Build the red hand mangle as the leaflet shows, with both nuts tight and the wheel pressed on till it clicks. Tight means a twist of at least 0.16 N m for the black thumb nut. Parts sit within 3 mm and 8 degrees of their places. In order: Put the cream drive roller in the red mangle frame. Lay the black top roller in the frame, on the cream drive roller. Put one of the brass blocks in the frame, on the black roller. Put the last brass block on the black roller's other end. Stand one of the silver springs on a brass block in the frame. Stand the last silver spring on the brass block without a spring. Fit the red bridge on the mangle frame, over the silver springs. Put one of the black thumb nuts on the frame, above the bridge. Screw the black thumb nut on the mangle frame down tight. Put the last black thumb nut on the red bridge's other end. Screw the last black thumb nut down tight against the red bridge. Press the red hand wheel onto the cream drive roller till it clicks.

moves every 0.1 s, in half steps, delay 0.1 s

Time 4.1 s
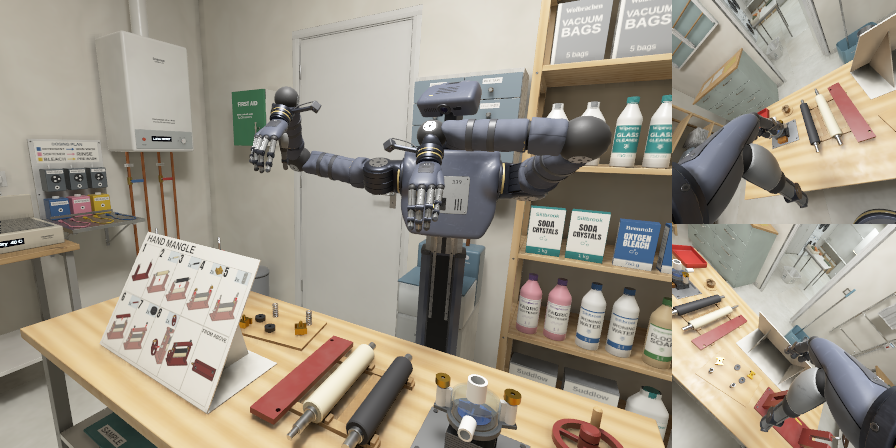C512 R458515500500600500468500405096t515488623i521606624m504606625r487607622l472604602e465512588 L547542449500600500532500595096t515512623i521394624m504394625r487393622l472396602e628496438

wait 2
Ri501500500r500489501l500498501
Ri502500500m501500500r500458494l502476507
Rm502500500r502437467l506446496
Rm502500500r503449447l507439468
Ri501500500r502476456l505461455
Rr501496479l501489465
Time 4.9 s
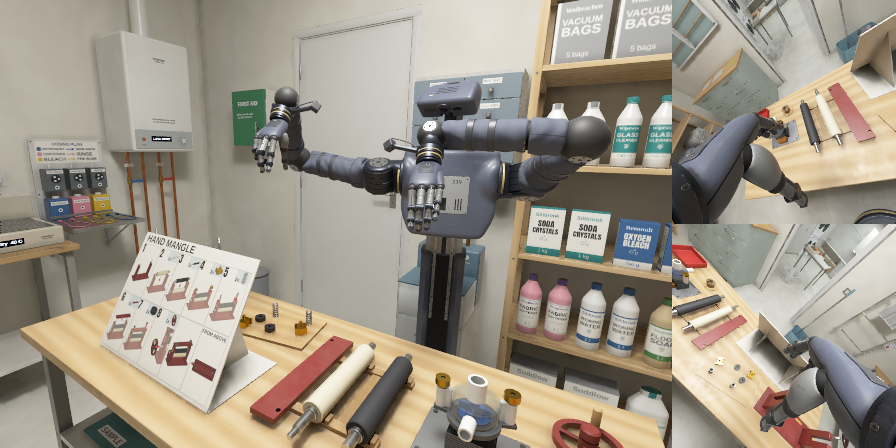C512 R458515500500600500468500405096t515488623i523606624m506606625r489543591l477550598e465512588 L547542449500600500532500595096t515512623i521394624m504394625r487393622l472396602e628496438

Rl500501483
Rt500501500i500499500m500499500r500501495
R501498498t500509501i500488501m500491500l501500497
R503494495500498500500t500511501i500485501m500488500
R509502482500494500500t500515501i500487500m500488500
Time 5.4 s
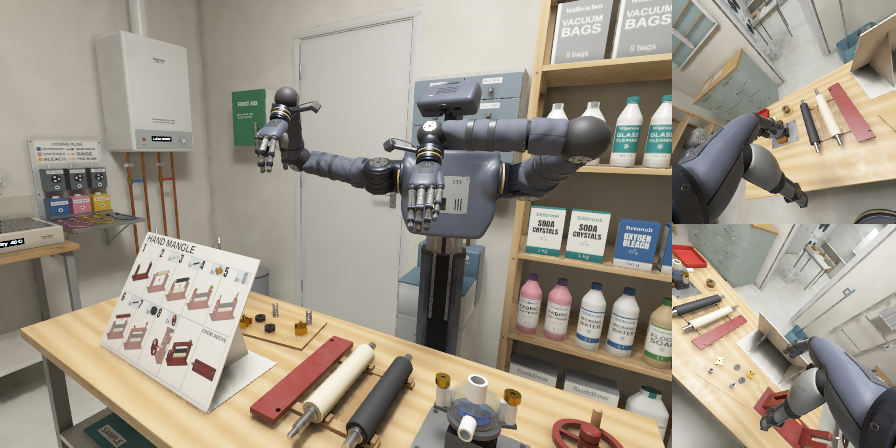C512 R458515500500600500468500405096t515490624i524602625m506604625r490540567l479539560e465512588 L547542449500600500532500595096t515512623i521394624m504394625r487393622l472396602e628496438

R518518466500488500500t500512500i500496500m500488500
R527538448500484500500t500506500i500495500m500495500
R533554433500480500500t500504500m500495500
R537562426500476500500t500506500i500498500m500499500l500500499
R538564425500472500500t501516499i500495500m500493499r500500498l500500498
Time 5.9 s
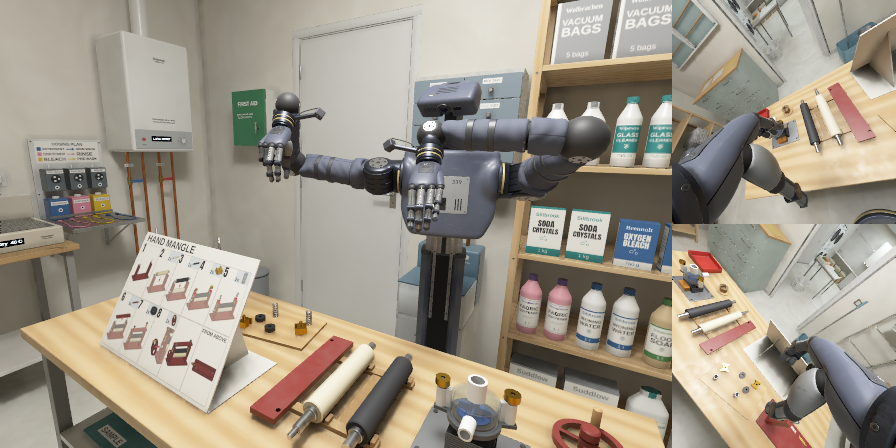C512 R464522489500600500480500402067t515506624i524587625m506589625r490540566l479539560e461517579 L547542449500600500532500595096t515512623i521394624m504394625r487393622l472396602e628496438

R540564426500470500500t500505500i500497500m500497500r500500499l500500499
R540564426498470499500t500496500i500499500m500499500r500500501l500500501
R538564425497470501500i500502500r500500501l500500501
R537566426499468502500
R539566427500466500500
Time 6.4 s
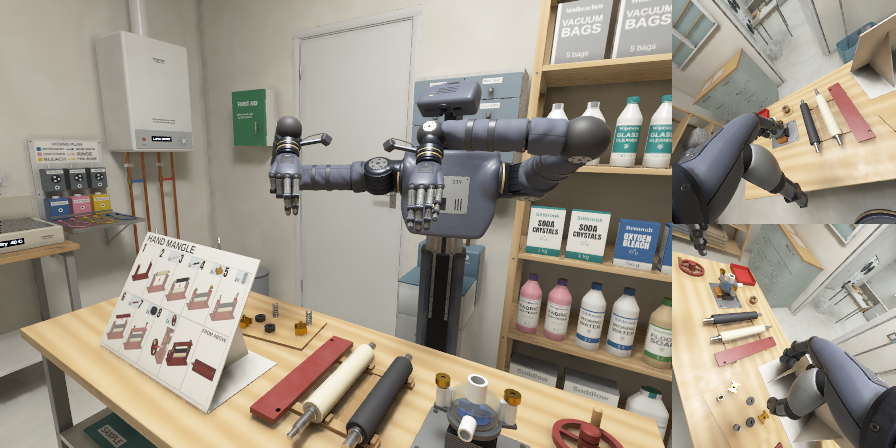C512 R473539470500600500506500400058t515512624i524584625m506585625r490540566l479539559e455530560 L547542449500600500532500595096t515512623i521394624m504394625r487393622l472396602e628496438

R539566427500464500500
R537568426500464500500
R537568426498464499500
R536566428497464501500
R537568431499466502500
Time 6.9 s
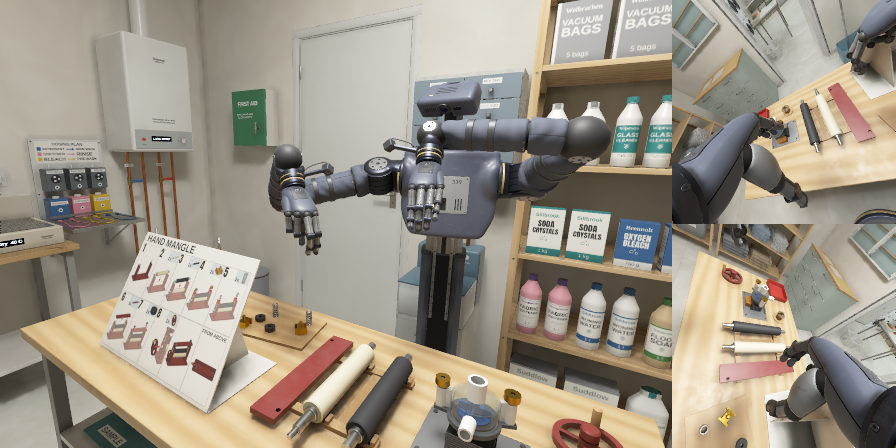C512 R484558449500600501539501408062t515508624i524585625m506585625r490540566l478539560e458544538 L547542449500600500532500595096t515512623i521394624m504394625r487393622l472396602e628496438

R538568429499468502500
R538568429498468499500
R537570431498468499500
R534572431499470502500
R534572431499474502500
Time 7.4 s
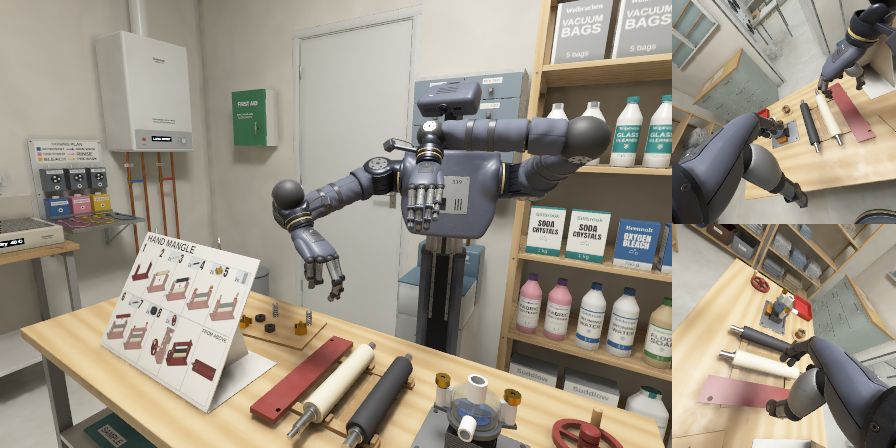C512 R495579428501600500568500427062t515508624i524585625m506585625r490540566l478539560e467555517 L547542449500600500532500595096t515512623i521394624m504394625r487393622l472396602e628496438

R536572432499476502500
R533572440499476502500
R527568448498478499500
R516556465498484499500
R506540484499492502500
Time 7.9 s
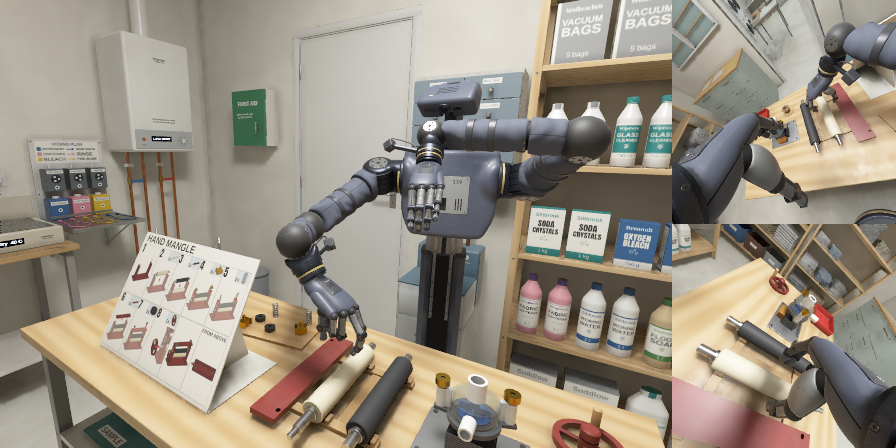C512 R504599410500600501584500446062t515508624i524585625m506585625r490540566l478539560e482559498 L547542449500600500532500595096t515512623i521394624m504394625r487393622l472396602e628496438

R502524497
R500510500
hold
R500500500
hold
hold
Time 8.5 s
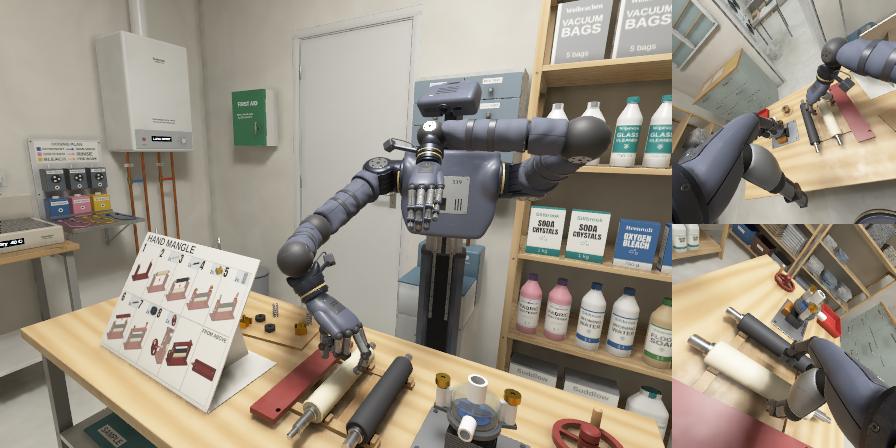C512 R505605408500600500586500449062t515508624i524585625m506585625r490540566l478539560e486560495 L547542449500600500532500595096t515512623i521394624m504394625r487393622l472396602e628496438

R499502502
R501516503
R502530501
R502538501498498499500e504508501
R500538500
R499532502
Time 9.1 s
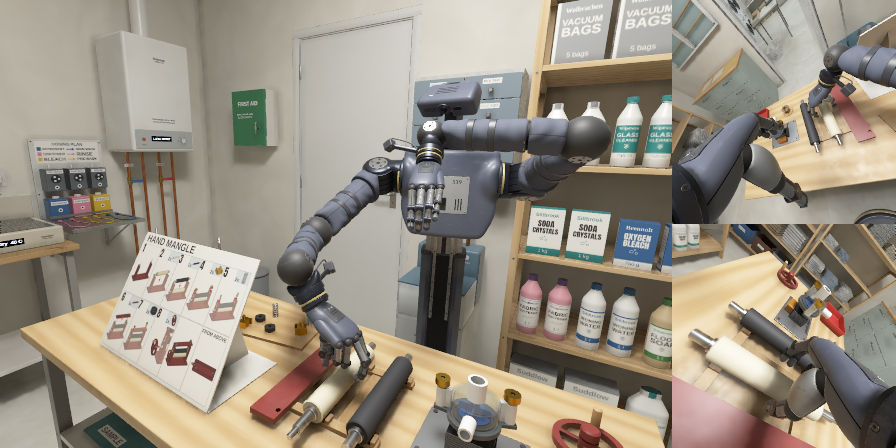C512 R505611408500600500586500449062t515508624i524585625m506585625r490540566l478539560e486562496 L547542449500600500532500595096t515512623i521394624m504394625r487393622l472396602e628496438

R502524501
R500514500
hold
hold
hold
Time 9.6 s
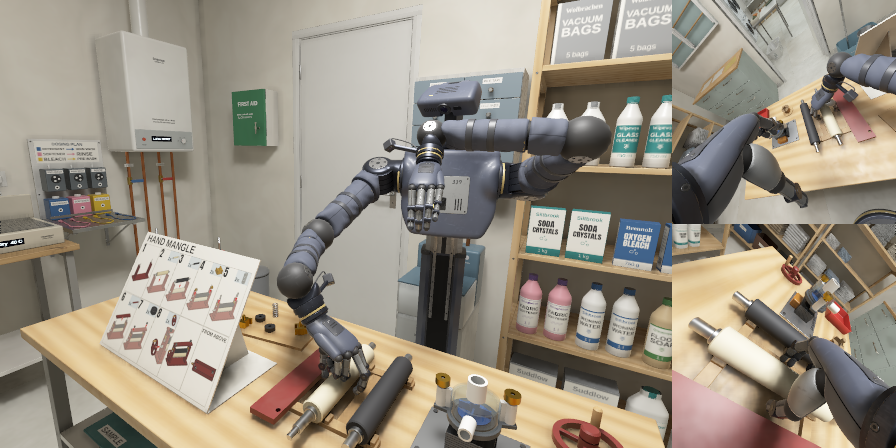C512 R505617408500600499586499449062t515508624i524585625m506585625r490540566l478539560e488563496 L547542449500600500532500595096t515512623i521394624m504394625r487393622l472396602e628496438

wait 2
Re491488499
Re482476498
Re481472499
Re484474499
Re485472497
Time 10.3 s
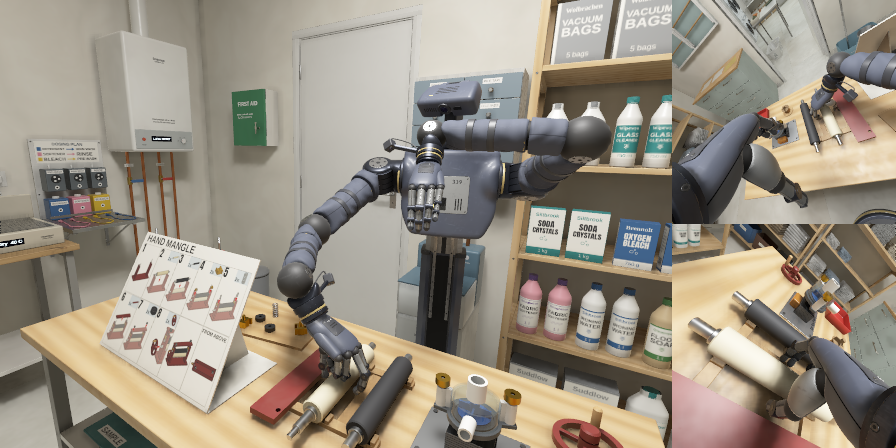C512 R505617408500600499586500449062t515508624i524585625m506585625r490540566l478539560e485559495 L547542449500600500532500595096t515512623i521394624m504394625r487393622l472396602e628496438

Re486472496
Re489472495
Re492476494
hold
hold
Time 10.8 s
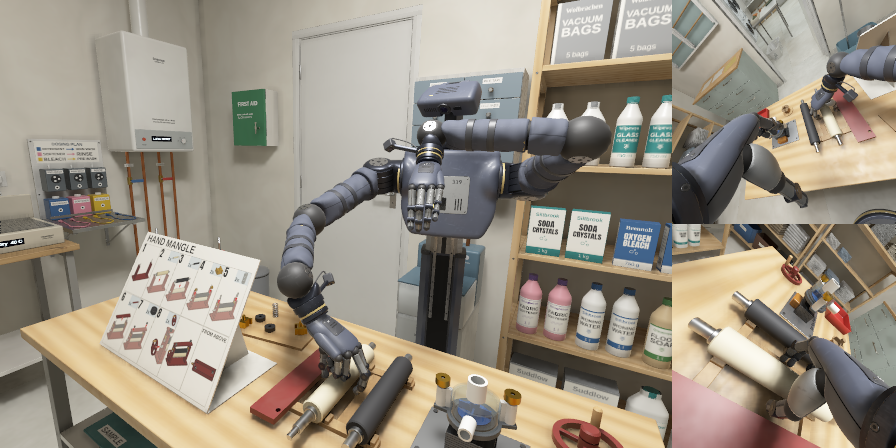C512 R505616408500600499586500449062t515508624i524585625m506585625r490540566l478539560e482552494 L547542449500600500532500595096t515512623i521394624m504394625r487393622l472396602e628496438

Rt500504500i500498500m500498500
Rt500506500i500495500m500495500
hold
Rt500505500i500495500m500495500
Rt500504500i500495500m500495500
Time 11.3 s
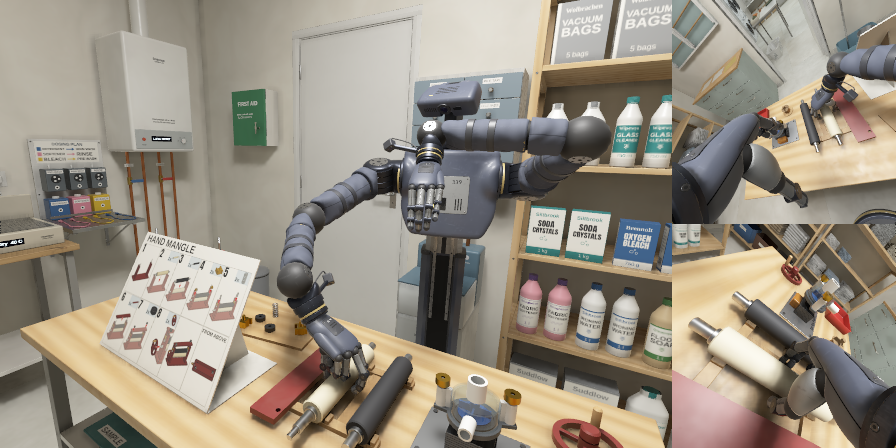C512 R505617408500600499586500449052t515514624i524581625m506581625r490540566l478539560e482551494 L547542449500600500532500595096t515512623i521394624m504394625r487393622l472396602e628496438

Rt500504500i500495500m500495500
R500500500t500503500i500495500m500495500
Rt500504500i500495500m500495500
Rt500504500i500495500m500495500
Rt500499500i500499500m501500500
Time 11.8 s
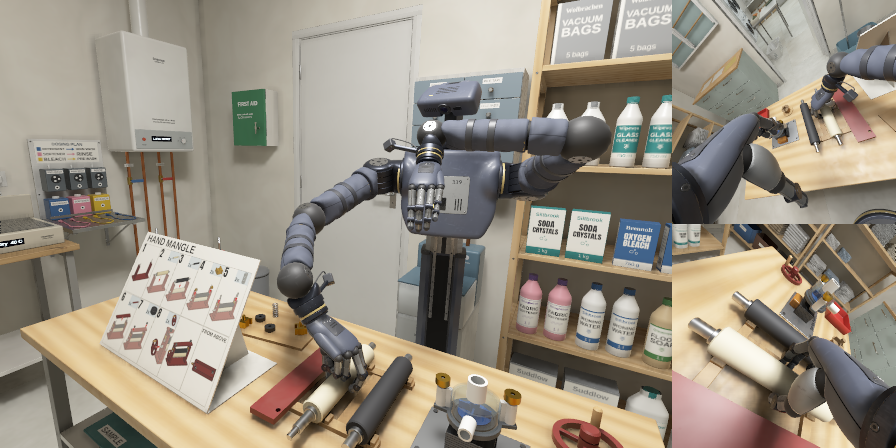C512 R505617408500600499586499449042t515518624i524575625m506575625r490540566l478539560e482552494 L547542449500600500532500595096t515512623i521394624m504394625r487393622l472396602e628496438

Rt500509499i500496499m500496499r500500499l500500499
Rt501521496i499490498m500491497r500500497l501500497
Rt502530491i499485496m499486495
R500486500r500500497
R500466500t503529491i498483496m500484495r500500497l501500498
R501432498m500484495l501500498
R502402501500502500500r500500497l500500498
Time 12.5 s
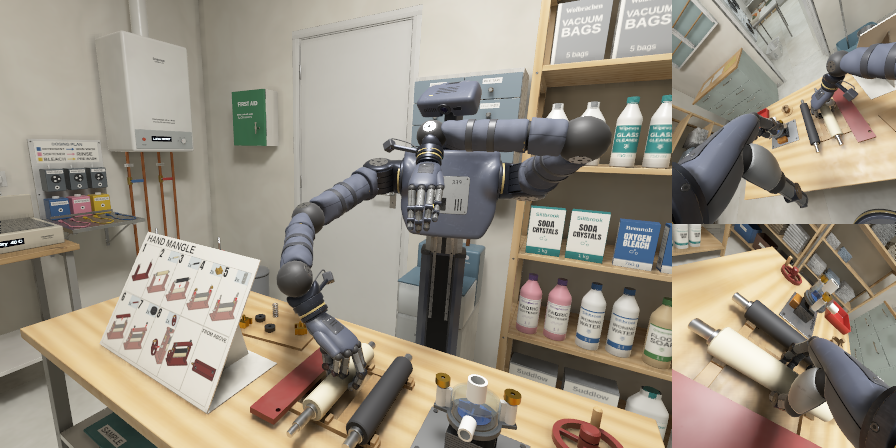C512 R505615408500600500586500449037t515521624i524573625m506574625r490540562l479539556e481551495 L547542449500600500532500595096t515512623i521394624m504394625r487393622l472396602e628496438

R499388504500506500500r500500497l500500498e472448510
R497386505500510500500e471446514
R493390507501514498500r500501497l500501498e472448520
R488392511501518498500e473450523
R482396517500520500500e472452527
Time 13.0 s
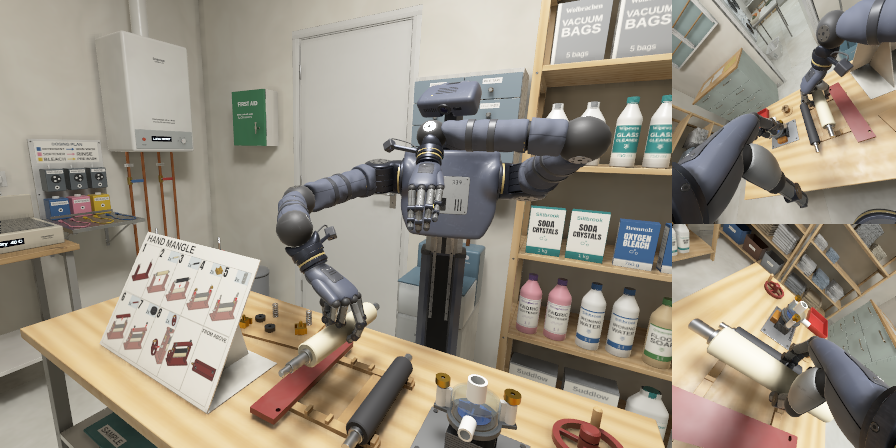C512 R504590409500600500583500444037t516521624i524573625m507573625r490540559l479539554e473538498 L547542449500600500532500595096t515512623i521394624m504394625r487393622l472396602e628496438

R477400520500520500500r500501499l500501499e473456533
R472406524500520500500e475460534
R467414528500520500500e475462537
R461422534500520500500r499501499l500501499e475468541
R454430539500520500500e477472542
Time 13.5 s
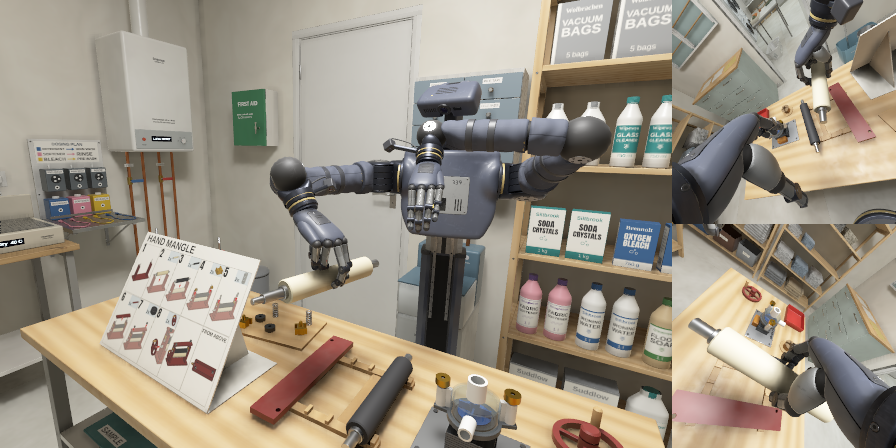C512 R496562415500600500570500428037t516521624i524573625m507573625r490541557l478541552e466526507 L547542449500600500532500595096t515512623i521394624m504394625r487393622l472396602e628496438

R448440545500520500500e475478551
R443448546500522500500e477478557
R437454551500526500500e476482561
R432460558501526498500e478488569
R429468563500528500500
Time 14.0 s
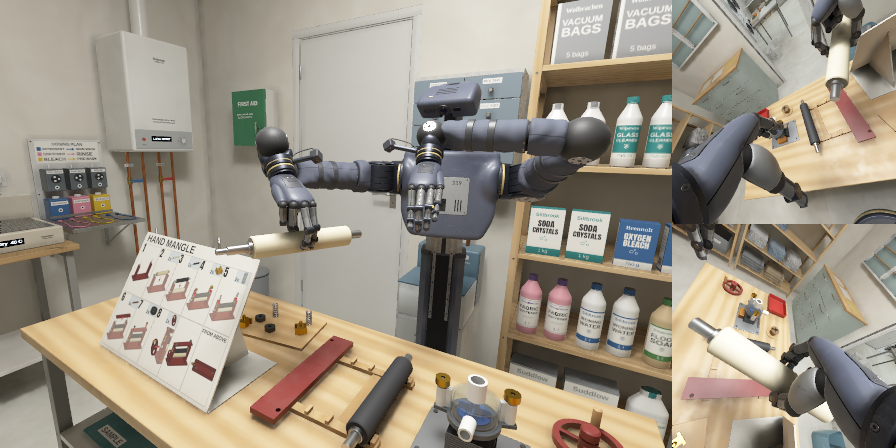C512 R481547427500600499553500415037t516521624i524573625m507573625r490542556l478542551e459521522 L547542449500600500532500595096t515512623i521394624m504394625r487393622l472396602e628496438

R424478567502530501500
R421482567500532500500
R423490569500532500500
R422494570500532500500
R422498570500532500500
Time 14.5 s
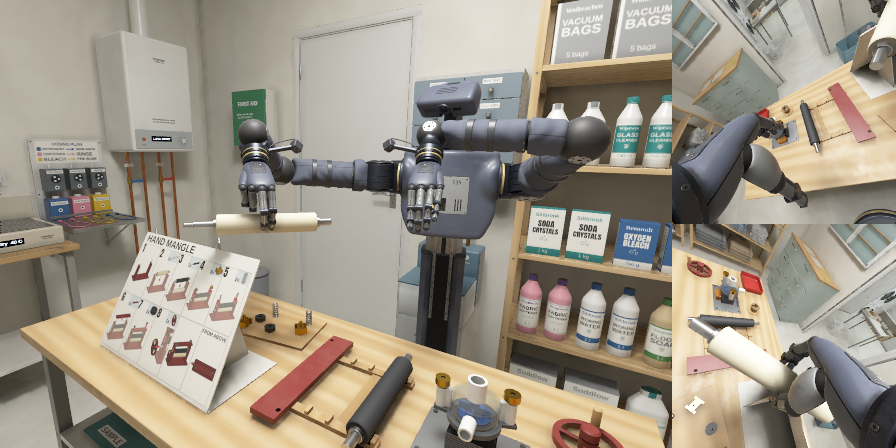C512 R462543443500600499528499404037t516521624i524573625m507573625r490542556l478542551e455520543 L547542449500600500532500595096t515512623i521394624m504394625r487393622l472396602e628496438

R423502569502532501500
R424504570502530501500
R424506570500530500500
R423510571500530500500
R423510571500528500500
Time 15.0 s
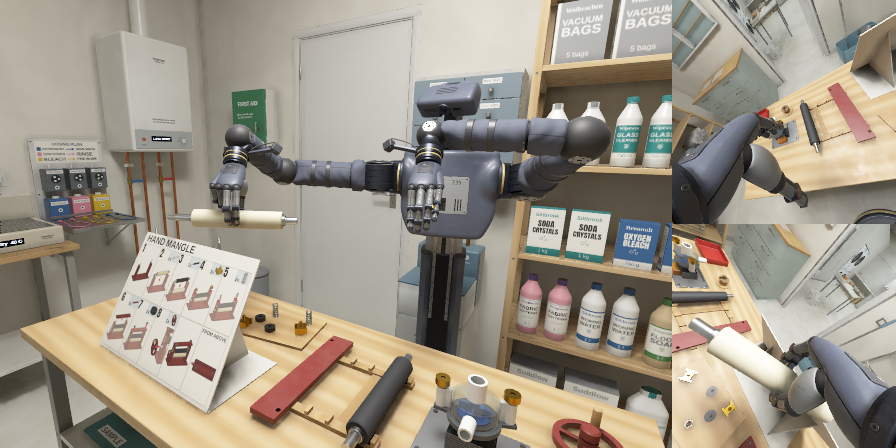C512 R440545462500600500499500400037t516521624i524573625m507573625r490542556l478542551e455522561 L547542449500600500532500595096t515512623i521394624m504394625r487393622l472396602e628496438

R426510571500528500500
R429512570502526501500
R426514571502524501500
R426516571500524500500
R428516572500524500500
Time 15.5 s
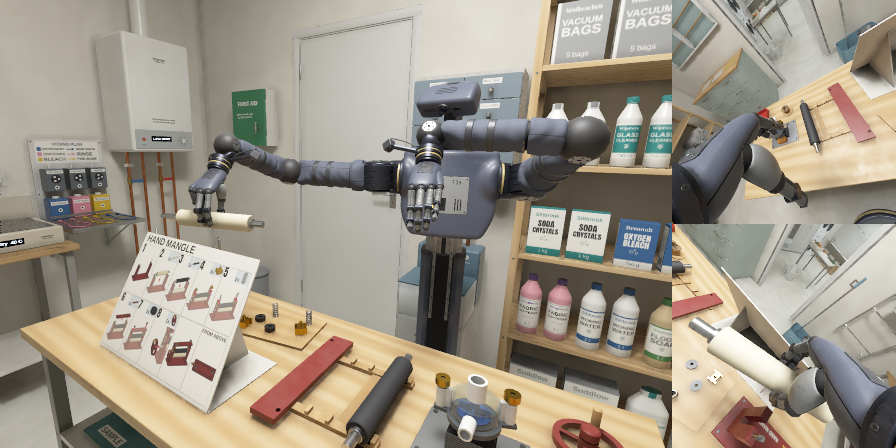C512 R418550482500600500472500404037t516521624i524573625m507573625r490542556l478542551e458523574 L547542449500600500532500595096t515512623i521394624m504394625r487393622l472396602e628496438

R428516572501522503500
R429516573501520503500
R430516571500518500500e504506512
R432516570500518500500e500506507
R440516561500512500500e499502502
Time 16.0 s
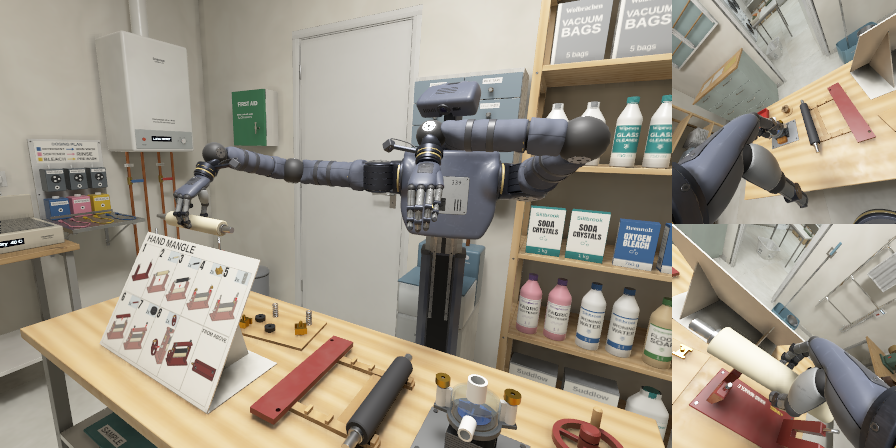C512 R395557504500600500451500413037t516521624i524573625m506573625r490542556l478542551e461523581 L547542449500600500532500595096t515512623i521394624m504394625r487393622l472396602e628496438

R454514551e497500498
R474512531
R491510513
R502506501
R503498499
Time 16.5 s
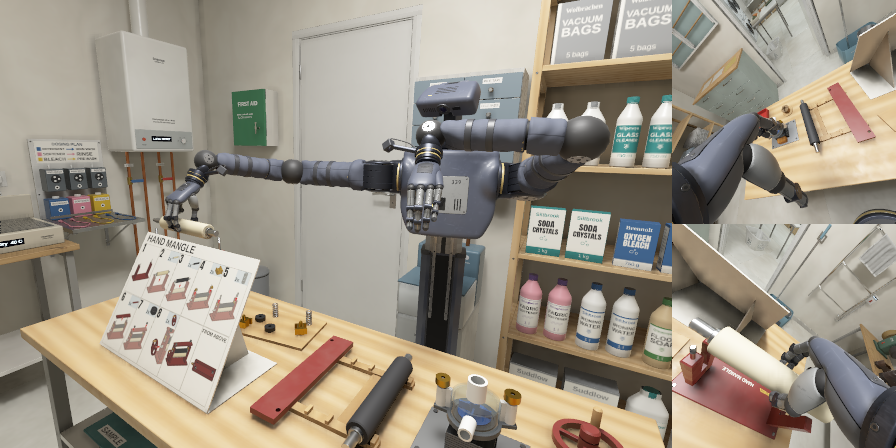C512 R384563516500600500447500415037t516521624i523573625m506573625r490542556l478542551e460524580 L547542449500600500532500595096t515512623i521394624m504394625r487393622l472396602e628496438

hold
hold
hold
hold
R506492499
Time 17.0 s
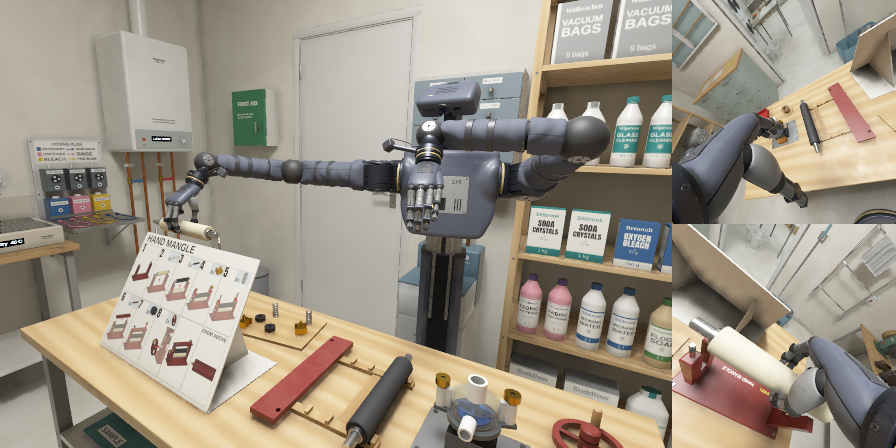C512 R384564516500600500447500415037t516521624i523573625m506573625r490542556l478542551e460524580 L547542449500600500532500595096t515512623i521394624m504394625r487393622l472396602e628496438

R507490500
hold
R504490501
hold
hold
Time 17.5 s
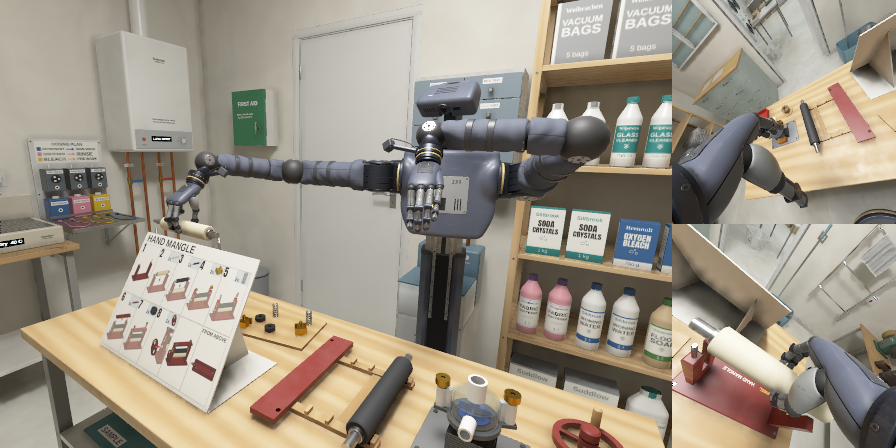C512 R384563515500600500447500415037t516521624i523573625m506573625r490542556l478542551e461524581 L547542449500600500532500595096t515512623i521394624m504394625r487393622l472396602e628496438

R502512501t501530491i499485497m499485495r500501500
R500530500
R500540500498498499500
R500538500
R502528501
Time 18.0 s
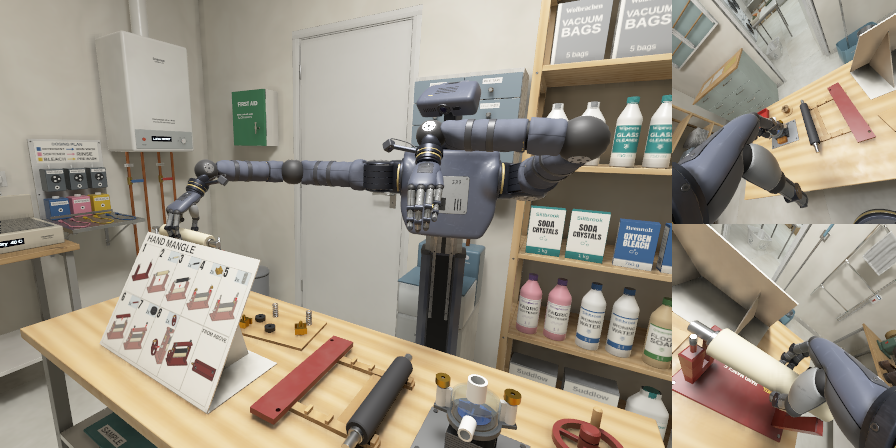C512 R384571515501600500447500415037t515521624i524573626m506573625r490543556l478542551e461524580 L547542449500600500532500595096t515512623i521394624m504394625r487393622l472396602e628496438

R504518501
R504514501
R503516502
R502526501
R503540499
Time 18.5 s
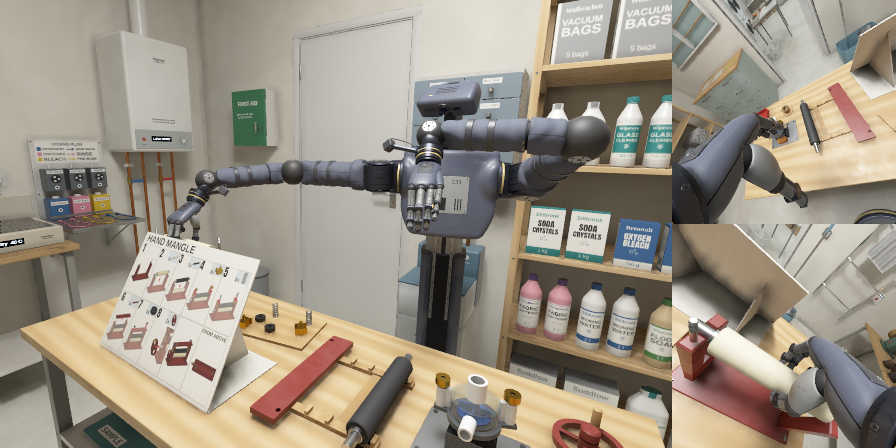C512 R384578515501600499447500415037t515521624i524573626m506573625r490543556l478542551e461524580 L547542449500600500532500595096t515512623i521394624m504394625r487393622l472396602e628496438

R503550499
R503554499
R502556501
R502556501
R502548501
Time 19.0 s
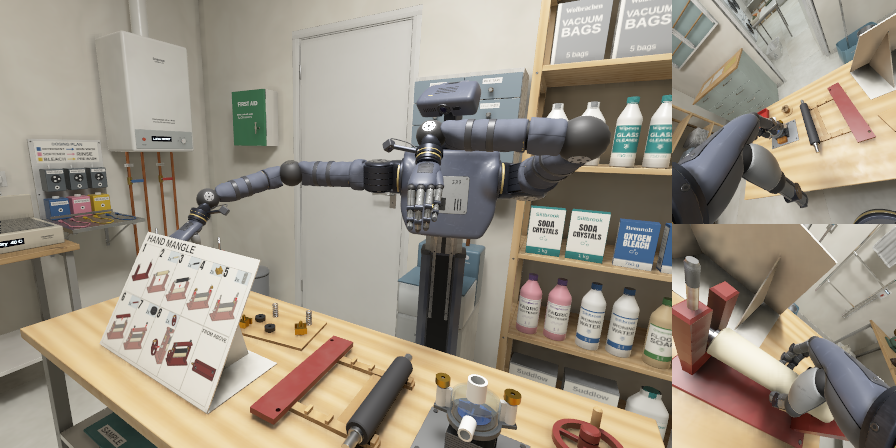C512 R384595515501600499447500415037t515521624i524573626m506573625r490543556l478542551e459525577 L547542449500600500532500595096t515512623i521394624m504394625r487393622l472396602e628496438

R503536499
R503516499
hold
R502492501
hold
R503498499t502523494i499488497m500489496
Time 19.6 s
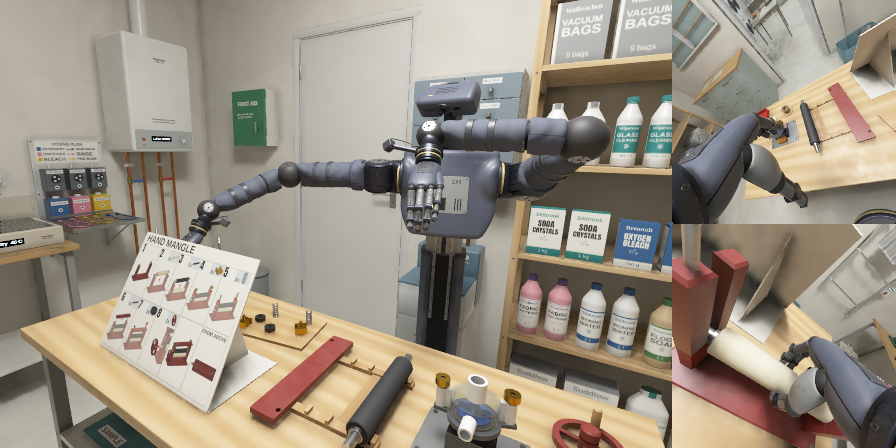C512 R384603515501600499447500415037t515521624i524573626m506573625r490543556l478542551e458526574 L547542449500600500532500595096t515512623i521394624m504394625r487393622l472396602e628496438

Rt501508499i500496499m500496499
Rt500499500i500501500m500501500
Rt500498500i500502500m500502500
Rt500497500i500503500m500503500
Rt500497500i500504500m500504500
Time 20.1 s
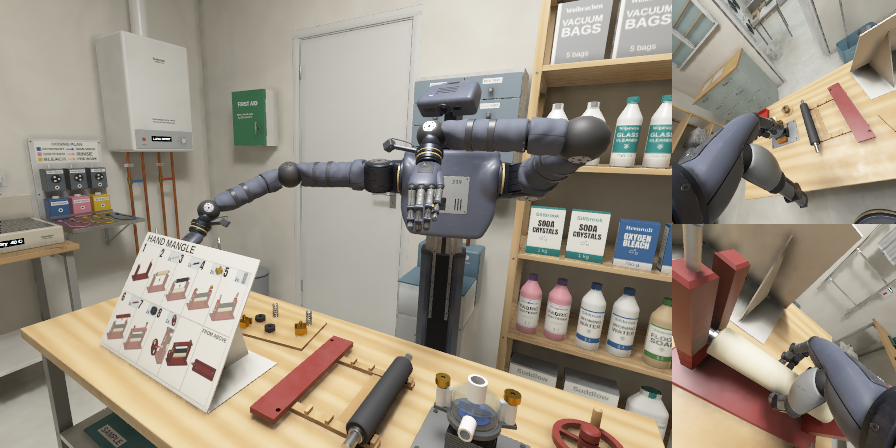C512 R384603515500600499447500415042t515518625i524575626m506575625r490543556l478542551e458526574 L547542449500600500532500595096t515512623i521394624m504394625r487393622l472396602e628496438

Rt500489500i500511500m500511500r500498504l501498502
Rt500491500m500509500r500499504l500499503
Ri500506500r500498507l501498506
Rl500499503
R500496500r500500504
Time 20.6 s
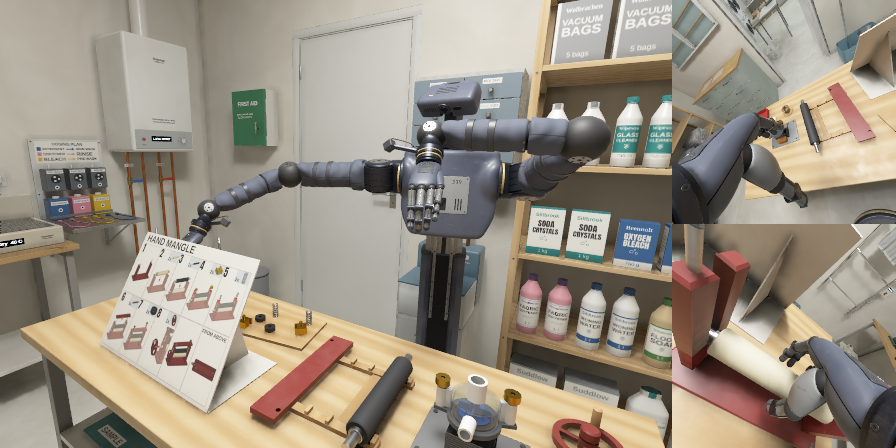C512 R384603515500600499447500415062t515508625i524586626m506585625r490541562l478540555e458526574 L547542449500600500532500595096t515512623i521394624m504394625r487393622l472396602e628496438

R500482500r500500502l500500502
R502462501r500500502
R504438501500498500500
R508420498500496500500r500500501l501500502
R519418493500492500500t500501500r500500501
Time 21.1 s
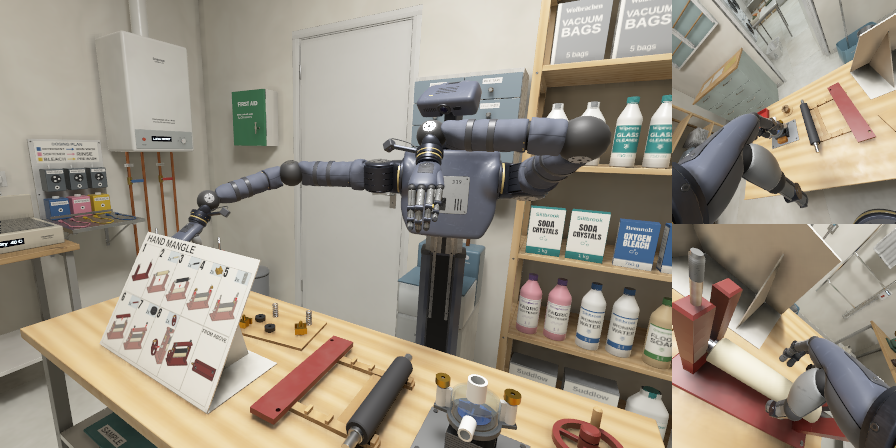C512 R384593515500600499448500414063t515507625i524585626m506585625r490540565l478540558e459525577 L547542449500600500532500595096t515512623i521394624m504394625r487393622l472396602e628496438

R529426488500488500500e508498527
R543434483500484500500e509502526
R554442476501482498500e509500526
R566448470501480498500e510500521
R574456465500478500500
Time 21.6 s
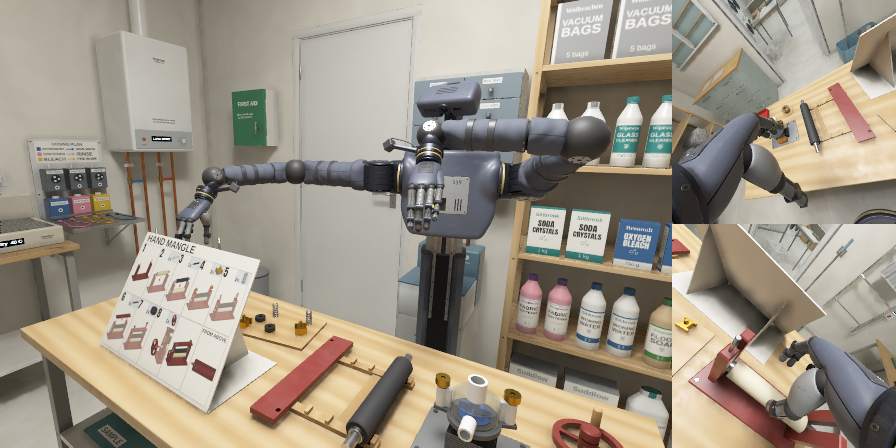C512 R394575511500600500459500409062t515508625i524585626m506585625r490540566l479540559e462524584 L547542449500600500532500595096t515512623i521394624m504394625r487393622l472396602e628496438

R583464459500476500500
R587472453498474499500
R591480448499472497500
R591486448501472498500
R590492445500470500500
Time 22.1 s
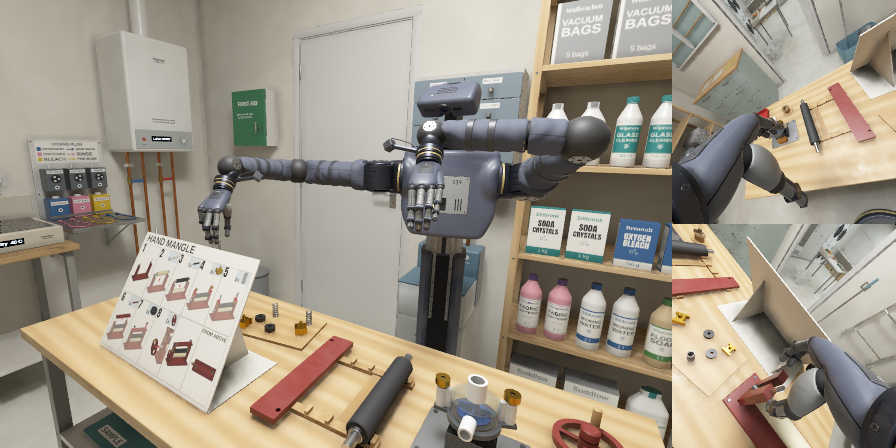C512 R419566498500600500484500401062t515508625i524585626m506585625r490540566l479540559e464524588 L547542449500600500532500595096t515512623i521394624m504394625r487393622l472396602e628496438

R589498442500468500500
R588500441500468500500
R586504440499466497500
R584506439499466497500
R586510437500466500500
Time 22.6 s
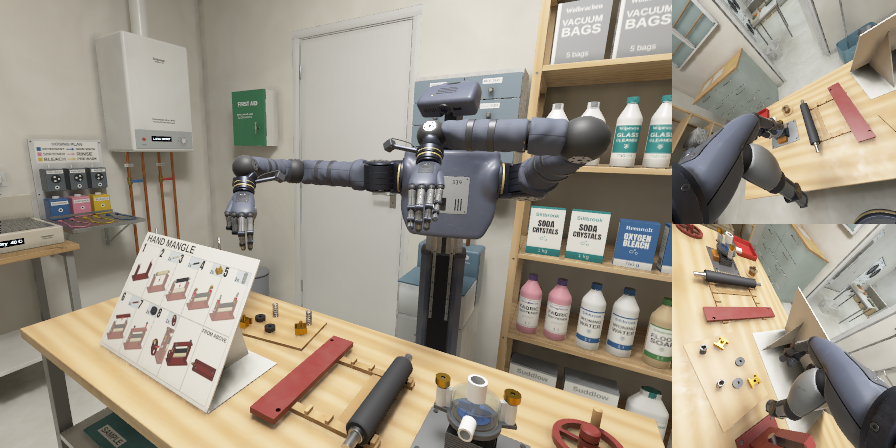C512 R443566482500600500515500401062t515508625i524585626m506585625r490540566l479540559e461523581 L547542449500600500532500595096t515512623i521394624m504394625r487393622l472396602e628496438

R584512436500466500500
R582514435500466500500
R581518434498468499500
R579520433498468499500e487500426 Le500498500
R576520433500468500500
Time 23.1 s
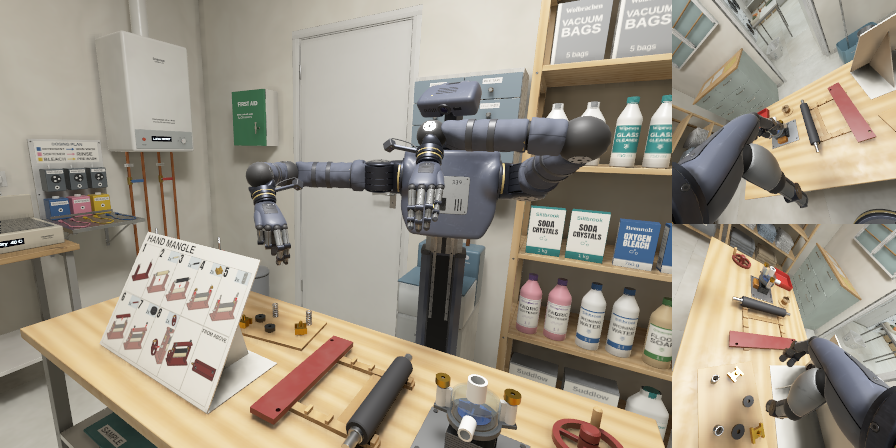C512 R466570464500600500545500411062t515508625i524585626m506585625r490540566l479540559e456525565 L547542449500600500532500595096t515512623i521394624m504394625r487393622l472396602e628496438

R575520432499470502500
R576526430500472500500
R574524429498472499500
R572526428498474499500e512510407
R572528428500476500500e519506404
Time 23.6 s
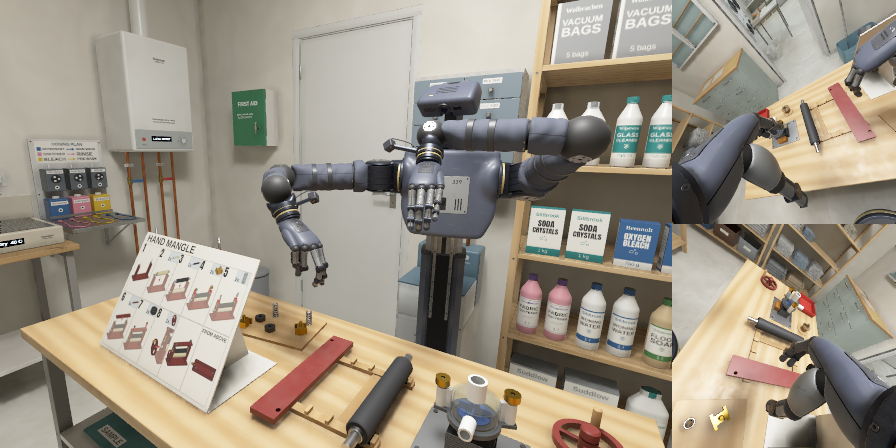C512 R487576444500600500569500427062t515508625i524585626m506585625r490540566l479540559e455527540 L547542449500600500532500595096t515512623i521394624m504394625r487393622l472396602e628495438

R570530429499476502500
R566530426499478502500
R566534426500480500500
R565536425498480499500
R563536424498486499500e555518411
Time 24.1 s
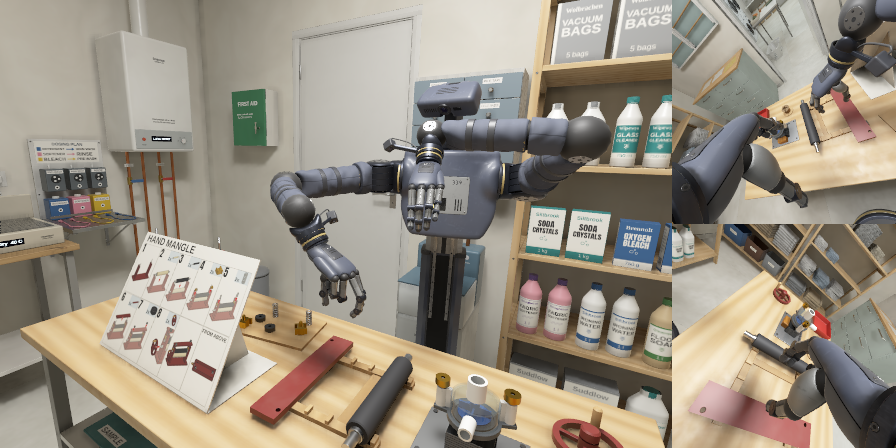C512 R506586424500600501583500444062t515508625i524585626m506585625r490540566l479540559e463531513 L547542449500600500532500595096t515512623i521394624m504394625r487393622l472396602e628496438

R560538425499492502500
R558542424
R555546426
R545544436
R532542452
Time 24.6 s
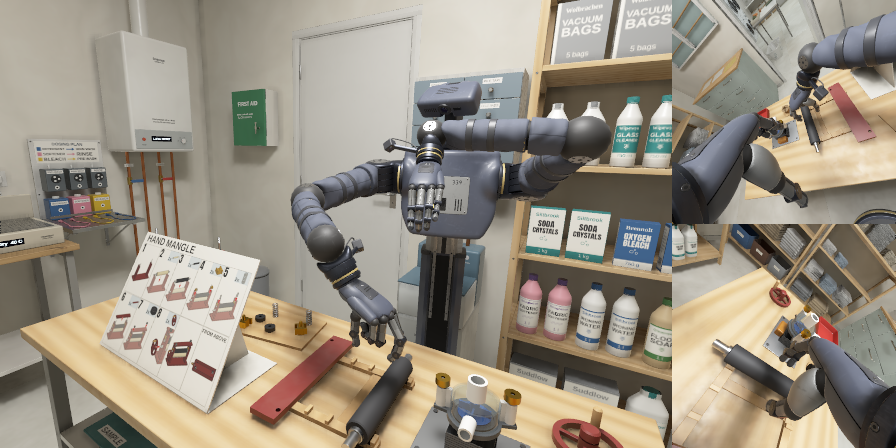C512 R522597403500600501586501449062t515508625i524585626m506585625r490540566l479540559e481537490 L547542449500600500532500595096t515512623i521394624m504394625r487393622l472396602e628496438

R516536472
R505528489
R501516498
R500506500498500499500
hold
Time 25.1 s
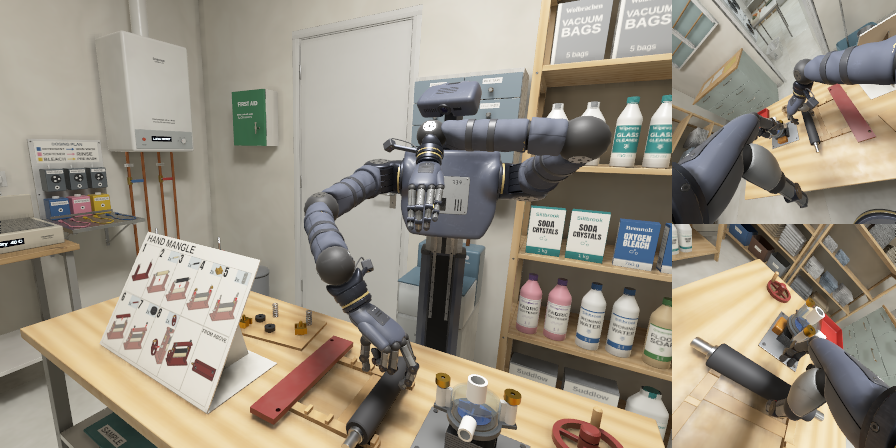C512 R525605397500600500586500449062t515508625i524585626m506585625r490540566l479540559e491543483 L547542449500600500532500595096t515512623i521394624m504394625r487393622l472396602e628496438

hold
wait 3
R497502501
hold
hold
hold
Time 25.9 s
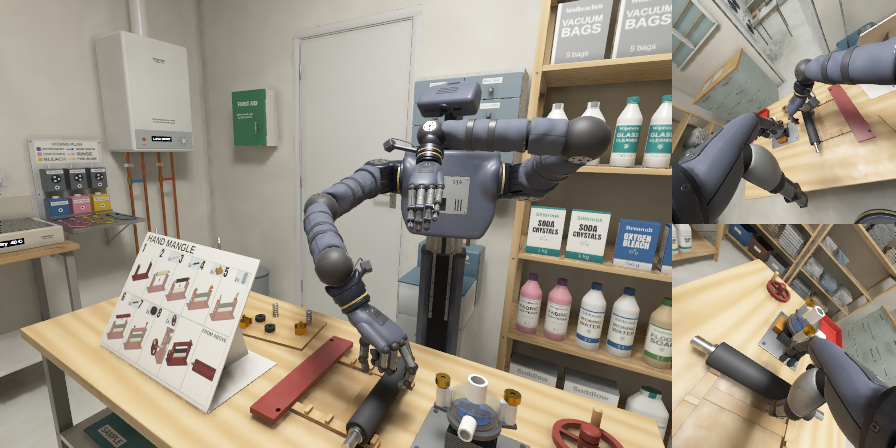C512 R525605397500600500586500449062t515508625i524585626m506585625r490540566l479540559e491543483 L547542449500600500532500595096t515512623i521394624m504394625r487393622l472396602e628496438

R499516502
R499532502
R499540502e512514493
R498538499
R499534502
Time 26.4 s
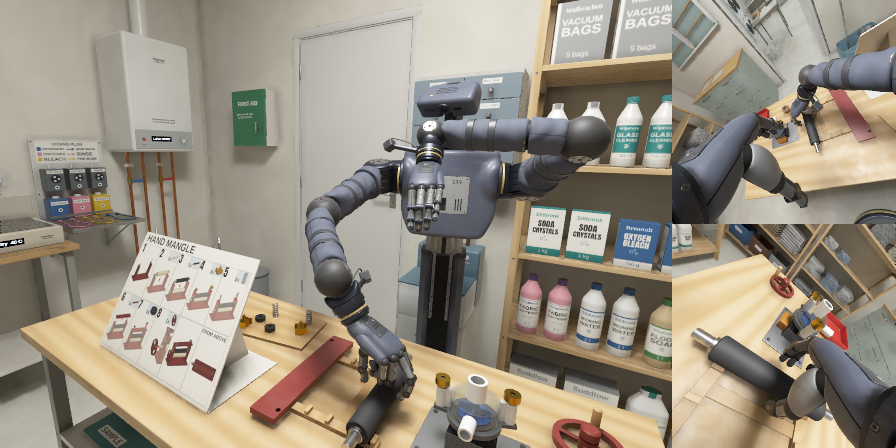C512 R524611397500600500586500449062t515508625i524585626m506585625r490540566l479540559e492545483 L547542449500600500532500595096t515512623i521394624m504394625r487393622l472396602e628495438

R502528501502500501500
R500514500
R500504500
hold
hold
Rt500504500i500497500m500496500
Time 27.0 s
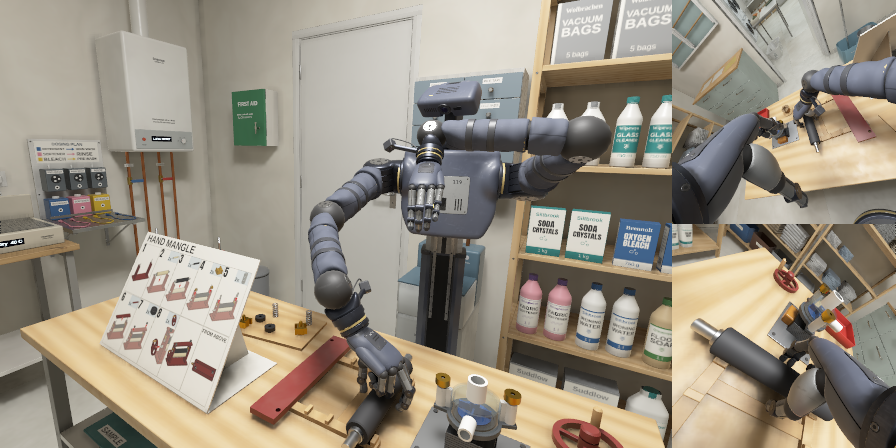C512 R524617397500600501586501449062t515508625i524585626m506585625r490540566l479540559e495548482 L547542449500600500532500595096t515512623i521394624m504394625r487393622l472396602e628495438

Ri500496500m500495500
Rt500504500m500495500
Rt500504500i500495500m500495500
Rt500504500i500495500m500495500
Rt500504500i500495500m500495500
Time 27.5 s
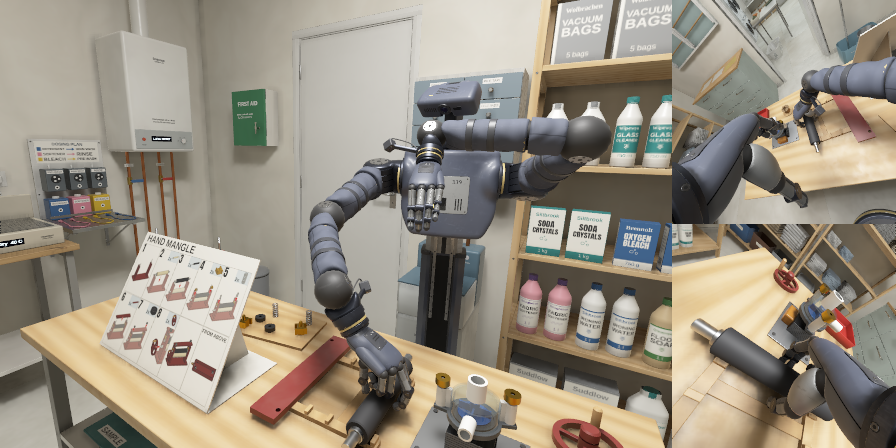C512 R524617397500600501586501449051t515513625i524580626m506579626r490540566l479540559e495548482 L547542449500600500532500595096t515512623i521394624m504394625r487393622l472396602e628495438

Rt500504500i500494500m500495500
Rt500504500i500494500m500499500
Rt499504500i499499500
Rt499504500
Rt500505500
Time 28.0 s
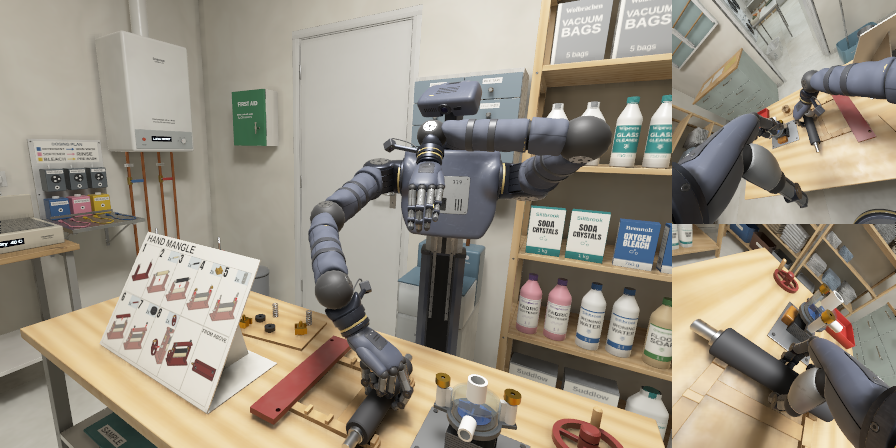C512 R525617397500600501586501449042t515518625i524575626m506576626r490540566l479540559e495548482 L547542449500600500532500595096t515512623i521394624m504394625r487393622l472396602e628495438

Rt500505500
Rt500505499i500495499m500496499
Rt501515496i499489498m500490497r500500497l500500498
Rt502526492i499484496m500485495
Rt503529491i499483496m500485495r500500497l501500497
R500496500i499483496m499485495r500500497
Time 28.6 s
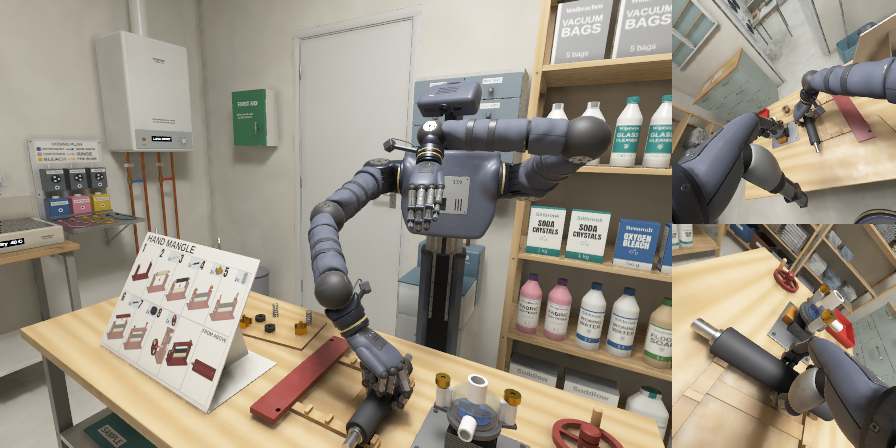C512 R524617397500600501586501449037t515522624i524574625m506575625r490540564l479540557e495548482 L547542449500600500532500595096t515512623i521394624m504394625r487393622l472396602e628495438

R500480500m499485496r500500497l501501498
R500462500r500500497l500500498
R500442500t502529491r500500497l500500498
R499432504
R494442520r500501497l500501498
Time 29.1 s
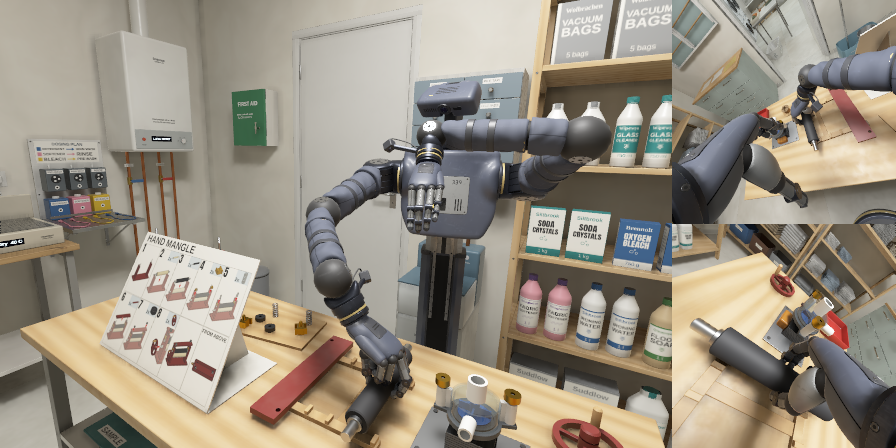C512 R524609397500600501586501449037t515522624i524574625m506574625r490540560l479540554e492545483 L547542449500600500532500595096t515512623i521394624m504394625r487393622l472396602e628495438

R483454537
R468458558e431472552
R457450575r500501498l500501498e421466567
R451448583498506499500e420470584
R449448584500512500500e427468591
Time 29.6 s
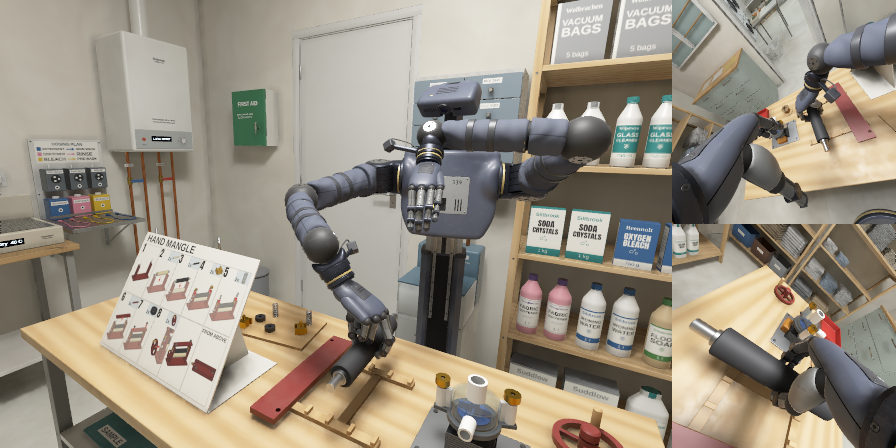C512 R516597412499600500586501448037t515522624i524574625m506574625r490542557l478541551e477538495 L547542449500600500532500595096t515512623i521394624m504394625r487393622l472396602e628496438

R445448581501518498500t503529490r499502499e436464592
R444448580501520498500
R442450579501522498500
R440452578501522498500
R437452576500524500500
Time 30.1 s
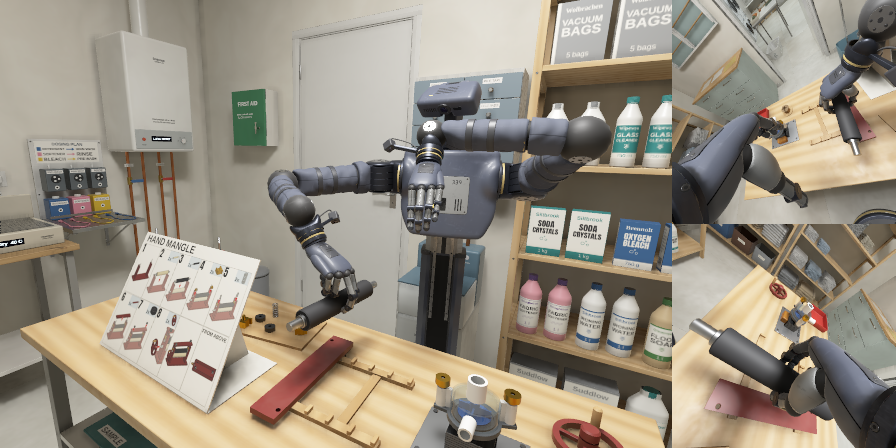C512 R502586432500600500576500435037t515522624i524574625m506574625r490543556l478542551e460530521 L547542449500600500532500595096t515512623i521394624m504394625r487393622l472396602e628496438

R435452575502526501500
R435454575502526501500
R434454574501526498500
R430456571501528498500
R429458570500530500500
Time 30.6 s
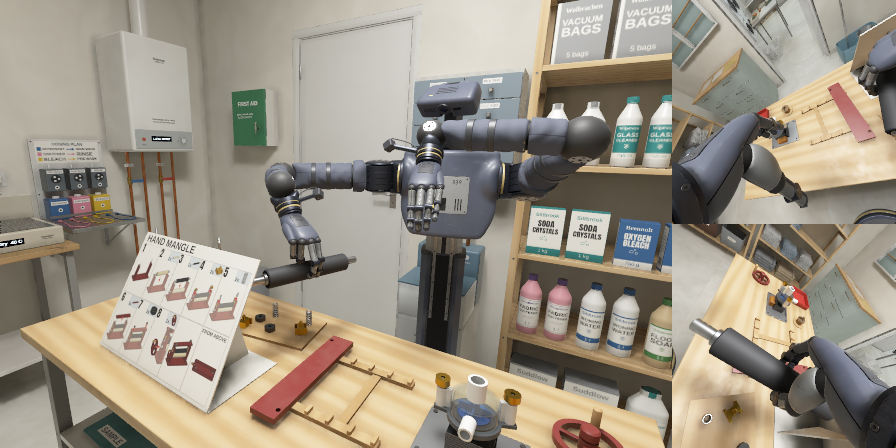C512 R482573454500600500556500417037t515522624i524574625m506574625r490543556l478542551e455526549 L547542449500600500532500595096t515512623i521394624m504394625r487393622l472396602e628496438

R429458570500532500500
R427458569500532500500
R427460566502532501500
R423462564502534501500
R422464563500534500500
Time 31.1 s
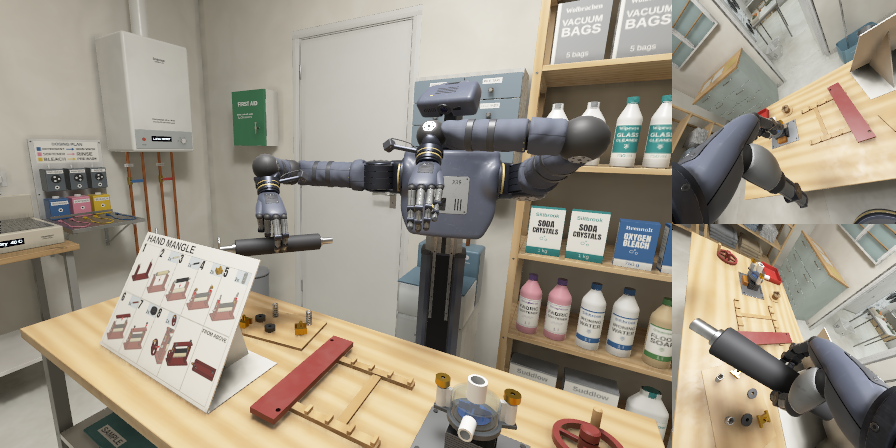C512 R461563474500600500527500404037t515522624i524574625m506574625r490543556l478542551e458524573 L547542449500600500532500595096t515512623i521394624m504394625r487393622l472396602e628496438

R420464562500534500500e519508551 Le500500500
R418466561500532500500
R417468560500532500500
R415472559503532499500
R413472555502530501500
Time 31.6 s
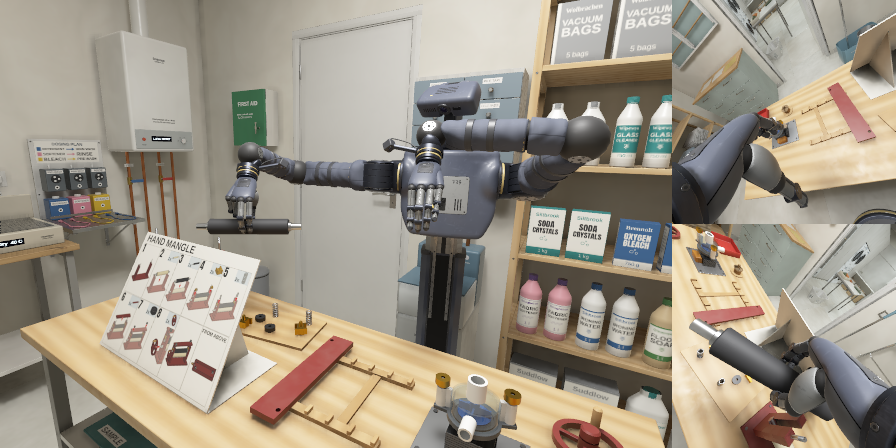C512 R438555491501600500495500400037t515522624i524574625m506574625r490543556l478542551e463525586 L547542449500600500532500595096t515512623i521394624m504394625r487393622l472396602e628496438

R411474554500528500500t504529491i498484496
R411476551500528500500
R407482549501528503500
R407488546501526503500e492502490
R406494543500524500500e489502481
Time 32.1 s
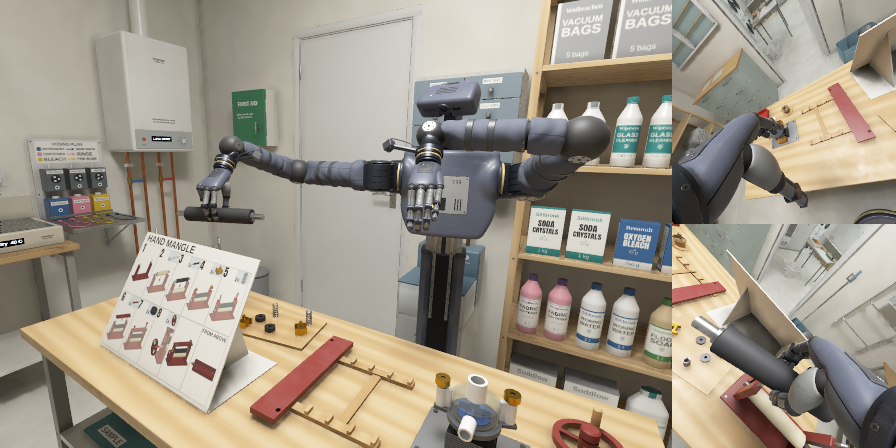C512 R415551504501600500471500404037t516522624i524574625m506574625r490543556l478542551e465524589 L547542449500600500532500595096t515512623i521394624m504394625r487393622l472396602e628496438

R407500539500522500500e485498476
R414508531501520503500e486496471
R428518524501518503500e486498474
R447530515502516501500
R463536509501512503500
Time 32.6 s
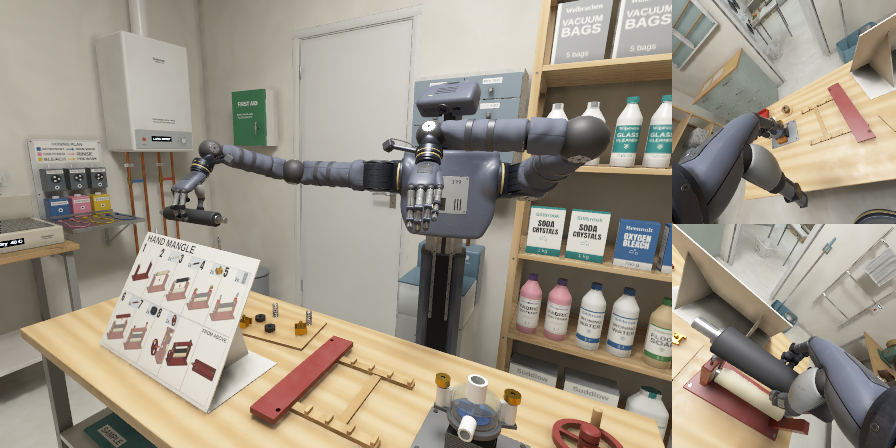C512 R388555515501600500450500413037t516522624i524574625m506574625r490543556l478542551e461524582 L547542449500600500532500595096t515512623i521394624m504394625r487393622l472396602e628495438

R483536503499508502500
R497528501
R503514499
hold
hold
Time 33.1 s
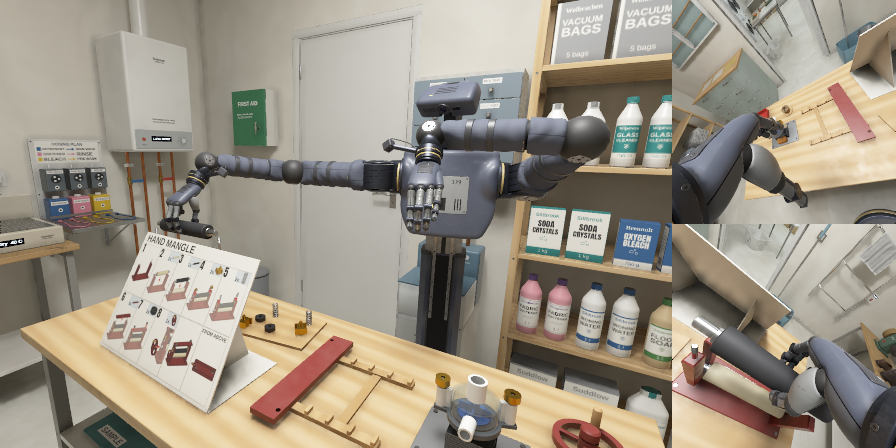C512 R384564516501600499446500416037t516522624i524574625m506574625r490543556l478542551e461524581 L547542449500600500532500595096t515512623i521394624m504394625r487393622l472396602e628495438

hold
Rt501529491m500486495
hold
hold
hold
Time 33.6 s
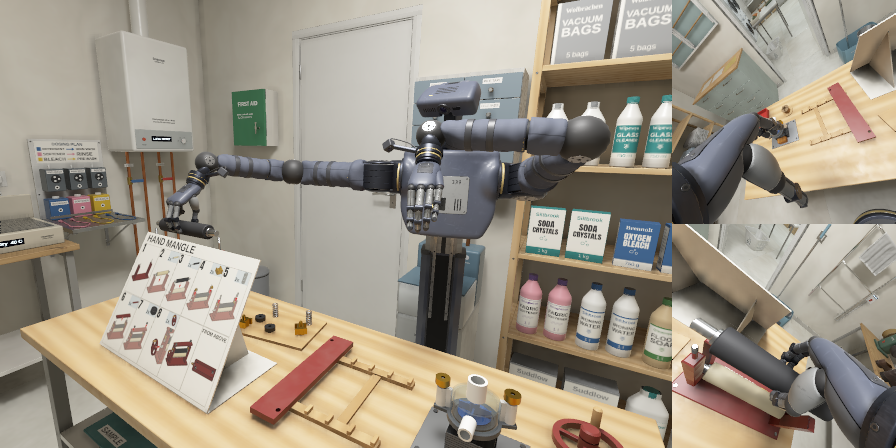C512 R384564515501600499446500416037t515522624i524574625m507574625r490543556l478542551e461524581 L547542449500600500532500595096t515512623i521394624m504394625r487393622l472396602e628495438

R504492501
R507492500
hold
hold
R502492501
hold
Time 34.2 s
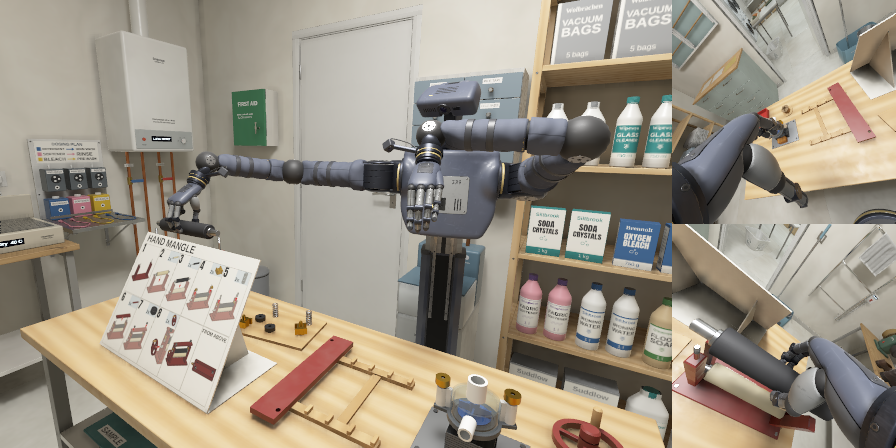C512 R385564515501600499446500416037t515522624i524574625m507574625r490543556l478542551e461524581 L547542449500600500532500595096t515512623i521394624m504394625r487393622l472396602e628495438

R503502499
R503520499502502501500
R502534501
R502540501501502503500
R500534500
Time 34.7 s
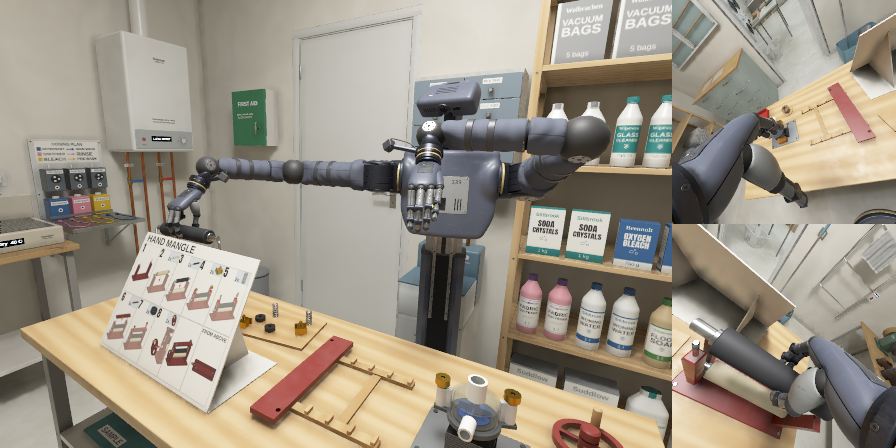C512 R385567515500600500445500416037t515522624i524574625m507574625r490543556l478542551e461524581 L547542449500600500532500595096t515512623i521394624m504394625r487393622l472396602e628495438

R502524501
R503516499t503529491
R504512501
R504518501
R502526501
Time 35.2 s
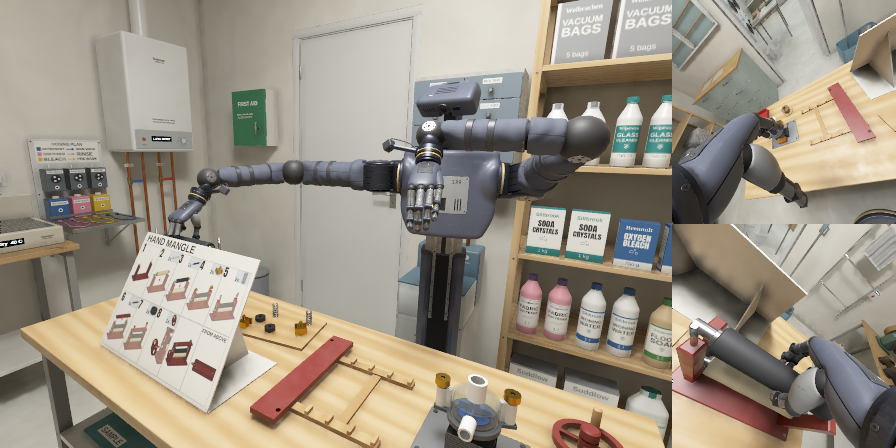C512 R385577515500600500445500417037t515522624i524574625m507574625r490543556l478542551e461524582 L547542449500600500532500595096t515512623i521394624m504394625r487393622l472396602e628495438

R502534501
R503538499
R503540499
R503536499
R502524501
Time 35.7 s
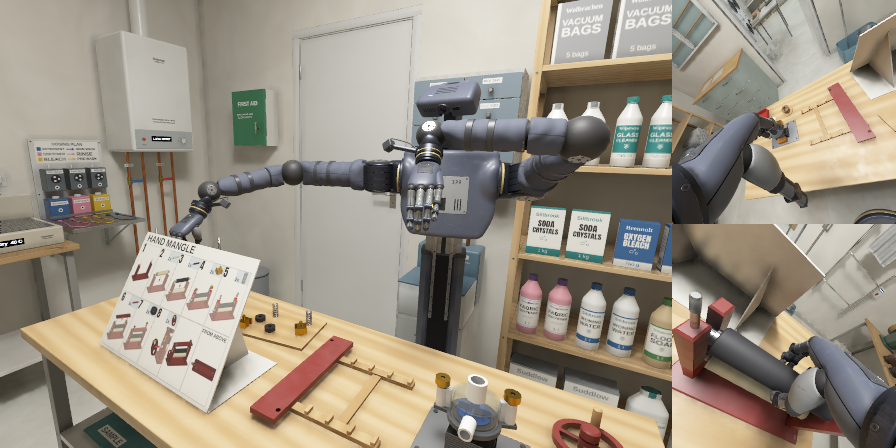C512 R384589515500600500445500417037t515522624i524574625m507574625r490543556l478542551e461525580 L547542449500600500532500595096t515512623i521394624m504394625r487393622l472396602e628495438

hold
hold
hold
R503498499t502515497i499492499m500493498
Rt501500500i500499500m500499500
R504496501502500501500t500499500i500502500m500501500
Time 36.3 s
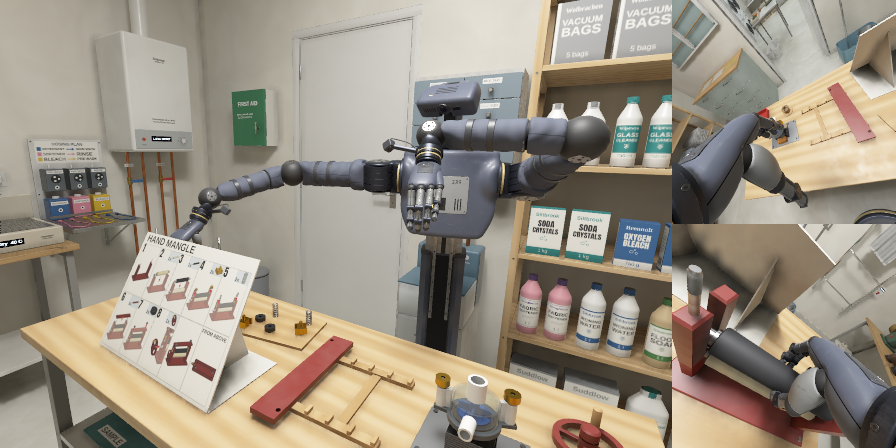C512 R384593515499600500445500417038t515521624i524574625m507574625r490543556l478542551e460525579 L547542449500600500532500595096t515512623i521394624m504394625r487393622l472396602e628495438

Rt500498500i500503500m500503500
R502498501t500497500i500504500m500504500
Rt500491500i500507500m500507500r500499502l500499501
Rt500492500i500505500m500505500r501496504l501497503
Rt500495500i500502500m499502500r500499505l501498505
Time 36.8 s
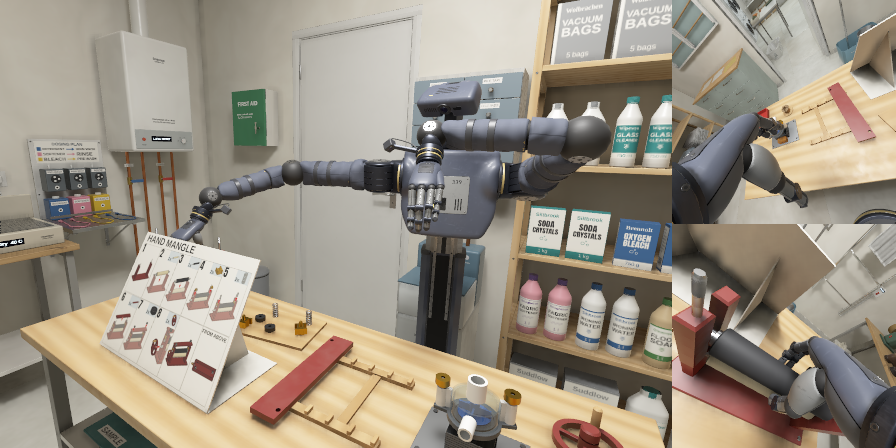C512 R385592515499600501445500417051t515514625i524581625m507581626r490543557l478541551e460525579 L547542449500600500532500595096t515512623i521394624m504394625r487393622l472396602e628495438

Rt500499500r500499503
Rt500501500r500500506l500500502
R500490500l500500503
R500474500r500500504
R503450499r500500502l500500503
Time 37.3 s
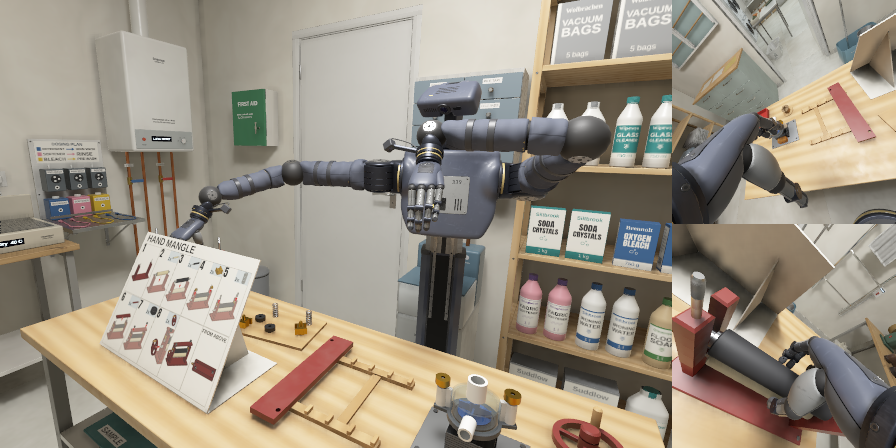C512 R385591515499600501445500417054t515512624i524581625m506581626r490540565l478539557e460525580 L547542449500600500532500595096t515512623i521394624m504394625r487393622l472396602e628496438

R508428498
R519418493500496500500
R534424489500492500500l501500501e507502522
R551436479501490498500e509504523
R565450471501488498500e510502524
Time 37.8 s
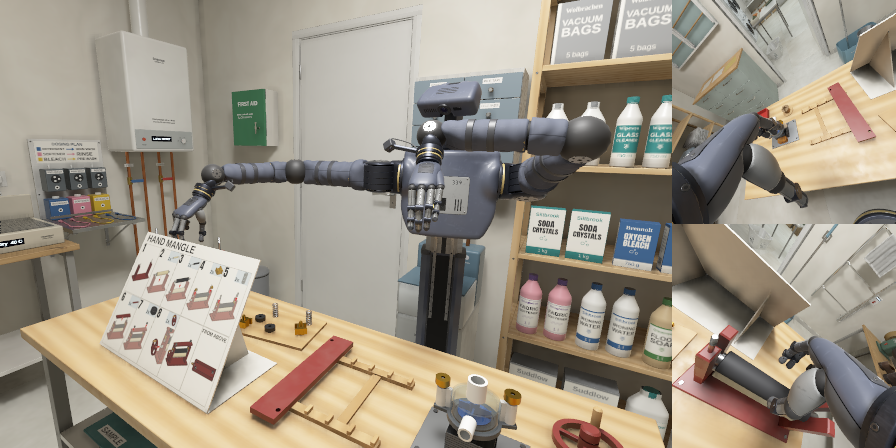C512 R390572513499600501448500415054t515512624i524581625m506581626r490540566l479539559e462524584 L547542449500600500532500595096t515512623i521394624m504394625r487393622l472396602e628496438

R579464464498486499500e512500525
R589480461498484499500e512500522
R594492457501482498500e508500517
R593502454501482498500e505500511
R593512451498480499500e503500507
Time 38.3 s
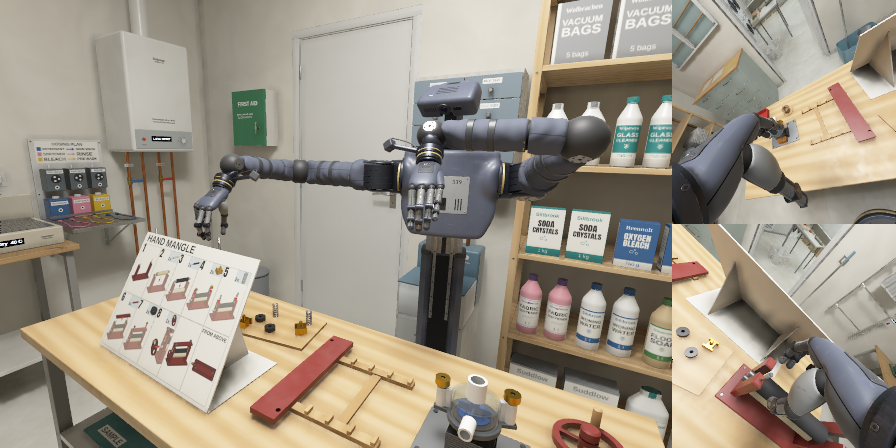C512 R411565504499600501460500409054t515512625i524581625m506581626r490540566l479539560e465524590 L547542449500600500532500595096t515512623i521394624m504394625r487393622l472396602e628495438

R593520451498478499500e499500502
R590526452501478498500e496498492
R589530454501478498500e492500487
R587536453498478499500
R584540450498478499500
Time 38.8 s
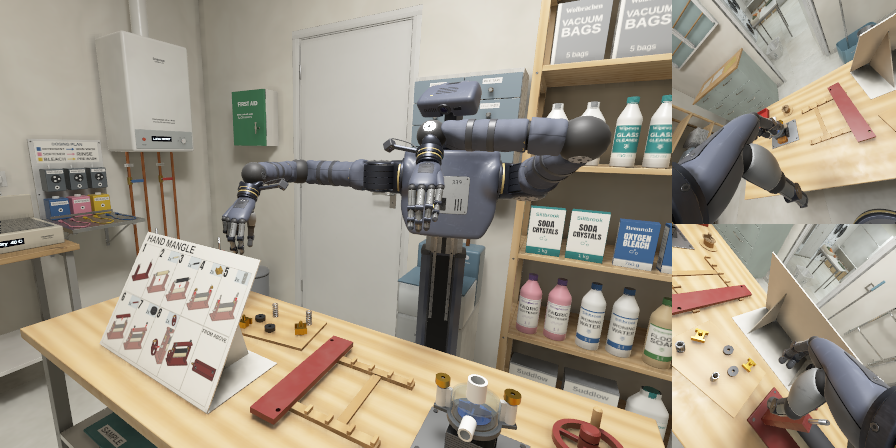C512 R436571491499600501479501402054t515512625i524581625m506581626r490540566l479539560e465524590 L547542449500600500532500595096t515512623i521394624m504394625r487393622l472396602e628496438

R583544452499480497500
R581546451500480500500
R578550451500480500500
R577554453498482499500
R573558453498484499500
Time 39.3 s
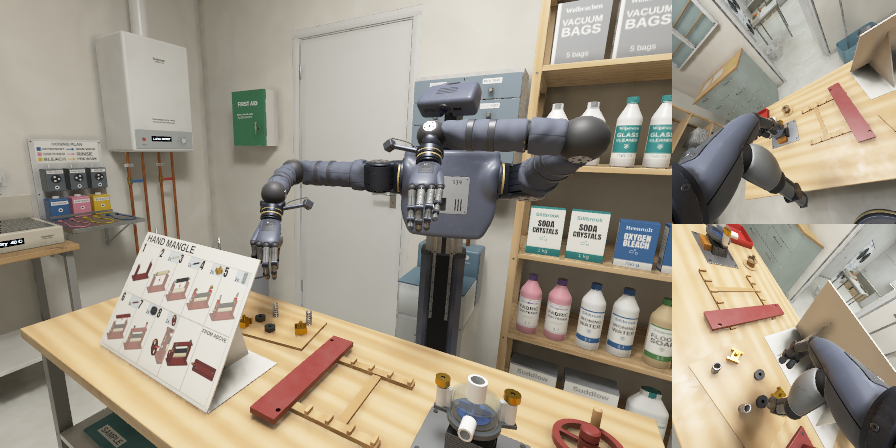C512 R461585476499600500500500400054t515512625i524581625m506581626r490540566l479539560e460524580 L547542449500600500532500595096t515512623i521394624m504394625r487393622l472396602e628496438

R570562453500484500500
R562562457500486500500
R552564465500488500500
R536556476500490500500e491510453
R517542490
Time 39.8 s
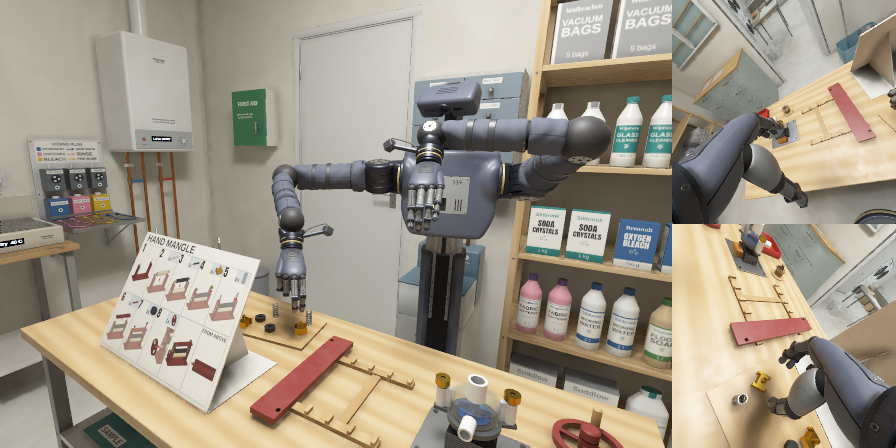C512 R478602464500600501514501401054t515512625i524581625m506581626r490540566l479539560e456528563 L547542449500600500532500595096t515512623i521394624m504394625r487393622l472396602e628496438

R503522495
R500510500
R500502500
hold
hold
hold
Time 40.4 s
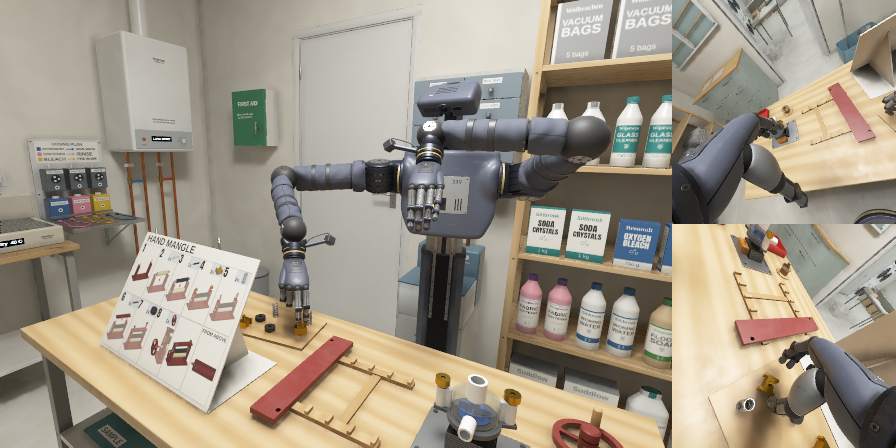C512 R479607463500600500515500401054t515512625i524581625m506581626r490540566l479539560e455529559 L547542449500600500532500595096t515512623i521394624m504394625r487393622l472396602e628495438

hold
R499500502
R497502501
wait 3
R502514501t500503500i499499500m500498500
R500528500t501512499i499494500m500494499r500500498l500500499
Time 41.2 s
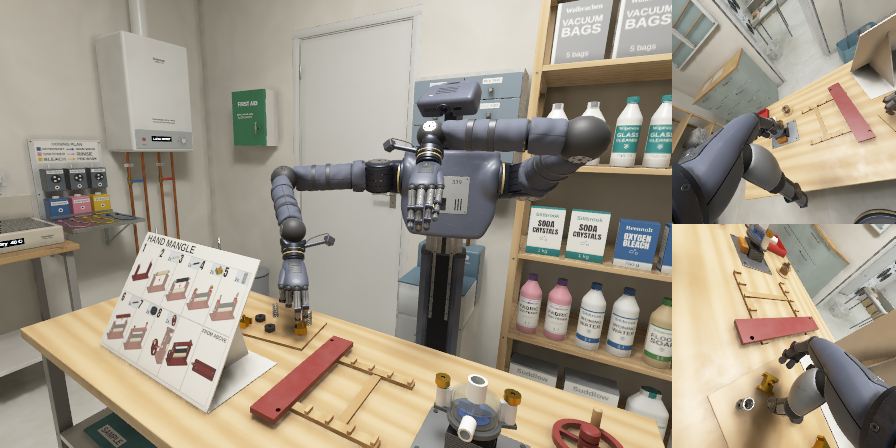C512 R478607463500600500515500401054t515512625i524581625m506581626r490540566l479539560e455529559 L547542449500600500532500595096t515512623i521394624m504394625r487393622l472396602e628495438

R498534499498500499500t500503500i500498500m500498500r499500500l500499500
R498532499t501514498i500492499m500493498r500500498l500500498
R501528503t499497500i500499500m501500500r500500501l500500501
R501524503
R500514500i500503500m500502501
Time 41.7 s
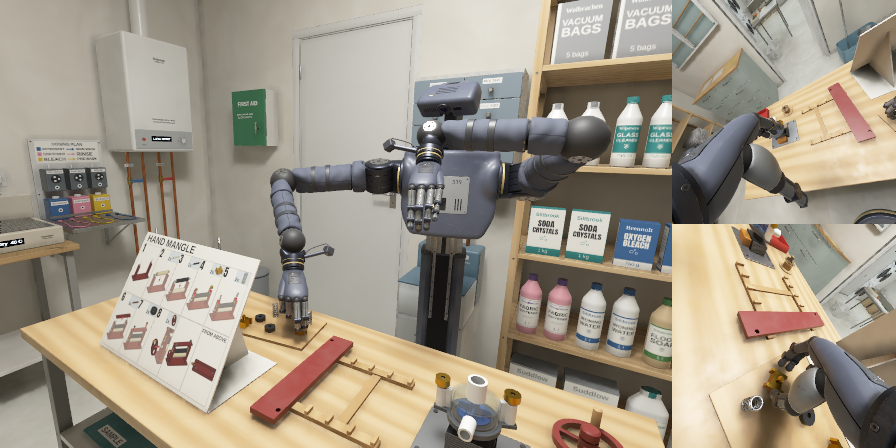C512 R478616463500600500515500401036t516524624i524574625m506575624r490540565l479539559e455531556 L547542449500600500532500595096t515512623i521394624m504394625r487393622l472396602e628495438

hold
Rt500499500
hold
Rt500505500i500496500m500496500
Rm500495500
Rt500505500i500496500m500495500
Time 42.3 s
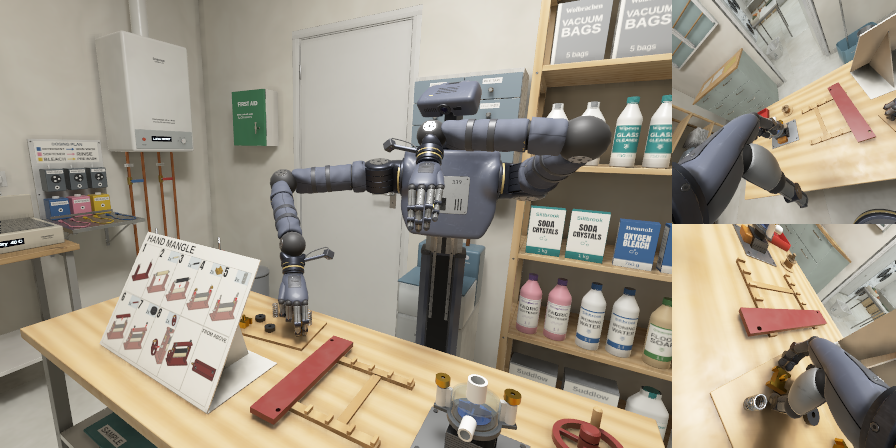C512 R478617463500600499515499401041t515519624i524575625m506575625r490540566l479539560e455532556 L547542449500600500532500595096t515512623i521394624m504394625r487393622l472396602e628495438

Rt500504500i500496500m500495500
Rt500503500i500496500m500495500
Rt500503500i500496500m500495500
Rt500503500i500496500m500495500
Rt500499500i500496500m500500499
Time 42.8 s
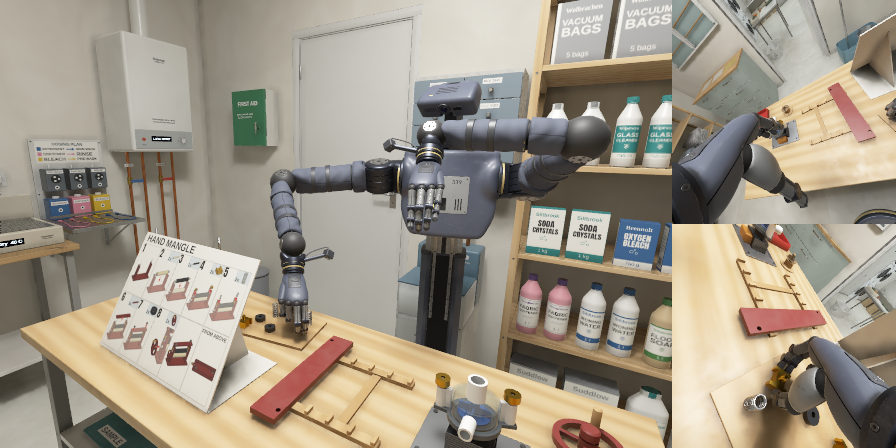C512 R478617463500600499515499401030t515524624i524569625m506568626r490540566l479539560e455532556 L547542449500600500532500595096t515512623i521394624m504394625r487393622l472396602e628495438

Ri500496500
Rt500504499i500501500m500498499
Rt501511498i500499499m500494499r500500498l500500498
Rt502516497i499496499m500492499r500500497l501500497
R500496500i499494499m500492498
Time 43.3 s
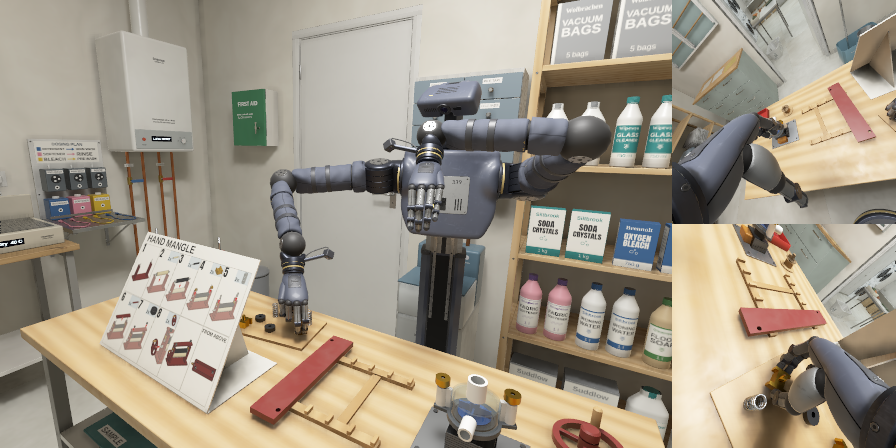C512 R478617463500600499515499401028t515525624i524568625m506567625r490540565l478539559e455532556 L547542449500600500532500595096t515512623i521394624m504394625r487393622l472396602e628495438

R500482500t501514497r500500497l501501497
R501464498t500513497i499493498r500500497
R500440500500498500500l501500498
R496422502500494500500r500500497l500500498
R479420503500488500500
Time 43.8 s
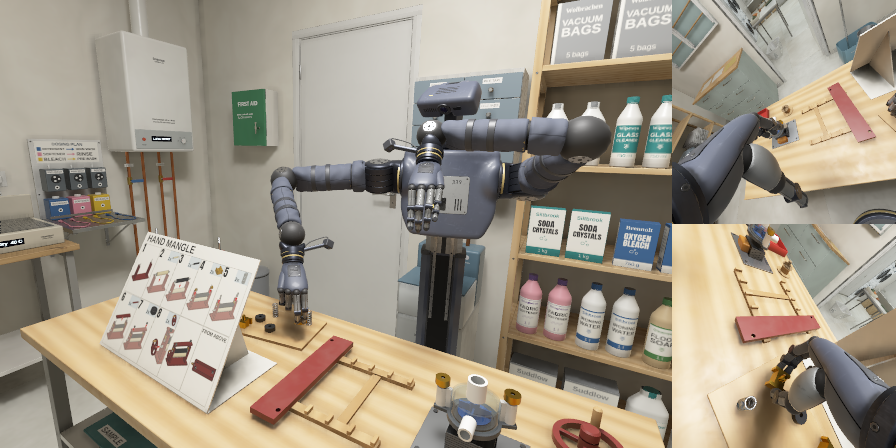C512 R478607463500600499516499401027t515525624i523567625m507567625r490540561l479540555e455530558 L547542449500600500532500595096t515512623i521394624m504394625r487393622l472396602e628495438

R459426504502484501500i500494499r500501497l500500498
R437434511502478501500
R420442519501474498500m499492497r500501498l500501498
R412446523501470498500
R412450527500468500500
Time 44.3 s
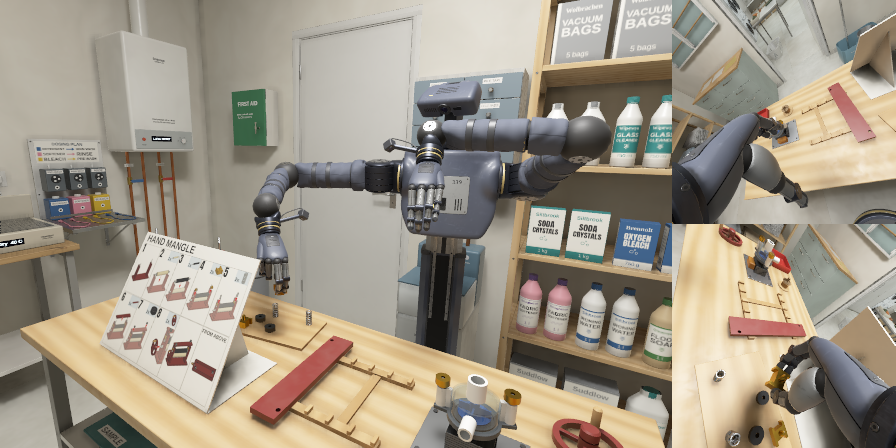C512 R462589467500600500535500406027t515525624i524567625m506567625r490541557l479540552e456526566 L547542449500600500532500595096t515512623i521394624m504394625r487393622l472396602e628495438

R411456532498466499500r499501499l500501499
R412460537500466500500
R413462543499466502500
R413464547499466502500
R415466551502468501500
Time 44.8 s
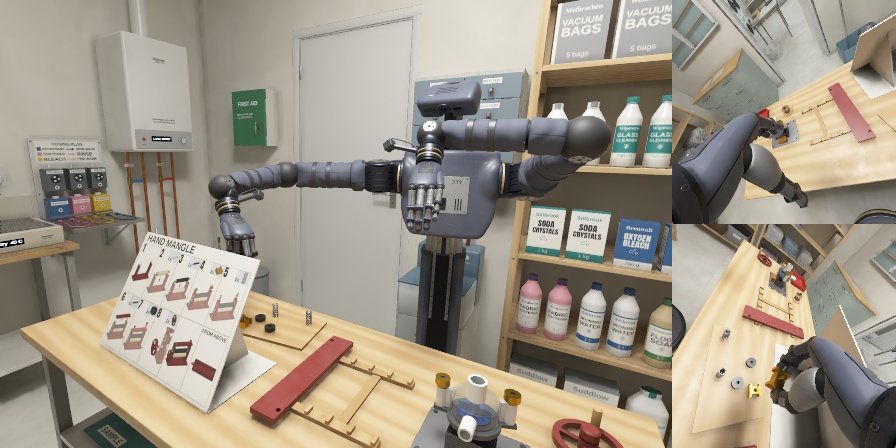C512 R437577477501600499562499422027t515525624i524567625m506567625r490542556l478542551e456525564 L547542449500600500532500595096t515512623i521394624m504394625r487393622l472396602e628495438

R417466555502468501500e493490459 Le500500500
R421468560502472501500
R427470562502476501500r500501499
R443478556502480501500
R459486543502484501500
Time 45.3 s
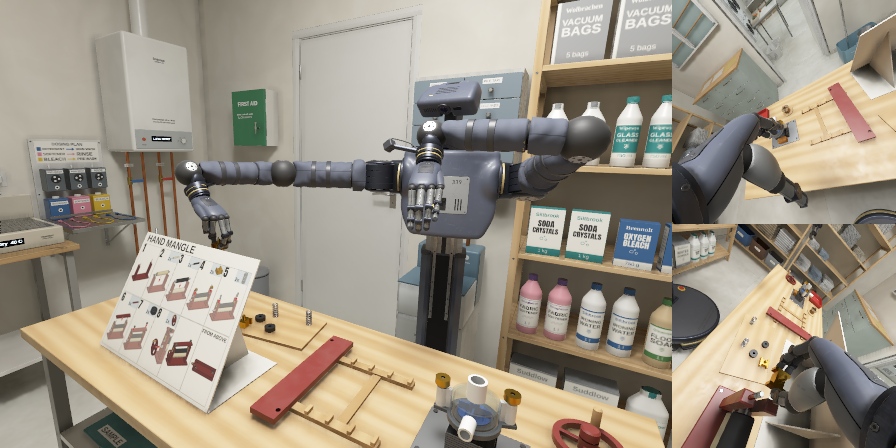C512 R418569492501600499579498439027t515525624i524567625m506567625r490542556l478542551e455524554 L547542449500600500532500595096t515512623i521394624m504394625r487393622l472396602e628495438

R478500526503490502500
R492512509
R498512503
hold
hold
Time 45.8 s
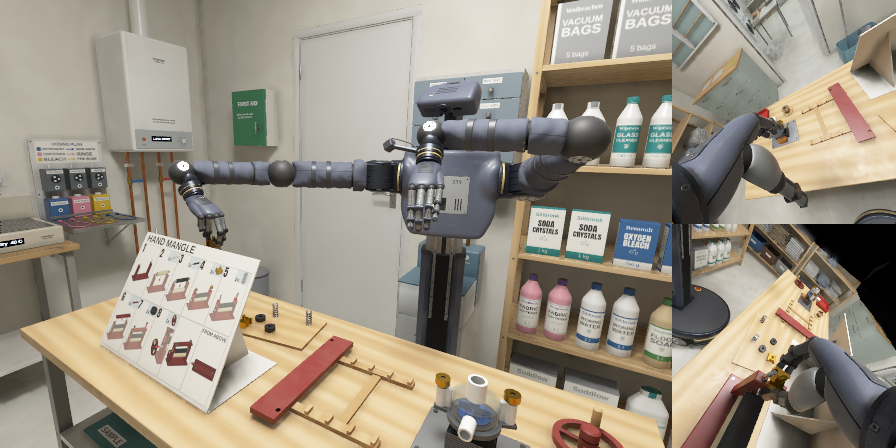C512 R412569498501600500584499446027t515525624i524567625m506567625r490543556l478542551e455523548 L547542449500600500532500595096t515512623i521394624m504394625r487393622l472396602e628495438

hold
R501504498499496502500
R499512497499494502500
R499516497498494499500
R498516499
R500514500500498500500
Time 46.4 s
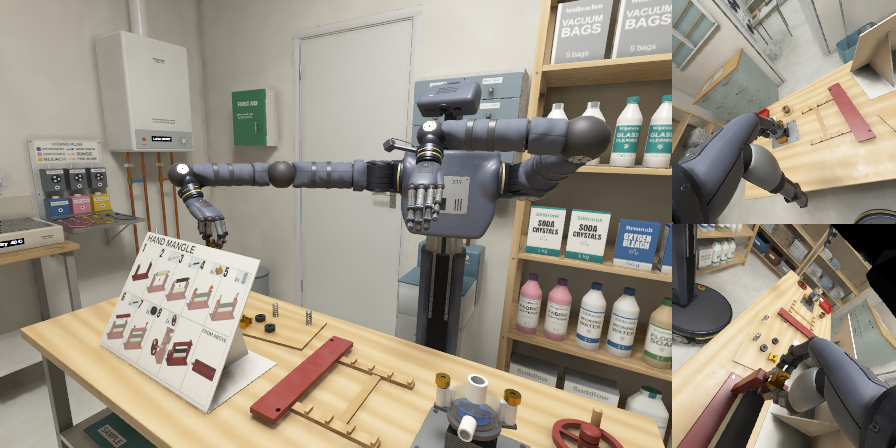C512 R411572498501600499586499449027t515525624i524567625m506567625r490543556l478542551e455524547 L547542449500600500532500595096t515512623i521394624m504394625r487393622l472396602e628495438

R500514500
R500518500
R500522500t499513497m500491497
R499528502
R499532502
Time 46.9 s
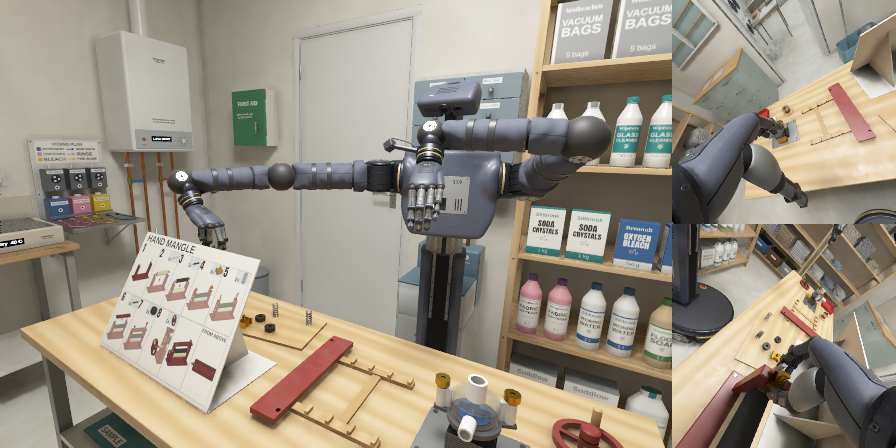C512 R411577497501600499586499450027t515525624i524567625m506567625r490543556l478542551e455526545 L547542449500600500532500595096t515512623i521394624m504394625r487393622l472396602e628495438

R499530502
R500526500
R500516500
R499506502
hold
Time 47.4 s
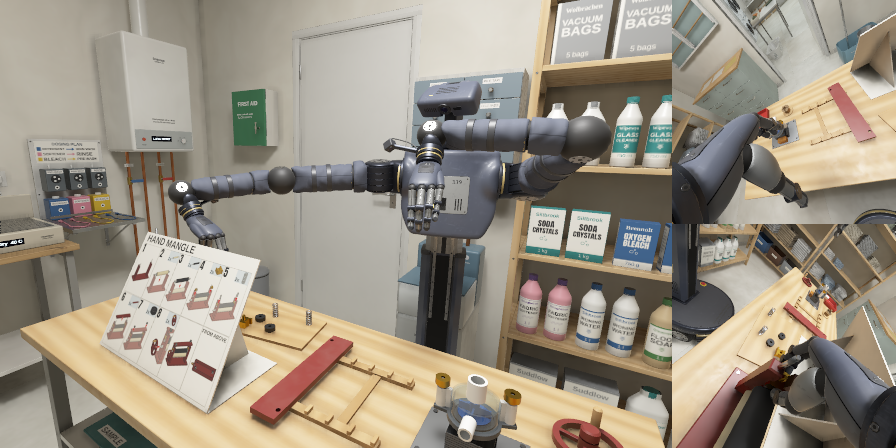C512 R411584497501600499586499449027t515525624i524567625m506567625r490543556l478542551e455529545 L547542449500600500532500595096t515512623i521394624m504394625r487393622l472396602e628495438

hold
hold
Rt500509498i499496499m500494497
Rt500503500i500499500m500498500
Rt500499500i500501500m500501500
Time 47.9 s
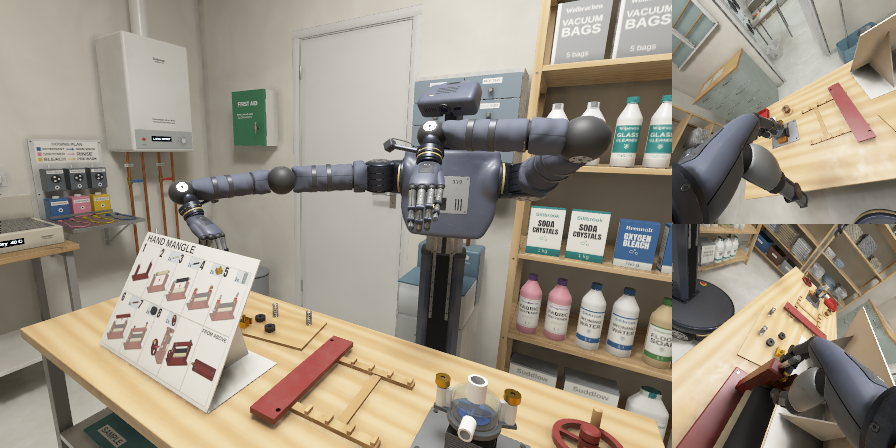C512 R411584497500600499586499449027t515525624i524567625m506567625r490543556l478542551e455529545 L547542449500600500532500595096t515512623i521394624m504394625r487393622l472396602e628495438

Rt500498500i500502500m500502500
Rt500496500i500503500m500503500
Rt500495500i500504500m500505500r500500501
Rt500490500i500507500m500508500r500497503l500499501
Rt500489500r500498506l501498505
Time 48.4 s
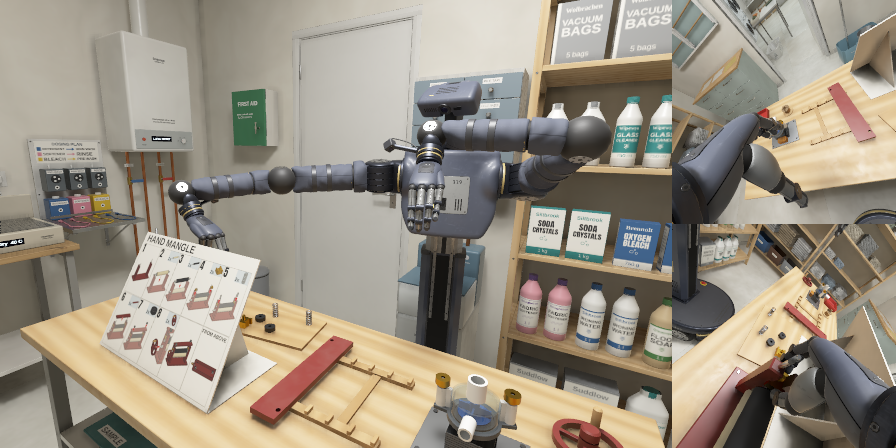C512 R411584497500600499586499449033t515523624i524571626m506571626r490543556l478542551e455529545 L547542449500600500532500595096t515512623i521394624m504394625r487393622l472396602e628495438

Rt500490500r500499504l500499504
Rt500493500r500500506l500499503
R502498501l501498503
R502484501r500500504l501499503
R500466500t500502501r500500502
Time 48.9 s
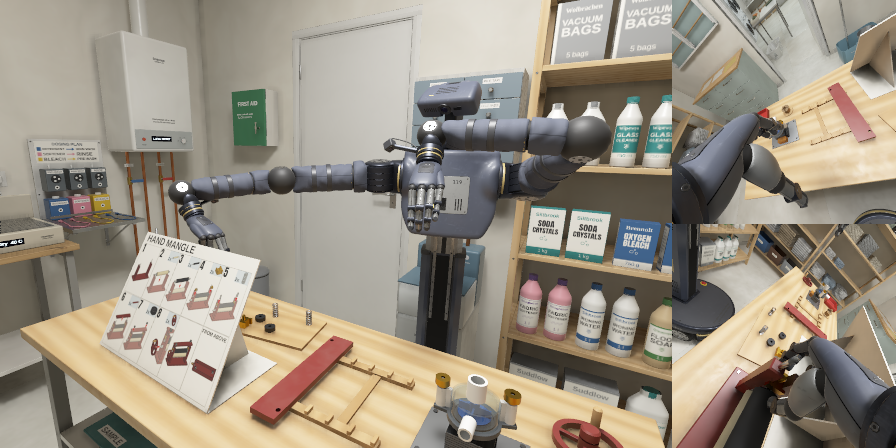C512 R411584498500600499586499450050t515512624i524577626m506577626r490540564l478539556e455529545 L547542449500600500532500595096t515512623i521394624m504394625r487393622l472396602e628495438

R500448500t500505501l500500502
R503436499500504500500t500505500r500500501
R505436496500512500500l500500501e499474523 Le500500500
R509440494500522500500e500476539
R517444485500530500500
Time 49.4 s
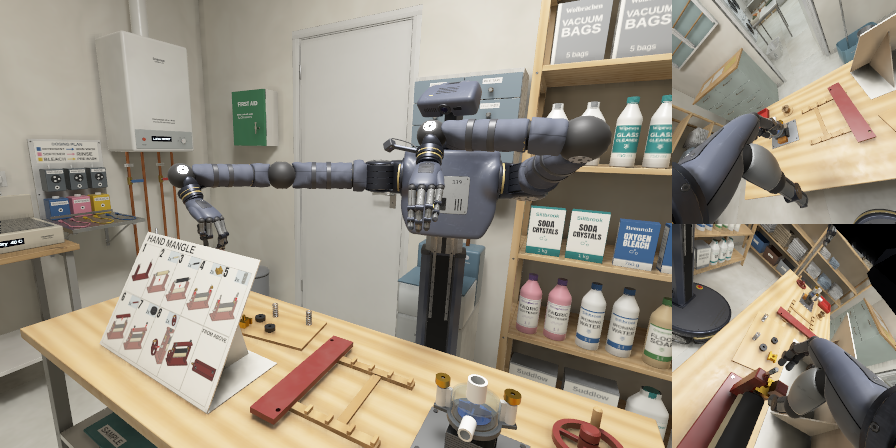C512 R411570497500600499584499446046t515516624i524577626m506577626r490540566l478538559e455524548 L547542449500600500532500595096t515512623i521394624m504394625r487393622l472396602e628495438

R527448475500532500500
R535464466500534500500
R540484462500536500500
R540502462500536500500
R537516462499536497500
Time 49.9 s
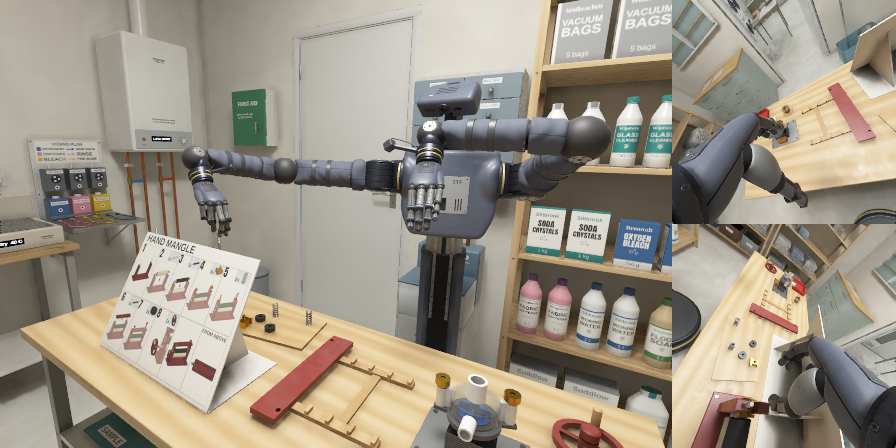C512 R419559490499600499563500423046t515516624i524577626m506577626r490540566l478539559e455522561 L547542449500600500532500595096t515512623i521394624m504394625r487393622l472396602e628496438

R534526467499536497500
R532532471500536500500
R529536474500534500500
R526540476500534500500
R523544480500536500500
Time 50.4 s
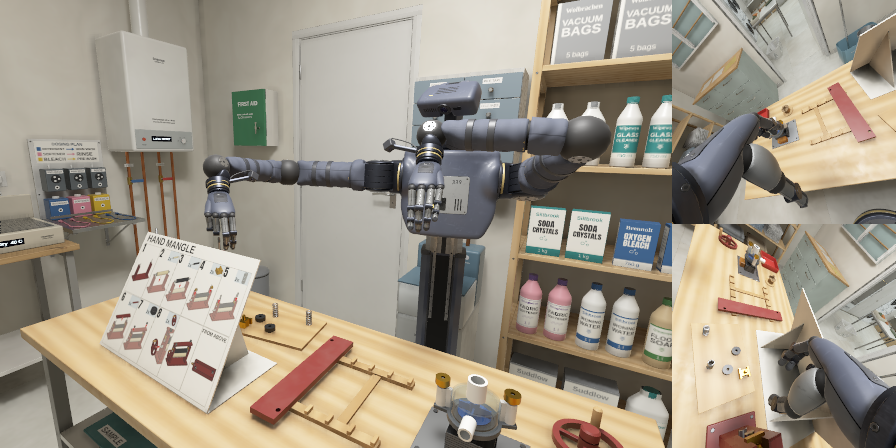C512 R428566481500600500534500406046t515516624i524577626m506577626r490540566l478539559e457524570 L547542449500600500532500595096t515512623i521394624m504394625r487393622l472396602e628496438

R523544480497536501500
R522548481497536501500
R521552483500536500500
R519556482500536500500
R517562482500536500500
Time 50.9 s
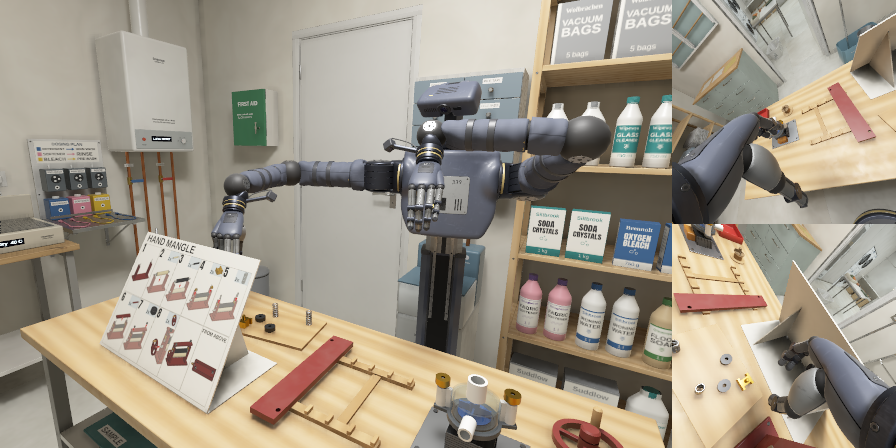C512 R434580475499600500500500400046t515516624i524577626m506577626r490540566l478539559e458525574 L547542449500600500532500595096t515512623i521394624m504394625r487393622l472396602e628496438

R514568486500536500500
R515572488500534500500
R511574491498532499500
R506570494498530499500
R504554498500520500500
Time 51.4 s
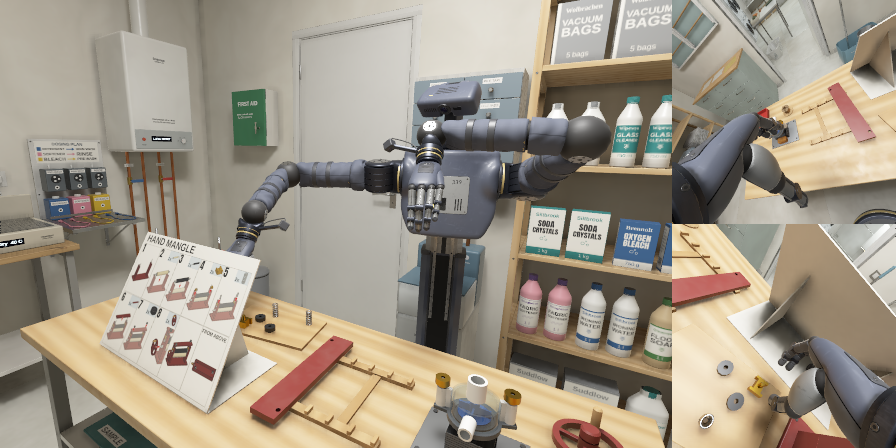C512 R438599471500600500468500405046t515516624i524577626m506577626r490540566l478539559e457526570 L547542449500600500532500595096t515512623i521394624m504394625r487393622l472396602e628495438

R502534501500510500500
R500516500
hold
hold
R500502500
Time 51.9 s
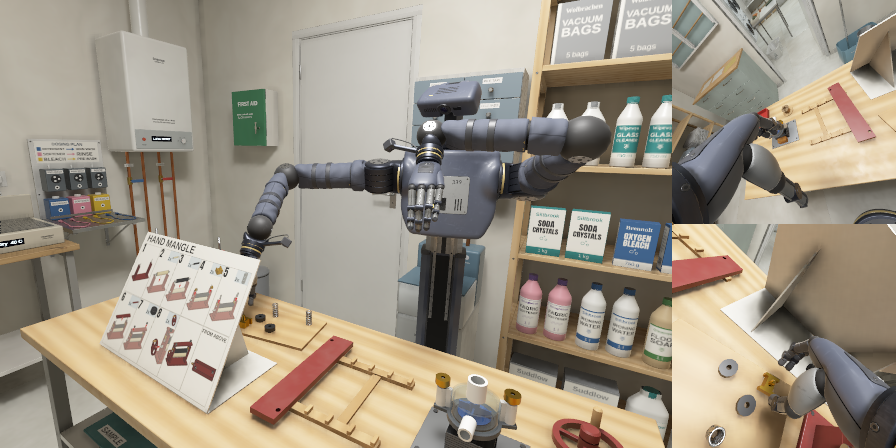C512 R439607471500600500459500409046t515516624i524577626m506577626r490540566l478539559e457527567 L547542449500600500532500595096t515512623i521394624m504394625r487393622l472396602e628495438

R500512500
R502526501502502501500
R502532501
R502532501500502500500
R502528501
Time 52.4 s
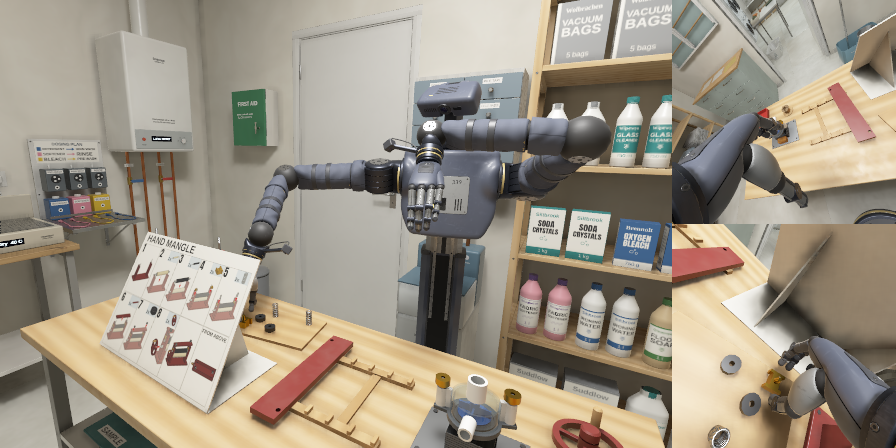C512 R439613471500600500458500409046t515516624i524577626m506577626r490540566l478539559e456528565 L547542449500600500532500595096t515512623i521394624m504394625r487393622l472396602e628496438

R501524503
hold
hold
R501500498
hold
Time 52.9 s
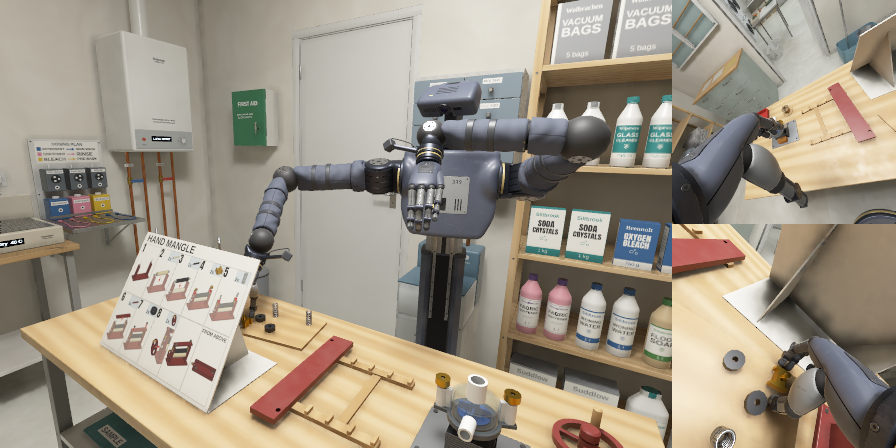C512 R439617472500600500457500409046t515516624i524577626m506577626r490540566l478539559e456530564 L547542449500600500532500595096t515512623i521394624m504394625r487393622l472396602e628496438

Rt500504500i500495500m500495500
Rt500505500m500494500
Ri500494500m500494500
Rt500504500i500494500m500494500
Rt500504500i500494500m500494500
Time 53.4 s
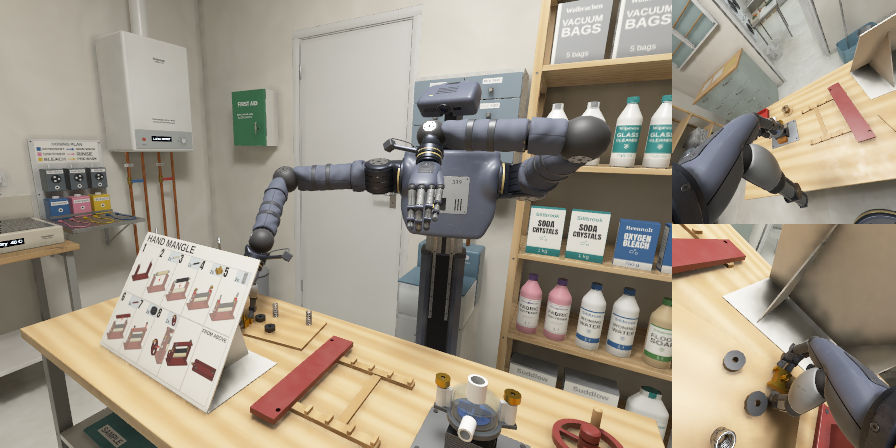C512 R439617471500600500457500409036t515520624i524571626m506571626r490540566l478539559e456530563 L547542449500600500532500595096t515512623i521394624m504394625r487393622l472396602e628496438

Rt500504500i500494500m500494500
Rt500504500i500494500m500494500
Rt500502500i500498500m500498499
Rt501508498i499497499m500497498r500500498l501501499
Rt501515497i499495498m500495497r500500497l501501497
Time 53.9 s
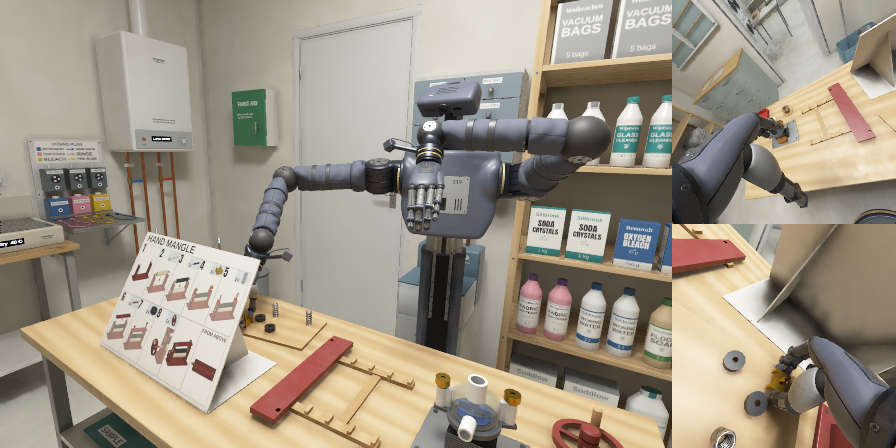C512 R439617471500600500457500409029t515522625i524566626m506566626r490540566l478539559e456530563 L547542449500600500532500595096t515512623i521394624m504394625r487393622l472396602e628496438

R500498500t501515496i499494497m500494497
R500482500t501515497i499492498m499492498r500500497l501500497
R500462500r500500497
R502438501500504500500l500500498
R498420503500508500500m500492497r500500497l500500498
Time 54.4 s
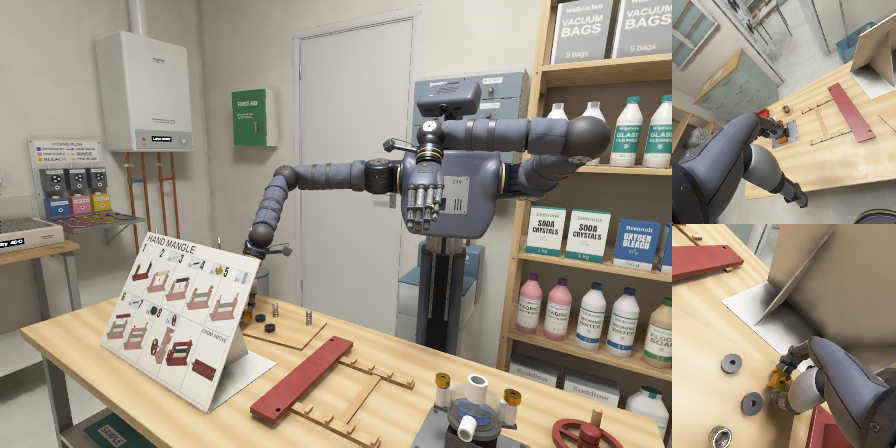C512 R439614471500600500458500409027t515524624i524566625m506566626r490540562l479539555e456529565 L547542449500600500532500595096t515512623i521394624m504394625r487393622l472396602e628496438

R490412508500514500500
R481410514501520498500m500493497r500501497l500501498
R468410522501526498500
R457412529500528500500
R451416534500530500500t501516496r500501498l500501499
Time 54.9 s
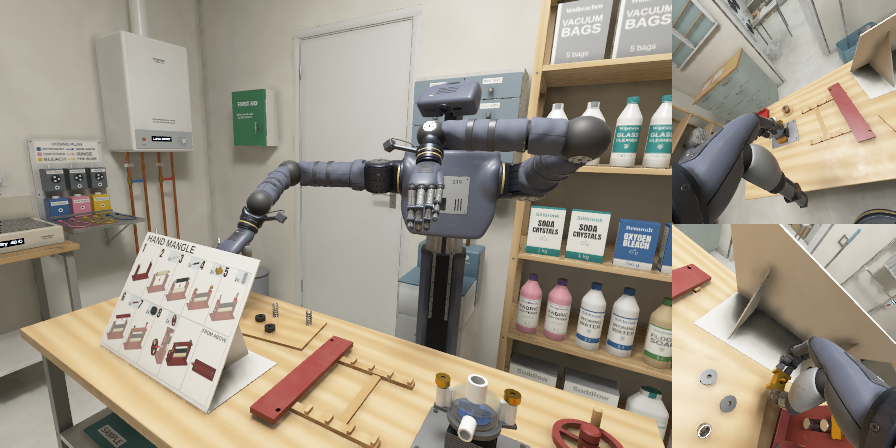C512 R433588476500600500441500419027t515524624i524565626m506565626r490541558l479540552e458525573 L547542449500600500532500595096t515512623i521394624m504394625r487393622l472396602e628496438

R446420538500532500500e507502522 Le500498500
R442426540500534500500
R438430543500536500500t501515497r499501499l500501499
R439438544502536501500
R441442542502536501500
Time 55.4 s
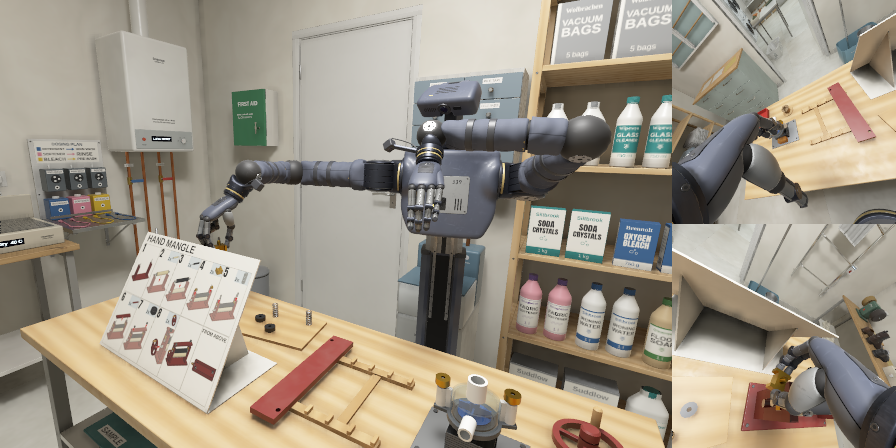C512 R417567487500600500419500442027t515524624i524565626m506566626r490542556l478542551e460524579 L547542449500600500532500595096t515512623i521394624m504394625r487393622l472396602e628495438

R441446542500536500500
R441450542500536500500
R439454544502536501500
R439458544502536501500
R438460545499536502500
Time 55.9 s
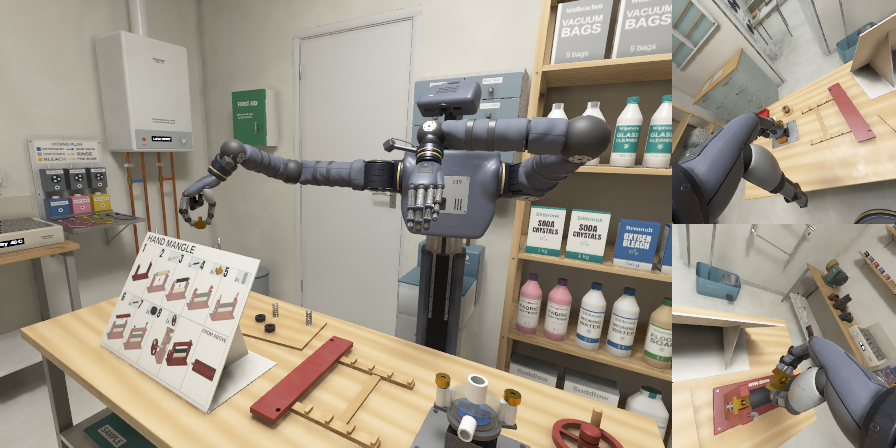C512 R401553499500600500404501473027t515524625i524565626m506565625r489542556l478542551e459524577 L547542449500600500532500595096t515512623i521394624m504394625r487393622l472396602e628495438

R437464547499536502500
R435468550502536501500
R432472551502534501500
R430478554500534500500
R429486556500534500500
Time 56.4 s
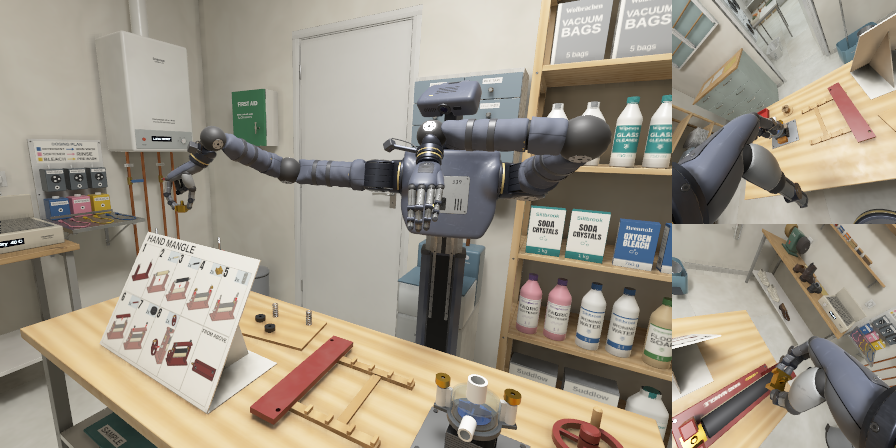C512 R384545511500600500400500504027t515524625i524565626m506566625r489542556l478542551e457522570 L547542449500600500532500595096t515512623i521394624m504394625r487393622l472396602e628495438

R431498552501532503500
R435508550501528503500
R442524548502526501500
R449536540502524501500
R459550533501522503500
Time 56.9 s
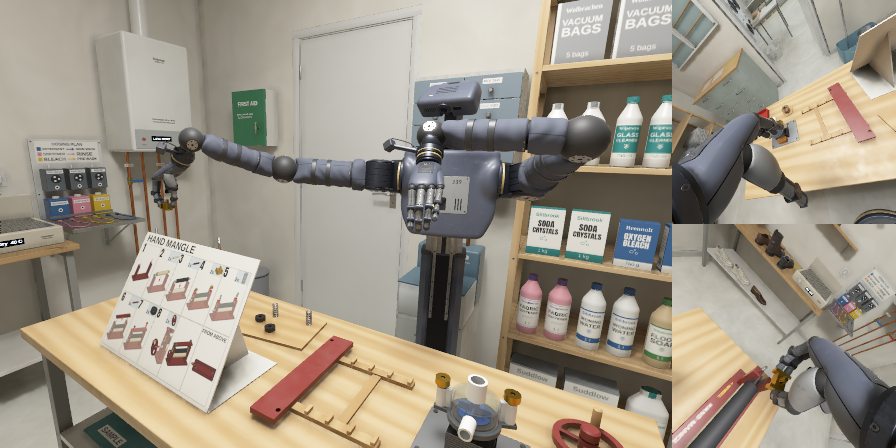C512 R365547527501600500406501535027t515524625i524565626m506565625r489542556l478542551e455520559 L547542449500600500532500595096t515512623i521394624m504394625r487393622l472396602e628495438

R469560525502522504500
R477568516502520501500e498506470 Le500502500
R486570510502518501500
R494556506501514503500
R500538500499508502500
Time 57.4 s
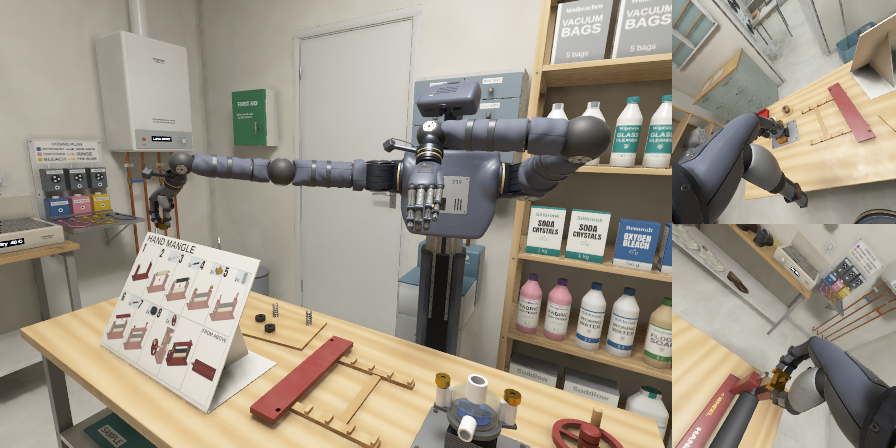C512 R358563532500600500414500551027t515524625i524565626m506565625r489542556l478542551e455522550 L547542449500600500532500595096t515512623i521394624m504394625r487393622l472396602e628495438

R502516501
R502504501500500500500
hold
hold
hold
R498506499501500498500t500516496r500501500
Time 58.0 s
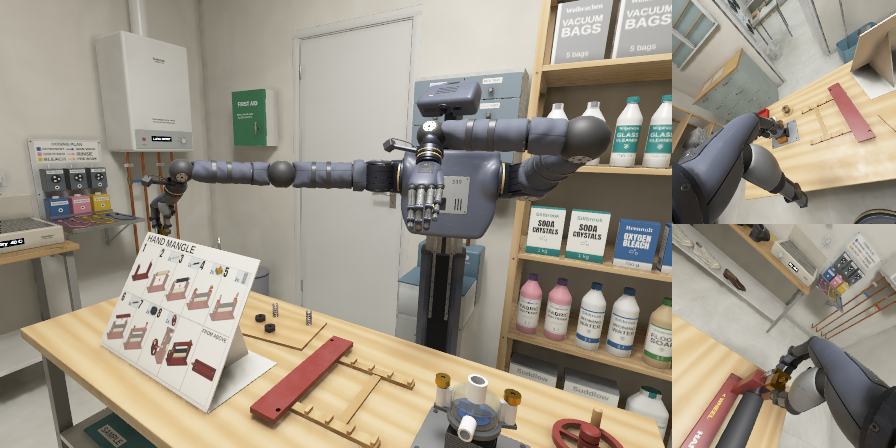C512 R358569532500600500416500554027t515524625i524565626m506565625r489542556l478542551e454524549 L547542449500600500532500595096t515512623i521394624m504394625r487393622l472396602e628495438

R496514499
R497516498501500498500
R498516499
R500514500
R501514503
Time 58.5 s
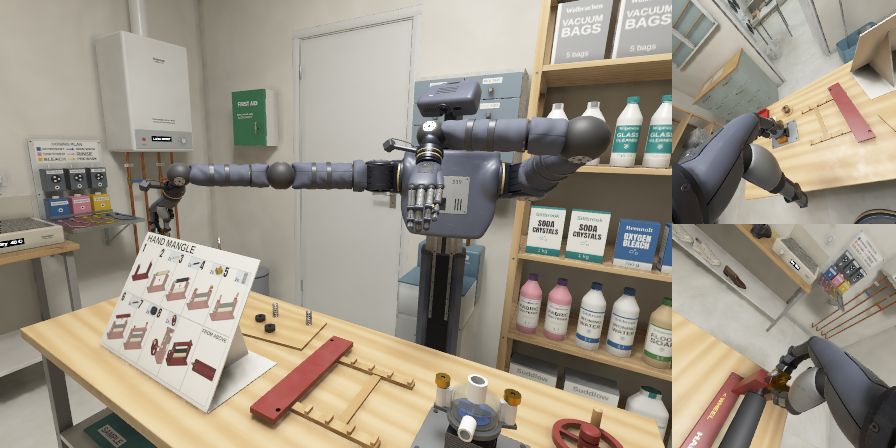C512 R357573532501600501416500554027t514524624i524565626m506566626r490543556l478542551e455525544 L547542449500600500532500595096t515512623i521394624m504394625r487393622l472396602e628495438

R502518501
R502522501
R500524500
R500526500
R502528501
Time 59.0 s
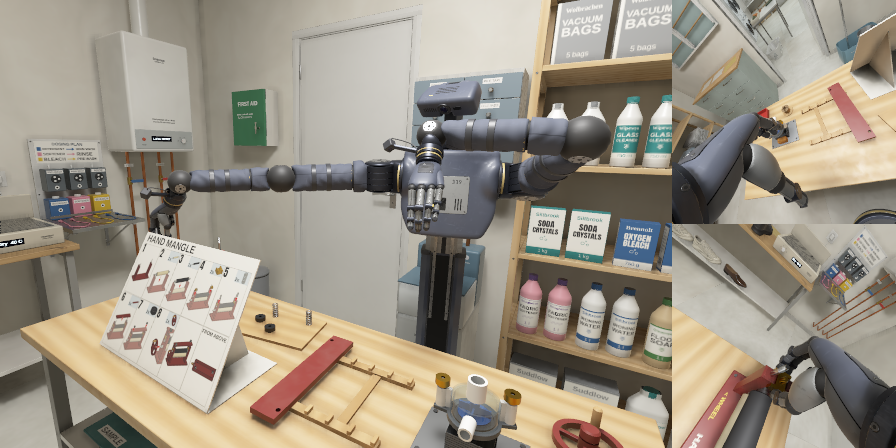C512 R357578532501600501416500554027t514524624i524565626m506566626r490543556l478542551e455528544 L547542449500600500532500595096t515512623i521394624m504394625r487393622l472396602e628495438

R502526501
R500514500
hold
hold
Rt502515496m500493498
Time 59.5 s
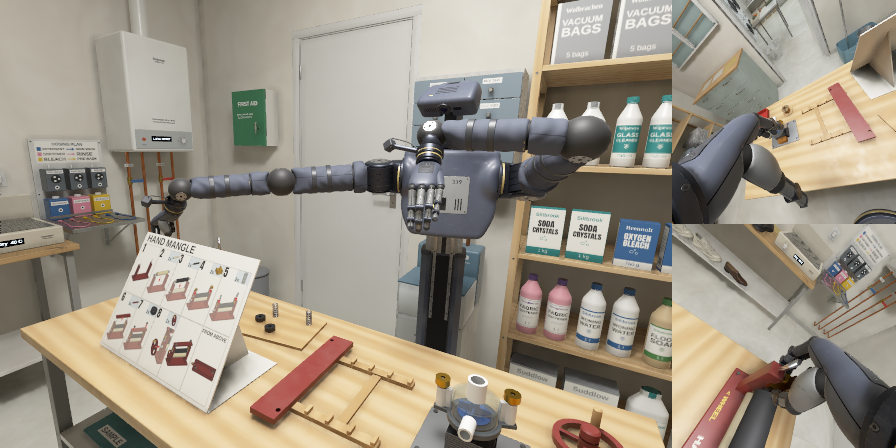C512 R357584532501600501416500554027t514524624i524565626m506566626r490543556l478542551e455530542 L547542449500600500532500595096t515512623i521394624m504394625r487393622l472396602e628495438

Rt502512497i499494498m500495498
Rt501504499i500498499m500498499
Rt500499500i500501500m500501500
Rt500498500i500502500m500502500
Rt500497500i500503500m500503500
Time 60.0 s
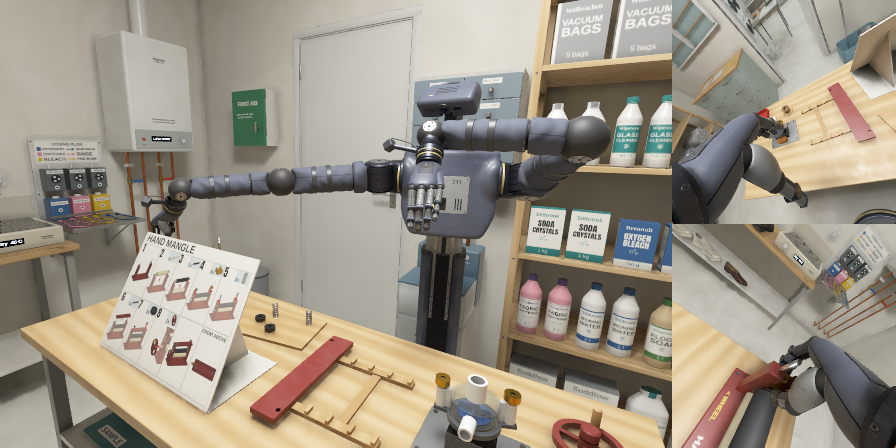C512 R357584532501600501416500554029t515523624i524566625m506567626r490543556l478542551e455530542 L547542449500600500532500595096t515512623i521394624m504394625r487393622l472396602e628495438

Rt500496500i500504500m500504500
Rt500495500i500508500m500507500r500498503l501498503
Rt500498500i500506500r500499503l500499503
Rr500498506l500499504
Rl500499502
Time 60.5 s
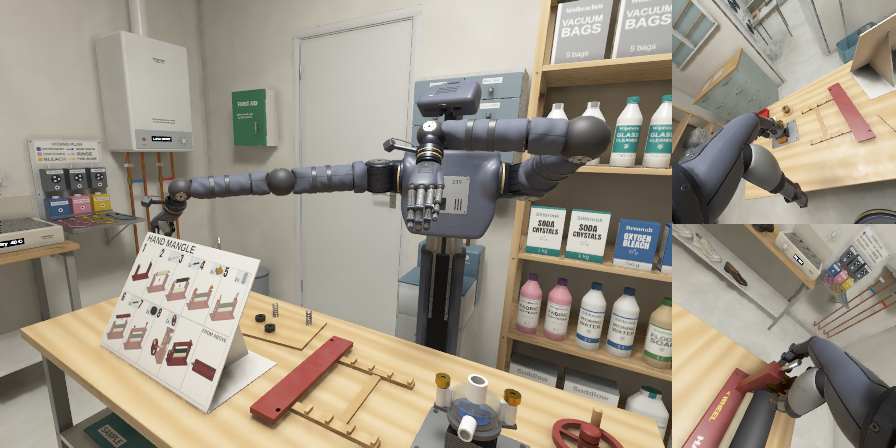C512 R357584532501600501416500554041t514518624i524574626m507574626r490542558l478541553e455530542 L547542449500600500532500595096t515512623i521394624m504394625r487393622l472396602e628495438

R502498501l501497504
R502484501r500500502l501498503
R500466500r500500502l501499503
R501450498r500500502
R504444501r500500502
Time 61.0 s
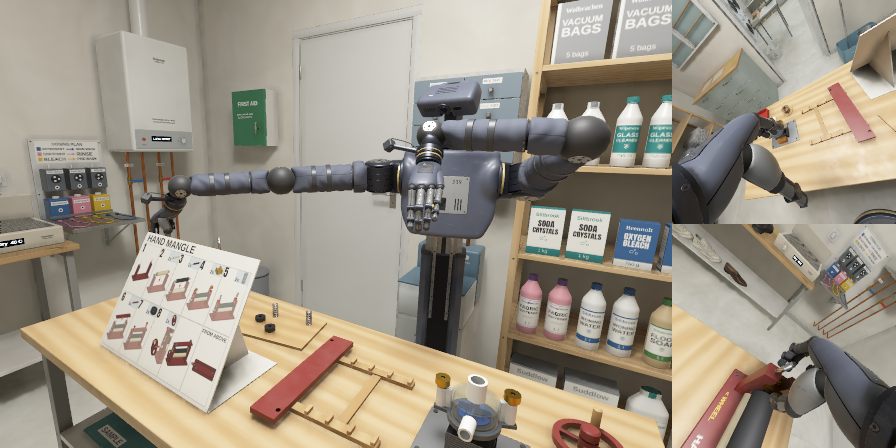C512 R357582533501600501416500554042t514518624i524575626m507575626r490541563l479538557e455528543 L547542449500600500532500595096t515512623i521394624m504394625r487393622l472396602e628495438

R515454503l500501501
R529470503
R547486505
R562498505
R574504501
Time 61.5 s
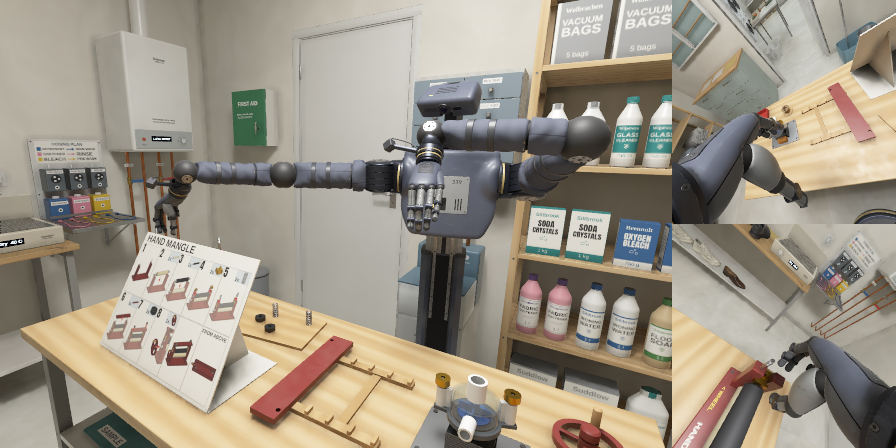C512 R363570533501600501416500554042t514518624i524575625m507575626r490541566l478539559e455525559 L547542449500600500532500595096t515512623i521394624m504394625r487393622l472396602e628496438

R589510497
R599516492
R602520489499500497500e519496561
R599524485499498497500e517500550
R597526478499492497500
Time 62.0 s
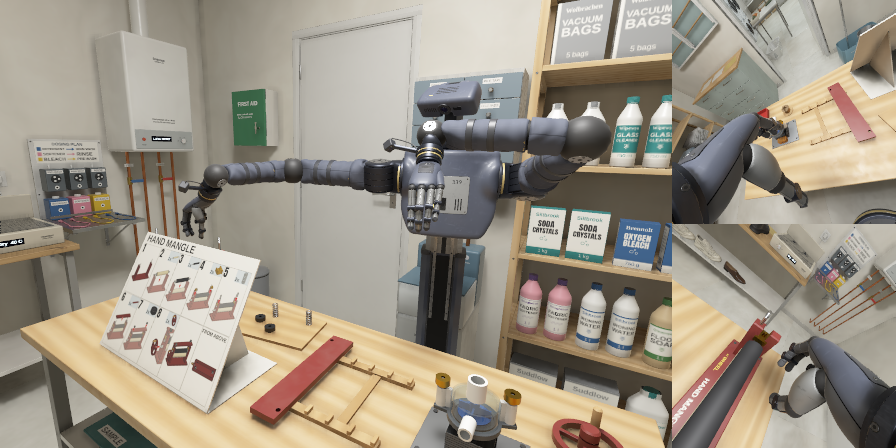C512 R387573532500600501416499554042t514518624i524575625m507575626r490541566l478539559e461523580 L547542449500600500532500595096t515512623i521394624m504394625r487393622l472396602e628496438

R595528473499486497500
R595530470499480497500
R593530466499474497500
R590530459499470497500
R587530457498468499500
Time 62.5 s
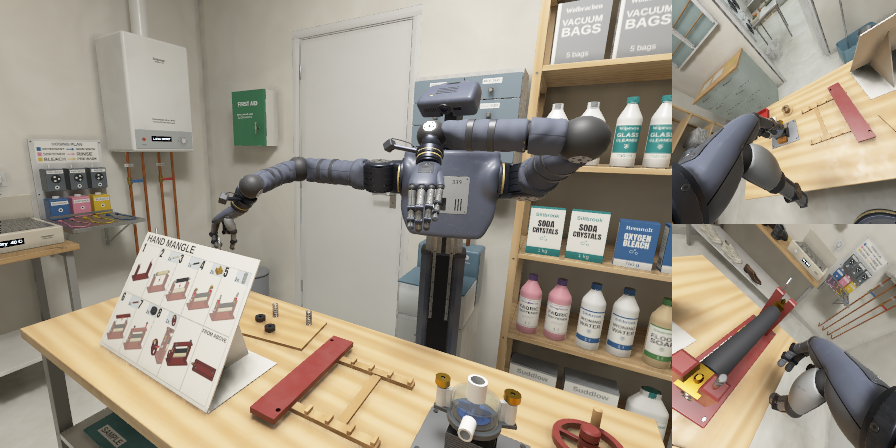C512 R413581524500600501409500540042t514518624i524575625m507575626r490541566l478539559e465522589 L547542449500600500532500595096t515512623i521394624m504394625r487393622l472396602e628496438

R584532453498468499500e498504499
R582532449500468500500e491510484
R578530441500472500500
R575532439498478499500
R571536437498486499500
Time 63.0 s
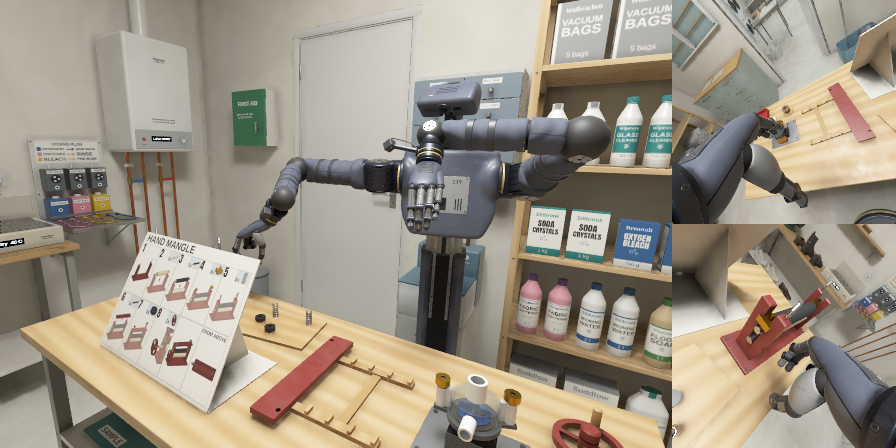C512 R434588512499600501401499514042t514518624i524575625m507575626r490541566l478539559e463522586 L547542449500600500532500595096t515512623i521394624m504394625r487393622l472396602e628495438

R566536434500492500500
R561536430
R553536432
R541536443
R526532462
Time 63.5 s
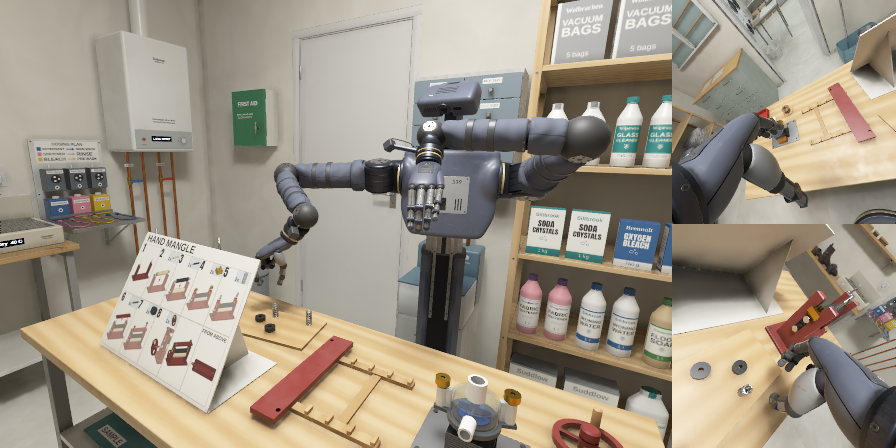C512 R453598494500600500400500505042t514518624i524575625m507575626r490541566l478539559e456528565 L547542449500600500532500595096t515512623i521394624m504394625r487393622l472396602e628495438

R511528483
R503520495
R500510500
R500502500
hold
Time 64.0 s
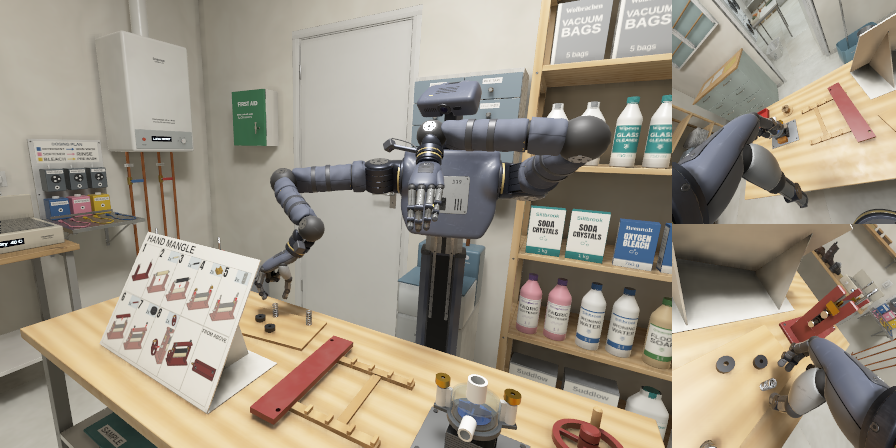C512 R457606487500600500400500505042t514518624i524575625m507575626r490541566l478539559e455531556 L547542449500600500532500595096t515512623i521394624m504394625r487393622l472396602e628495438

hold
R500516500t501501500i500499500m500498500
R501530498t501506500i500497500m500496499
R501534498t500503500i500496500
R500530500498500499500t500504499
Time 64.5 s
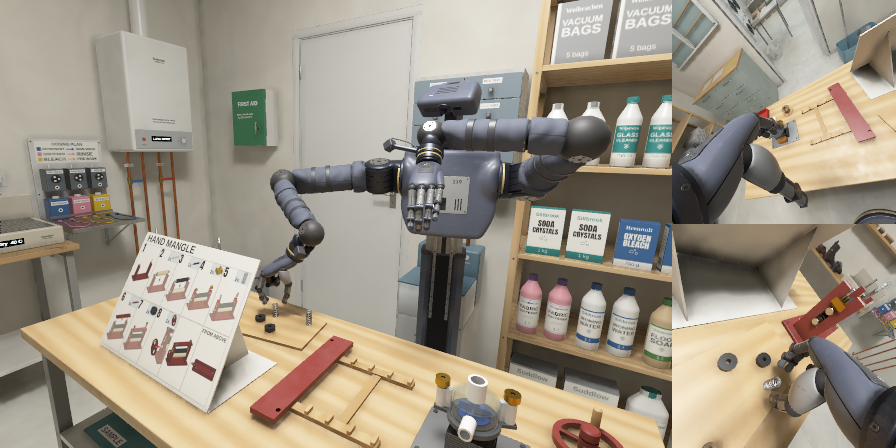C512 R458610486500600500400500505037t515521624i524573625m507572625r490541566l478539559e455532555 L547542449500600500532500595096t515512623i521394624m504394625r487393622l472396602e628495438

R500516500t500508498i499495499m500495499r500500498l500500498
Rt500502500i500498500m500499500r500499500l501500500
Rt500498501i500501500m500501501
hold
Rt500502500i500496500m500497500r500500501l500500501
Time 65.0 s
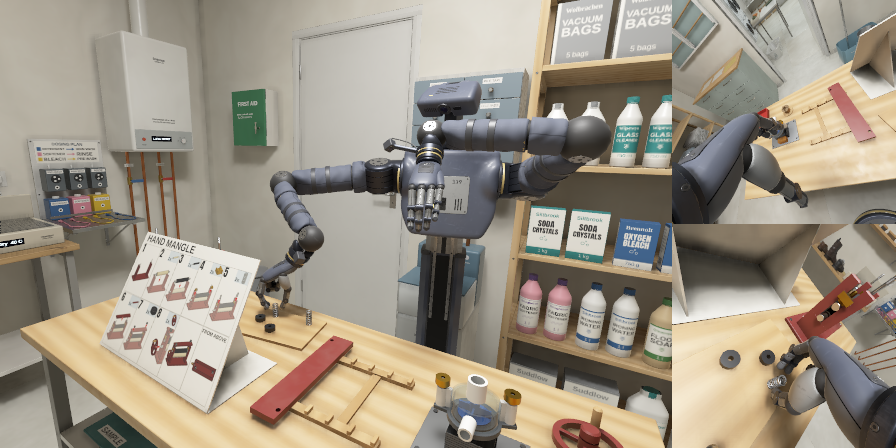C512 R458613486500600499400500505031t515524624i524570625m507571625r490540565l479539559e455533554 L547542449500600500532500595096t515512623i521394624m504394625r487393622l472396602e628495438

Rt500505500i500495500m500495500
Ri500495500m500495500
Rt500504500i500495500m500495500
Rt500504500i500495500m500495500
Ri500495500m500495500
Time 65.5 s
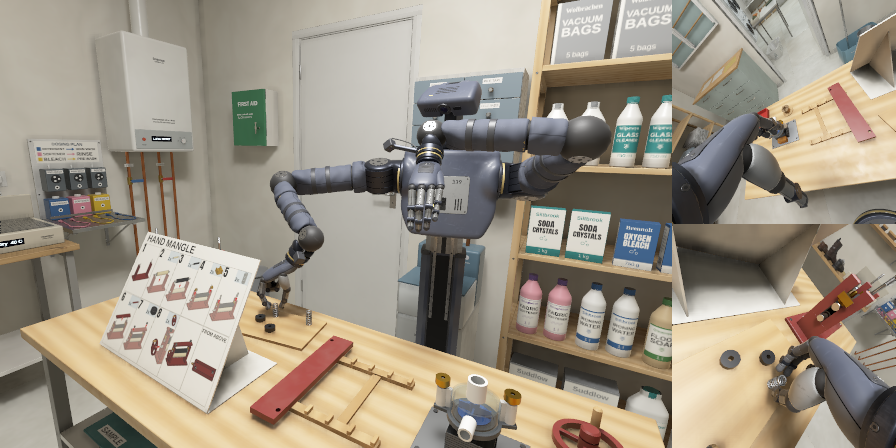C512 R458613486500600499400500505021t515528624i524564625m507564625r490540566l479539560e455533554 L547542449500600500532500595096t515512623i521394624m504394625r487393622l472396602e628495438

Rt500504500i500495500m500495500
Rt500504500i500495500m500495500
Rt500504500i500495500m500495500
Rt500499500i500495500m500500499
hold
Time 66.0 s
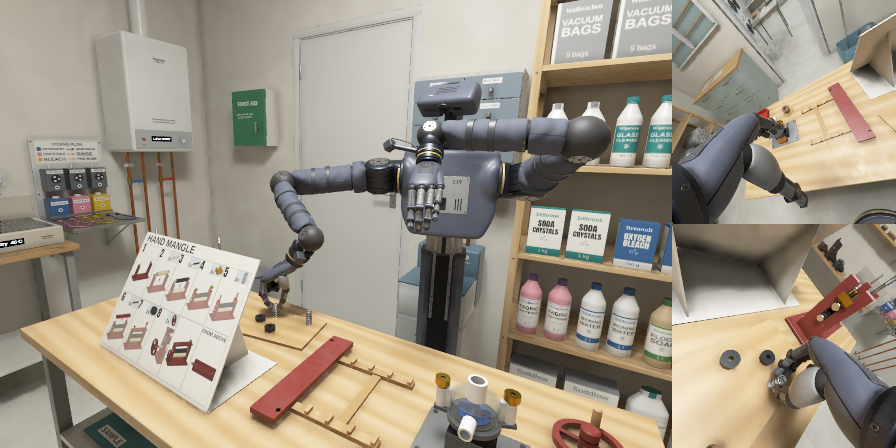C512 R458613486500600499400500505011t515532625i524557626m507559626r490540566l479539560e455533554 L547542449500600500532500595096t515512623i521394624m504394625r487393622l472396602e628495438

R500502500t500506499i499498499m500497499r500500499l500500499
Rt501512497i499498498m499494498r500500497l500500498
Rt501510498i499499499m500495499l501500497
R502498501i499497499r500500497
R502492501i499496499r500500497l501501497
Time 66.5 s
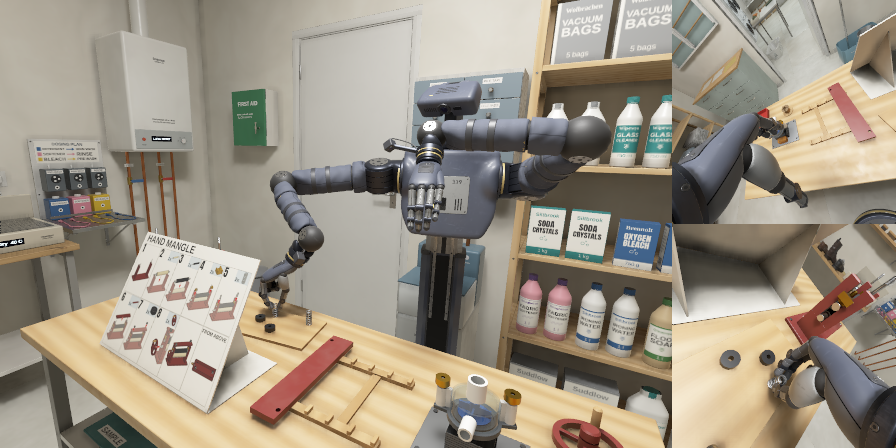C512 R458613486500600499400500505009t515533624i524557625m506558625r490540564l479539557e455533554 L547542449500600500532500595096t515512623i521394624m504394625r487393622l472396602e628495438

R500484500m499495498r500500497
R500478500r500500497l500500498
R500472500r500501497l500500498
R500460500
R498450499
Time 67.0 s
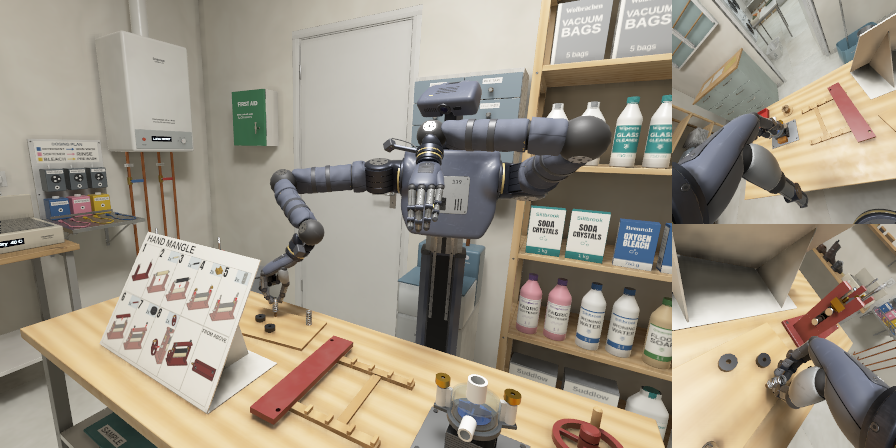C512 R458607486500600499400500505009t515533625i523556626m506558625r490540559l479540554e455532556 L547542449500600500532500595096t515512623i521394624m504394625r487393622l472396602e628495438

R488446497500504500500m500495498r500501498l500501498
R474442492500508500500
R456438487501512498500
R440434486501516498500t500508498r500501499l500501499
R431432488502520501500
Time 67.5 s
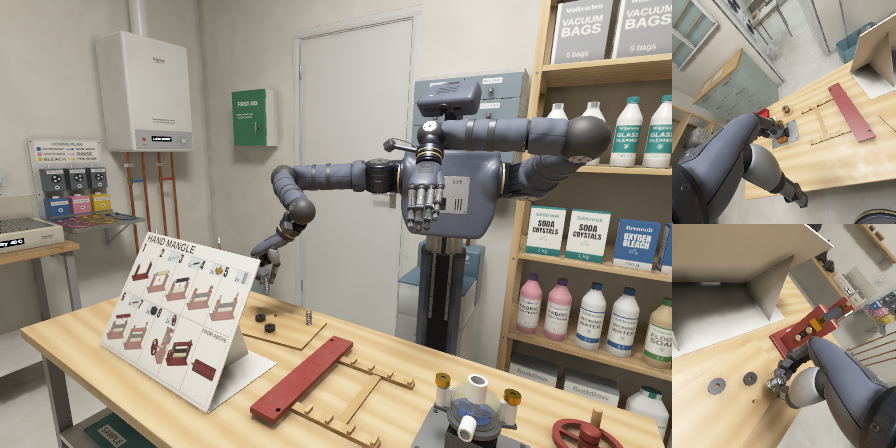C512 R450591484501600500401501512009t516533625i523556626m506558625r490541557l478541552e455529559 L547542449500600500532500595096t515512623i521394624m504394625r487393622l472396602e628495438

R428432493501524503500e497484491
R425434500499526502500e497484491
R423438506500526500500e500490493
R424442516500526500500e497492493
R424444526500526500500e500490500
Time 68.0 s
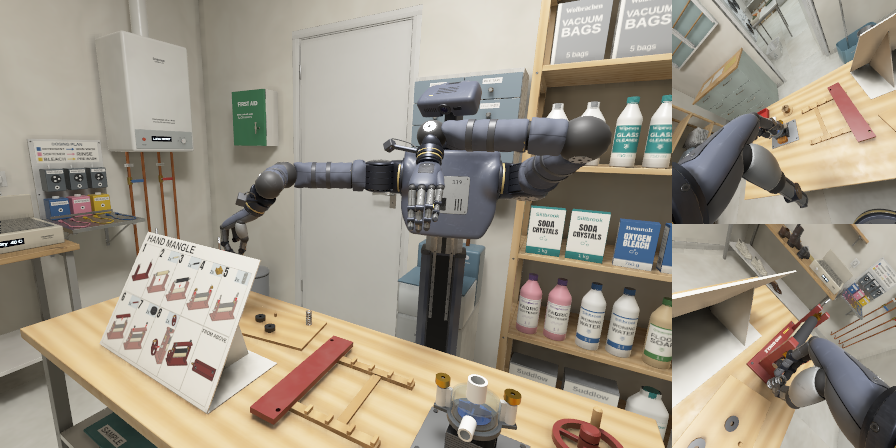C512 R431575484501600500405501532009t515533625i523556626m506558625r490542556l478542551e455525557 L547542449500600500532500595096t515512623i521394624m504394625r487393622l472396602e628496438

R427450540499524502500
R435460550501520503500t499509497r499501500
R452474550502516501500
R469488539500512500500
R484504523t500508498
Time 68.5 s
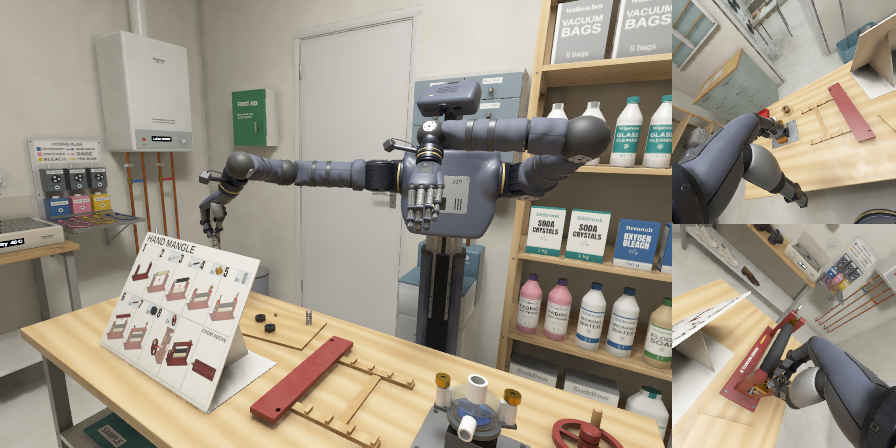C512 R412563496501600500415501552009t515533624i523556625m506558626r490543556l478542551e455523560 L547542449500600500532500595096t515512623i521394624m504394625r487393622l472396602e628495438

R496514509501502503500
hold
R501504498
hold
hold
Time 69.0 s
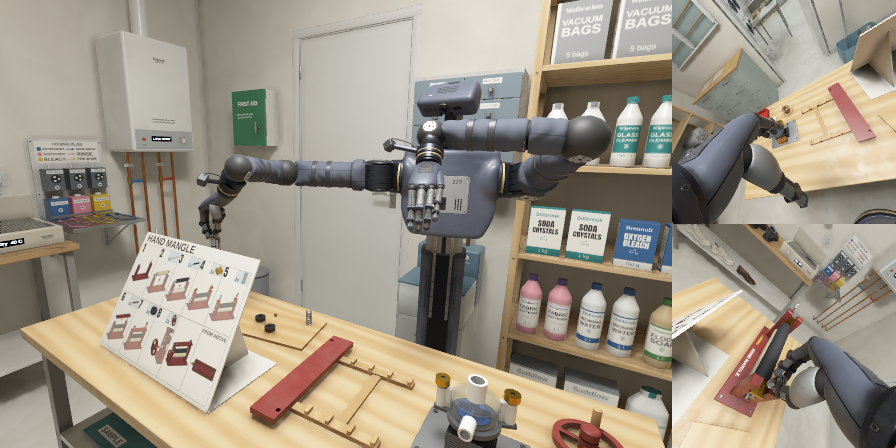C512 R411564498500600500416500554009t515533624i523556625m506558625r490543556l478542551e455524562 L547542449500600500532500595096t515512623i521394624m504394625r487393622l472396602e628495438

hold
R500508500
R501516498
R501520498
R501518498i500497499m500494497
R502518501
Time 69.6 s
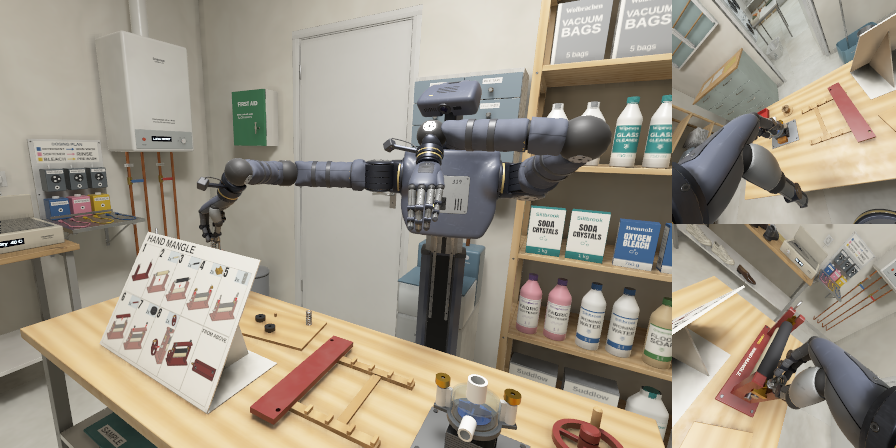C512 R411568497500600500416500554009t515533624i523556625m506558625r490543556l478542551e455524562 L547542449500600500532500595096t515512623i521394624m504394625r487393622l472396602e628495438

R502516501
R500516500
R500518500
R500516500t501510497r500500499
R500514500
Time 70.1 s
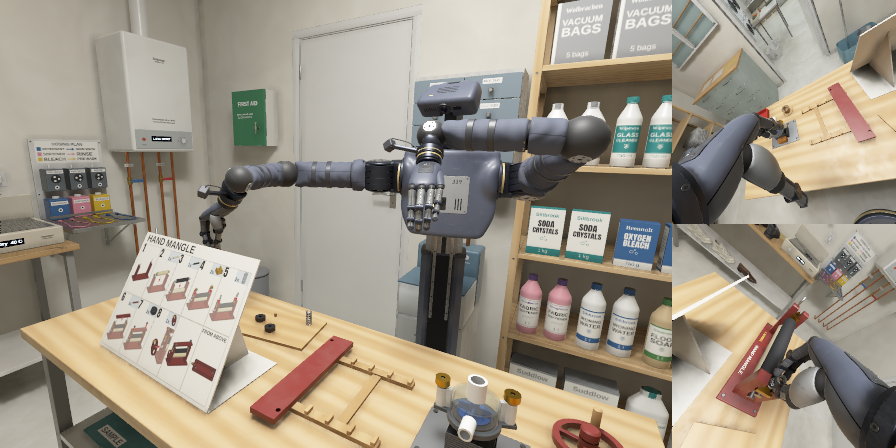C512 R411573498500600500416500554009t515533625i524556625m506558625r490543556l478542551e455525562 L547542449500600500532500595096t515512623i521394624m504394625r487393622l472396602e628495438

hold
Rm500494497
Ri499496498m500493497
hold
Rt500508498i499497499m500495498
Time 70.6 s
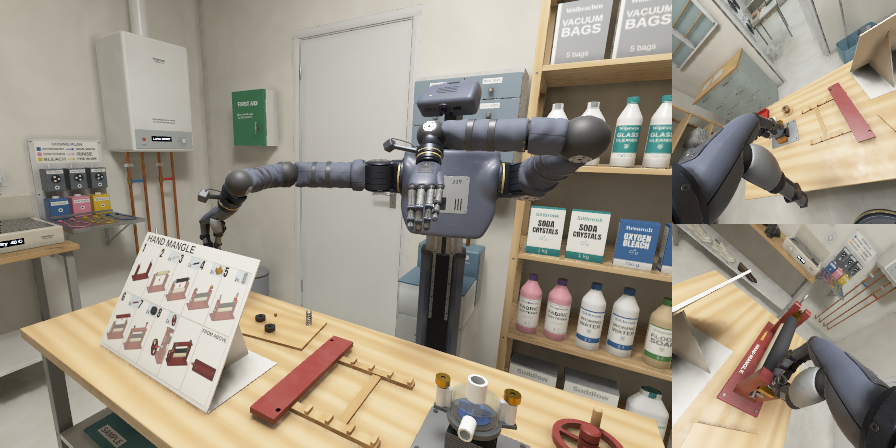C512 R411574497500600500416500554009t515533624i524556625m507558625r490543556l478542551e455525562 L547542449500600500532500595096t515512623i521394624m504394625r487393622l472396602e628495438

Rt500503499i500499500m500498499
Rt500499500i500501500m500501500
Rt500498500i500502500m500502500
Rt500497500i500504500m500503500
Rt500496500i500505500m500504500
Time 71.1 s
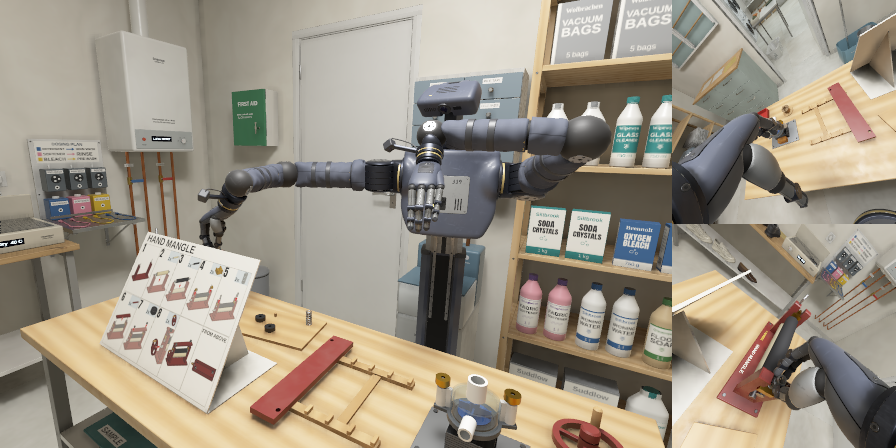C512 R411574497500600500416500554012t515531625i524557625m507559625r490543556l478542551e455525562 L547542449500600500532500595096t515512623i521394624m504394625r487393622l472396602e628495438

Rt500490500i500513500m500511500r500500503l501498502
Rt500493500r500499504l501497503
Rr500498507l500499504
Rr500499504l500499503
Rr500500504
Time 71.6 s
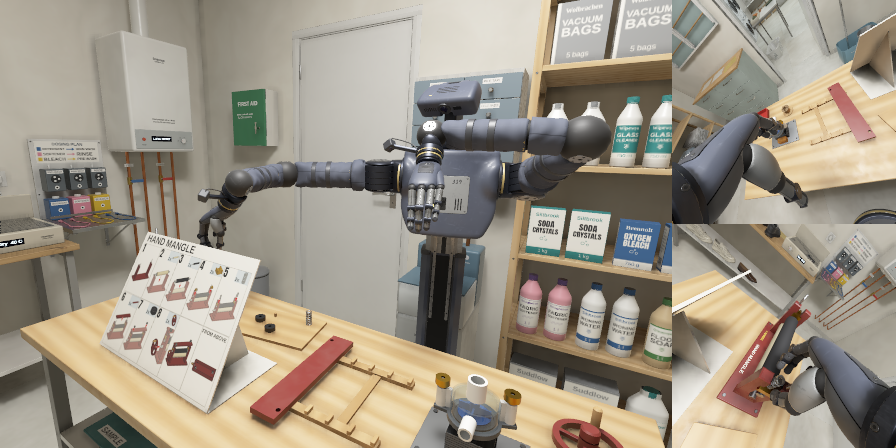C512 R411574497500600500416500554033t515522625i524570625m507570625r490541560l478539554e455525562 L547542449500600500532500595096t515512623i521394624m504394625r487393622l472396602e628495438

Rr500500502l501500502
R502498501r500500502l501500502
R502484501r500500502
R501468498l500500502
R504464491499498497500r500499501
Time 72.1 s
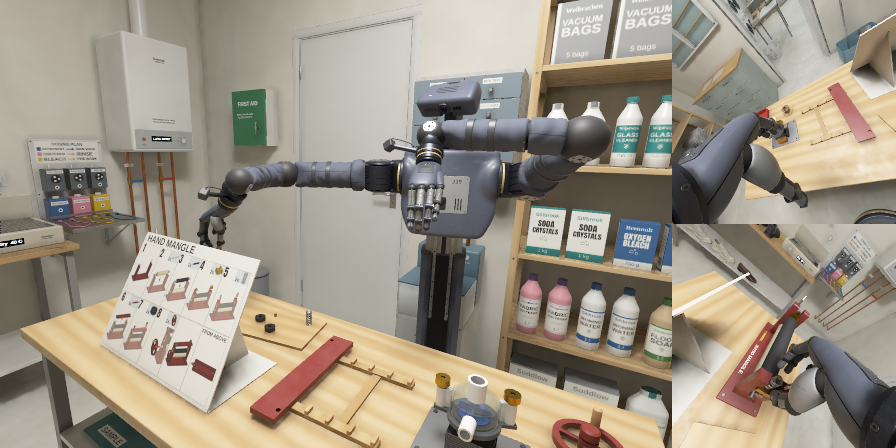C512 R411572498500600500416500554034t515522625i524571625m507571625r490541565l479539557e455525562 L547542449500600500532500595096t515512623i521394624m504394625r487393622l472396602e628495438

R511470481501494498500r500499501l500500502
R525486459500488500500
R542500437500484500500
R558514431500480500500e497498462 Le500502500
R573526434500476500500e499498466
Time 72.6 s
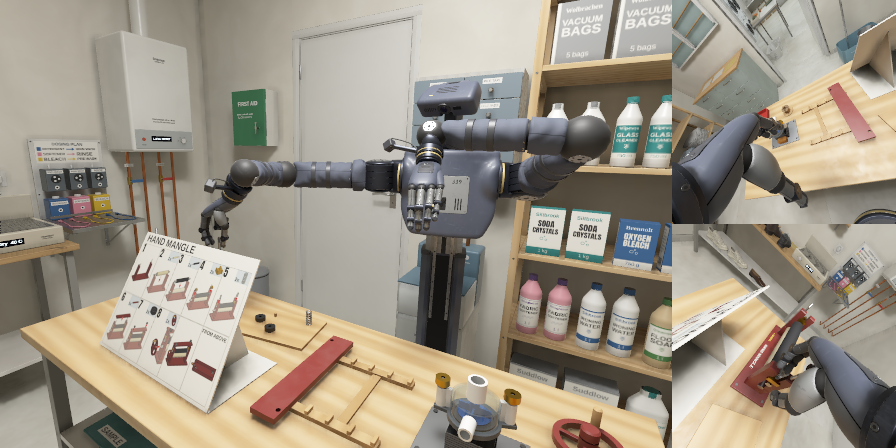C512 R418568487501600500411501545034t515522625i524571625m507571625r490540566l478539560e455524556 L547542449500600500532500595096t515512623i521394624m504394625r487393622l472396602e628495438

R582534442499474502500
R586542454500472500500
R588546465500470500500
R590548474500468500500
R592552482500470500500
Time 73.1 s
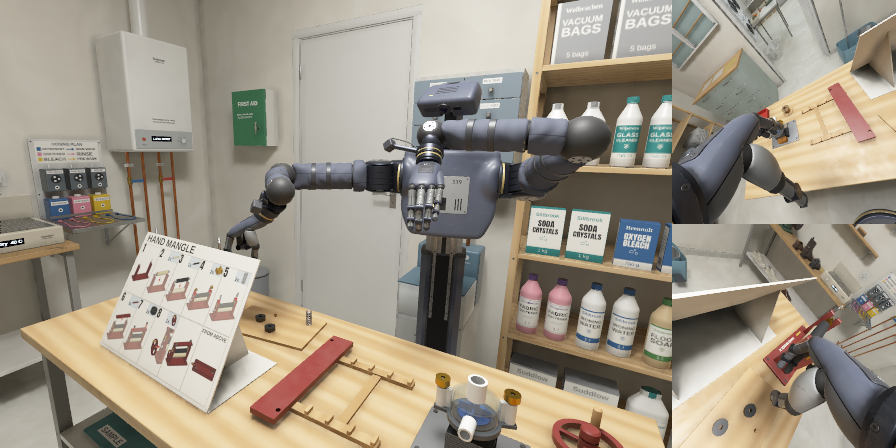C512 R439578474500600500403500523034t515522625i524571625m507571625r490540566l478539560e455526549 L547542449500600500532500595096t515512623i521394624m504394625r487393622l472396602e628496438

R592552489500470500500
R593552498501470498500e501512488
R592554504499474497500e501510484
R590554510498476499500
R586552515500478500500
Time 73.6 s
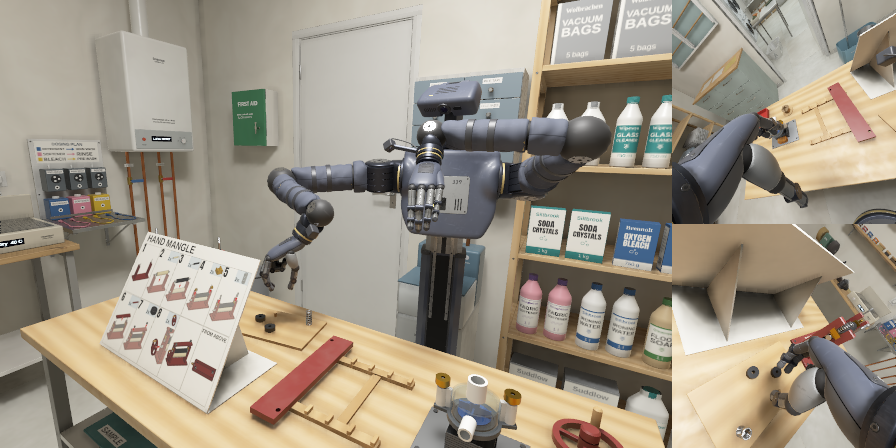C512 R467594472500600500400500493034t515522625i524571625m507571625r490540566l478539560e455530544 L547542449500600500532500595096t515512623i521394624m504394625r487393622l472396602e628496438

R575546517501482498500
R557538516501486498500
R534530511500492500500
R514522504500496500500
R503512502
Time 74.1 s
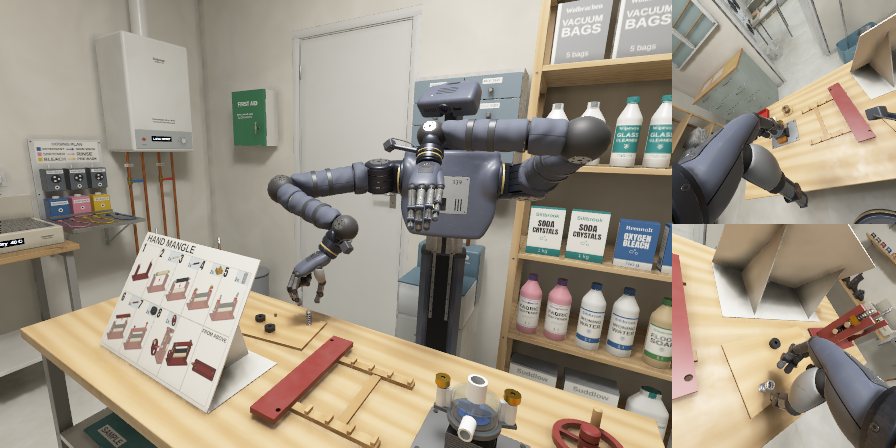C512 R482604475500600500402500480034t515522625i524571625m507571625r490540566l478539560e456536539 L547542449500600500532500595096t515512623i521394624m504394625r487393622l472396602e628496438

R500504500
hold
hold
R500516500
R500532500
R501536498
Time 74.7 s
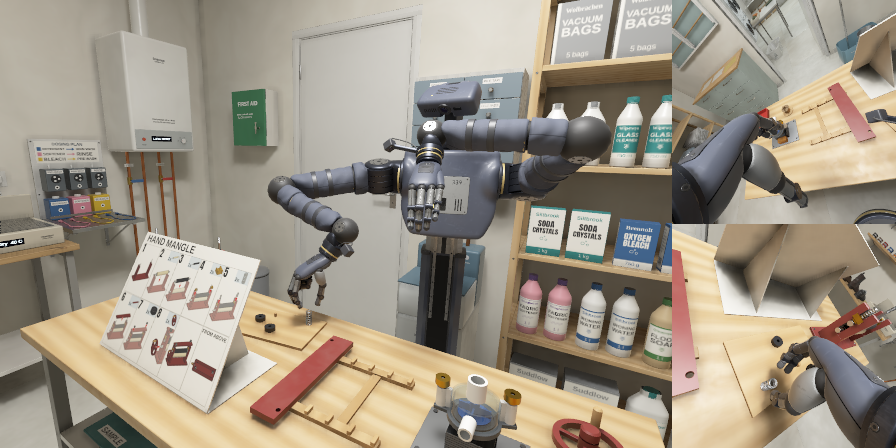C512 R483606476500600500402500479034t515522625i524571625m507571625r490540566l478539560e456537539 L547542449500600500532500595096t515512623i521394624m504394625r487393622l472396602e628496438

R501528498
R500516500
hold
hold
hold
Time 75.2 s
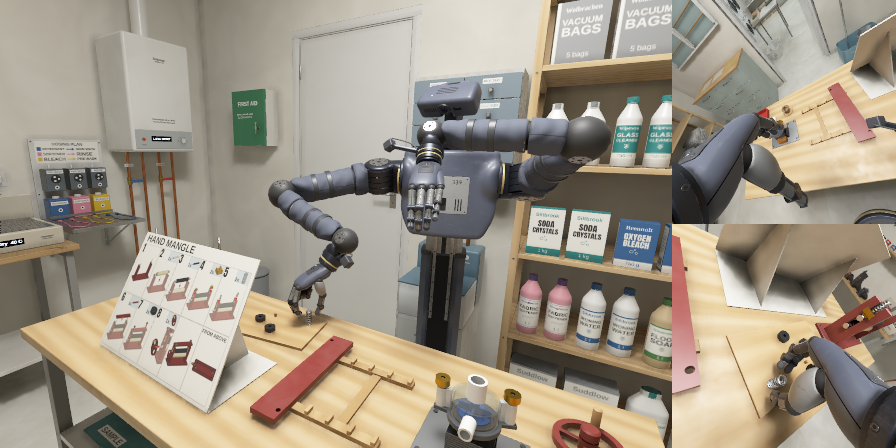C512 R483613475500600500402500479034t515522625i524571625m507571625r490540566l478539560e457539538 L547542449500600500532500595096t515512623i521394624m504394625r487393622l472396602e628496438

R500500500t500506500i500495500m499495500
hold
Ri500495500m500495500
Rt500505500i500495500m500495500
Rt500505500i500495500m500495500
Ri500495500m500495500
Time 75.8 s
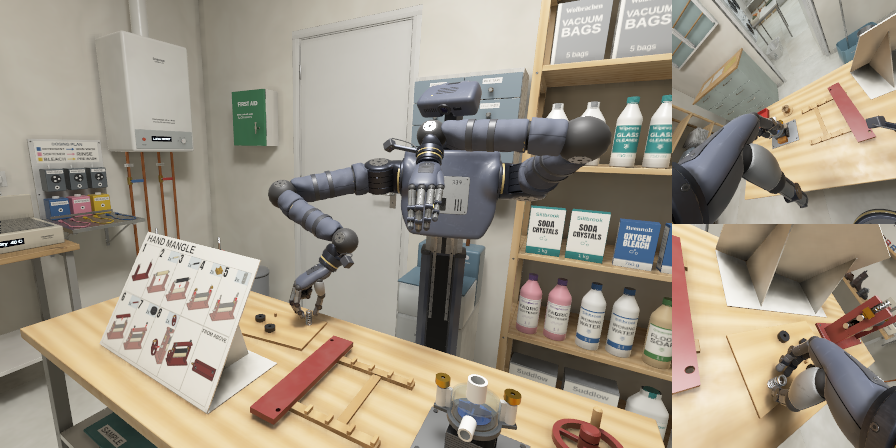C512 R483613475500600500402500479020t515529625i524564625m506564625r490540566l478539560e457539538 L547542449500600500532500595096t515512623i521394624m504394625r487393622l472396602e628496438

Rt500505500i500495500m500495500
Rt500505500i500495500m500495500
Rt500501500i500495500m500499500
Rt500500499i500494500
Rt500504499i499499500m500497499
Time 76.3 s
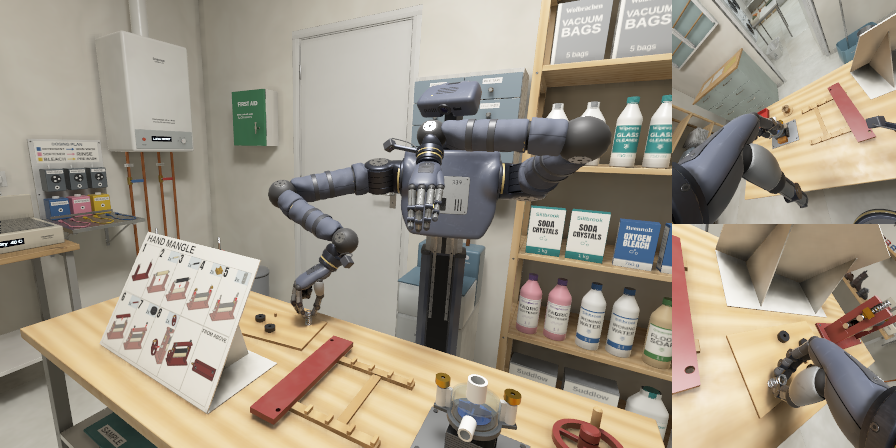C512 R483613475500600500402500479011t515532625i524557626m506560626r490540566l478539560e457539538 L547542449500600500532500595096t515512623i521394624m504394625r487393622l472396602e628496438

Rt501510498i499499499m500495498r500500499l501500499
Rt501513497i499498498m500494498r500500497l501500497
Rt501511497
R500496500i499496499r500500497l501500497
R500486500i499496499r500500497l501500497
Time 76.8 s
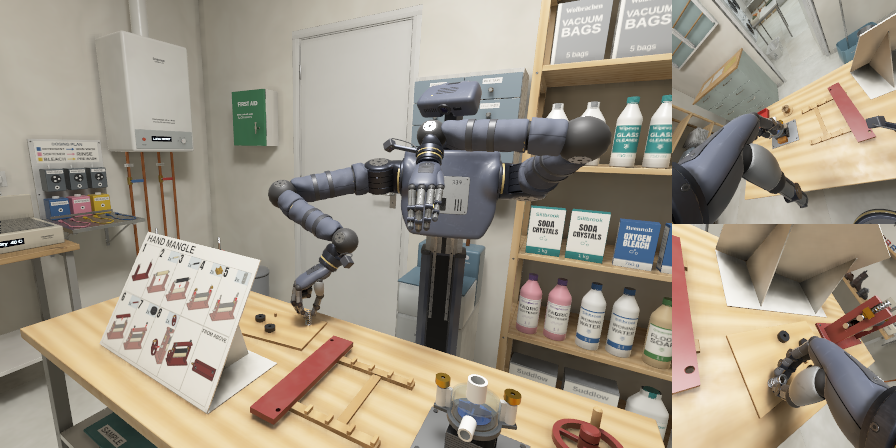C512 R483613475500600500402500479009t515534625i524557625m507560626r490540563l479539557e457539538 L547542449500600500532500595096t515512623i521394624m504394625r487393622l472396602e628496438

R500478500m499493497e496484502
R502472501t500510497r500500497l500500498
R500462500r500501497l500500498
R499446502i499495498
R490436508500502500500t500511497r500501498l500501498
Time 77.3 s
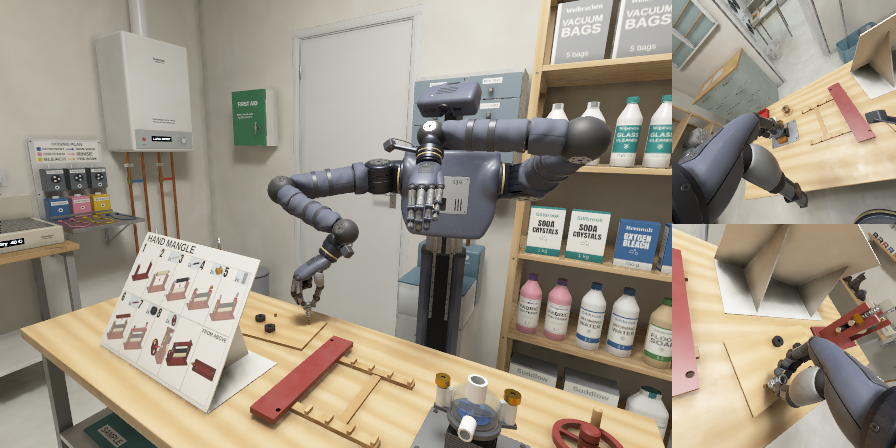C512 R483605475500600500402500479009t515534625i524557626m506559626r490540559l479539553e456536539 L547542449500600500532500595096t515512623i521394624m504394625r487393622l472396602e628496438

R474432521500504500500r500501498
R455434535500508500500
R437438547500514500500r500501499l500501499
R427446552500518500500m500493497r499501499
R421454553500518500500t501512497l500501499
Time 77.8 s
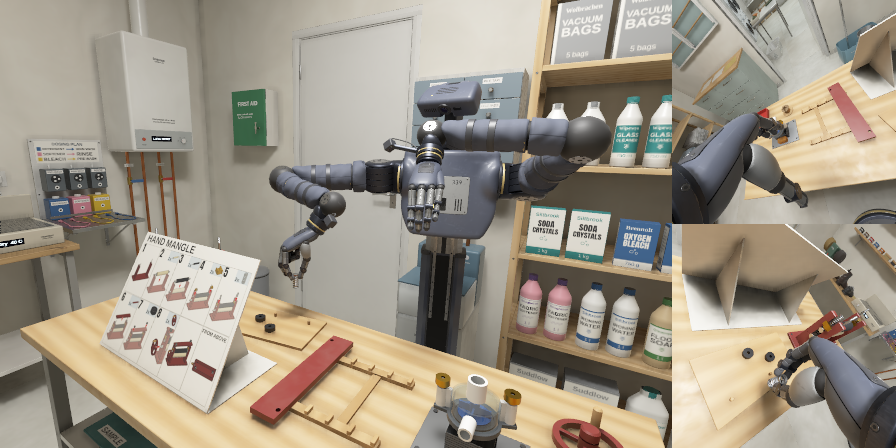C512 R471587484500600500401500487009t515534625i524556625m506559626r490541557l478541551e455529553 L547542449500600500532500595096t515512623i521394624m504394625r487393622l472396602e628496438

R417458552500520500500t501512496r499501499
R415462551500522500500t501513496r500501499l500501500
R413466550502524501500m500492497
R412468549502524501500
R408470547500526500500
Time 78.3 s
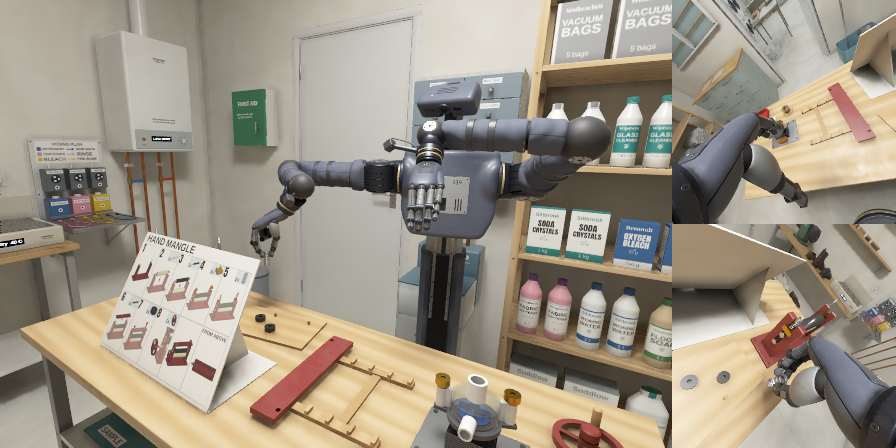C512 R448577499500600500400500508009t515534625i524557625m506559626r490543556l478542551e459524575 L547542449500600500532500595096t515512623i521394624m504394625r487393622l472396602e628496438

R408472547500526500500
R407474546502526501500
R406476543502526501500e504506512 Le500498500
R404478542499524502500
R403478541499522502500
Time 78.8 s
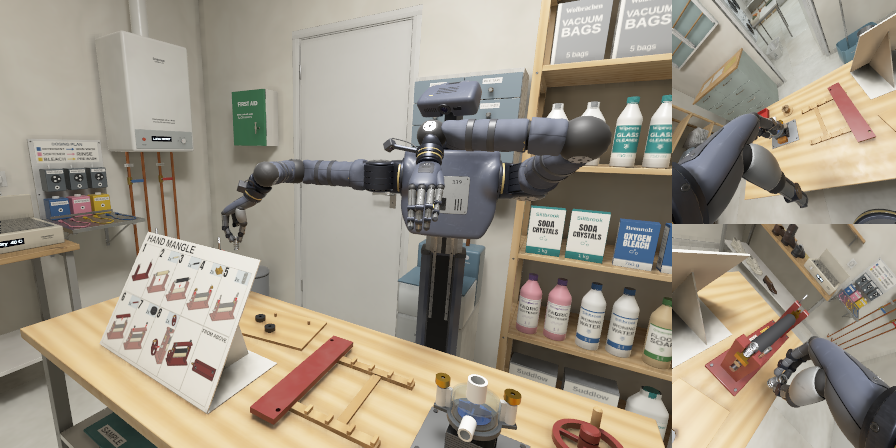C512 R422569511501600500405501532009t515534625i524557625m506559626r490543556l478542551e461524583 L547542449500600500532500595096t515512623i521394624m504394625r487393622l472396602e628496438

R403480541502520501500
R405482537502520501500
R403484534501518503500
R401484532501516503500
R398486533501514503500
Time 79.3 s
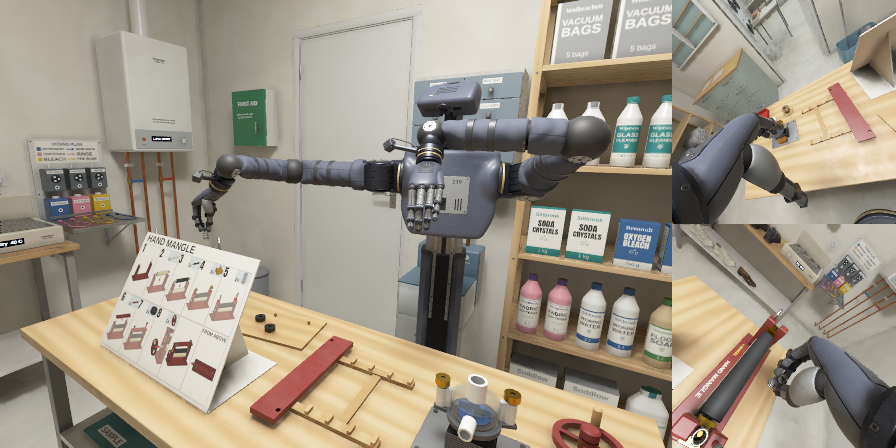C512 R394564522501600500413501549009t515534625i524557625m506560626r490543556l478542551e460523579 L547542449500600500532500595096t515512623i521394624m504394625r487393622l472396602e628495438

R398488530501508503500
R401490525
R403492522
R413496519501500503500
R432500512
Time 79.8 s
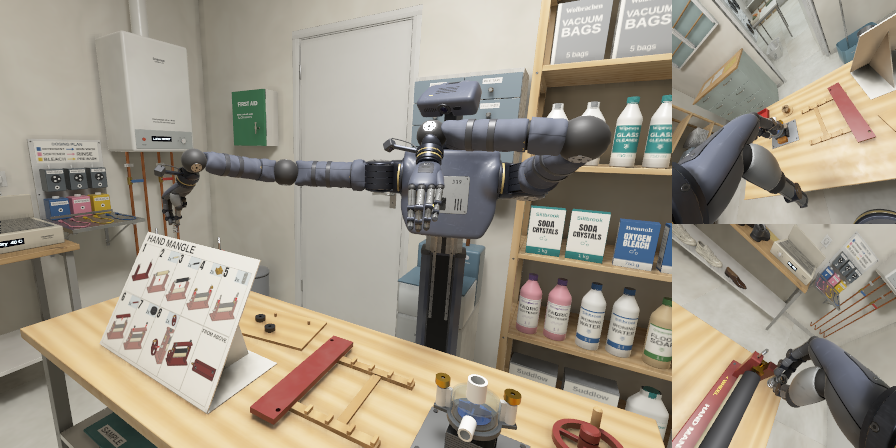C512 R367562531501600500416501554009t515534625i524557625m506560626r490543556l478542551e456524564 L547542449500600500532500595096t515512623i521394624m504394625r487393622l472396602e628495438

R448504506501500503500
R469512503
R487516498
R495510497
R498504499
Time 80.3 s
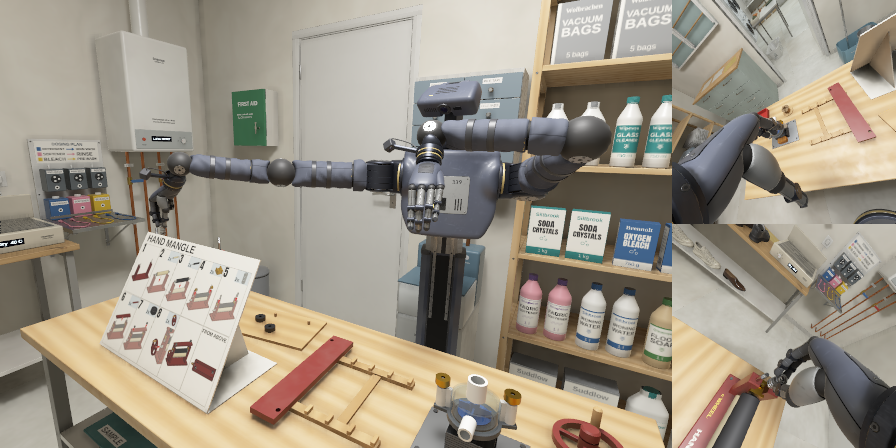C512 R357564532501600500416500554009t515534625i524557625m506560626r490543556l478542551e455523546 L547542449500600500532500595096t515512623i521394624m504394625r487393622l472396602e628495438

hold
hold
hold
hold
R501508498m499491495
R502516497
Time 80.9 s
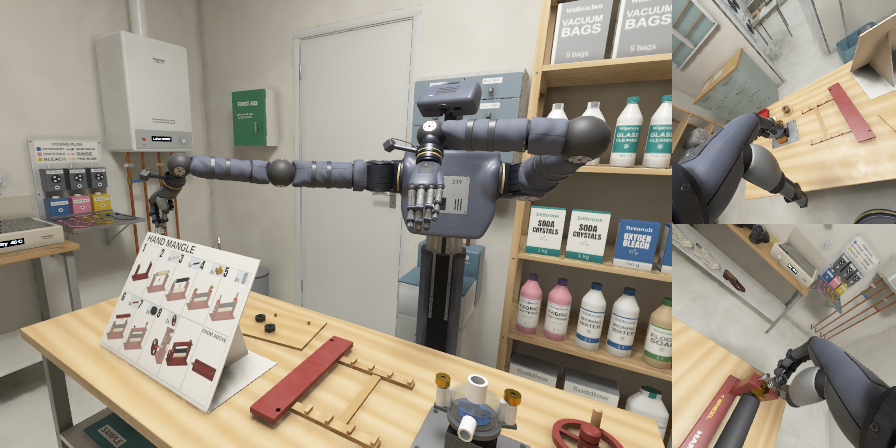C512 R357565532500600500416500554009t515534625i524557625m506559626r490543556l478542551e455523546 L547542449500600500532500595096t515512623i521394624m504394625r487393622l472396602e628495438

R502518497
R501518498
R500516500
R500516500
R502516501t500512496m500492497
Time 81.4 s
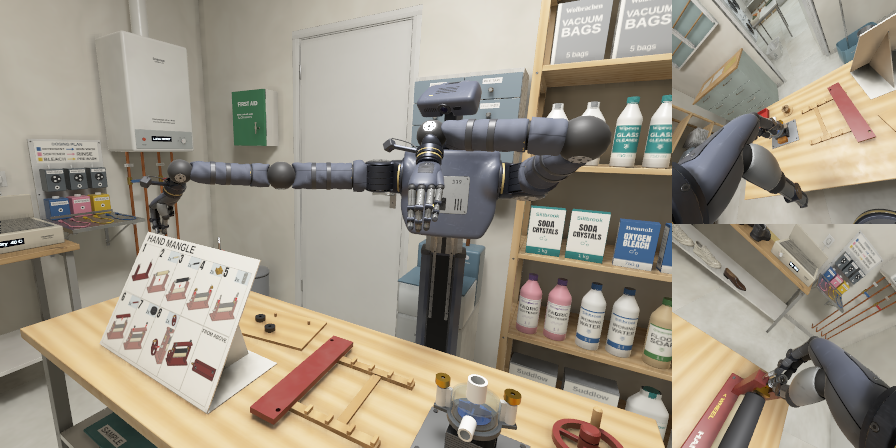C512 R357570532500600500416500554008t515534625i524557625m506559625r490543556l478542551e455525547 L547542449500600500532500595096t515512623i521394624m504394625r487393622l472396602e628495438

R502516501
R500516500
R501514498
hold
hold
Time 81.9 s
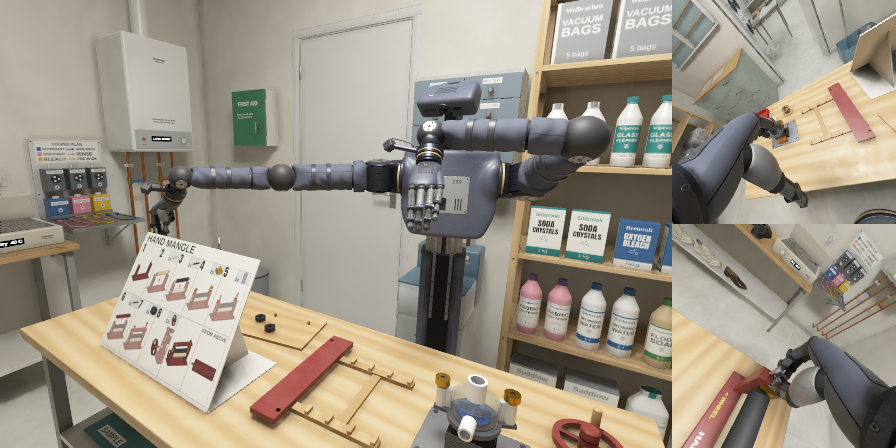C512 R357575532500600500416500554009t515534625i524557625m506559626r490543556l478542551e455527547 L547542449500600500532500595096t515512623i521394624m504394625r487393622l472396602e628495438

hold
Rm500493497
Rt500506498i499498499m500496498
R500500500t500499500i500501500m499500500
Rt500498500i500502500m500502500
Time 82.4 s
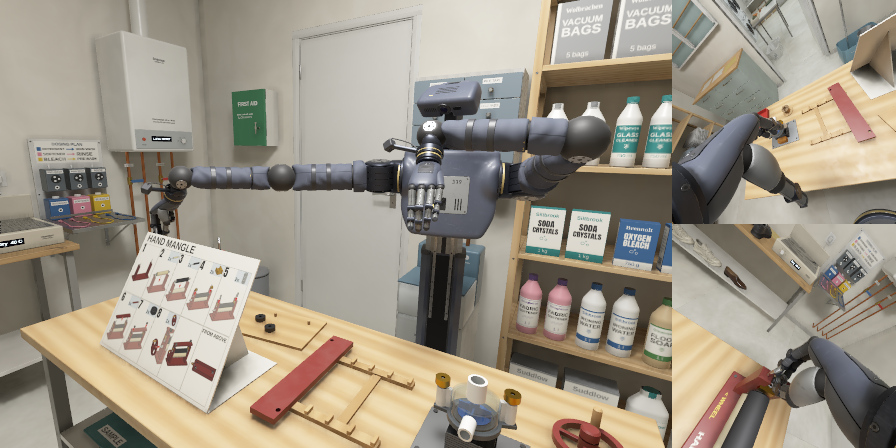C512 R357574532500600500416500554009t515533625i524557625m506559626r490543556l478542551e455527547 L547542449500600500532500595096t515512623i521394624m504394625r487393622l472396602e628495438

Rt500498500i500503500m500503500
Rt500497500i500504500m500504500
Rt500493500i500509500m500508500r500499502l500499502
Rt500485500i500516501m500515500r500499504
Rt500479499i500523500m500521499r500497505l501498506
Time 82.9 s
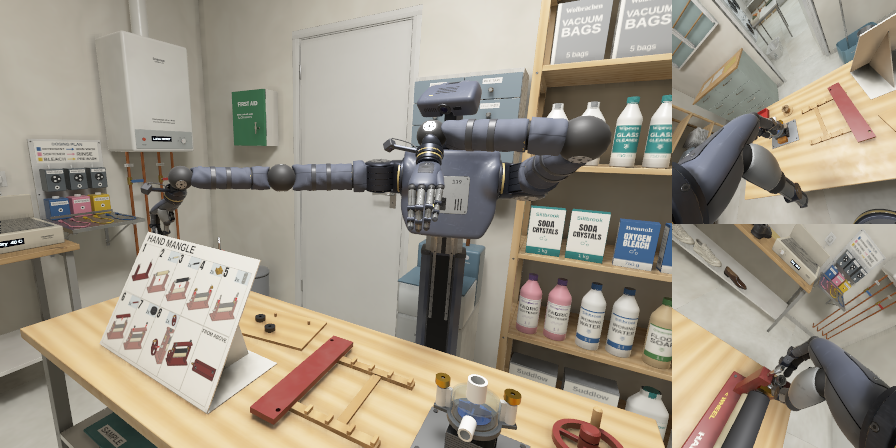C512 R357575532500600500416500554023t515527625i524564625m506566626r490542557l478541552e455527547 L547542449500600500532500595096t515512623i521394624m504394625r487393622l472396602e628495438

Rt500477500i500524500m500522500r500499506l501499503
Rr500500504l501498504
Rr500500504l501499503
Rr500500502
Rr500500502
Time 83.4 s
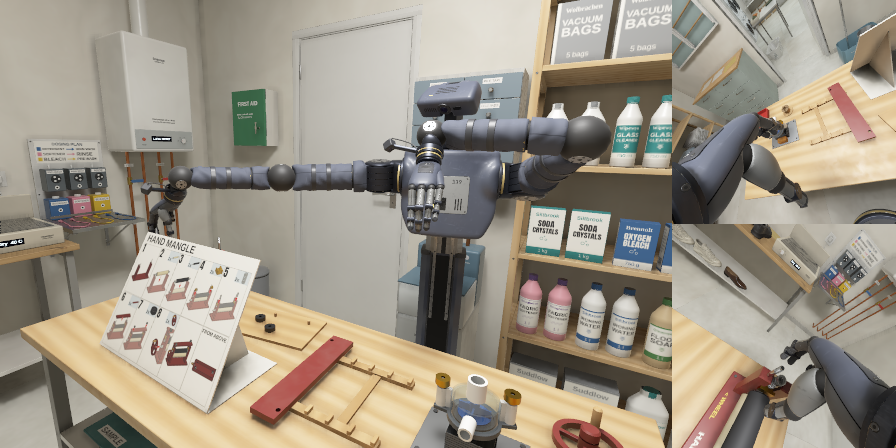C512 R357575532500600500416500554074t515502625i524591625m506591626r490540564l479539558e455527547 L547542449500600500532500595096t515512623i521394624m504394625r487393622l472396602e628495438

Rl500500501
R500488500r500500501
R500472500
R505454496
R511442491
R523442480
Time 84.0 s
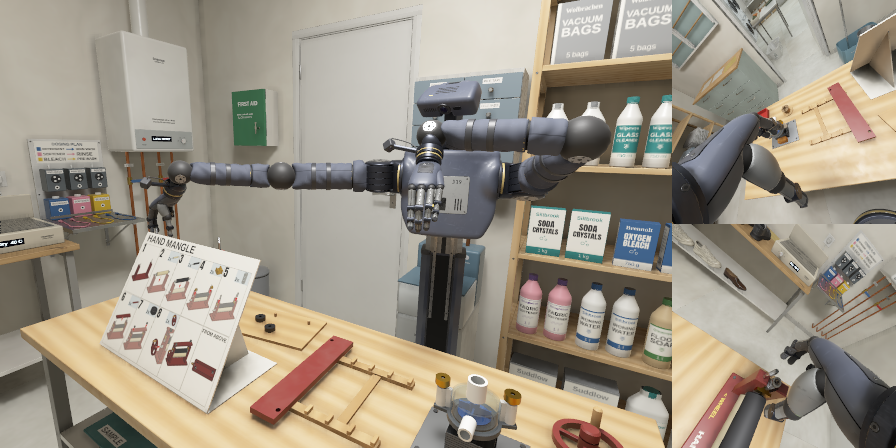C512 R358569532500600500416500554074t515502625i524591625m506591626r490540566l479539559e455525547 L547542449500600500532500595096t515512623i521394624m504394625r487393622l472396602e628495438

R539454464
R555470450
R568486438
R576500430
R577508429
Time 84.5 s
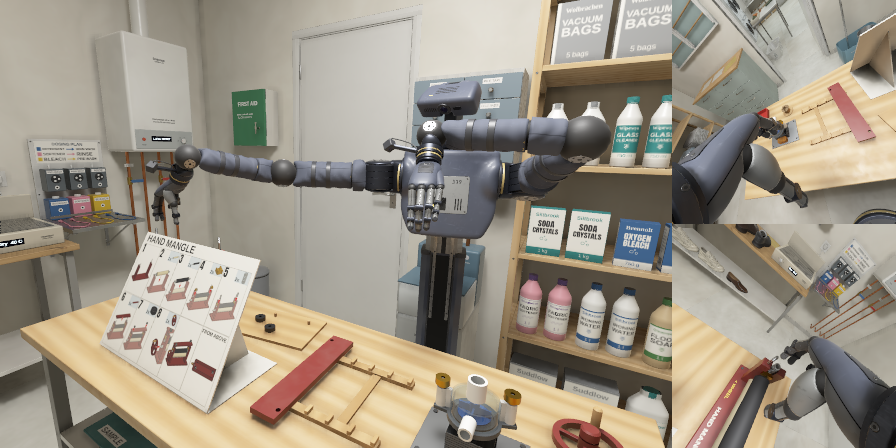C512 R370558520499600500416499554074t515502625i524591625m506591626r490540566l479539559e455524555 L547542449500600500532500595096t515512623i521394624m504394625r487393622l472396602e628495438

R578514430
R578518430499498497500
R577522431
R577524431e498502482
R577526431e498502474
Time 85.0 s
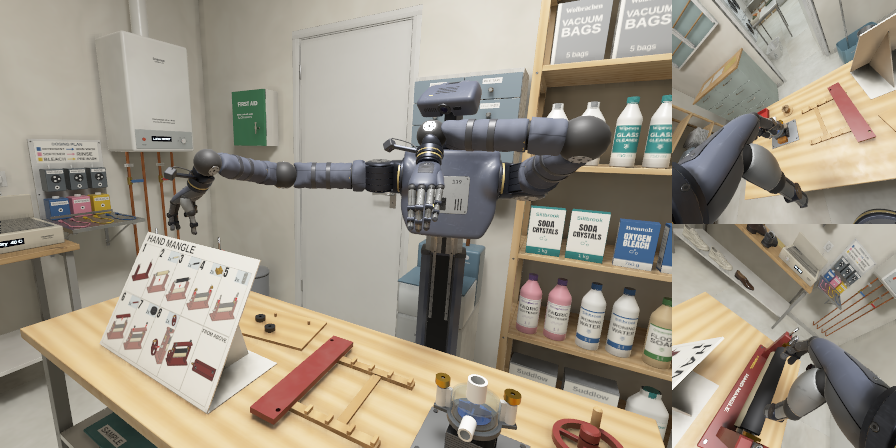C512 R391562501499600500415499553074t515502625i524591625m506591626r490540566l479539559e455526556 L547542449500600500532500595096t515512623i521394624m504394625r487393622l472396602e628495438

R577526431e500506468
R577526431e500510461
R576528433500498500500e500508457
R575530435
R575530435
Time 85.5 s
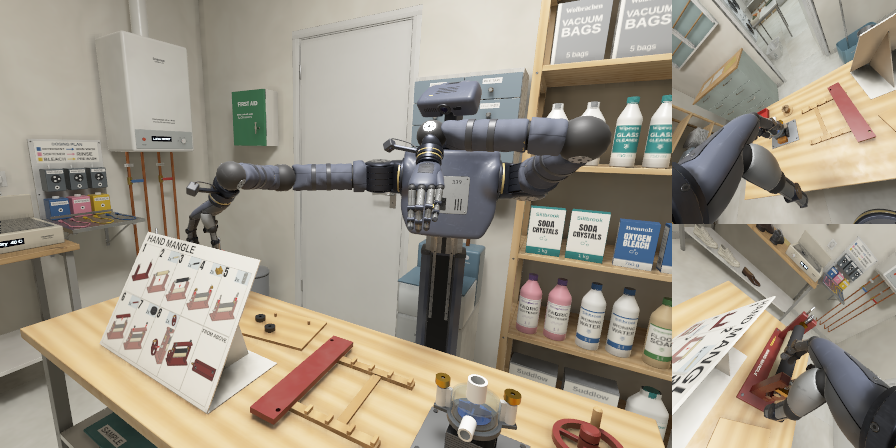C512 R412569482499600501415499553074t515502625i524591625m506591626r490540566l479539559e455527547 L547542449500600500532500595096t515512623i521394624m504394625r487393622l472396602e628496438

R575530435
R575530435
R577530436
R577532436
R577532436e520510434
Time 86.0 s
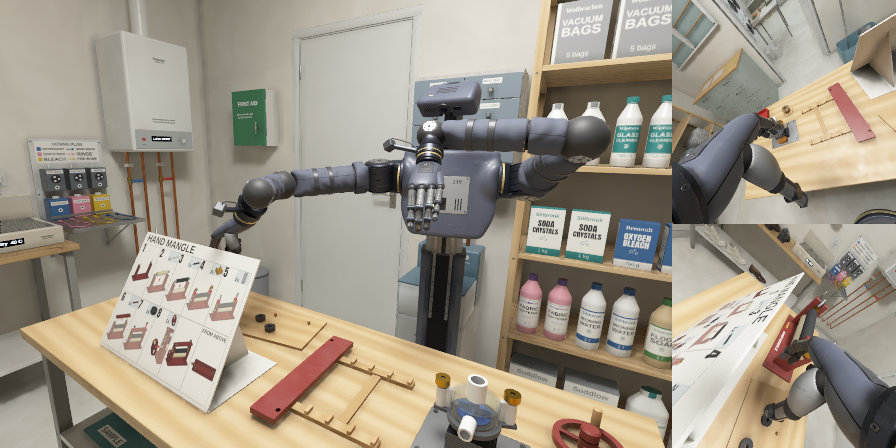C512 R433578464499600500415499553074t515502625i524591625m506591626r490540566l479539559e457532531 L547542449500600500532500595096t515512623i521394624m504394625r487393622l472396602e628495438

R577534436498498499500e522496431
R576532438e525488435
R576534438e531484429
R576534438e536480428
R575534439e543496425
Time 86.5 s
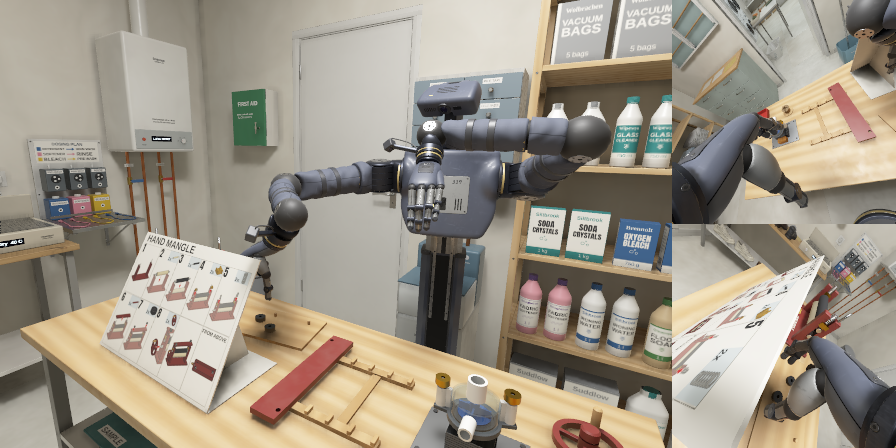C512 R454587446500600500415500552074t515502625i524591625m506591626r490540566l479539559e464532512 L547542449500600500532500595096t515512623i521394624m504394625r487393622l472396602e628495438

R575534439e548516431
R576538440e556524431
R576540440500498500500
R575542442
R566542448
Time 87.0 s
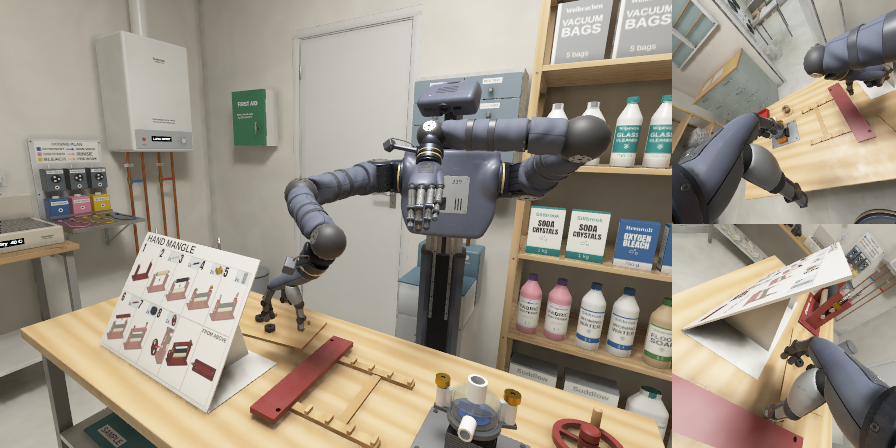C512 R473597431500600500415500552074t515502625i524591625m506591626r490540566l479539559e478535492 L547542449500600500532500595096t515512623i521394624m504394625r487393622l472396602e628495438

R554542459
R535536473
R517530490
R504520498
R500510500
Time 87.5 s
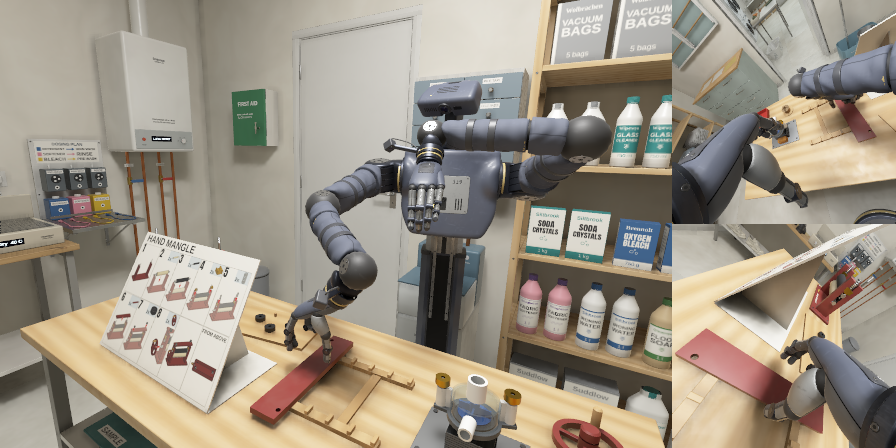C512 R487608420500600500414500551074t515502625i524591625m506591626r490540566l479539559e492542482 L547542449500600500532500595096t515512623i521394624m504394625r487393622l472396602e628495438

R500502500
hold
hold
hold
R500514500
R500528500
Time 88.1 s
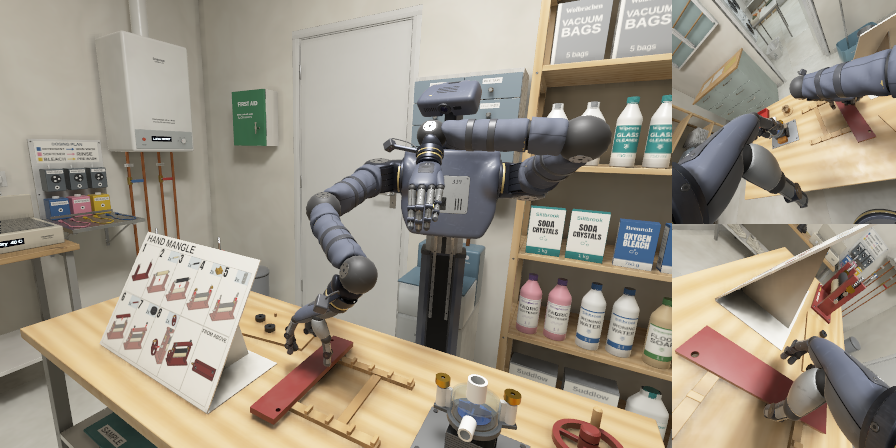C512 R488610420500600500414500551074t515502625i524591625m506591626r490540566l479539559e492542482 L547542449500600500532500595096t515512623i521394624m504394625r487393622l472396602e628495438

R500534500
R500534500
R500530500e509508497
R500522500
R502512501
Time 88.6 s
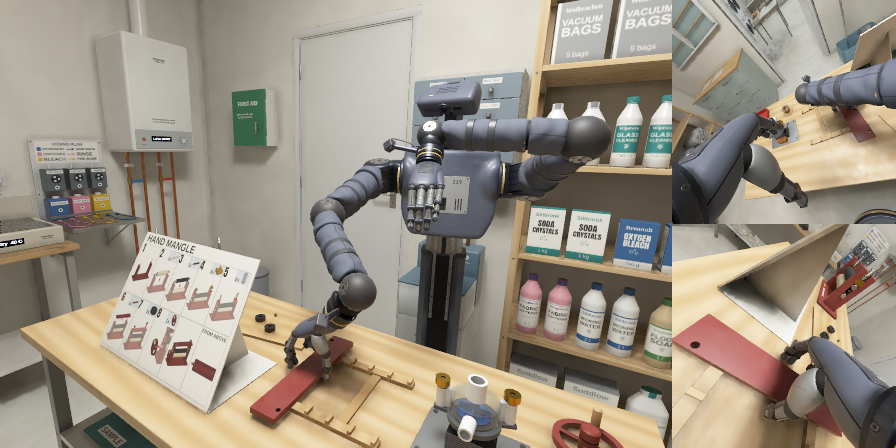C512 R487619419500600500414500551074t515502625i524591625m506591626r490540566l479539559e495546481 L547542449500600500532500595096t515512623i521394624m504394625r487393622l472396602e628495438

R502504501
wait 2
Rt500502500i500496500m500496500
Rt500503500i500495500
Rm500495500
Rt500503500i500495500m500495500
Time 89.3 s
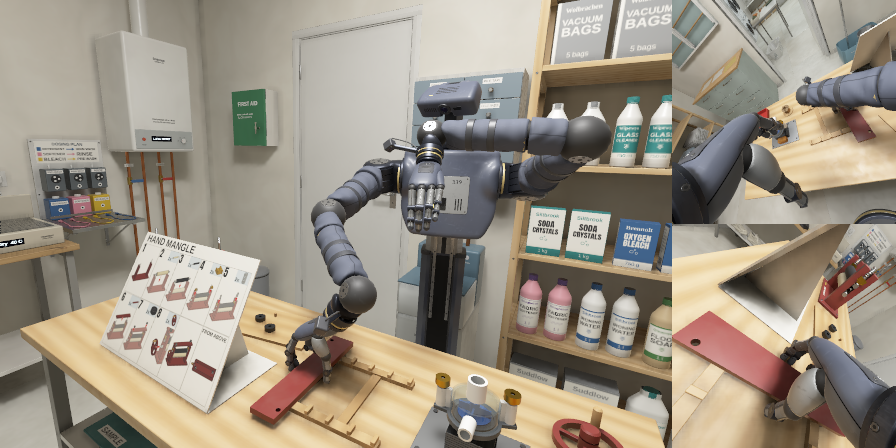C512 R488620420500600500414500551072t515503625i524589625m506589626r490540566l479539559e496547481 L547542449500600500532500595096t515512623i521394624m504394625r487393622l472396602e628496438

Ri500495500m500495500
Rt500503500i500495500m500495500
Ri500495500m500495500
Rt500503500i500495500m501498500
Rt500503500i500501500m501500500
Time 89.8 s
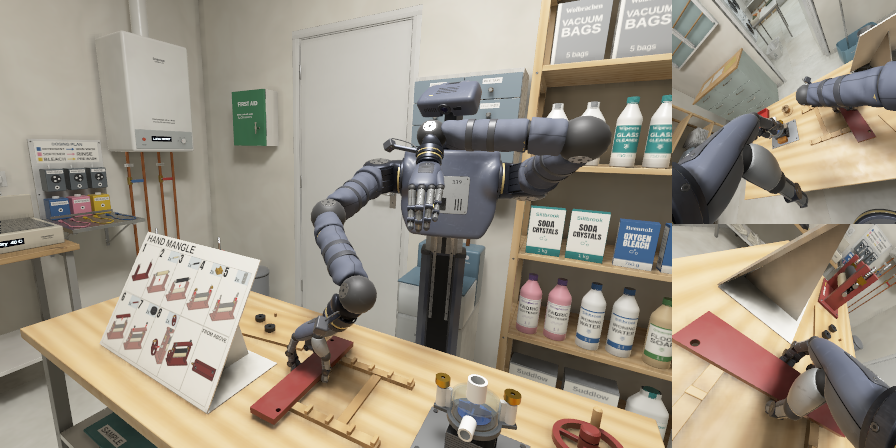C512 R488620420500600500414500551061t515507625i524582625m506582626r490540566l479539559e496547481 L547542449500600500532500595096t515512623i521394624m504394625r487393622l472396602e628496438

Rt500503500i500502500
Rt500503500
Rt500504500
hold
Rt500505500i499497500m499496499
Rt501517498i499491499m499490498r500500498l500501498
Rt502528495i499485498m499484496r500500497l501500497
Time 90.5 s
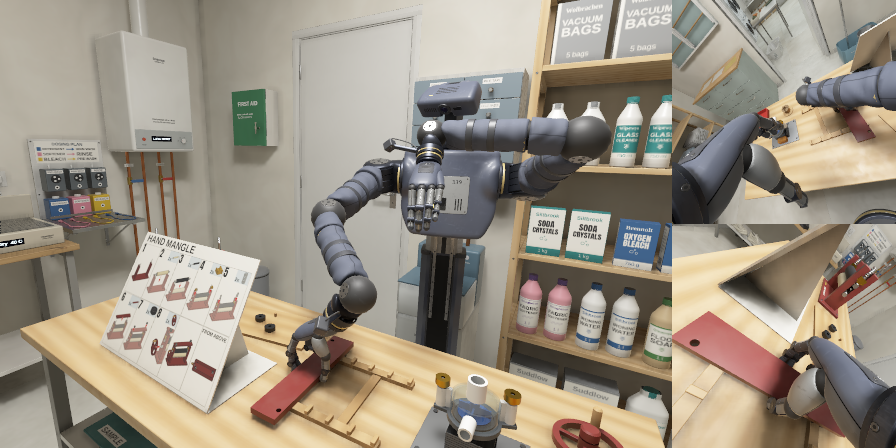C512 R488620419500600500414500551055t515511625i524582626m506581626r490540566l479539559e496547481 L547542449500600500532500595096t515512623i521394624m504394625r487393622l472396602e628496438

R500496500t502531493i499485498m500484496l501501497
R500482500t502533492i499483497m500482495r500500497l501501498
R500464500r500500497l501500498
R500446500l500500498
R499438504r500500497l500500498
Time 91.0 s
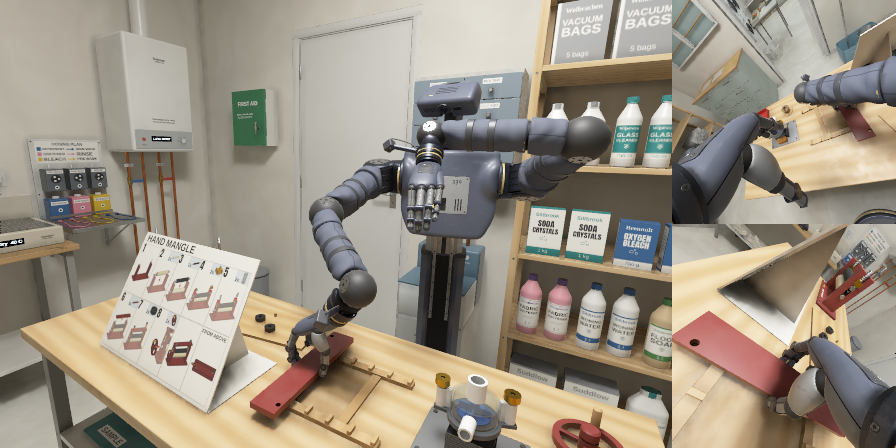C512 R488615419500600500414500551052t515513625i524580625m507580625r490540561l479540555e494545482 L547542449500600500532500595096t515512623i521394624m504394625r487393622l472396602e628496438

R497448515500496500500
R494462530501490498500r500501497l500501498
R488466554501484498500
R480458573500480500500e420470565
R474452586500478500500r500501498l500501499e418466580
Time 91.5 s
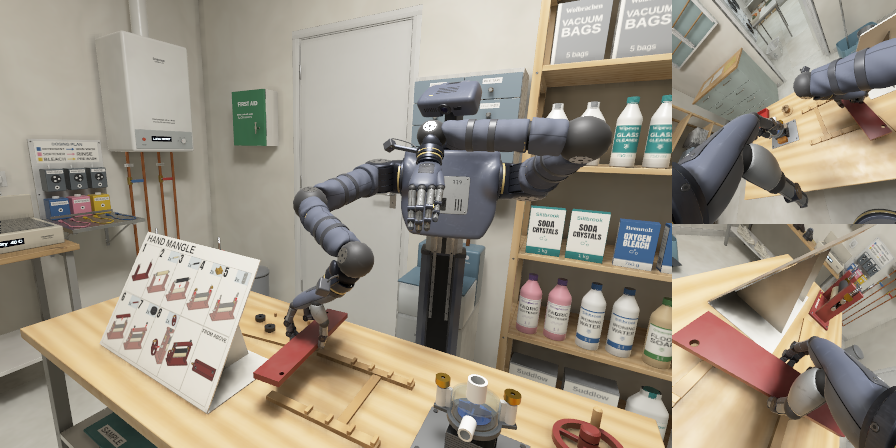C512 R485604428500600500410500543052t515513625i524580625m507580625r490541558l479541552e483539489 L547542449500600500532500595096t515512623i521394624m504394625r487393622l472396602e628496438

R470450591500476500500e424464584
R467450589500474500500
R464450586501472498500r499501499
R459448583501470498500
R457450582502468501500
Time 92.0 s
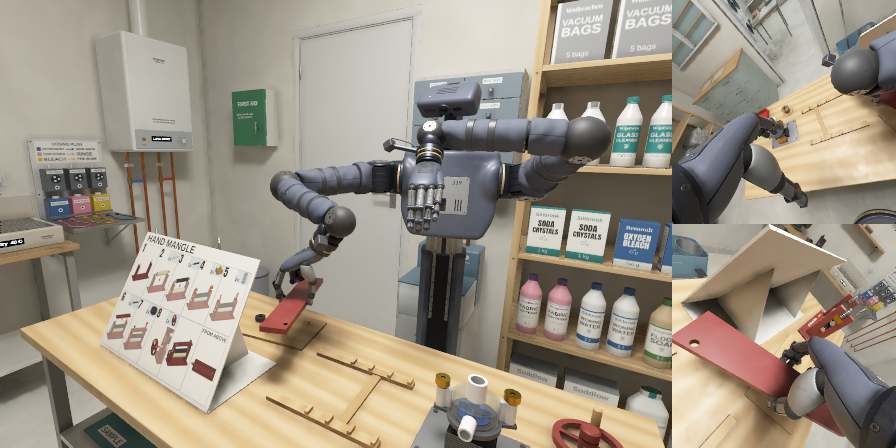C512 R476591452500600499402500519052t515513625i524580625m507580625r490542556l478542551e463530513 L547542449500600500532500595096t515512623i521394624m504394625r487393622l472396602e628496438

R454450583502468501500
R451448580500466500500
R449448576500466500500
R445450574502466501500
R443450570502464501500
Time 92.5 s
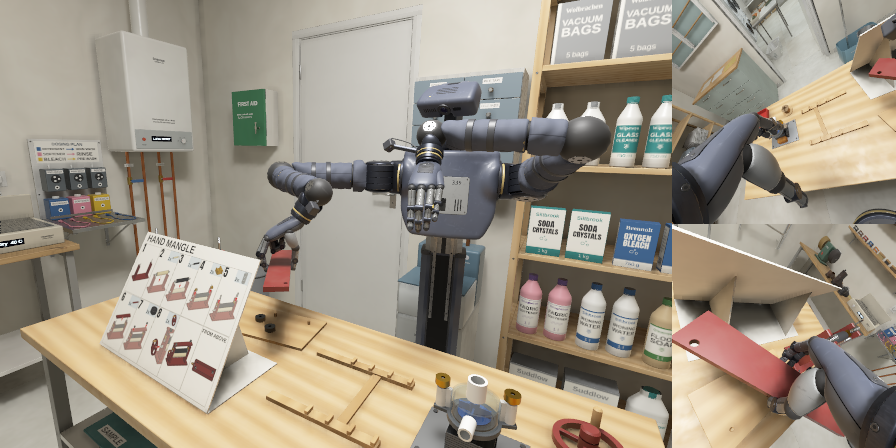C512 R464579472500600500400500490052t515513625i524580625m507580625r490543556l478542551e455525548 L547542449500600500532500595096t515512623i521394624m504394625r487393622l472396602e628496438

R440448568500464500500
R437450566500464500500
R433450564500464500500
R430450561500464500500
R427452559500466500500e538516573
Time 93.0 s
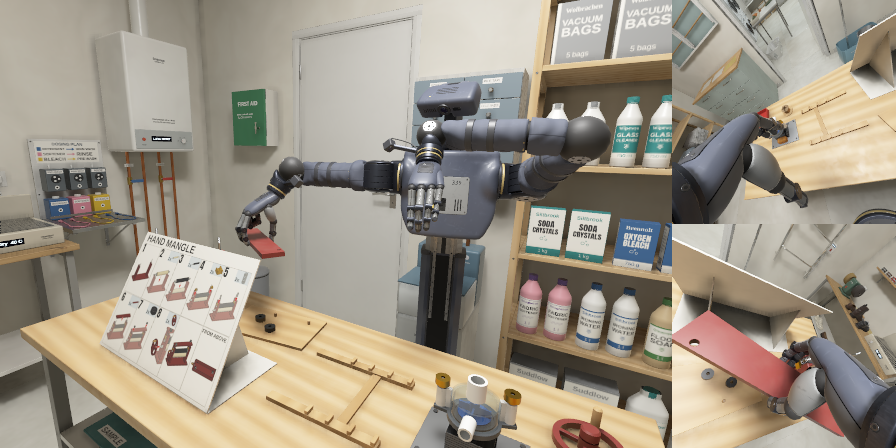C512 R444565492500600500411500454052t515513625i524580625m507580625r490543556l478542551e461525582 L547542449500600500532500595096t515512623i521394624m504394625r487393622l472396602e628496438

R423454554500468500500e528518548
R419454549500468500500e519512529
R417456545501470503500e510508514
R414460541501472503500
R412466537502474501500
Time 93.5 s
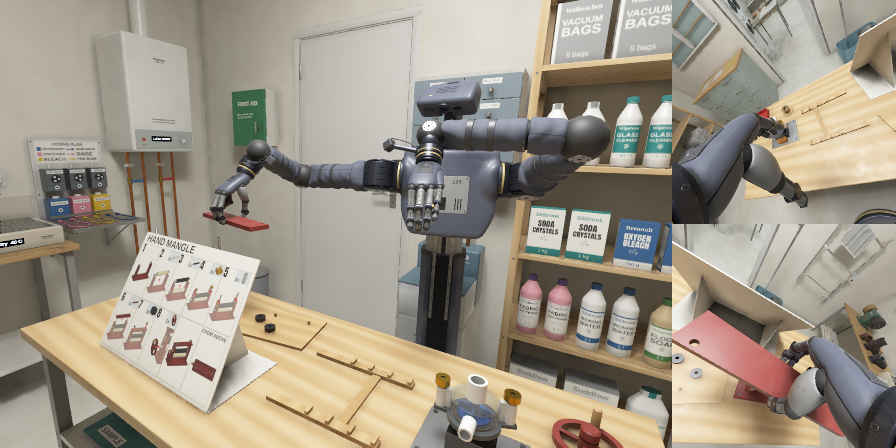C512 R424554505501600500427500432052t515513625i524580625m507580625r490543556l478542551e468529595 L547542449500600500532500595096t515512623i521394624m504394625r487393622l472396602e628495438

R408470532500474500500
R406476526499476502500
R406488521501480503500
R413504514501488503500
R425520508
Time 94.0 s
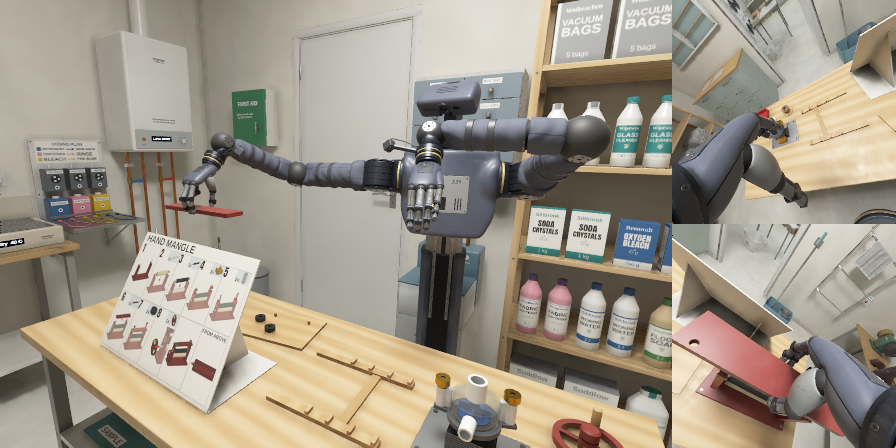C512 R398548514501600500444500417052t515513625i524580625m507580625r490543556l478542551e464526587 L547542449500600500532500595096t515512623i521394624m504394625r487393622l472396602e628495438

R445538504
R466550501
R484546502502500501500
R497532501
R503516499
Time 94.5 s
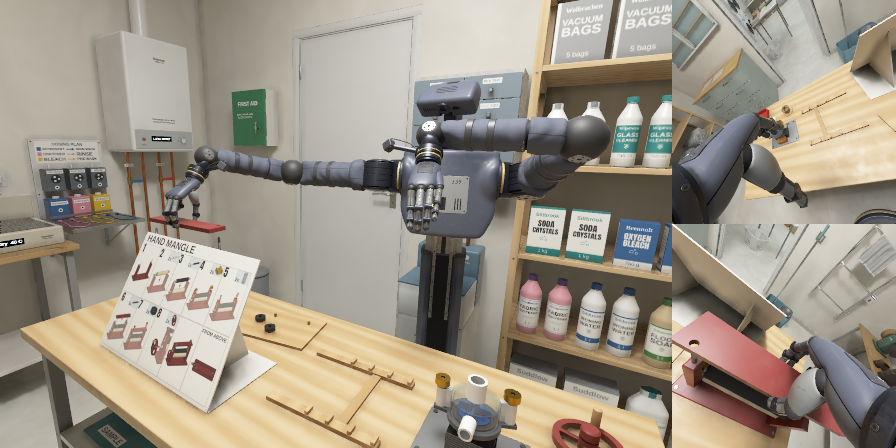C512 R384560515501600500446501416052t515513625i524580625m507580625r490543556l478542551e460524580 L547542449500600500532500595096t515512623i521394624m504394625r487393622l472396602e628495438

hold
R503496499
hold
hold
hold
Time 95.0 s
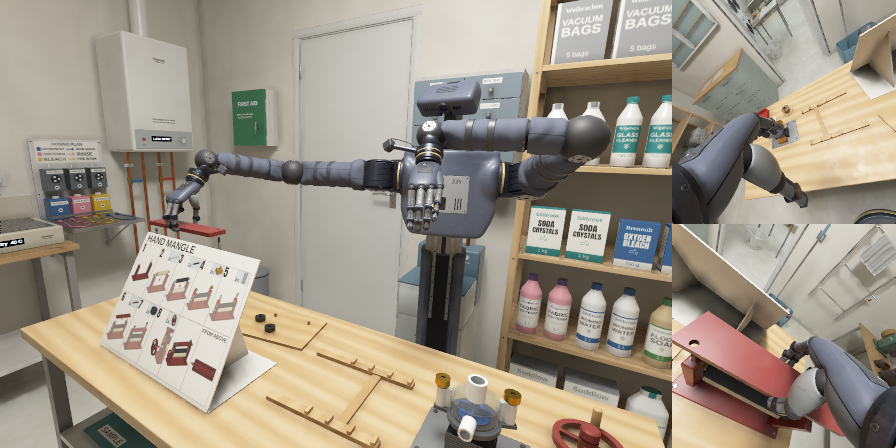C512 R384562515500600500446500416052t515513625i524580625m507580625r490543556l478542551e460525580 L547542449500600500532500595096t515512623i521394624m504394625r487393622l472396602e628495438

hold
R504494501
hold
hold
R503494499
hold
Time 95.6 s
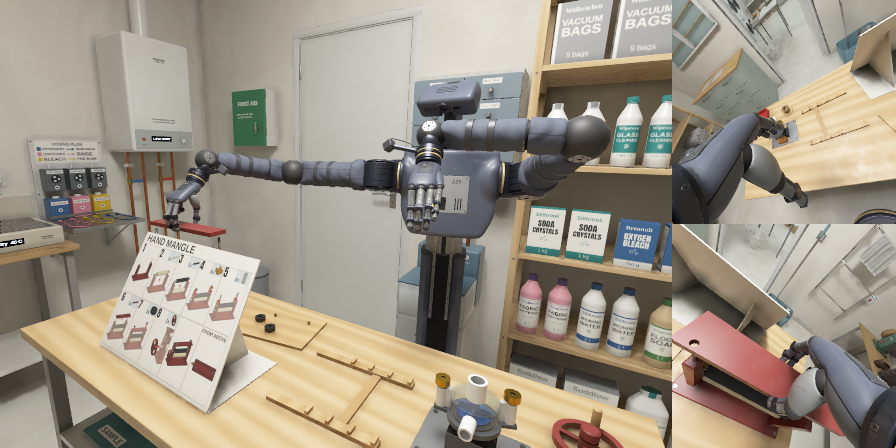C512 R385562515500600500446500416052t515513625i524580625m507580625r490543556l478542551e461525580 L547542449500600500532500595096t515512623i521394624m504394625r487393622l472396602e628495438

hold
R503500499
R503506499501500503500
R503510499
R502510501
R502508501
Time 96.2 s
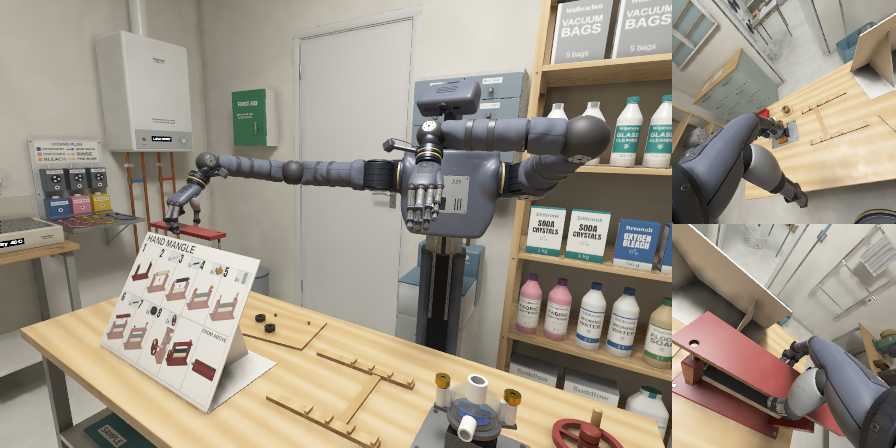C512 R385564515499600501446500416052t515513625i524580625m507580625r490543556l478542551e461525581 L547542449500600500532500595096t515512623i521394624m504394625r487393622l472396602e628495438

R503510499
R503514499
R502518501e501506498
R502520501e500508500
R502518501
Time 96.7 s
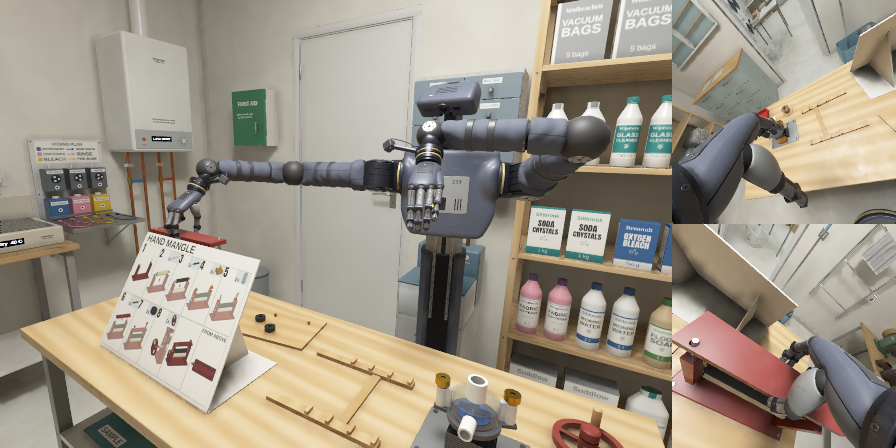C512 R385570515499600501446500416052t515513625i524580625m507580625r490543556l478542551e461525581 L547542449500600500532500595096t515512623i521394624m504394625r487393622l472396602e628495438

R503508499
hold
hold
hold
R502498501t502517498i499491499m500491498
Rt501500500i500499500m500499500
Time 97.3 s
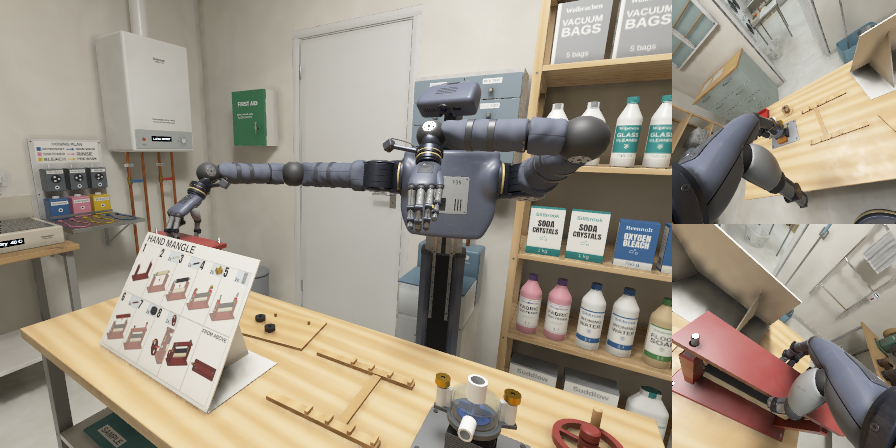C512 R385572515499600500446500416052t515513625i524580625m507580625r490543556l478542551e461526581 L547542449500600500532500595096t515512623i521394624m504394625r487393622l472396602e628496438

R502496501t500499500i500502500m500501500
Rt500498500i500503500m500503500
Rt500498500i500504500m500504500
Rt500492500i500507500m500508500r500499502l500499502
Rt500493500r501497503l500498504
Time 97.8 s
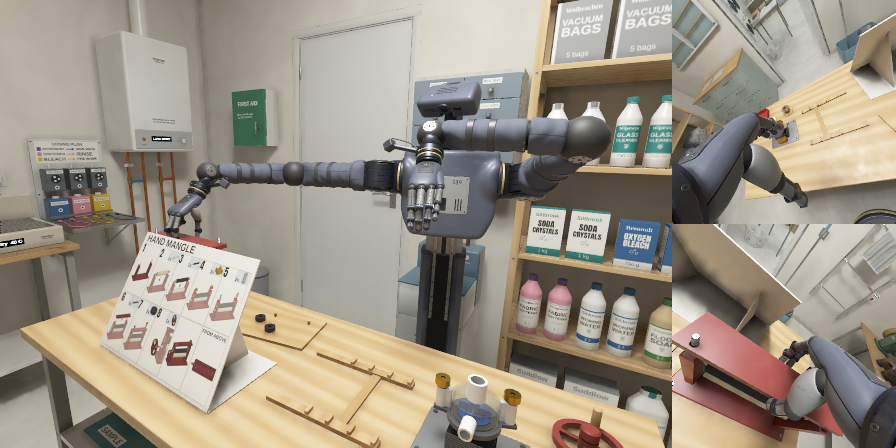C512 R385572515499600500446500416058t516510625i524583625m507583626r490543556l478542551e461526581 L547542449500600500532500595096t515512623i521394624m504394625r487393622l472396602e628496438

Rt500496500m500504500r500498506l500499503
Rr500499504l501498503
Rt500501500r500500503l501498503
R500490500m499499500r500500502l501499503
R500476500r500500502
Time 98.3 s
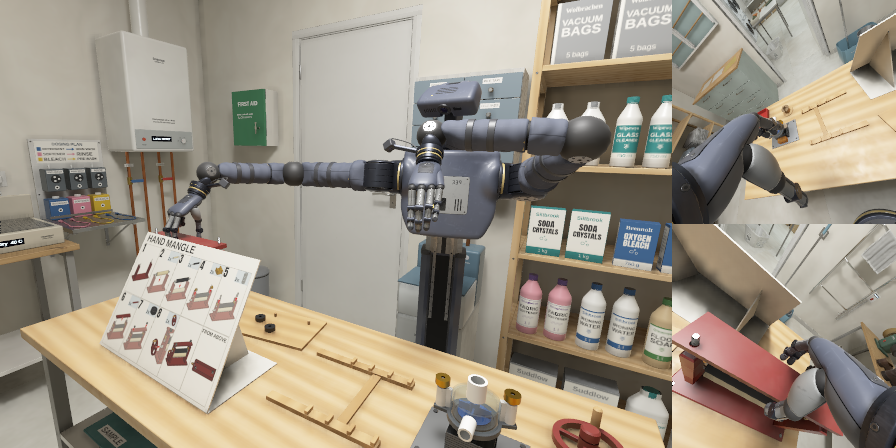C512 R385572515499600500446500416070t515504625i524589625m507589626r490540562l478539556e461526581 L547542449500600500532500595096t515512623i521394624m504394625r487393622l472396602e628496438

R511462495500498500500r500500502l501500502
R525456488500494500500r500500502l500500502
R547460476500490500500r500500502
R571468463501488498500
R586480454501486498500
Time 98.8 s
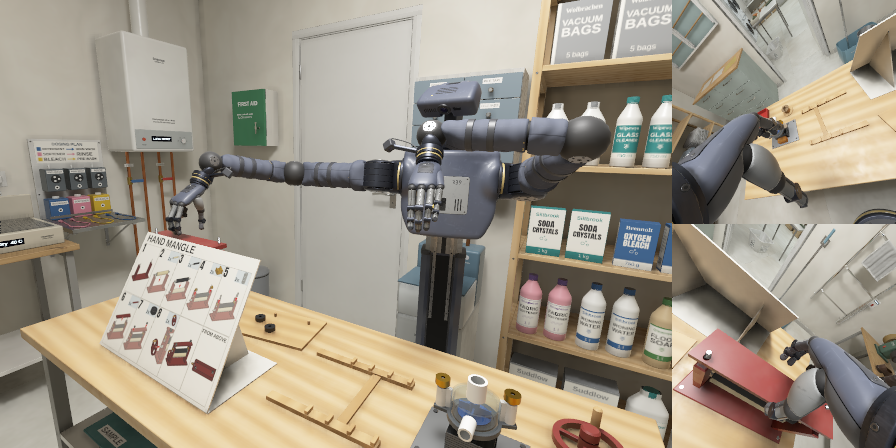C512 R390563512499600500449500414069t515504625i524589625m506588626r490540565l478538559e462526583 L547542449500600500532500595096t515512623i521394624m504394625r487393622l472396602e628496438

R592496453500486500500
R591510450498484499500e509508516
R588520451498482499500e506512506
R587530453501480498500e502504504
R584540453501480498500e500498500
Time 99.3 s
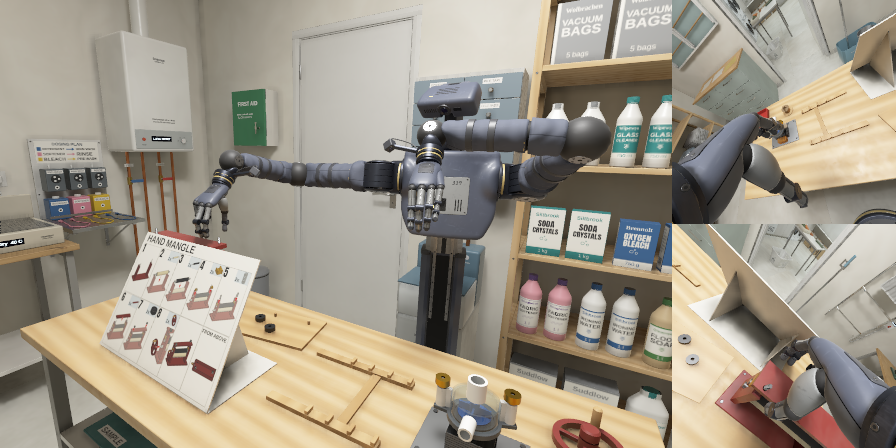C512 R414562499499600500462500407069t515504625i524589625m506588626r490540566l478539560e464527588 L547542449500600500532500595096t515512623i521394624m504394625r487393622l472396602e628496438

R581552455498480499500
R575558456498480499500
R570564460498482499500
R565572464498484499500
R557580469500484500500
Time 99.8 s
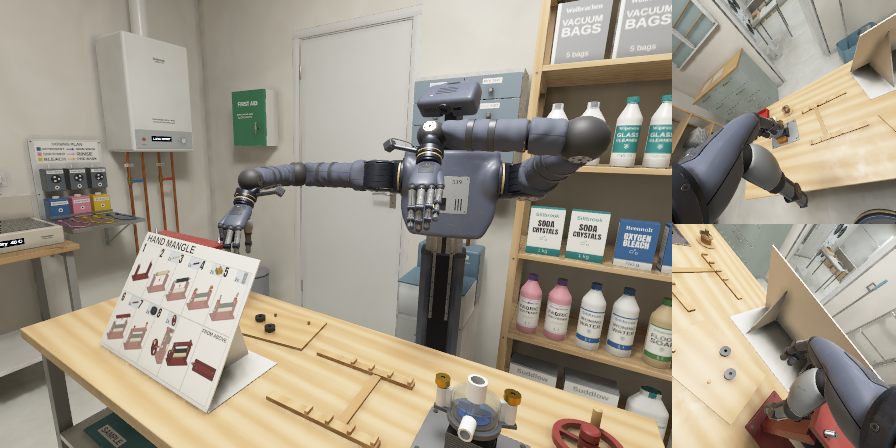C512 R436577486499600500480500402069t515504625i524589625m506588626r490540566l478539560e463526586 L547542449500600500532500595096t515512623i521394624m504394625r487393622l472396602e628496438

R548586472500486500500
R536590478500488500500
R526588486500488500500
R514574493498492499500
R505552496498496499500
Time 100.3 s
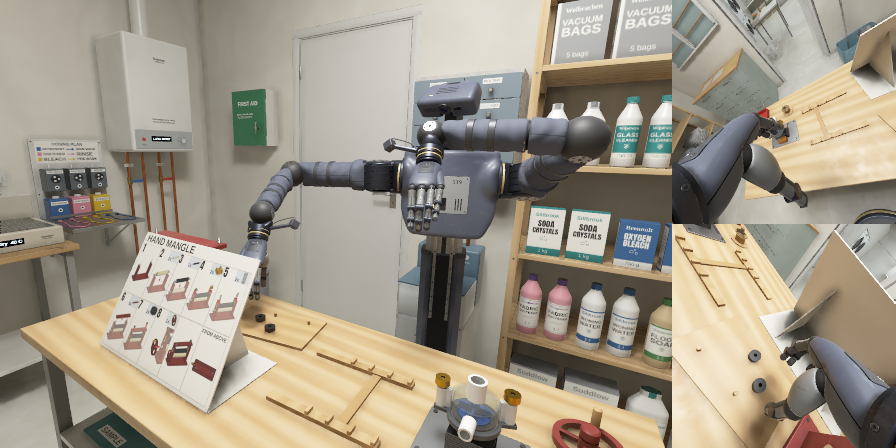C512 R448601479500600500494500400069t515504625i524589625m506588626r490540566l478539560e460526578 L547542449500600500532500595096t515512623i521394624m504394625r487393622l472396602e628496438

R500530500
hold
R502502501
hold
hold
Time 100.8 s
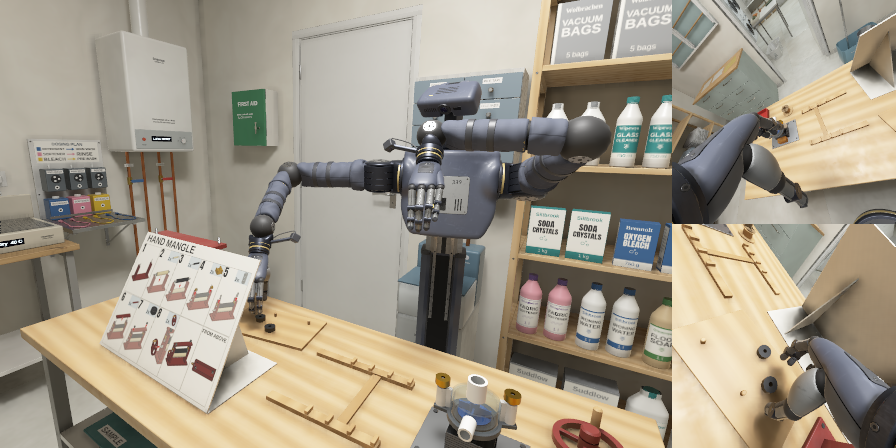C512 R449609479500600500495500400069t515504625i524589625m506588626r490540566l478539560e458526574 L547542449500600500532500595096t515512623i521394624m504394625r487393622l472396602e628496438

hold
hold
hold
R497500501
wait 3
R500514500t500507499i500491500m500492499
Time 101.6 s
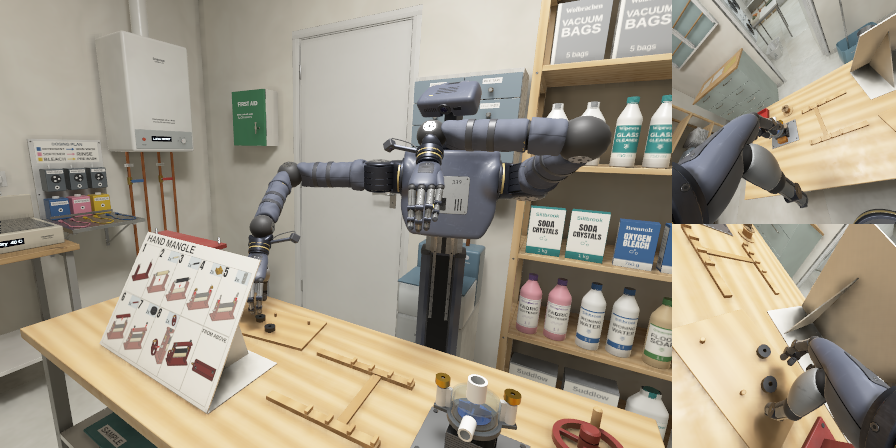C512 R448609479500600500495500400069t515504625i524589625m506588626r490540566l478539560e458526574 L547542449500600500532500595096t515512623i521394624m504394625r487393622l472396602e628496438

R498530499t500510499i500488500m500488499
R498536499t499511500i500494500m500493500
R498534499t499504500i499495500m500495500
R500528500t500503500
R501522503t500502500
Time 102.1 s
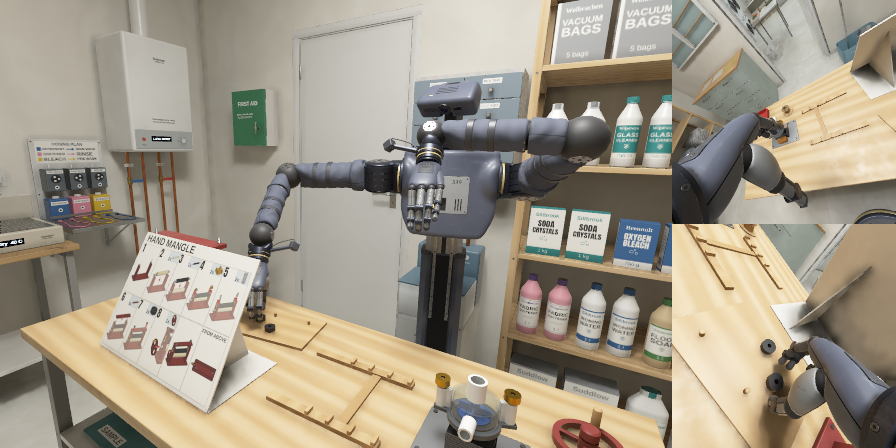C512 R448616479500600500495500400049t515515624i524579625m506579625r490540566l478539560e457527571 L547542449500600500532500595096t515512623i521394624m504394625r487393622l472396602e628496438

R501512503t501513498i500493499m500494498r500501498l501501498
R500504500t500503500i500498500m500498500r500501500l501501500
Rt500499500i500501500m500501500r500500501
Rm500503501l500500501
Rt500502500i500496500m500497500
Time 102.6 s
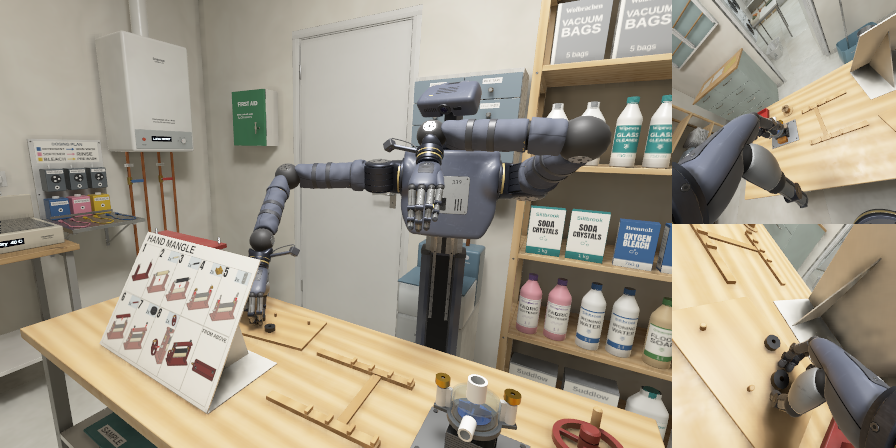C512 R448619479500600500495500400039t515520624i523574625m506575625r490541565l479539559e457528569 L547542449500600500532500595096t515512623i521394624m504394625r487393622l472396602e628496438

Ri500496500
Ri500496500m500496500
Rt500504500i500496500m500496500
Ri500496500
Ri500496500m500496500
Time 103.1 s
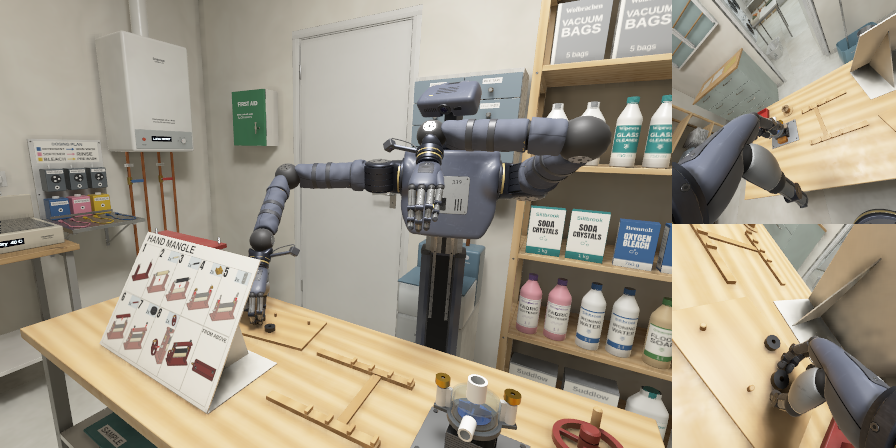C512 R448619479500600500495500400034t515522624i523571625m506571625r490540566l479539559e457528569 L547542449500600500532500595096t515512623i521394624m504394625r487393622l472396602e628496438

Rt500503500i500496500m500496500
Rt500503500i500496500
Rt500503500i500496500m500496500
Rt500498500i500501500m500496500
Ri500501500
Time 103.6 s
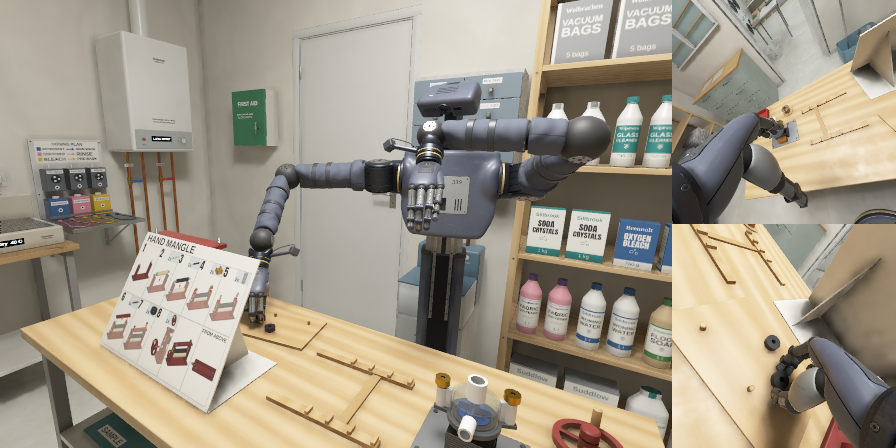C512 R448619479500600500495500400025t515526624i524566625m506566625r490540566l479539559e457528569 L547542449500600500532500595096t515512623i521394624m504394625r487393622l472396602e628496438

Rm500496500
Rt500504500i500498500m501500500
Rt500509499i500495499m500498499r500500498l500500498
R502498501r500500497
R500482500t500508499i500495499m500496499l501500497
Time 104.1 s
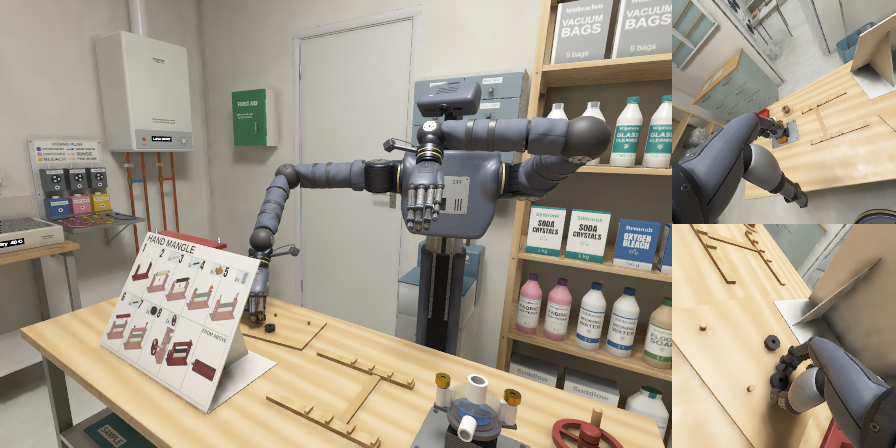C512 R448619479500600500495500400024t515525624i524565625m506563625r490540566l479539559e457528569 L547542449500600500532500595096t515512623i521394624m504394625r487393622l472396602e628496438

R500462500t501509498m500495498r500500497
R500436500t502510498i499494499m500494498r500500497l501501498
R499414502t502512497i499494498l501500498
R489404509t502513497i498492498m500493498r500500497l500500498
R477402516l500500498e515502542 Le500498500
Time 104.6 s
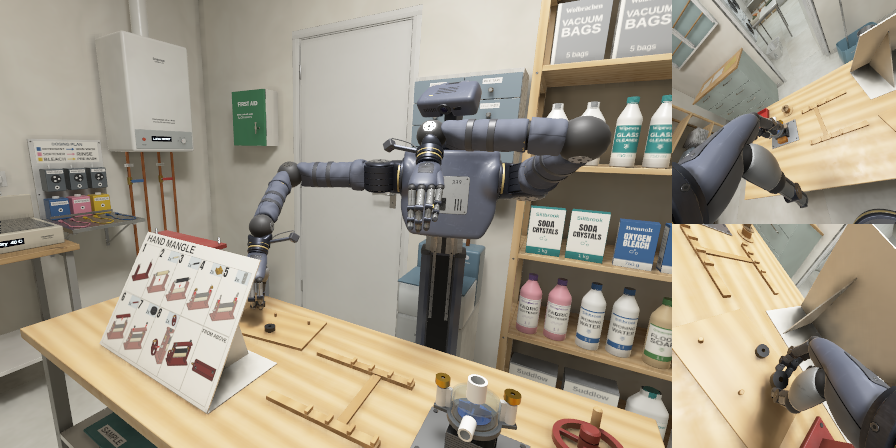C512 R448606479500600500495500400021t515526624i524564626m506562625r490540561l479540555e459526576 L547542449500600500532500595096t515512623i521394624m504394625r487393622l472396602e628496438

R466404523t502515496i499491498r500501497l500500498
R457408529t502517495i499491497m499493497l500501498
R449416536t502518495m499492497r500501498l500501498
R444420537
R439426541i498490497r499501499l500501499
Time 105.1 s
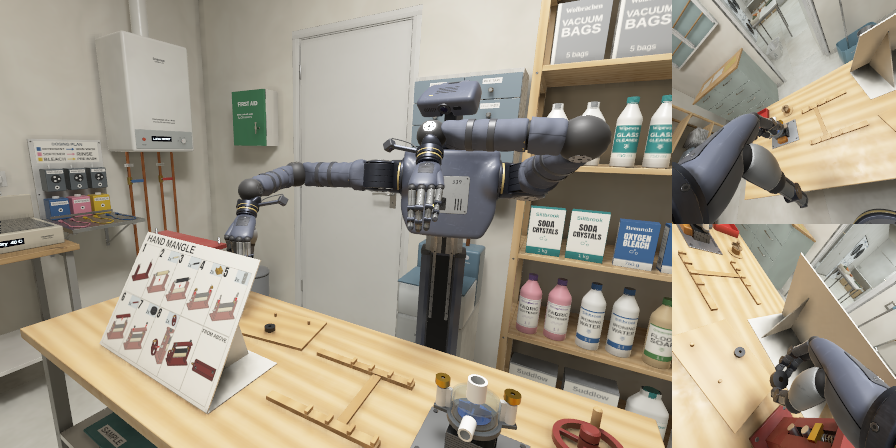C512 R438580486500600499495499400021t515527624i524564625m506561625r490541558l479541552e463526585 L547542449500600500532500595096t515512623i521394624m504394625r487393622l472396602e628495438

R437430544
R434436545
R435444543r500501499
R448462535
R462480525
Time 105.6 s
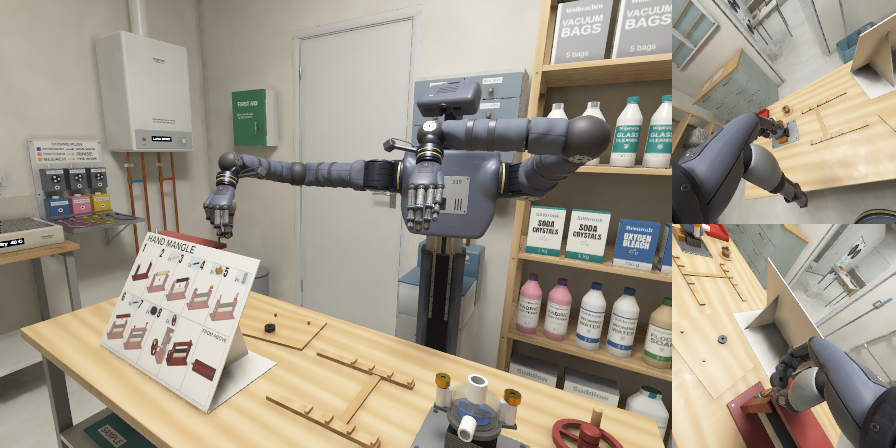C512 R420561498500600499495499400020t515527624i524564625m506561625r490542557l478541551e463526586 L547542449500600500532500595096t515512623i521394624m504394625r487393622l472396602e628495438

R478500514
R491512506e501506498
R496512502e500506500
R500504500e500502500
Re500502500
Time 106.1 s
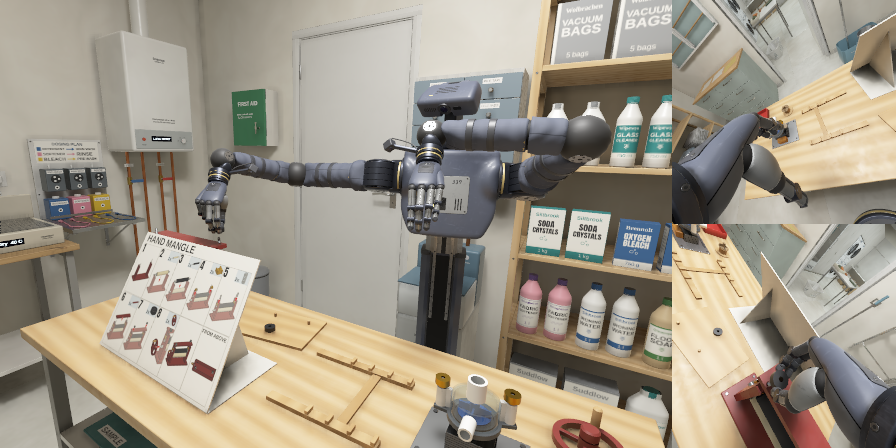C512 R414561502500600500495500400020t515527624i524564625m506561625r490542556l478542551e463527585 L547542449500600500532500595096t515512623i521394624m504394625r487393622l472396602e628495438

hold
hold
hold
R498506499
R497512498501500503500
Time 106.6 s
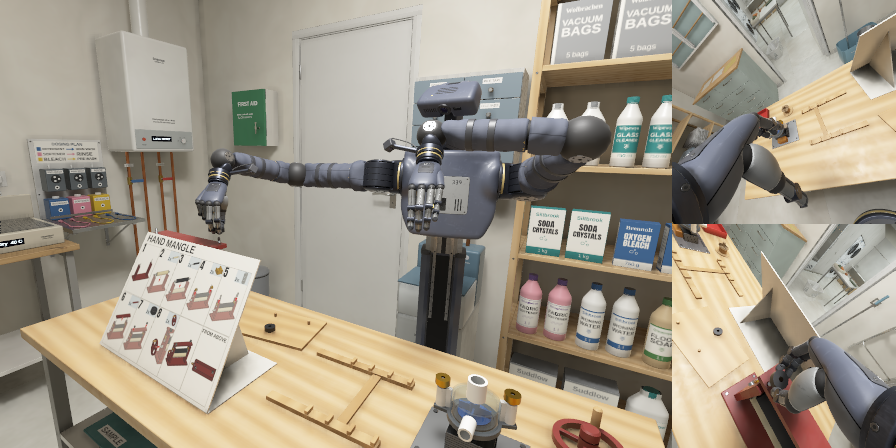C512 R414561502500600500495500400020t515527624i524564625m506561625r490542556l478542551e463527585 L547542449500600500532500595096t515512623i521394624m504394625r487393622l472396602e628495438

R499514497
R501514498
R500514500
R500512500
R500512500
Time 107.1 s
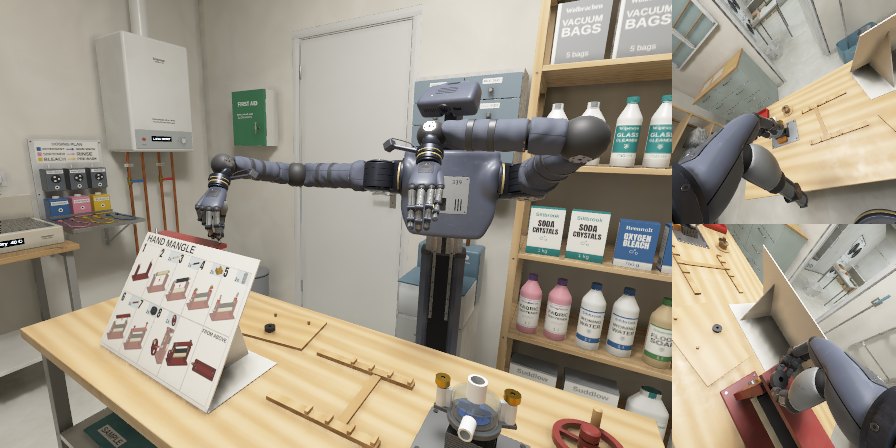C512 R414565502499600500495500400020t515527624i524564625m506561625r490542556l478542551e463527585 L547542449500600500532500595096t515512623i521394624m504394625r487393622l472396602e628495438

R500510500500506500500
R499506502500538500500
R501502503500572500500
R501502503500586500500
R502500501498588499500e510500514
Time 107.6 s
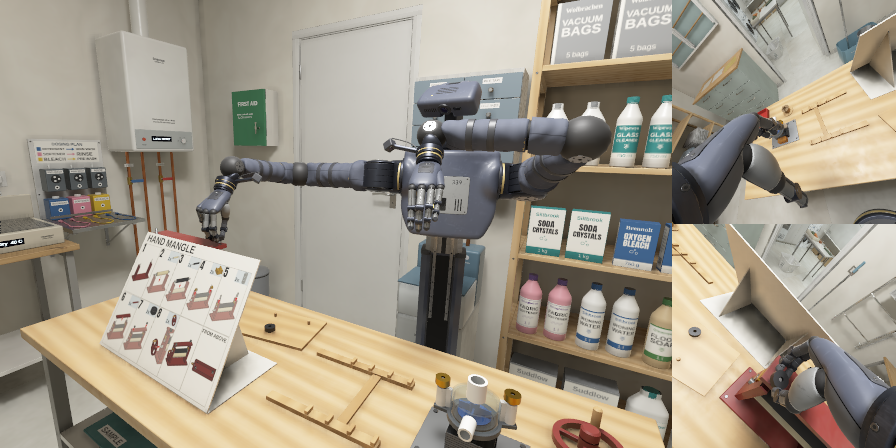C512 R414567502499600501460500408020t515527624i524564625m506561625r490542556l478542551e465527590 L547542449500600500532500595096t515512623i521394624m504394625r487393622l472396602e628495438

R502500501498578499500
R500500500499546502500
hold
R500500500500502500500
hold
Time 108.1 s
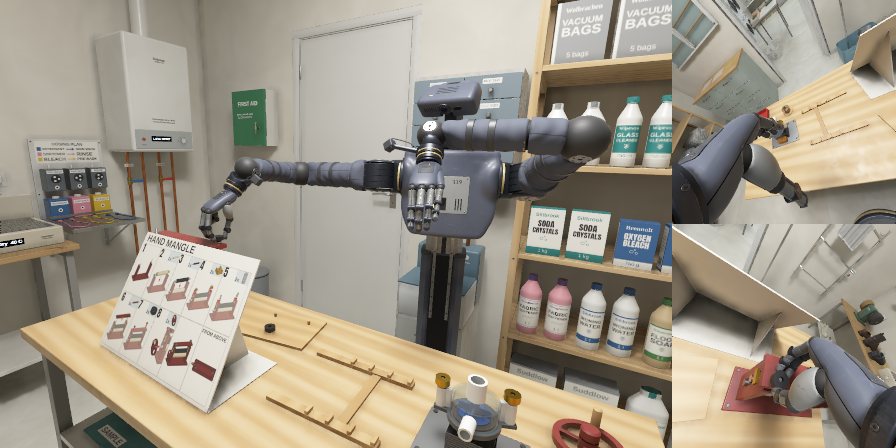C512 R414567502499600500424499435020t514527624i524564625m506561625r490542556l478542551e466526591 L547542449500600500532500595096t515512623i521394624m504394625r487393622l472396602e628495438

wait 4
R500502500
hold
hold
Rt503513497i499493498m500495498
Rt501504499i500498499m500498499
Rt500499500i500501500m500501500
Rt500498500i500502500m500502500
Rt500497500i500503500m500503500
R503502499t500496500i500505500m500505500r500500501
Rt500493500i500508500m500511500r500498503l500499504
Rt501496500m500509500r500498506l500499503
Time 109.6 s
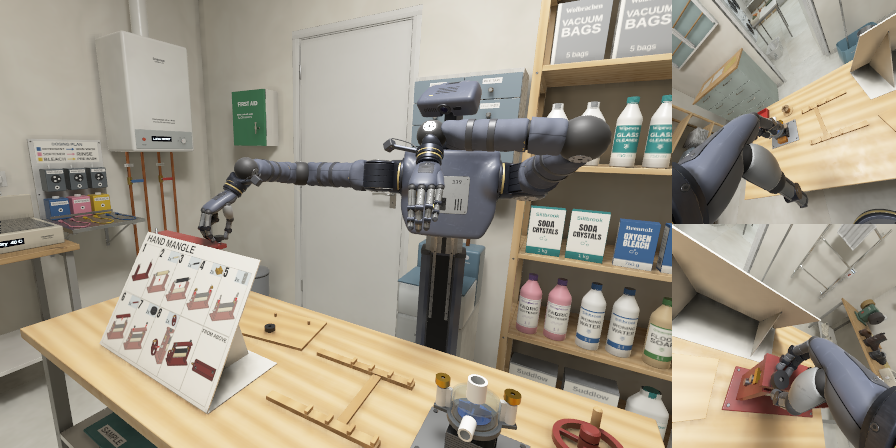C512 R414567502499600500424499435028t514523624i524567625m506565625r490542556l478542551e466526591 L547542449500600500532500595096t515512623i521394624m504394625r487393622l472396602e628495438

Rr500499504l501498506
Rt501501500r500500503l501499504
Rr500500502l500500503
R502502494501500498500r500500502l500500502
R502504487r500500502
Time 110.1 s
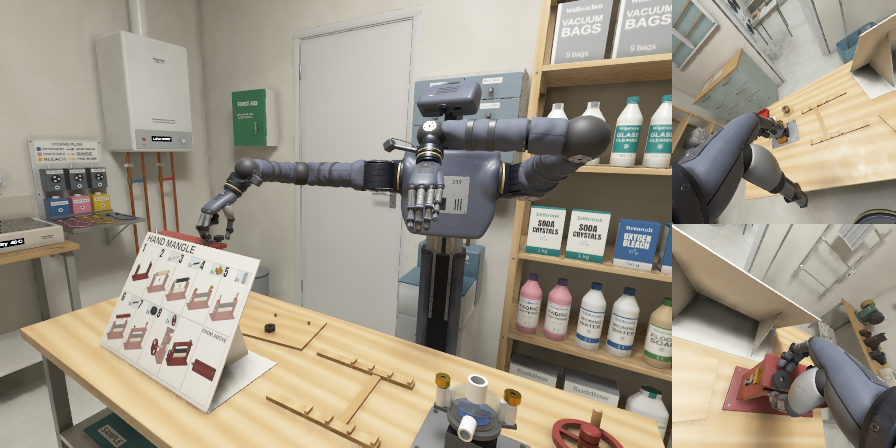C512 R414567502499600500424499435039t515520624i524574625m506574625r490540562l479540558e466526591 L547542449500600500532500595096t515512623i521394624m504394625r487393622l472396602e628495438

R502504472501496498500r500500502
R498502463501490498500r500500502l501500501
R487500462500488500500r500500502
R474500471500488500500
R463500487500488500500t499504500 L500500500
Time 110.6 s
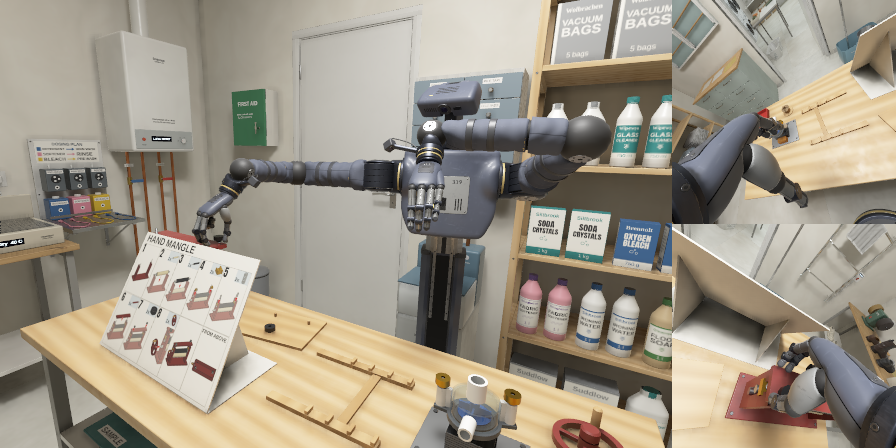C512 R414568496501600501427501432041t516518625i524574625m506574625r490540565l479539559e463525585 L547542449500600500532500595096t515512623i521394624m504394625r487393622l472396602e628495438

R461500505499490502500
R468502527499490502500t493505499
R481504543500488500500t491501499
R504504548500488500500t490496500
R524504543500488500500t492489501 L499498504
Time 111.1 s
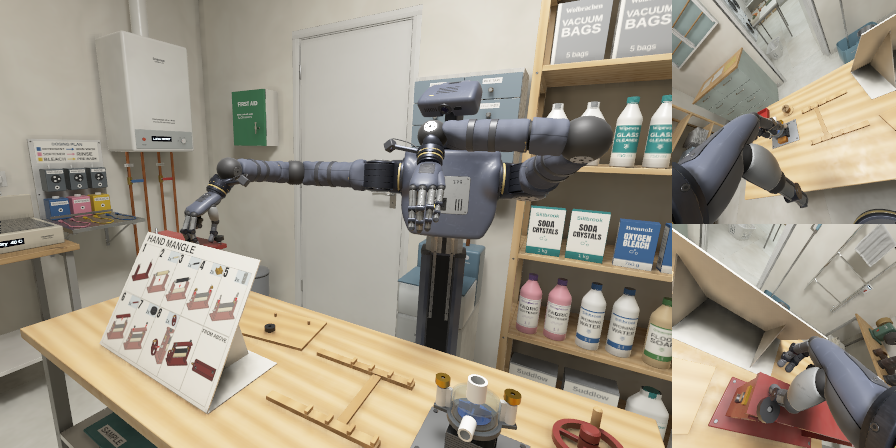C512 R406567495500600500436500424029t518530623i524574625m506574625r490540566l479539560e462525583 L548542448500600500531500595096t515512623i521394624m504394625r487393622l472396602e629495438

R539502524500488500500t497487502
R544500498500488500500t500490501
R537498474500488500500t503497501
R523500462500488500500t505501500
R502500461500488500500
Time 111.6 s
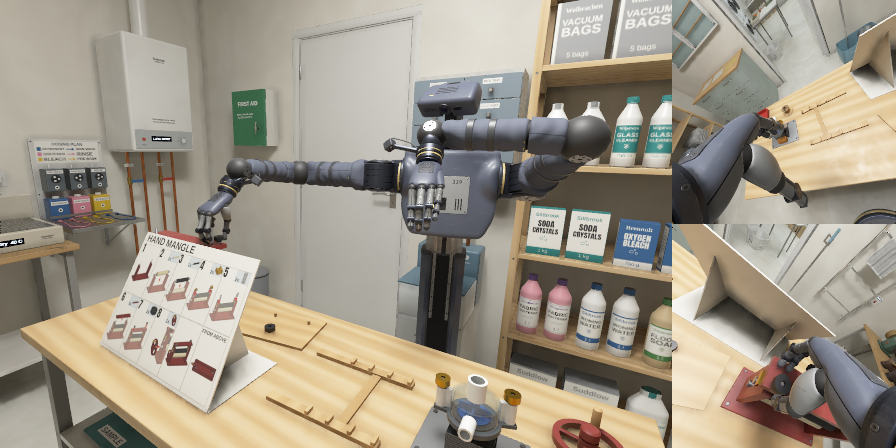C512 R414568499500600501444500417042t511517624i524574625m506574625r490540566l479539560e465525589 L547542449500600500532500595096t515512623i521394624m504394625r487393622l472396602e628495438

R483500464498490499500t505506500
R468500476498490499500t502508499
R461500493500488500500t499510499
R464502514502488501500t496507499
R472502534500488500500t494503500
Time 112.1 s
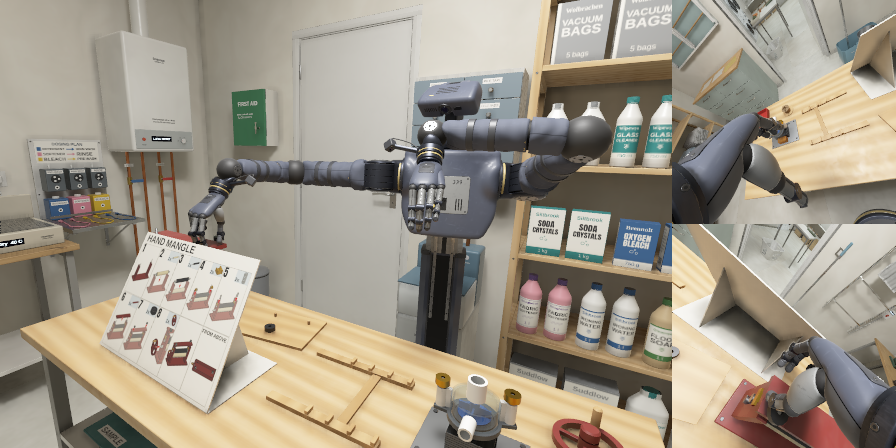C512 R412568491501600500453501412040t521519624i524574625m506574625r490540566l479539560e461525581 L548542449500600500532500595096t515512623i521394624m504394625r487393622l472396602e628495438

R492502545500488500500t492498500
R512502547500490500500t493493501e515512534 Le500500500
R533502534500490500500t497488502
R544502513500488500500t501487502
R544500488500488500500t504490502
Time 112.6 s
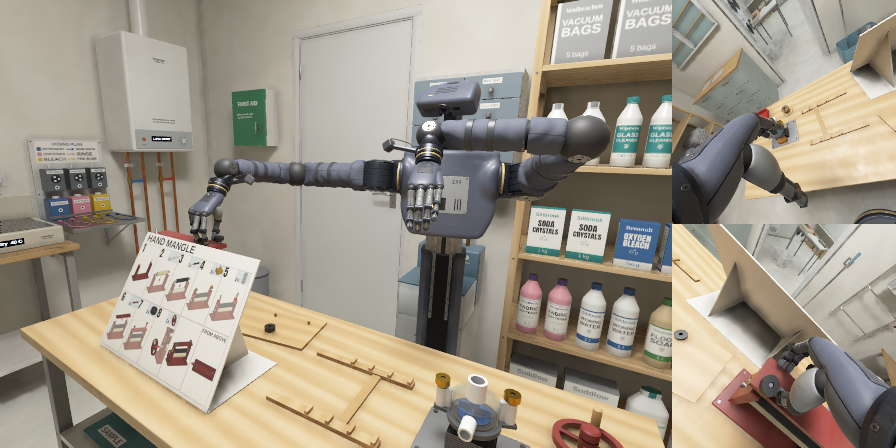C512 R410568500500600500463500407033t509526623i524574625m506574625r490540566l479539560e463526587 L547542449500600500532500595096t515512623i521394624m504394625r487393622l472396602e628495438

R534498470500488500500t506494501
R512500460500488500500t505498500
R493502459500490500500t504501500
R476502472500490500500t502504500
R466500487500488500500t499508500 L500500500
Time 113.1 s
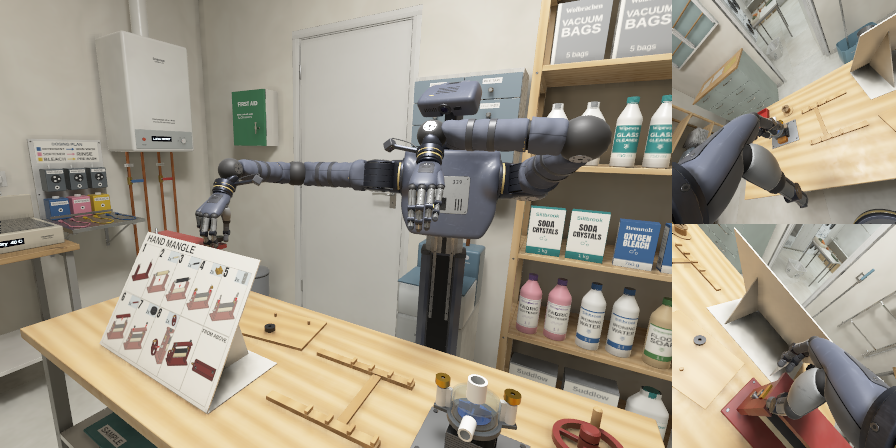C512 R416568493500600501474501403047t517511625i524574625m506574625r490540566l479539560e462526583 L547542449500600500532500595096t515512623i521394624m504394625r487393622l472396602e628495438

R461500508500488500500t495509499
R462504528500488500500t491506499
R478506543500488500500t489500499
R499506552500488500500t489493501
R521506548500490500500t493487502
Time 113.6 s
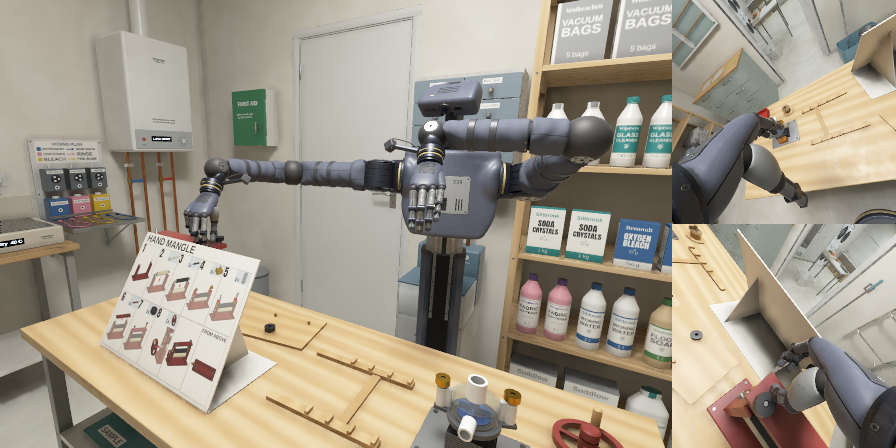C512 R410567492500600500484500401029t519530623i524574625m506574625r490540566l479539560e460525579 L548542448500600500531500595096t515512623i521394624m504394625r487393622l472396602e629495438

R539502528500490500500t499485502 L502498504
R545500501500488500500t503489501
R539500481500488500500t505494501 L504500498
R522500467500488500500t505500501
R503500459500488500500t505504500
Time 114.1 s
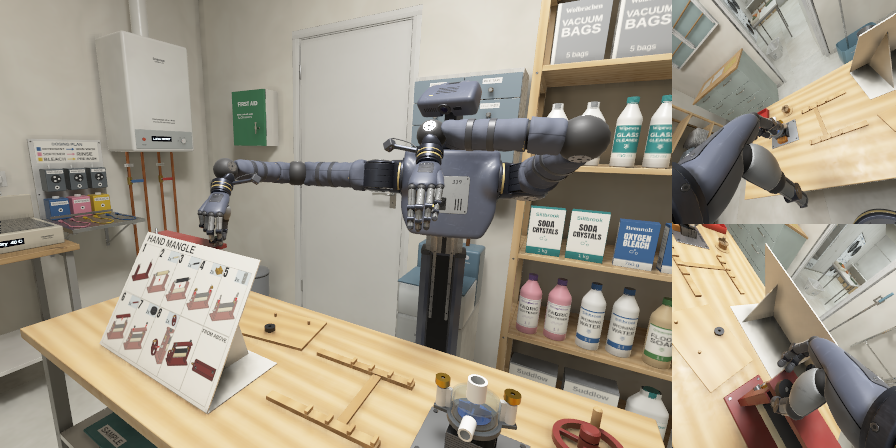C512 R418568498500600500495500400044t511514624i524574625m506574625r490540566l479539560e463526585 L547542449500600500532500595096t515512623i521394624m504394625r487393622l472396602e628495438

R486500464500488500500t503508500
R471500476500488500500t500511499
R460502495500490500500t495510499
R457504517500490500500t491505499
R470506538500488500500t490499500
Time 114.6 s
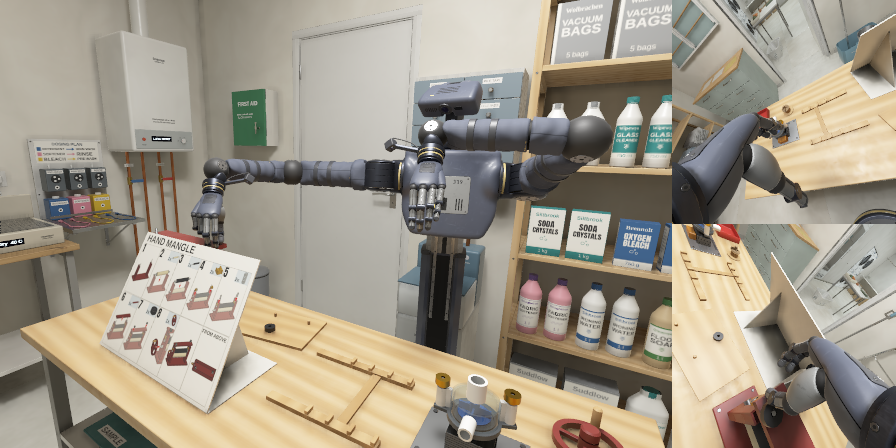C512 R415568490500600500506500400034t523524624i524574625m506574625r490540566l479539560e459524575 L548542449500600500532500595096t515512623i521394624m504394625r487393622l472396602e629495438

R488506547500488500500t492494501
R511504548500488500500t496490502 L499498504
R528500538500490500500t499488502
R523500520t504490502
R511498505500498500500t507494501
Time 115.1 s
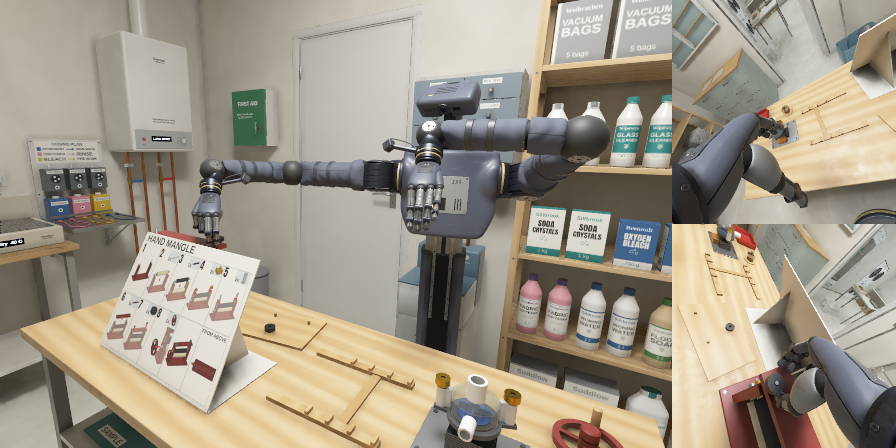C512 R413569499500600500516500401035t507524623i524574625m506574625r490540566l479539560e460525580 L547542449500600500532500595096t515512623i521394624m504394625r487393622l472396602e628495438

Rt505499500
Rt503502500
Rt502503500 L500500500
R499500502
R504498501
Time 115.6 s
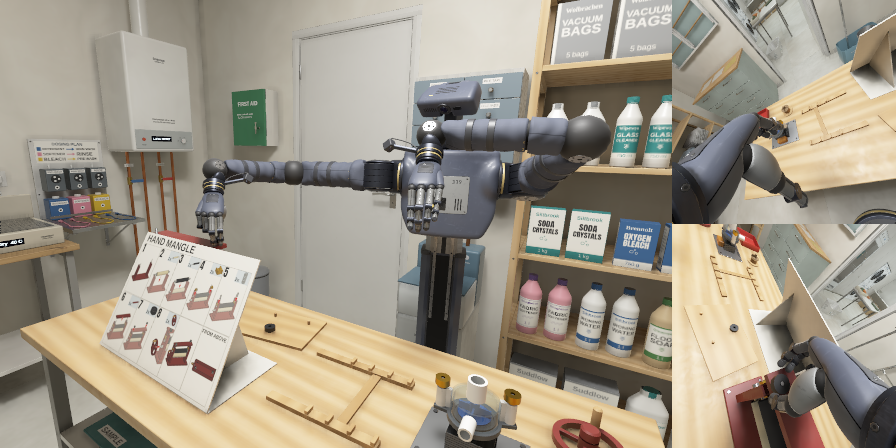C512 R415568500500600500518500402041t515518625i524574625m506574625r490540566l479539560e461525581 L547542449500600500532500595096t515512623i521394624m504394625r487393622l472396602e628495438

R519498493500498500500
R532498485
R529498471500496500500t501503499
R514498461500496500500t501505499
R492498458500496500500t500507499
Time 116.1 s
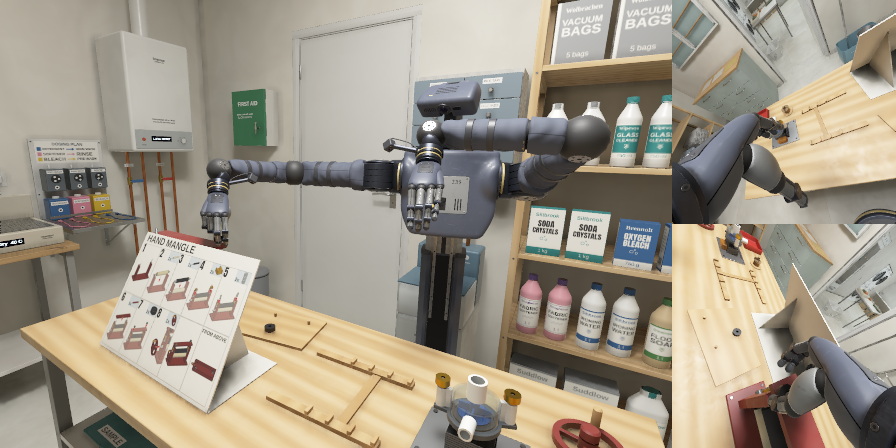C512 R419568498500600500520500402044t515515625i524574625m506574625r490540566l479539560e461525581 L547542449500600500532500595096t515512623i521394624m504394625r487393622l472396602e628495438

R473498465500496500500t498509499
R460500485499496502500t493508499
R456504509499496502500t490503499
R467506531500496500500t491498500
R484504545500496500500t494494501
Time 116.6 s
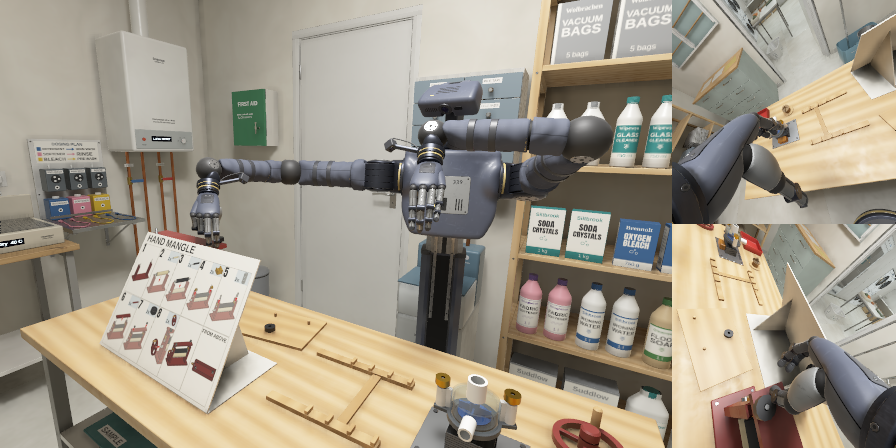C512 R415568491500600500523500403032t519527623i524574625m506574625r490540566l479539560e458524572 L548542449500600500531500595096t515512623i521394624m504394625r487393622l472396602e629495438

R508502546500496500500t497491502
R527500535500496500500t500491502
R539500514500496500500t504492501e512510532
R542500495500496500500t507496501
R532498473500496500500t507499500
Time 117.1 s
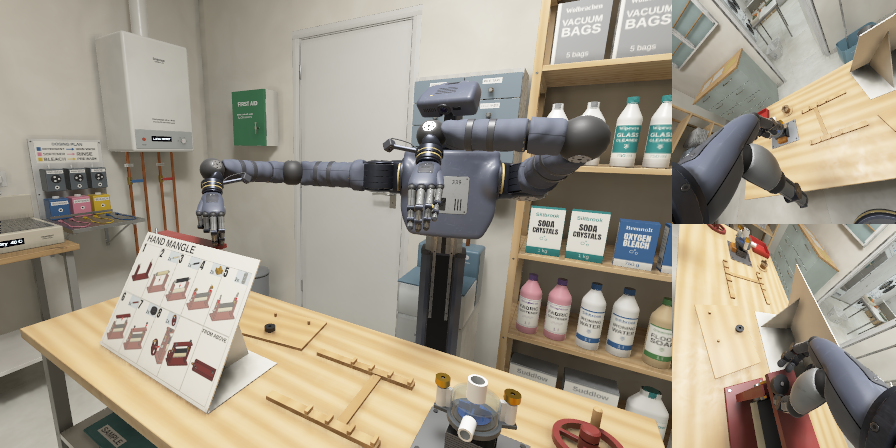C512 R416568500500600500527500404041t509517624i524574625m506574625r490540566l479539560e460525579 L547542449500600500532500595096t515512623i521394624m504394625r487393622l472396602e628496438

R517498461500496500500t506503500
R493500459500496500500t502505500
R475500466498496499500t499508500
R462500482498496499500t494511499
R456502497499496502500t488515499e491490467
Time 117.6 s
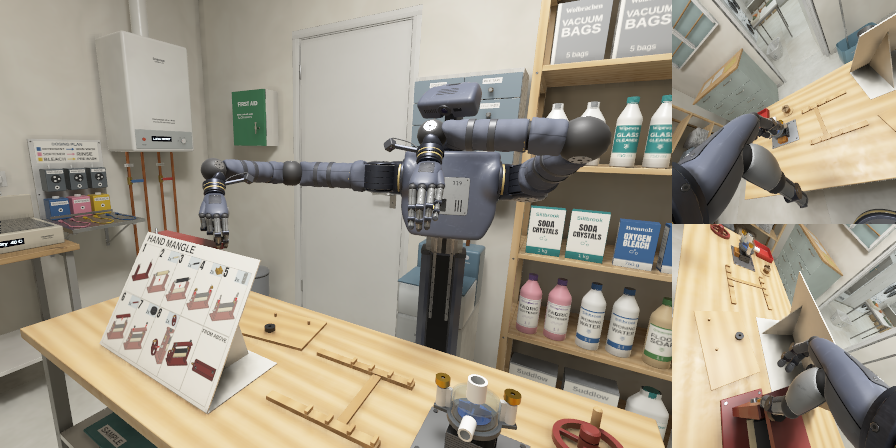C512 R419568493501600500530500405050t527509625i524574625m506574625r490540566l479539560e458525574 L548541449500600500532500595096t515512623i521394624m504394625r487393622l472396602e628496438

R458504513499494502500t482515499
R468504527499494502500t475513500 L493504496
R482504534499494502500t470509500
R494504534499494502500t468503500
R492502530t469497500
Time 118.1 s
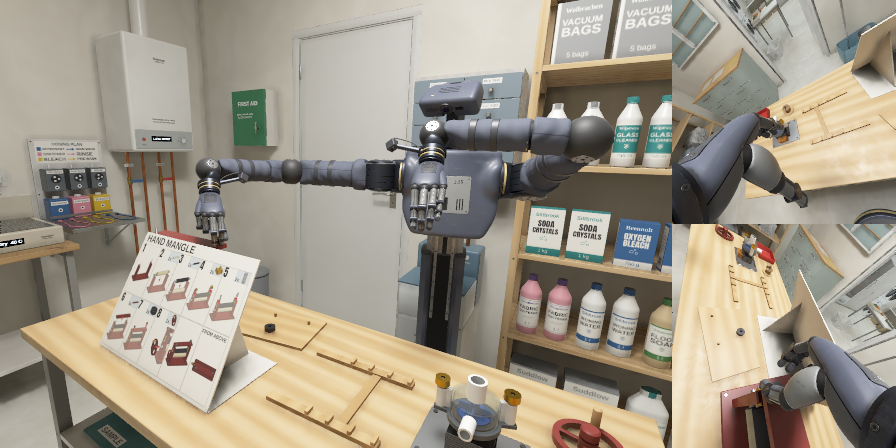C512 R415568497501600500532500405031t537527622i524574625m506574625r490540566l479539560e458524574 L549542449500600500531500595096t515512623i521394624m504394625r487393622l472396602e629495438

R485502526t471492500e502506508 L492500502
R485504512t473494498e498506499
R494502498t488496498e497502493
Rt508495501e499500494
Rt515497503
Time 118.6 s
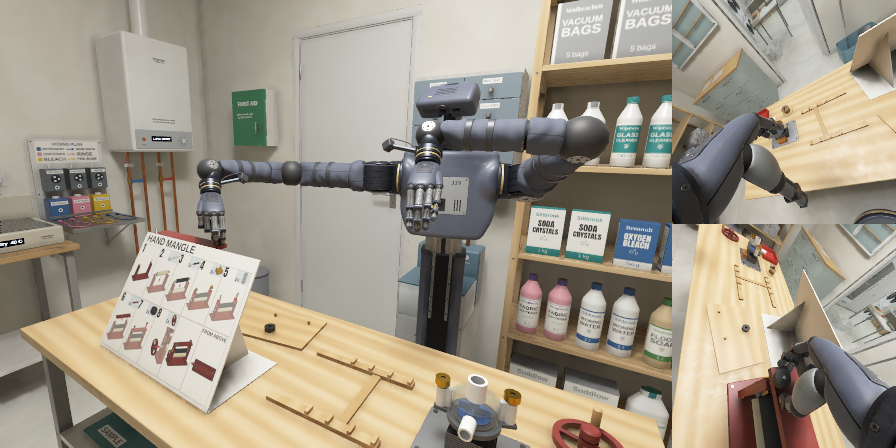C512 R414569503500600500534500406035t500524622i524574625m506574625r490540566l479539560e460525578 L547542449500600500532500595096t515512623i521394624m504394625r487393622l472396602e628496438

Rt514498502
L500500500
hold
Rt501501500i500499500
Rt501505500i500495500m501495500
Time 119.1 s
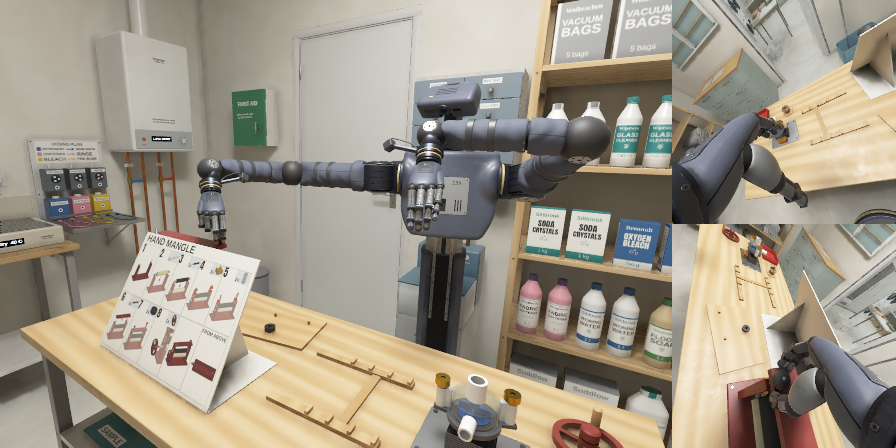C512 R414568502500600500534500406039t514520624i524574625m506574625r490540566l479539560e460525578 L547542449500600500532500595096t515512623i521394624m504394625r487393622l472396602e629496438

hold
R500500500t500504500i500495500m500495500
Rt500503500i500495500m500495500
Rt500503500i500495500m500495500
Rt500503500i500495500m500495500
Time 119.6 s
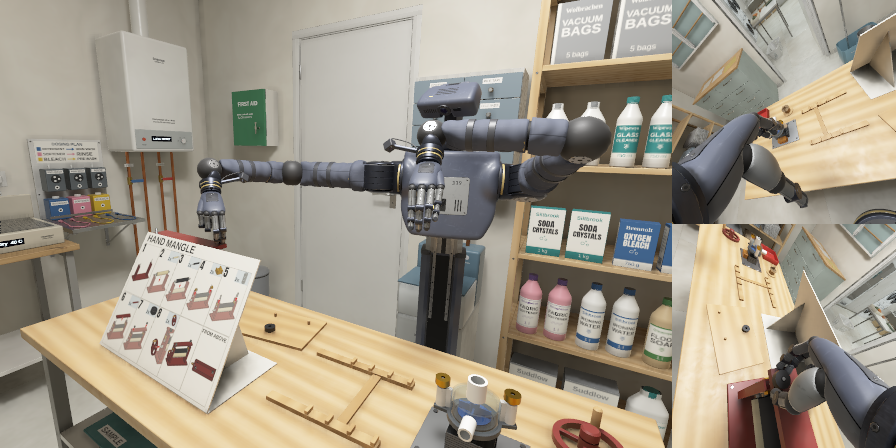C512 R414568502500600500534500406029t515525624i524568625m506569625r490540566l479539560e459525577 L547542449500600500532500595096t515512623i521394624m504394625r487393622l472396602e629496438

Rt500499500i500495500m499500500
Rt500508498i499496499m500496498
Rt502523493i498490496m500489495r500500497l500500498
Rt504534487i497485494m499484493
R500500500500524500500t503526491i498488496m499488495r500500497l500500497
R500500500500562500500t502526491i498487496m499487495r500500497
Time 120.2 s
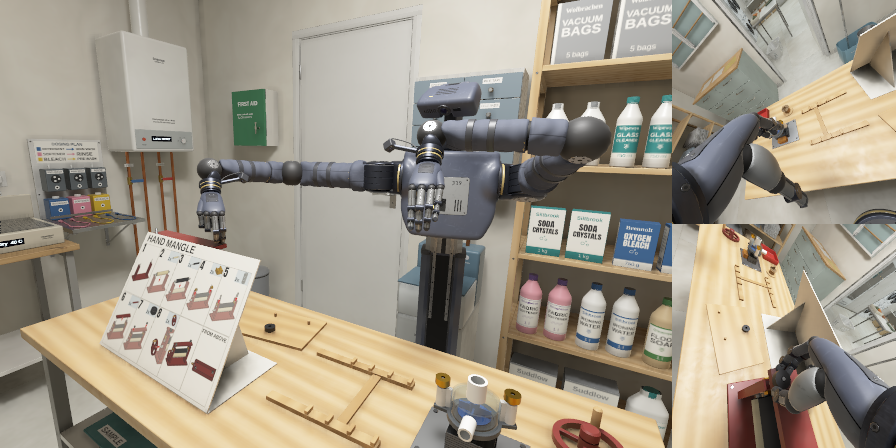C512 R414568502500600500532500405021t515528624i524563625m506564625r490540564l479540558e459525577 L547542449500600500532500595096t515512623i521394624m504394625r487393622l472396602e629496438

R500498500500584500500t502528490i498486495m500487495r500500497l501500498
R500500500500588500500t502526491r500500497l501501498
R501500498500588500500t503531488i497484494m500484493r500500497l501501498
R501500498500586500500t503527490i498486495m500486494l500500498e514494526
R500500500500584500500t504533486i497484494m499483492r500501497l500500498
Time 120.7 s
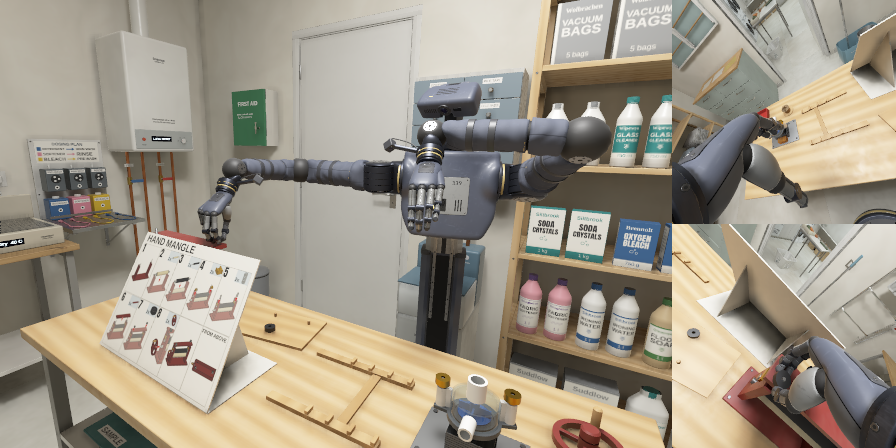C512 R415568502500600501456501410020t514528624i524563625m506565625r490540559l479540554e466523591 L547542449500600500532500595096t515512623i521394624m504394625r487393622l472396602e629496438

R498498499500586500500t506536484i497483493m499481491l500500498
R498498499500578500500l500501498
R498498499500546500500t506532487i498485495m499483493r499501499
R499498502500516500500t508527490i498489496m498485494r499501499l500501499
Rt510531488i498488496m498483493l500501499
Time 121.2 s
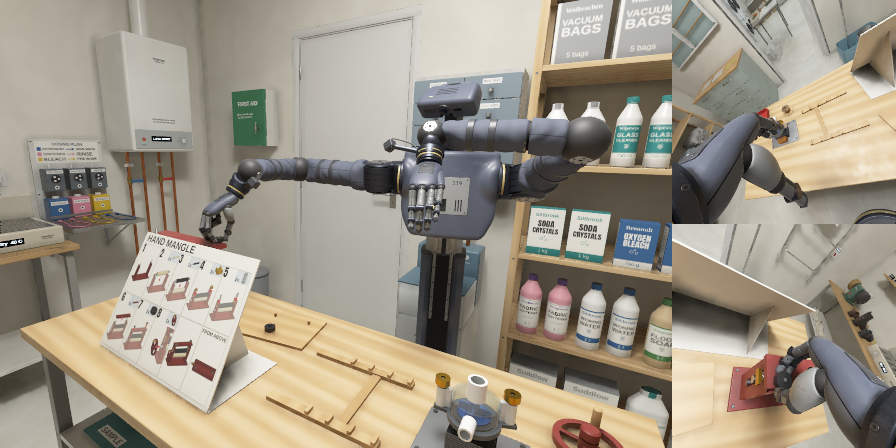C512 R415568501500600501413500450019t510529624i524561624m507565625r490541557l479541552e465522589 L547542449500600500532500595096t515512623i521394624m504394625r487393622l472396602e629496438

Rt511534485i497486495m499481491r500501499
Rt511536484i497485494m499480491
hold
R499498502500506500500i497484494r500501500
R498498503500526500500
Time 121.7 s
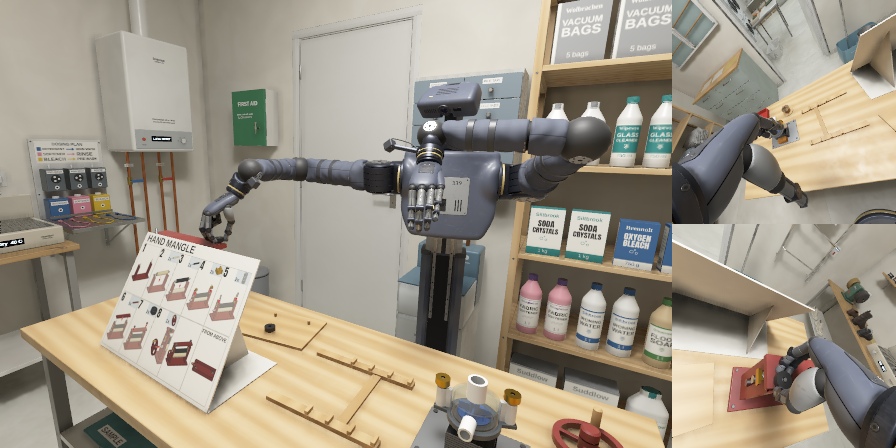C512 R415568501500600500413500451019t513529624i523561625m506565625r490542556l478542551e465522589 L547542449500600500532500595096t515512623i521394624m504394625r487393622l472396602e629496438

R498498503500542500500
R498498503500530500500
hold
hold
R499498504500526500500
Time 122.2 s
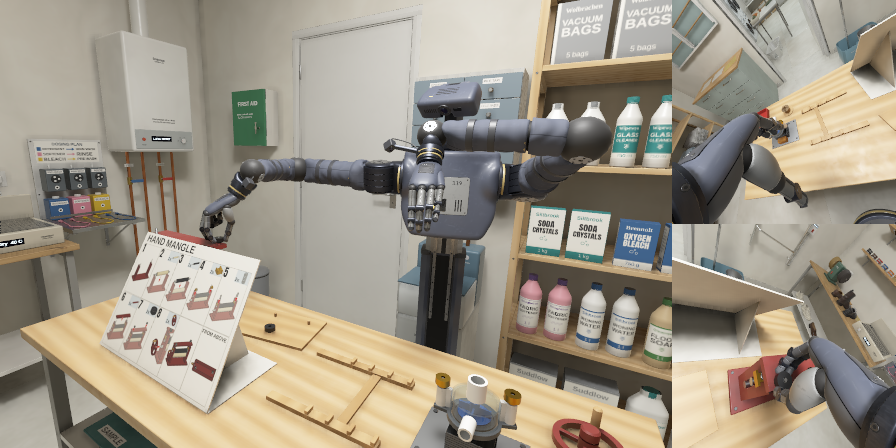C512 R415568501500600500405500469018t512529624i523560625m505565625r490543556l478542551e463522586 L547542449500600500532500595096t515512623i521394624m504394625r487393622l472396602e629496438

R499498504500544500500
R499498504501534498500t511535484m500479490
hold
Rt514536484i498486494
hold
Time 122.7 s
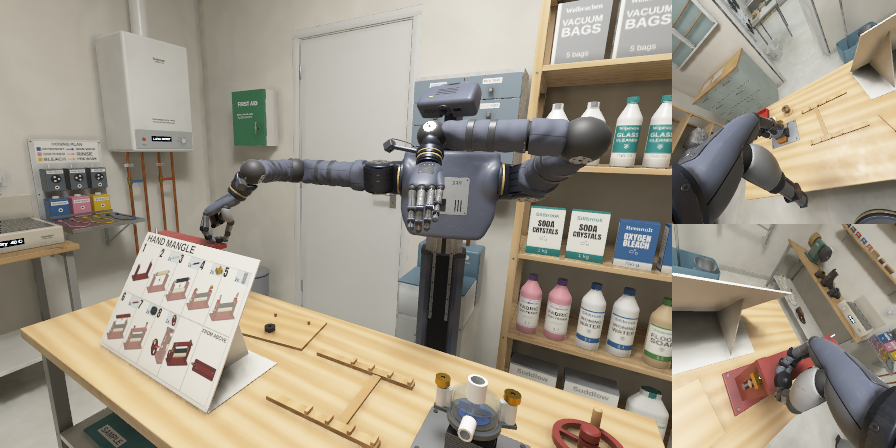C512 R414568501500600500400500490018t511529623i524560625m509565625r490543556l478542551e461523582 L547542449500600500532500595096t515512623i521394624m504394625r487393622l472396602e629496438

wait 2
Rt507519494i498493498m497488496
Rt500499500i499500500m500499500
Rt500498500i500502500m500501500
Rt501497500i500503500m501502500
Rt501497500i500503500m500503500
R501500503500500500500t501493500i500509500m500507499r500499502l500499501
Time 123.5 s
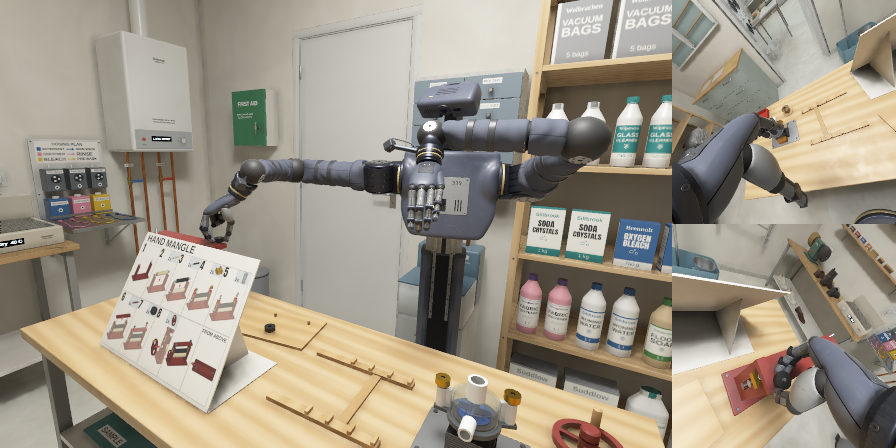C512 R414568501500600500400500491023t511527624i525562625m510567626r490543556l478542551e461523582 L547542449500600500532500595096t515512623i521394624m504394625r487393622l472396602e629496438

Rt502490500i500515500m498510499r500497503l501497503
Rt502492501i499514500m498507500r500499505l500499504
Rt502496500i499507500m497503500r500499503l500499503
Rt501499500i499500500r500500502l500501504
R501492498r500500502l501499504
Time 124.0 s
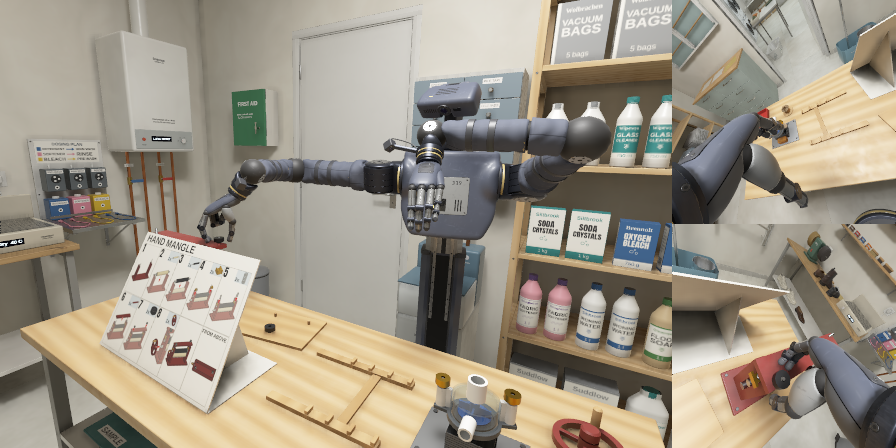C512 R414568502500600500400500491046t514517624i524578625m508577625r490541560l478540554e461523582 L547542449500600500532500595096t515512623i521394624m504394625r487393622l472396602e629496438

R500476500r500500502l501499504
R504464498r500500502
R512464493500498500500r500500502
R527474482500494500500r500500502
R545488465500492500500r500500502
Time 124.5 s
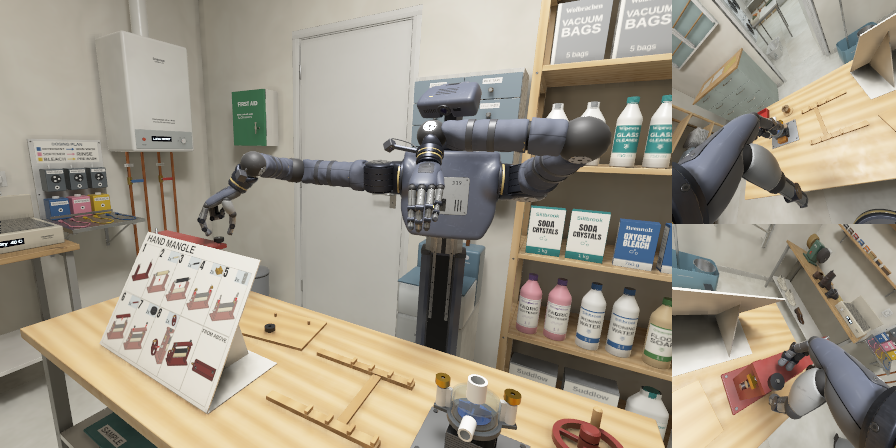C512 R415562501500600500400500490045t515517624i524576625m506577625r490541563l479539559e461523582 L547542449500600500532500595096t515512623i521394624m504394625r487393622l472396602e629496438

R561504452500490500500
R571522444501488498500r500499501
R573538441501486498500
R570550443500484500500r500500501
R565558447500484500500
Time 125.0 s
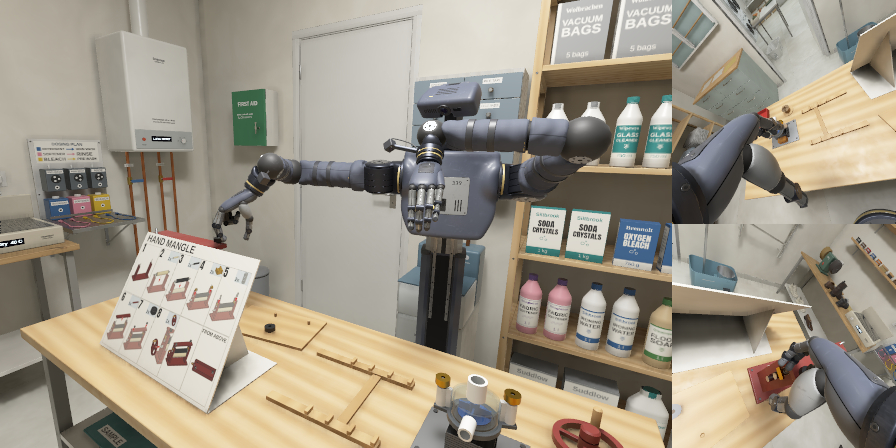C512 R432565488500600501402500480045t515517624i524576625m506577625r490540566l479539559e458524574 L547542449500600500532500595096t515512623i521394624m504394625r487393622l472396602e629496438

R561564449500484500500
R558570450500484500500
R554574452498484499500
R549578459498484499500e493514457
R544582462500486500500
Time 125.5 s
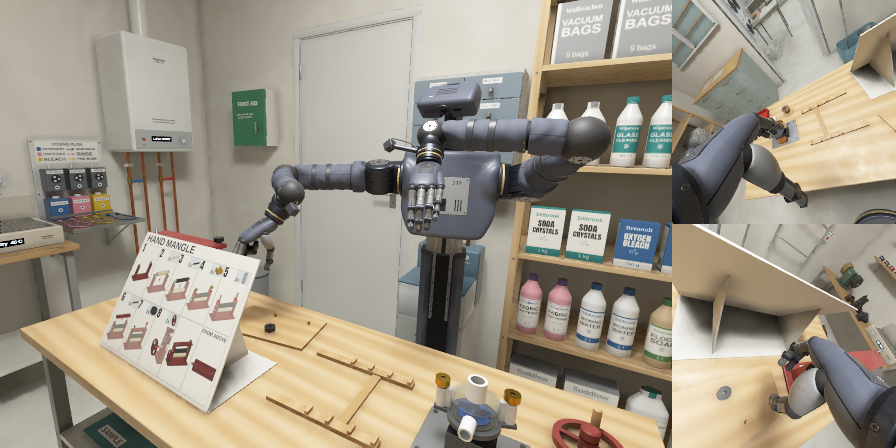C512 R448583473500600500406500465045t515517624i524576625m506577625r490540566l479539559e456528562 L547542449500600500532500595096t515512623i521394624m504394625r487393622l472396602e629496438

R537582467499488502500
R529584474500490500500
R517568482500492500500
R507548493
R503528499498498499500
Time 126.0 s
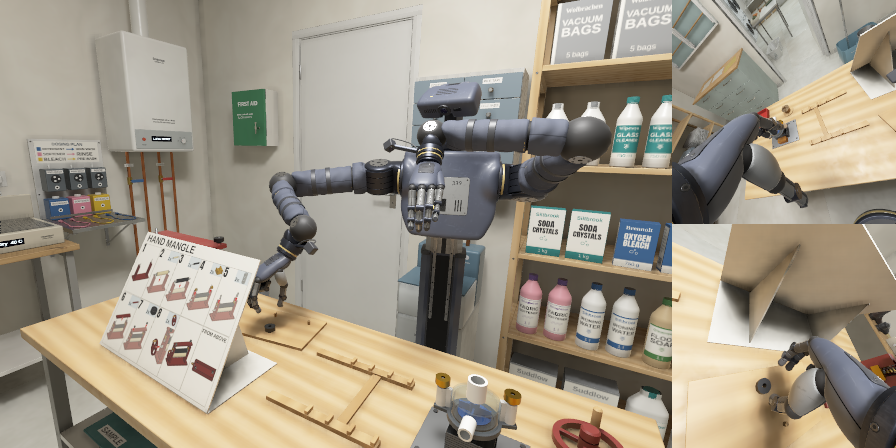C512 R457604465500600501410500455045t515517624i524576625m506577625r490540566l479539559e455535551 L547542449500600500532500595096t515512623i521394624m504394625r487393622l472396602e629496438

hold
R500502500
R500500500
hold
hold
hold
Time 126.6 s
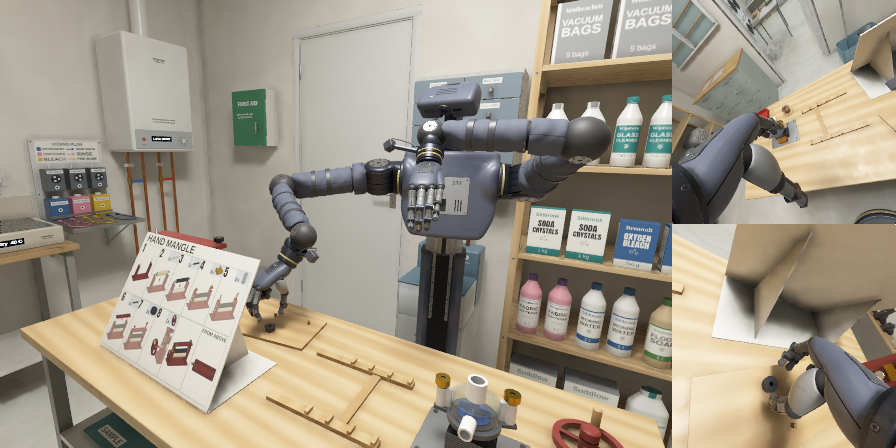C512 R458609465500600500411500454045t515517624i524576625m506577625r490540566l479539559e455536550 L547542449500600500532500595096t515512623i521394624m504394625r487393622l472396602e629496438

hold
R500498500
hold
R500498500
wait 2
R500514500
R500528500
R502534501501500503500
R500532500
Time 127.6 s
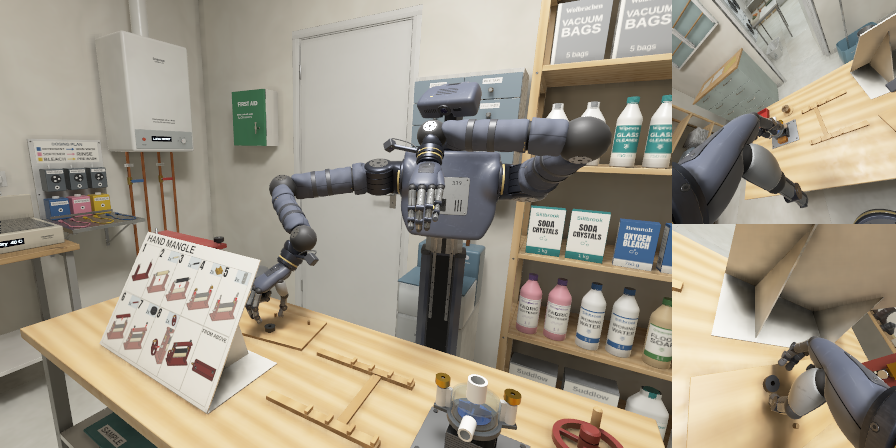C512 R458612465500600500411500454045t515517624i524576625m506577625r490540566l479539559e455537549 L547542449500600500532500595096t515512623i521394624m504394625r487393622l472396602e629496438

R500530500500500500500
R500524500
R502512501
hold
R500500500
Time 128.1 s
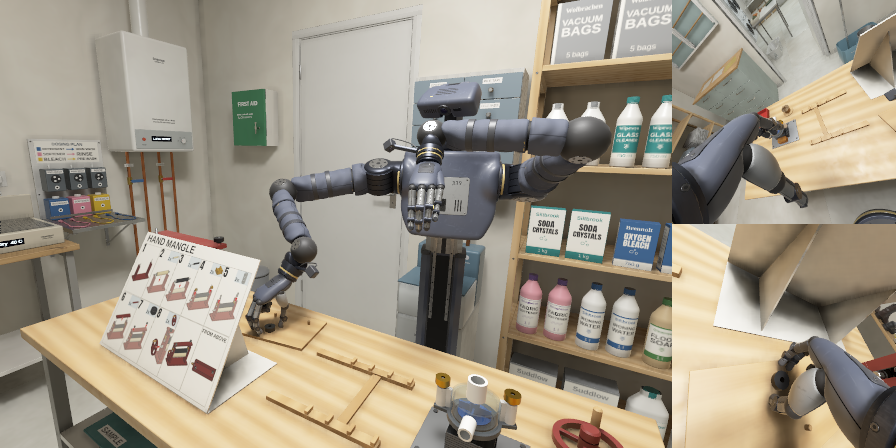C512 R458619465500600500411500454045t515517624i524576625m506577625r490540566l479539559e456539548 L547542449500600500532500595096t515512623i521394624m504394625r487393622l472396602e629496438

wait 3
Rt500505500i500495500m500495500
hold
Ri500495500m500495500
Rt500503500i500495500m500495500
Rt500503500i500495500m500495500
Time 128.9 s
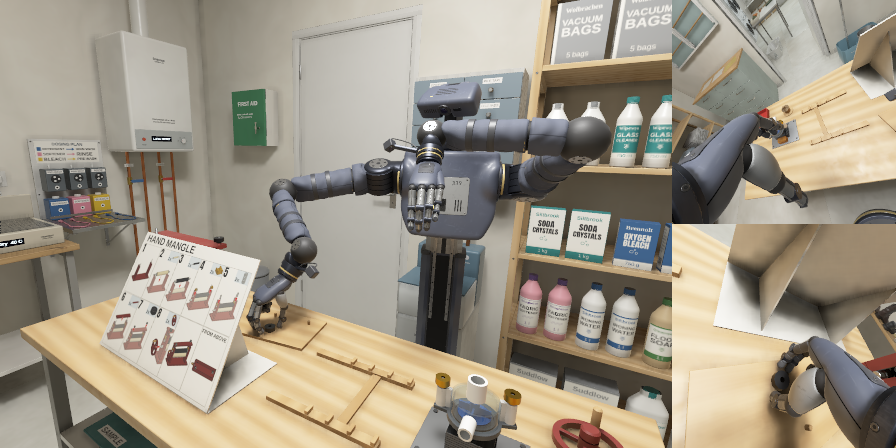C512 R458619465499600500411500454036t515521624i524572625m506572625r490540566l479539559e456539548 L547542449500600500532500595096t515512623i521394624m504394625r487393622l472396602e629496438

Ri500495500m500495500
Rt500503500i500495500m500495500
Rt500503500i500495500m500495500
Rt500504500i500495500m500495500
Rt500499500i500499500m500499500
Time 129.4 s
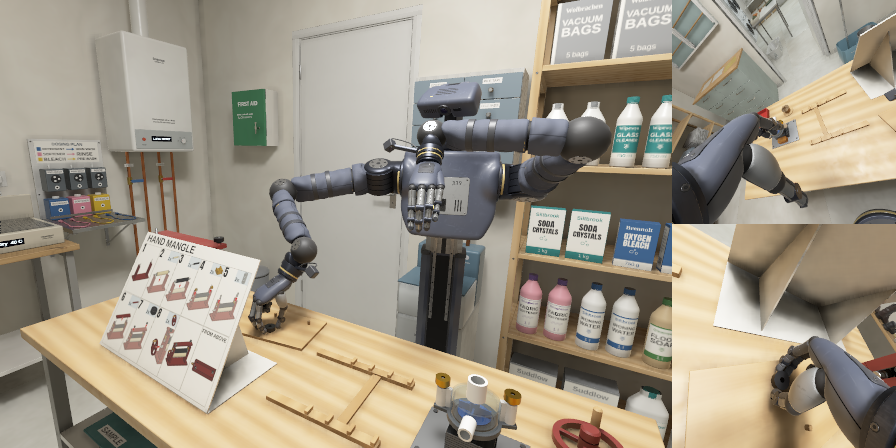C512 R458619465499600500411500454026t515524624i524565625m506566625r490540566l479539559e456539548 L547542449500600500532500595096t515512623i521394624m504394625r487393622l472396602e629496438

Rt501506499i499498499m500498499r500500499
Rt501514497i499495498m500495497r500500497l500500498
Rt502518496i499493498m500493497l501500497
Rr500500497
R500490500t501517495i499491497m499492497r500500497l501501497
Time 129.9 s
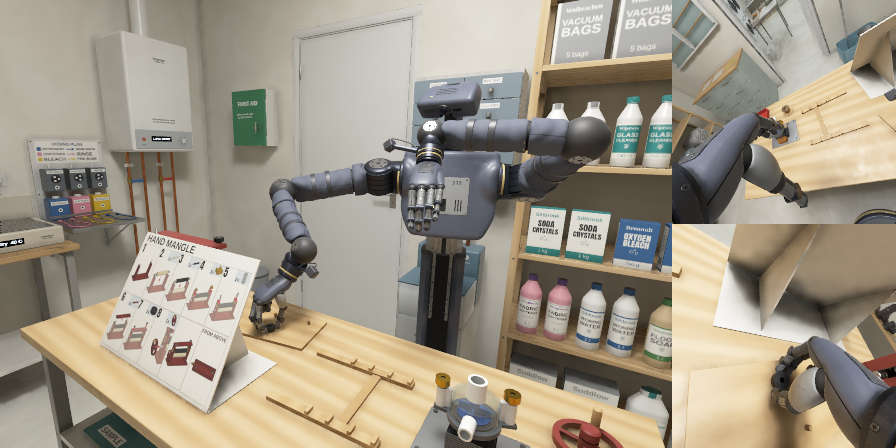C512 R458619465499600500411500454022t515526624i524563625m507563625r490540564l479539557e456539548 L547542449500600500532500595096t515512623i521394624m504394625r487393622l472396602e629496438

R500472500r500500497
R500448500t501516496i498490497r500500497l500500498
R501426503r500500497l500500498
R490410508
R476406518r500501497l500501498
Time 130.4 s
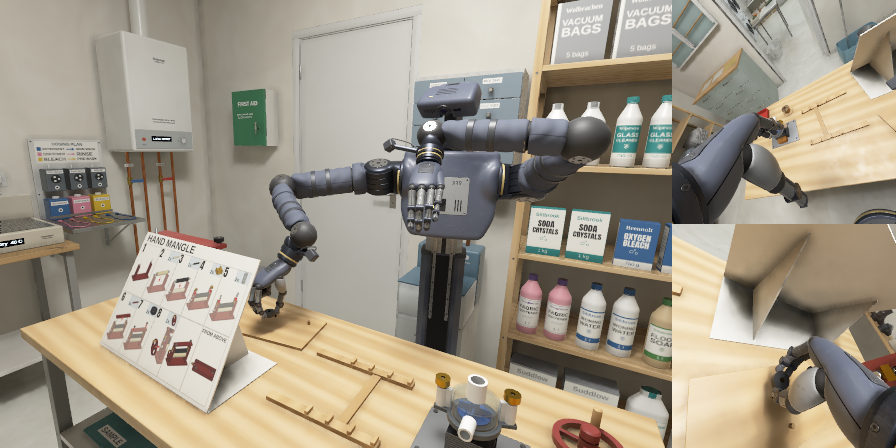C512 R457606465499600500411500454021t515526624i524563625m506563625r491540559l479540554e455536551 L547542449500600500532500595096t515512623i521394624m504394625r487393622l472396602e629496438

R459410528
R448416535
R437424540r499501499l500501499
R432430541500496500500
R431434543500494500500
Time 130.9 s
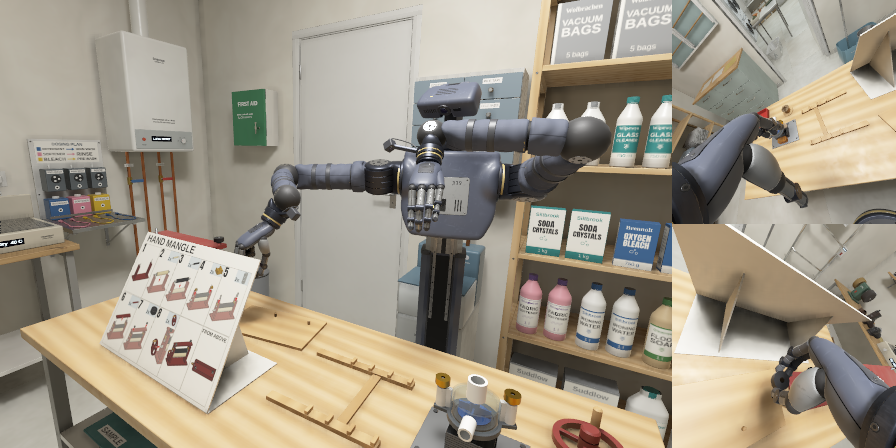C512 R444582474499600500411500454021t515526624i524563625m506563625r490541557l479541552e456528565 L547542449500600500532500595096t515512623i521394624m504394625r487393622l472396602e629496438

R428436546500494500500r500501499l500501499
R426440546500494500500
R424442545500494500500
R422444544499494502500e510498531
R421444546499492502500e508502524
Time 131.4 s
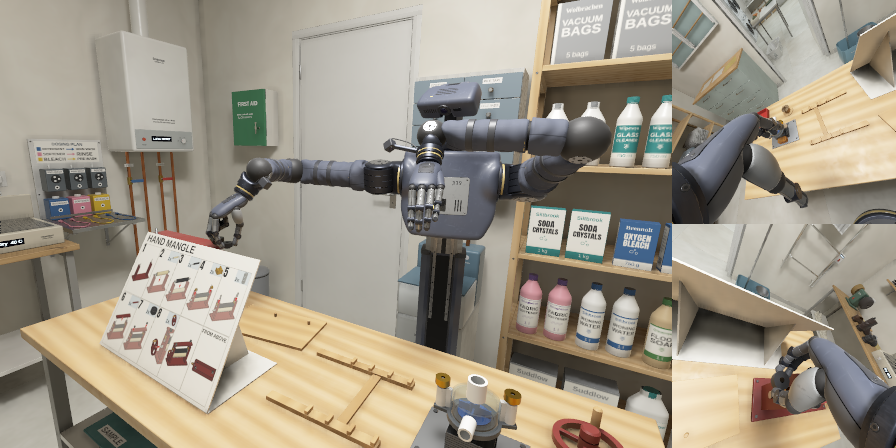C512 R425567486500600500414500449021t515526624i524563625m506563625r490542556l478542551e460523578 L547542449500600500532500595096t515512623i521394624m504394625r487393622l472396602e629496438

R420446547502494501500e506502513
R421448546502496501500e501500503
R424452545502496501500
R426454542 L500500500
R439466534
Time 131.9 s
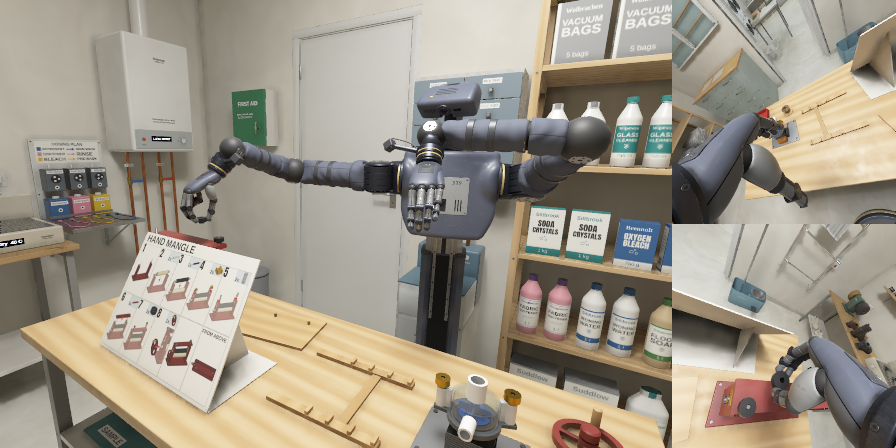C512 R403552498499600500417500444021t515526624i524563625m506563625r490542556l478542551e461523581 L547542449500600500532500595096t515512623i521394624m504394625r487393622l472396602e629496438

R458480523
R477490513
R492496504
R500498500
hold
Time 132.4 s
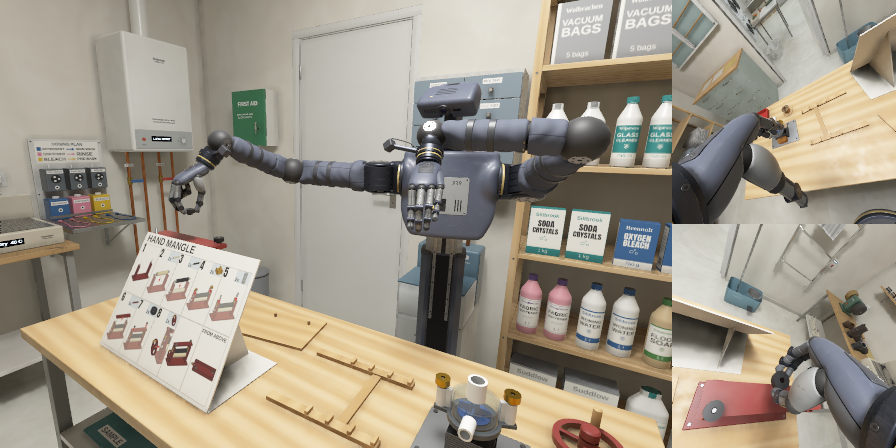C512 R393547504499600501417500444021t515526624i524563625m506563625r490542556l478542551e460523579 L547542449500600500532500595096t515512623i521394624m504394625r487393622l472396602e629496438

hold
hold
B500500495
B501500485
B502500474
R498500503 B502500464
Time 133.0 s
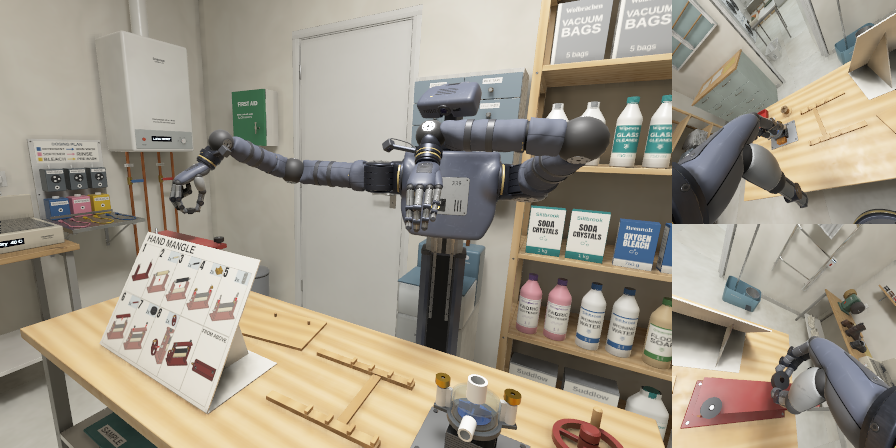C512 R392547508499600501416499446021t515526624i524563625m506563625r490542556l478542551e460523581 L546542450500600500533500594096t515512623i521394624m504394625r487393622l472396602e626496437

R497500505498500499500 B502500456
Rt501517495m500493498r500501500 L498500503 B503500447
B503500440
R501500503 B503500434
B504500429
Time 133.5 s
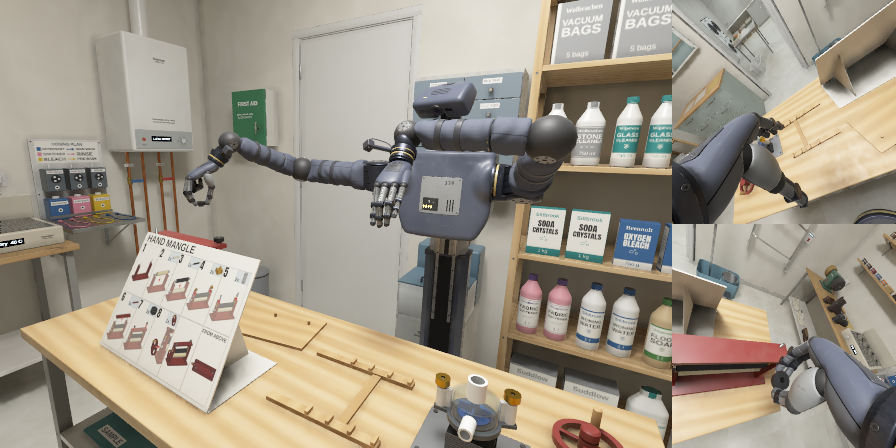C512 R388547539499600500409499460021t515526624i524563625m506563625r490543556l478542551e468523604 L530542458500600500548500588096t515512623i521394624m504394625r487393622l472396602e605496432

B504500425
B504500423
B504500422
L502498501 B505500422
B505500424
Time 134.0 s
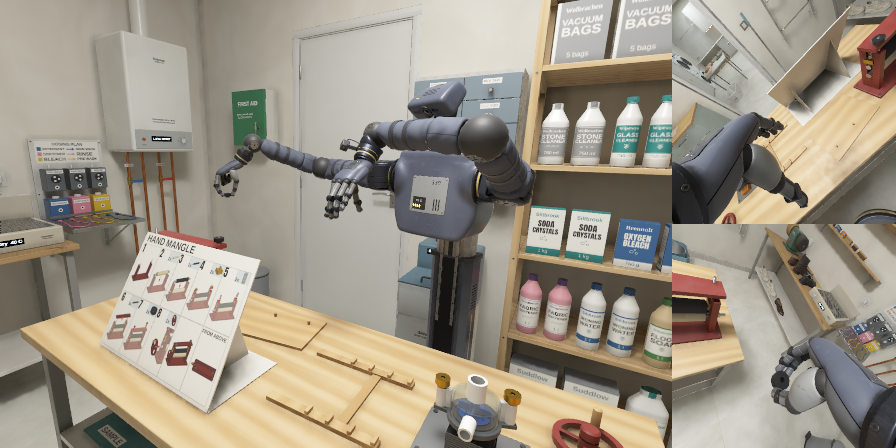C512 R394547602499600500401499490021t514526624i524563625m506563625r490543556l478542551e489523636 L504542481500600500572500569096t515512623i521394624m504394625r487393622l472396602e571496433

B504500427
B503500431
B503500437
B503500445
B503500453
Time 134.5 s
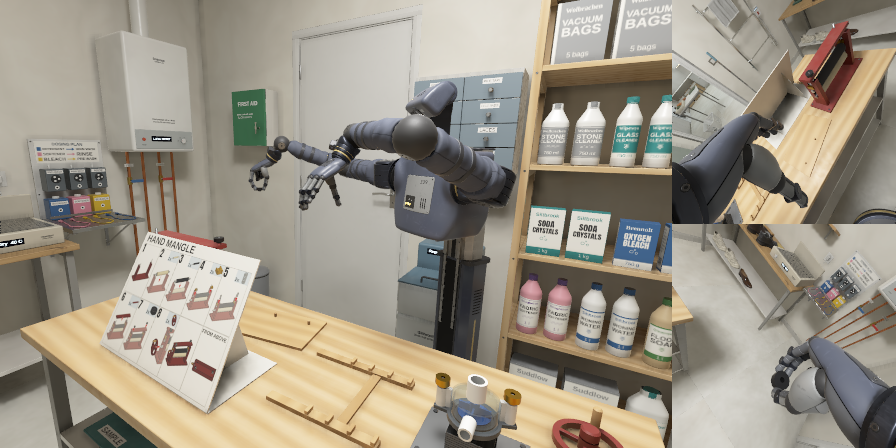C512 R416547653500600500401499517021t514526624i524563625m506563625r490543556l478542551e516523660 L489542506500600500588500547096t515512623i521394624m504394625r487393622l472396602e539496442

R499498494 B503500461
L501500496 B502500470
B501500480
R499498497 B500500491
L502500497 B501500502
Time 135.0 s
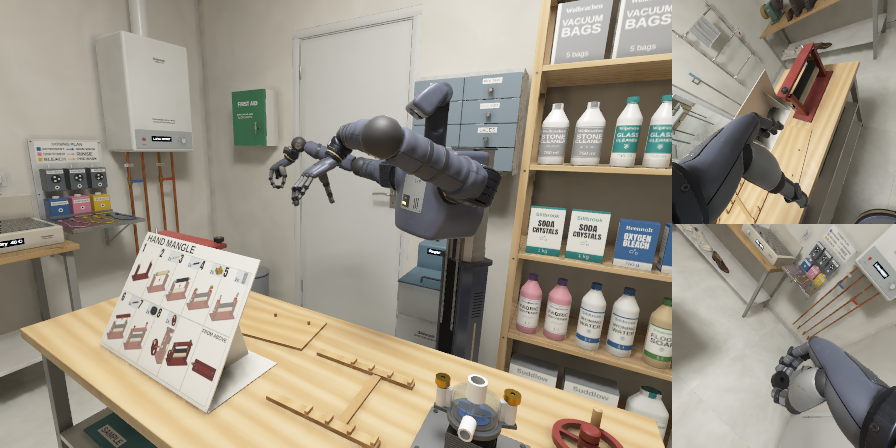C512 R431547676500600500405499531021t514526624i524563625m506563625r490543556l478542551e531523669 L483542520500600500594500534096t515512623i521394624m504394625r487393622l472396602e525496449

B502500514
R498500496 B505500526
R497500493 B507500538
B508500547
R496498495 L499500494 B510500555
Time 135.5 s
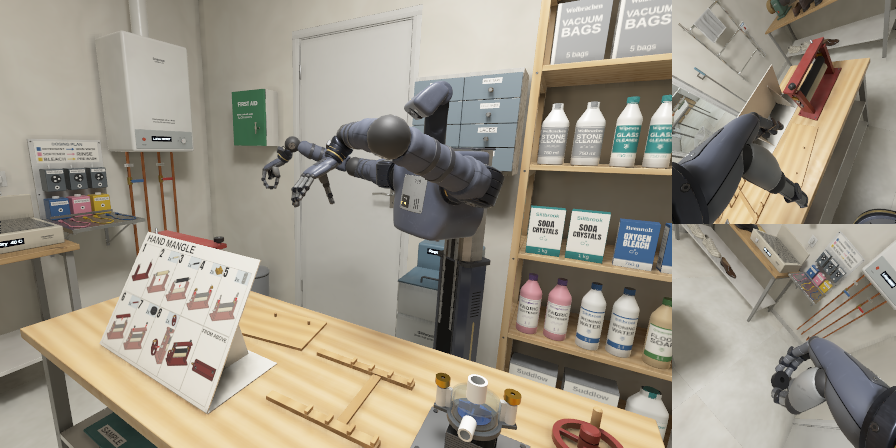C512 R421547664499600500403499524021t514526624i524563625m506563625r490543556l478542551e521523664 L484542512500600500592500540096t515512623i521394624m504394625r487393622l472396602e530496444

R499498497 B511501563
B512501569
R501500496 B513501573
B514501575
L501500498 B514501576
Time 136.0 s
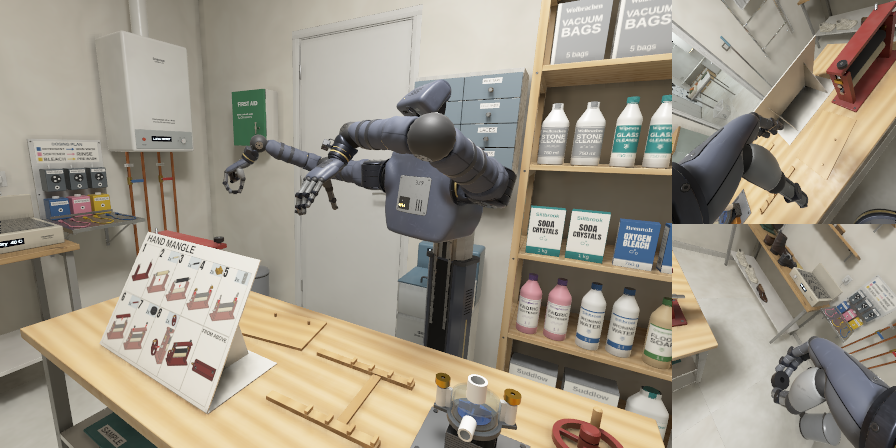C512 R390547614500600500400500499021t514526624i524563625m506563625r490543556l478542551e487523640 L489542483500600500579500562096t515512623i521394624m504394625r487393622l472396602e551496429

R501498498 B513501574
B513501571
B512501566
B511501560
R501498503 B509501552
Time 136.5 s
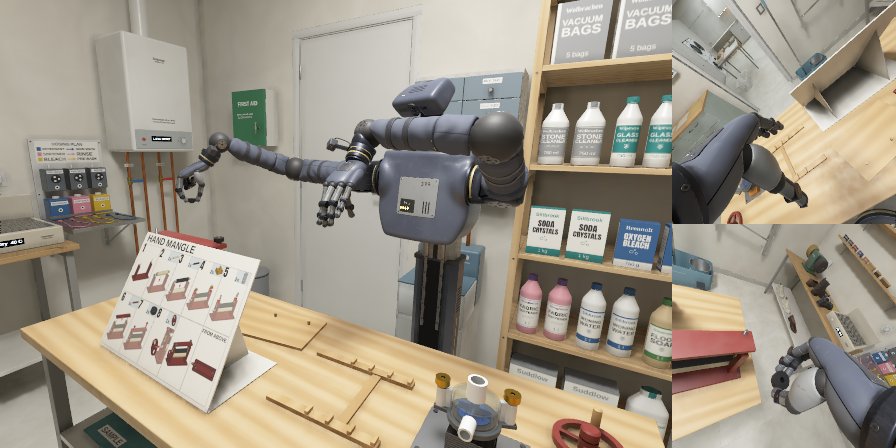C512 R372547552499600500404500472021t514526624i524563625m506563625r490543556l478542551e458523603 L503542454500600500559500581096t515512623i521394624m504394625r487393622l472396602e577496419

B507501542
R501498506 B506500532
L499498504 B504500521
R499500504 B502500510
R499500504 L498500503
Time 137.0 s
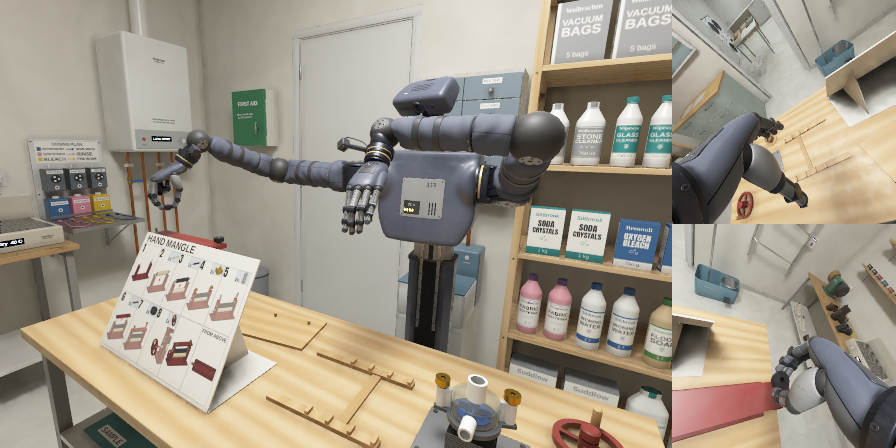C512 R370547519499600500409500458021t514526624i524563625m506563625r490543556l478542551e447523581 L514542440500600500546500589096t515512623i521394624m504394625r487393622l472396602e592496417

R501500506
hold
hold
hold
R499494502
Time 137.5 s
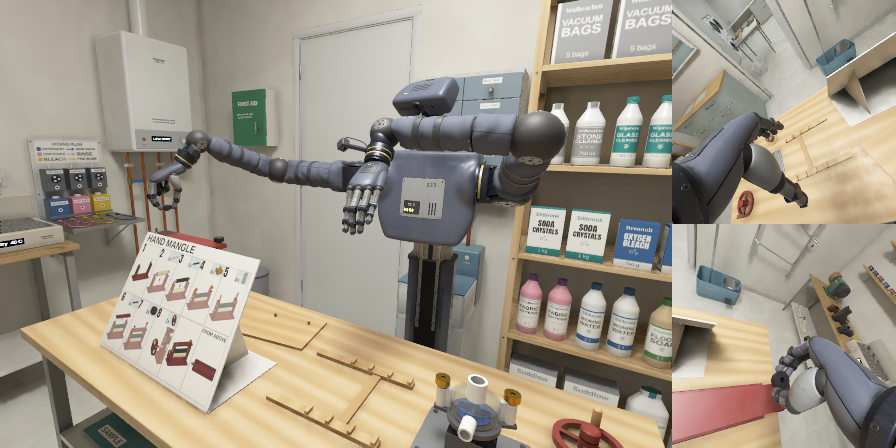C512 R369547518499600500410499457021t514526624i524563625m506563625r490543556l478542551e447523581 L514542440500600500545500589096t515512623i521394624m504394625r487393622l472396602e592496417

R493490507
R479496517500498500500
R465510527
R454528532499498497500
R449544533499496497500
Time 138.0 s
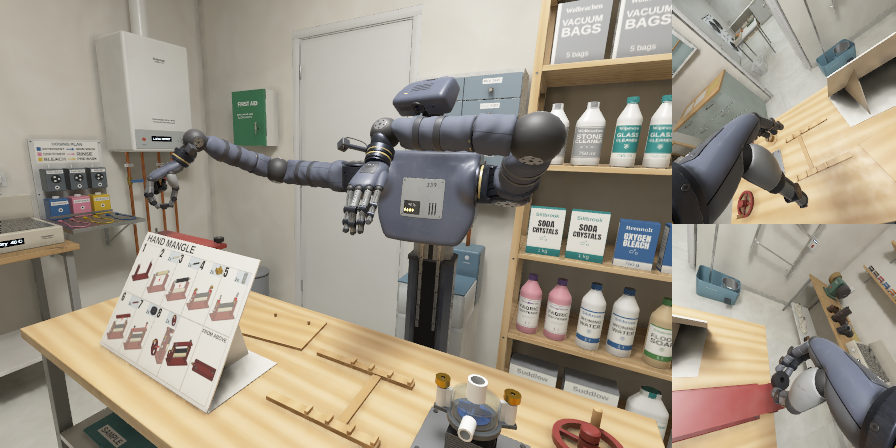C512 R365547521499600500410500456021t514526624i524563625m506563625r490543556l478542551e446523580 L514542440500600500545500589096t515512623i521394624m504394625r487393622l472396602e592496417

R455550528
R466548518500498500500t503517496m500492497
R482538509
R496526502
R502514501
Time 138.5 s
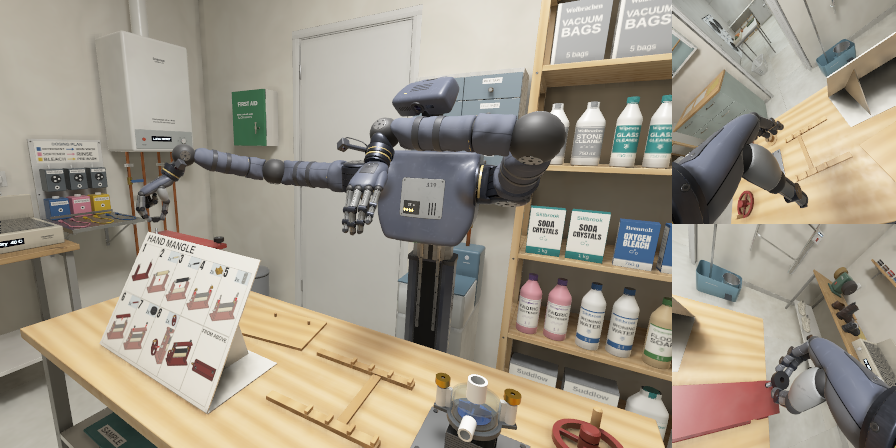C512 R355558527502600500411501454021t515526624i524563625m506563625r490543556l478542551e444524576 L514542440500600500545500589096t515512623i521394624m504394625r487393622l472396602e592496417

hold
hold
hold
R501504498502500501500
R500510500505500503500
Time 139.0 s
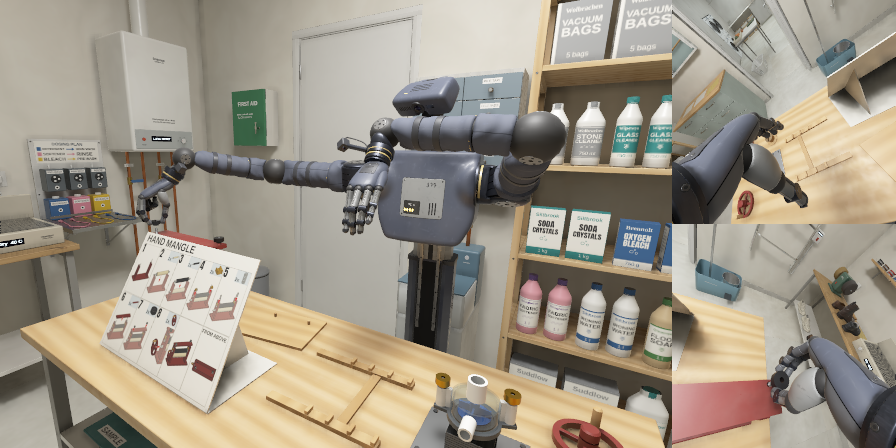C512 R355561528501600500411501454021t515526624i524563625m506563625r490543556l478542551e445524577 L514542440500600500545500589096t515512623i521394624m504394625r487393622l472396602e592496417

R500514500
R500514500
R502514501t501517495
R502514501
R500512500
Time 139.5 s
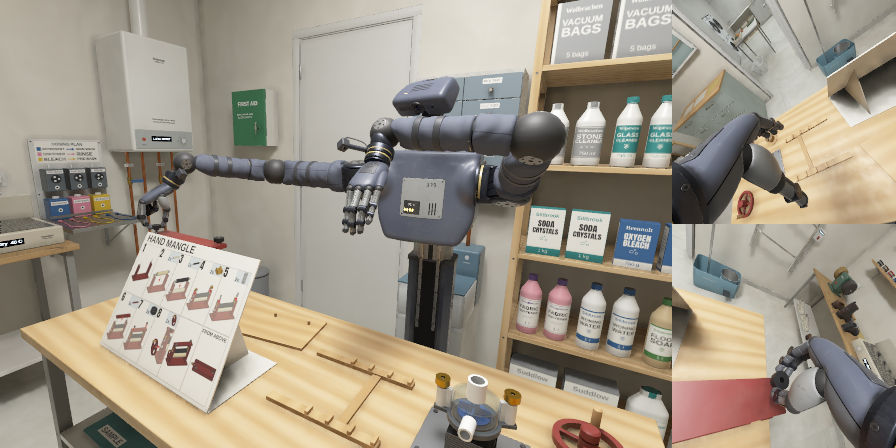C512 R355565528500600502411501454021t515526624i524563625m506563625r490543556l478542551e445524577 L514542440500600500545500589096t515512623i521394624m504394625r487393622l472396602e592496417

R500510500502504501500
R500506500502534501500
R502502501499566502500
R502504501499584502500
R499504502500598500500
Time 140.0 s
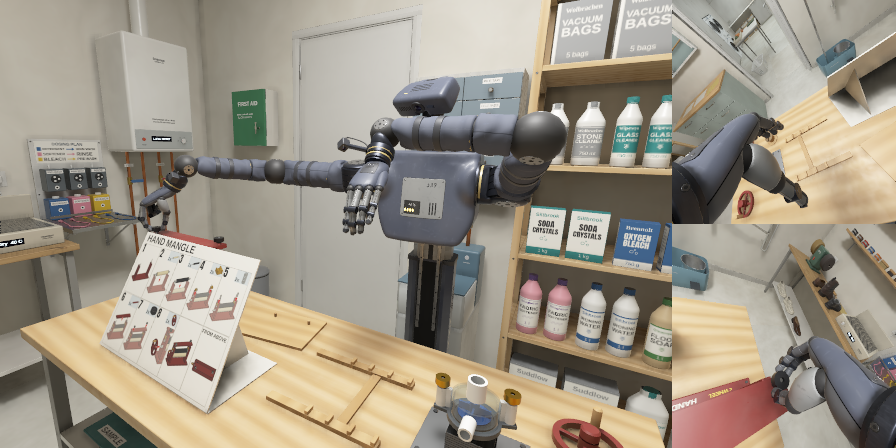C512 R355567528499600502401500486021t514527624i524563625m506563625r490543556l478542551e445524578 L514542440500600500545500589096t515512623i521394624m504394625r487393622l472396602e592496417

R500502500502586501500
R500502500502546501500
hold
hold
hold
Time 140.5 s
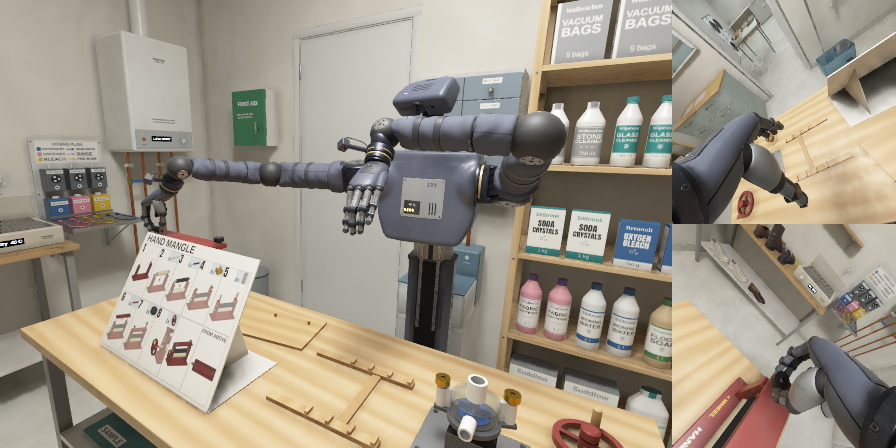C512 R354567528499600502406499534021t514526624i524563625m506563625r490543556l478542551e441526570 L514542440500600500546500589096t515512623i521394624m504394625r487393622l472396602e592496417

hold
Rt502514496i499493498m500494497
Rt501505499i500497499m500498499
Rt500499500i500501500m500501500
Rt500498500i500502500m500502500
Rt500497500i500503500m500503500
Rt500496500i500504500m500504500
Rt500494500i500509500m500509500r500499502l500499501
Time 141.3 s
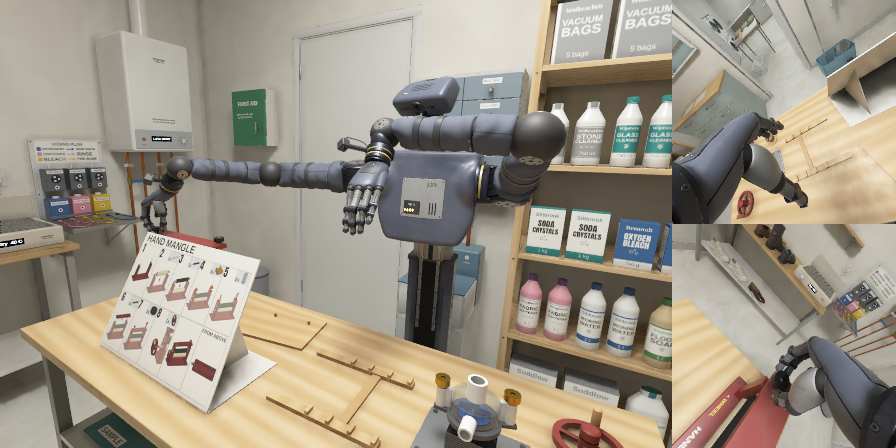C512 R354567528500600502406499534027t514523624i524565625m506566625r490543556l478542551e441526569 L514542440500600500545500589096t515512623i521394624m504394625r487393622l472396602e592496417

Rt501497500r500498506l501498505
Rm500505500r500498504l500498504
Rr500497504l501498506
Rr500498504
R498502499497500501500l501499504
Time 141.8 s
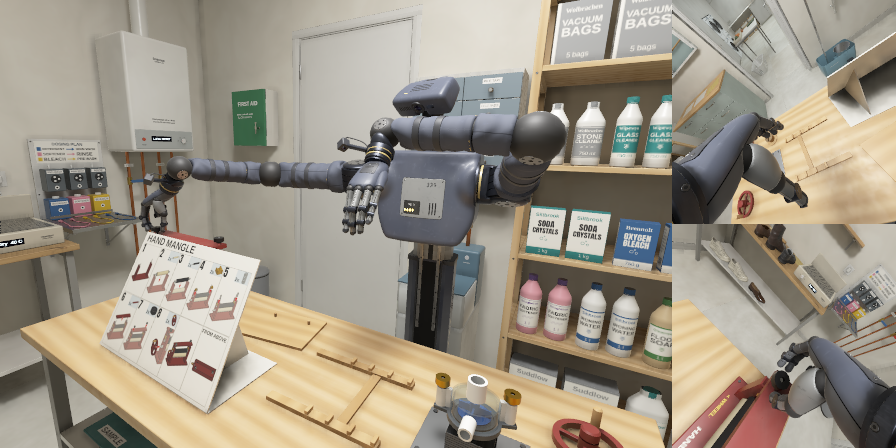C512 R354567528500600502406499534039t515519624i524574625m506574625r490540561l478539556e441526569 L514542440500600500545500589096t515512623i521394624m504394625r487393622l472396602e592496417

R492506497496500499500
R481504492498496499500r500500502
R470502484498490499500r500501501
R462500492500488500500r500501501
R459500504499488502500t500503500
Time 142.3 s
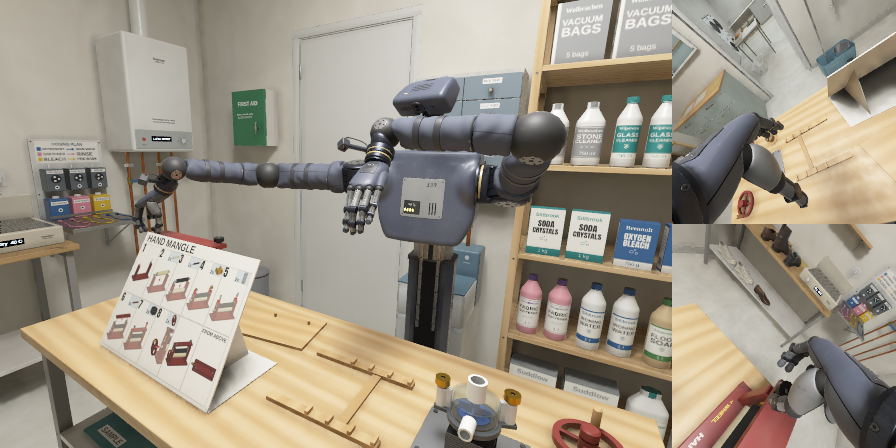C512 R351568526501600500405501530042t515517624i524574625m506574625r490539565l479539559e440526565 L514542440500600500545500589096t515512623i521394624m504394625r487393622l472396602e592496417

R467500521499490502500t499506500
R480500537502490501500t498508500
R502500544502488501500t495507500
R520500545500488500500t491504499
R537502532500488500500t489496500 L501498506
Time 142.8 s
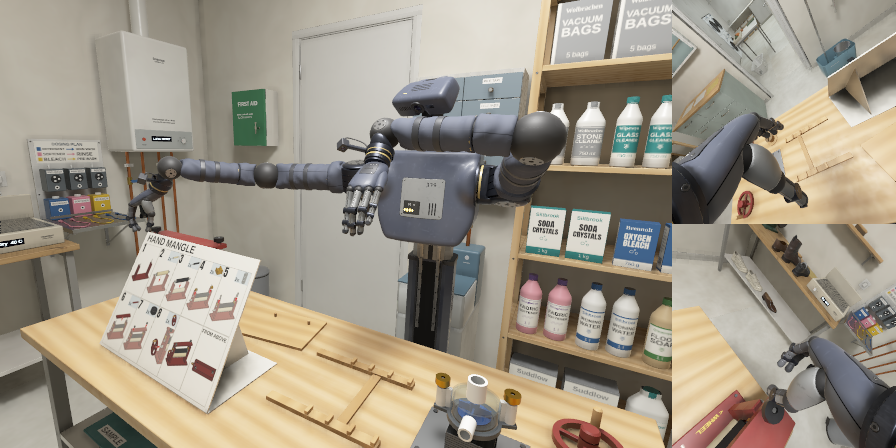C512 R344568531500600500402500519029t522530624i524574625m506574625r490540566l479539559e439527564 L514542439500600500545500589096t515512623i521394624m504394625r487393622l472396602e593496417

R546502507500488500500t490489501
R539500478502488501500t496489501
R524500461500488500500t501495501 L503500495
R503502456500488500500t504498500
R483500460500488500500
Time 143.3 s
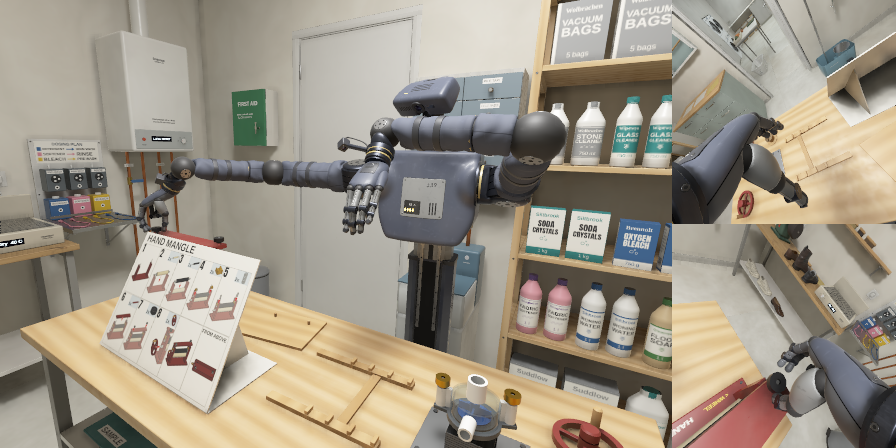C512 R353568529500600500400500508040t511519624i524574625m506574625r490540566l479539559e443525574 L514542440500600500546500589096t515512623i521394624m504394625r487393622l472396602e592496417

R468500476500488500500t505502500 L499500502
R460500492500490500500t504505500
R463500512500490500500t502508500
R471500529500488500500t499509499
R489500541499488502500t496508499
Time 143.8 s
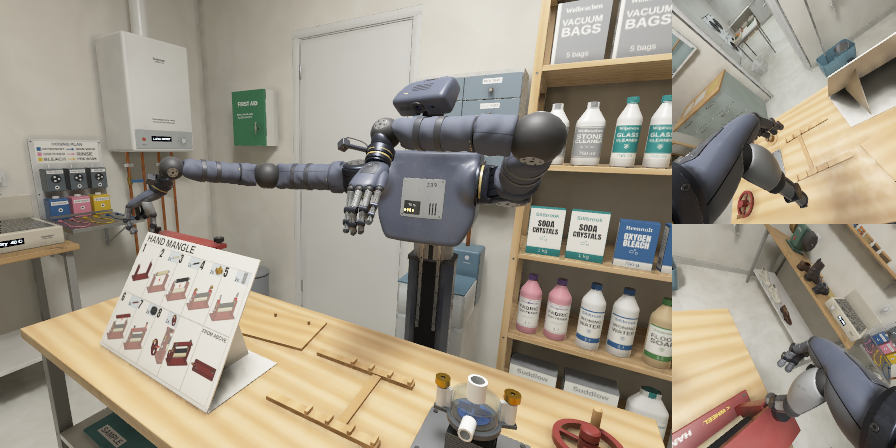C512 R345568524501600500400501497041t521518625i524574625m506574625r490540566l479539559e440527564 L514542439500600500545500589096t515512623i521394624m504394625r487393622l472396602e593496417

R509500547502490501500t493504499
R528502541502490501500t490498500 L501498506
R542504523500488500500t490490502
R543502493500488500500t494485502
R533500469500488500500t498489501
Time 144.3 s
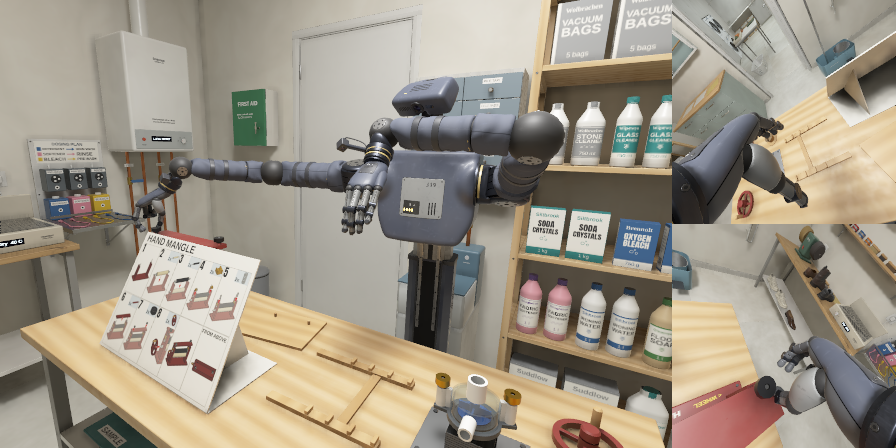C512 R348568532500600500401500488030t513528623i524574625m506574625r490540566l479539559e443525574 L513542440500600500546500589096t515512623i521394624m504394625r487393622l472396602e592496417

R513500458500488500500t502496500
R495500458500488500500
R477500466498488499500t505502500 L500500500
R463500483500488500500t504505500
R460500502500488500500t502508500
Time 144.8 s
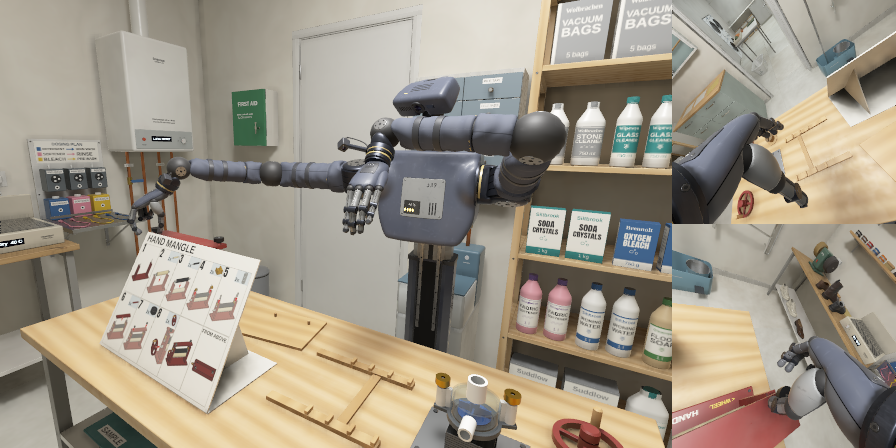C512 R350568522500600500403500475046t516513624i524574625m506574625r490540566l479539559e442525571 L514542440500600500546500589096t515512623i521394624m504394625r487393622l472396602e592496417

R464502522500490500500t499510500e490498472
R480500537502490501500t496509500
R498500549502490501500t493505500
R519502547500488500500t491499500 L499498504
R536504536500488500500t490491501
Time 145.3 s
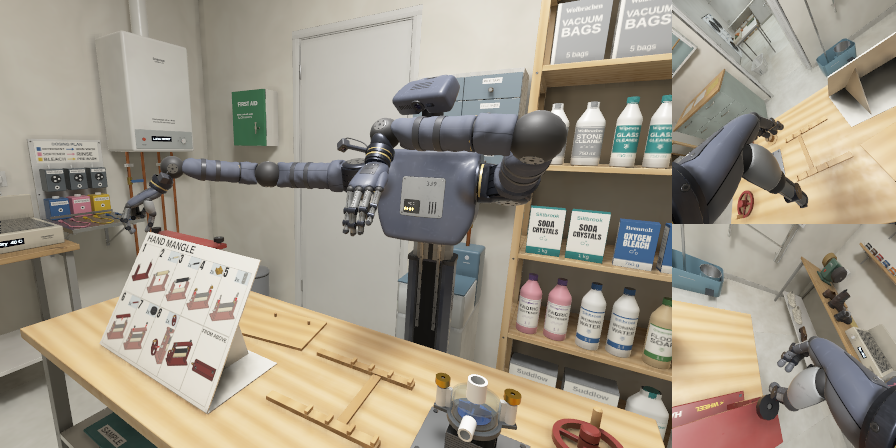C512 R345568527500600500406500465026t519533623i524574625m506574625r490540566l479539559e440526566 L514542439500600500545500589096t515512623i521394624m504394625r487393622l472396602e593495416

R543504507500488500500t494486501e520494552
R541500479500488500500t498487501e513498531
R525498463500488500500t502495500 L502500497
R505500457500488500500t504498500
R484500463500488500500t505502500
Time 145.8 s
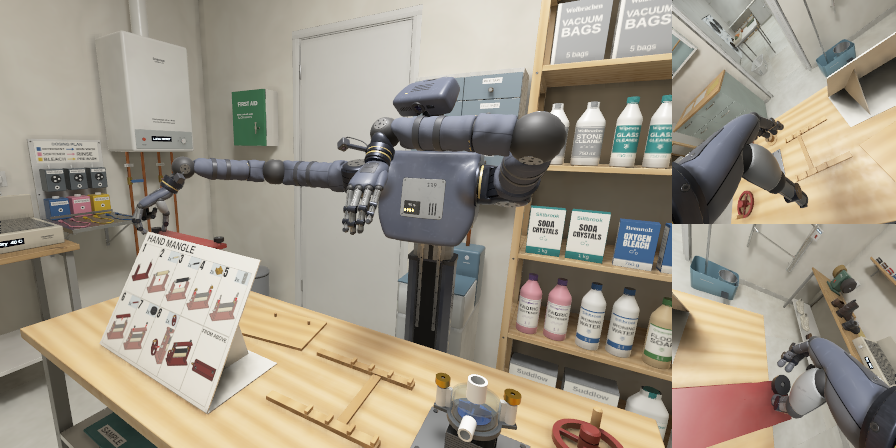C512 R353568525500600500411500455042t511516624i524574625m506574625r490540566l479539559e444524576 L514542440500600500546500589096t515512623i521394624m504394625r487393622l472396602e592496417

R470500473500490500500
R462500492500490500500t502508500
R461500512500488500500t499510500e481502449
R472502532500488500500t495509499e490496472
R489502545502490501500t492505499
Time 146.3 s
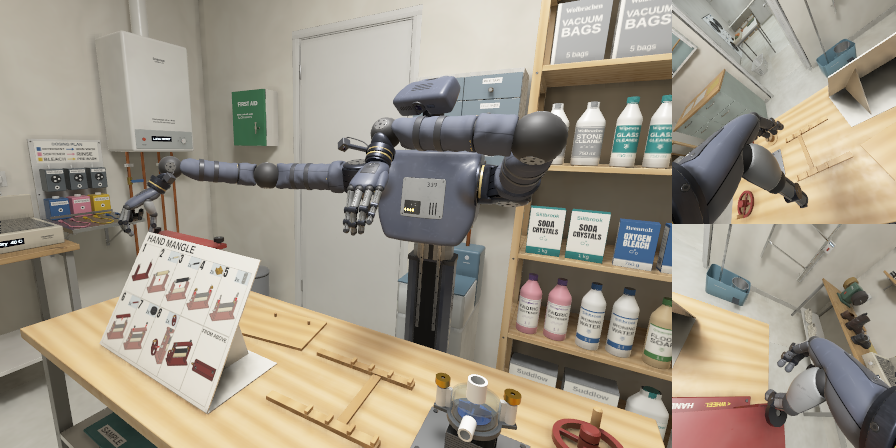C512 R347568520500600500416500446039t522519625i524574625m506574625r490540566l479539559e439527563 L514542439500600500545500589096t515512623i521394624m504394625r487393622l472396602e592496417

R510504550502490501500t491500500
R526504544500488500500t491492501
R540502522500488500500t495486502
R544500496500488500500t498486502
R529498486t501491501
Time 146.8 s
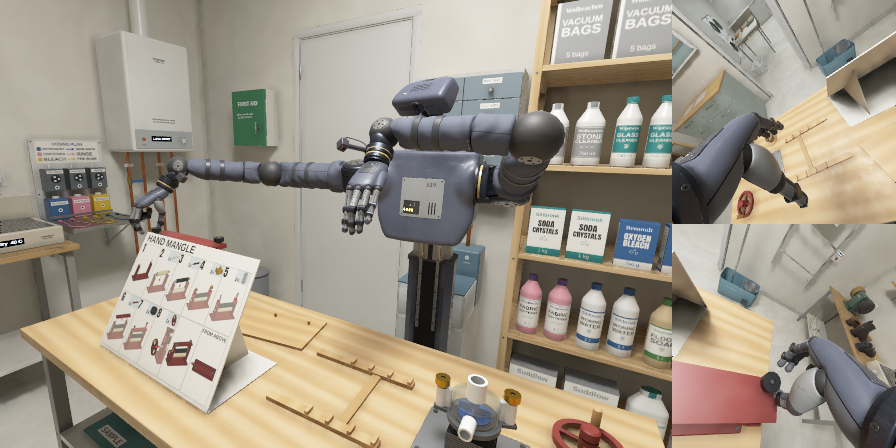C512 R351568529500600500422500437036t511523624i524574625m506574625r490540566l479539559e442525571 L514542440500600500546500589096t515512623i521394624m504394625r487393622l472396602e592496417

R510500492t503498501
Rt504501500
hold
hold
hold
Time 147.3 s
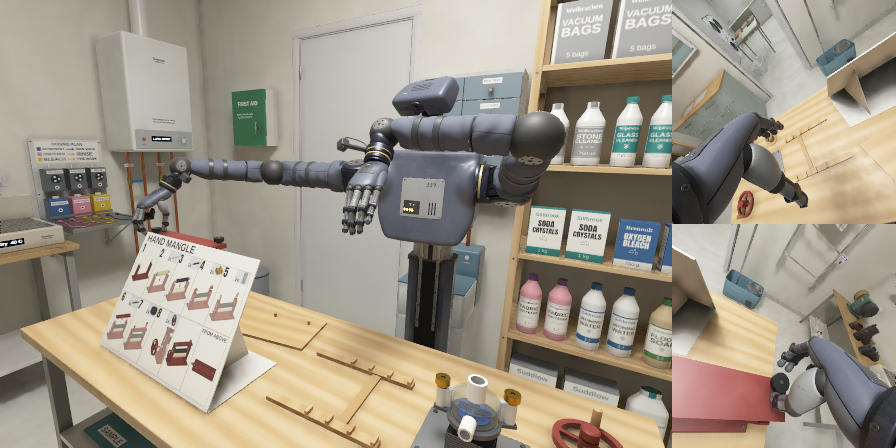C512 R353569527500600500424500435040t515519624i524574625m506574625r490540566l479539559e443524574 L514542440500600500545500589096t515512623i521394624m504394625r487393622l472396602e592496417

hold
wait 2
R500500500
hold
hold
R503498481
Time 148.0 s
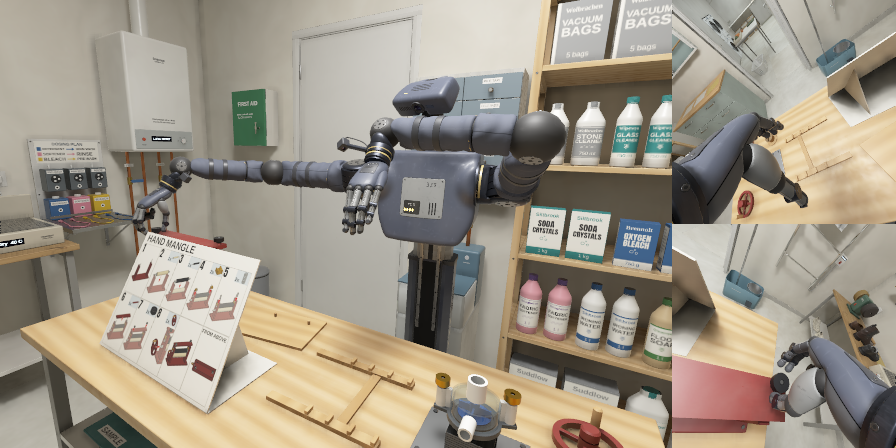C512 R353568527500600500424500435040t515519624i524574625m506574625r490540566l479539559e443524574 L514542440500600500545500589096t515512623i521394624m504394625r487393622l472396602e592496417

R504498462
R490498457t501503500
R473498465t502506500
R461498483t501509499
R457500507t498511499
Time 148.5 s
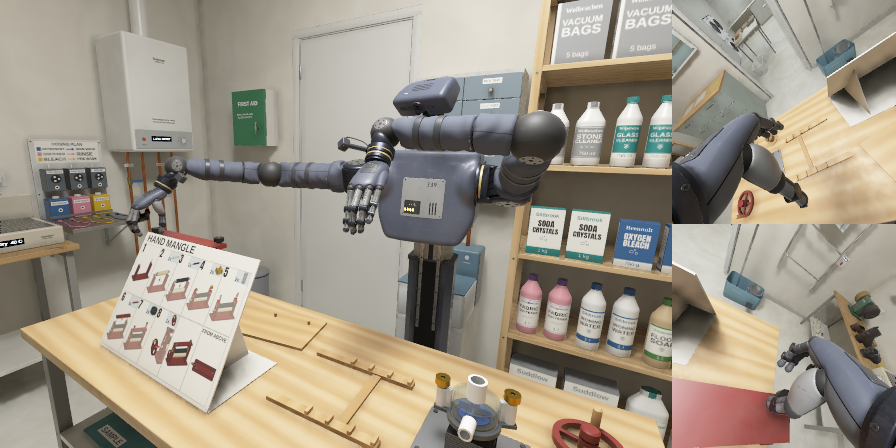C512 R352568520501600500424500435046t518513625i524574625m506574625r490540566l479539559e441526567 L514542440500600500545500589096t515512623i521394624m504394625r487393622l472396602e592496417

R469502532t495508499
R486504546t493503499
R508502549t493498500
R528500541t494493501
R538500518t497489502
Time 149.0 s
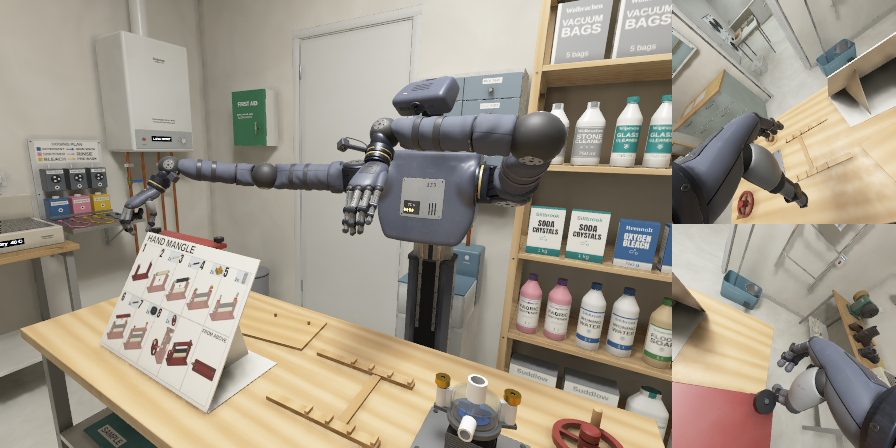C512 R345568524500600500424500435028t516531622i524574625m506574625r490540566l479539559e439527562 L514542440500600500545500589096t515512623i521394624m504394625r487393622l472396602e592496417

R542500492t500489502
R533500469t502491501
R516500458t504494501
R492500458t505498500
R471500468t504502500
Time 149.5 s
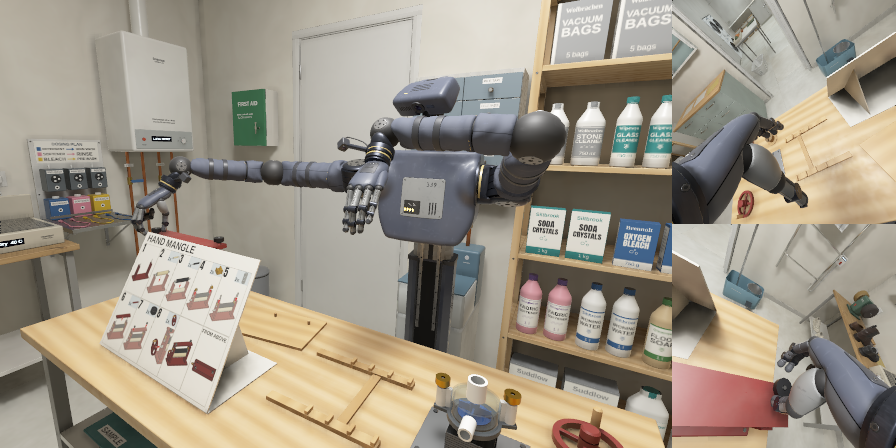C512 R354568523500600500424500436044t511515625i524574625m506574625r490540566l479539559e443525573 L514542440500600500546500589096t515512623i521394624m504394625r487393622l472396602e592496417

R459500489t502505500
R457500510t500509500
R469502532t495510499
R485504548t491506499
R505504554t490501499
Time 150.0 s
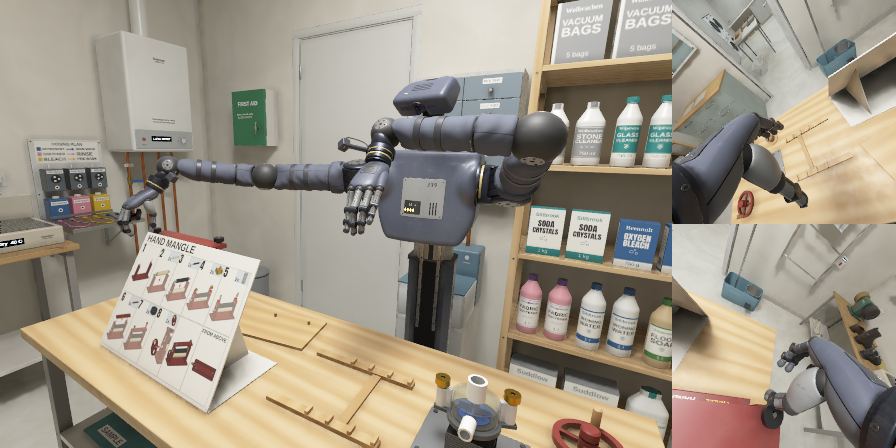C512 R346568520501600500424500435037t523522624i524574625m506574625r490540566l479539559e438527559 L514542439500600500545500589096t515512623i521394624m504394625r487393622l472396602e593496417

R525502548t490494501
R540502527t494487502 L501498506
R545500497t499485502
R533500469t502489501 L504500498
R512500457t504496501
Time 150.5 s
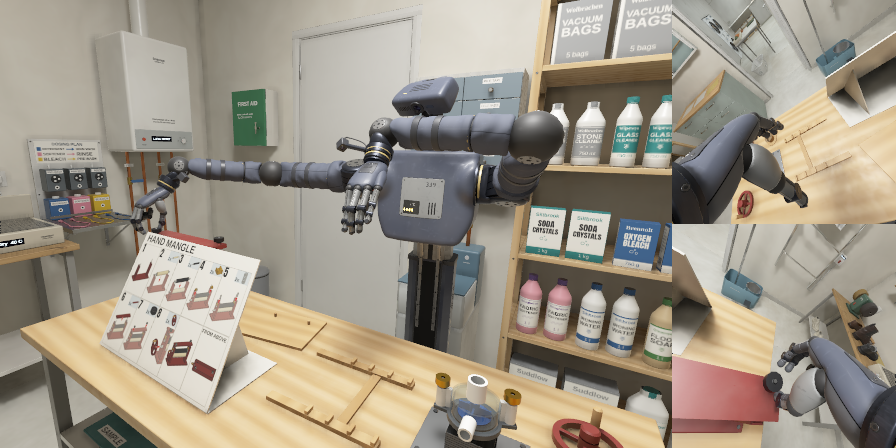C512 R351568528500600500423500436035t509524623i524574625m506574625r490540566l479539559e443525573 L513542441500600500546500589096t515512623i521394624m504394625r487393622l472396602e592496417

R490502457500498500500t504500501 L501502496
R471500468t504504500
R460500488t503509500 L498500499
R458500513t499511499
R468502534t495511499 L497500501
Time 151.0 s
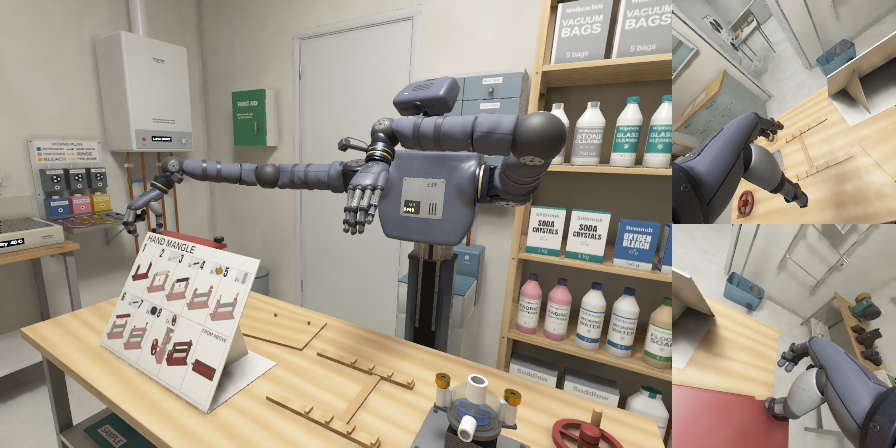C512 R351568519500600500424500435049t518510625i524574625m506574625r490540566l479539559e440527564 L514542440500600500546500589096t515512623i521394624m504394625r487393622l472396602e593496417

R482504548t491508499
R504504551t491501500
R524502550502502501500t489494501
R539502528t493487502 L501498506
R545502508t495478504
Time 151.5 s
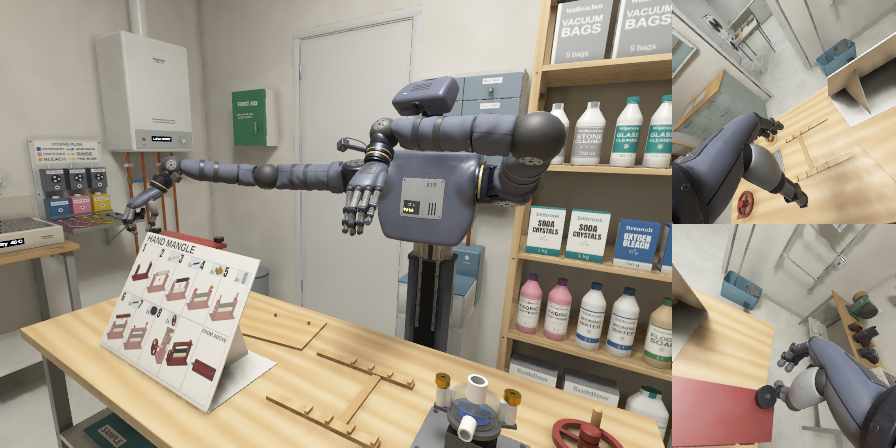C512 R347568526499600500424499435020t515539620i524574625m506574625r490540566l479539559e440527566 L513542440500600500545500589096t515512623i521394624m504394625r487393622l472396602e592496417

R539502500t501476504
R534502503t505470505 L507498497
R528500505t512465506
Rt516460506
Rt519456506
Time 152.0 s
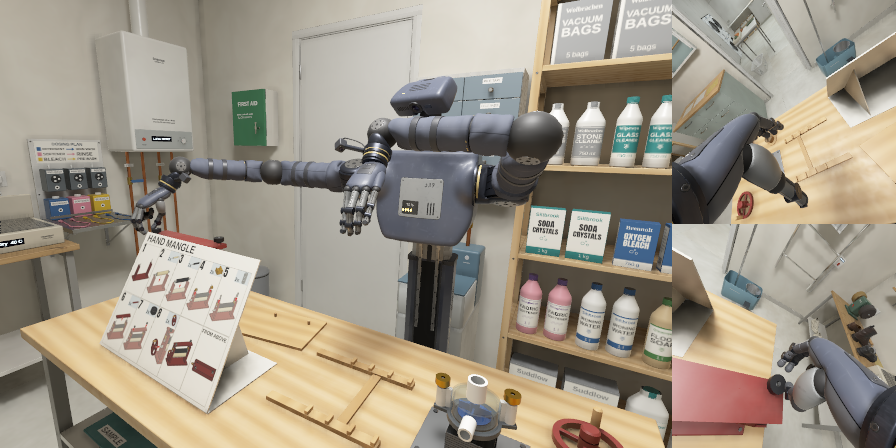C512 R352568527499600500424499435018t500541618i524574625m506574625r490540566l479539559e444524576 L513542440501600500545500589096t515512623i521394624m504394625r487393622l472396602e592496417

R519502503501500498500t524457504
R505496503t507499500
Rt498517500
Rt494521500
hold
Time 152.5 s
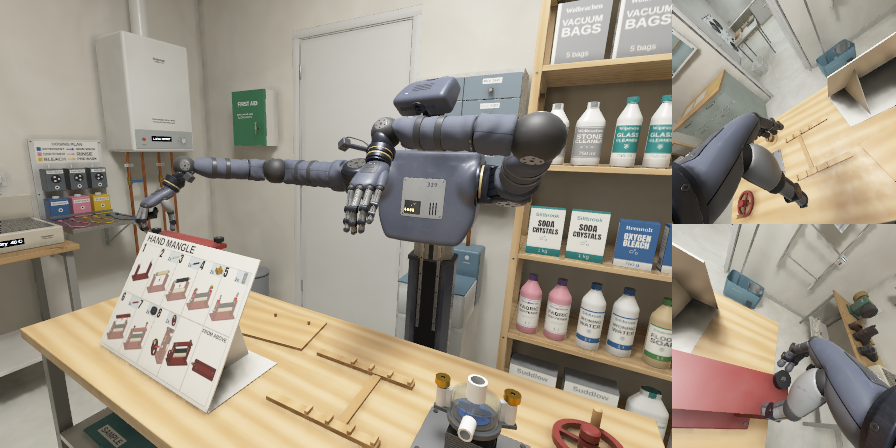C512 R356568528500600500424500435057t520502624i524574625m506574625r490540566l479539559e445523577 L514541440500600500546500589096t515512623i521394624m504394625r487393622l472396602e592496417

R501496503t498506500
hold
hold
R498500499
hold
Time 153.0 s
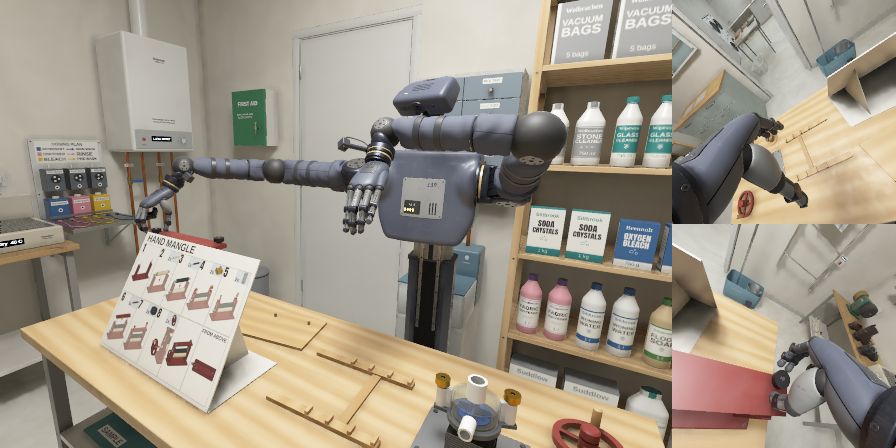C512 R355568528500600500424500435039t515520624i524574625m506574625r490540566l479539559e444523576 L514542440500600500545500589096t515512623i521394624m504394625r487393622l472396602e592496417

hold
Rt500505500i500495500m500495500
hold
Rt500505500i500495500m500495500
Rt500505500i500495500m500495500
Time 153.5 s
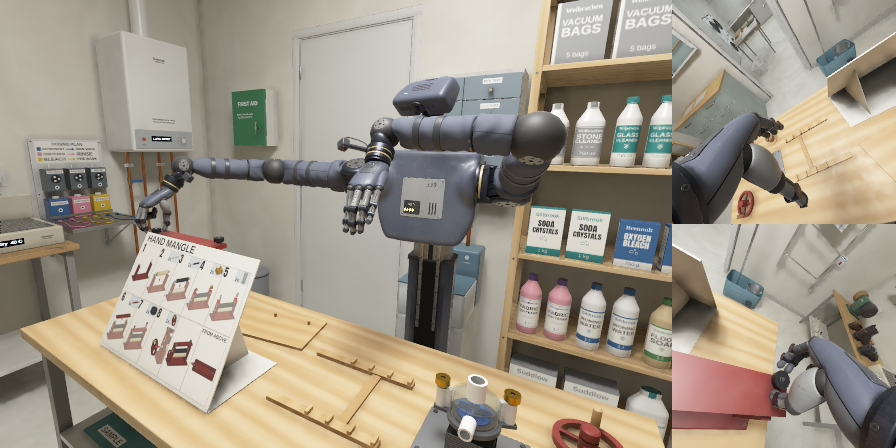C512 R355568528500600500424500435034t515522625i524572625m506572625r490540566l479539559e444523576 L514542440500600500545500589096t515512623i521394624m504394625r487393622l472396602e592496417

Rt500504500i500495500m500495500
Rt500499500i500495500m500495500
Rt500499500i500495500m500499500
Rt500509498i499496499m500496498
Rt502524492i498490496m499489495r500501498l500501498
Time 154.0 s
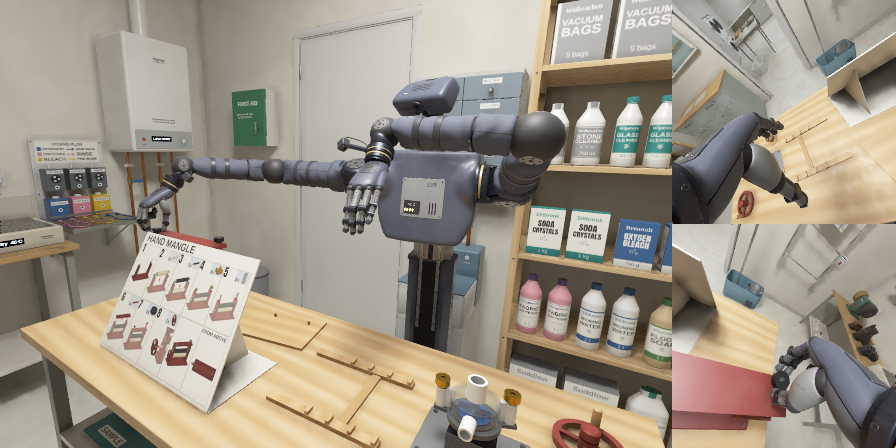C512 R355568528500600500424500435025t515525625i524565626m506565626r490540566l479539559e444523576 L514542440500600500545500589096t515512623i521394624m504394625r487393622l472396602e592496417

Rt503530489i497487495m499487494r500500497l501500497
R502498501500518500500t503528490l501500497
R500498500500550500500m500487495r500500497l501500497
R499498502499556502500t505532487i498484494m500485493r500500497
R499498502499532502500t508536485i497483494m500483493l500500498
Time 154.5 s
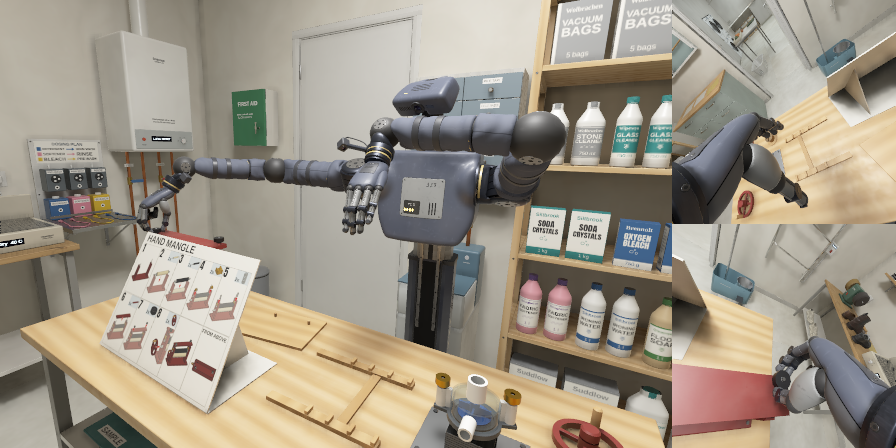C512 R355568528500600501414501449020t512528624i524563625m506564625r491540562l479539556e445522578 L514542440500600500545500589096t515512623i521394624m504394625r487393622l472396602e592496417

R498498503t511537483i497482493m499482491r499500497l500500498
Rl500500498
Rt513537483r500501497l500501498
Rm499482492r500501498
hold
R499498502500512500500t513537483r500501499l500501499
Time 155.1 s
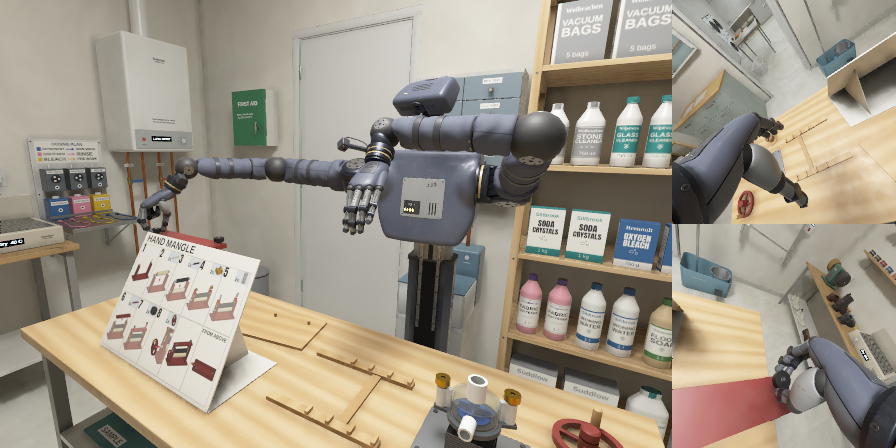C512 R355568528500600500408500462019t510529624i525562625m507564625r490541557l479540552e446522579 L514542440500600500545500589096t515512623i521394624m504394625r487393622l472396602e592496417

R499498502500534500500
R499498502500538500500
R498498503500522500500t516537483m498481491r499501499l500501499
R498498503500508500500
Rt520538483r499502499
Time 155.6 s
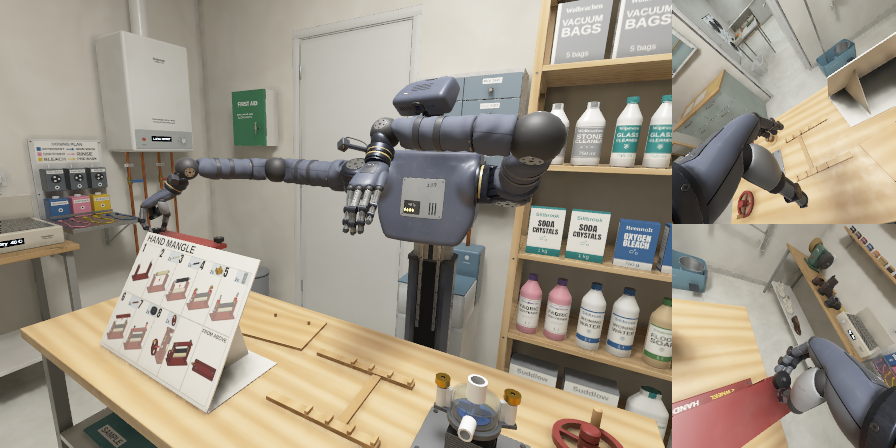C512 R355568527499600500402499480018t507529623i525561624m508564625r490542556l478541551e445522578 L514542440500600500545500589096t515512623i521394624m504394625r487393622l472396602e592496417

hold
Rt521538482m497480490r500501500
hold
Rt513522493i497491497m498489496
Rt501502500i500499500m500499500
Rt500499500i500501500m500501500
Rt500498500i500502500m500503500
Rt500497500i500503500m500504500
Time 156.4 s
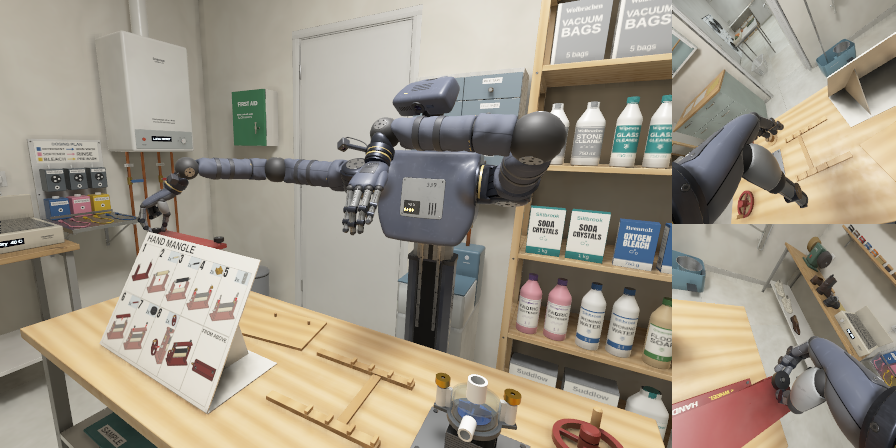C512 R355568528499600500402499481021t507527624i526562625m508565625r490543556l478542551e445522578 L514542440500600500545500589096t515512623i521394624m504394625r487393622l472396602e592496417

Rt502493500i500507500m500507500r500499501l500499501
Rt505490500i499514500m499509500r500498503l500498504
Rt506493500i499510500r500498507l501497504
Rt505497500i499506500r500500505l501499505
Ri499501500m499501500r500499503
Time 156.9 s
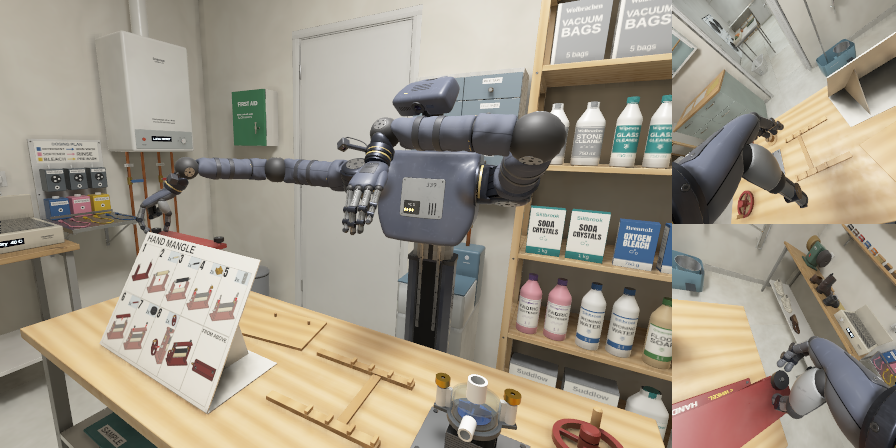C512 R355568528499600500402499482042t511518624i525575625m508575625r490541559l478540554e445522578 L514542440500600500546500589096t515512623i521394624m504394625r487393622l472396602e592496417

R500494500r500500502l500500502
R502482501r500500502l500500502
R502464501t501500500r500500502
R503444502r500500502l501500502
R504434501
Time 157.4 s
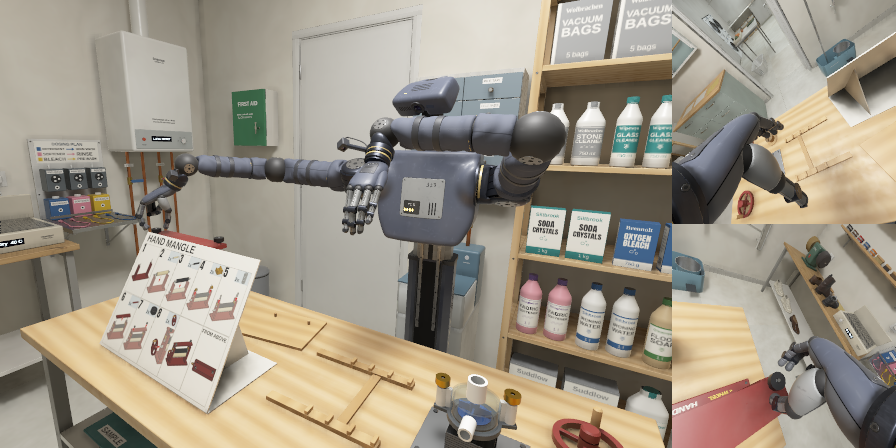C512 R355564528499600500402499482043t514517624i524576625m507576625r490541564l478539558e445522578 L514542440500600500545500589096t515512623i521394624m504394625r487393622l472396602e592496417

R503432499r500499501
R499442497500498500500r500499501
R498460496
R499478494
hold
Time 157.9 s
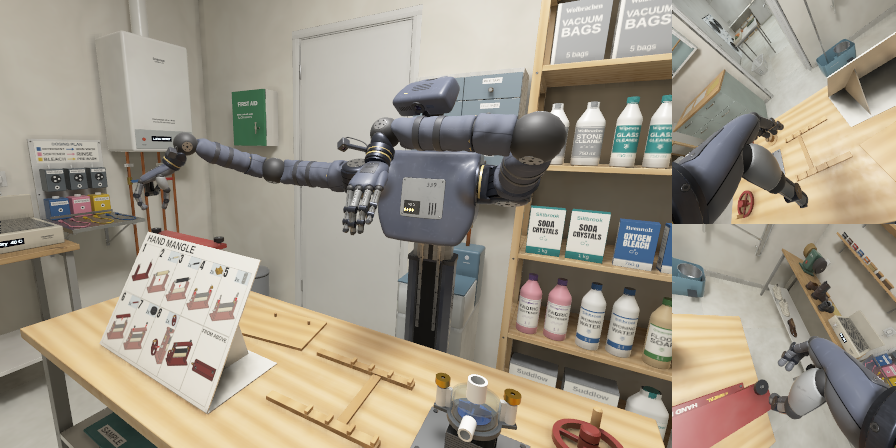C512 R355548528499600500402499481043t515517624i524576625m507576625r490540566l479539559e444523575 L514542440500600500545500589096t515512623i521394624m504394625r487393622l472396602e592496417

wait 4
R501500498
hold
hold
hold
B500500503
B500500509
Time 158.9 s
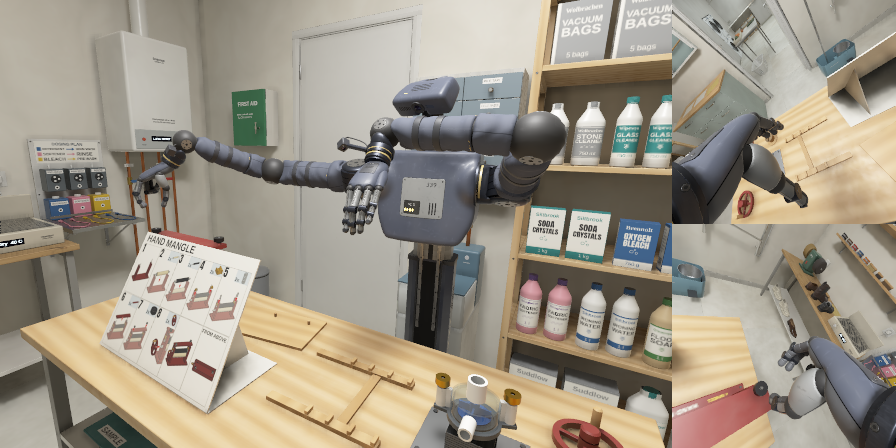C512 R355547527499600500402499481043t515517624i524576625m507576625r490540566l479539559e443523574 L514542440500600500545500589096t515512623i521394624m504394625r487393622l472396602e592496417

B499500517
B498500525
R502498497 B498500532
L503500499 B498500538
R502498497 B498500543
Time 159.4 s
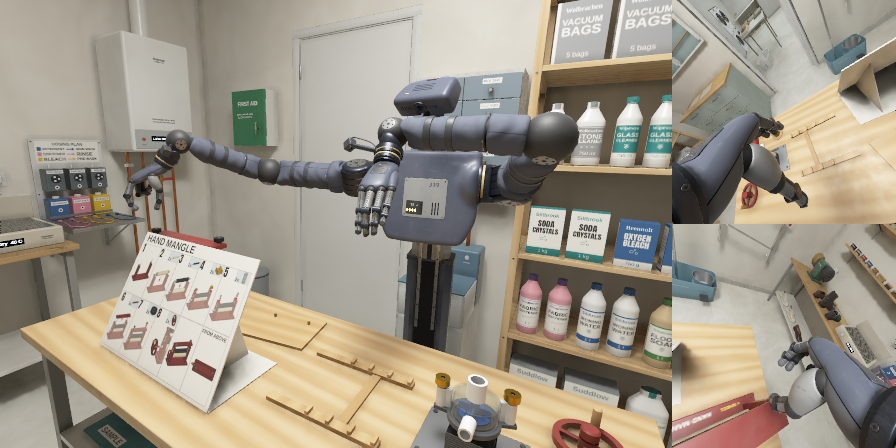C512 R356547511499600500404499474043t515517624i524576625m507576625r490540566l479539559e441523564 L521542436500600500539500592096t515512623i521394624m504394625r487393622l472396602e601496419

B498500549
L503500499 B497500555
B496500560
R503498499 B496500565
B497500569
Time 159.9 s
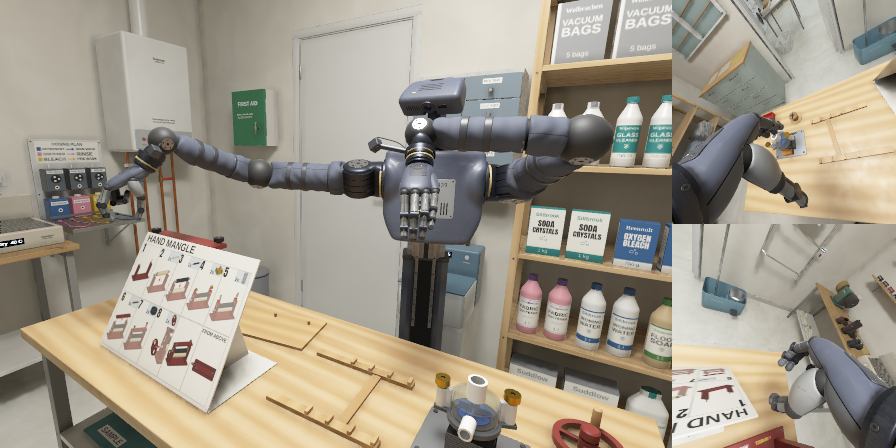C512 R363547474499600500409499458043t515517624i524576625m507576625r490540566l479539559e437523538 L539542429500600500522500597096t515512623i521394624m504394625r487393622l472396602e623496427

R501500498 B496500573
L501500498 B496500576
B496500579
R502498501 B496500580
B495500582
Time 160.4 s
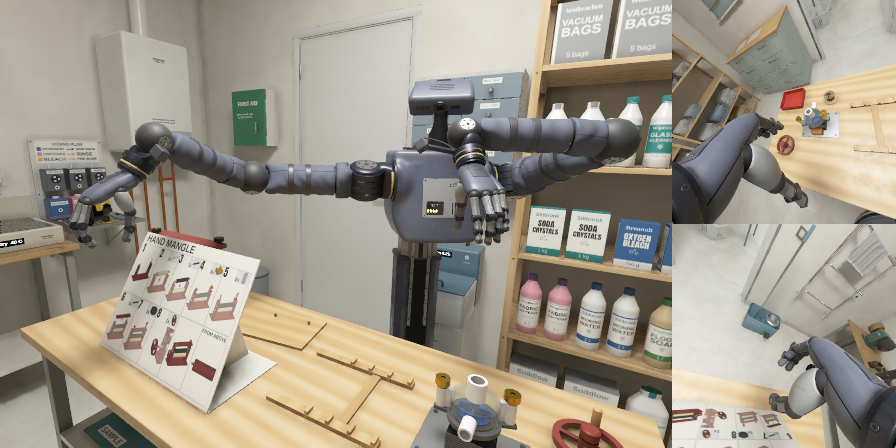C512 R391547414500600500427500432043t515517624i524576625m507576625r490540566l479539559e441523500 L572542424500600500492500600096t515512623i521394624m504394625r487393622l472396602e651496446

R502498501 L502500501 B495500583
B495500583
B496500582
B496500581
B496500579
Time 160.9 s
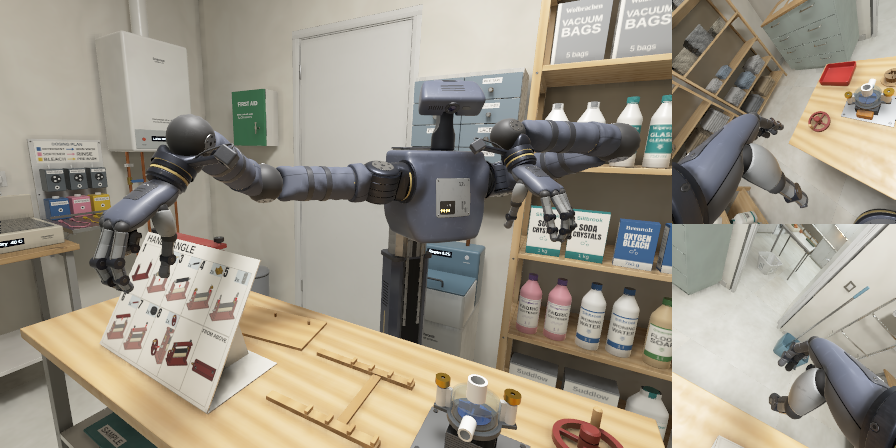C512 R438547364500600500452499412043t515517624i524576625m507576625r490540566l479539559e458523462 L607542431500600500461500592096t515512623i521394624m504394625r487393622l472396602e675496476

B496500577
B496500574
B496500570
B496500565
B496500561
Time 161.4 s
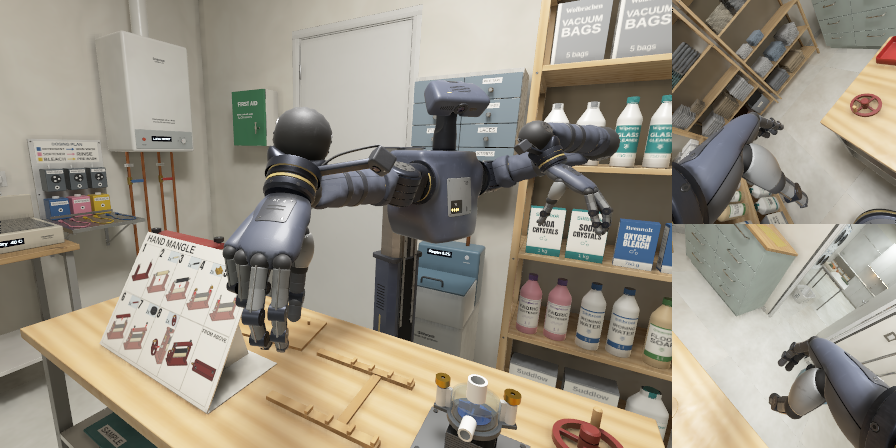C512 R487547335500600500476499403043t515517624i524576625m507576625r490540566l479539559e484523433 L633542444500600500438500579096t515512623i521394624m504394625r487393622l472396602e687496509

R497500501 B497500556
B497500550
L498500499 B497500544
B498500538
R497500501 B498500532
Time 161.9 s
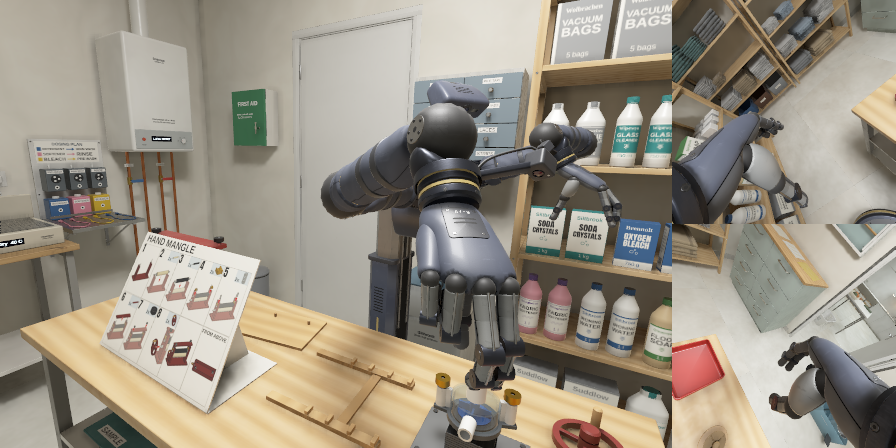C512 R535547322500600499499499400043t515517624i524576625m507576625r490540566l479539559e506523417 L652542461500600500422500562096t515512623i521394624m504394625r487393622l472396602e690496533

R497500501 B498500525
B499500518
R496498502 L498498499 B500500510
R497500501
L498500499
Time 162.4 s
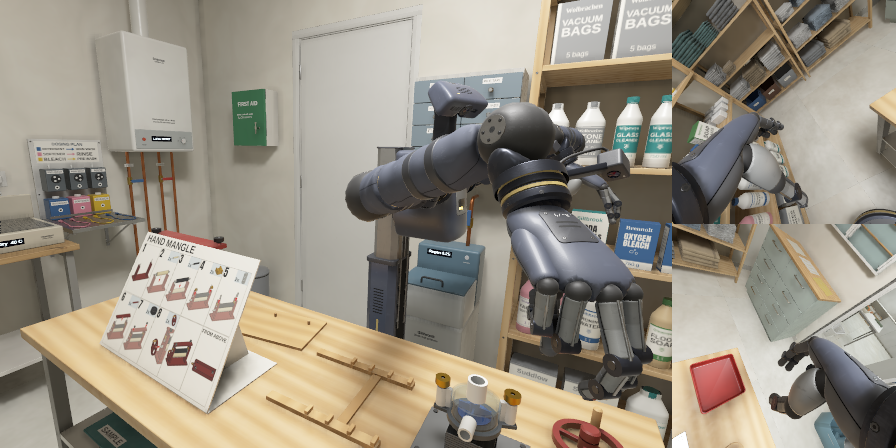C512 R554547320500600499508499400043t515517624i524576625m507576625r490540566l479539559e517523412 L658542468500600500416500555096t515512623i521394624m504394625r487393622l472396602e689496544

hold
hold
hold
hold
hold
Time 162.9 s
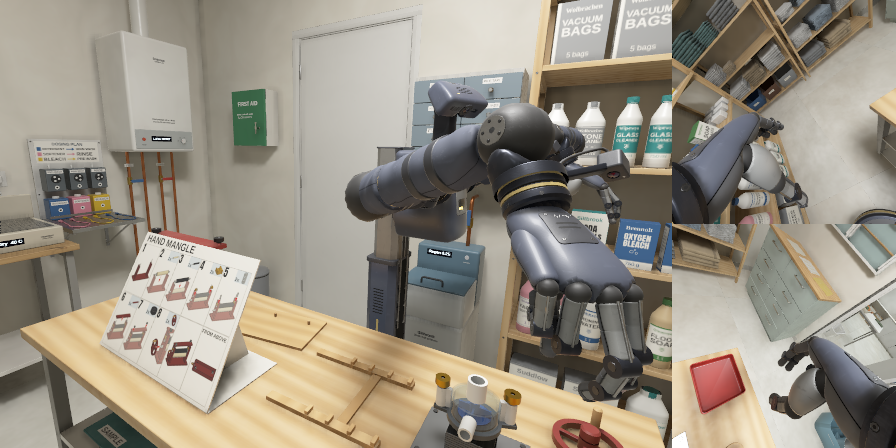C512 R553547320500600499508499400043t515517624i524576625m507576625r490540566l479539559e516523412 L657542468500600500416500555096t515512623i521394624m504394625r487393622l472396602e689496543

R502498504500498500500
R509498511
R523508523500494500500
R538522537500490500500
R549538552500486500500
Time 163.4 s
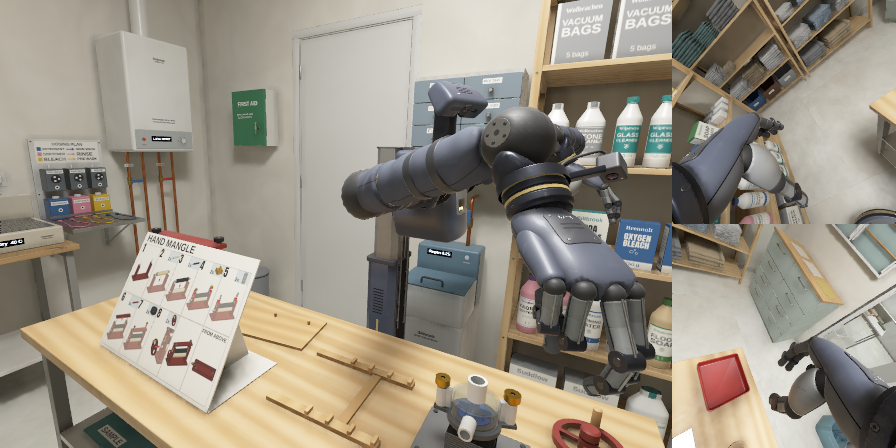C512 R557549323500600499512499401043t515517624i524576625m507576625r490540566l479539559e515523413 L657542468500600500416500555096t515512623i521394624m504394625r487393622l472396602e689496543

R556548560500484500500
R560554562501482498500
R561556563501480498500
R560556562500478500500
R559556559500476500500
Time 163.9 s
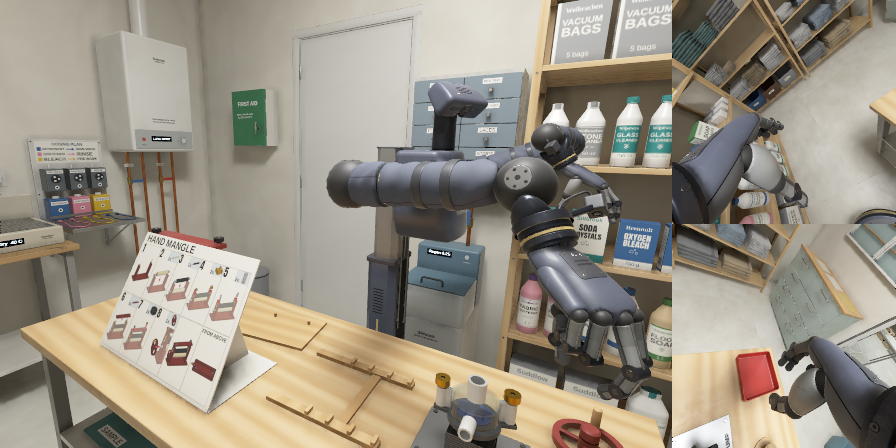C512 R573563339500600499528499404043t515517624i524576625m507576625r490540566l479539559e508518419 L657542468500600500416500555096t515512623i521394624m504394625r487393622l472396602e689496543

R559556559503476499500
R559556559503476499500
R558560561500476500500
R558560561500476500500
R559560559501478498500
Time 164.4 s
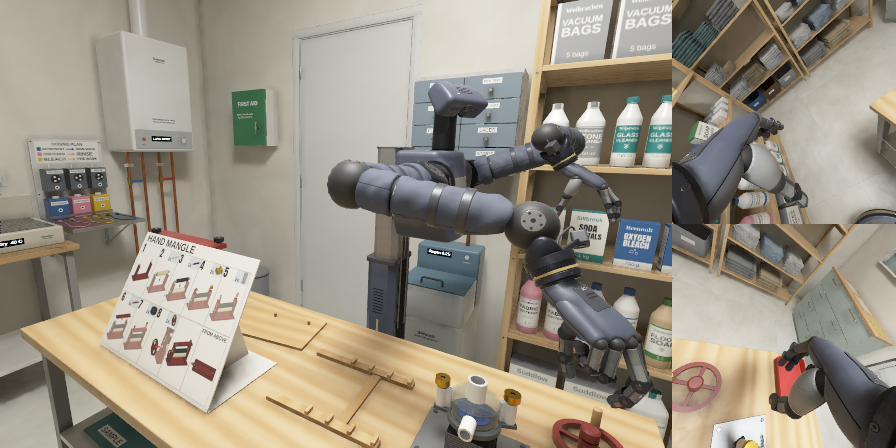C512 R589579356500600499550500413043t515517624i524576625m507576625r490540566l479539559e508518418 L657542468500600500416500555096t515512623i521394624m504394625r487393622l472396602e689496543

R558562558501480498500
R556564557500480500500
R554564553500482500500
R546562546500486500500
R536558536500488500500
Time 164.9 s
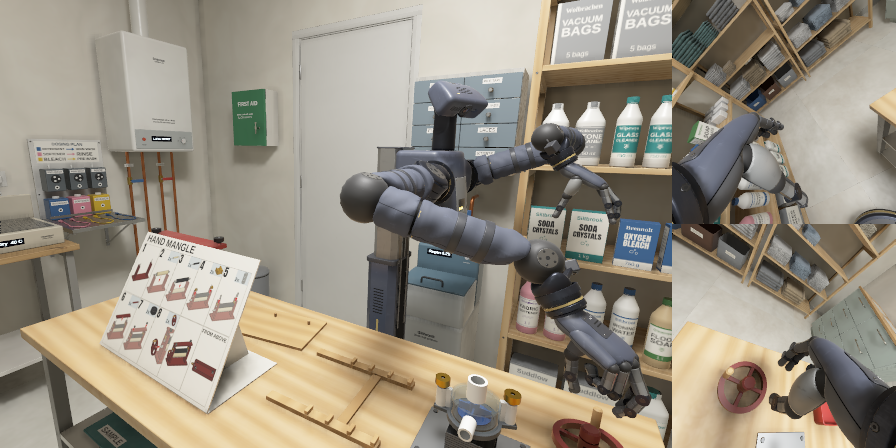C512 R604595370500600500564500423043t515517624i524576625m507576625r490540566l479539559e514524414 L657542468500600500416500555096t515512623i521394624m504394625r487393622l472396602e689496543

R520546521500492500500
R506532509500496500500
R501516503
R500506500
hold
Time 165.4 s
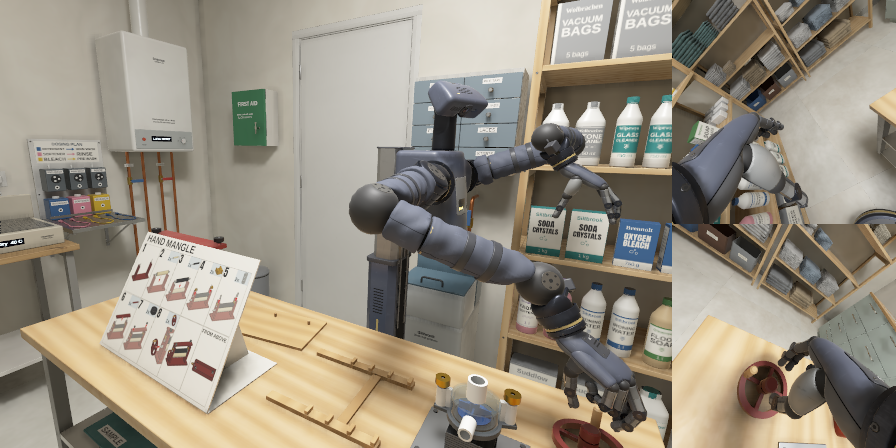C512 R609606375500600500569500427043t515517624i524576625m507576625r490540566l479539559e518529411 L657542468500600500416500555096t515512623i521394624m504394625r487393622l472396602e689496543

hold
hold
R499514502
R497530501
R498540499
R498538499
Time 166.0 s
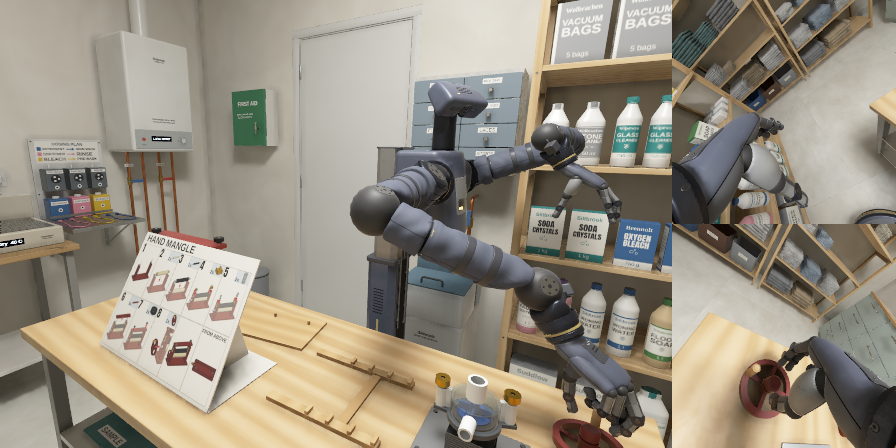C512 R609608376500600500569500427043t515517624i524576625m507576625r490540566l479539559e519530411 L657542468500600500416500555096t515512623i521394624m504394625r487393622l472396602e689496543

R499534502
R500526500500498500500
R502514501
hold
hold
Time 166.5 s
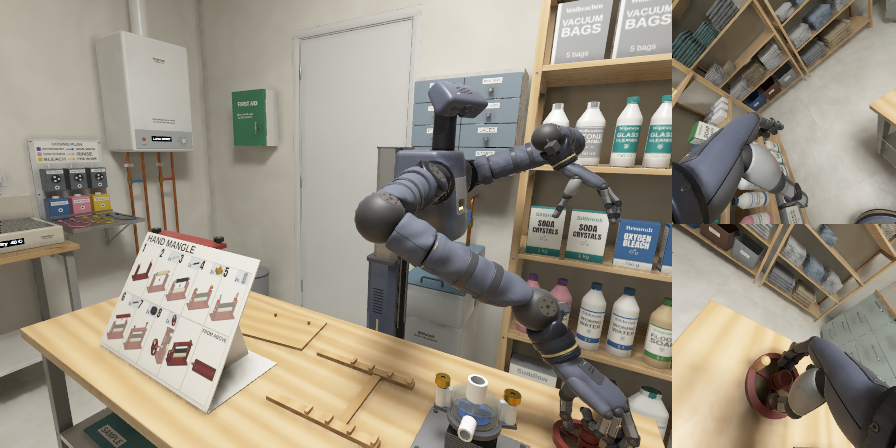C512 R608617375500600500569500428043t515517624i524576625m507576625r490540566l479539559e521533410 L657542468500600500416500555096t515512623i521394624m504394625r487393622l472396602e689496543

hold
Rt500504500i500496500m500495500
hold
Rt500504500i500496500m500495500
Rt500503500i500496500m500495500
Rt500503500i500496500m500495500
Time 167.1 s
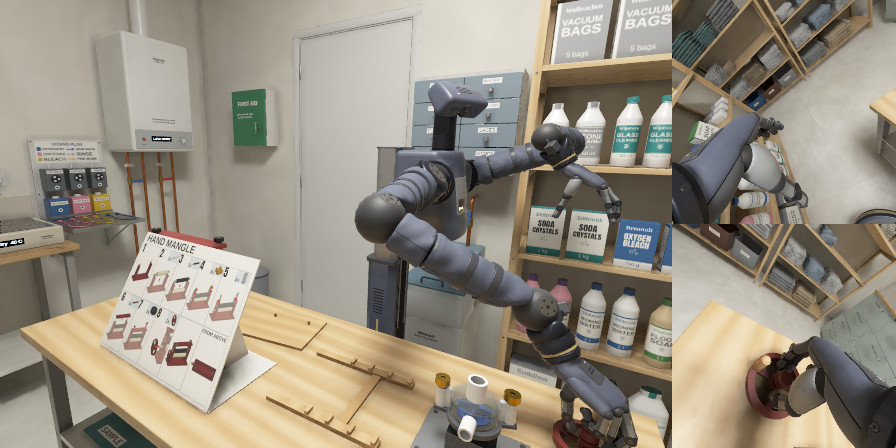C512 R608618375500600500569500428036t515521624i524572625m507571625r490540566l479539559e521533410 L657542468500600500416500555096t515512623i521394624m504394625r487393622l472396602e689496543

Ri500496500m500495500
Rt500503500i500496500m500495500
Rt500503500i500496500m500495500
Rt500503501i500496501m499500500
Rt500499500i500496500
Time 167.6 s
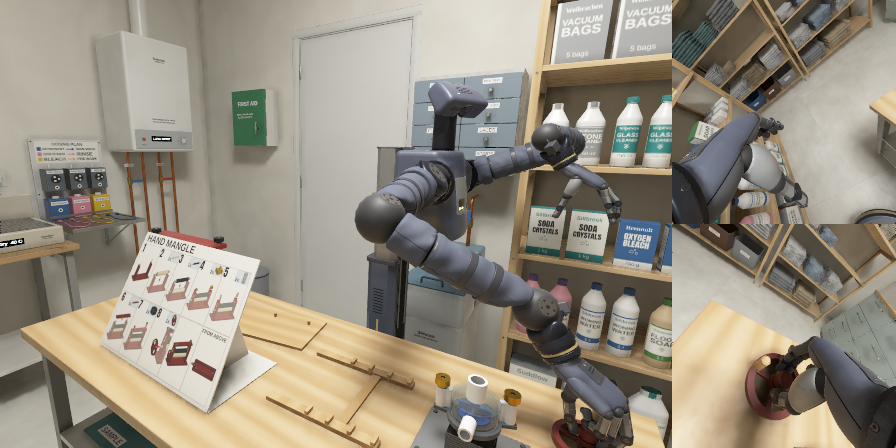C512 R608618375500600500569500428025t515525624i524565625m507564626r490540566l479539559e521533410 L657542468500600500416500555096t515512623i521394624m504394625r487393622l472396602e689496543

Ri500495500
Ri500494500
Rt500507499i499497499m501497499
Rt501514498i499495498m500494498r500500497l500500498
hold
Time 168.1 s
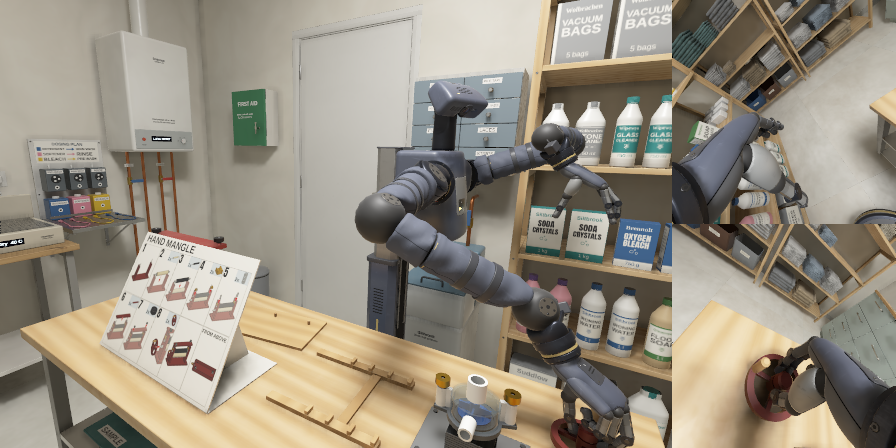C512 R608618375500600500569500428023t515525624i524561626m506564625r490540566l479539559e521533410 L657542468500600500416500555096t515512623i521394624m504394625r487393622l472396602e689496543

Rt502513497i499494498m500495498r500500497l501500497
R500490500t502514496i498492497m500493497r500500497
R500474500t502517495i498491497m500492497l501501498
R500448500501500498500t502518495i498490497m500491497r500500497l500500498
R502422501504500498500t502517495i499491497m500492497r500500497l500500498
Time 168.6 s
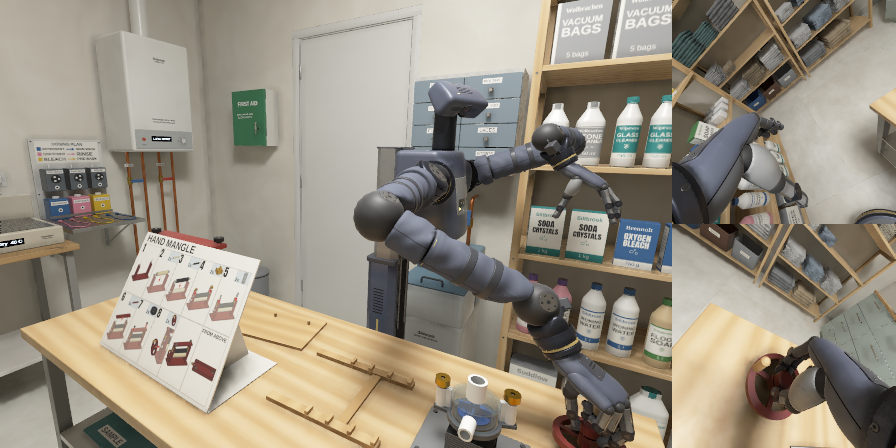C512 R608615375500600500569500428020t515527624i523562625m506564625r490540562l479539556e520532411 L657542468500600500416500555096t515512623i521394624m504394625r487393622l472396602e689496543

R504406501508500496500t502519494i499490496m500491496l500500498
R507398500513498494500t502522493i498489496m499490496r500501497l500501498
R509394501519498493500t502524492i498488495m499489495l500501498
R509394501522498493500
R510394499523498491500i498488496r500501499l500501499
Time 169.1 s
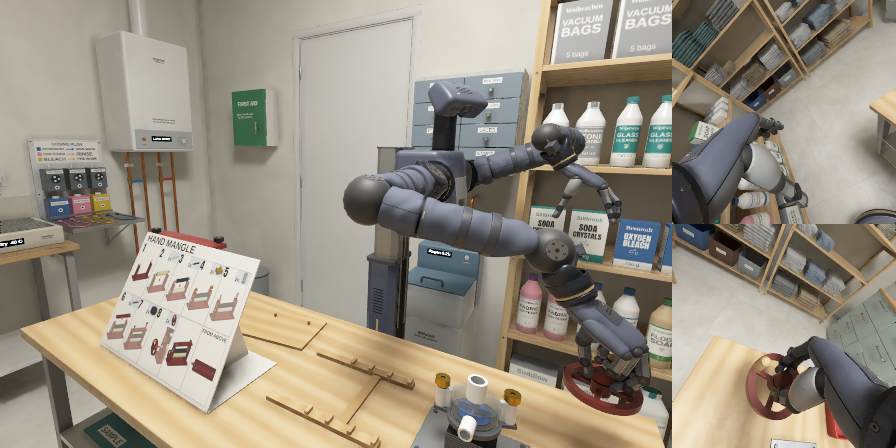C512 R610590376504599510570504429020t515527624i524561625m506563625r490541558l479540552e516525413 L657542468500600500416500555096t515512623i521394624m504394625r487393622l472396602e689496543

R512394501526498491500l500501499
R511396502528498490500
R510396499528500490500r499501499
R510396499526500491500
R512396501526500491500e535508480
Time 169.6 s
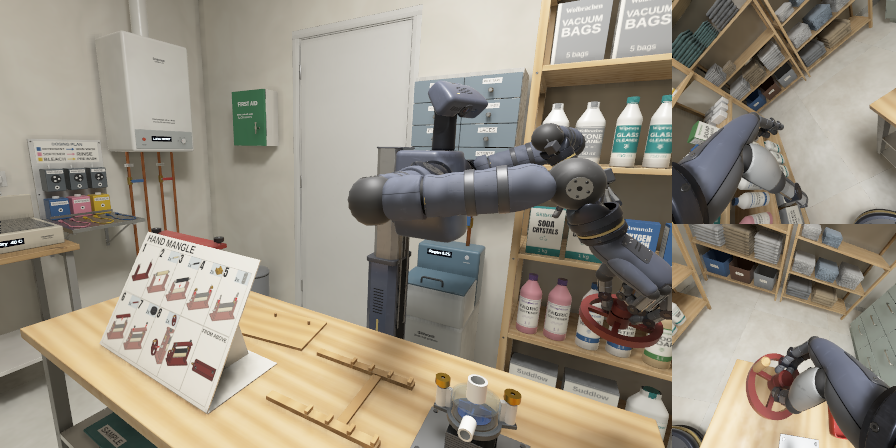C512 R613558376513592536572516432019t514528624i524561625m506564625r490542556l478542551e518525412 L657542468500600500416500555096t515512623i521394624m504394625r487393622l472396602e689496543

R511398502524502492500e544502477
R512398503523502494500e551498479 Le499498502
R511402502521502495500
R511410502518502495500
R509432501512500496500
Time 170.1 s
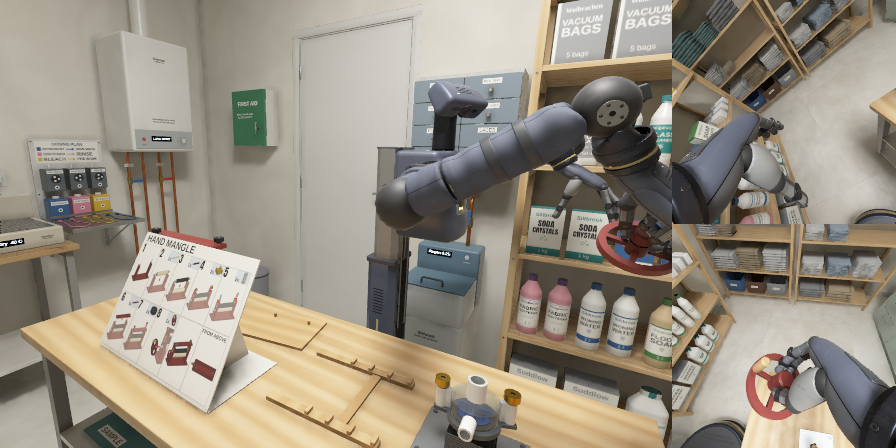C512 R616530377520581555572525436019t514528624i524561625m506564625r490542556l478542551e530526406 L657542468500600500416500555096t515512623i521394624m504394625r487393622l472396602e689496544

R506460502508500498500
R502480501
R500492500
hold
hold
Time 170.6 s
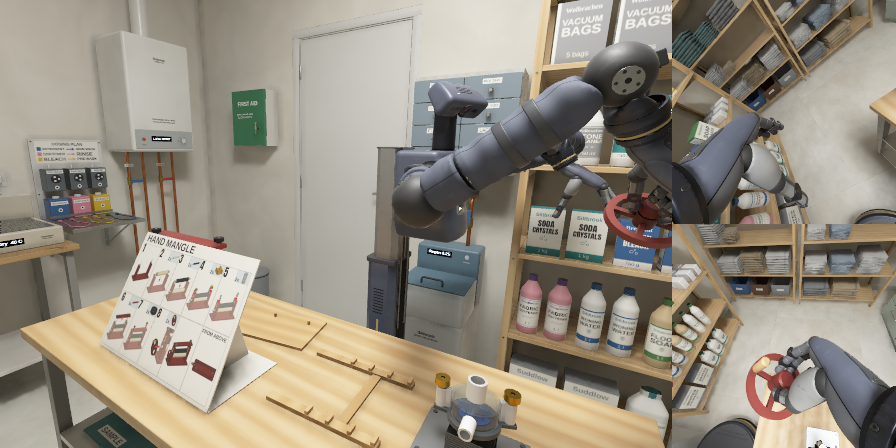C512 R617522378521578559572528437019t514528624i524561625m506564625r490542556l478542551e537524404 L657542468500600500416500555096t515512623i521394624m504394625r487393622l472396602e689495544

R502500501501500498500
hold
B498500500
B491500498
B482500495
B472500493
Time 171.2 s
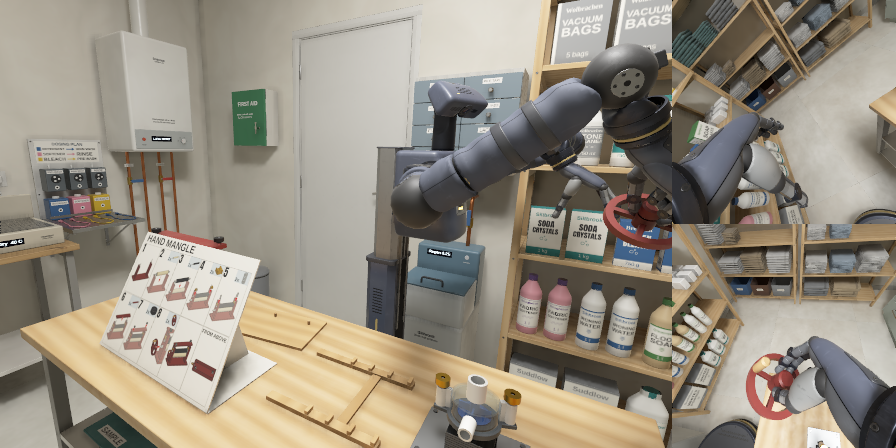C512 R617523378522578559573528437019t514528624i524561625m506564625r490542556l478542551e535524405 L657542468500600500416500555096t515512623i521394624m504394625r487393622l472396602e688496544

B463500491
R491494506 B455501488
B449501486
B443501487
Rt504524492r500501500 B439501487
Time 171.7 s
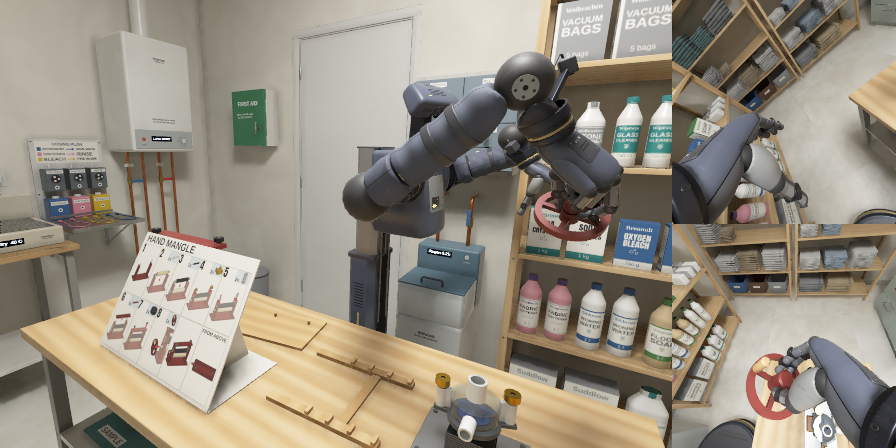C512 R595522387524578558570528434019t514528624i524561625m506564625r490542556l478542551e512524419 L638542476500600500419500558096t515512623i521394624m504394625r487393622l472396602e670496552

B435501484
B433501484
B433501484
B434501483
B436501484
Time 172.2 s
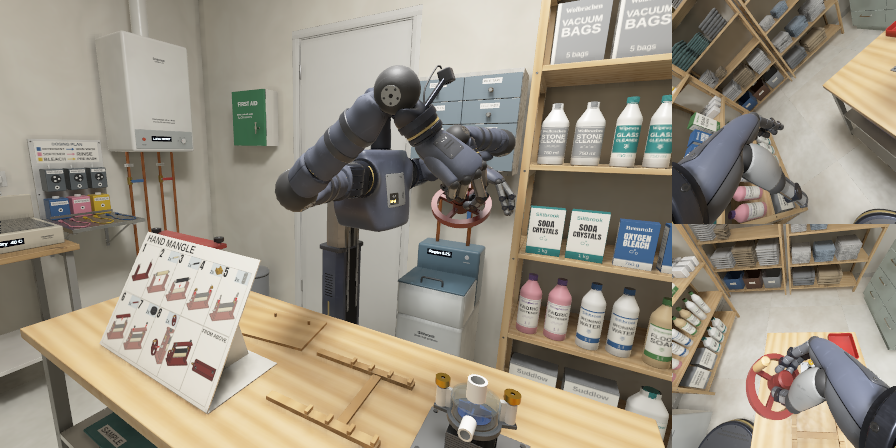C512 R553522409528578557566528430019t515528624i524561625m506564625r490543556l478542551e476524443 L602542495500600500422500563096t515512623i521394624m504394625r487393622l472396602e641496567

B439501485
B444501487
B451501488
B458500490
B466500492
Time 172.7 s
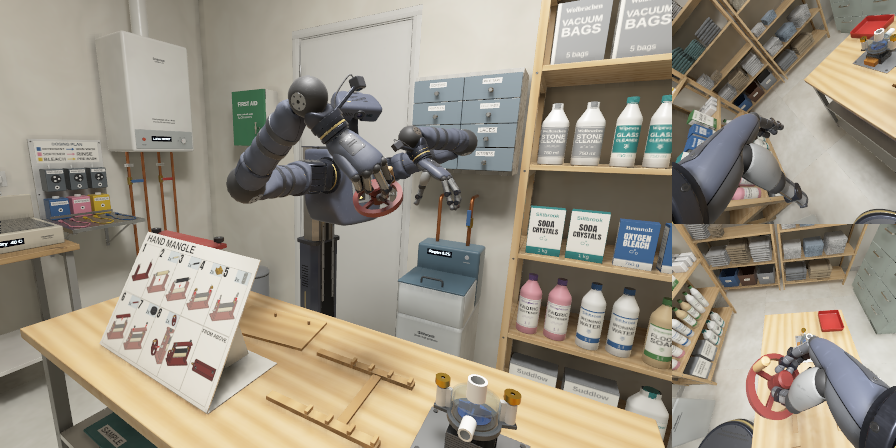C512 R518522430531578555562527426019t515528624i524561625m506564625r490543556l478542551e443524468 L572541512500600500426500568096t515512623i521394624m504394625r487393622l472396602e616495581

B475500493
B484500495
B493500498
B499500496
B501500490
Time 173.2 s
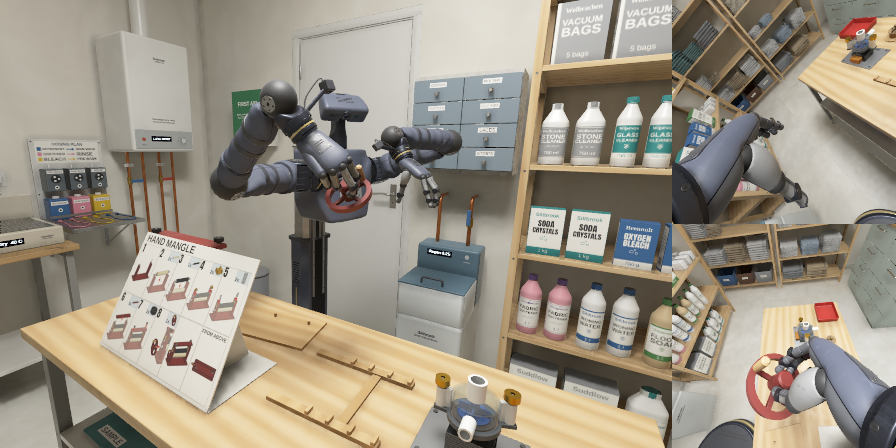C512 R506522438532578554560527425019t515528624i524561625m506564625r490543556l478542551e432524477 L562541519500600500428500569096t515512623i521394624m504394625r487393622l472396602e607495588

B500500482
B500500474
B500500467
R494498501 B500500460
L498500499 B500500454
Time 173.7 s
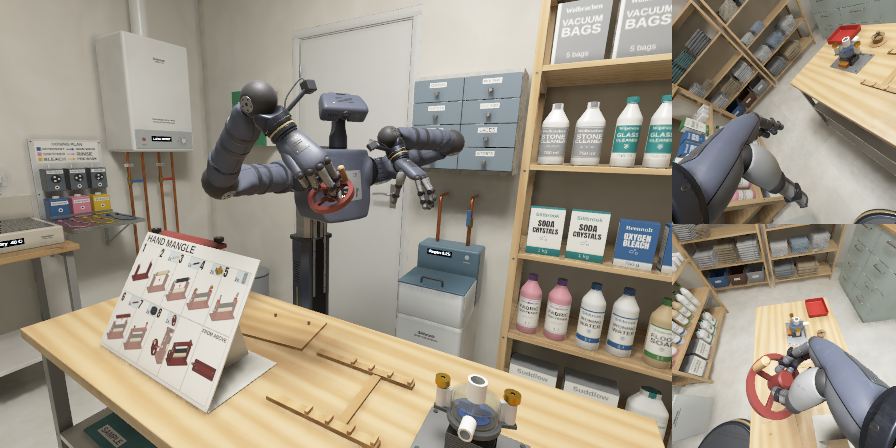C512 R494522437536578552554528421019t515528624i524561625m506564625r490543556l478542551e423524482 L555542514500600500433500574096t515512623i521394624m504394625r487393622l472396602e605496579

B500500449
B500500443
R496498502 B500500437
B500500433
B500500429
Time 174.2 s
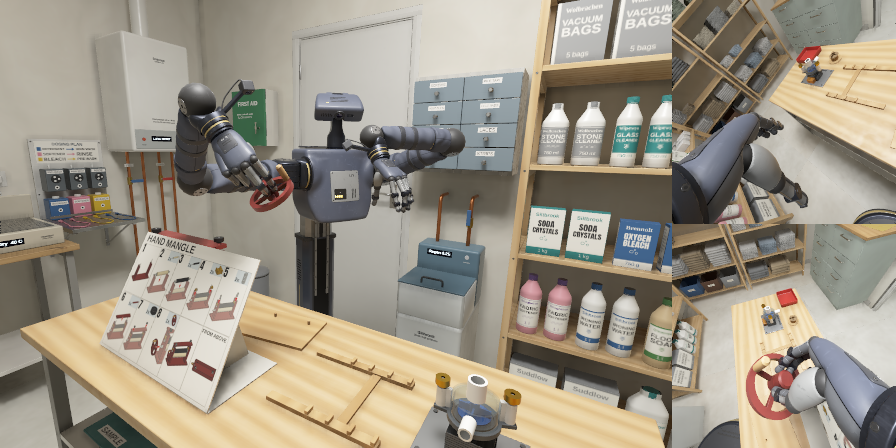C512 R459522440546578543537528411019t515528624i524561625m506564625r490543556l478542551e399524500 L535542503500600500450500586096t515512623i521394624m504394625r487393622l472396602e597495556

L500500500 B500500426
B500500423
B500500420
B500500418
B500500418
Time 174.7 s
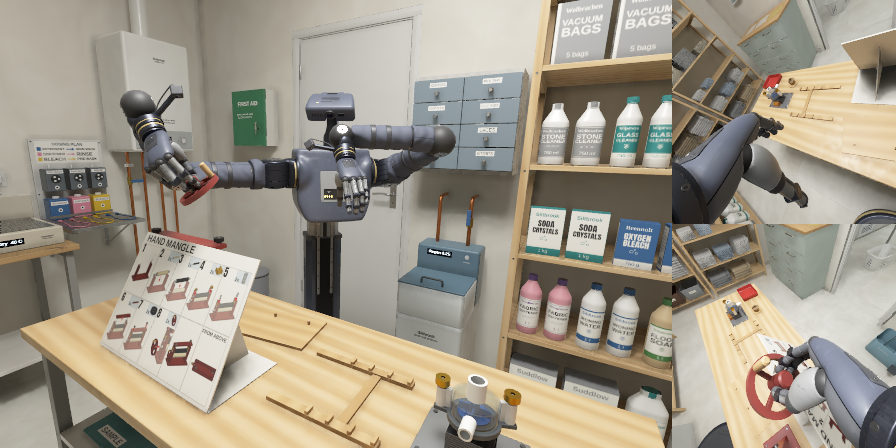C512 R418522454555578530513528405019t515528624i524561625m506564625r490543556l478542551e372524532 L507542495500600500474500596096t515512623i521394624m504394625r487393622l472396602e579496528

B500500418
B500500418
B500500420
R501498503 B500500422
B500500424
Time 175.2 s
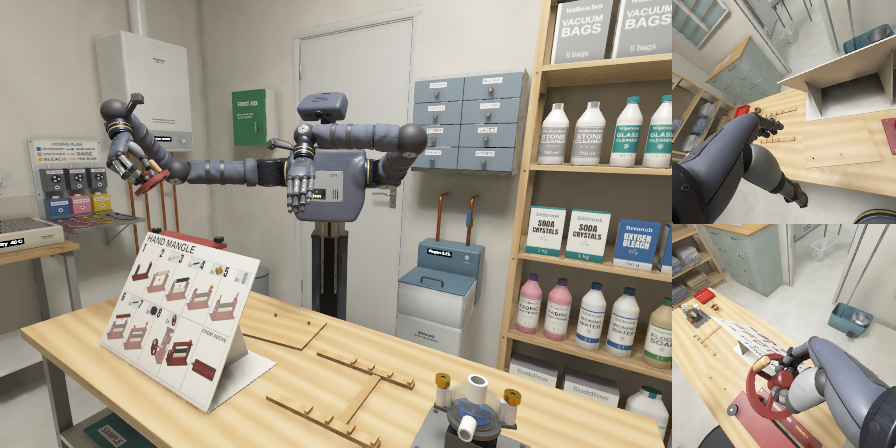C512 R371522489562578509480528406019t515528624i524561625m506564625r490543556l478542551e356524573 L469542497500600500508500600096t515512623i521394624m504394625r487393622l472396602e551496506

B500500427
B500500432
R503496499 B500500437
B500500442
B500500447
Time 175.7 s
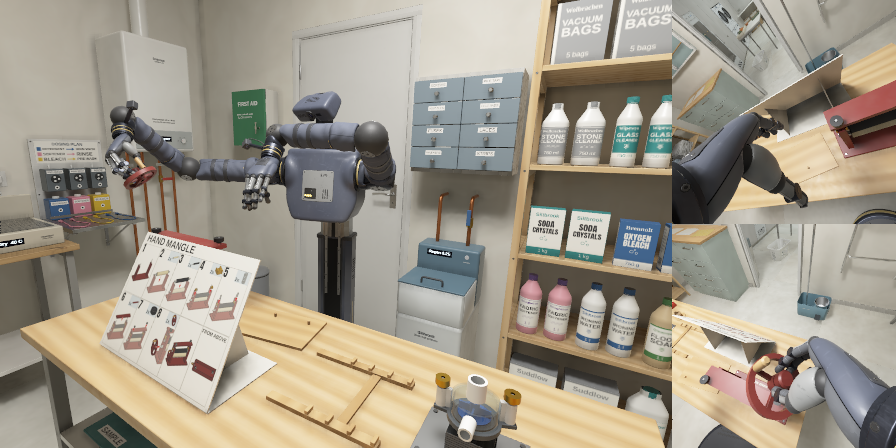C512 R344522527563578492455528415019t515528624i524561625m506564625r490543556l478542551e352524611 L441542508500600500535500594096t515512623i521394624m504394625r487393622l472396602e522496494

B500500453
B500500460
R501498498 L503500499 B500500466
R502498497 B500500473
L504500498 B500500481
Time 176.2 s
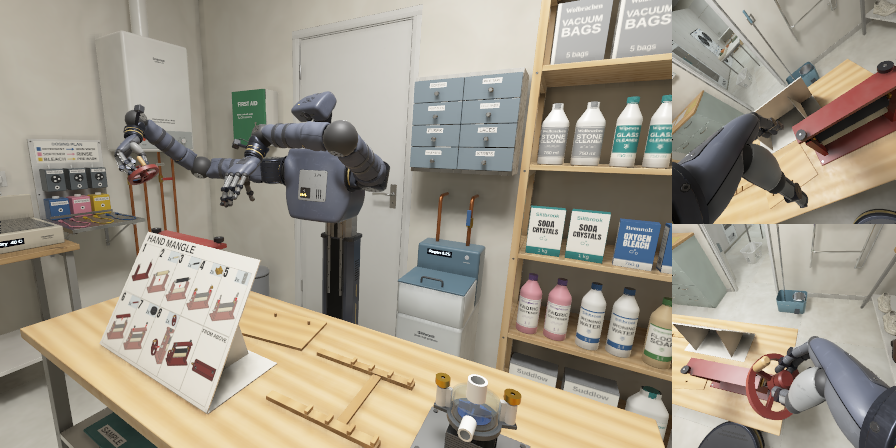C512 R333522554560578481441528424019t515528624i524561625m506564625r490543556l478542551e355524636 L425542518500600500550500586096t515512623i521394624m504394625r487393622l472396602e502495491

B500500489
R502498497 B500500495
hold
hold
hold
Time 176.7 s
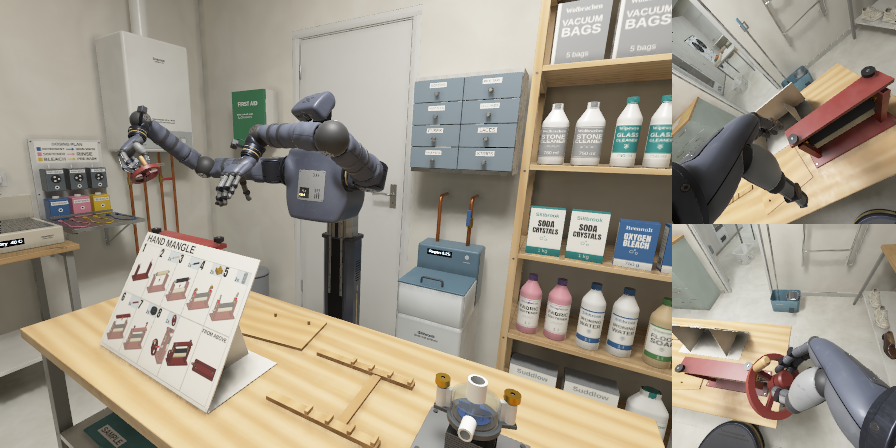C512 R331522560559578479438528427019t515528624i524561625m506564625r490543556l478542551e356524641 L422542521500600500554500584096t515512623i521394624m504394625r487393622l472396602e498496490

R502500501
Rt502524491i498489496m500488495
hold
hold
R500498500499500497500
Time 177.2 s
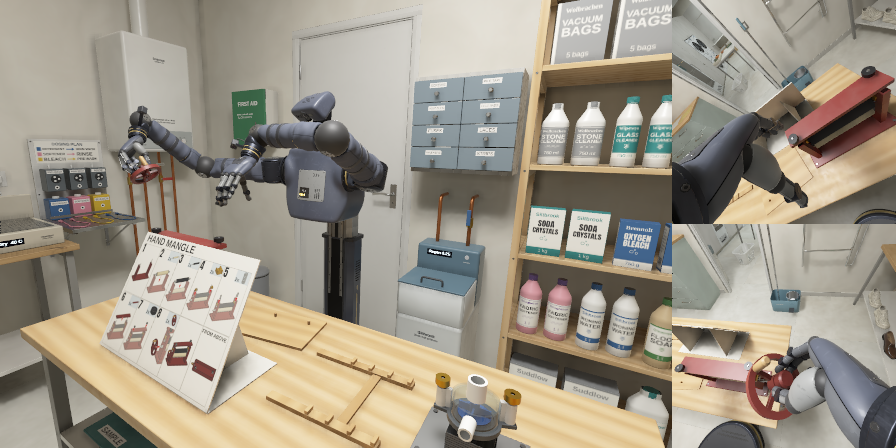C512 R331522560559578479438528427019t515528624i524561625m506564625r490543556l478542551e356524641 L422542521500600500554500584096t515512623i521394624m504394625r487393622l472396602e498496490

R498504499499500494500
R497528498501502488500
R494556494502504479500
R490582493502504472500
R488596492500506468500
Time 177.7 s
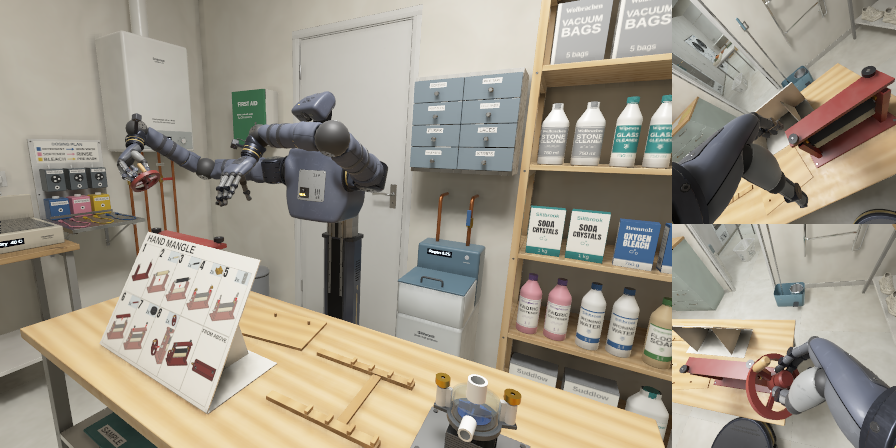C512 R331529559566572478440534428019t514528624i524561625m506564625r490543556l478542551e357526642 L422542521500600500554500584096t515512623i521394624m504394625r487393622l472396602e498496490

R491596492501508467500
R493590493502510465500
R496584492502510465500
R496582492503512466500
R497580491505514467500
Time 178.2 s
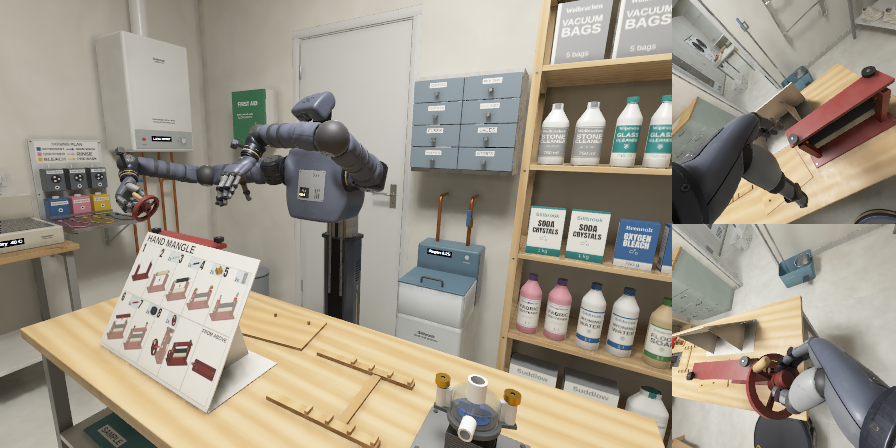C512 R329554557584547473449553432019t514528624i524561625m506564625r490543556l478542551e357534642 L422542521500600500554500584096t515512623i521394624m504394625r487393622l472396602e498496490

R498580492507514468500
R500580493507514468500e499526480
R501580491506516470500
R502584489507518471500
R505588489508518470500t504524492
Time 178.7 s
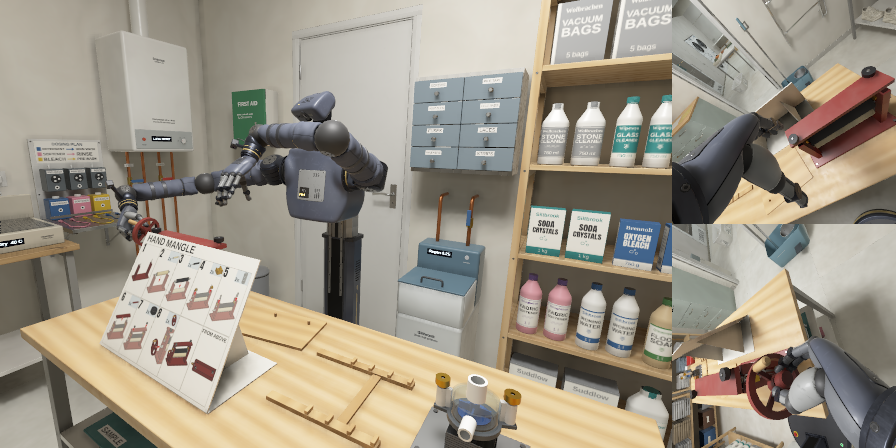C512 R329578553590519461460572443019t514528623i524561625m506564625r490543556l478542551e357542637 L422542521500600500554500584096t515512623i521394624m504394625r487393622l472396602e498495490

R510592485509518472500
R515594481510518475500
R522580478510516478500
R526558479507514483500
R527532482504510491500
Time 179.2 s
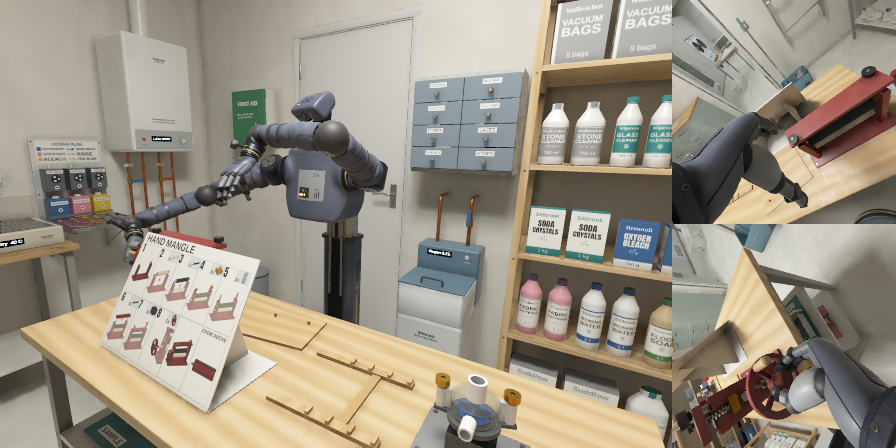C512 R332601548585501447472585455019t515528624i524561625m506564625r490543556l478542551e360554630 L421542521500600500554500584096t515512623i521394624m504394625r487393622l472396602e498496490

R524510485503504495500
R516500491e498494506
R507498497e498494503
Re497496501
R500498500
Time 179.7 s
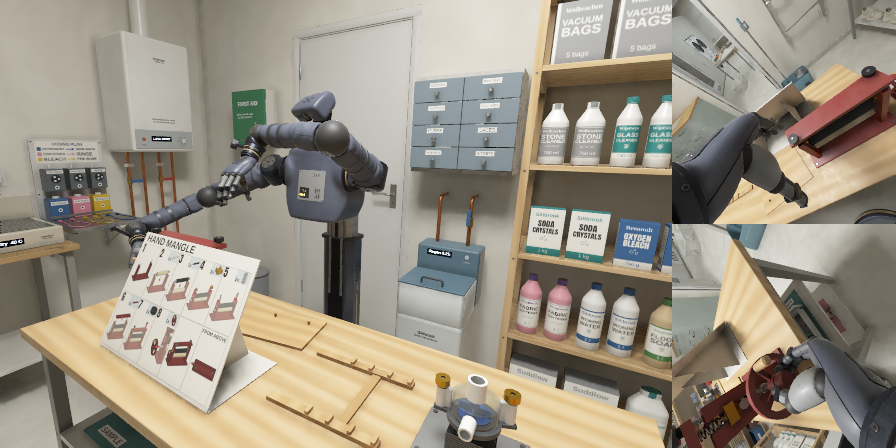C512 R336604545583499445473587458019t515528624i524561625m506564625r490543556l478542551e361556632 L422542521500600500554500584096t515512623i521394624m504394625r487393622l472396602e498496490

hold
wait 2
R511498495
R521498490501502503500
R524498490
R521498490
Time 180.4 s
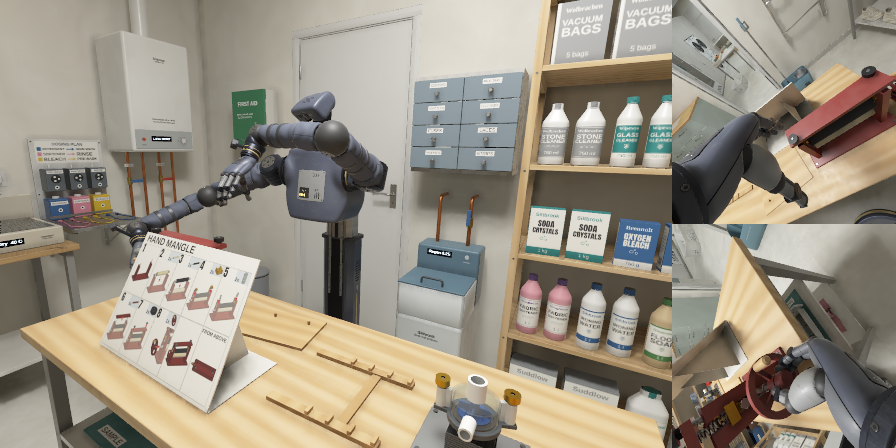C512 R338604544583500444472586458019t515528624i524561625m506564625r490543556l478542551e361555633 L422542521500600500554500584096t515512623i521394624m504394625r487393622l472396602e498496490

R518498491
R517498490
R517498490
R517498490
R512498493
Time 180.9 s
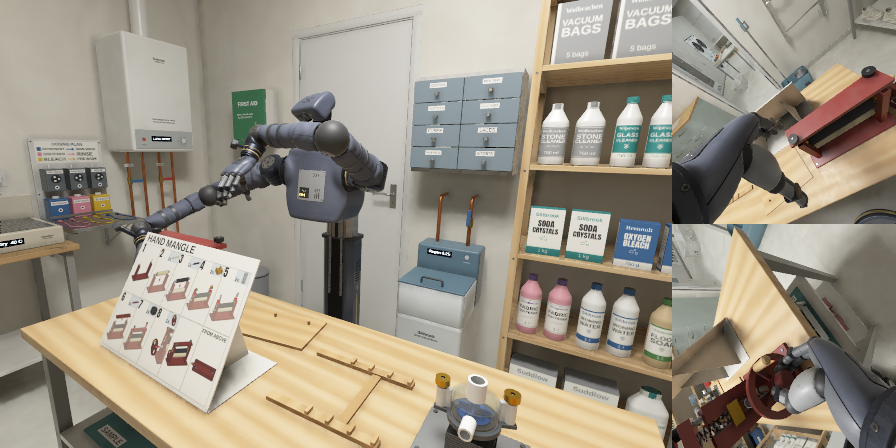C512 R343604541583500444472586458019t515528624i524561625m506564625r490543556l478542551e361555636 L422542521500600500554500584096t515512623i521394624m504394625r487393622l472396602e498496490

hold
hold
R509498497
R518498491
R523498487
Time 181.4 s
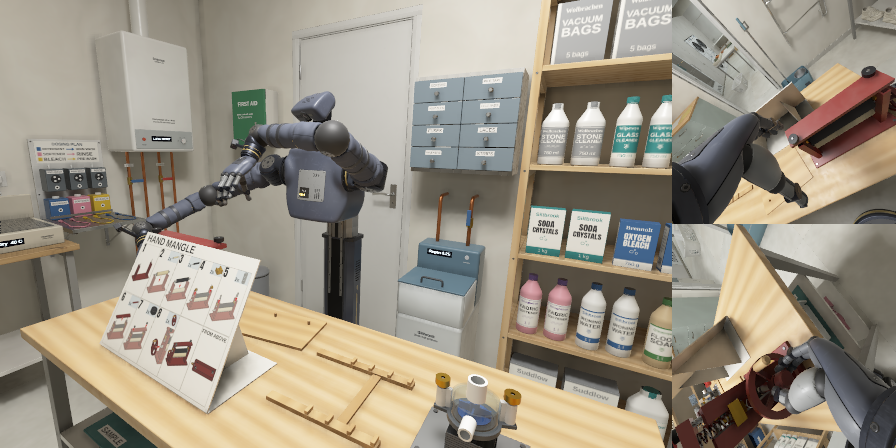C512 R345604540583500444472586458019t515528624i524561625m506564625r490543556l478542551e361555636 L422542521500600500554500584096t515512623i521394624m504394625r487393622l472396602e498496490

R528498483
R536498478
R540498476t502523492m500489496
R541498475 L509500494
hold
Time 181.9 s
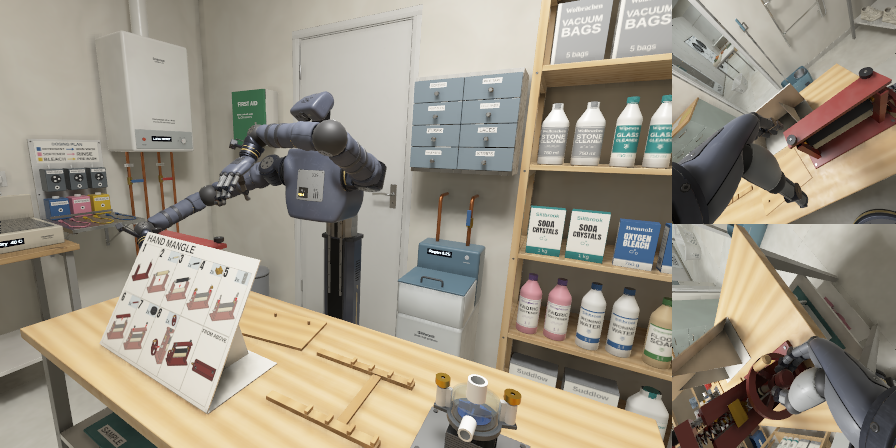C512 R346604539582500442471586459019t515528623i524561625m506564624r490543556l478542551e361555637 L420542522501600500554500584096t515512623i521394624m504394625r487393622l472396602e497496490

R541496475
L512498493
R538496475
R529498481
R517496490
R507496497
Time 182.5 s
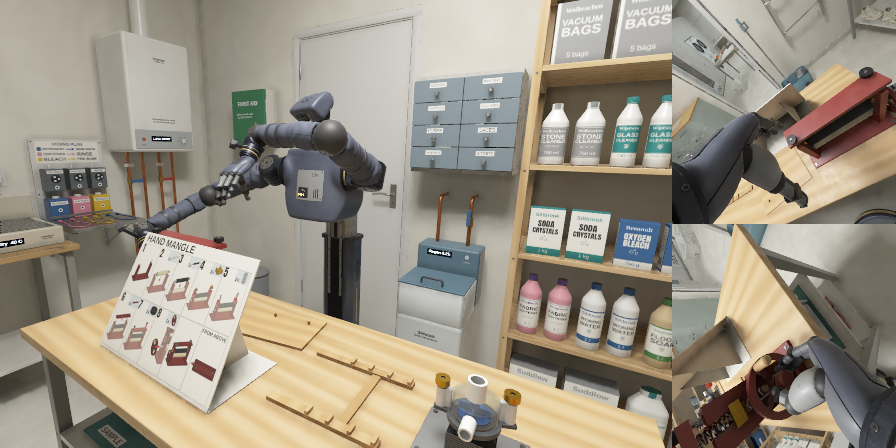C512 R346604539582500443472586459019t515528623i524561625m506564624r490543556l478542551e361555637 L421542522501600500554500584096t515512623i521394624m504394625r487393622l472396602e498496490

R496498502 L505500496
R495498504500500500500 L500500500
L498500503
R498498503
hold
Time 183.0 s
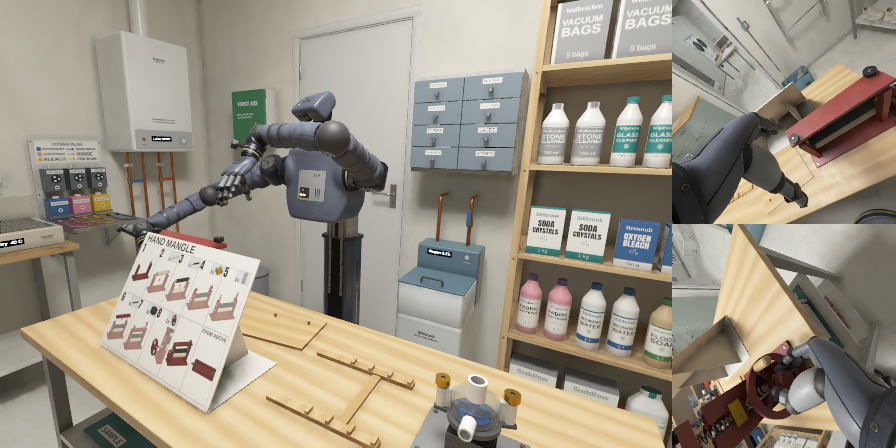C512 R345604540583500444472587459019t515528623i524561625m506564625r490543556l478542551e361555636 L422542521500600500554500584096t515512623i521394624m504394625r487393622l472396602e498496490

Rt502517495i498491497m499491496
Rt500506499i499497499m500497499
Rt500499500i500501500m500501500
Rt500498500i500502500m501502500
R496500502t500496500i500502500m500502500
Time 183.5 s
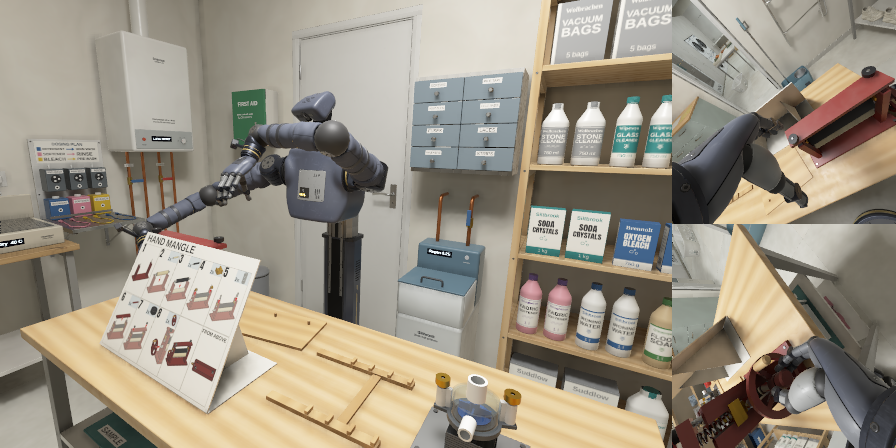C512 R345604540583500444472587459021t515528624i525563625m506565625r490543556l478542551e361555636 L422542521500600500554500584096t515512623i521394624m504394625r487393622l472396602e497496491

Rt500495500i500503500m500503500 L501500498
R501500498t500490500i500513499m500510499r500499502l500498504
Ri499512500m500509500r500498506l500499503 L503500499
Rt500495501i499508500m500506500r500499504l501498506
hold
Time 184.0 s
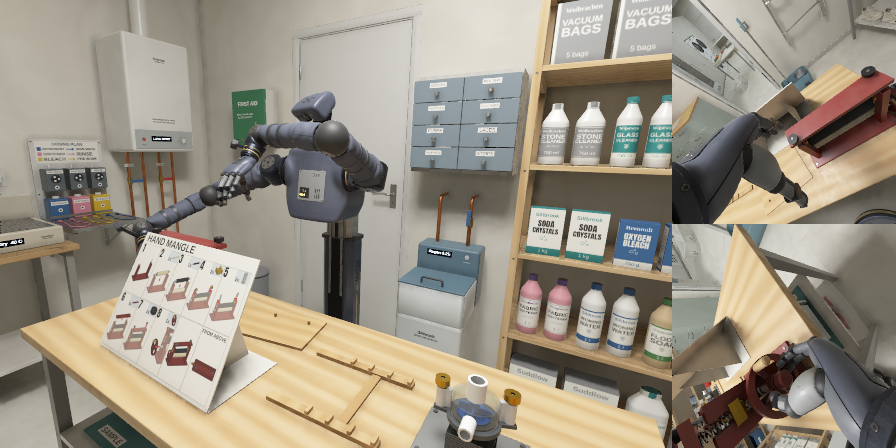C512 R345603540583500444472587459041t515519624i525575625m507575625r490541559l478540554e361555636 L422542521500600500554500584096t515512623i521394624m504394625r487393622l472396602e498496490

R499500502r500500502l500500503
R490500508l500500502
R479500513r500500502
R472500517r500500502
R467500521r500500502l501500501e496494488
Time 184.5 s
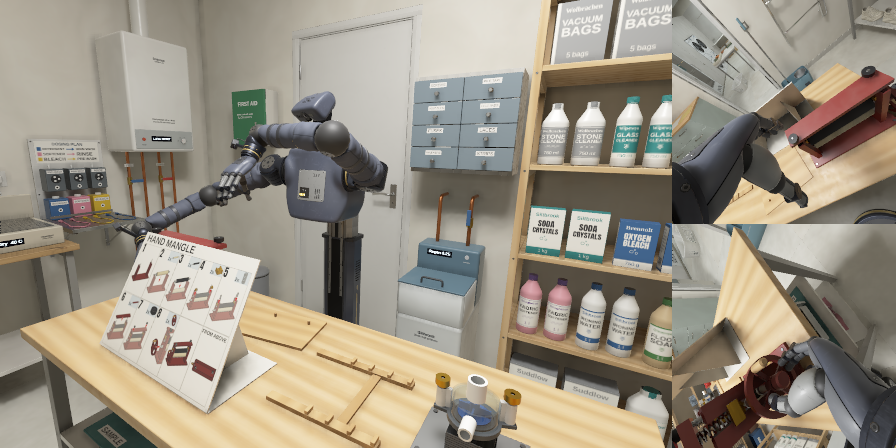C512 R343604542583500444472587459044t515517625i524577625m506577625r490541563l478539558e361555636 L422542521500600500554500584096t515512623i521394624m504394625r487393622l472396602e498496490

R457498529r500500502
R449498533
R454500529r500499501
R466500523r500499501
R481500514
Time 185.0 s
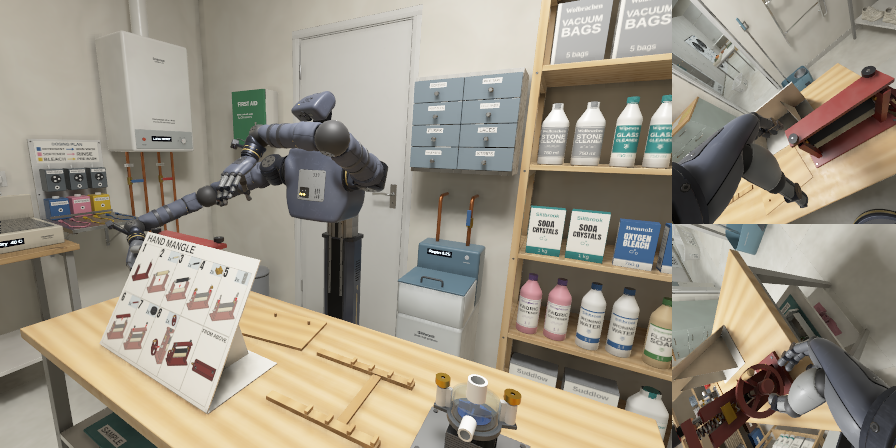C512 R331603549583500444472587459044t515517625i524577625m506577625r490541565l479539559e360555630 L422542521500600500554500584096t515512623i521394624m504394625r487393622l472396602e498495490

hold
R500500500
R500500500
hold
hold
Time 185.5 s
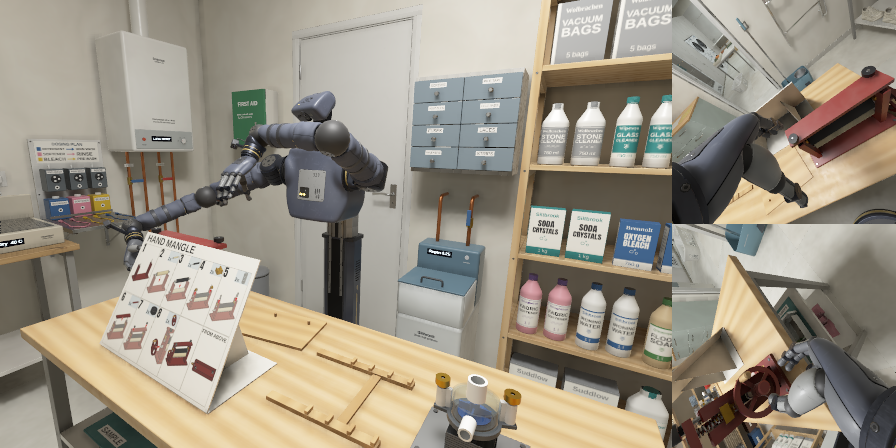C512 R328604551583500444472587459044t515517625i524577625m506577625r490540566l479539559e360556628 L422542521500600500554500584096t515512623i521394624m504394625r487393622l472396602e498495490

hold
hold
hold
hold
hold
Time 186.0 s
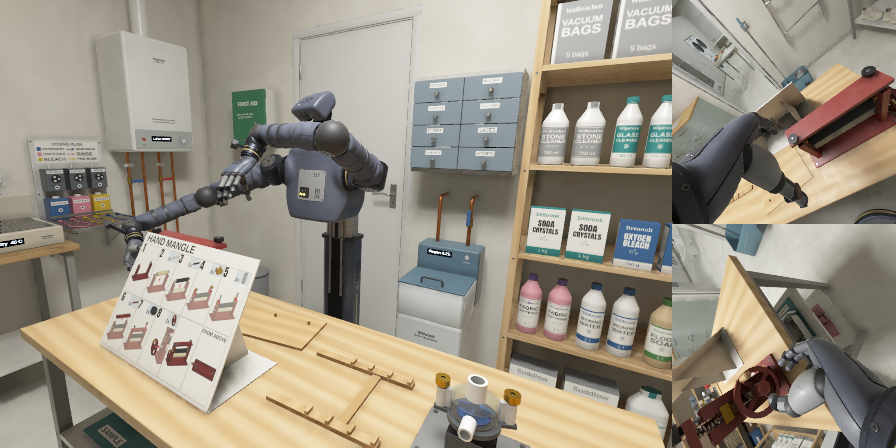C512 R328604551583500444472587459044t515517625i524577625m506577625r490540566l479539559e360556628 L422542521500600500554500584096t515512623i521394624m504394625r487393622l472396602e498495490

done
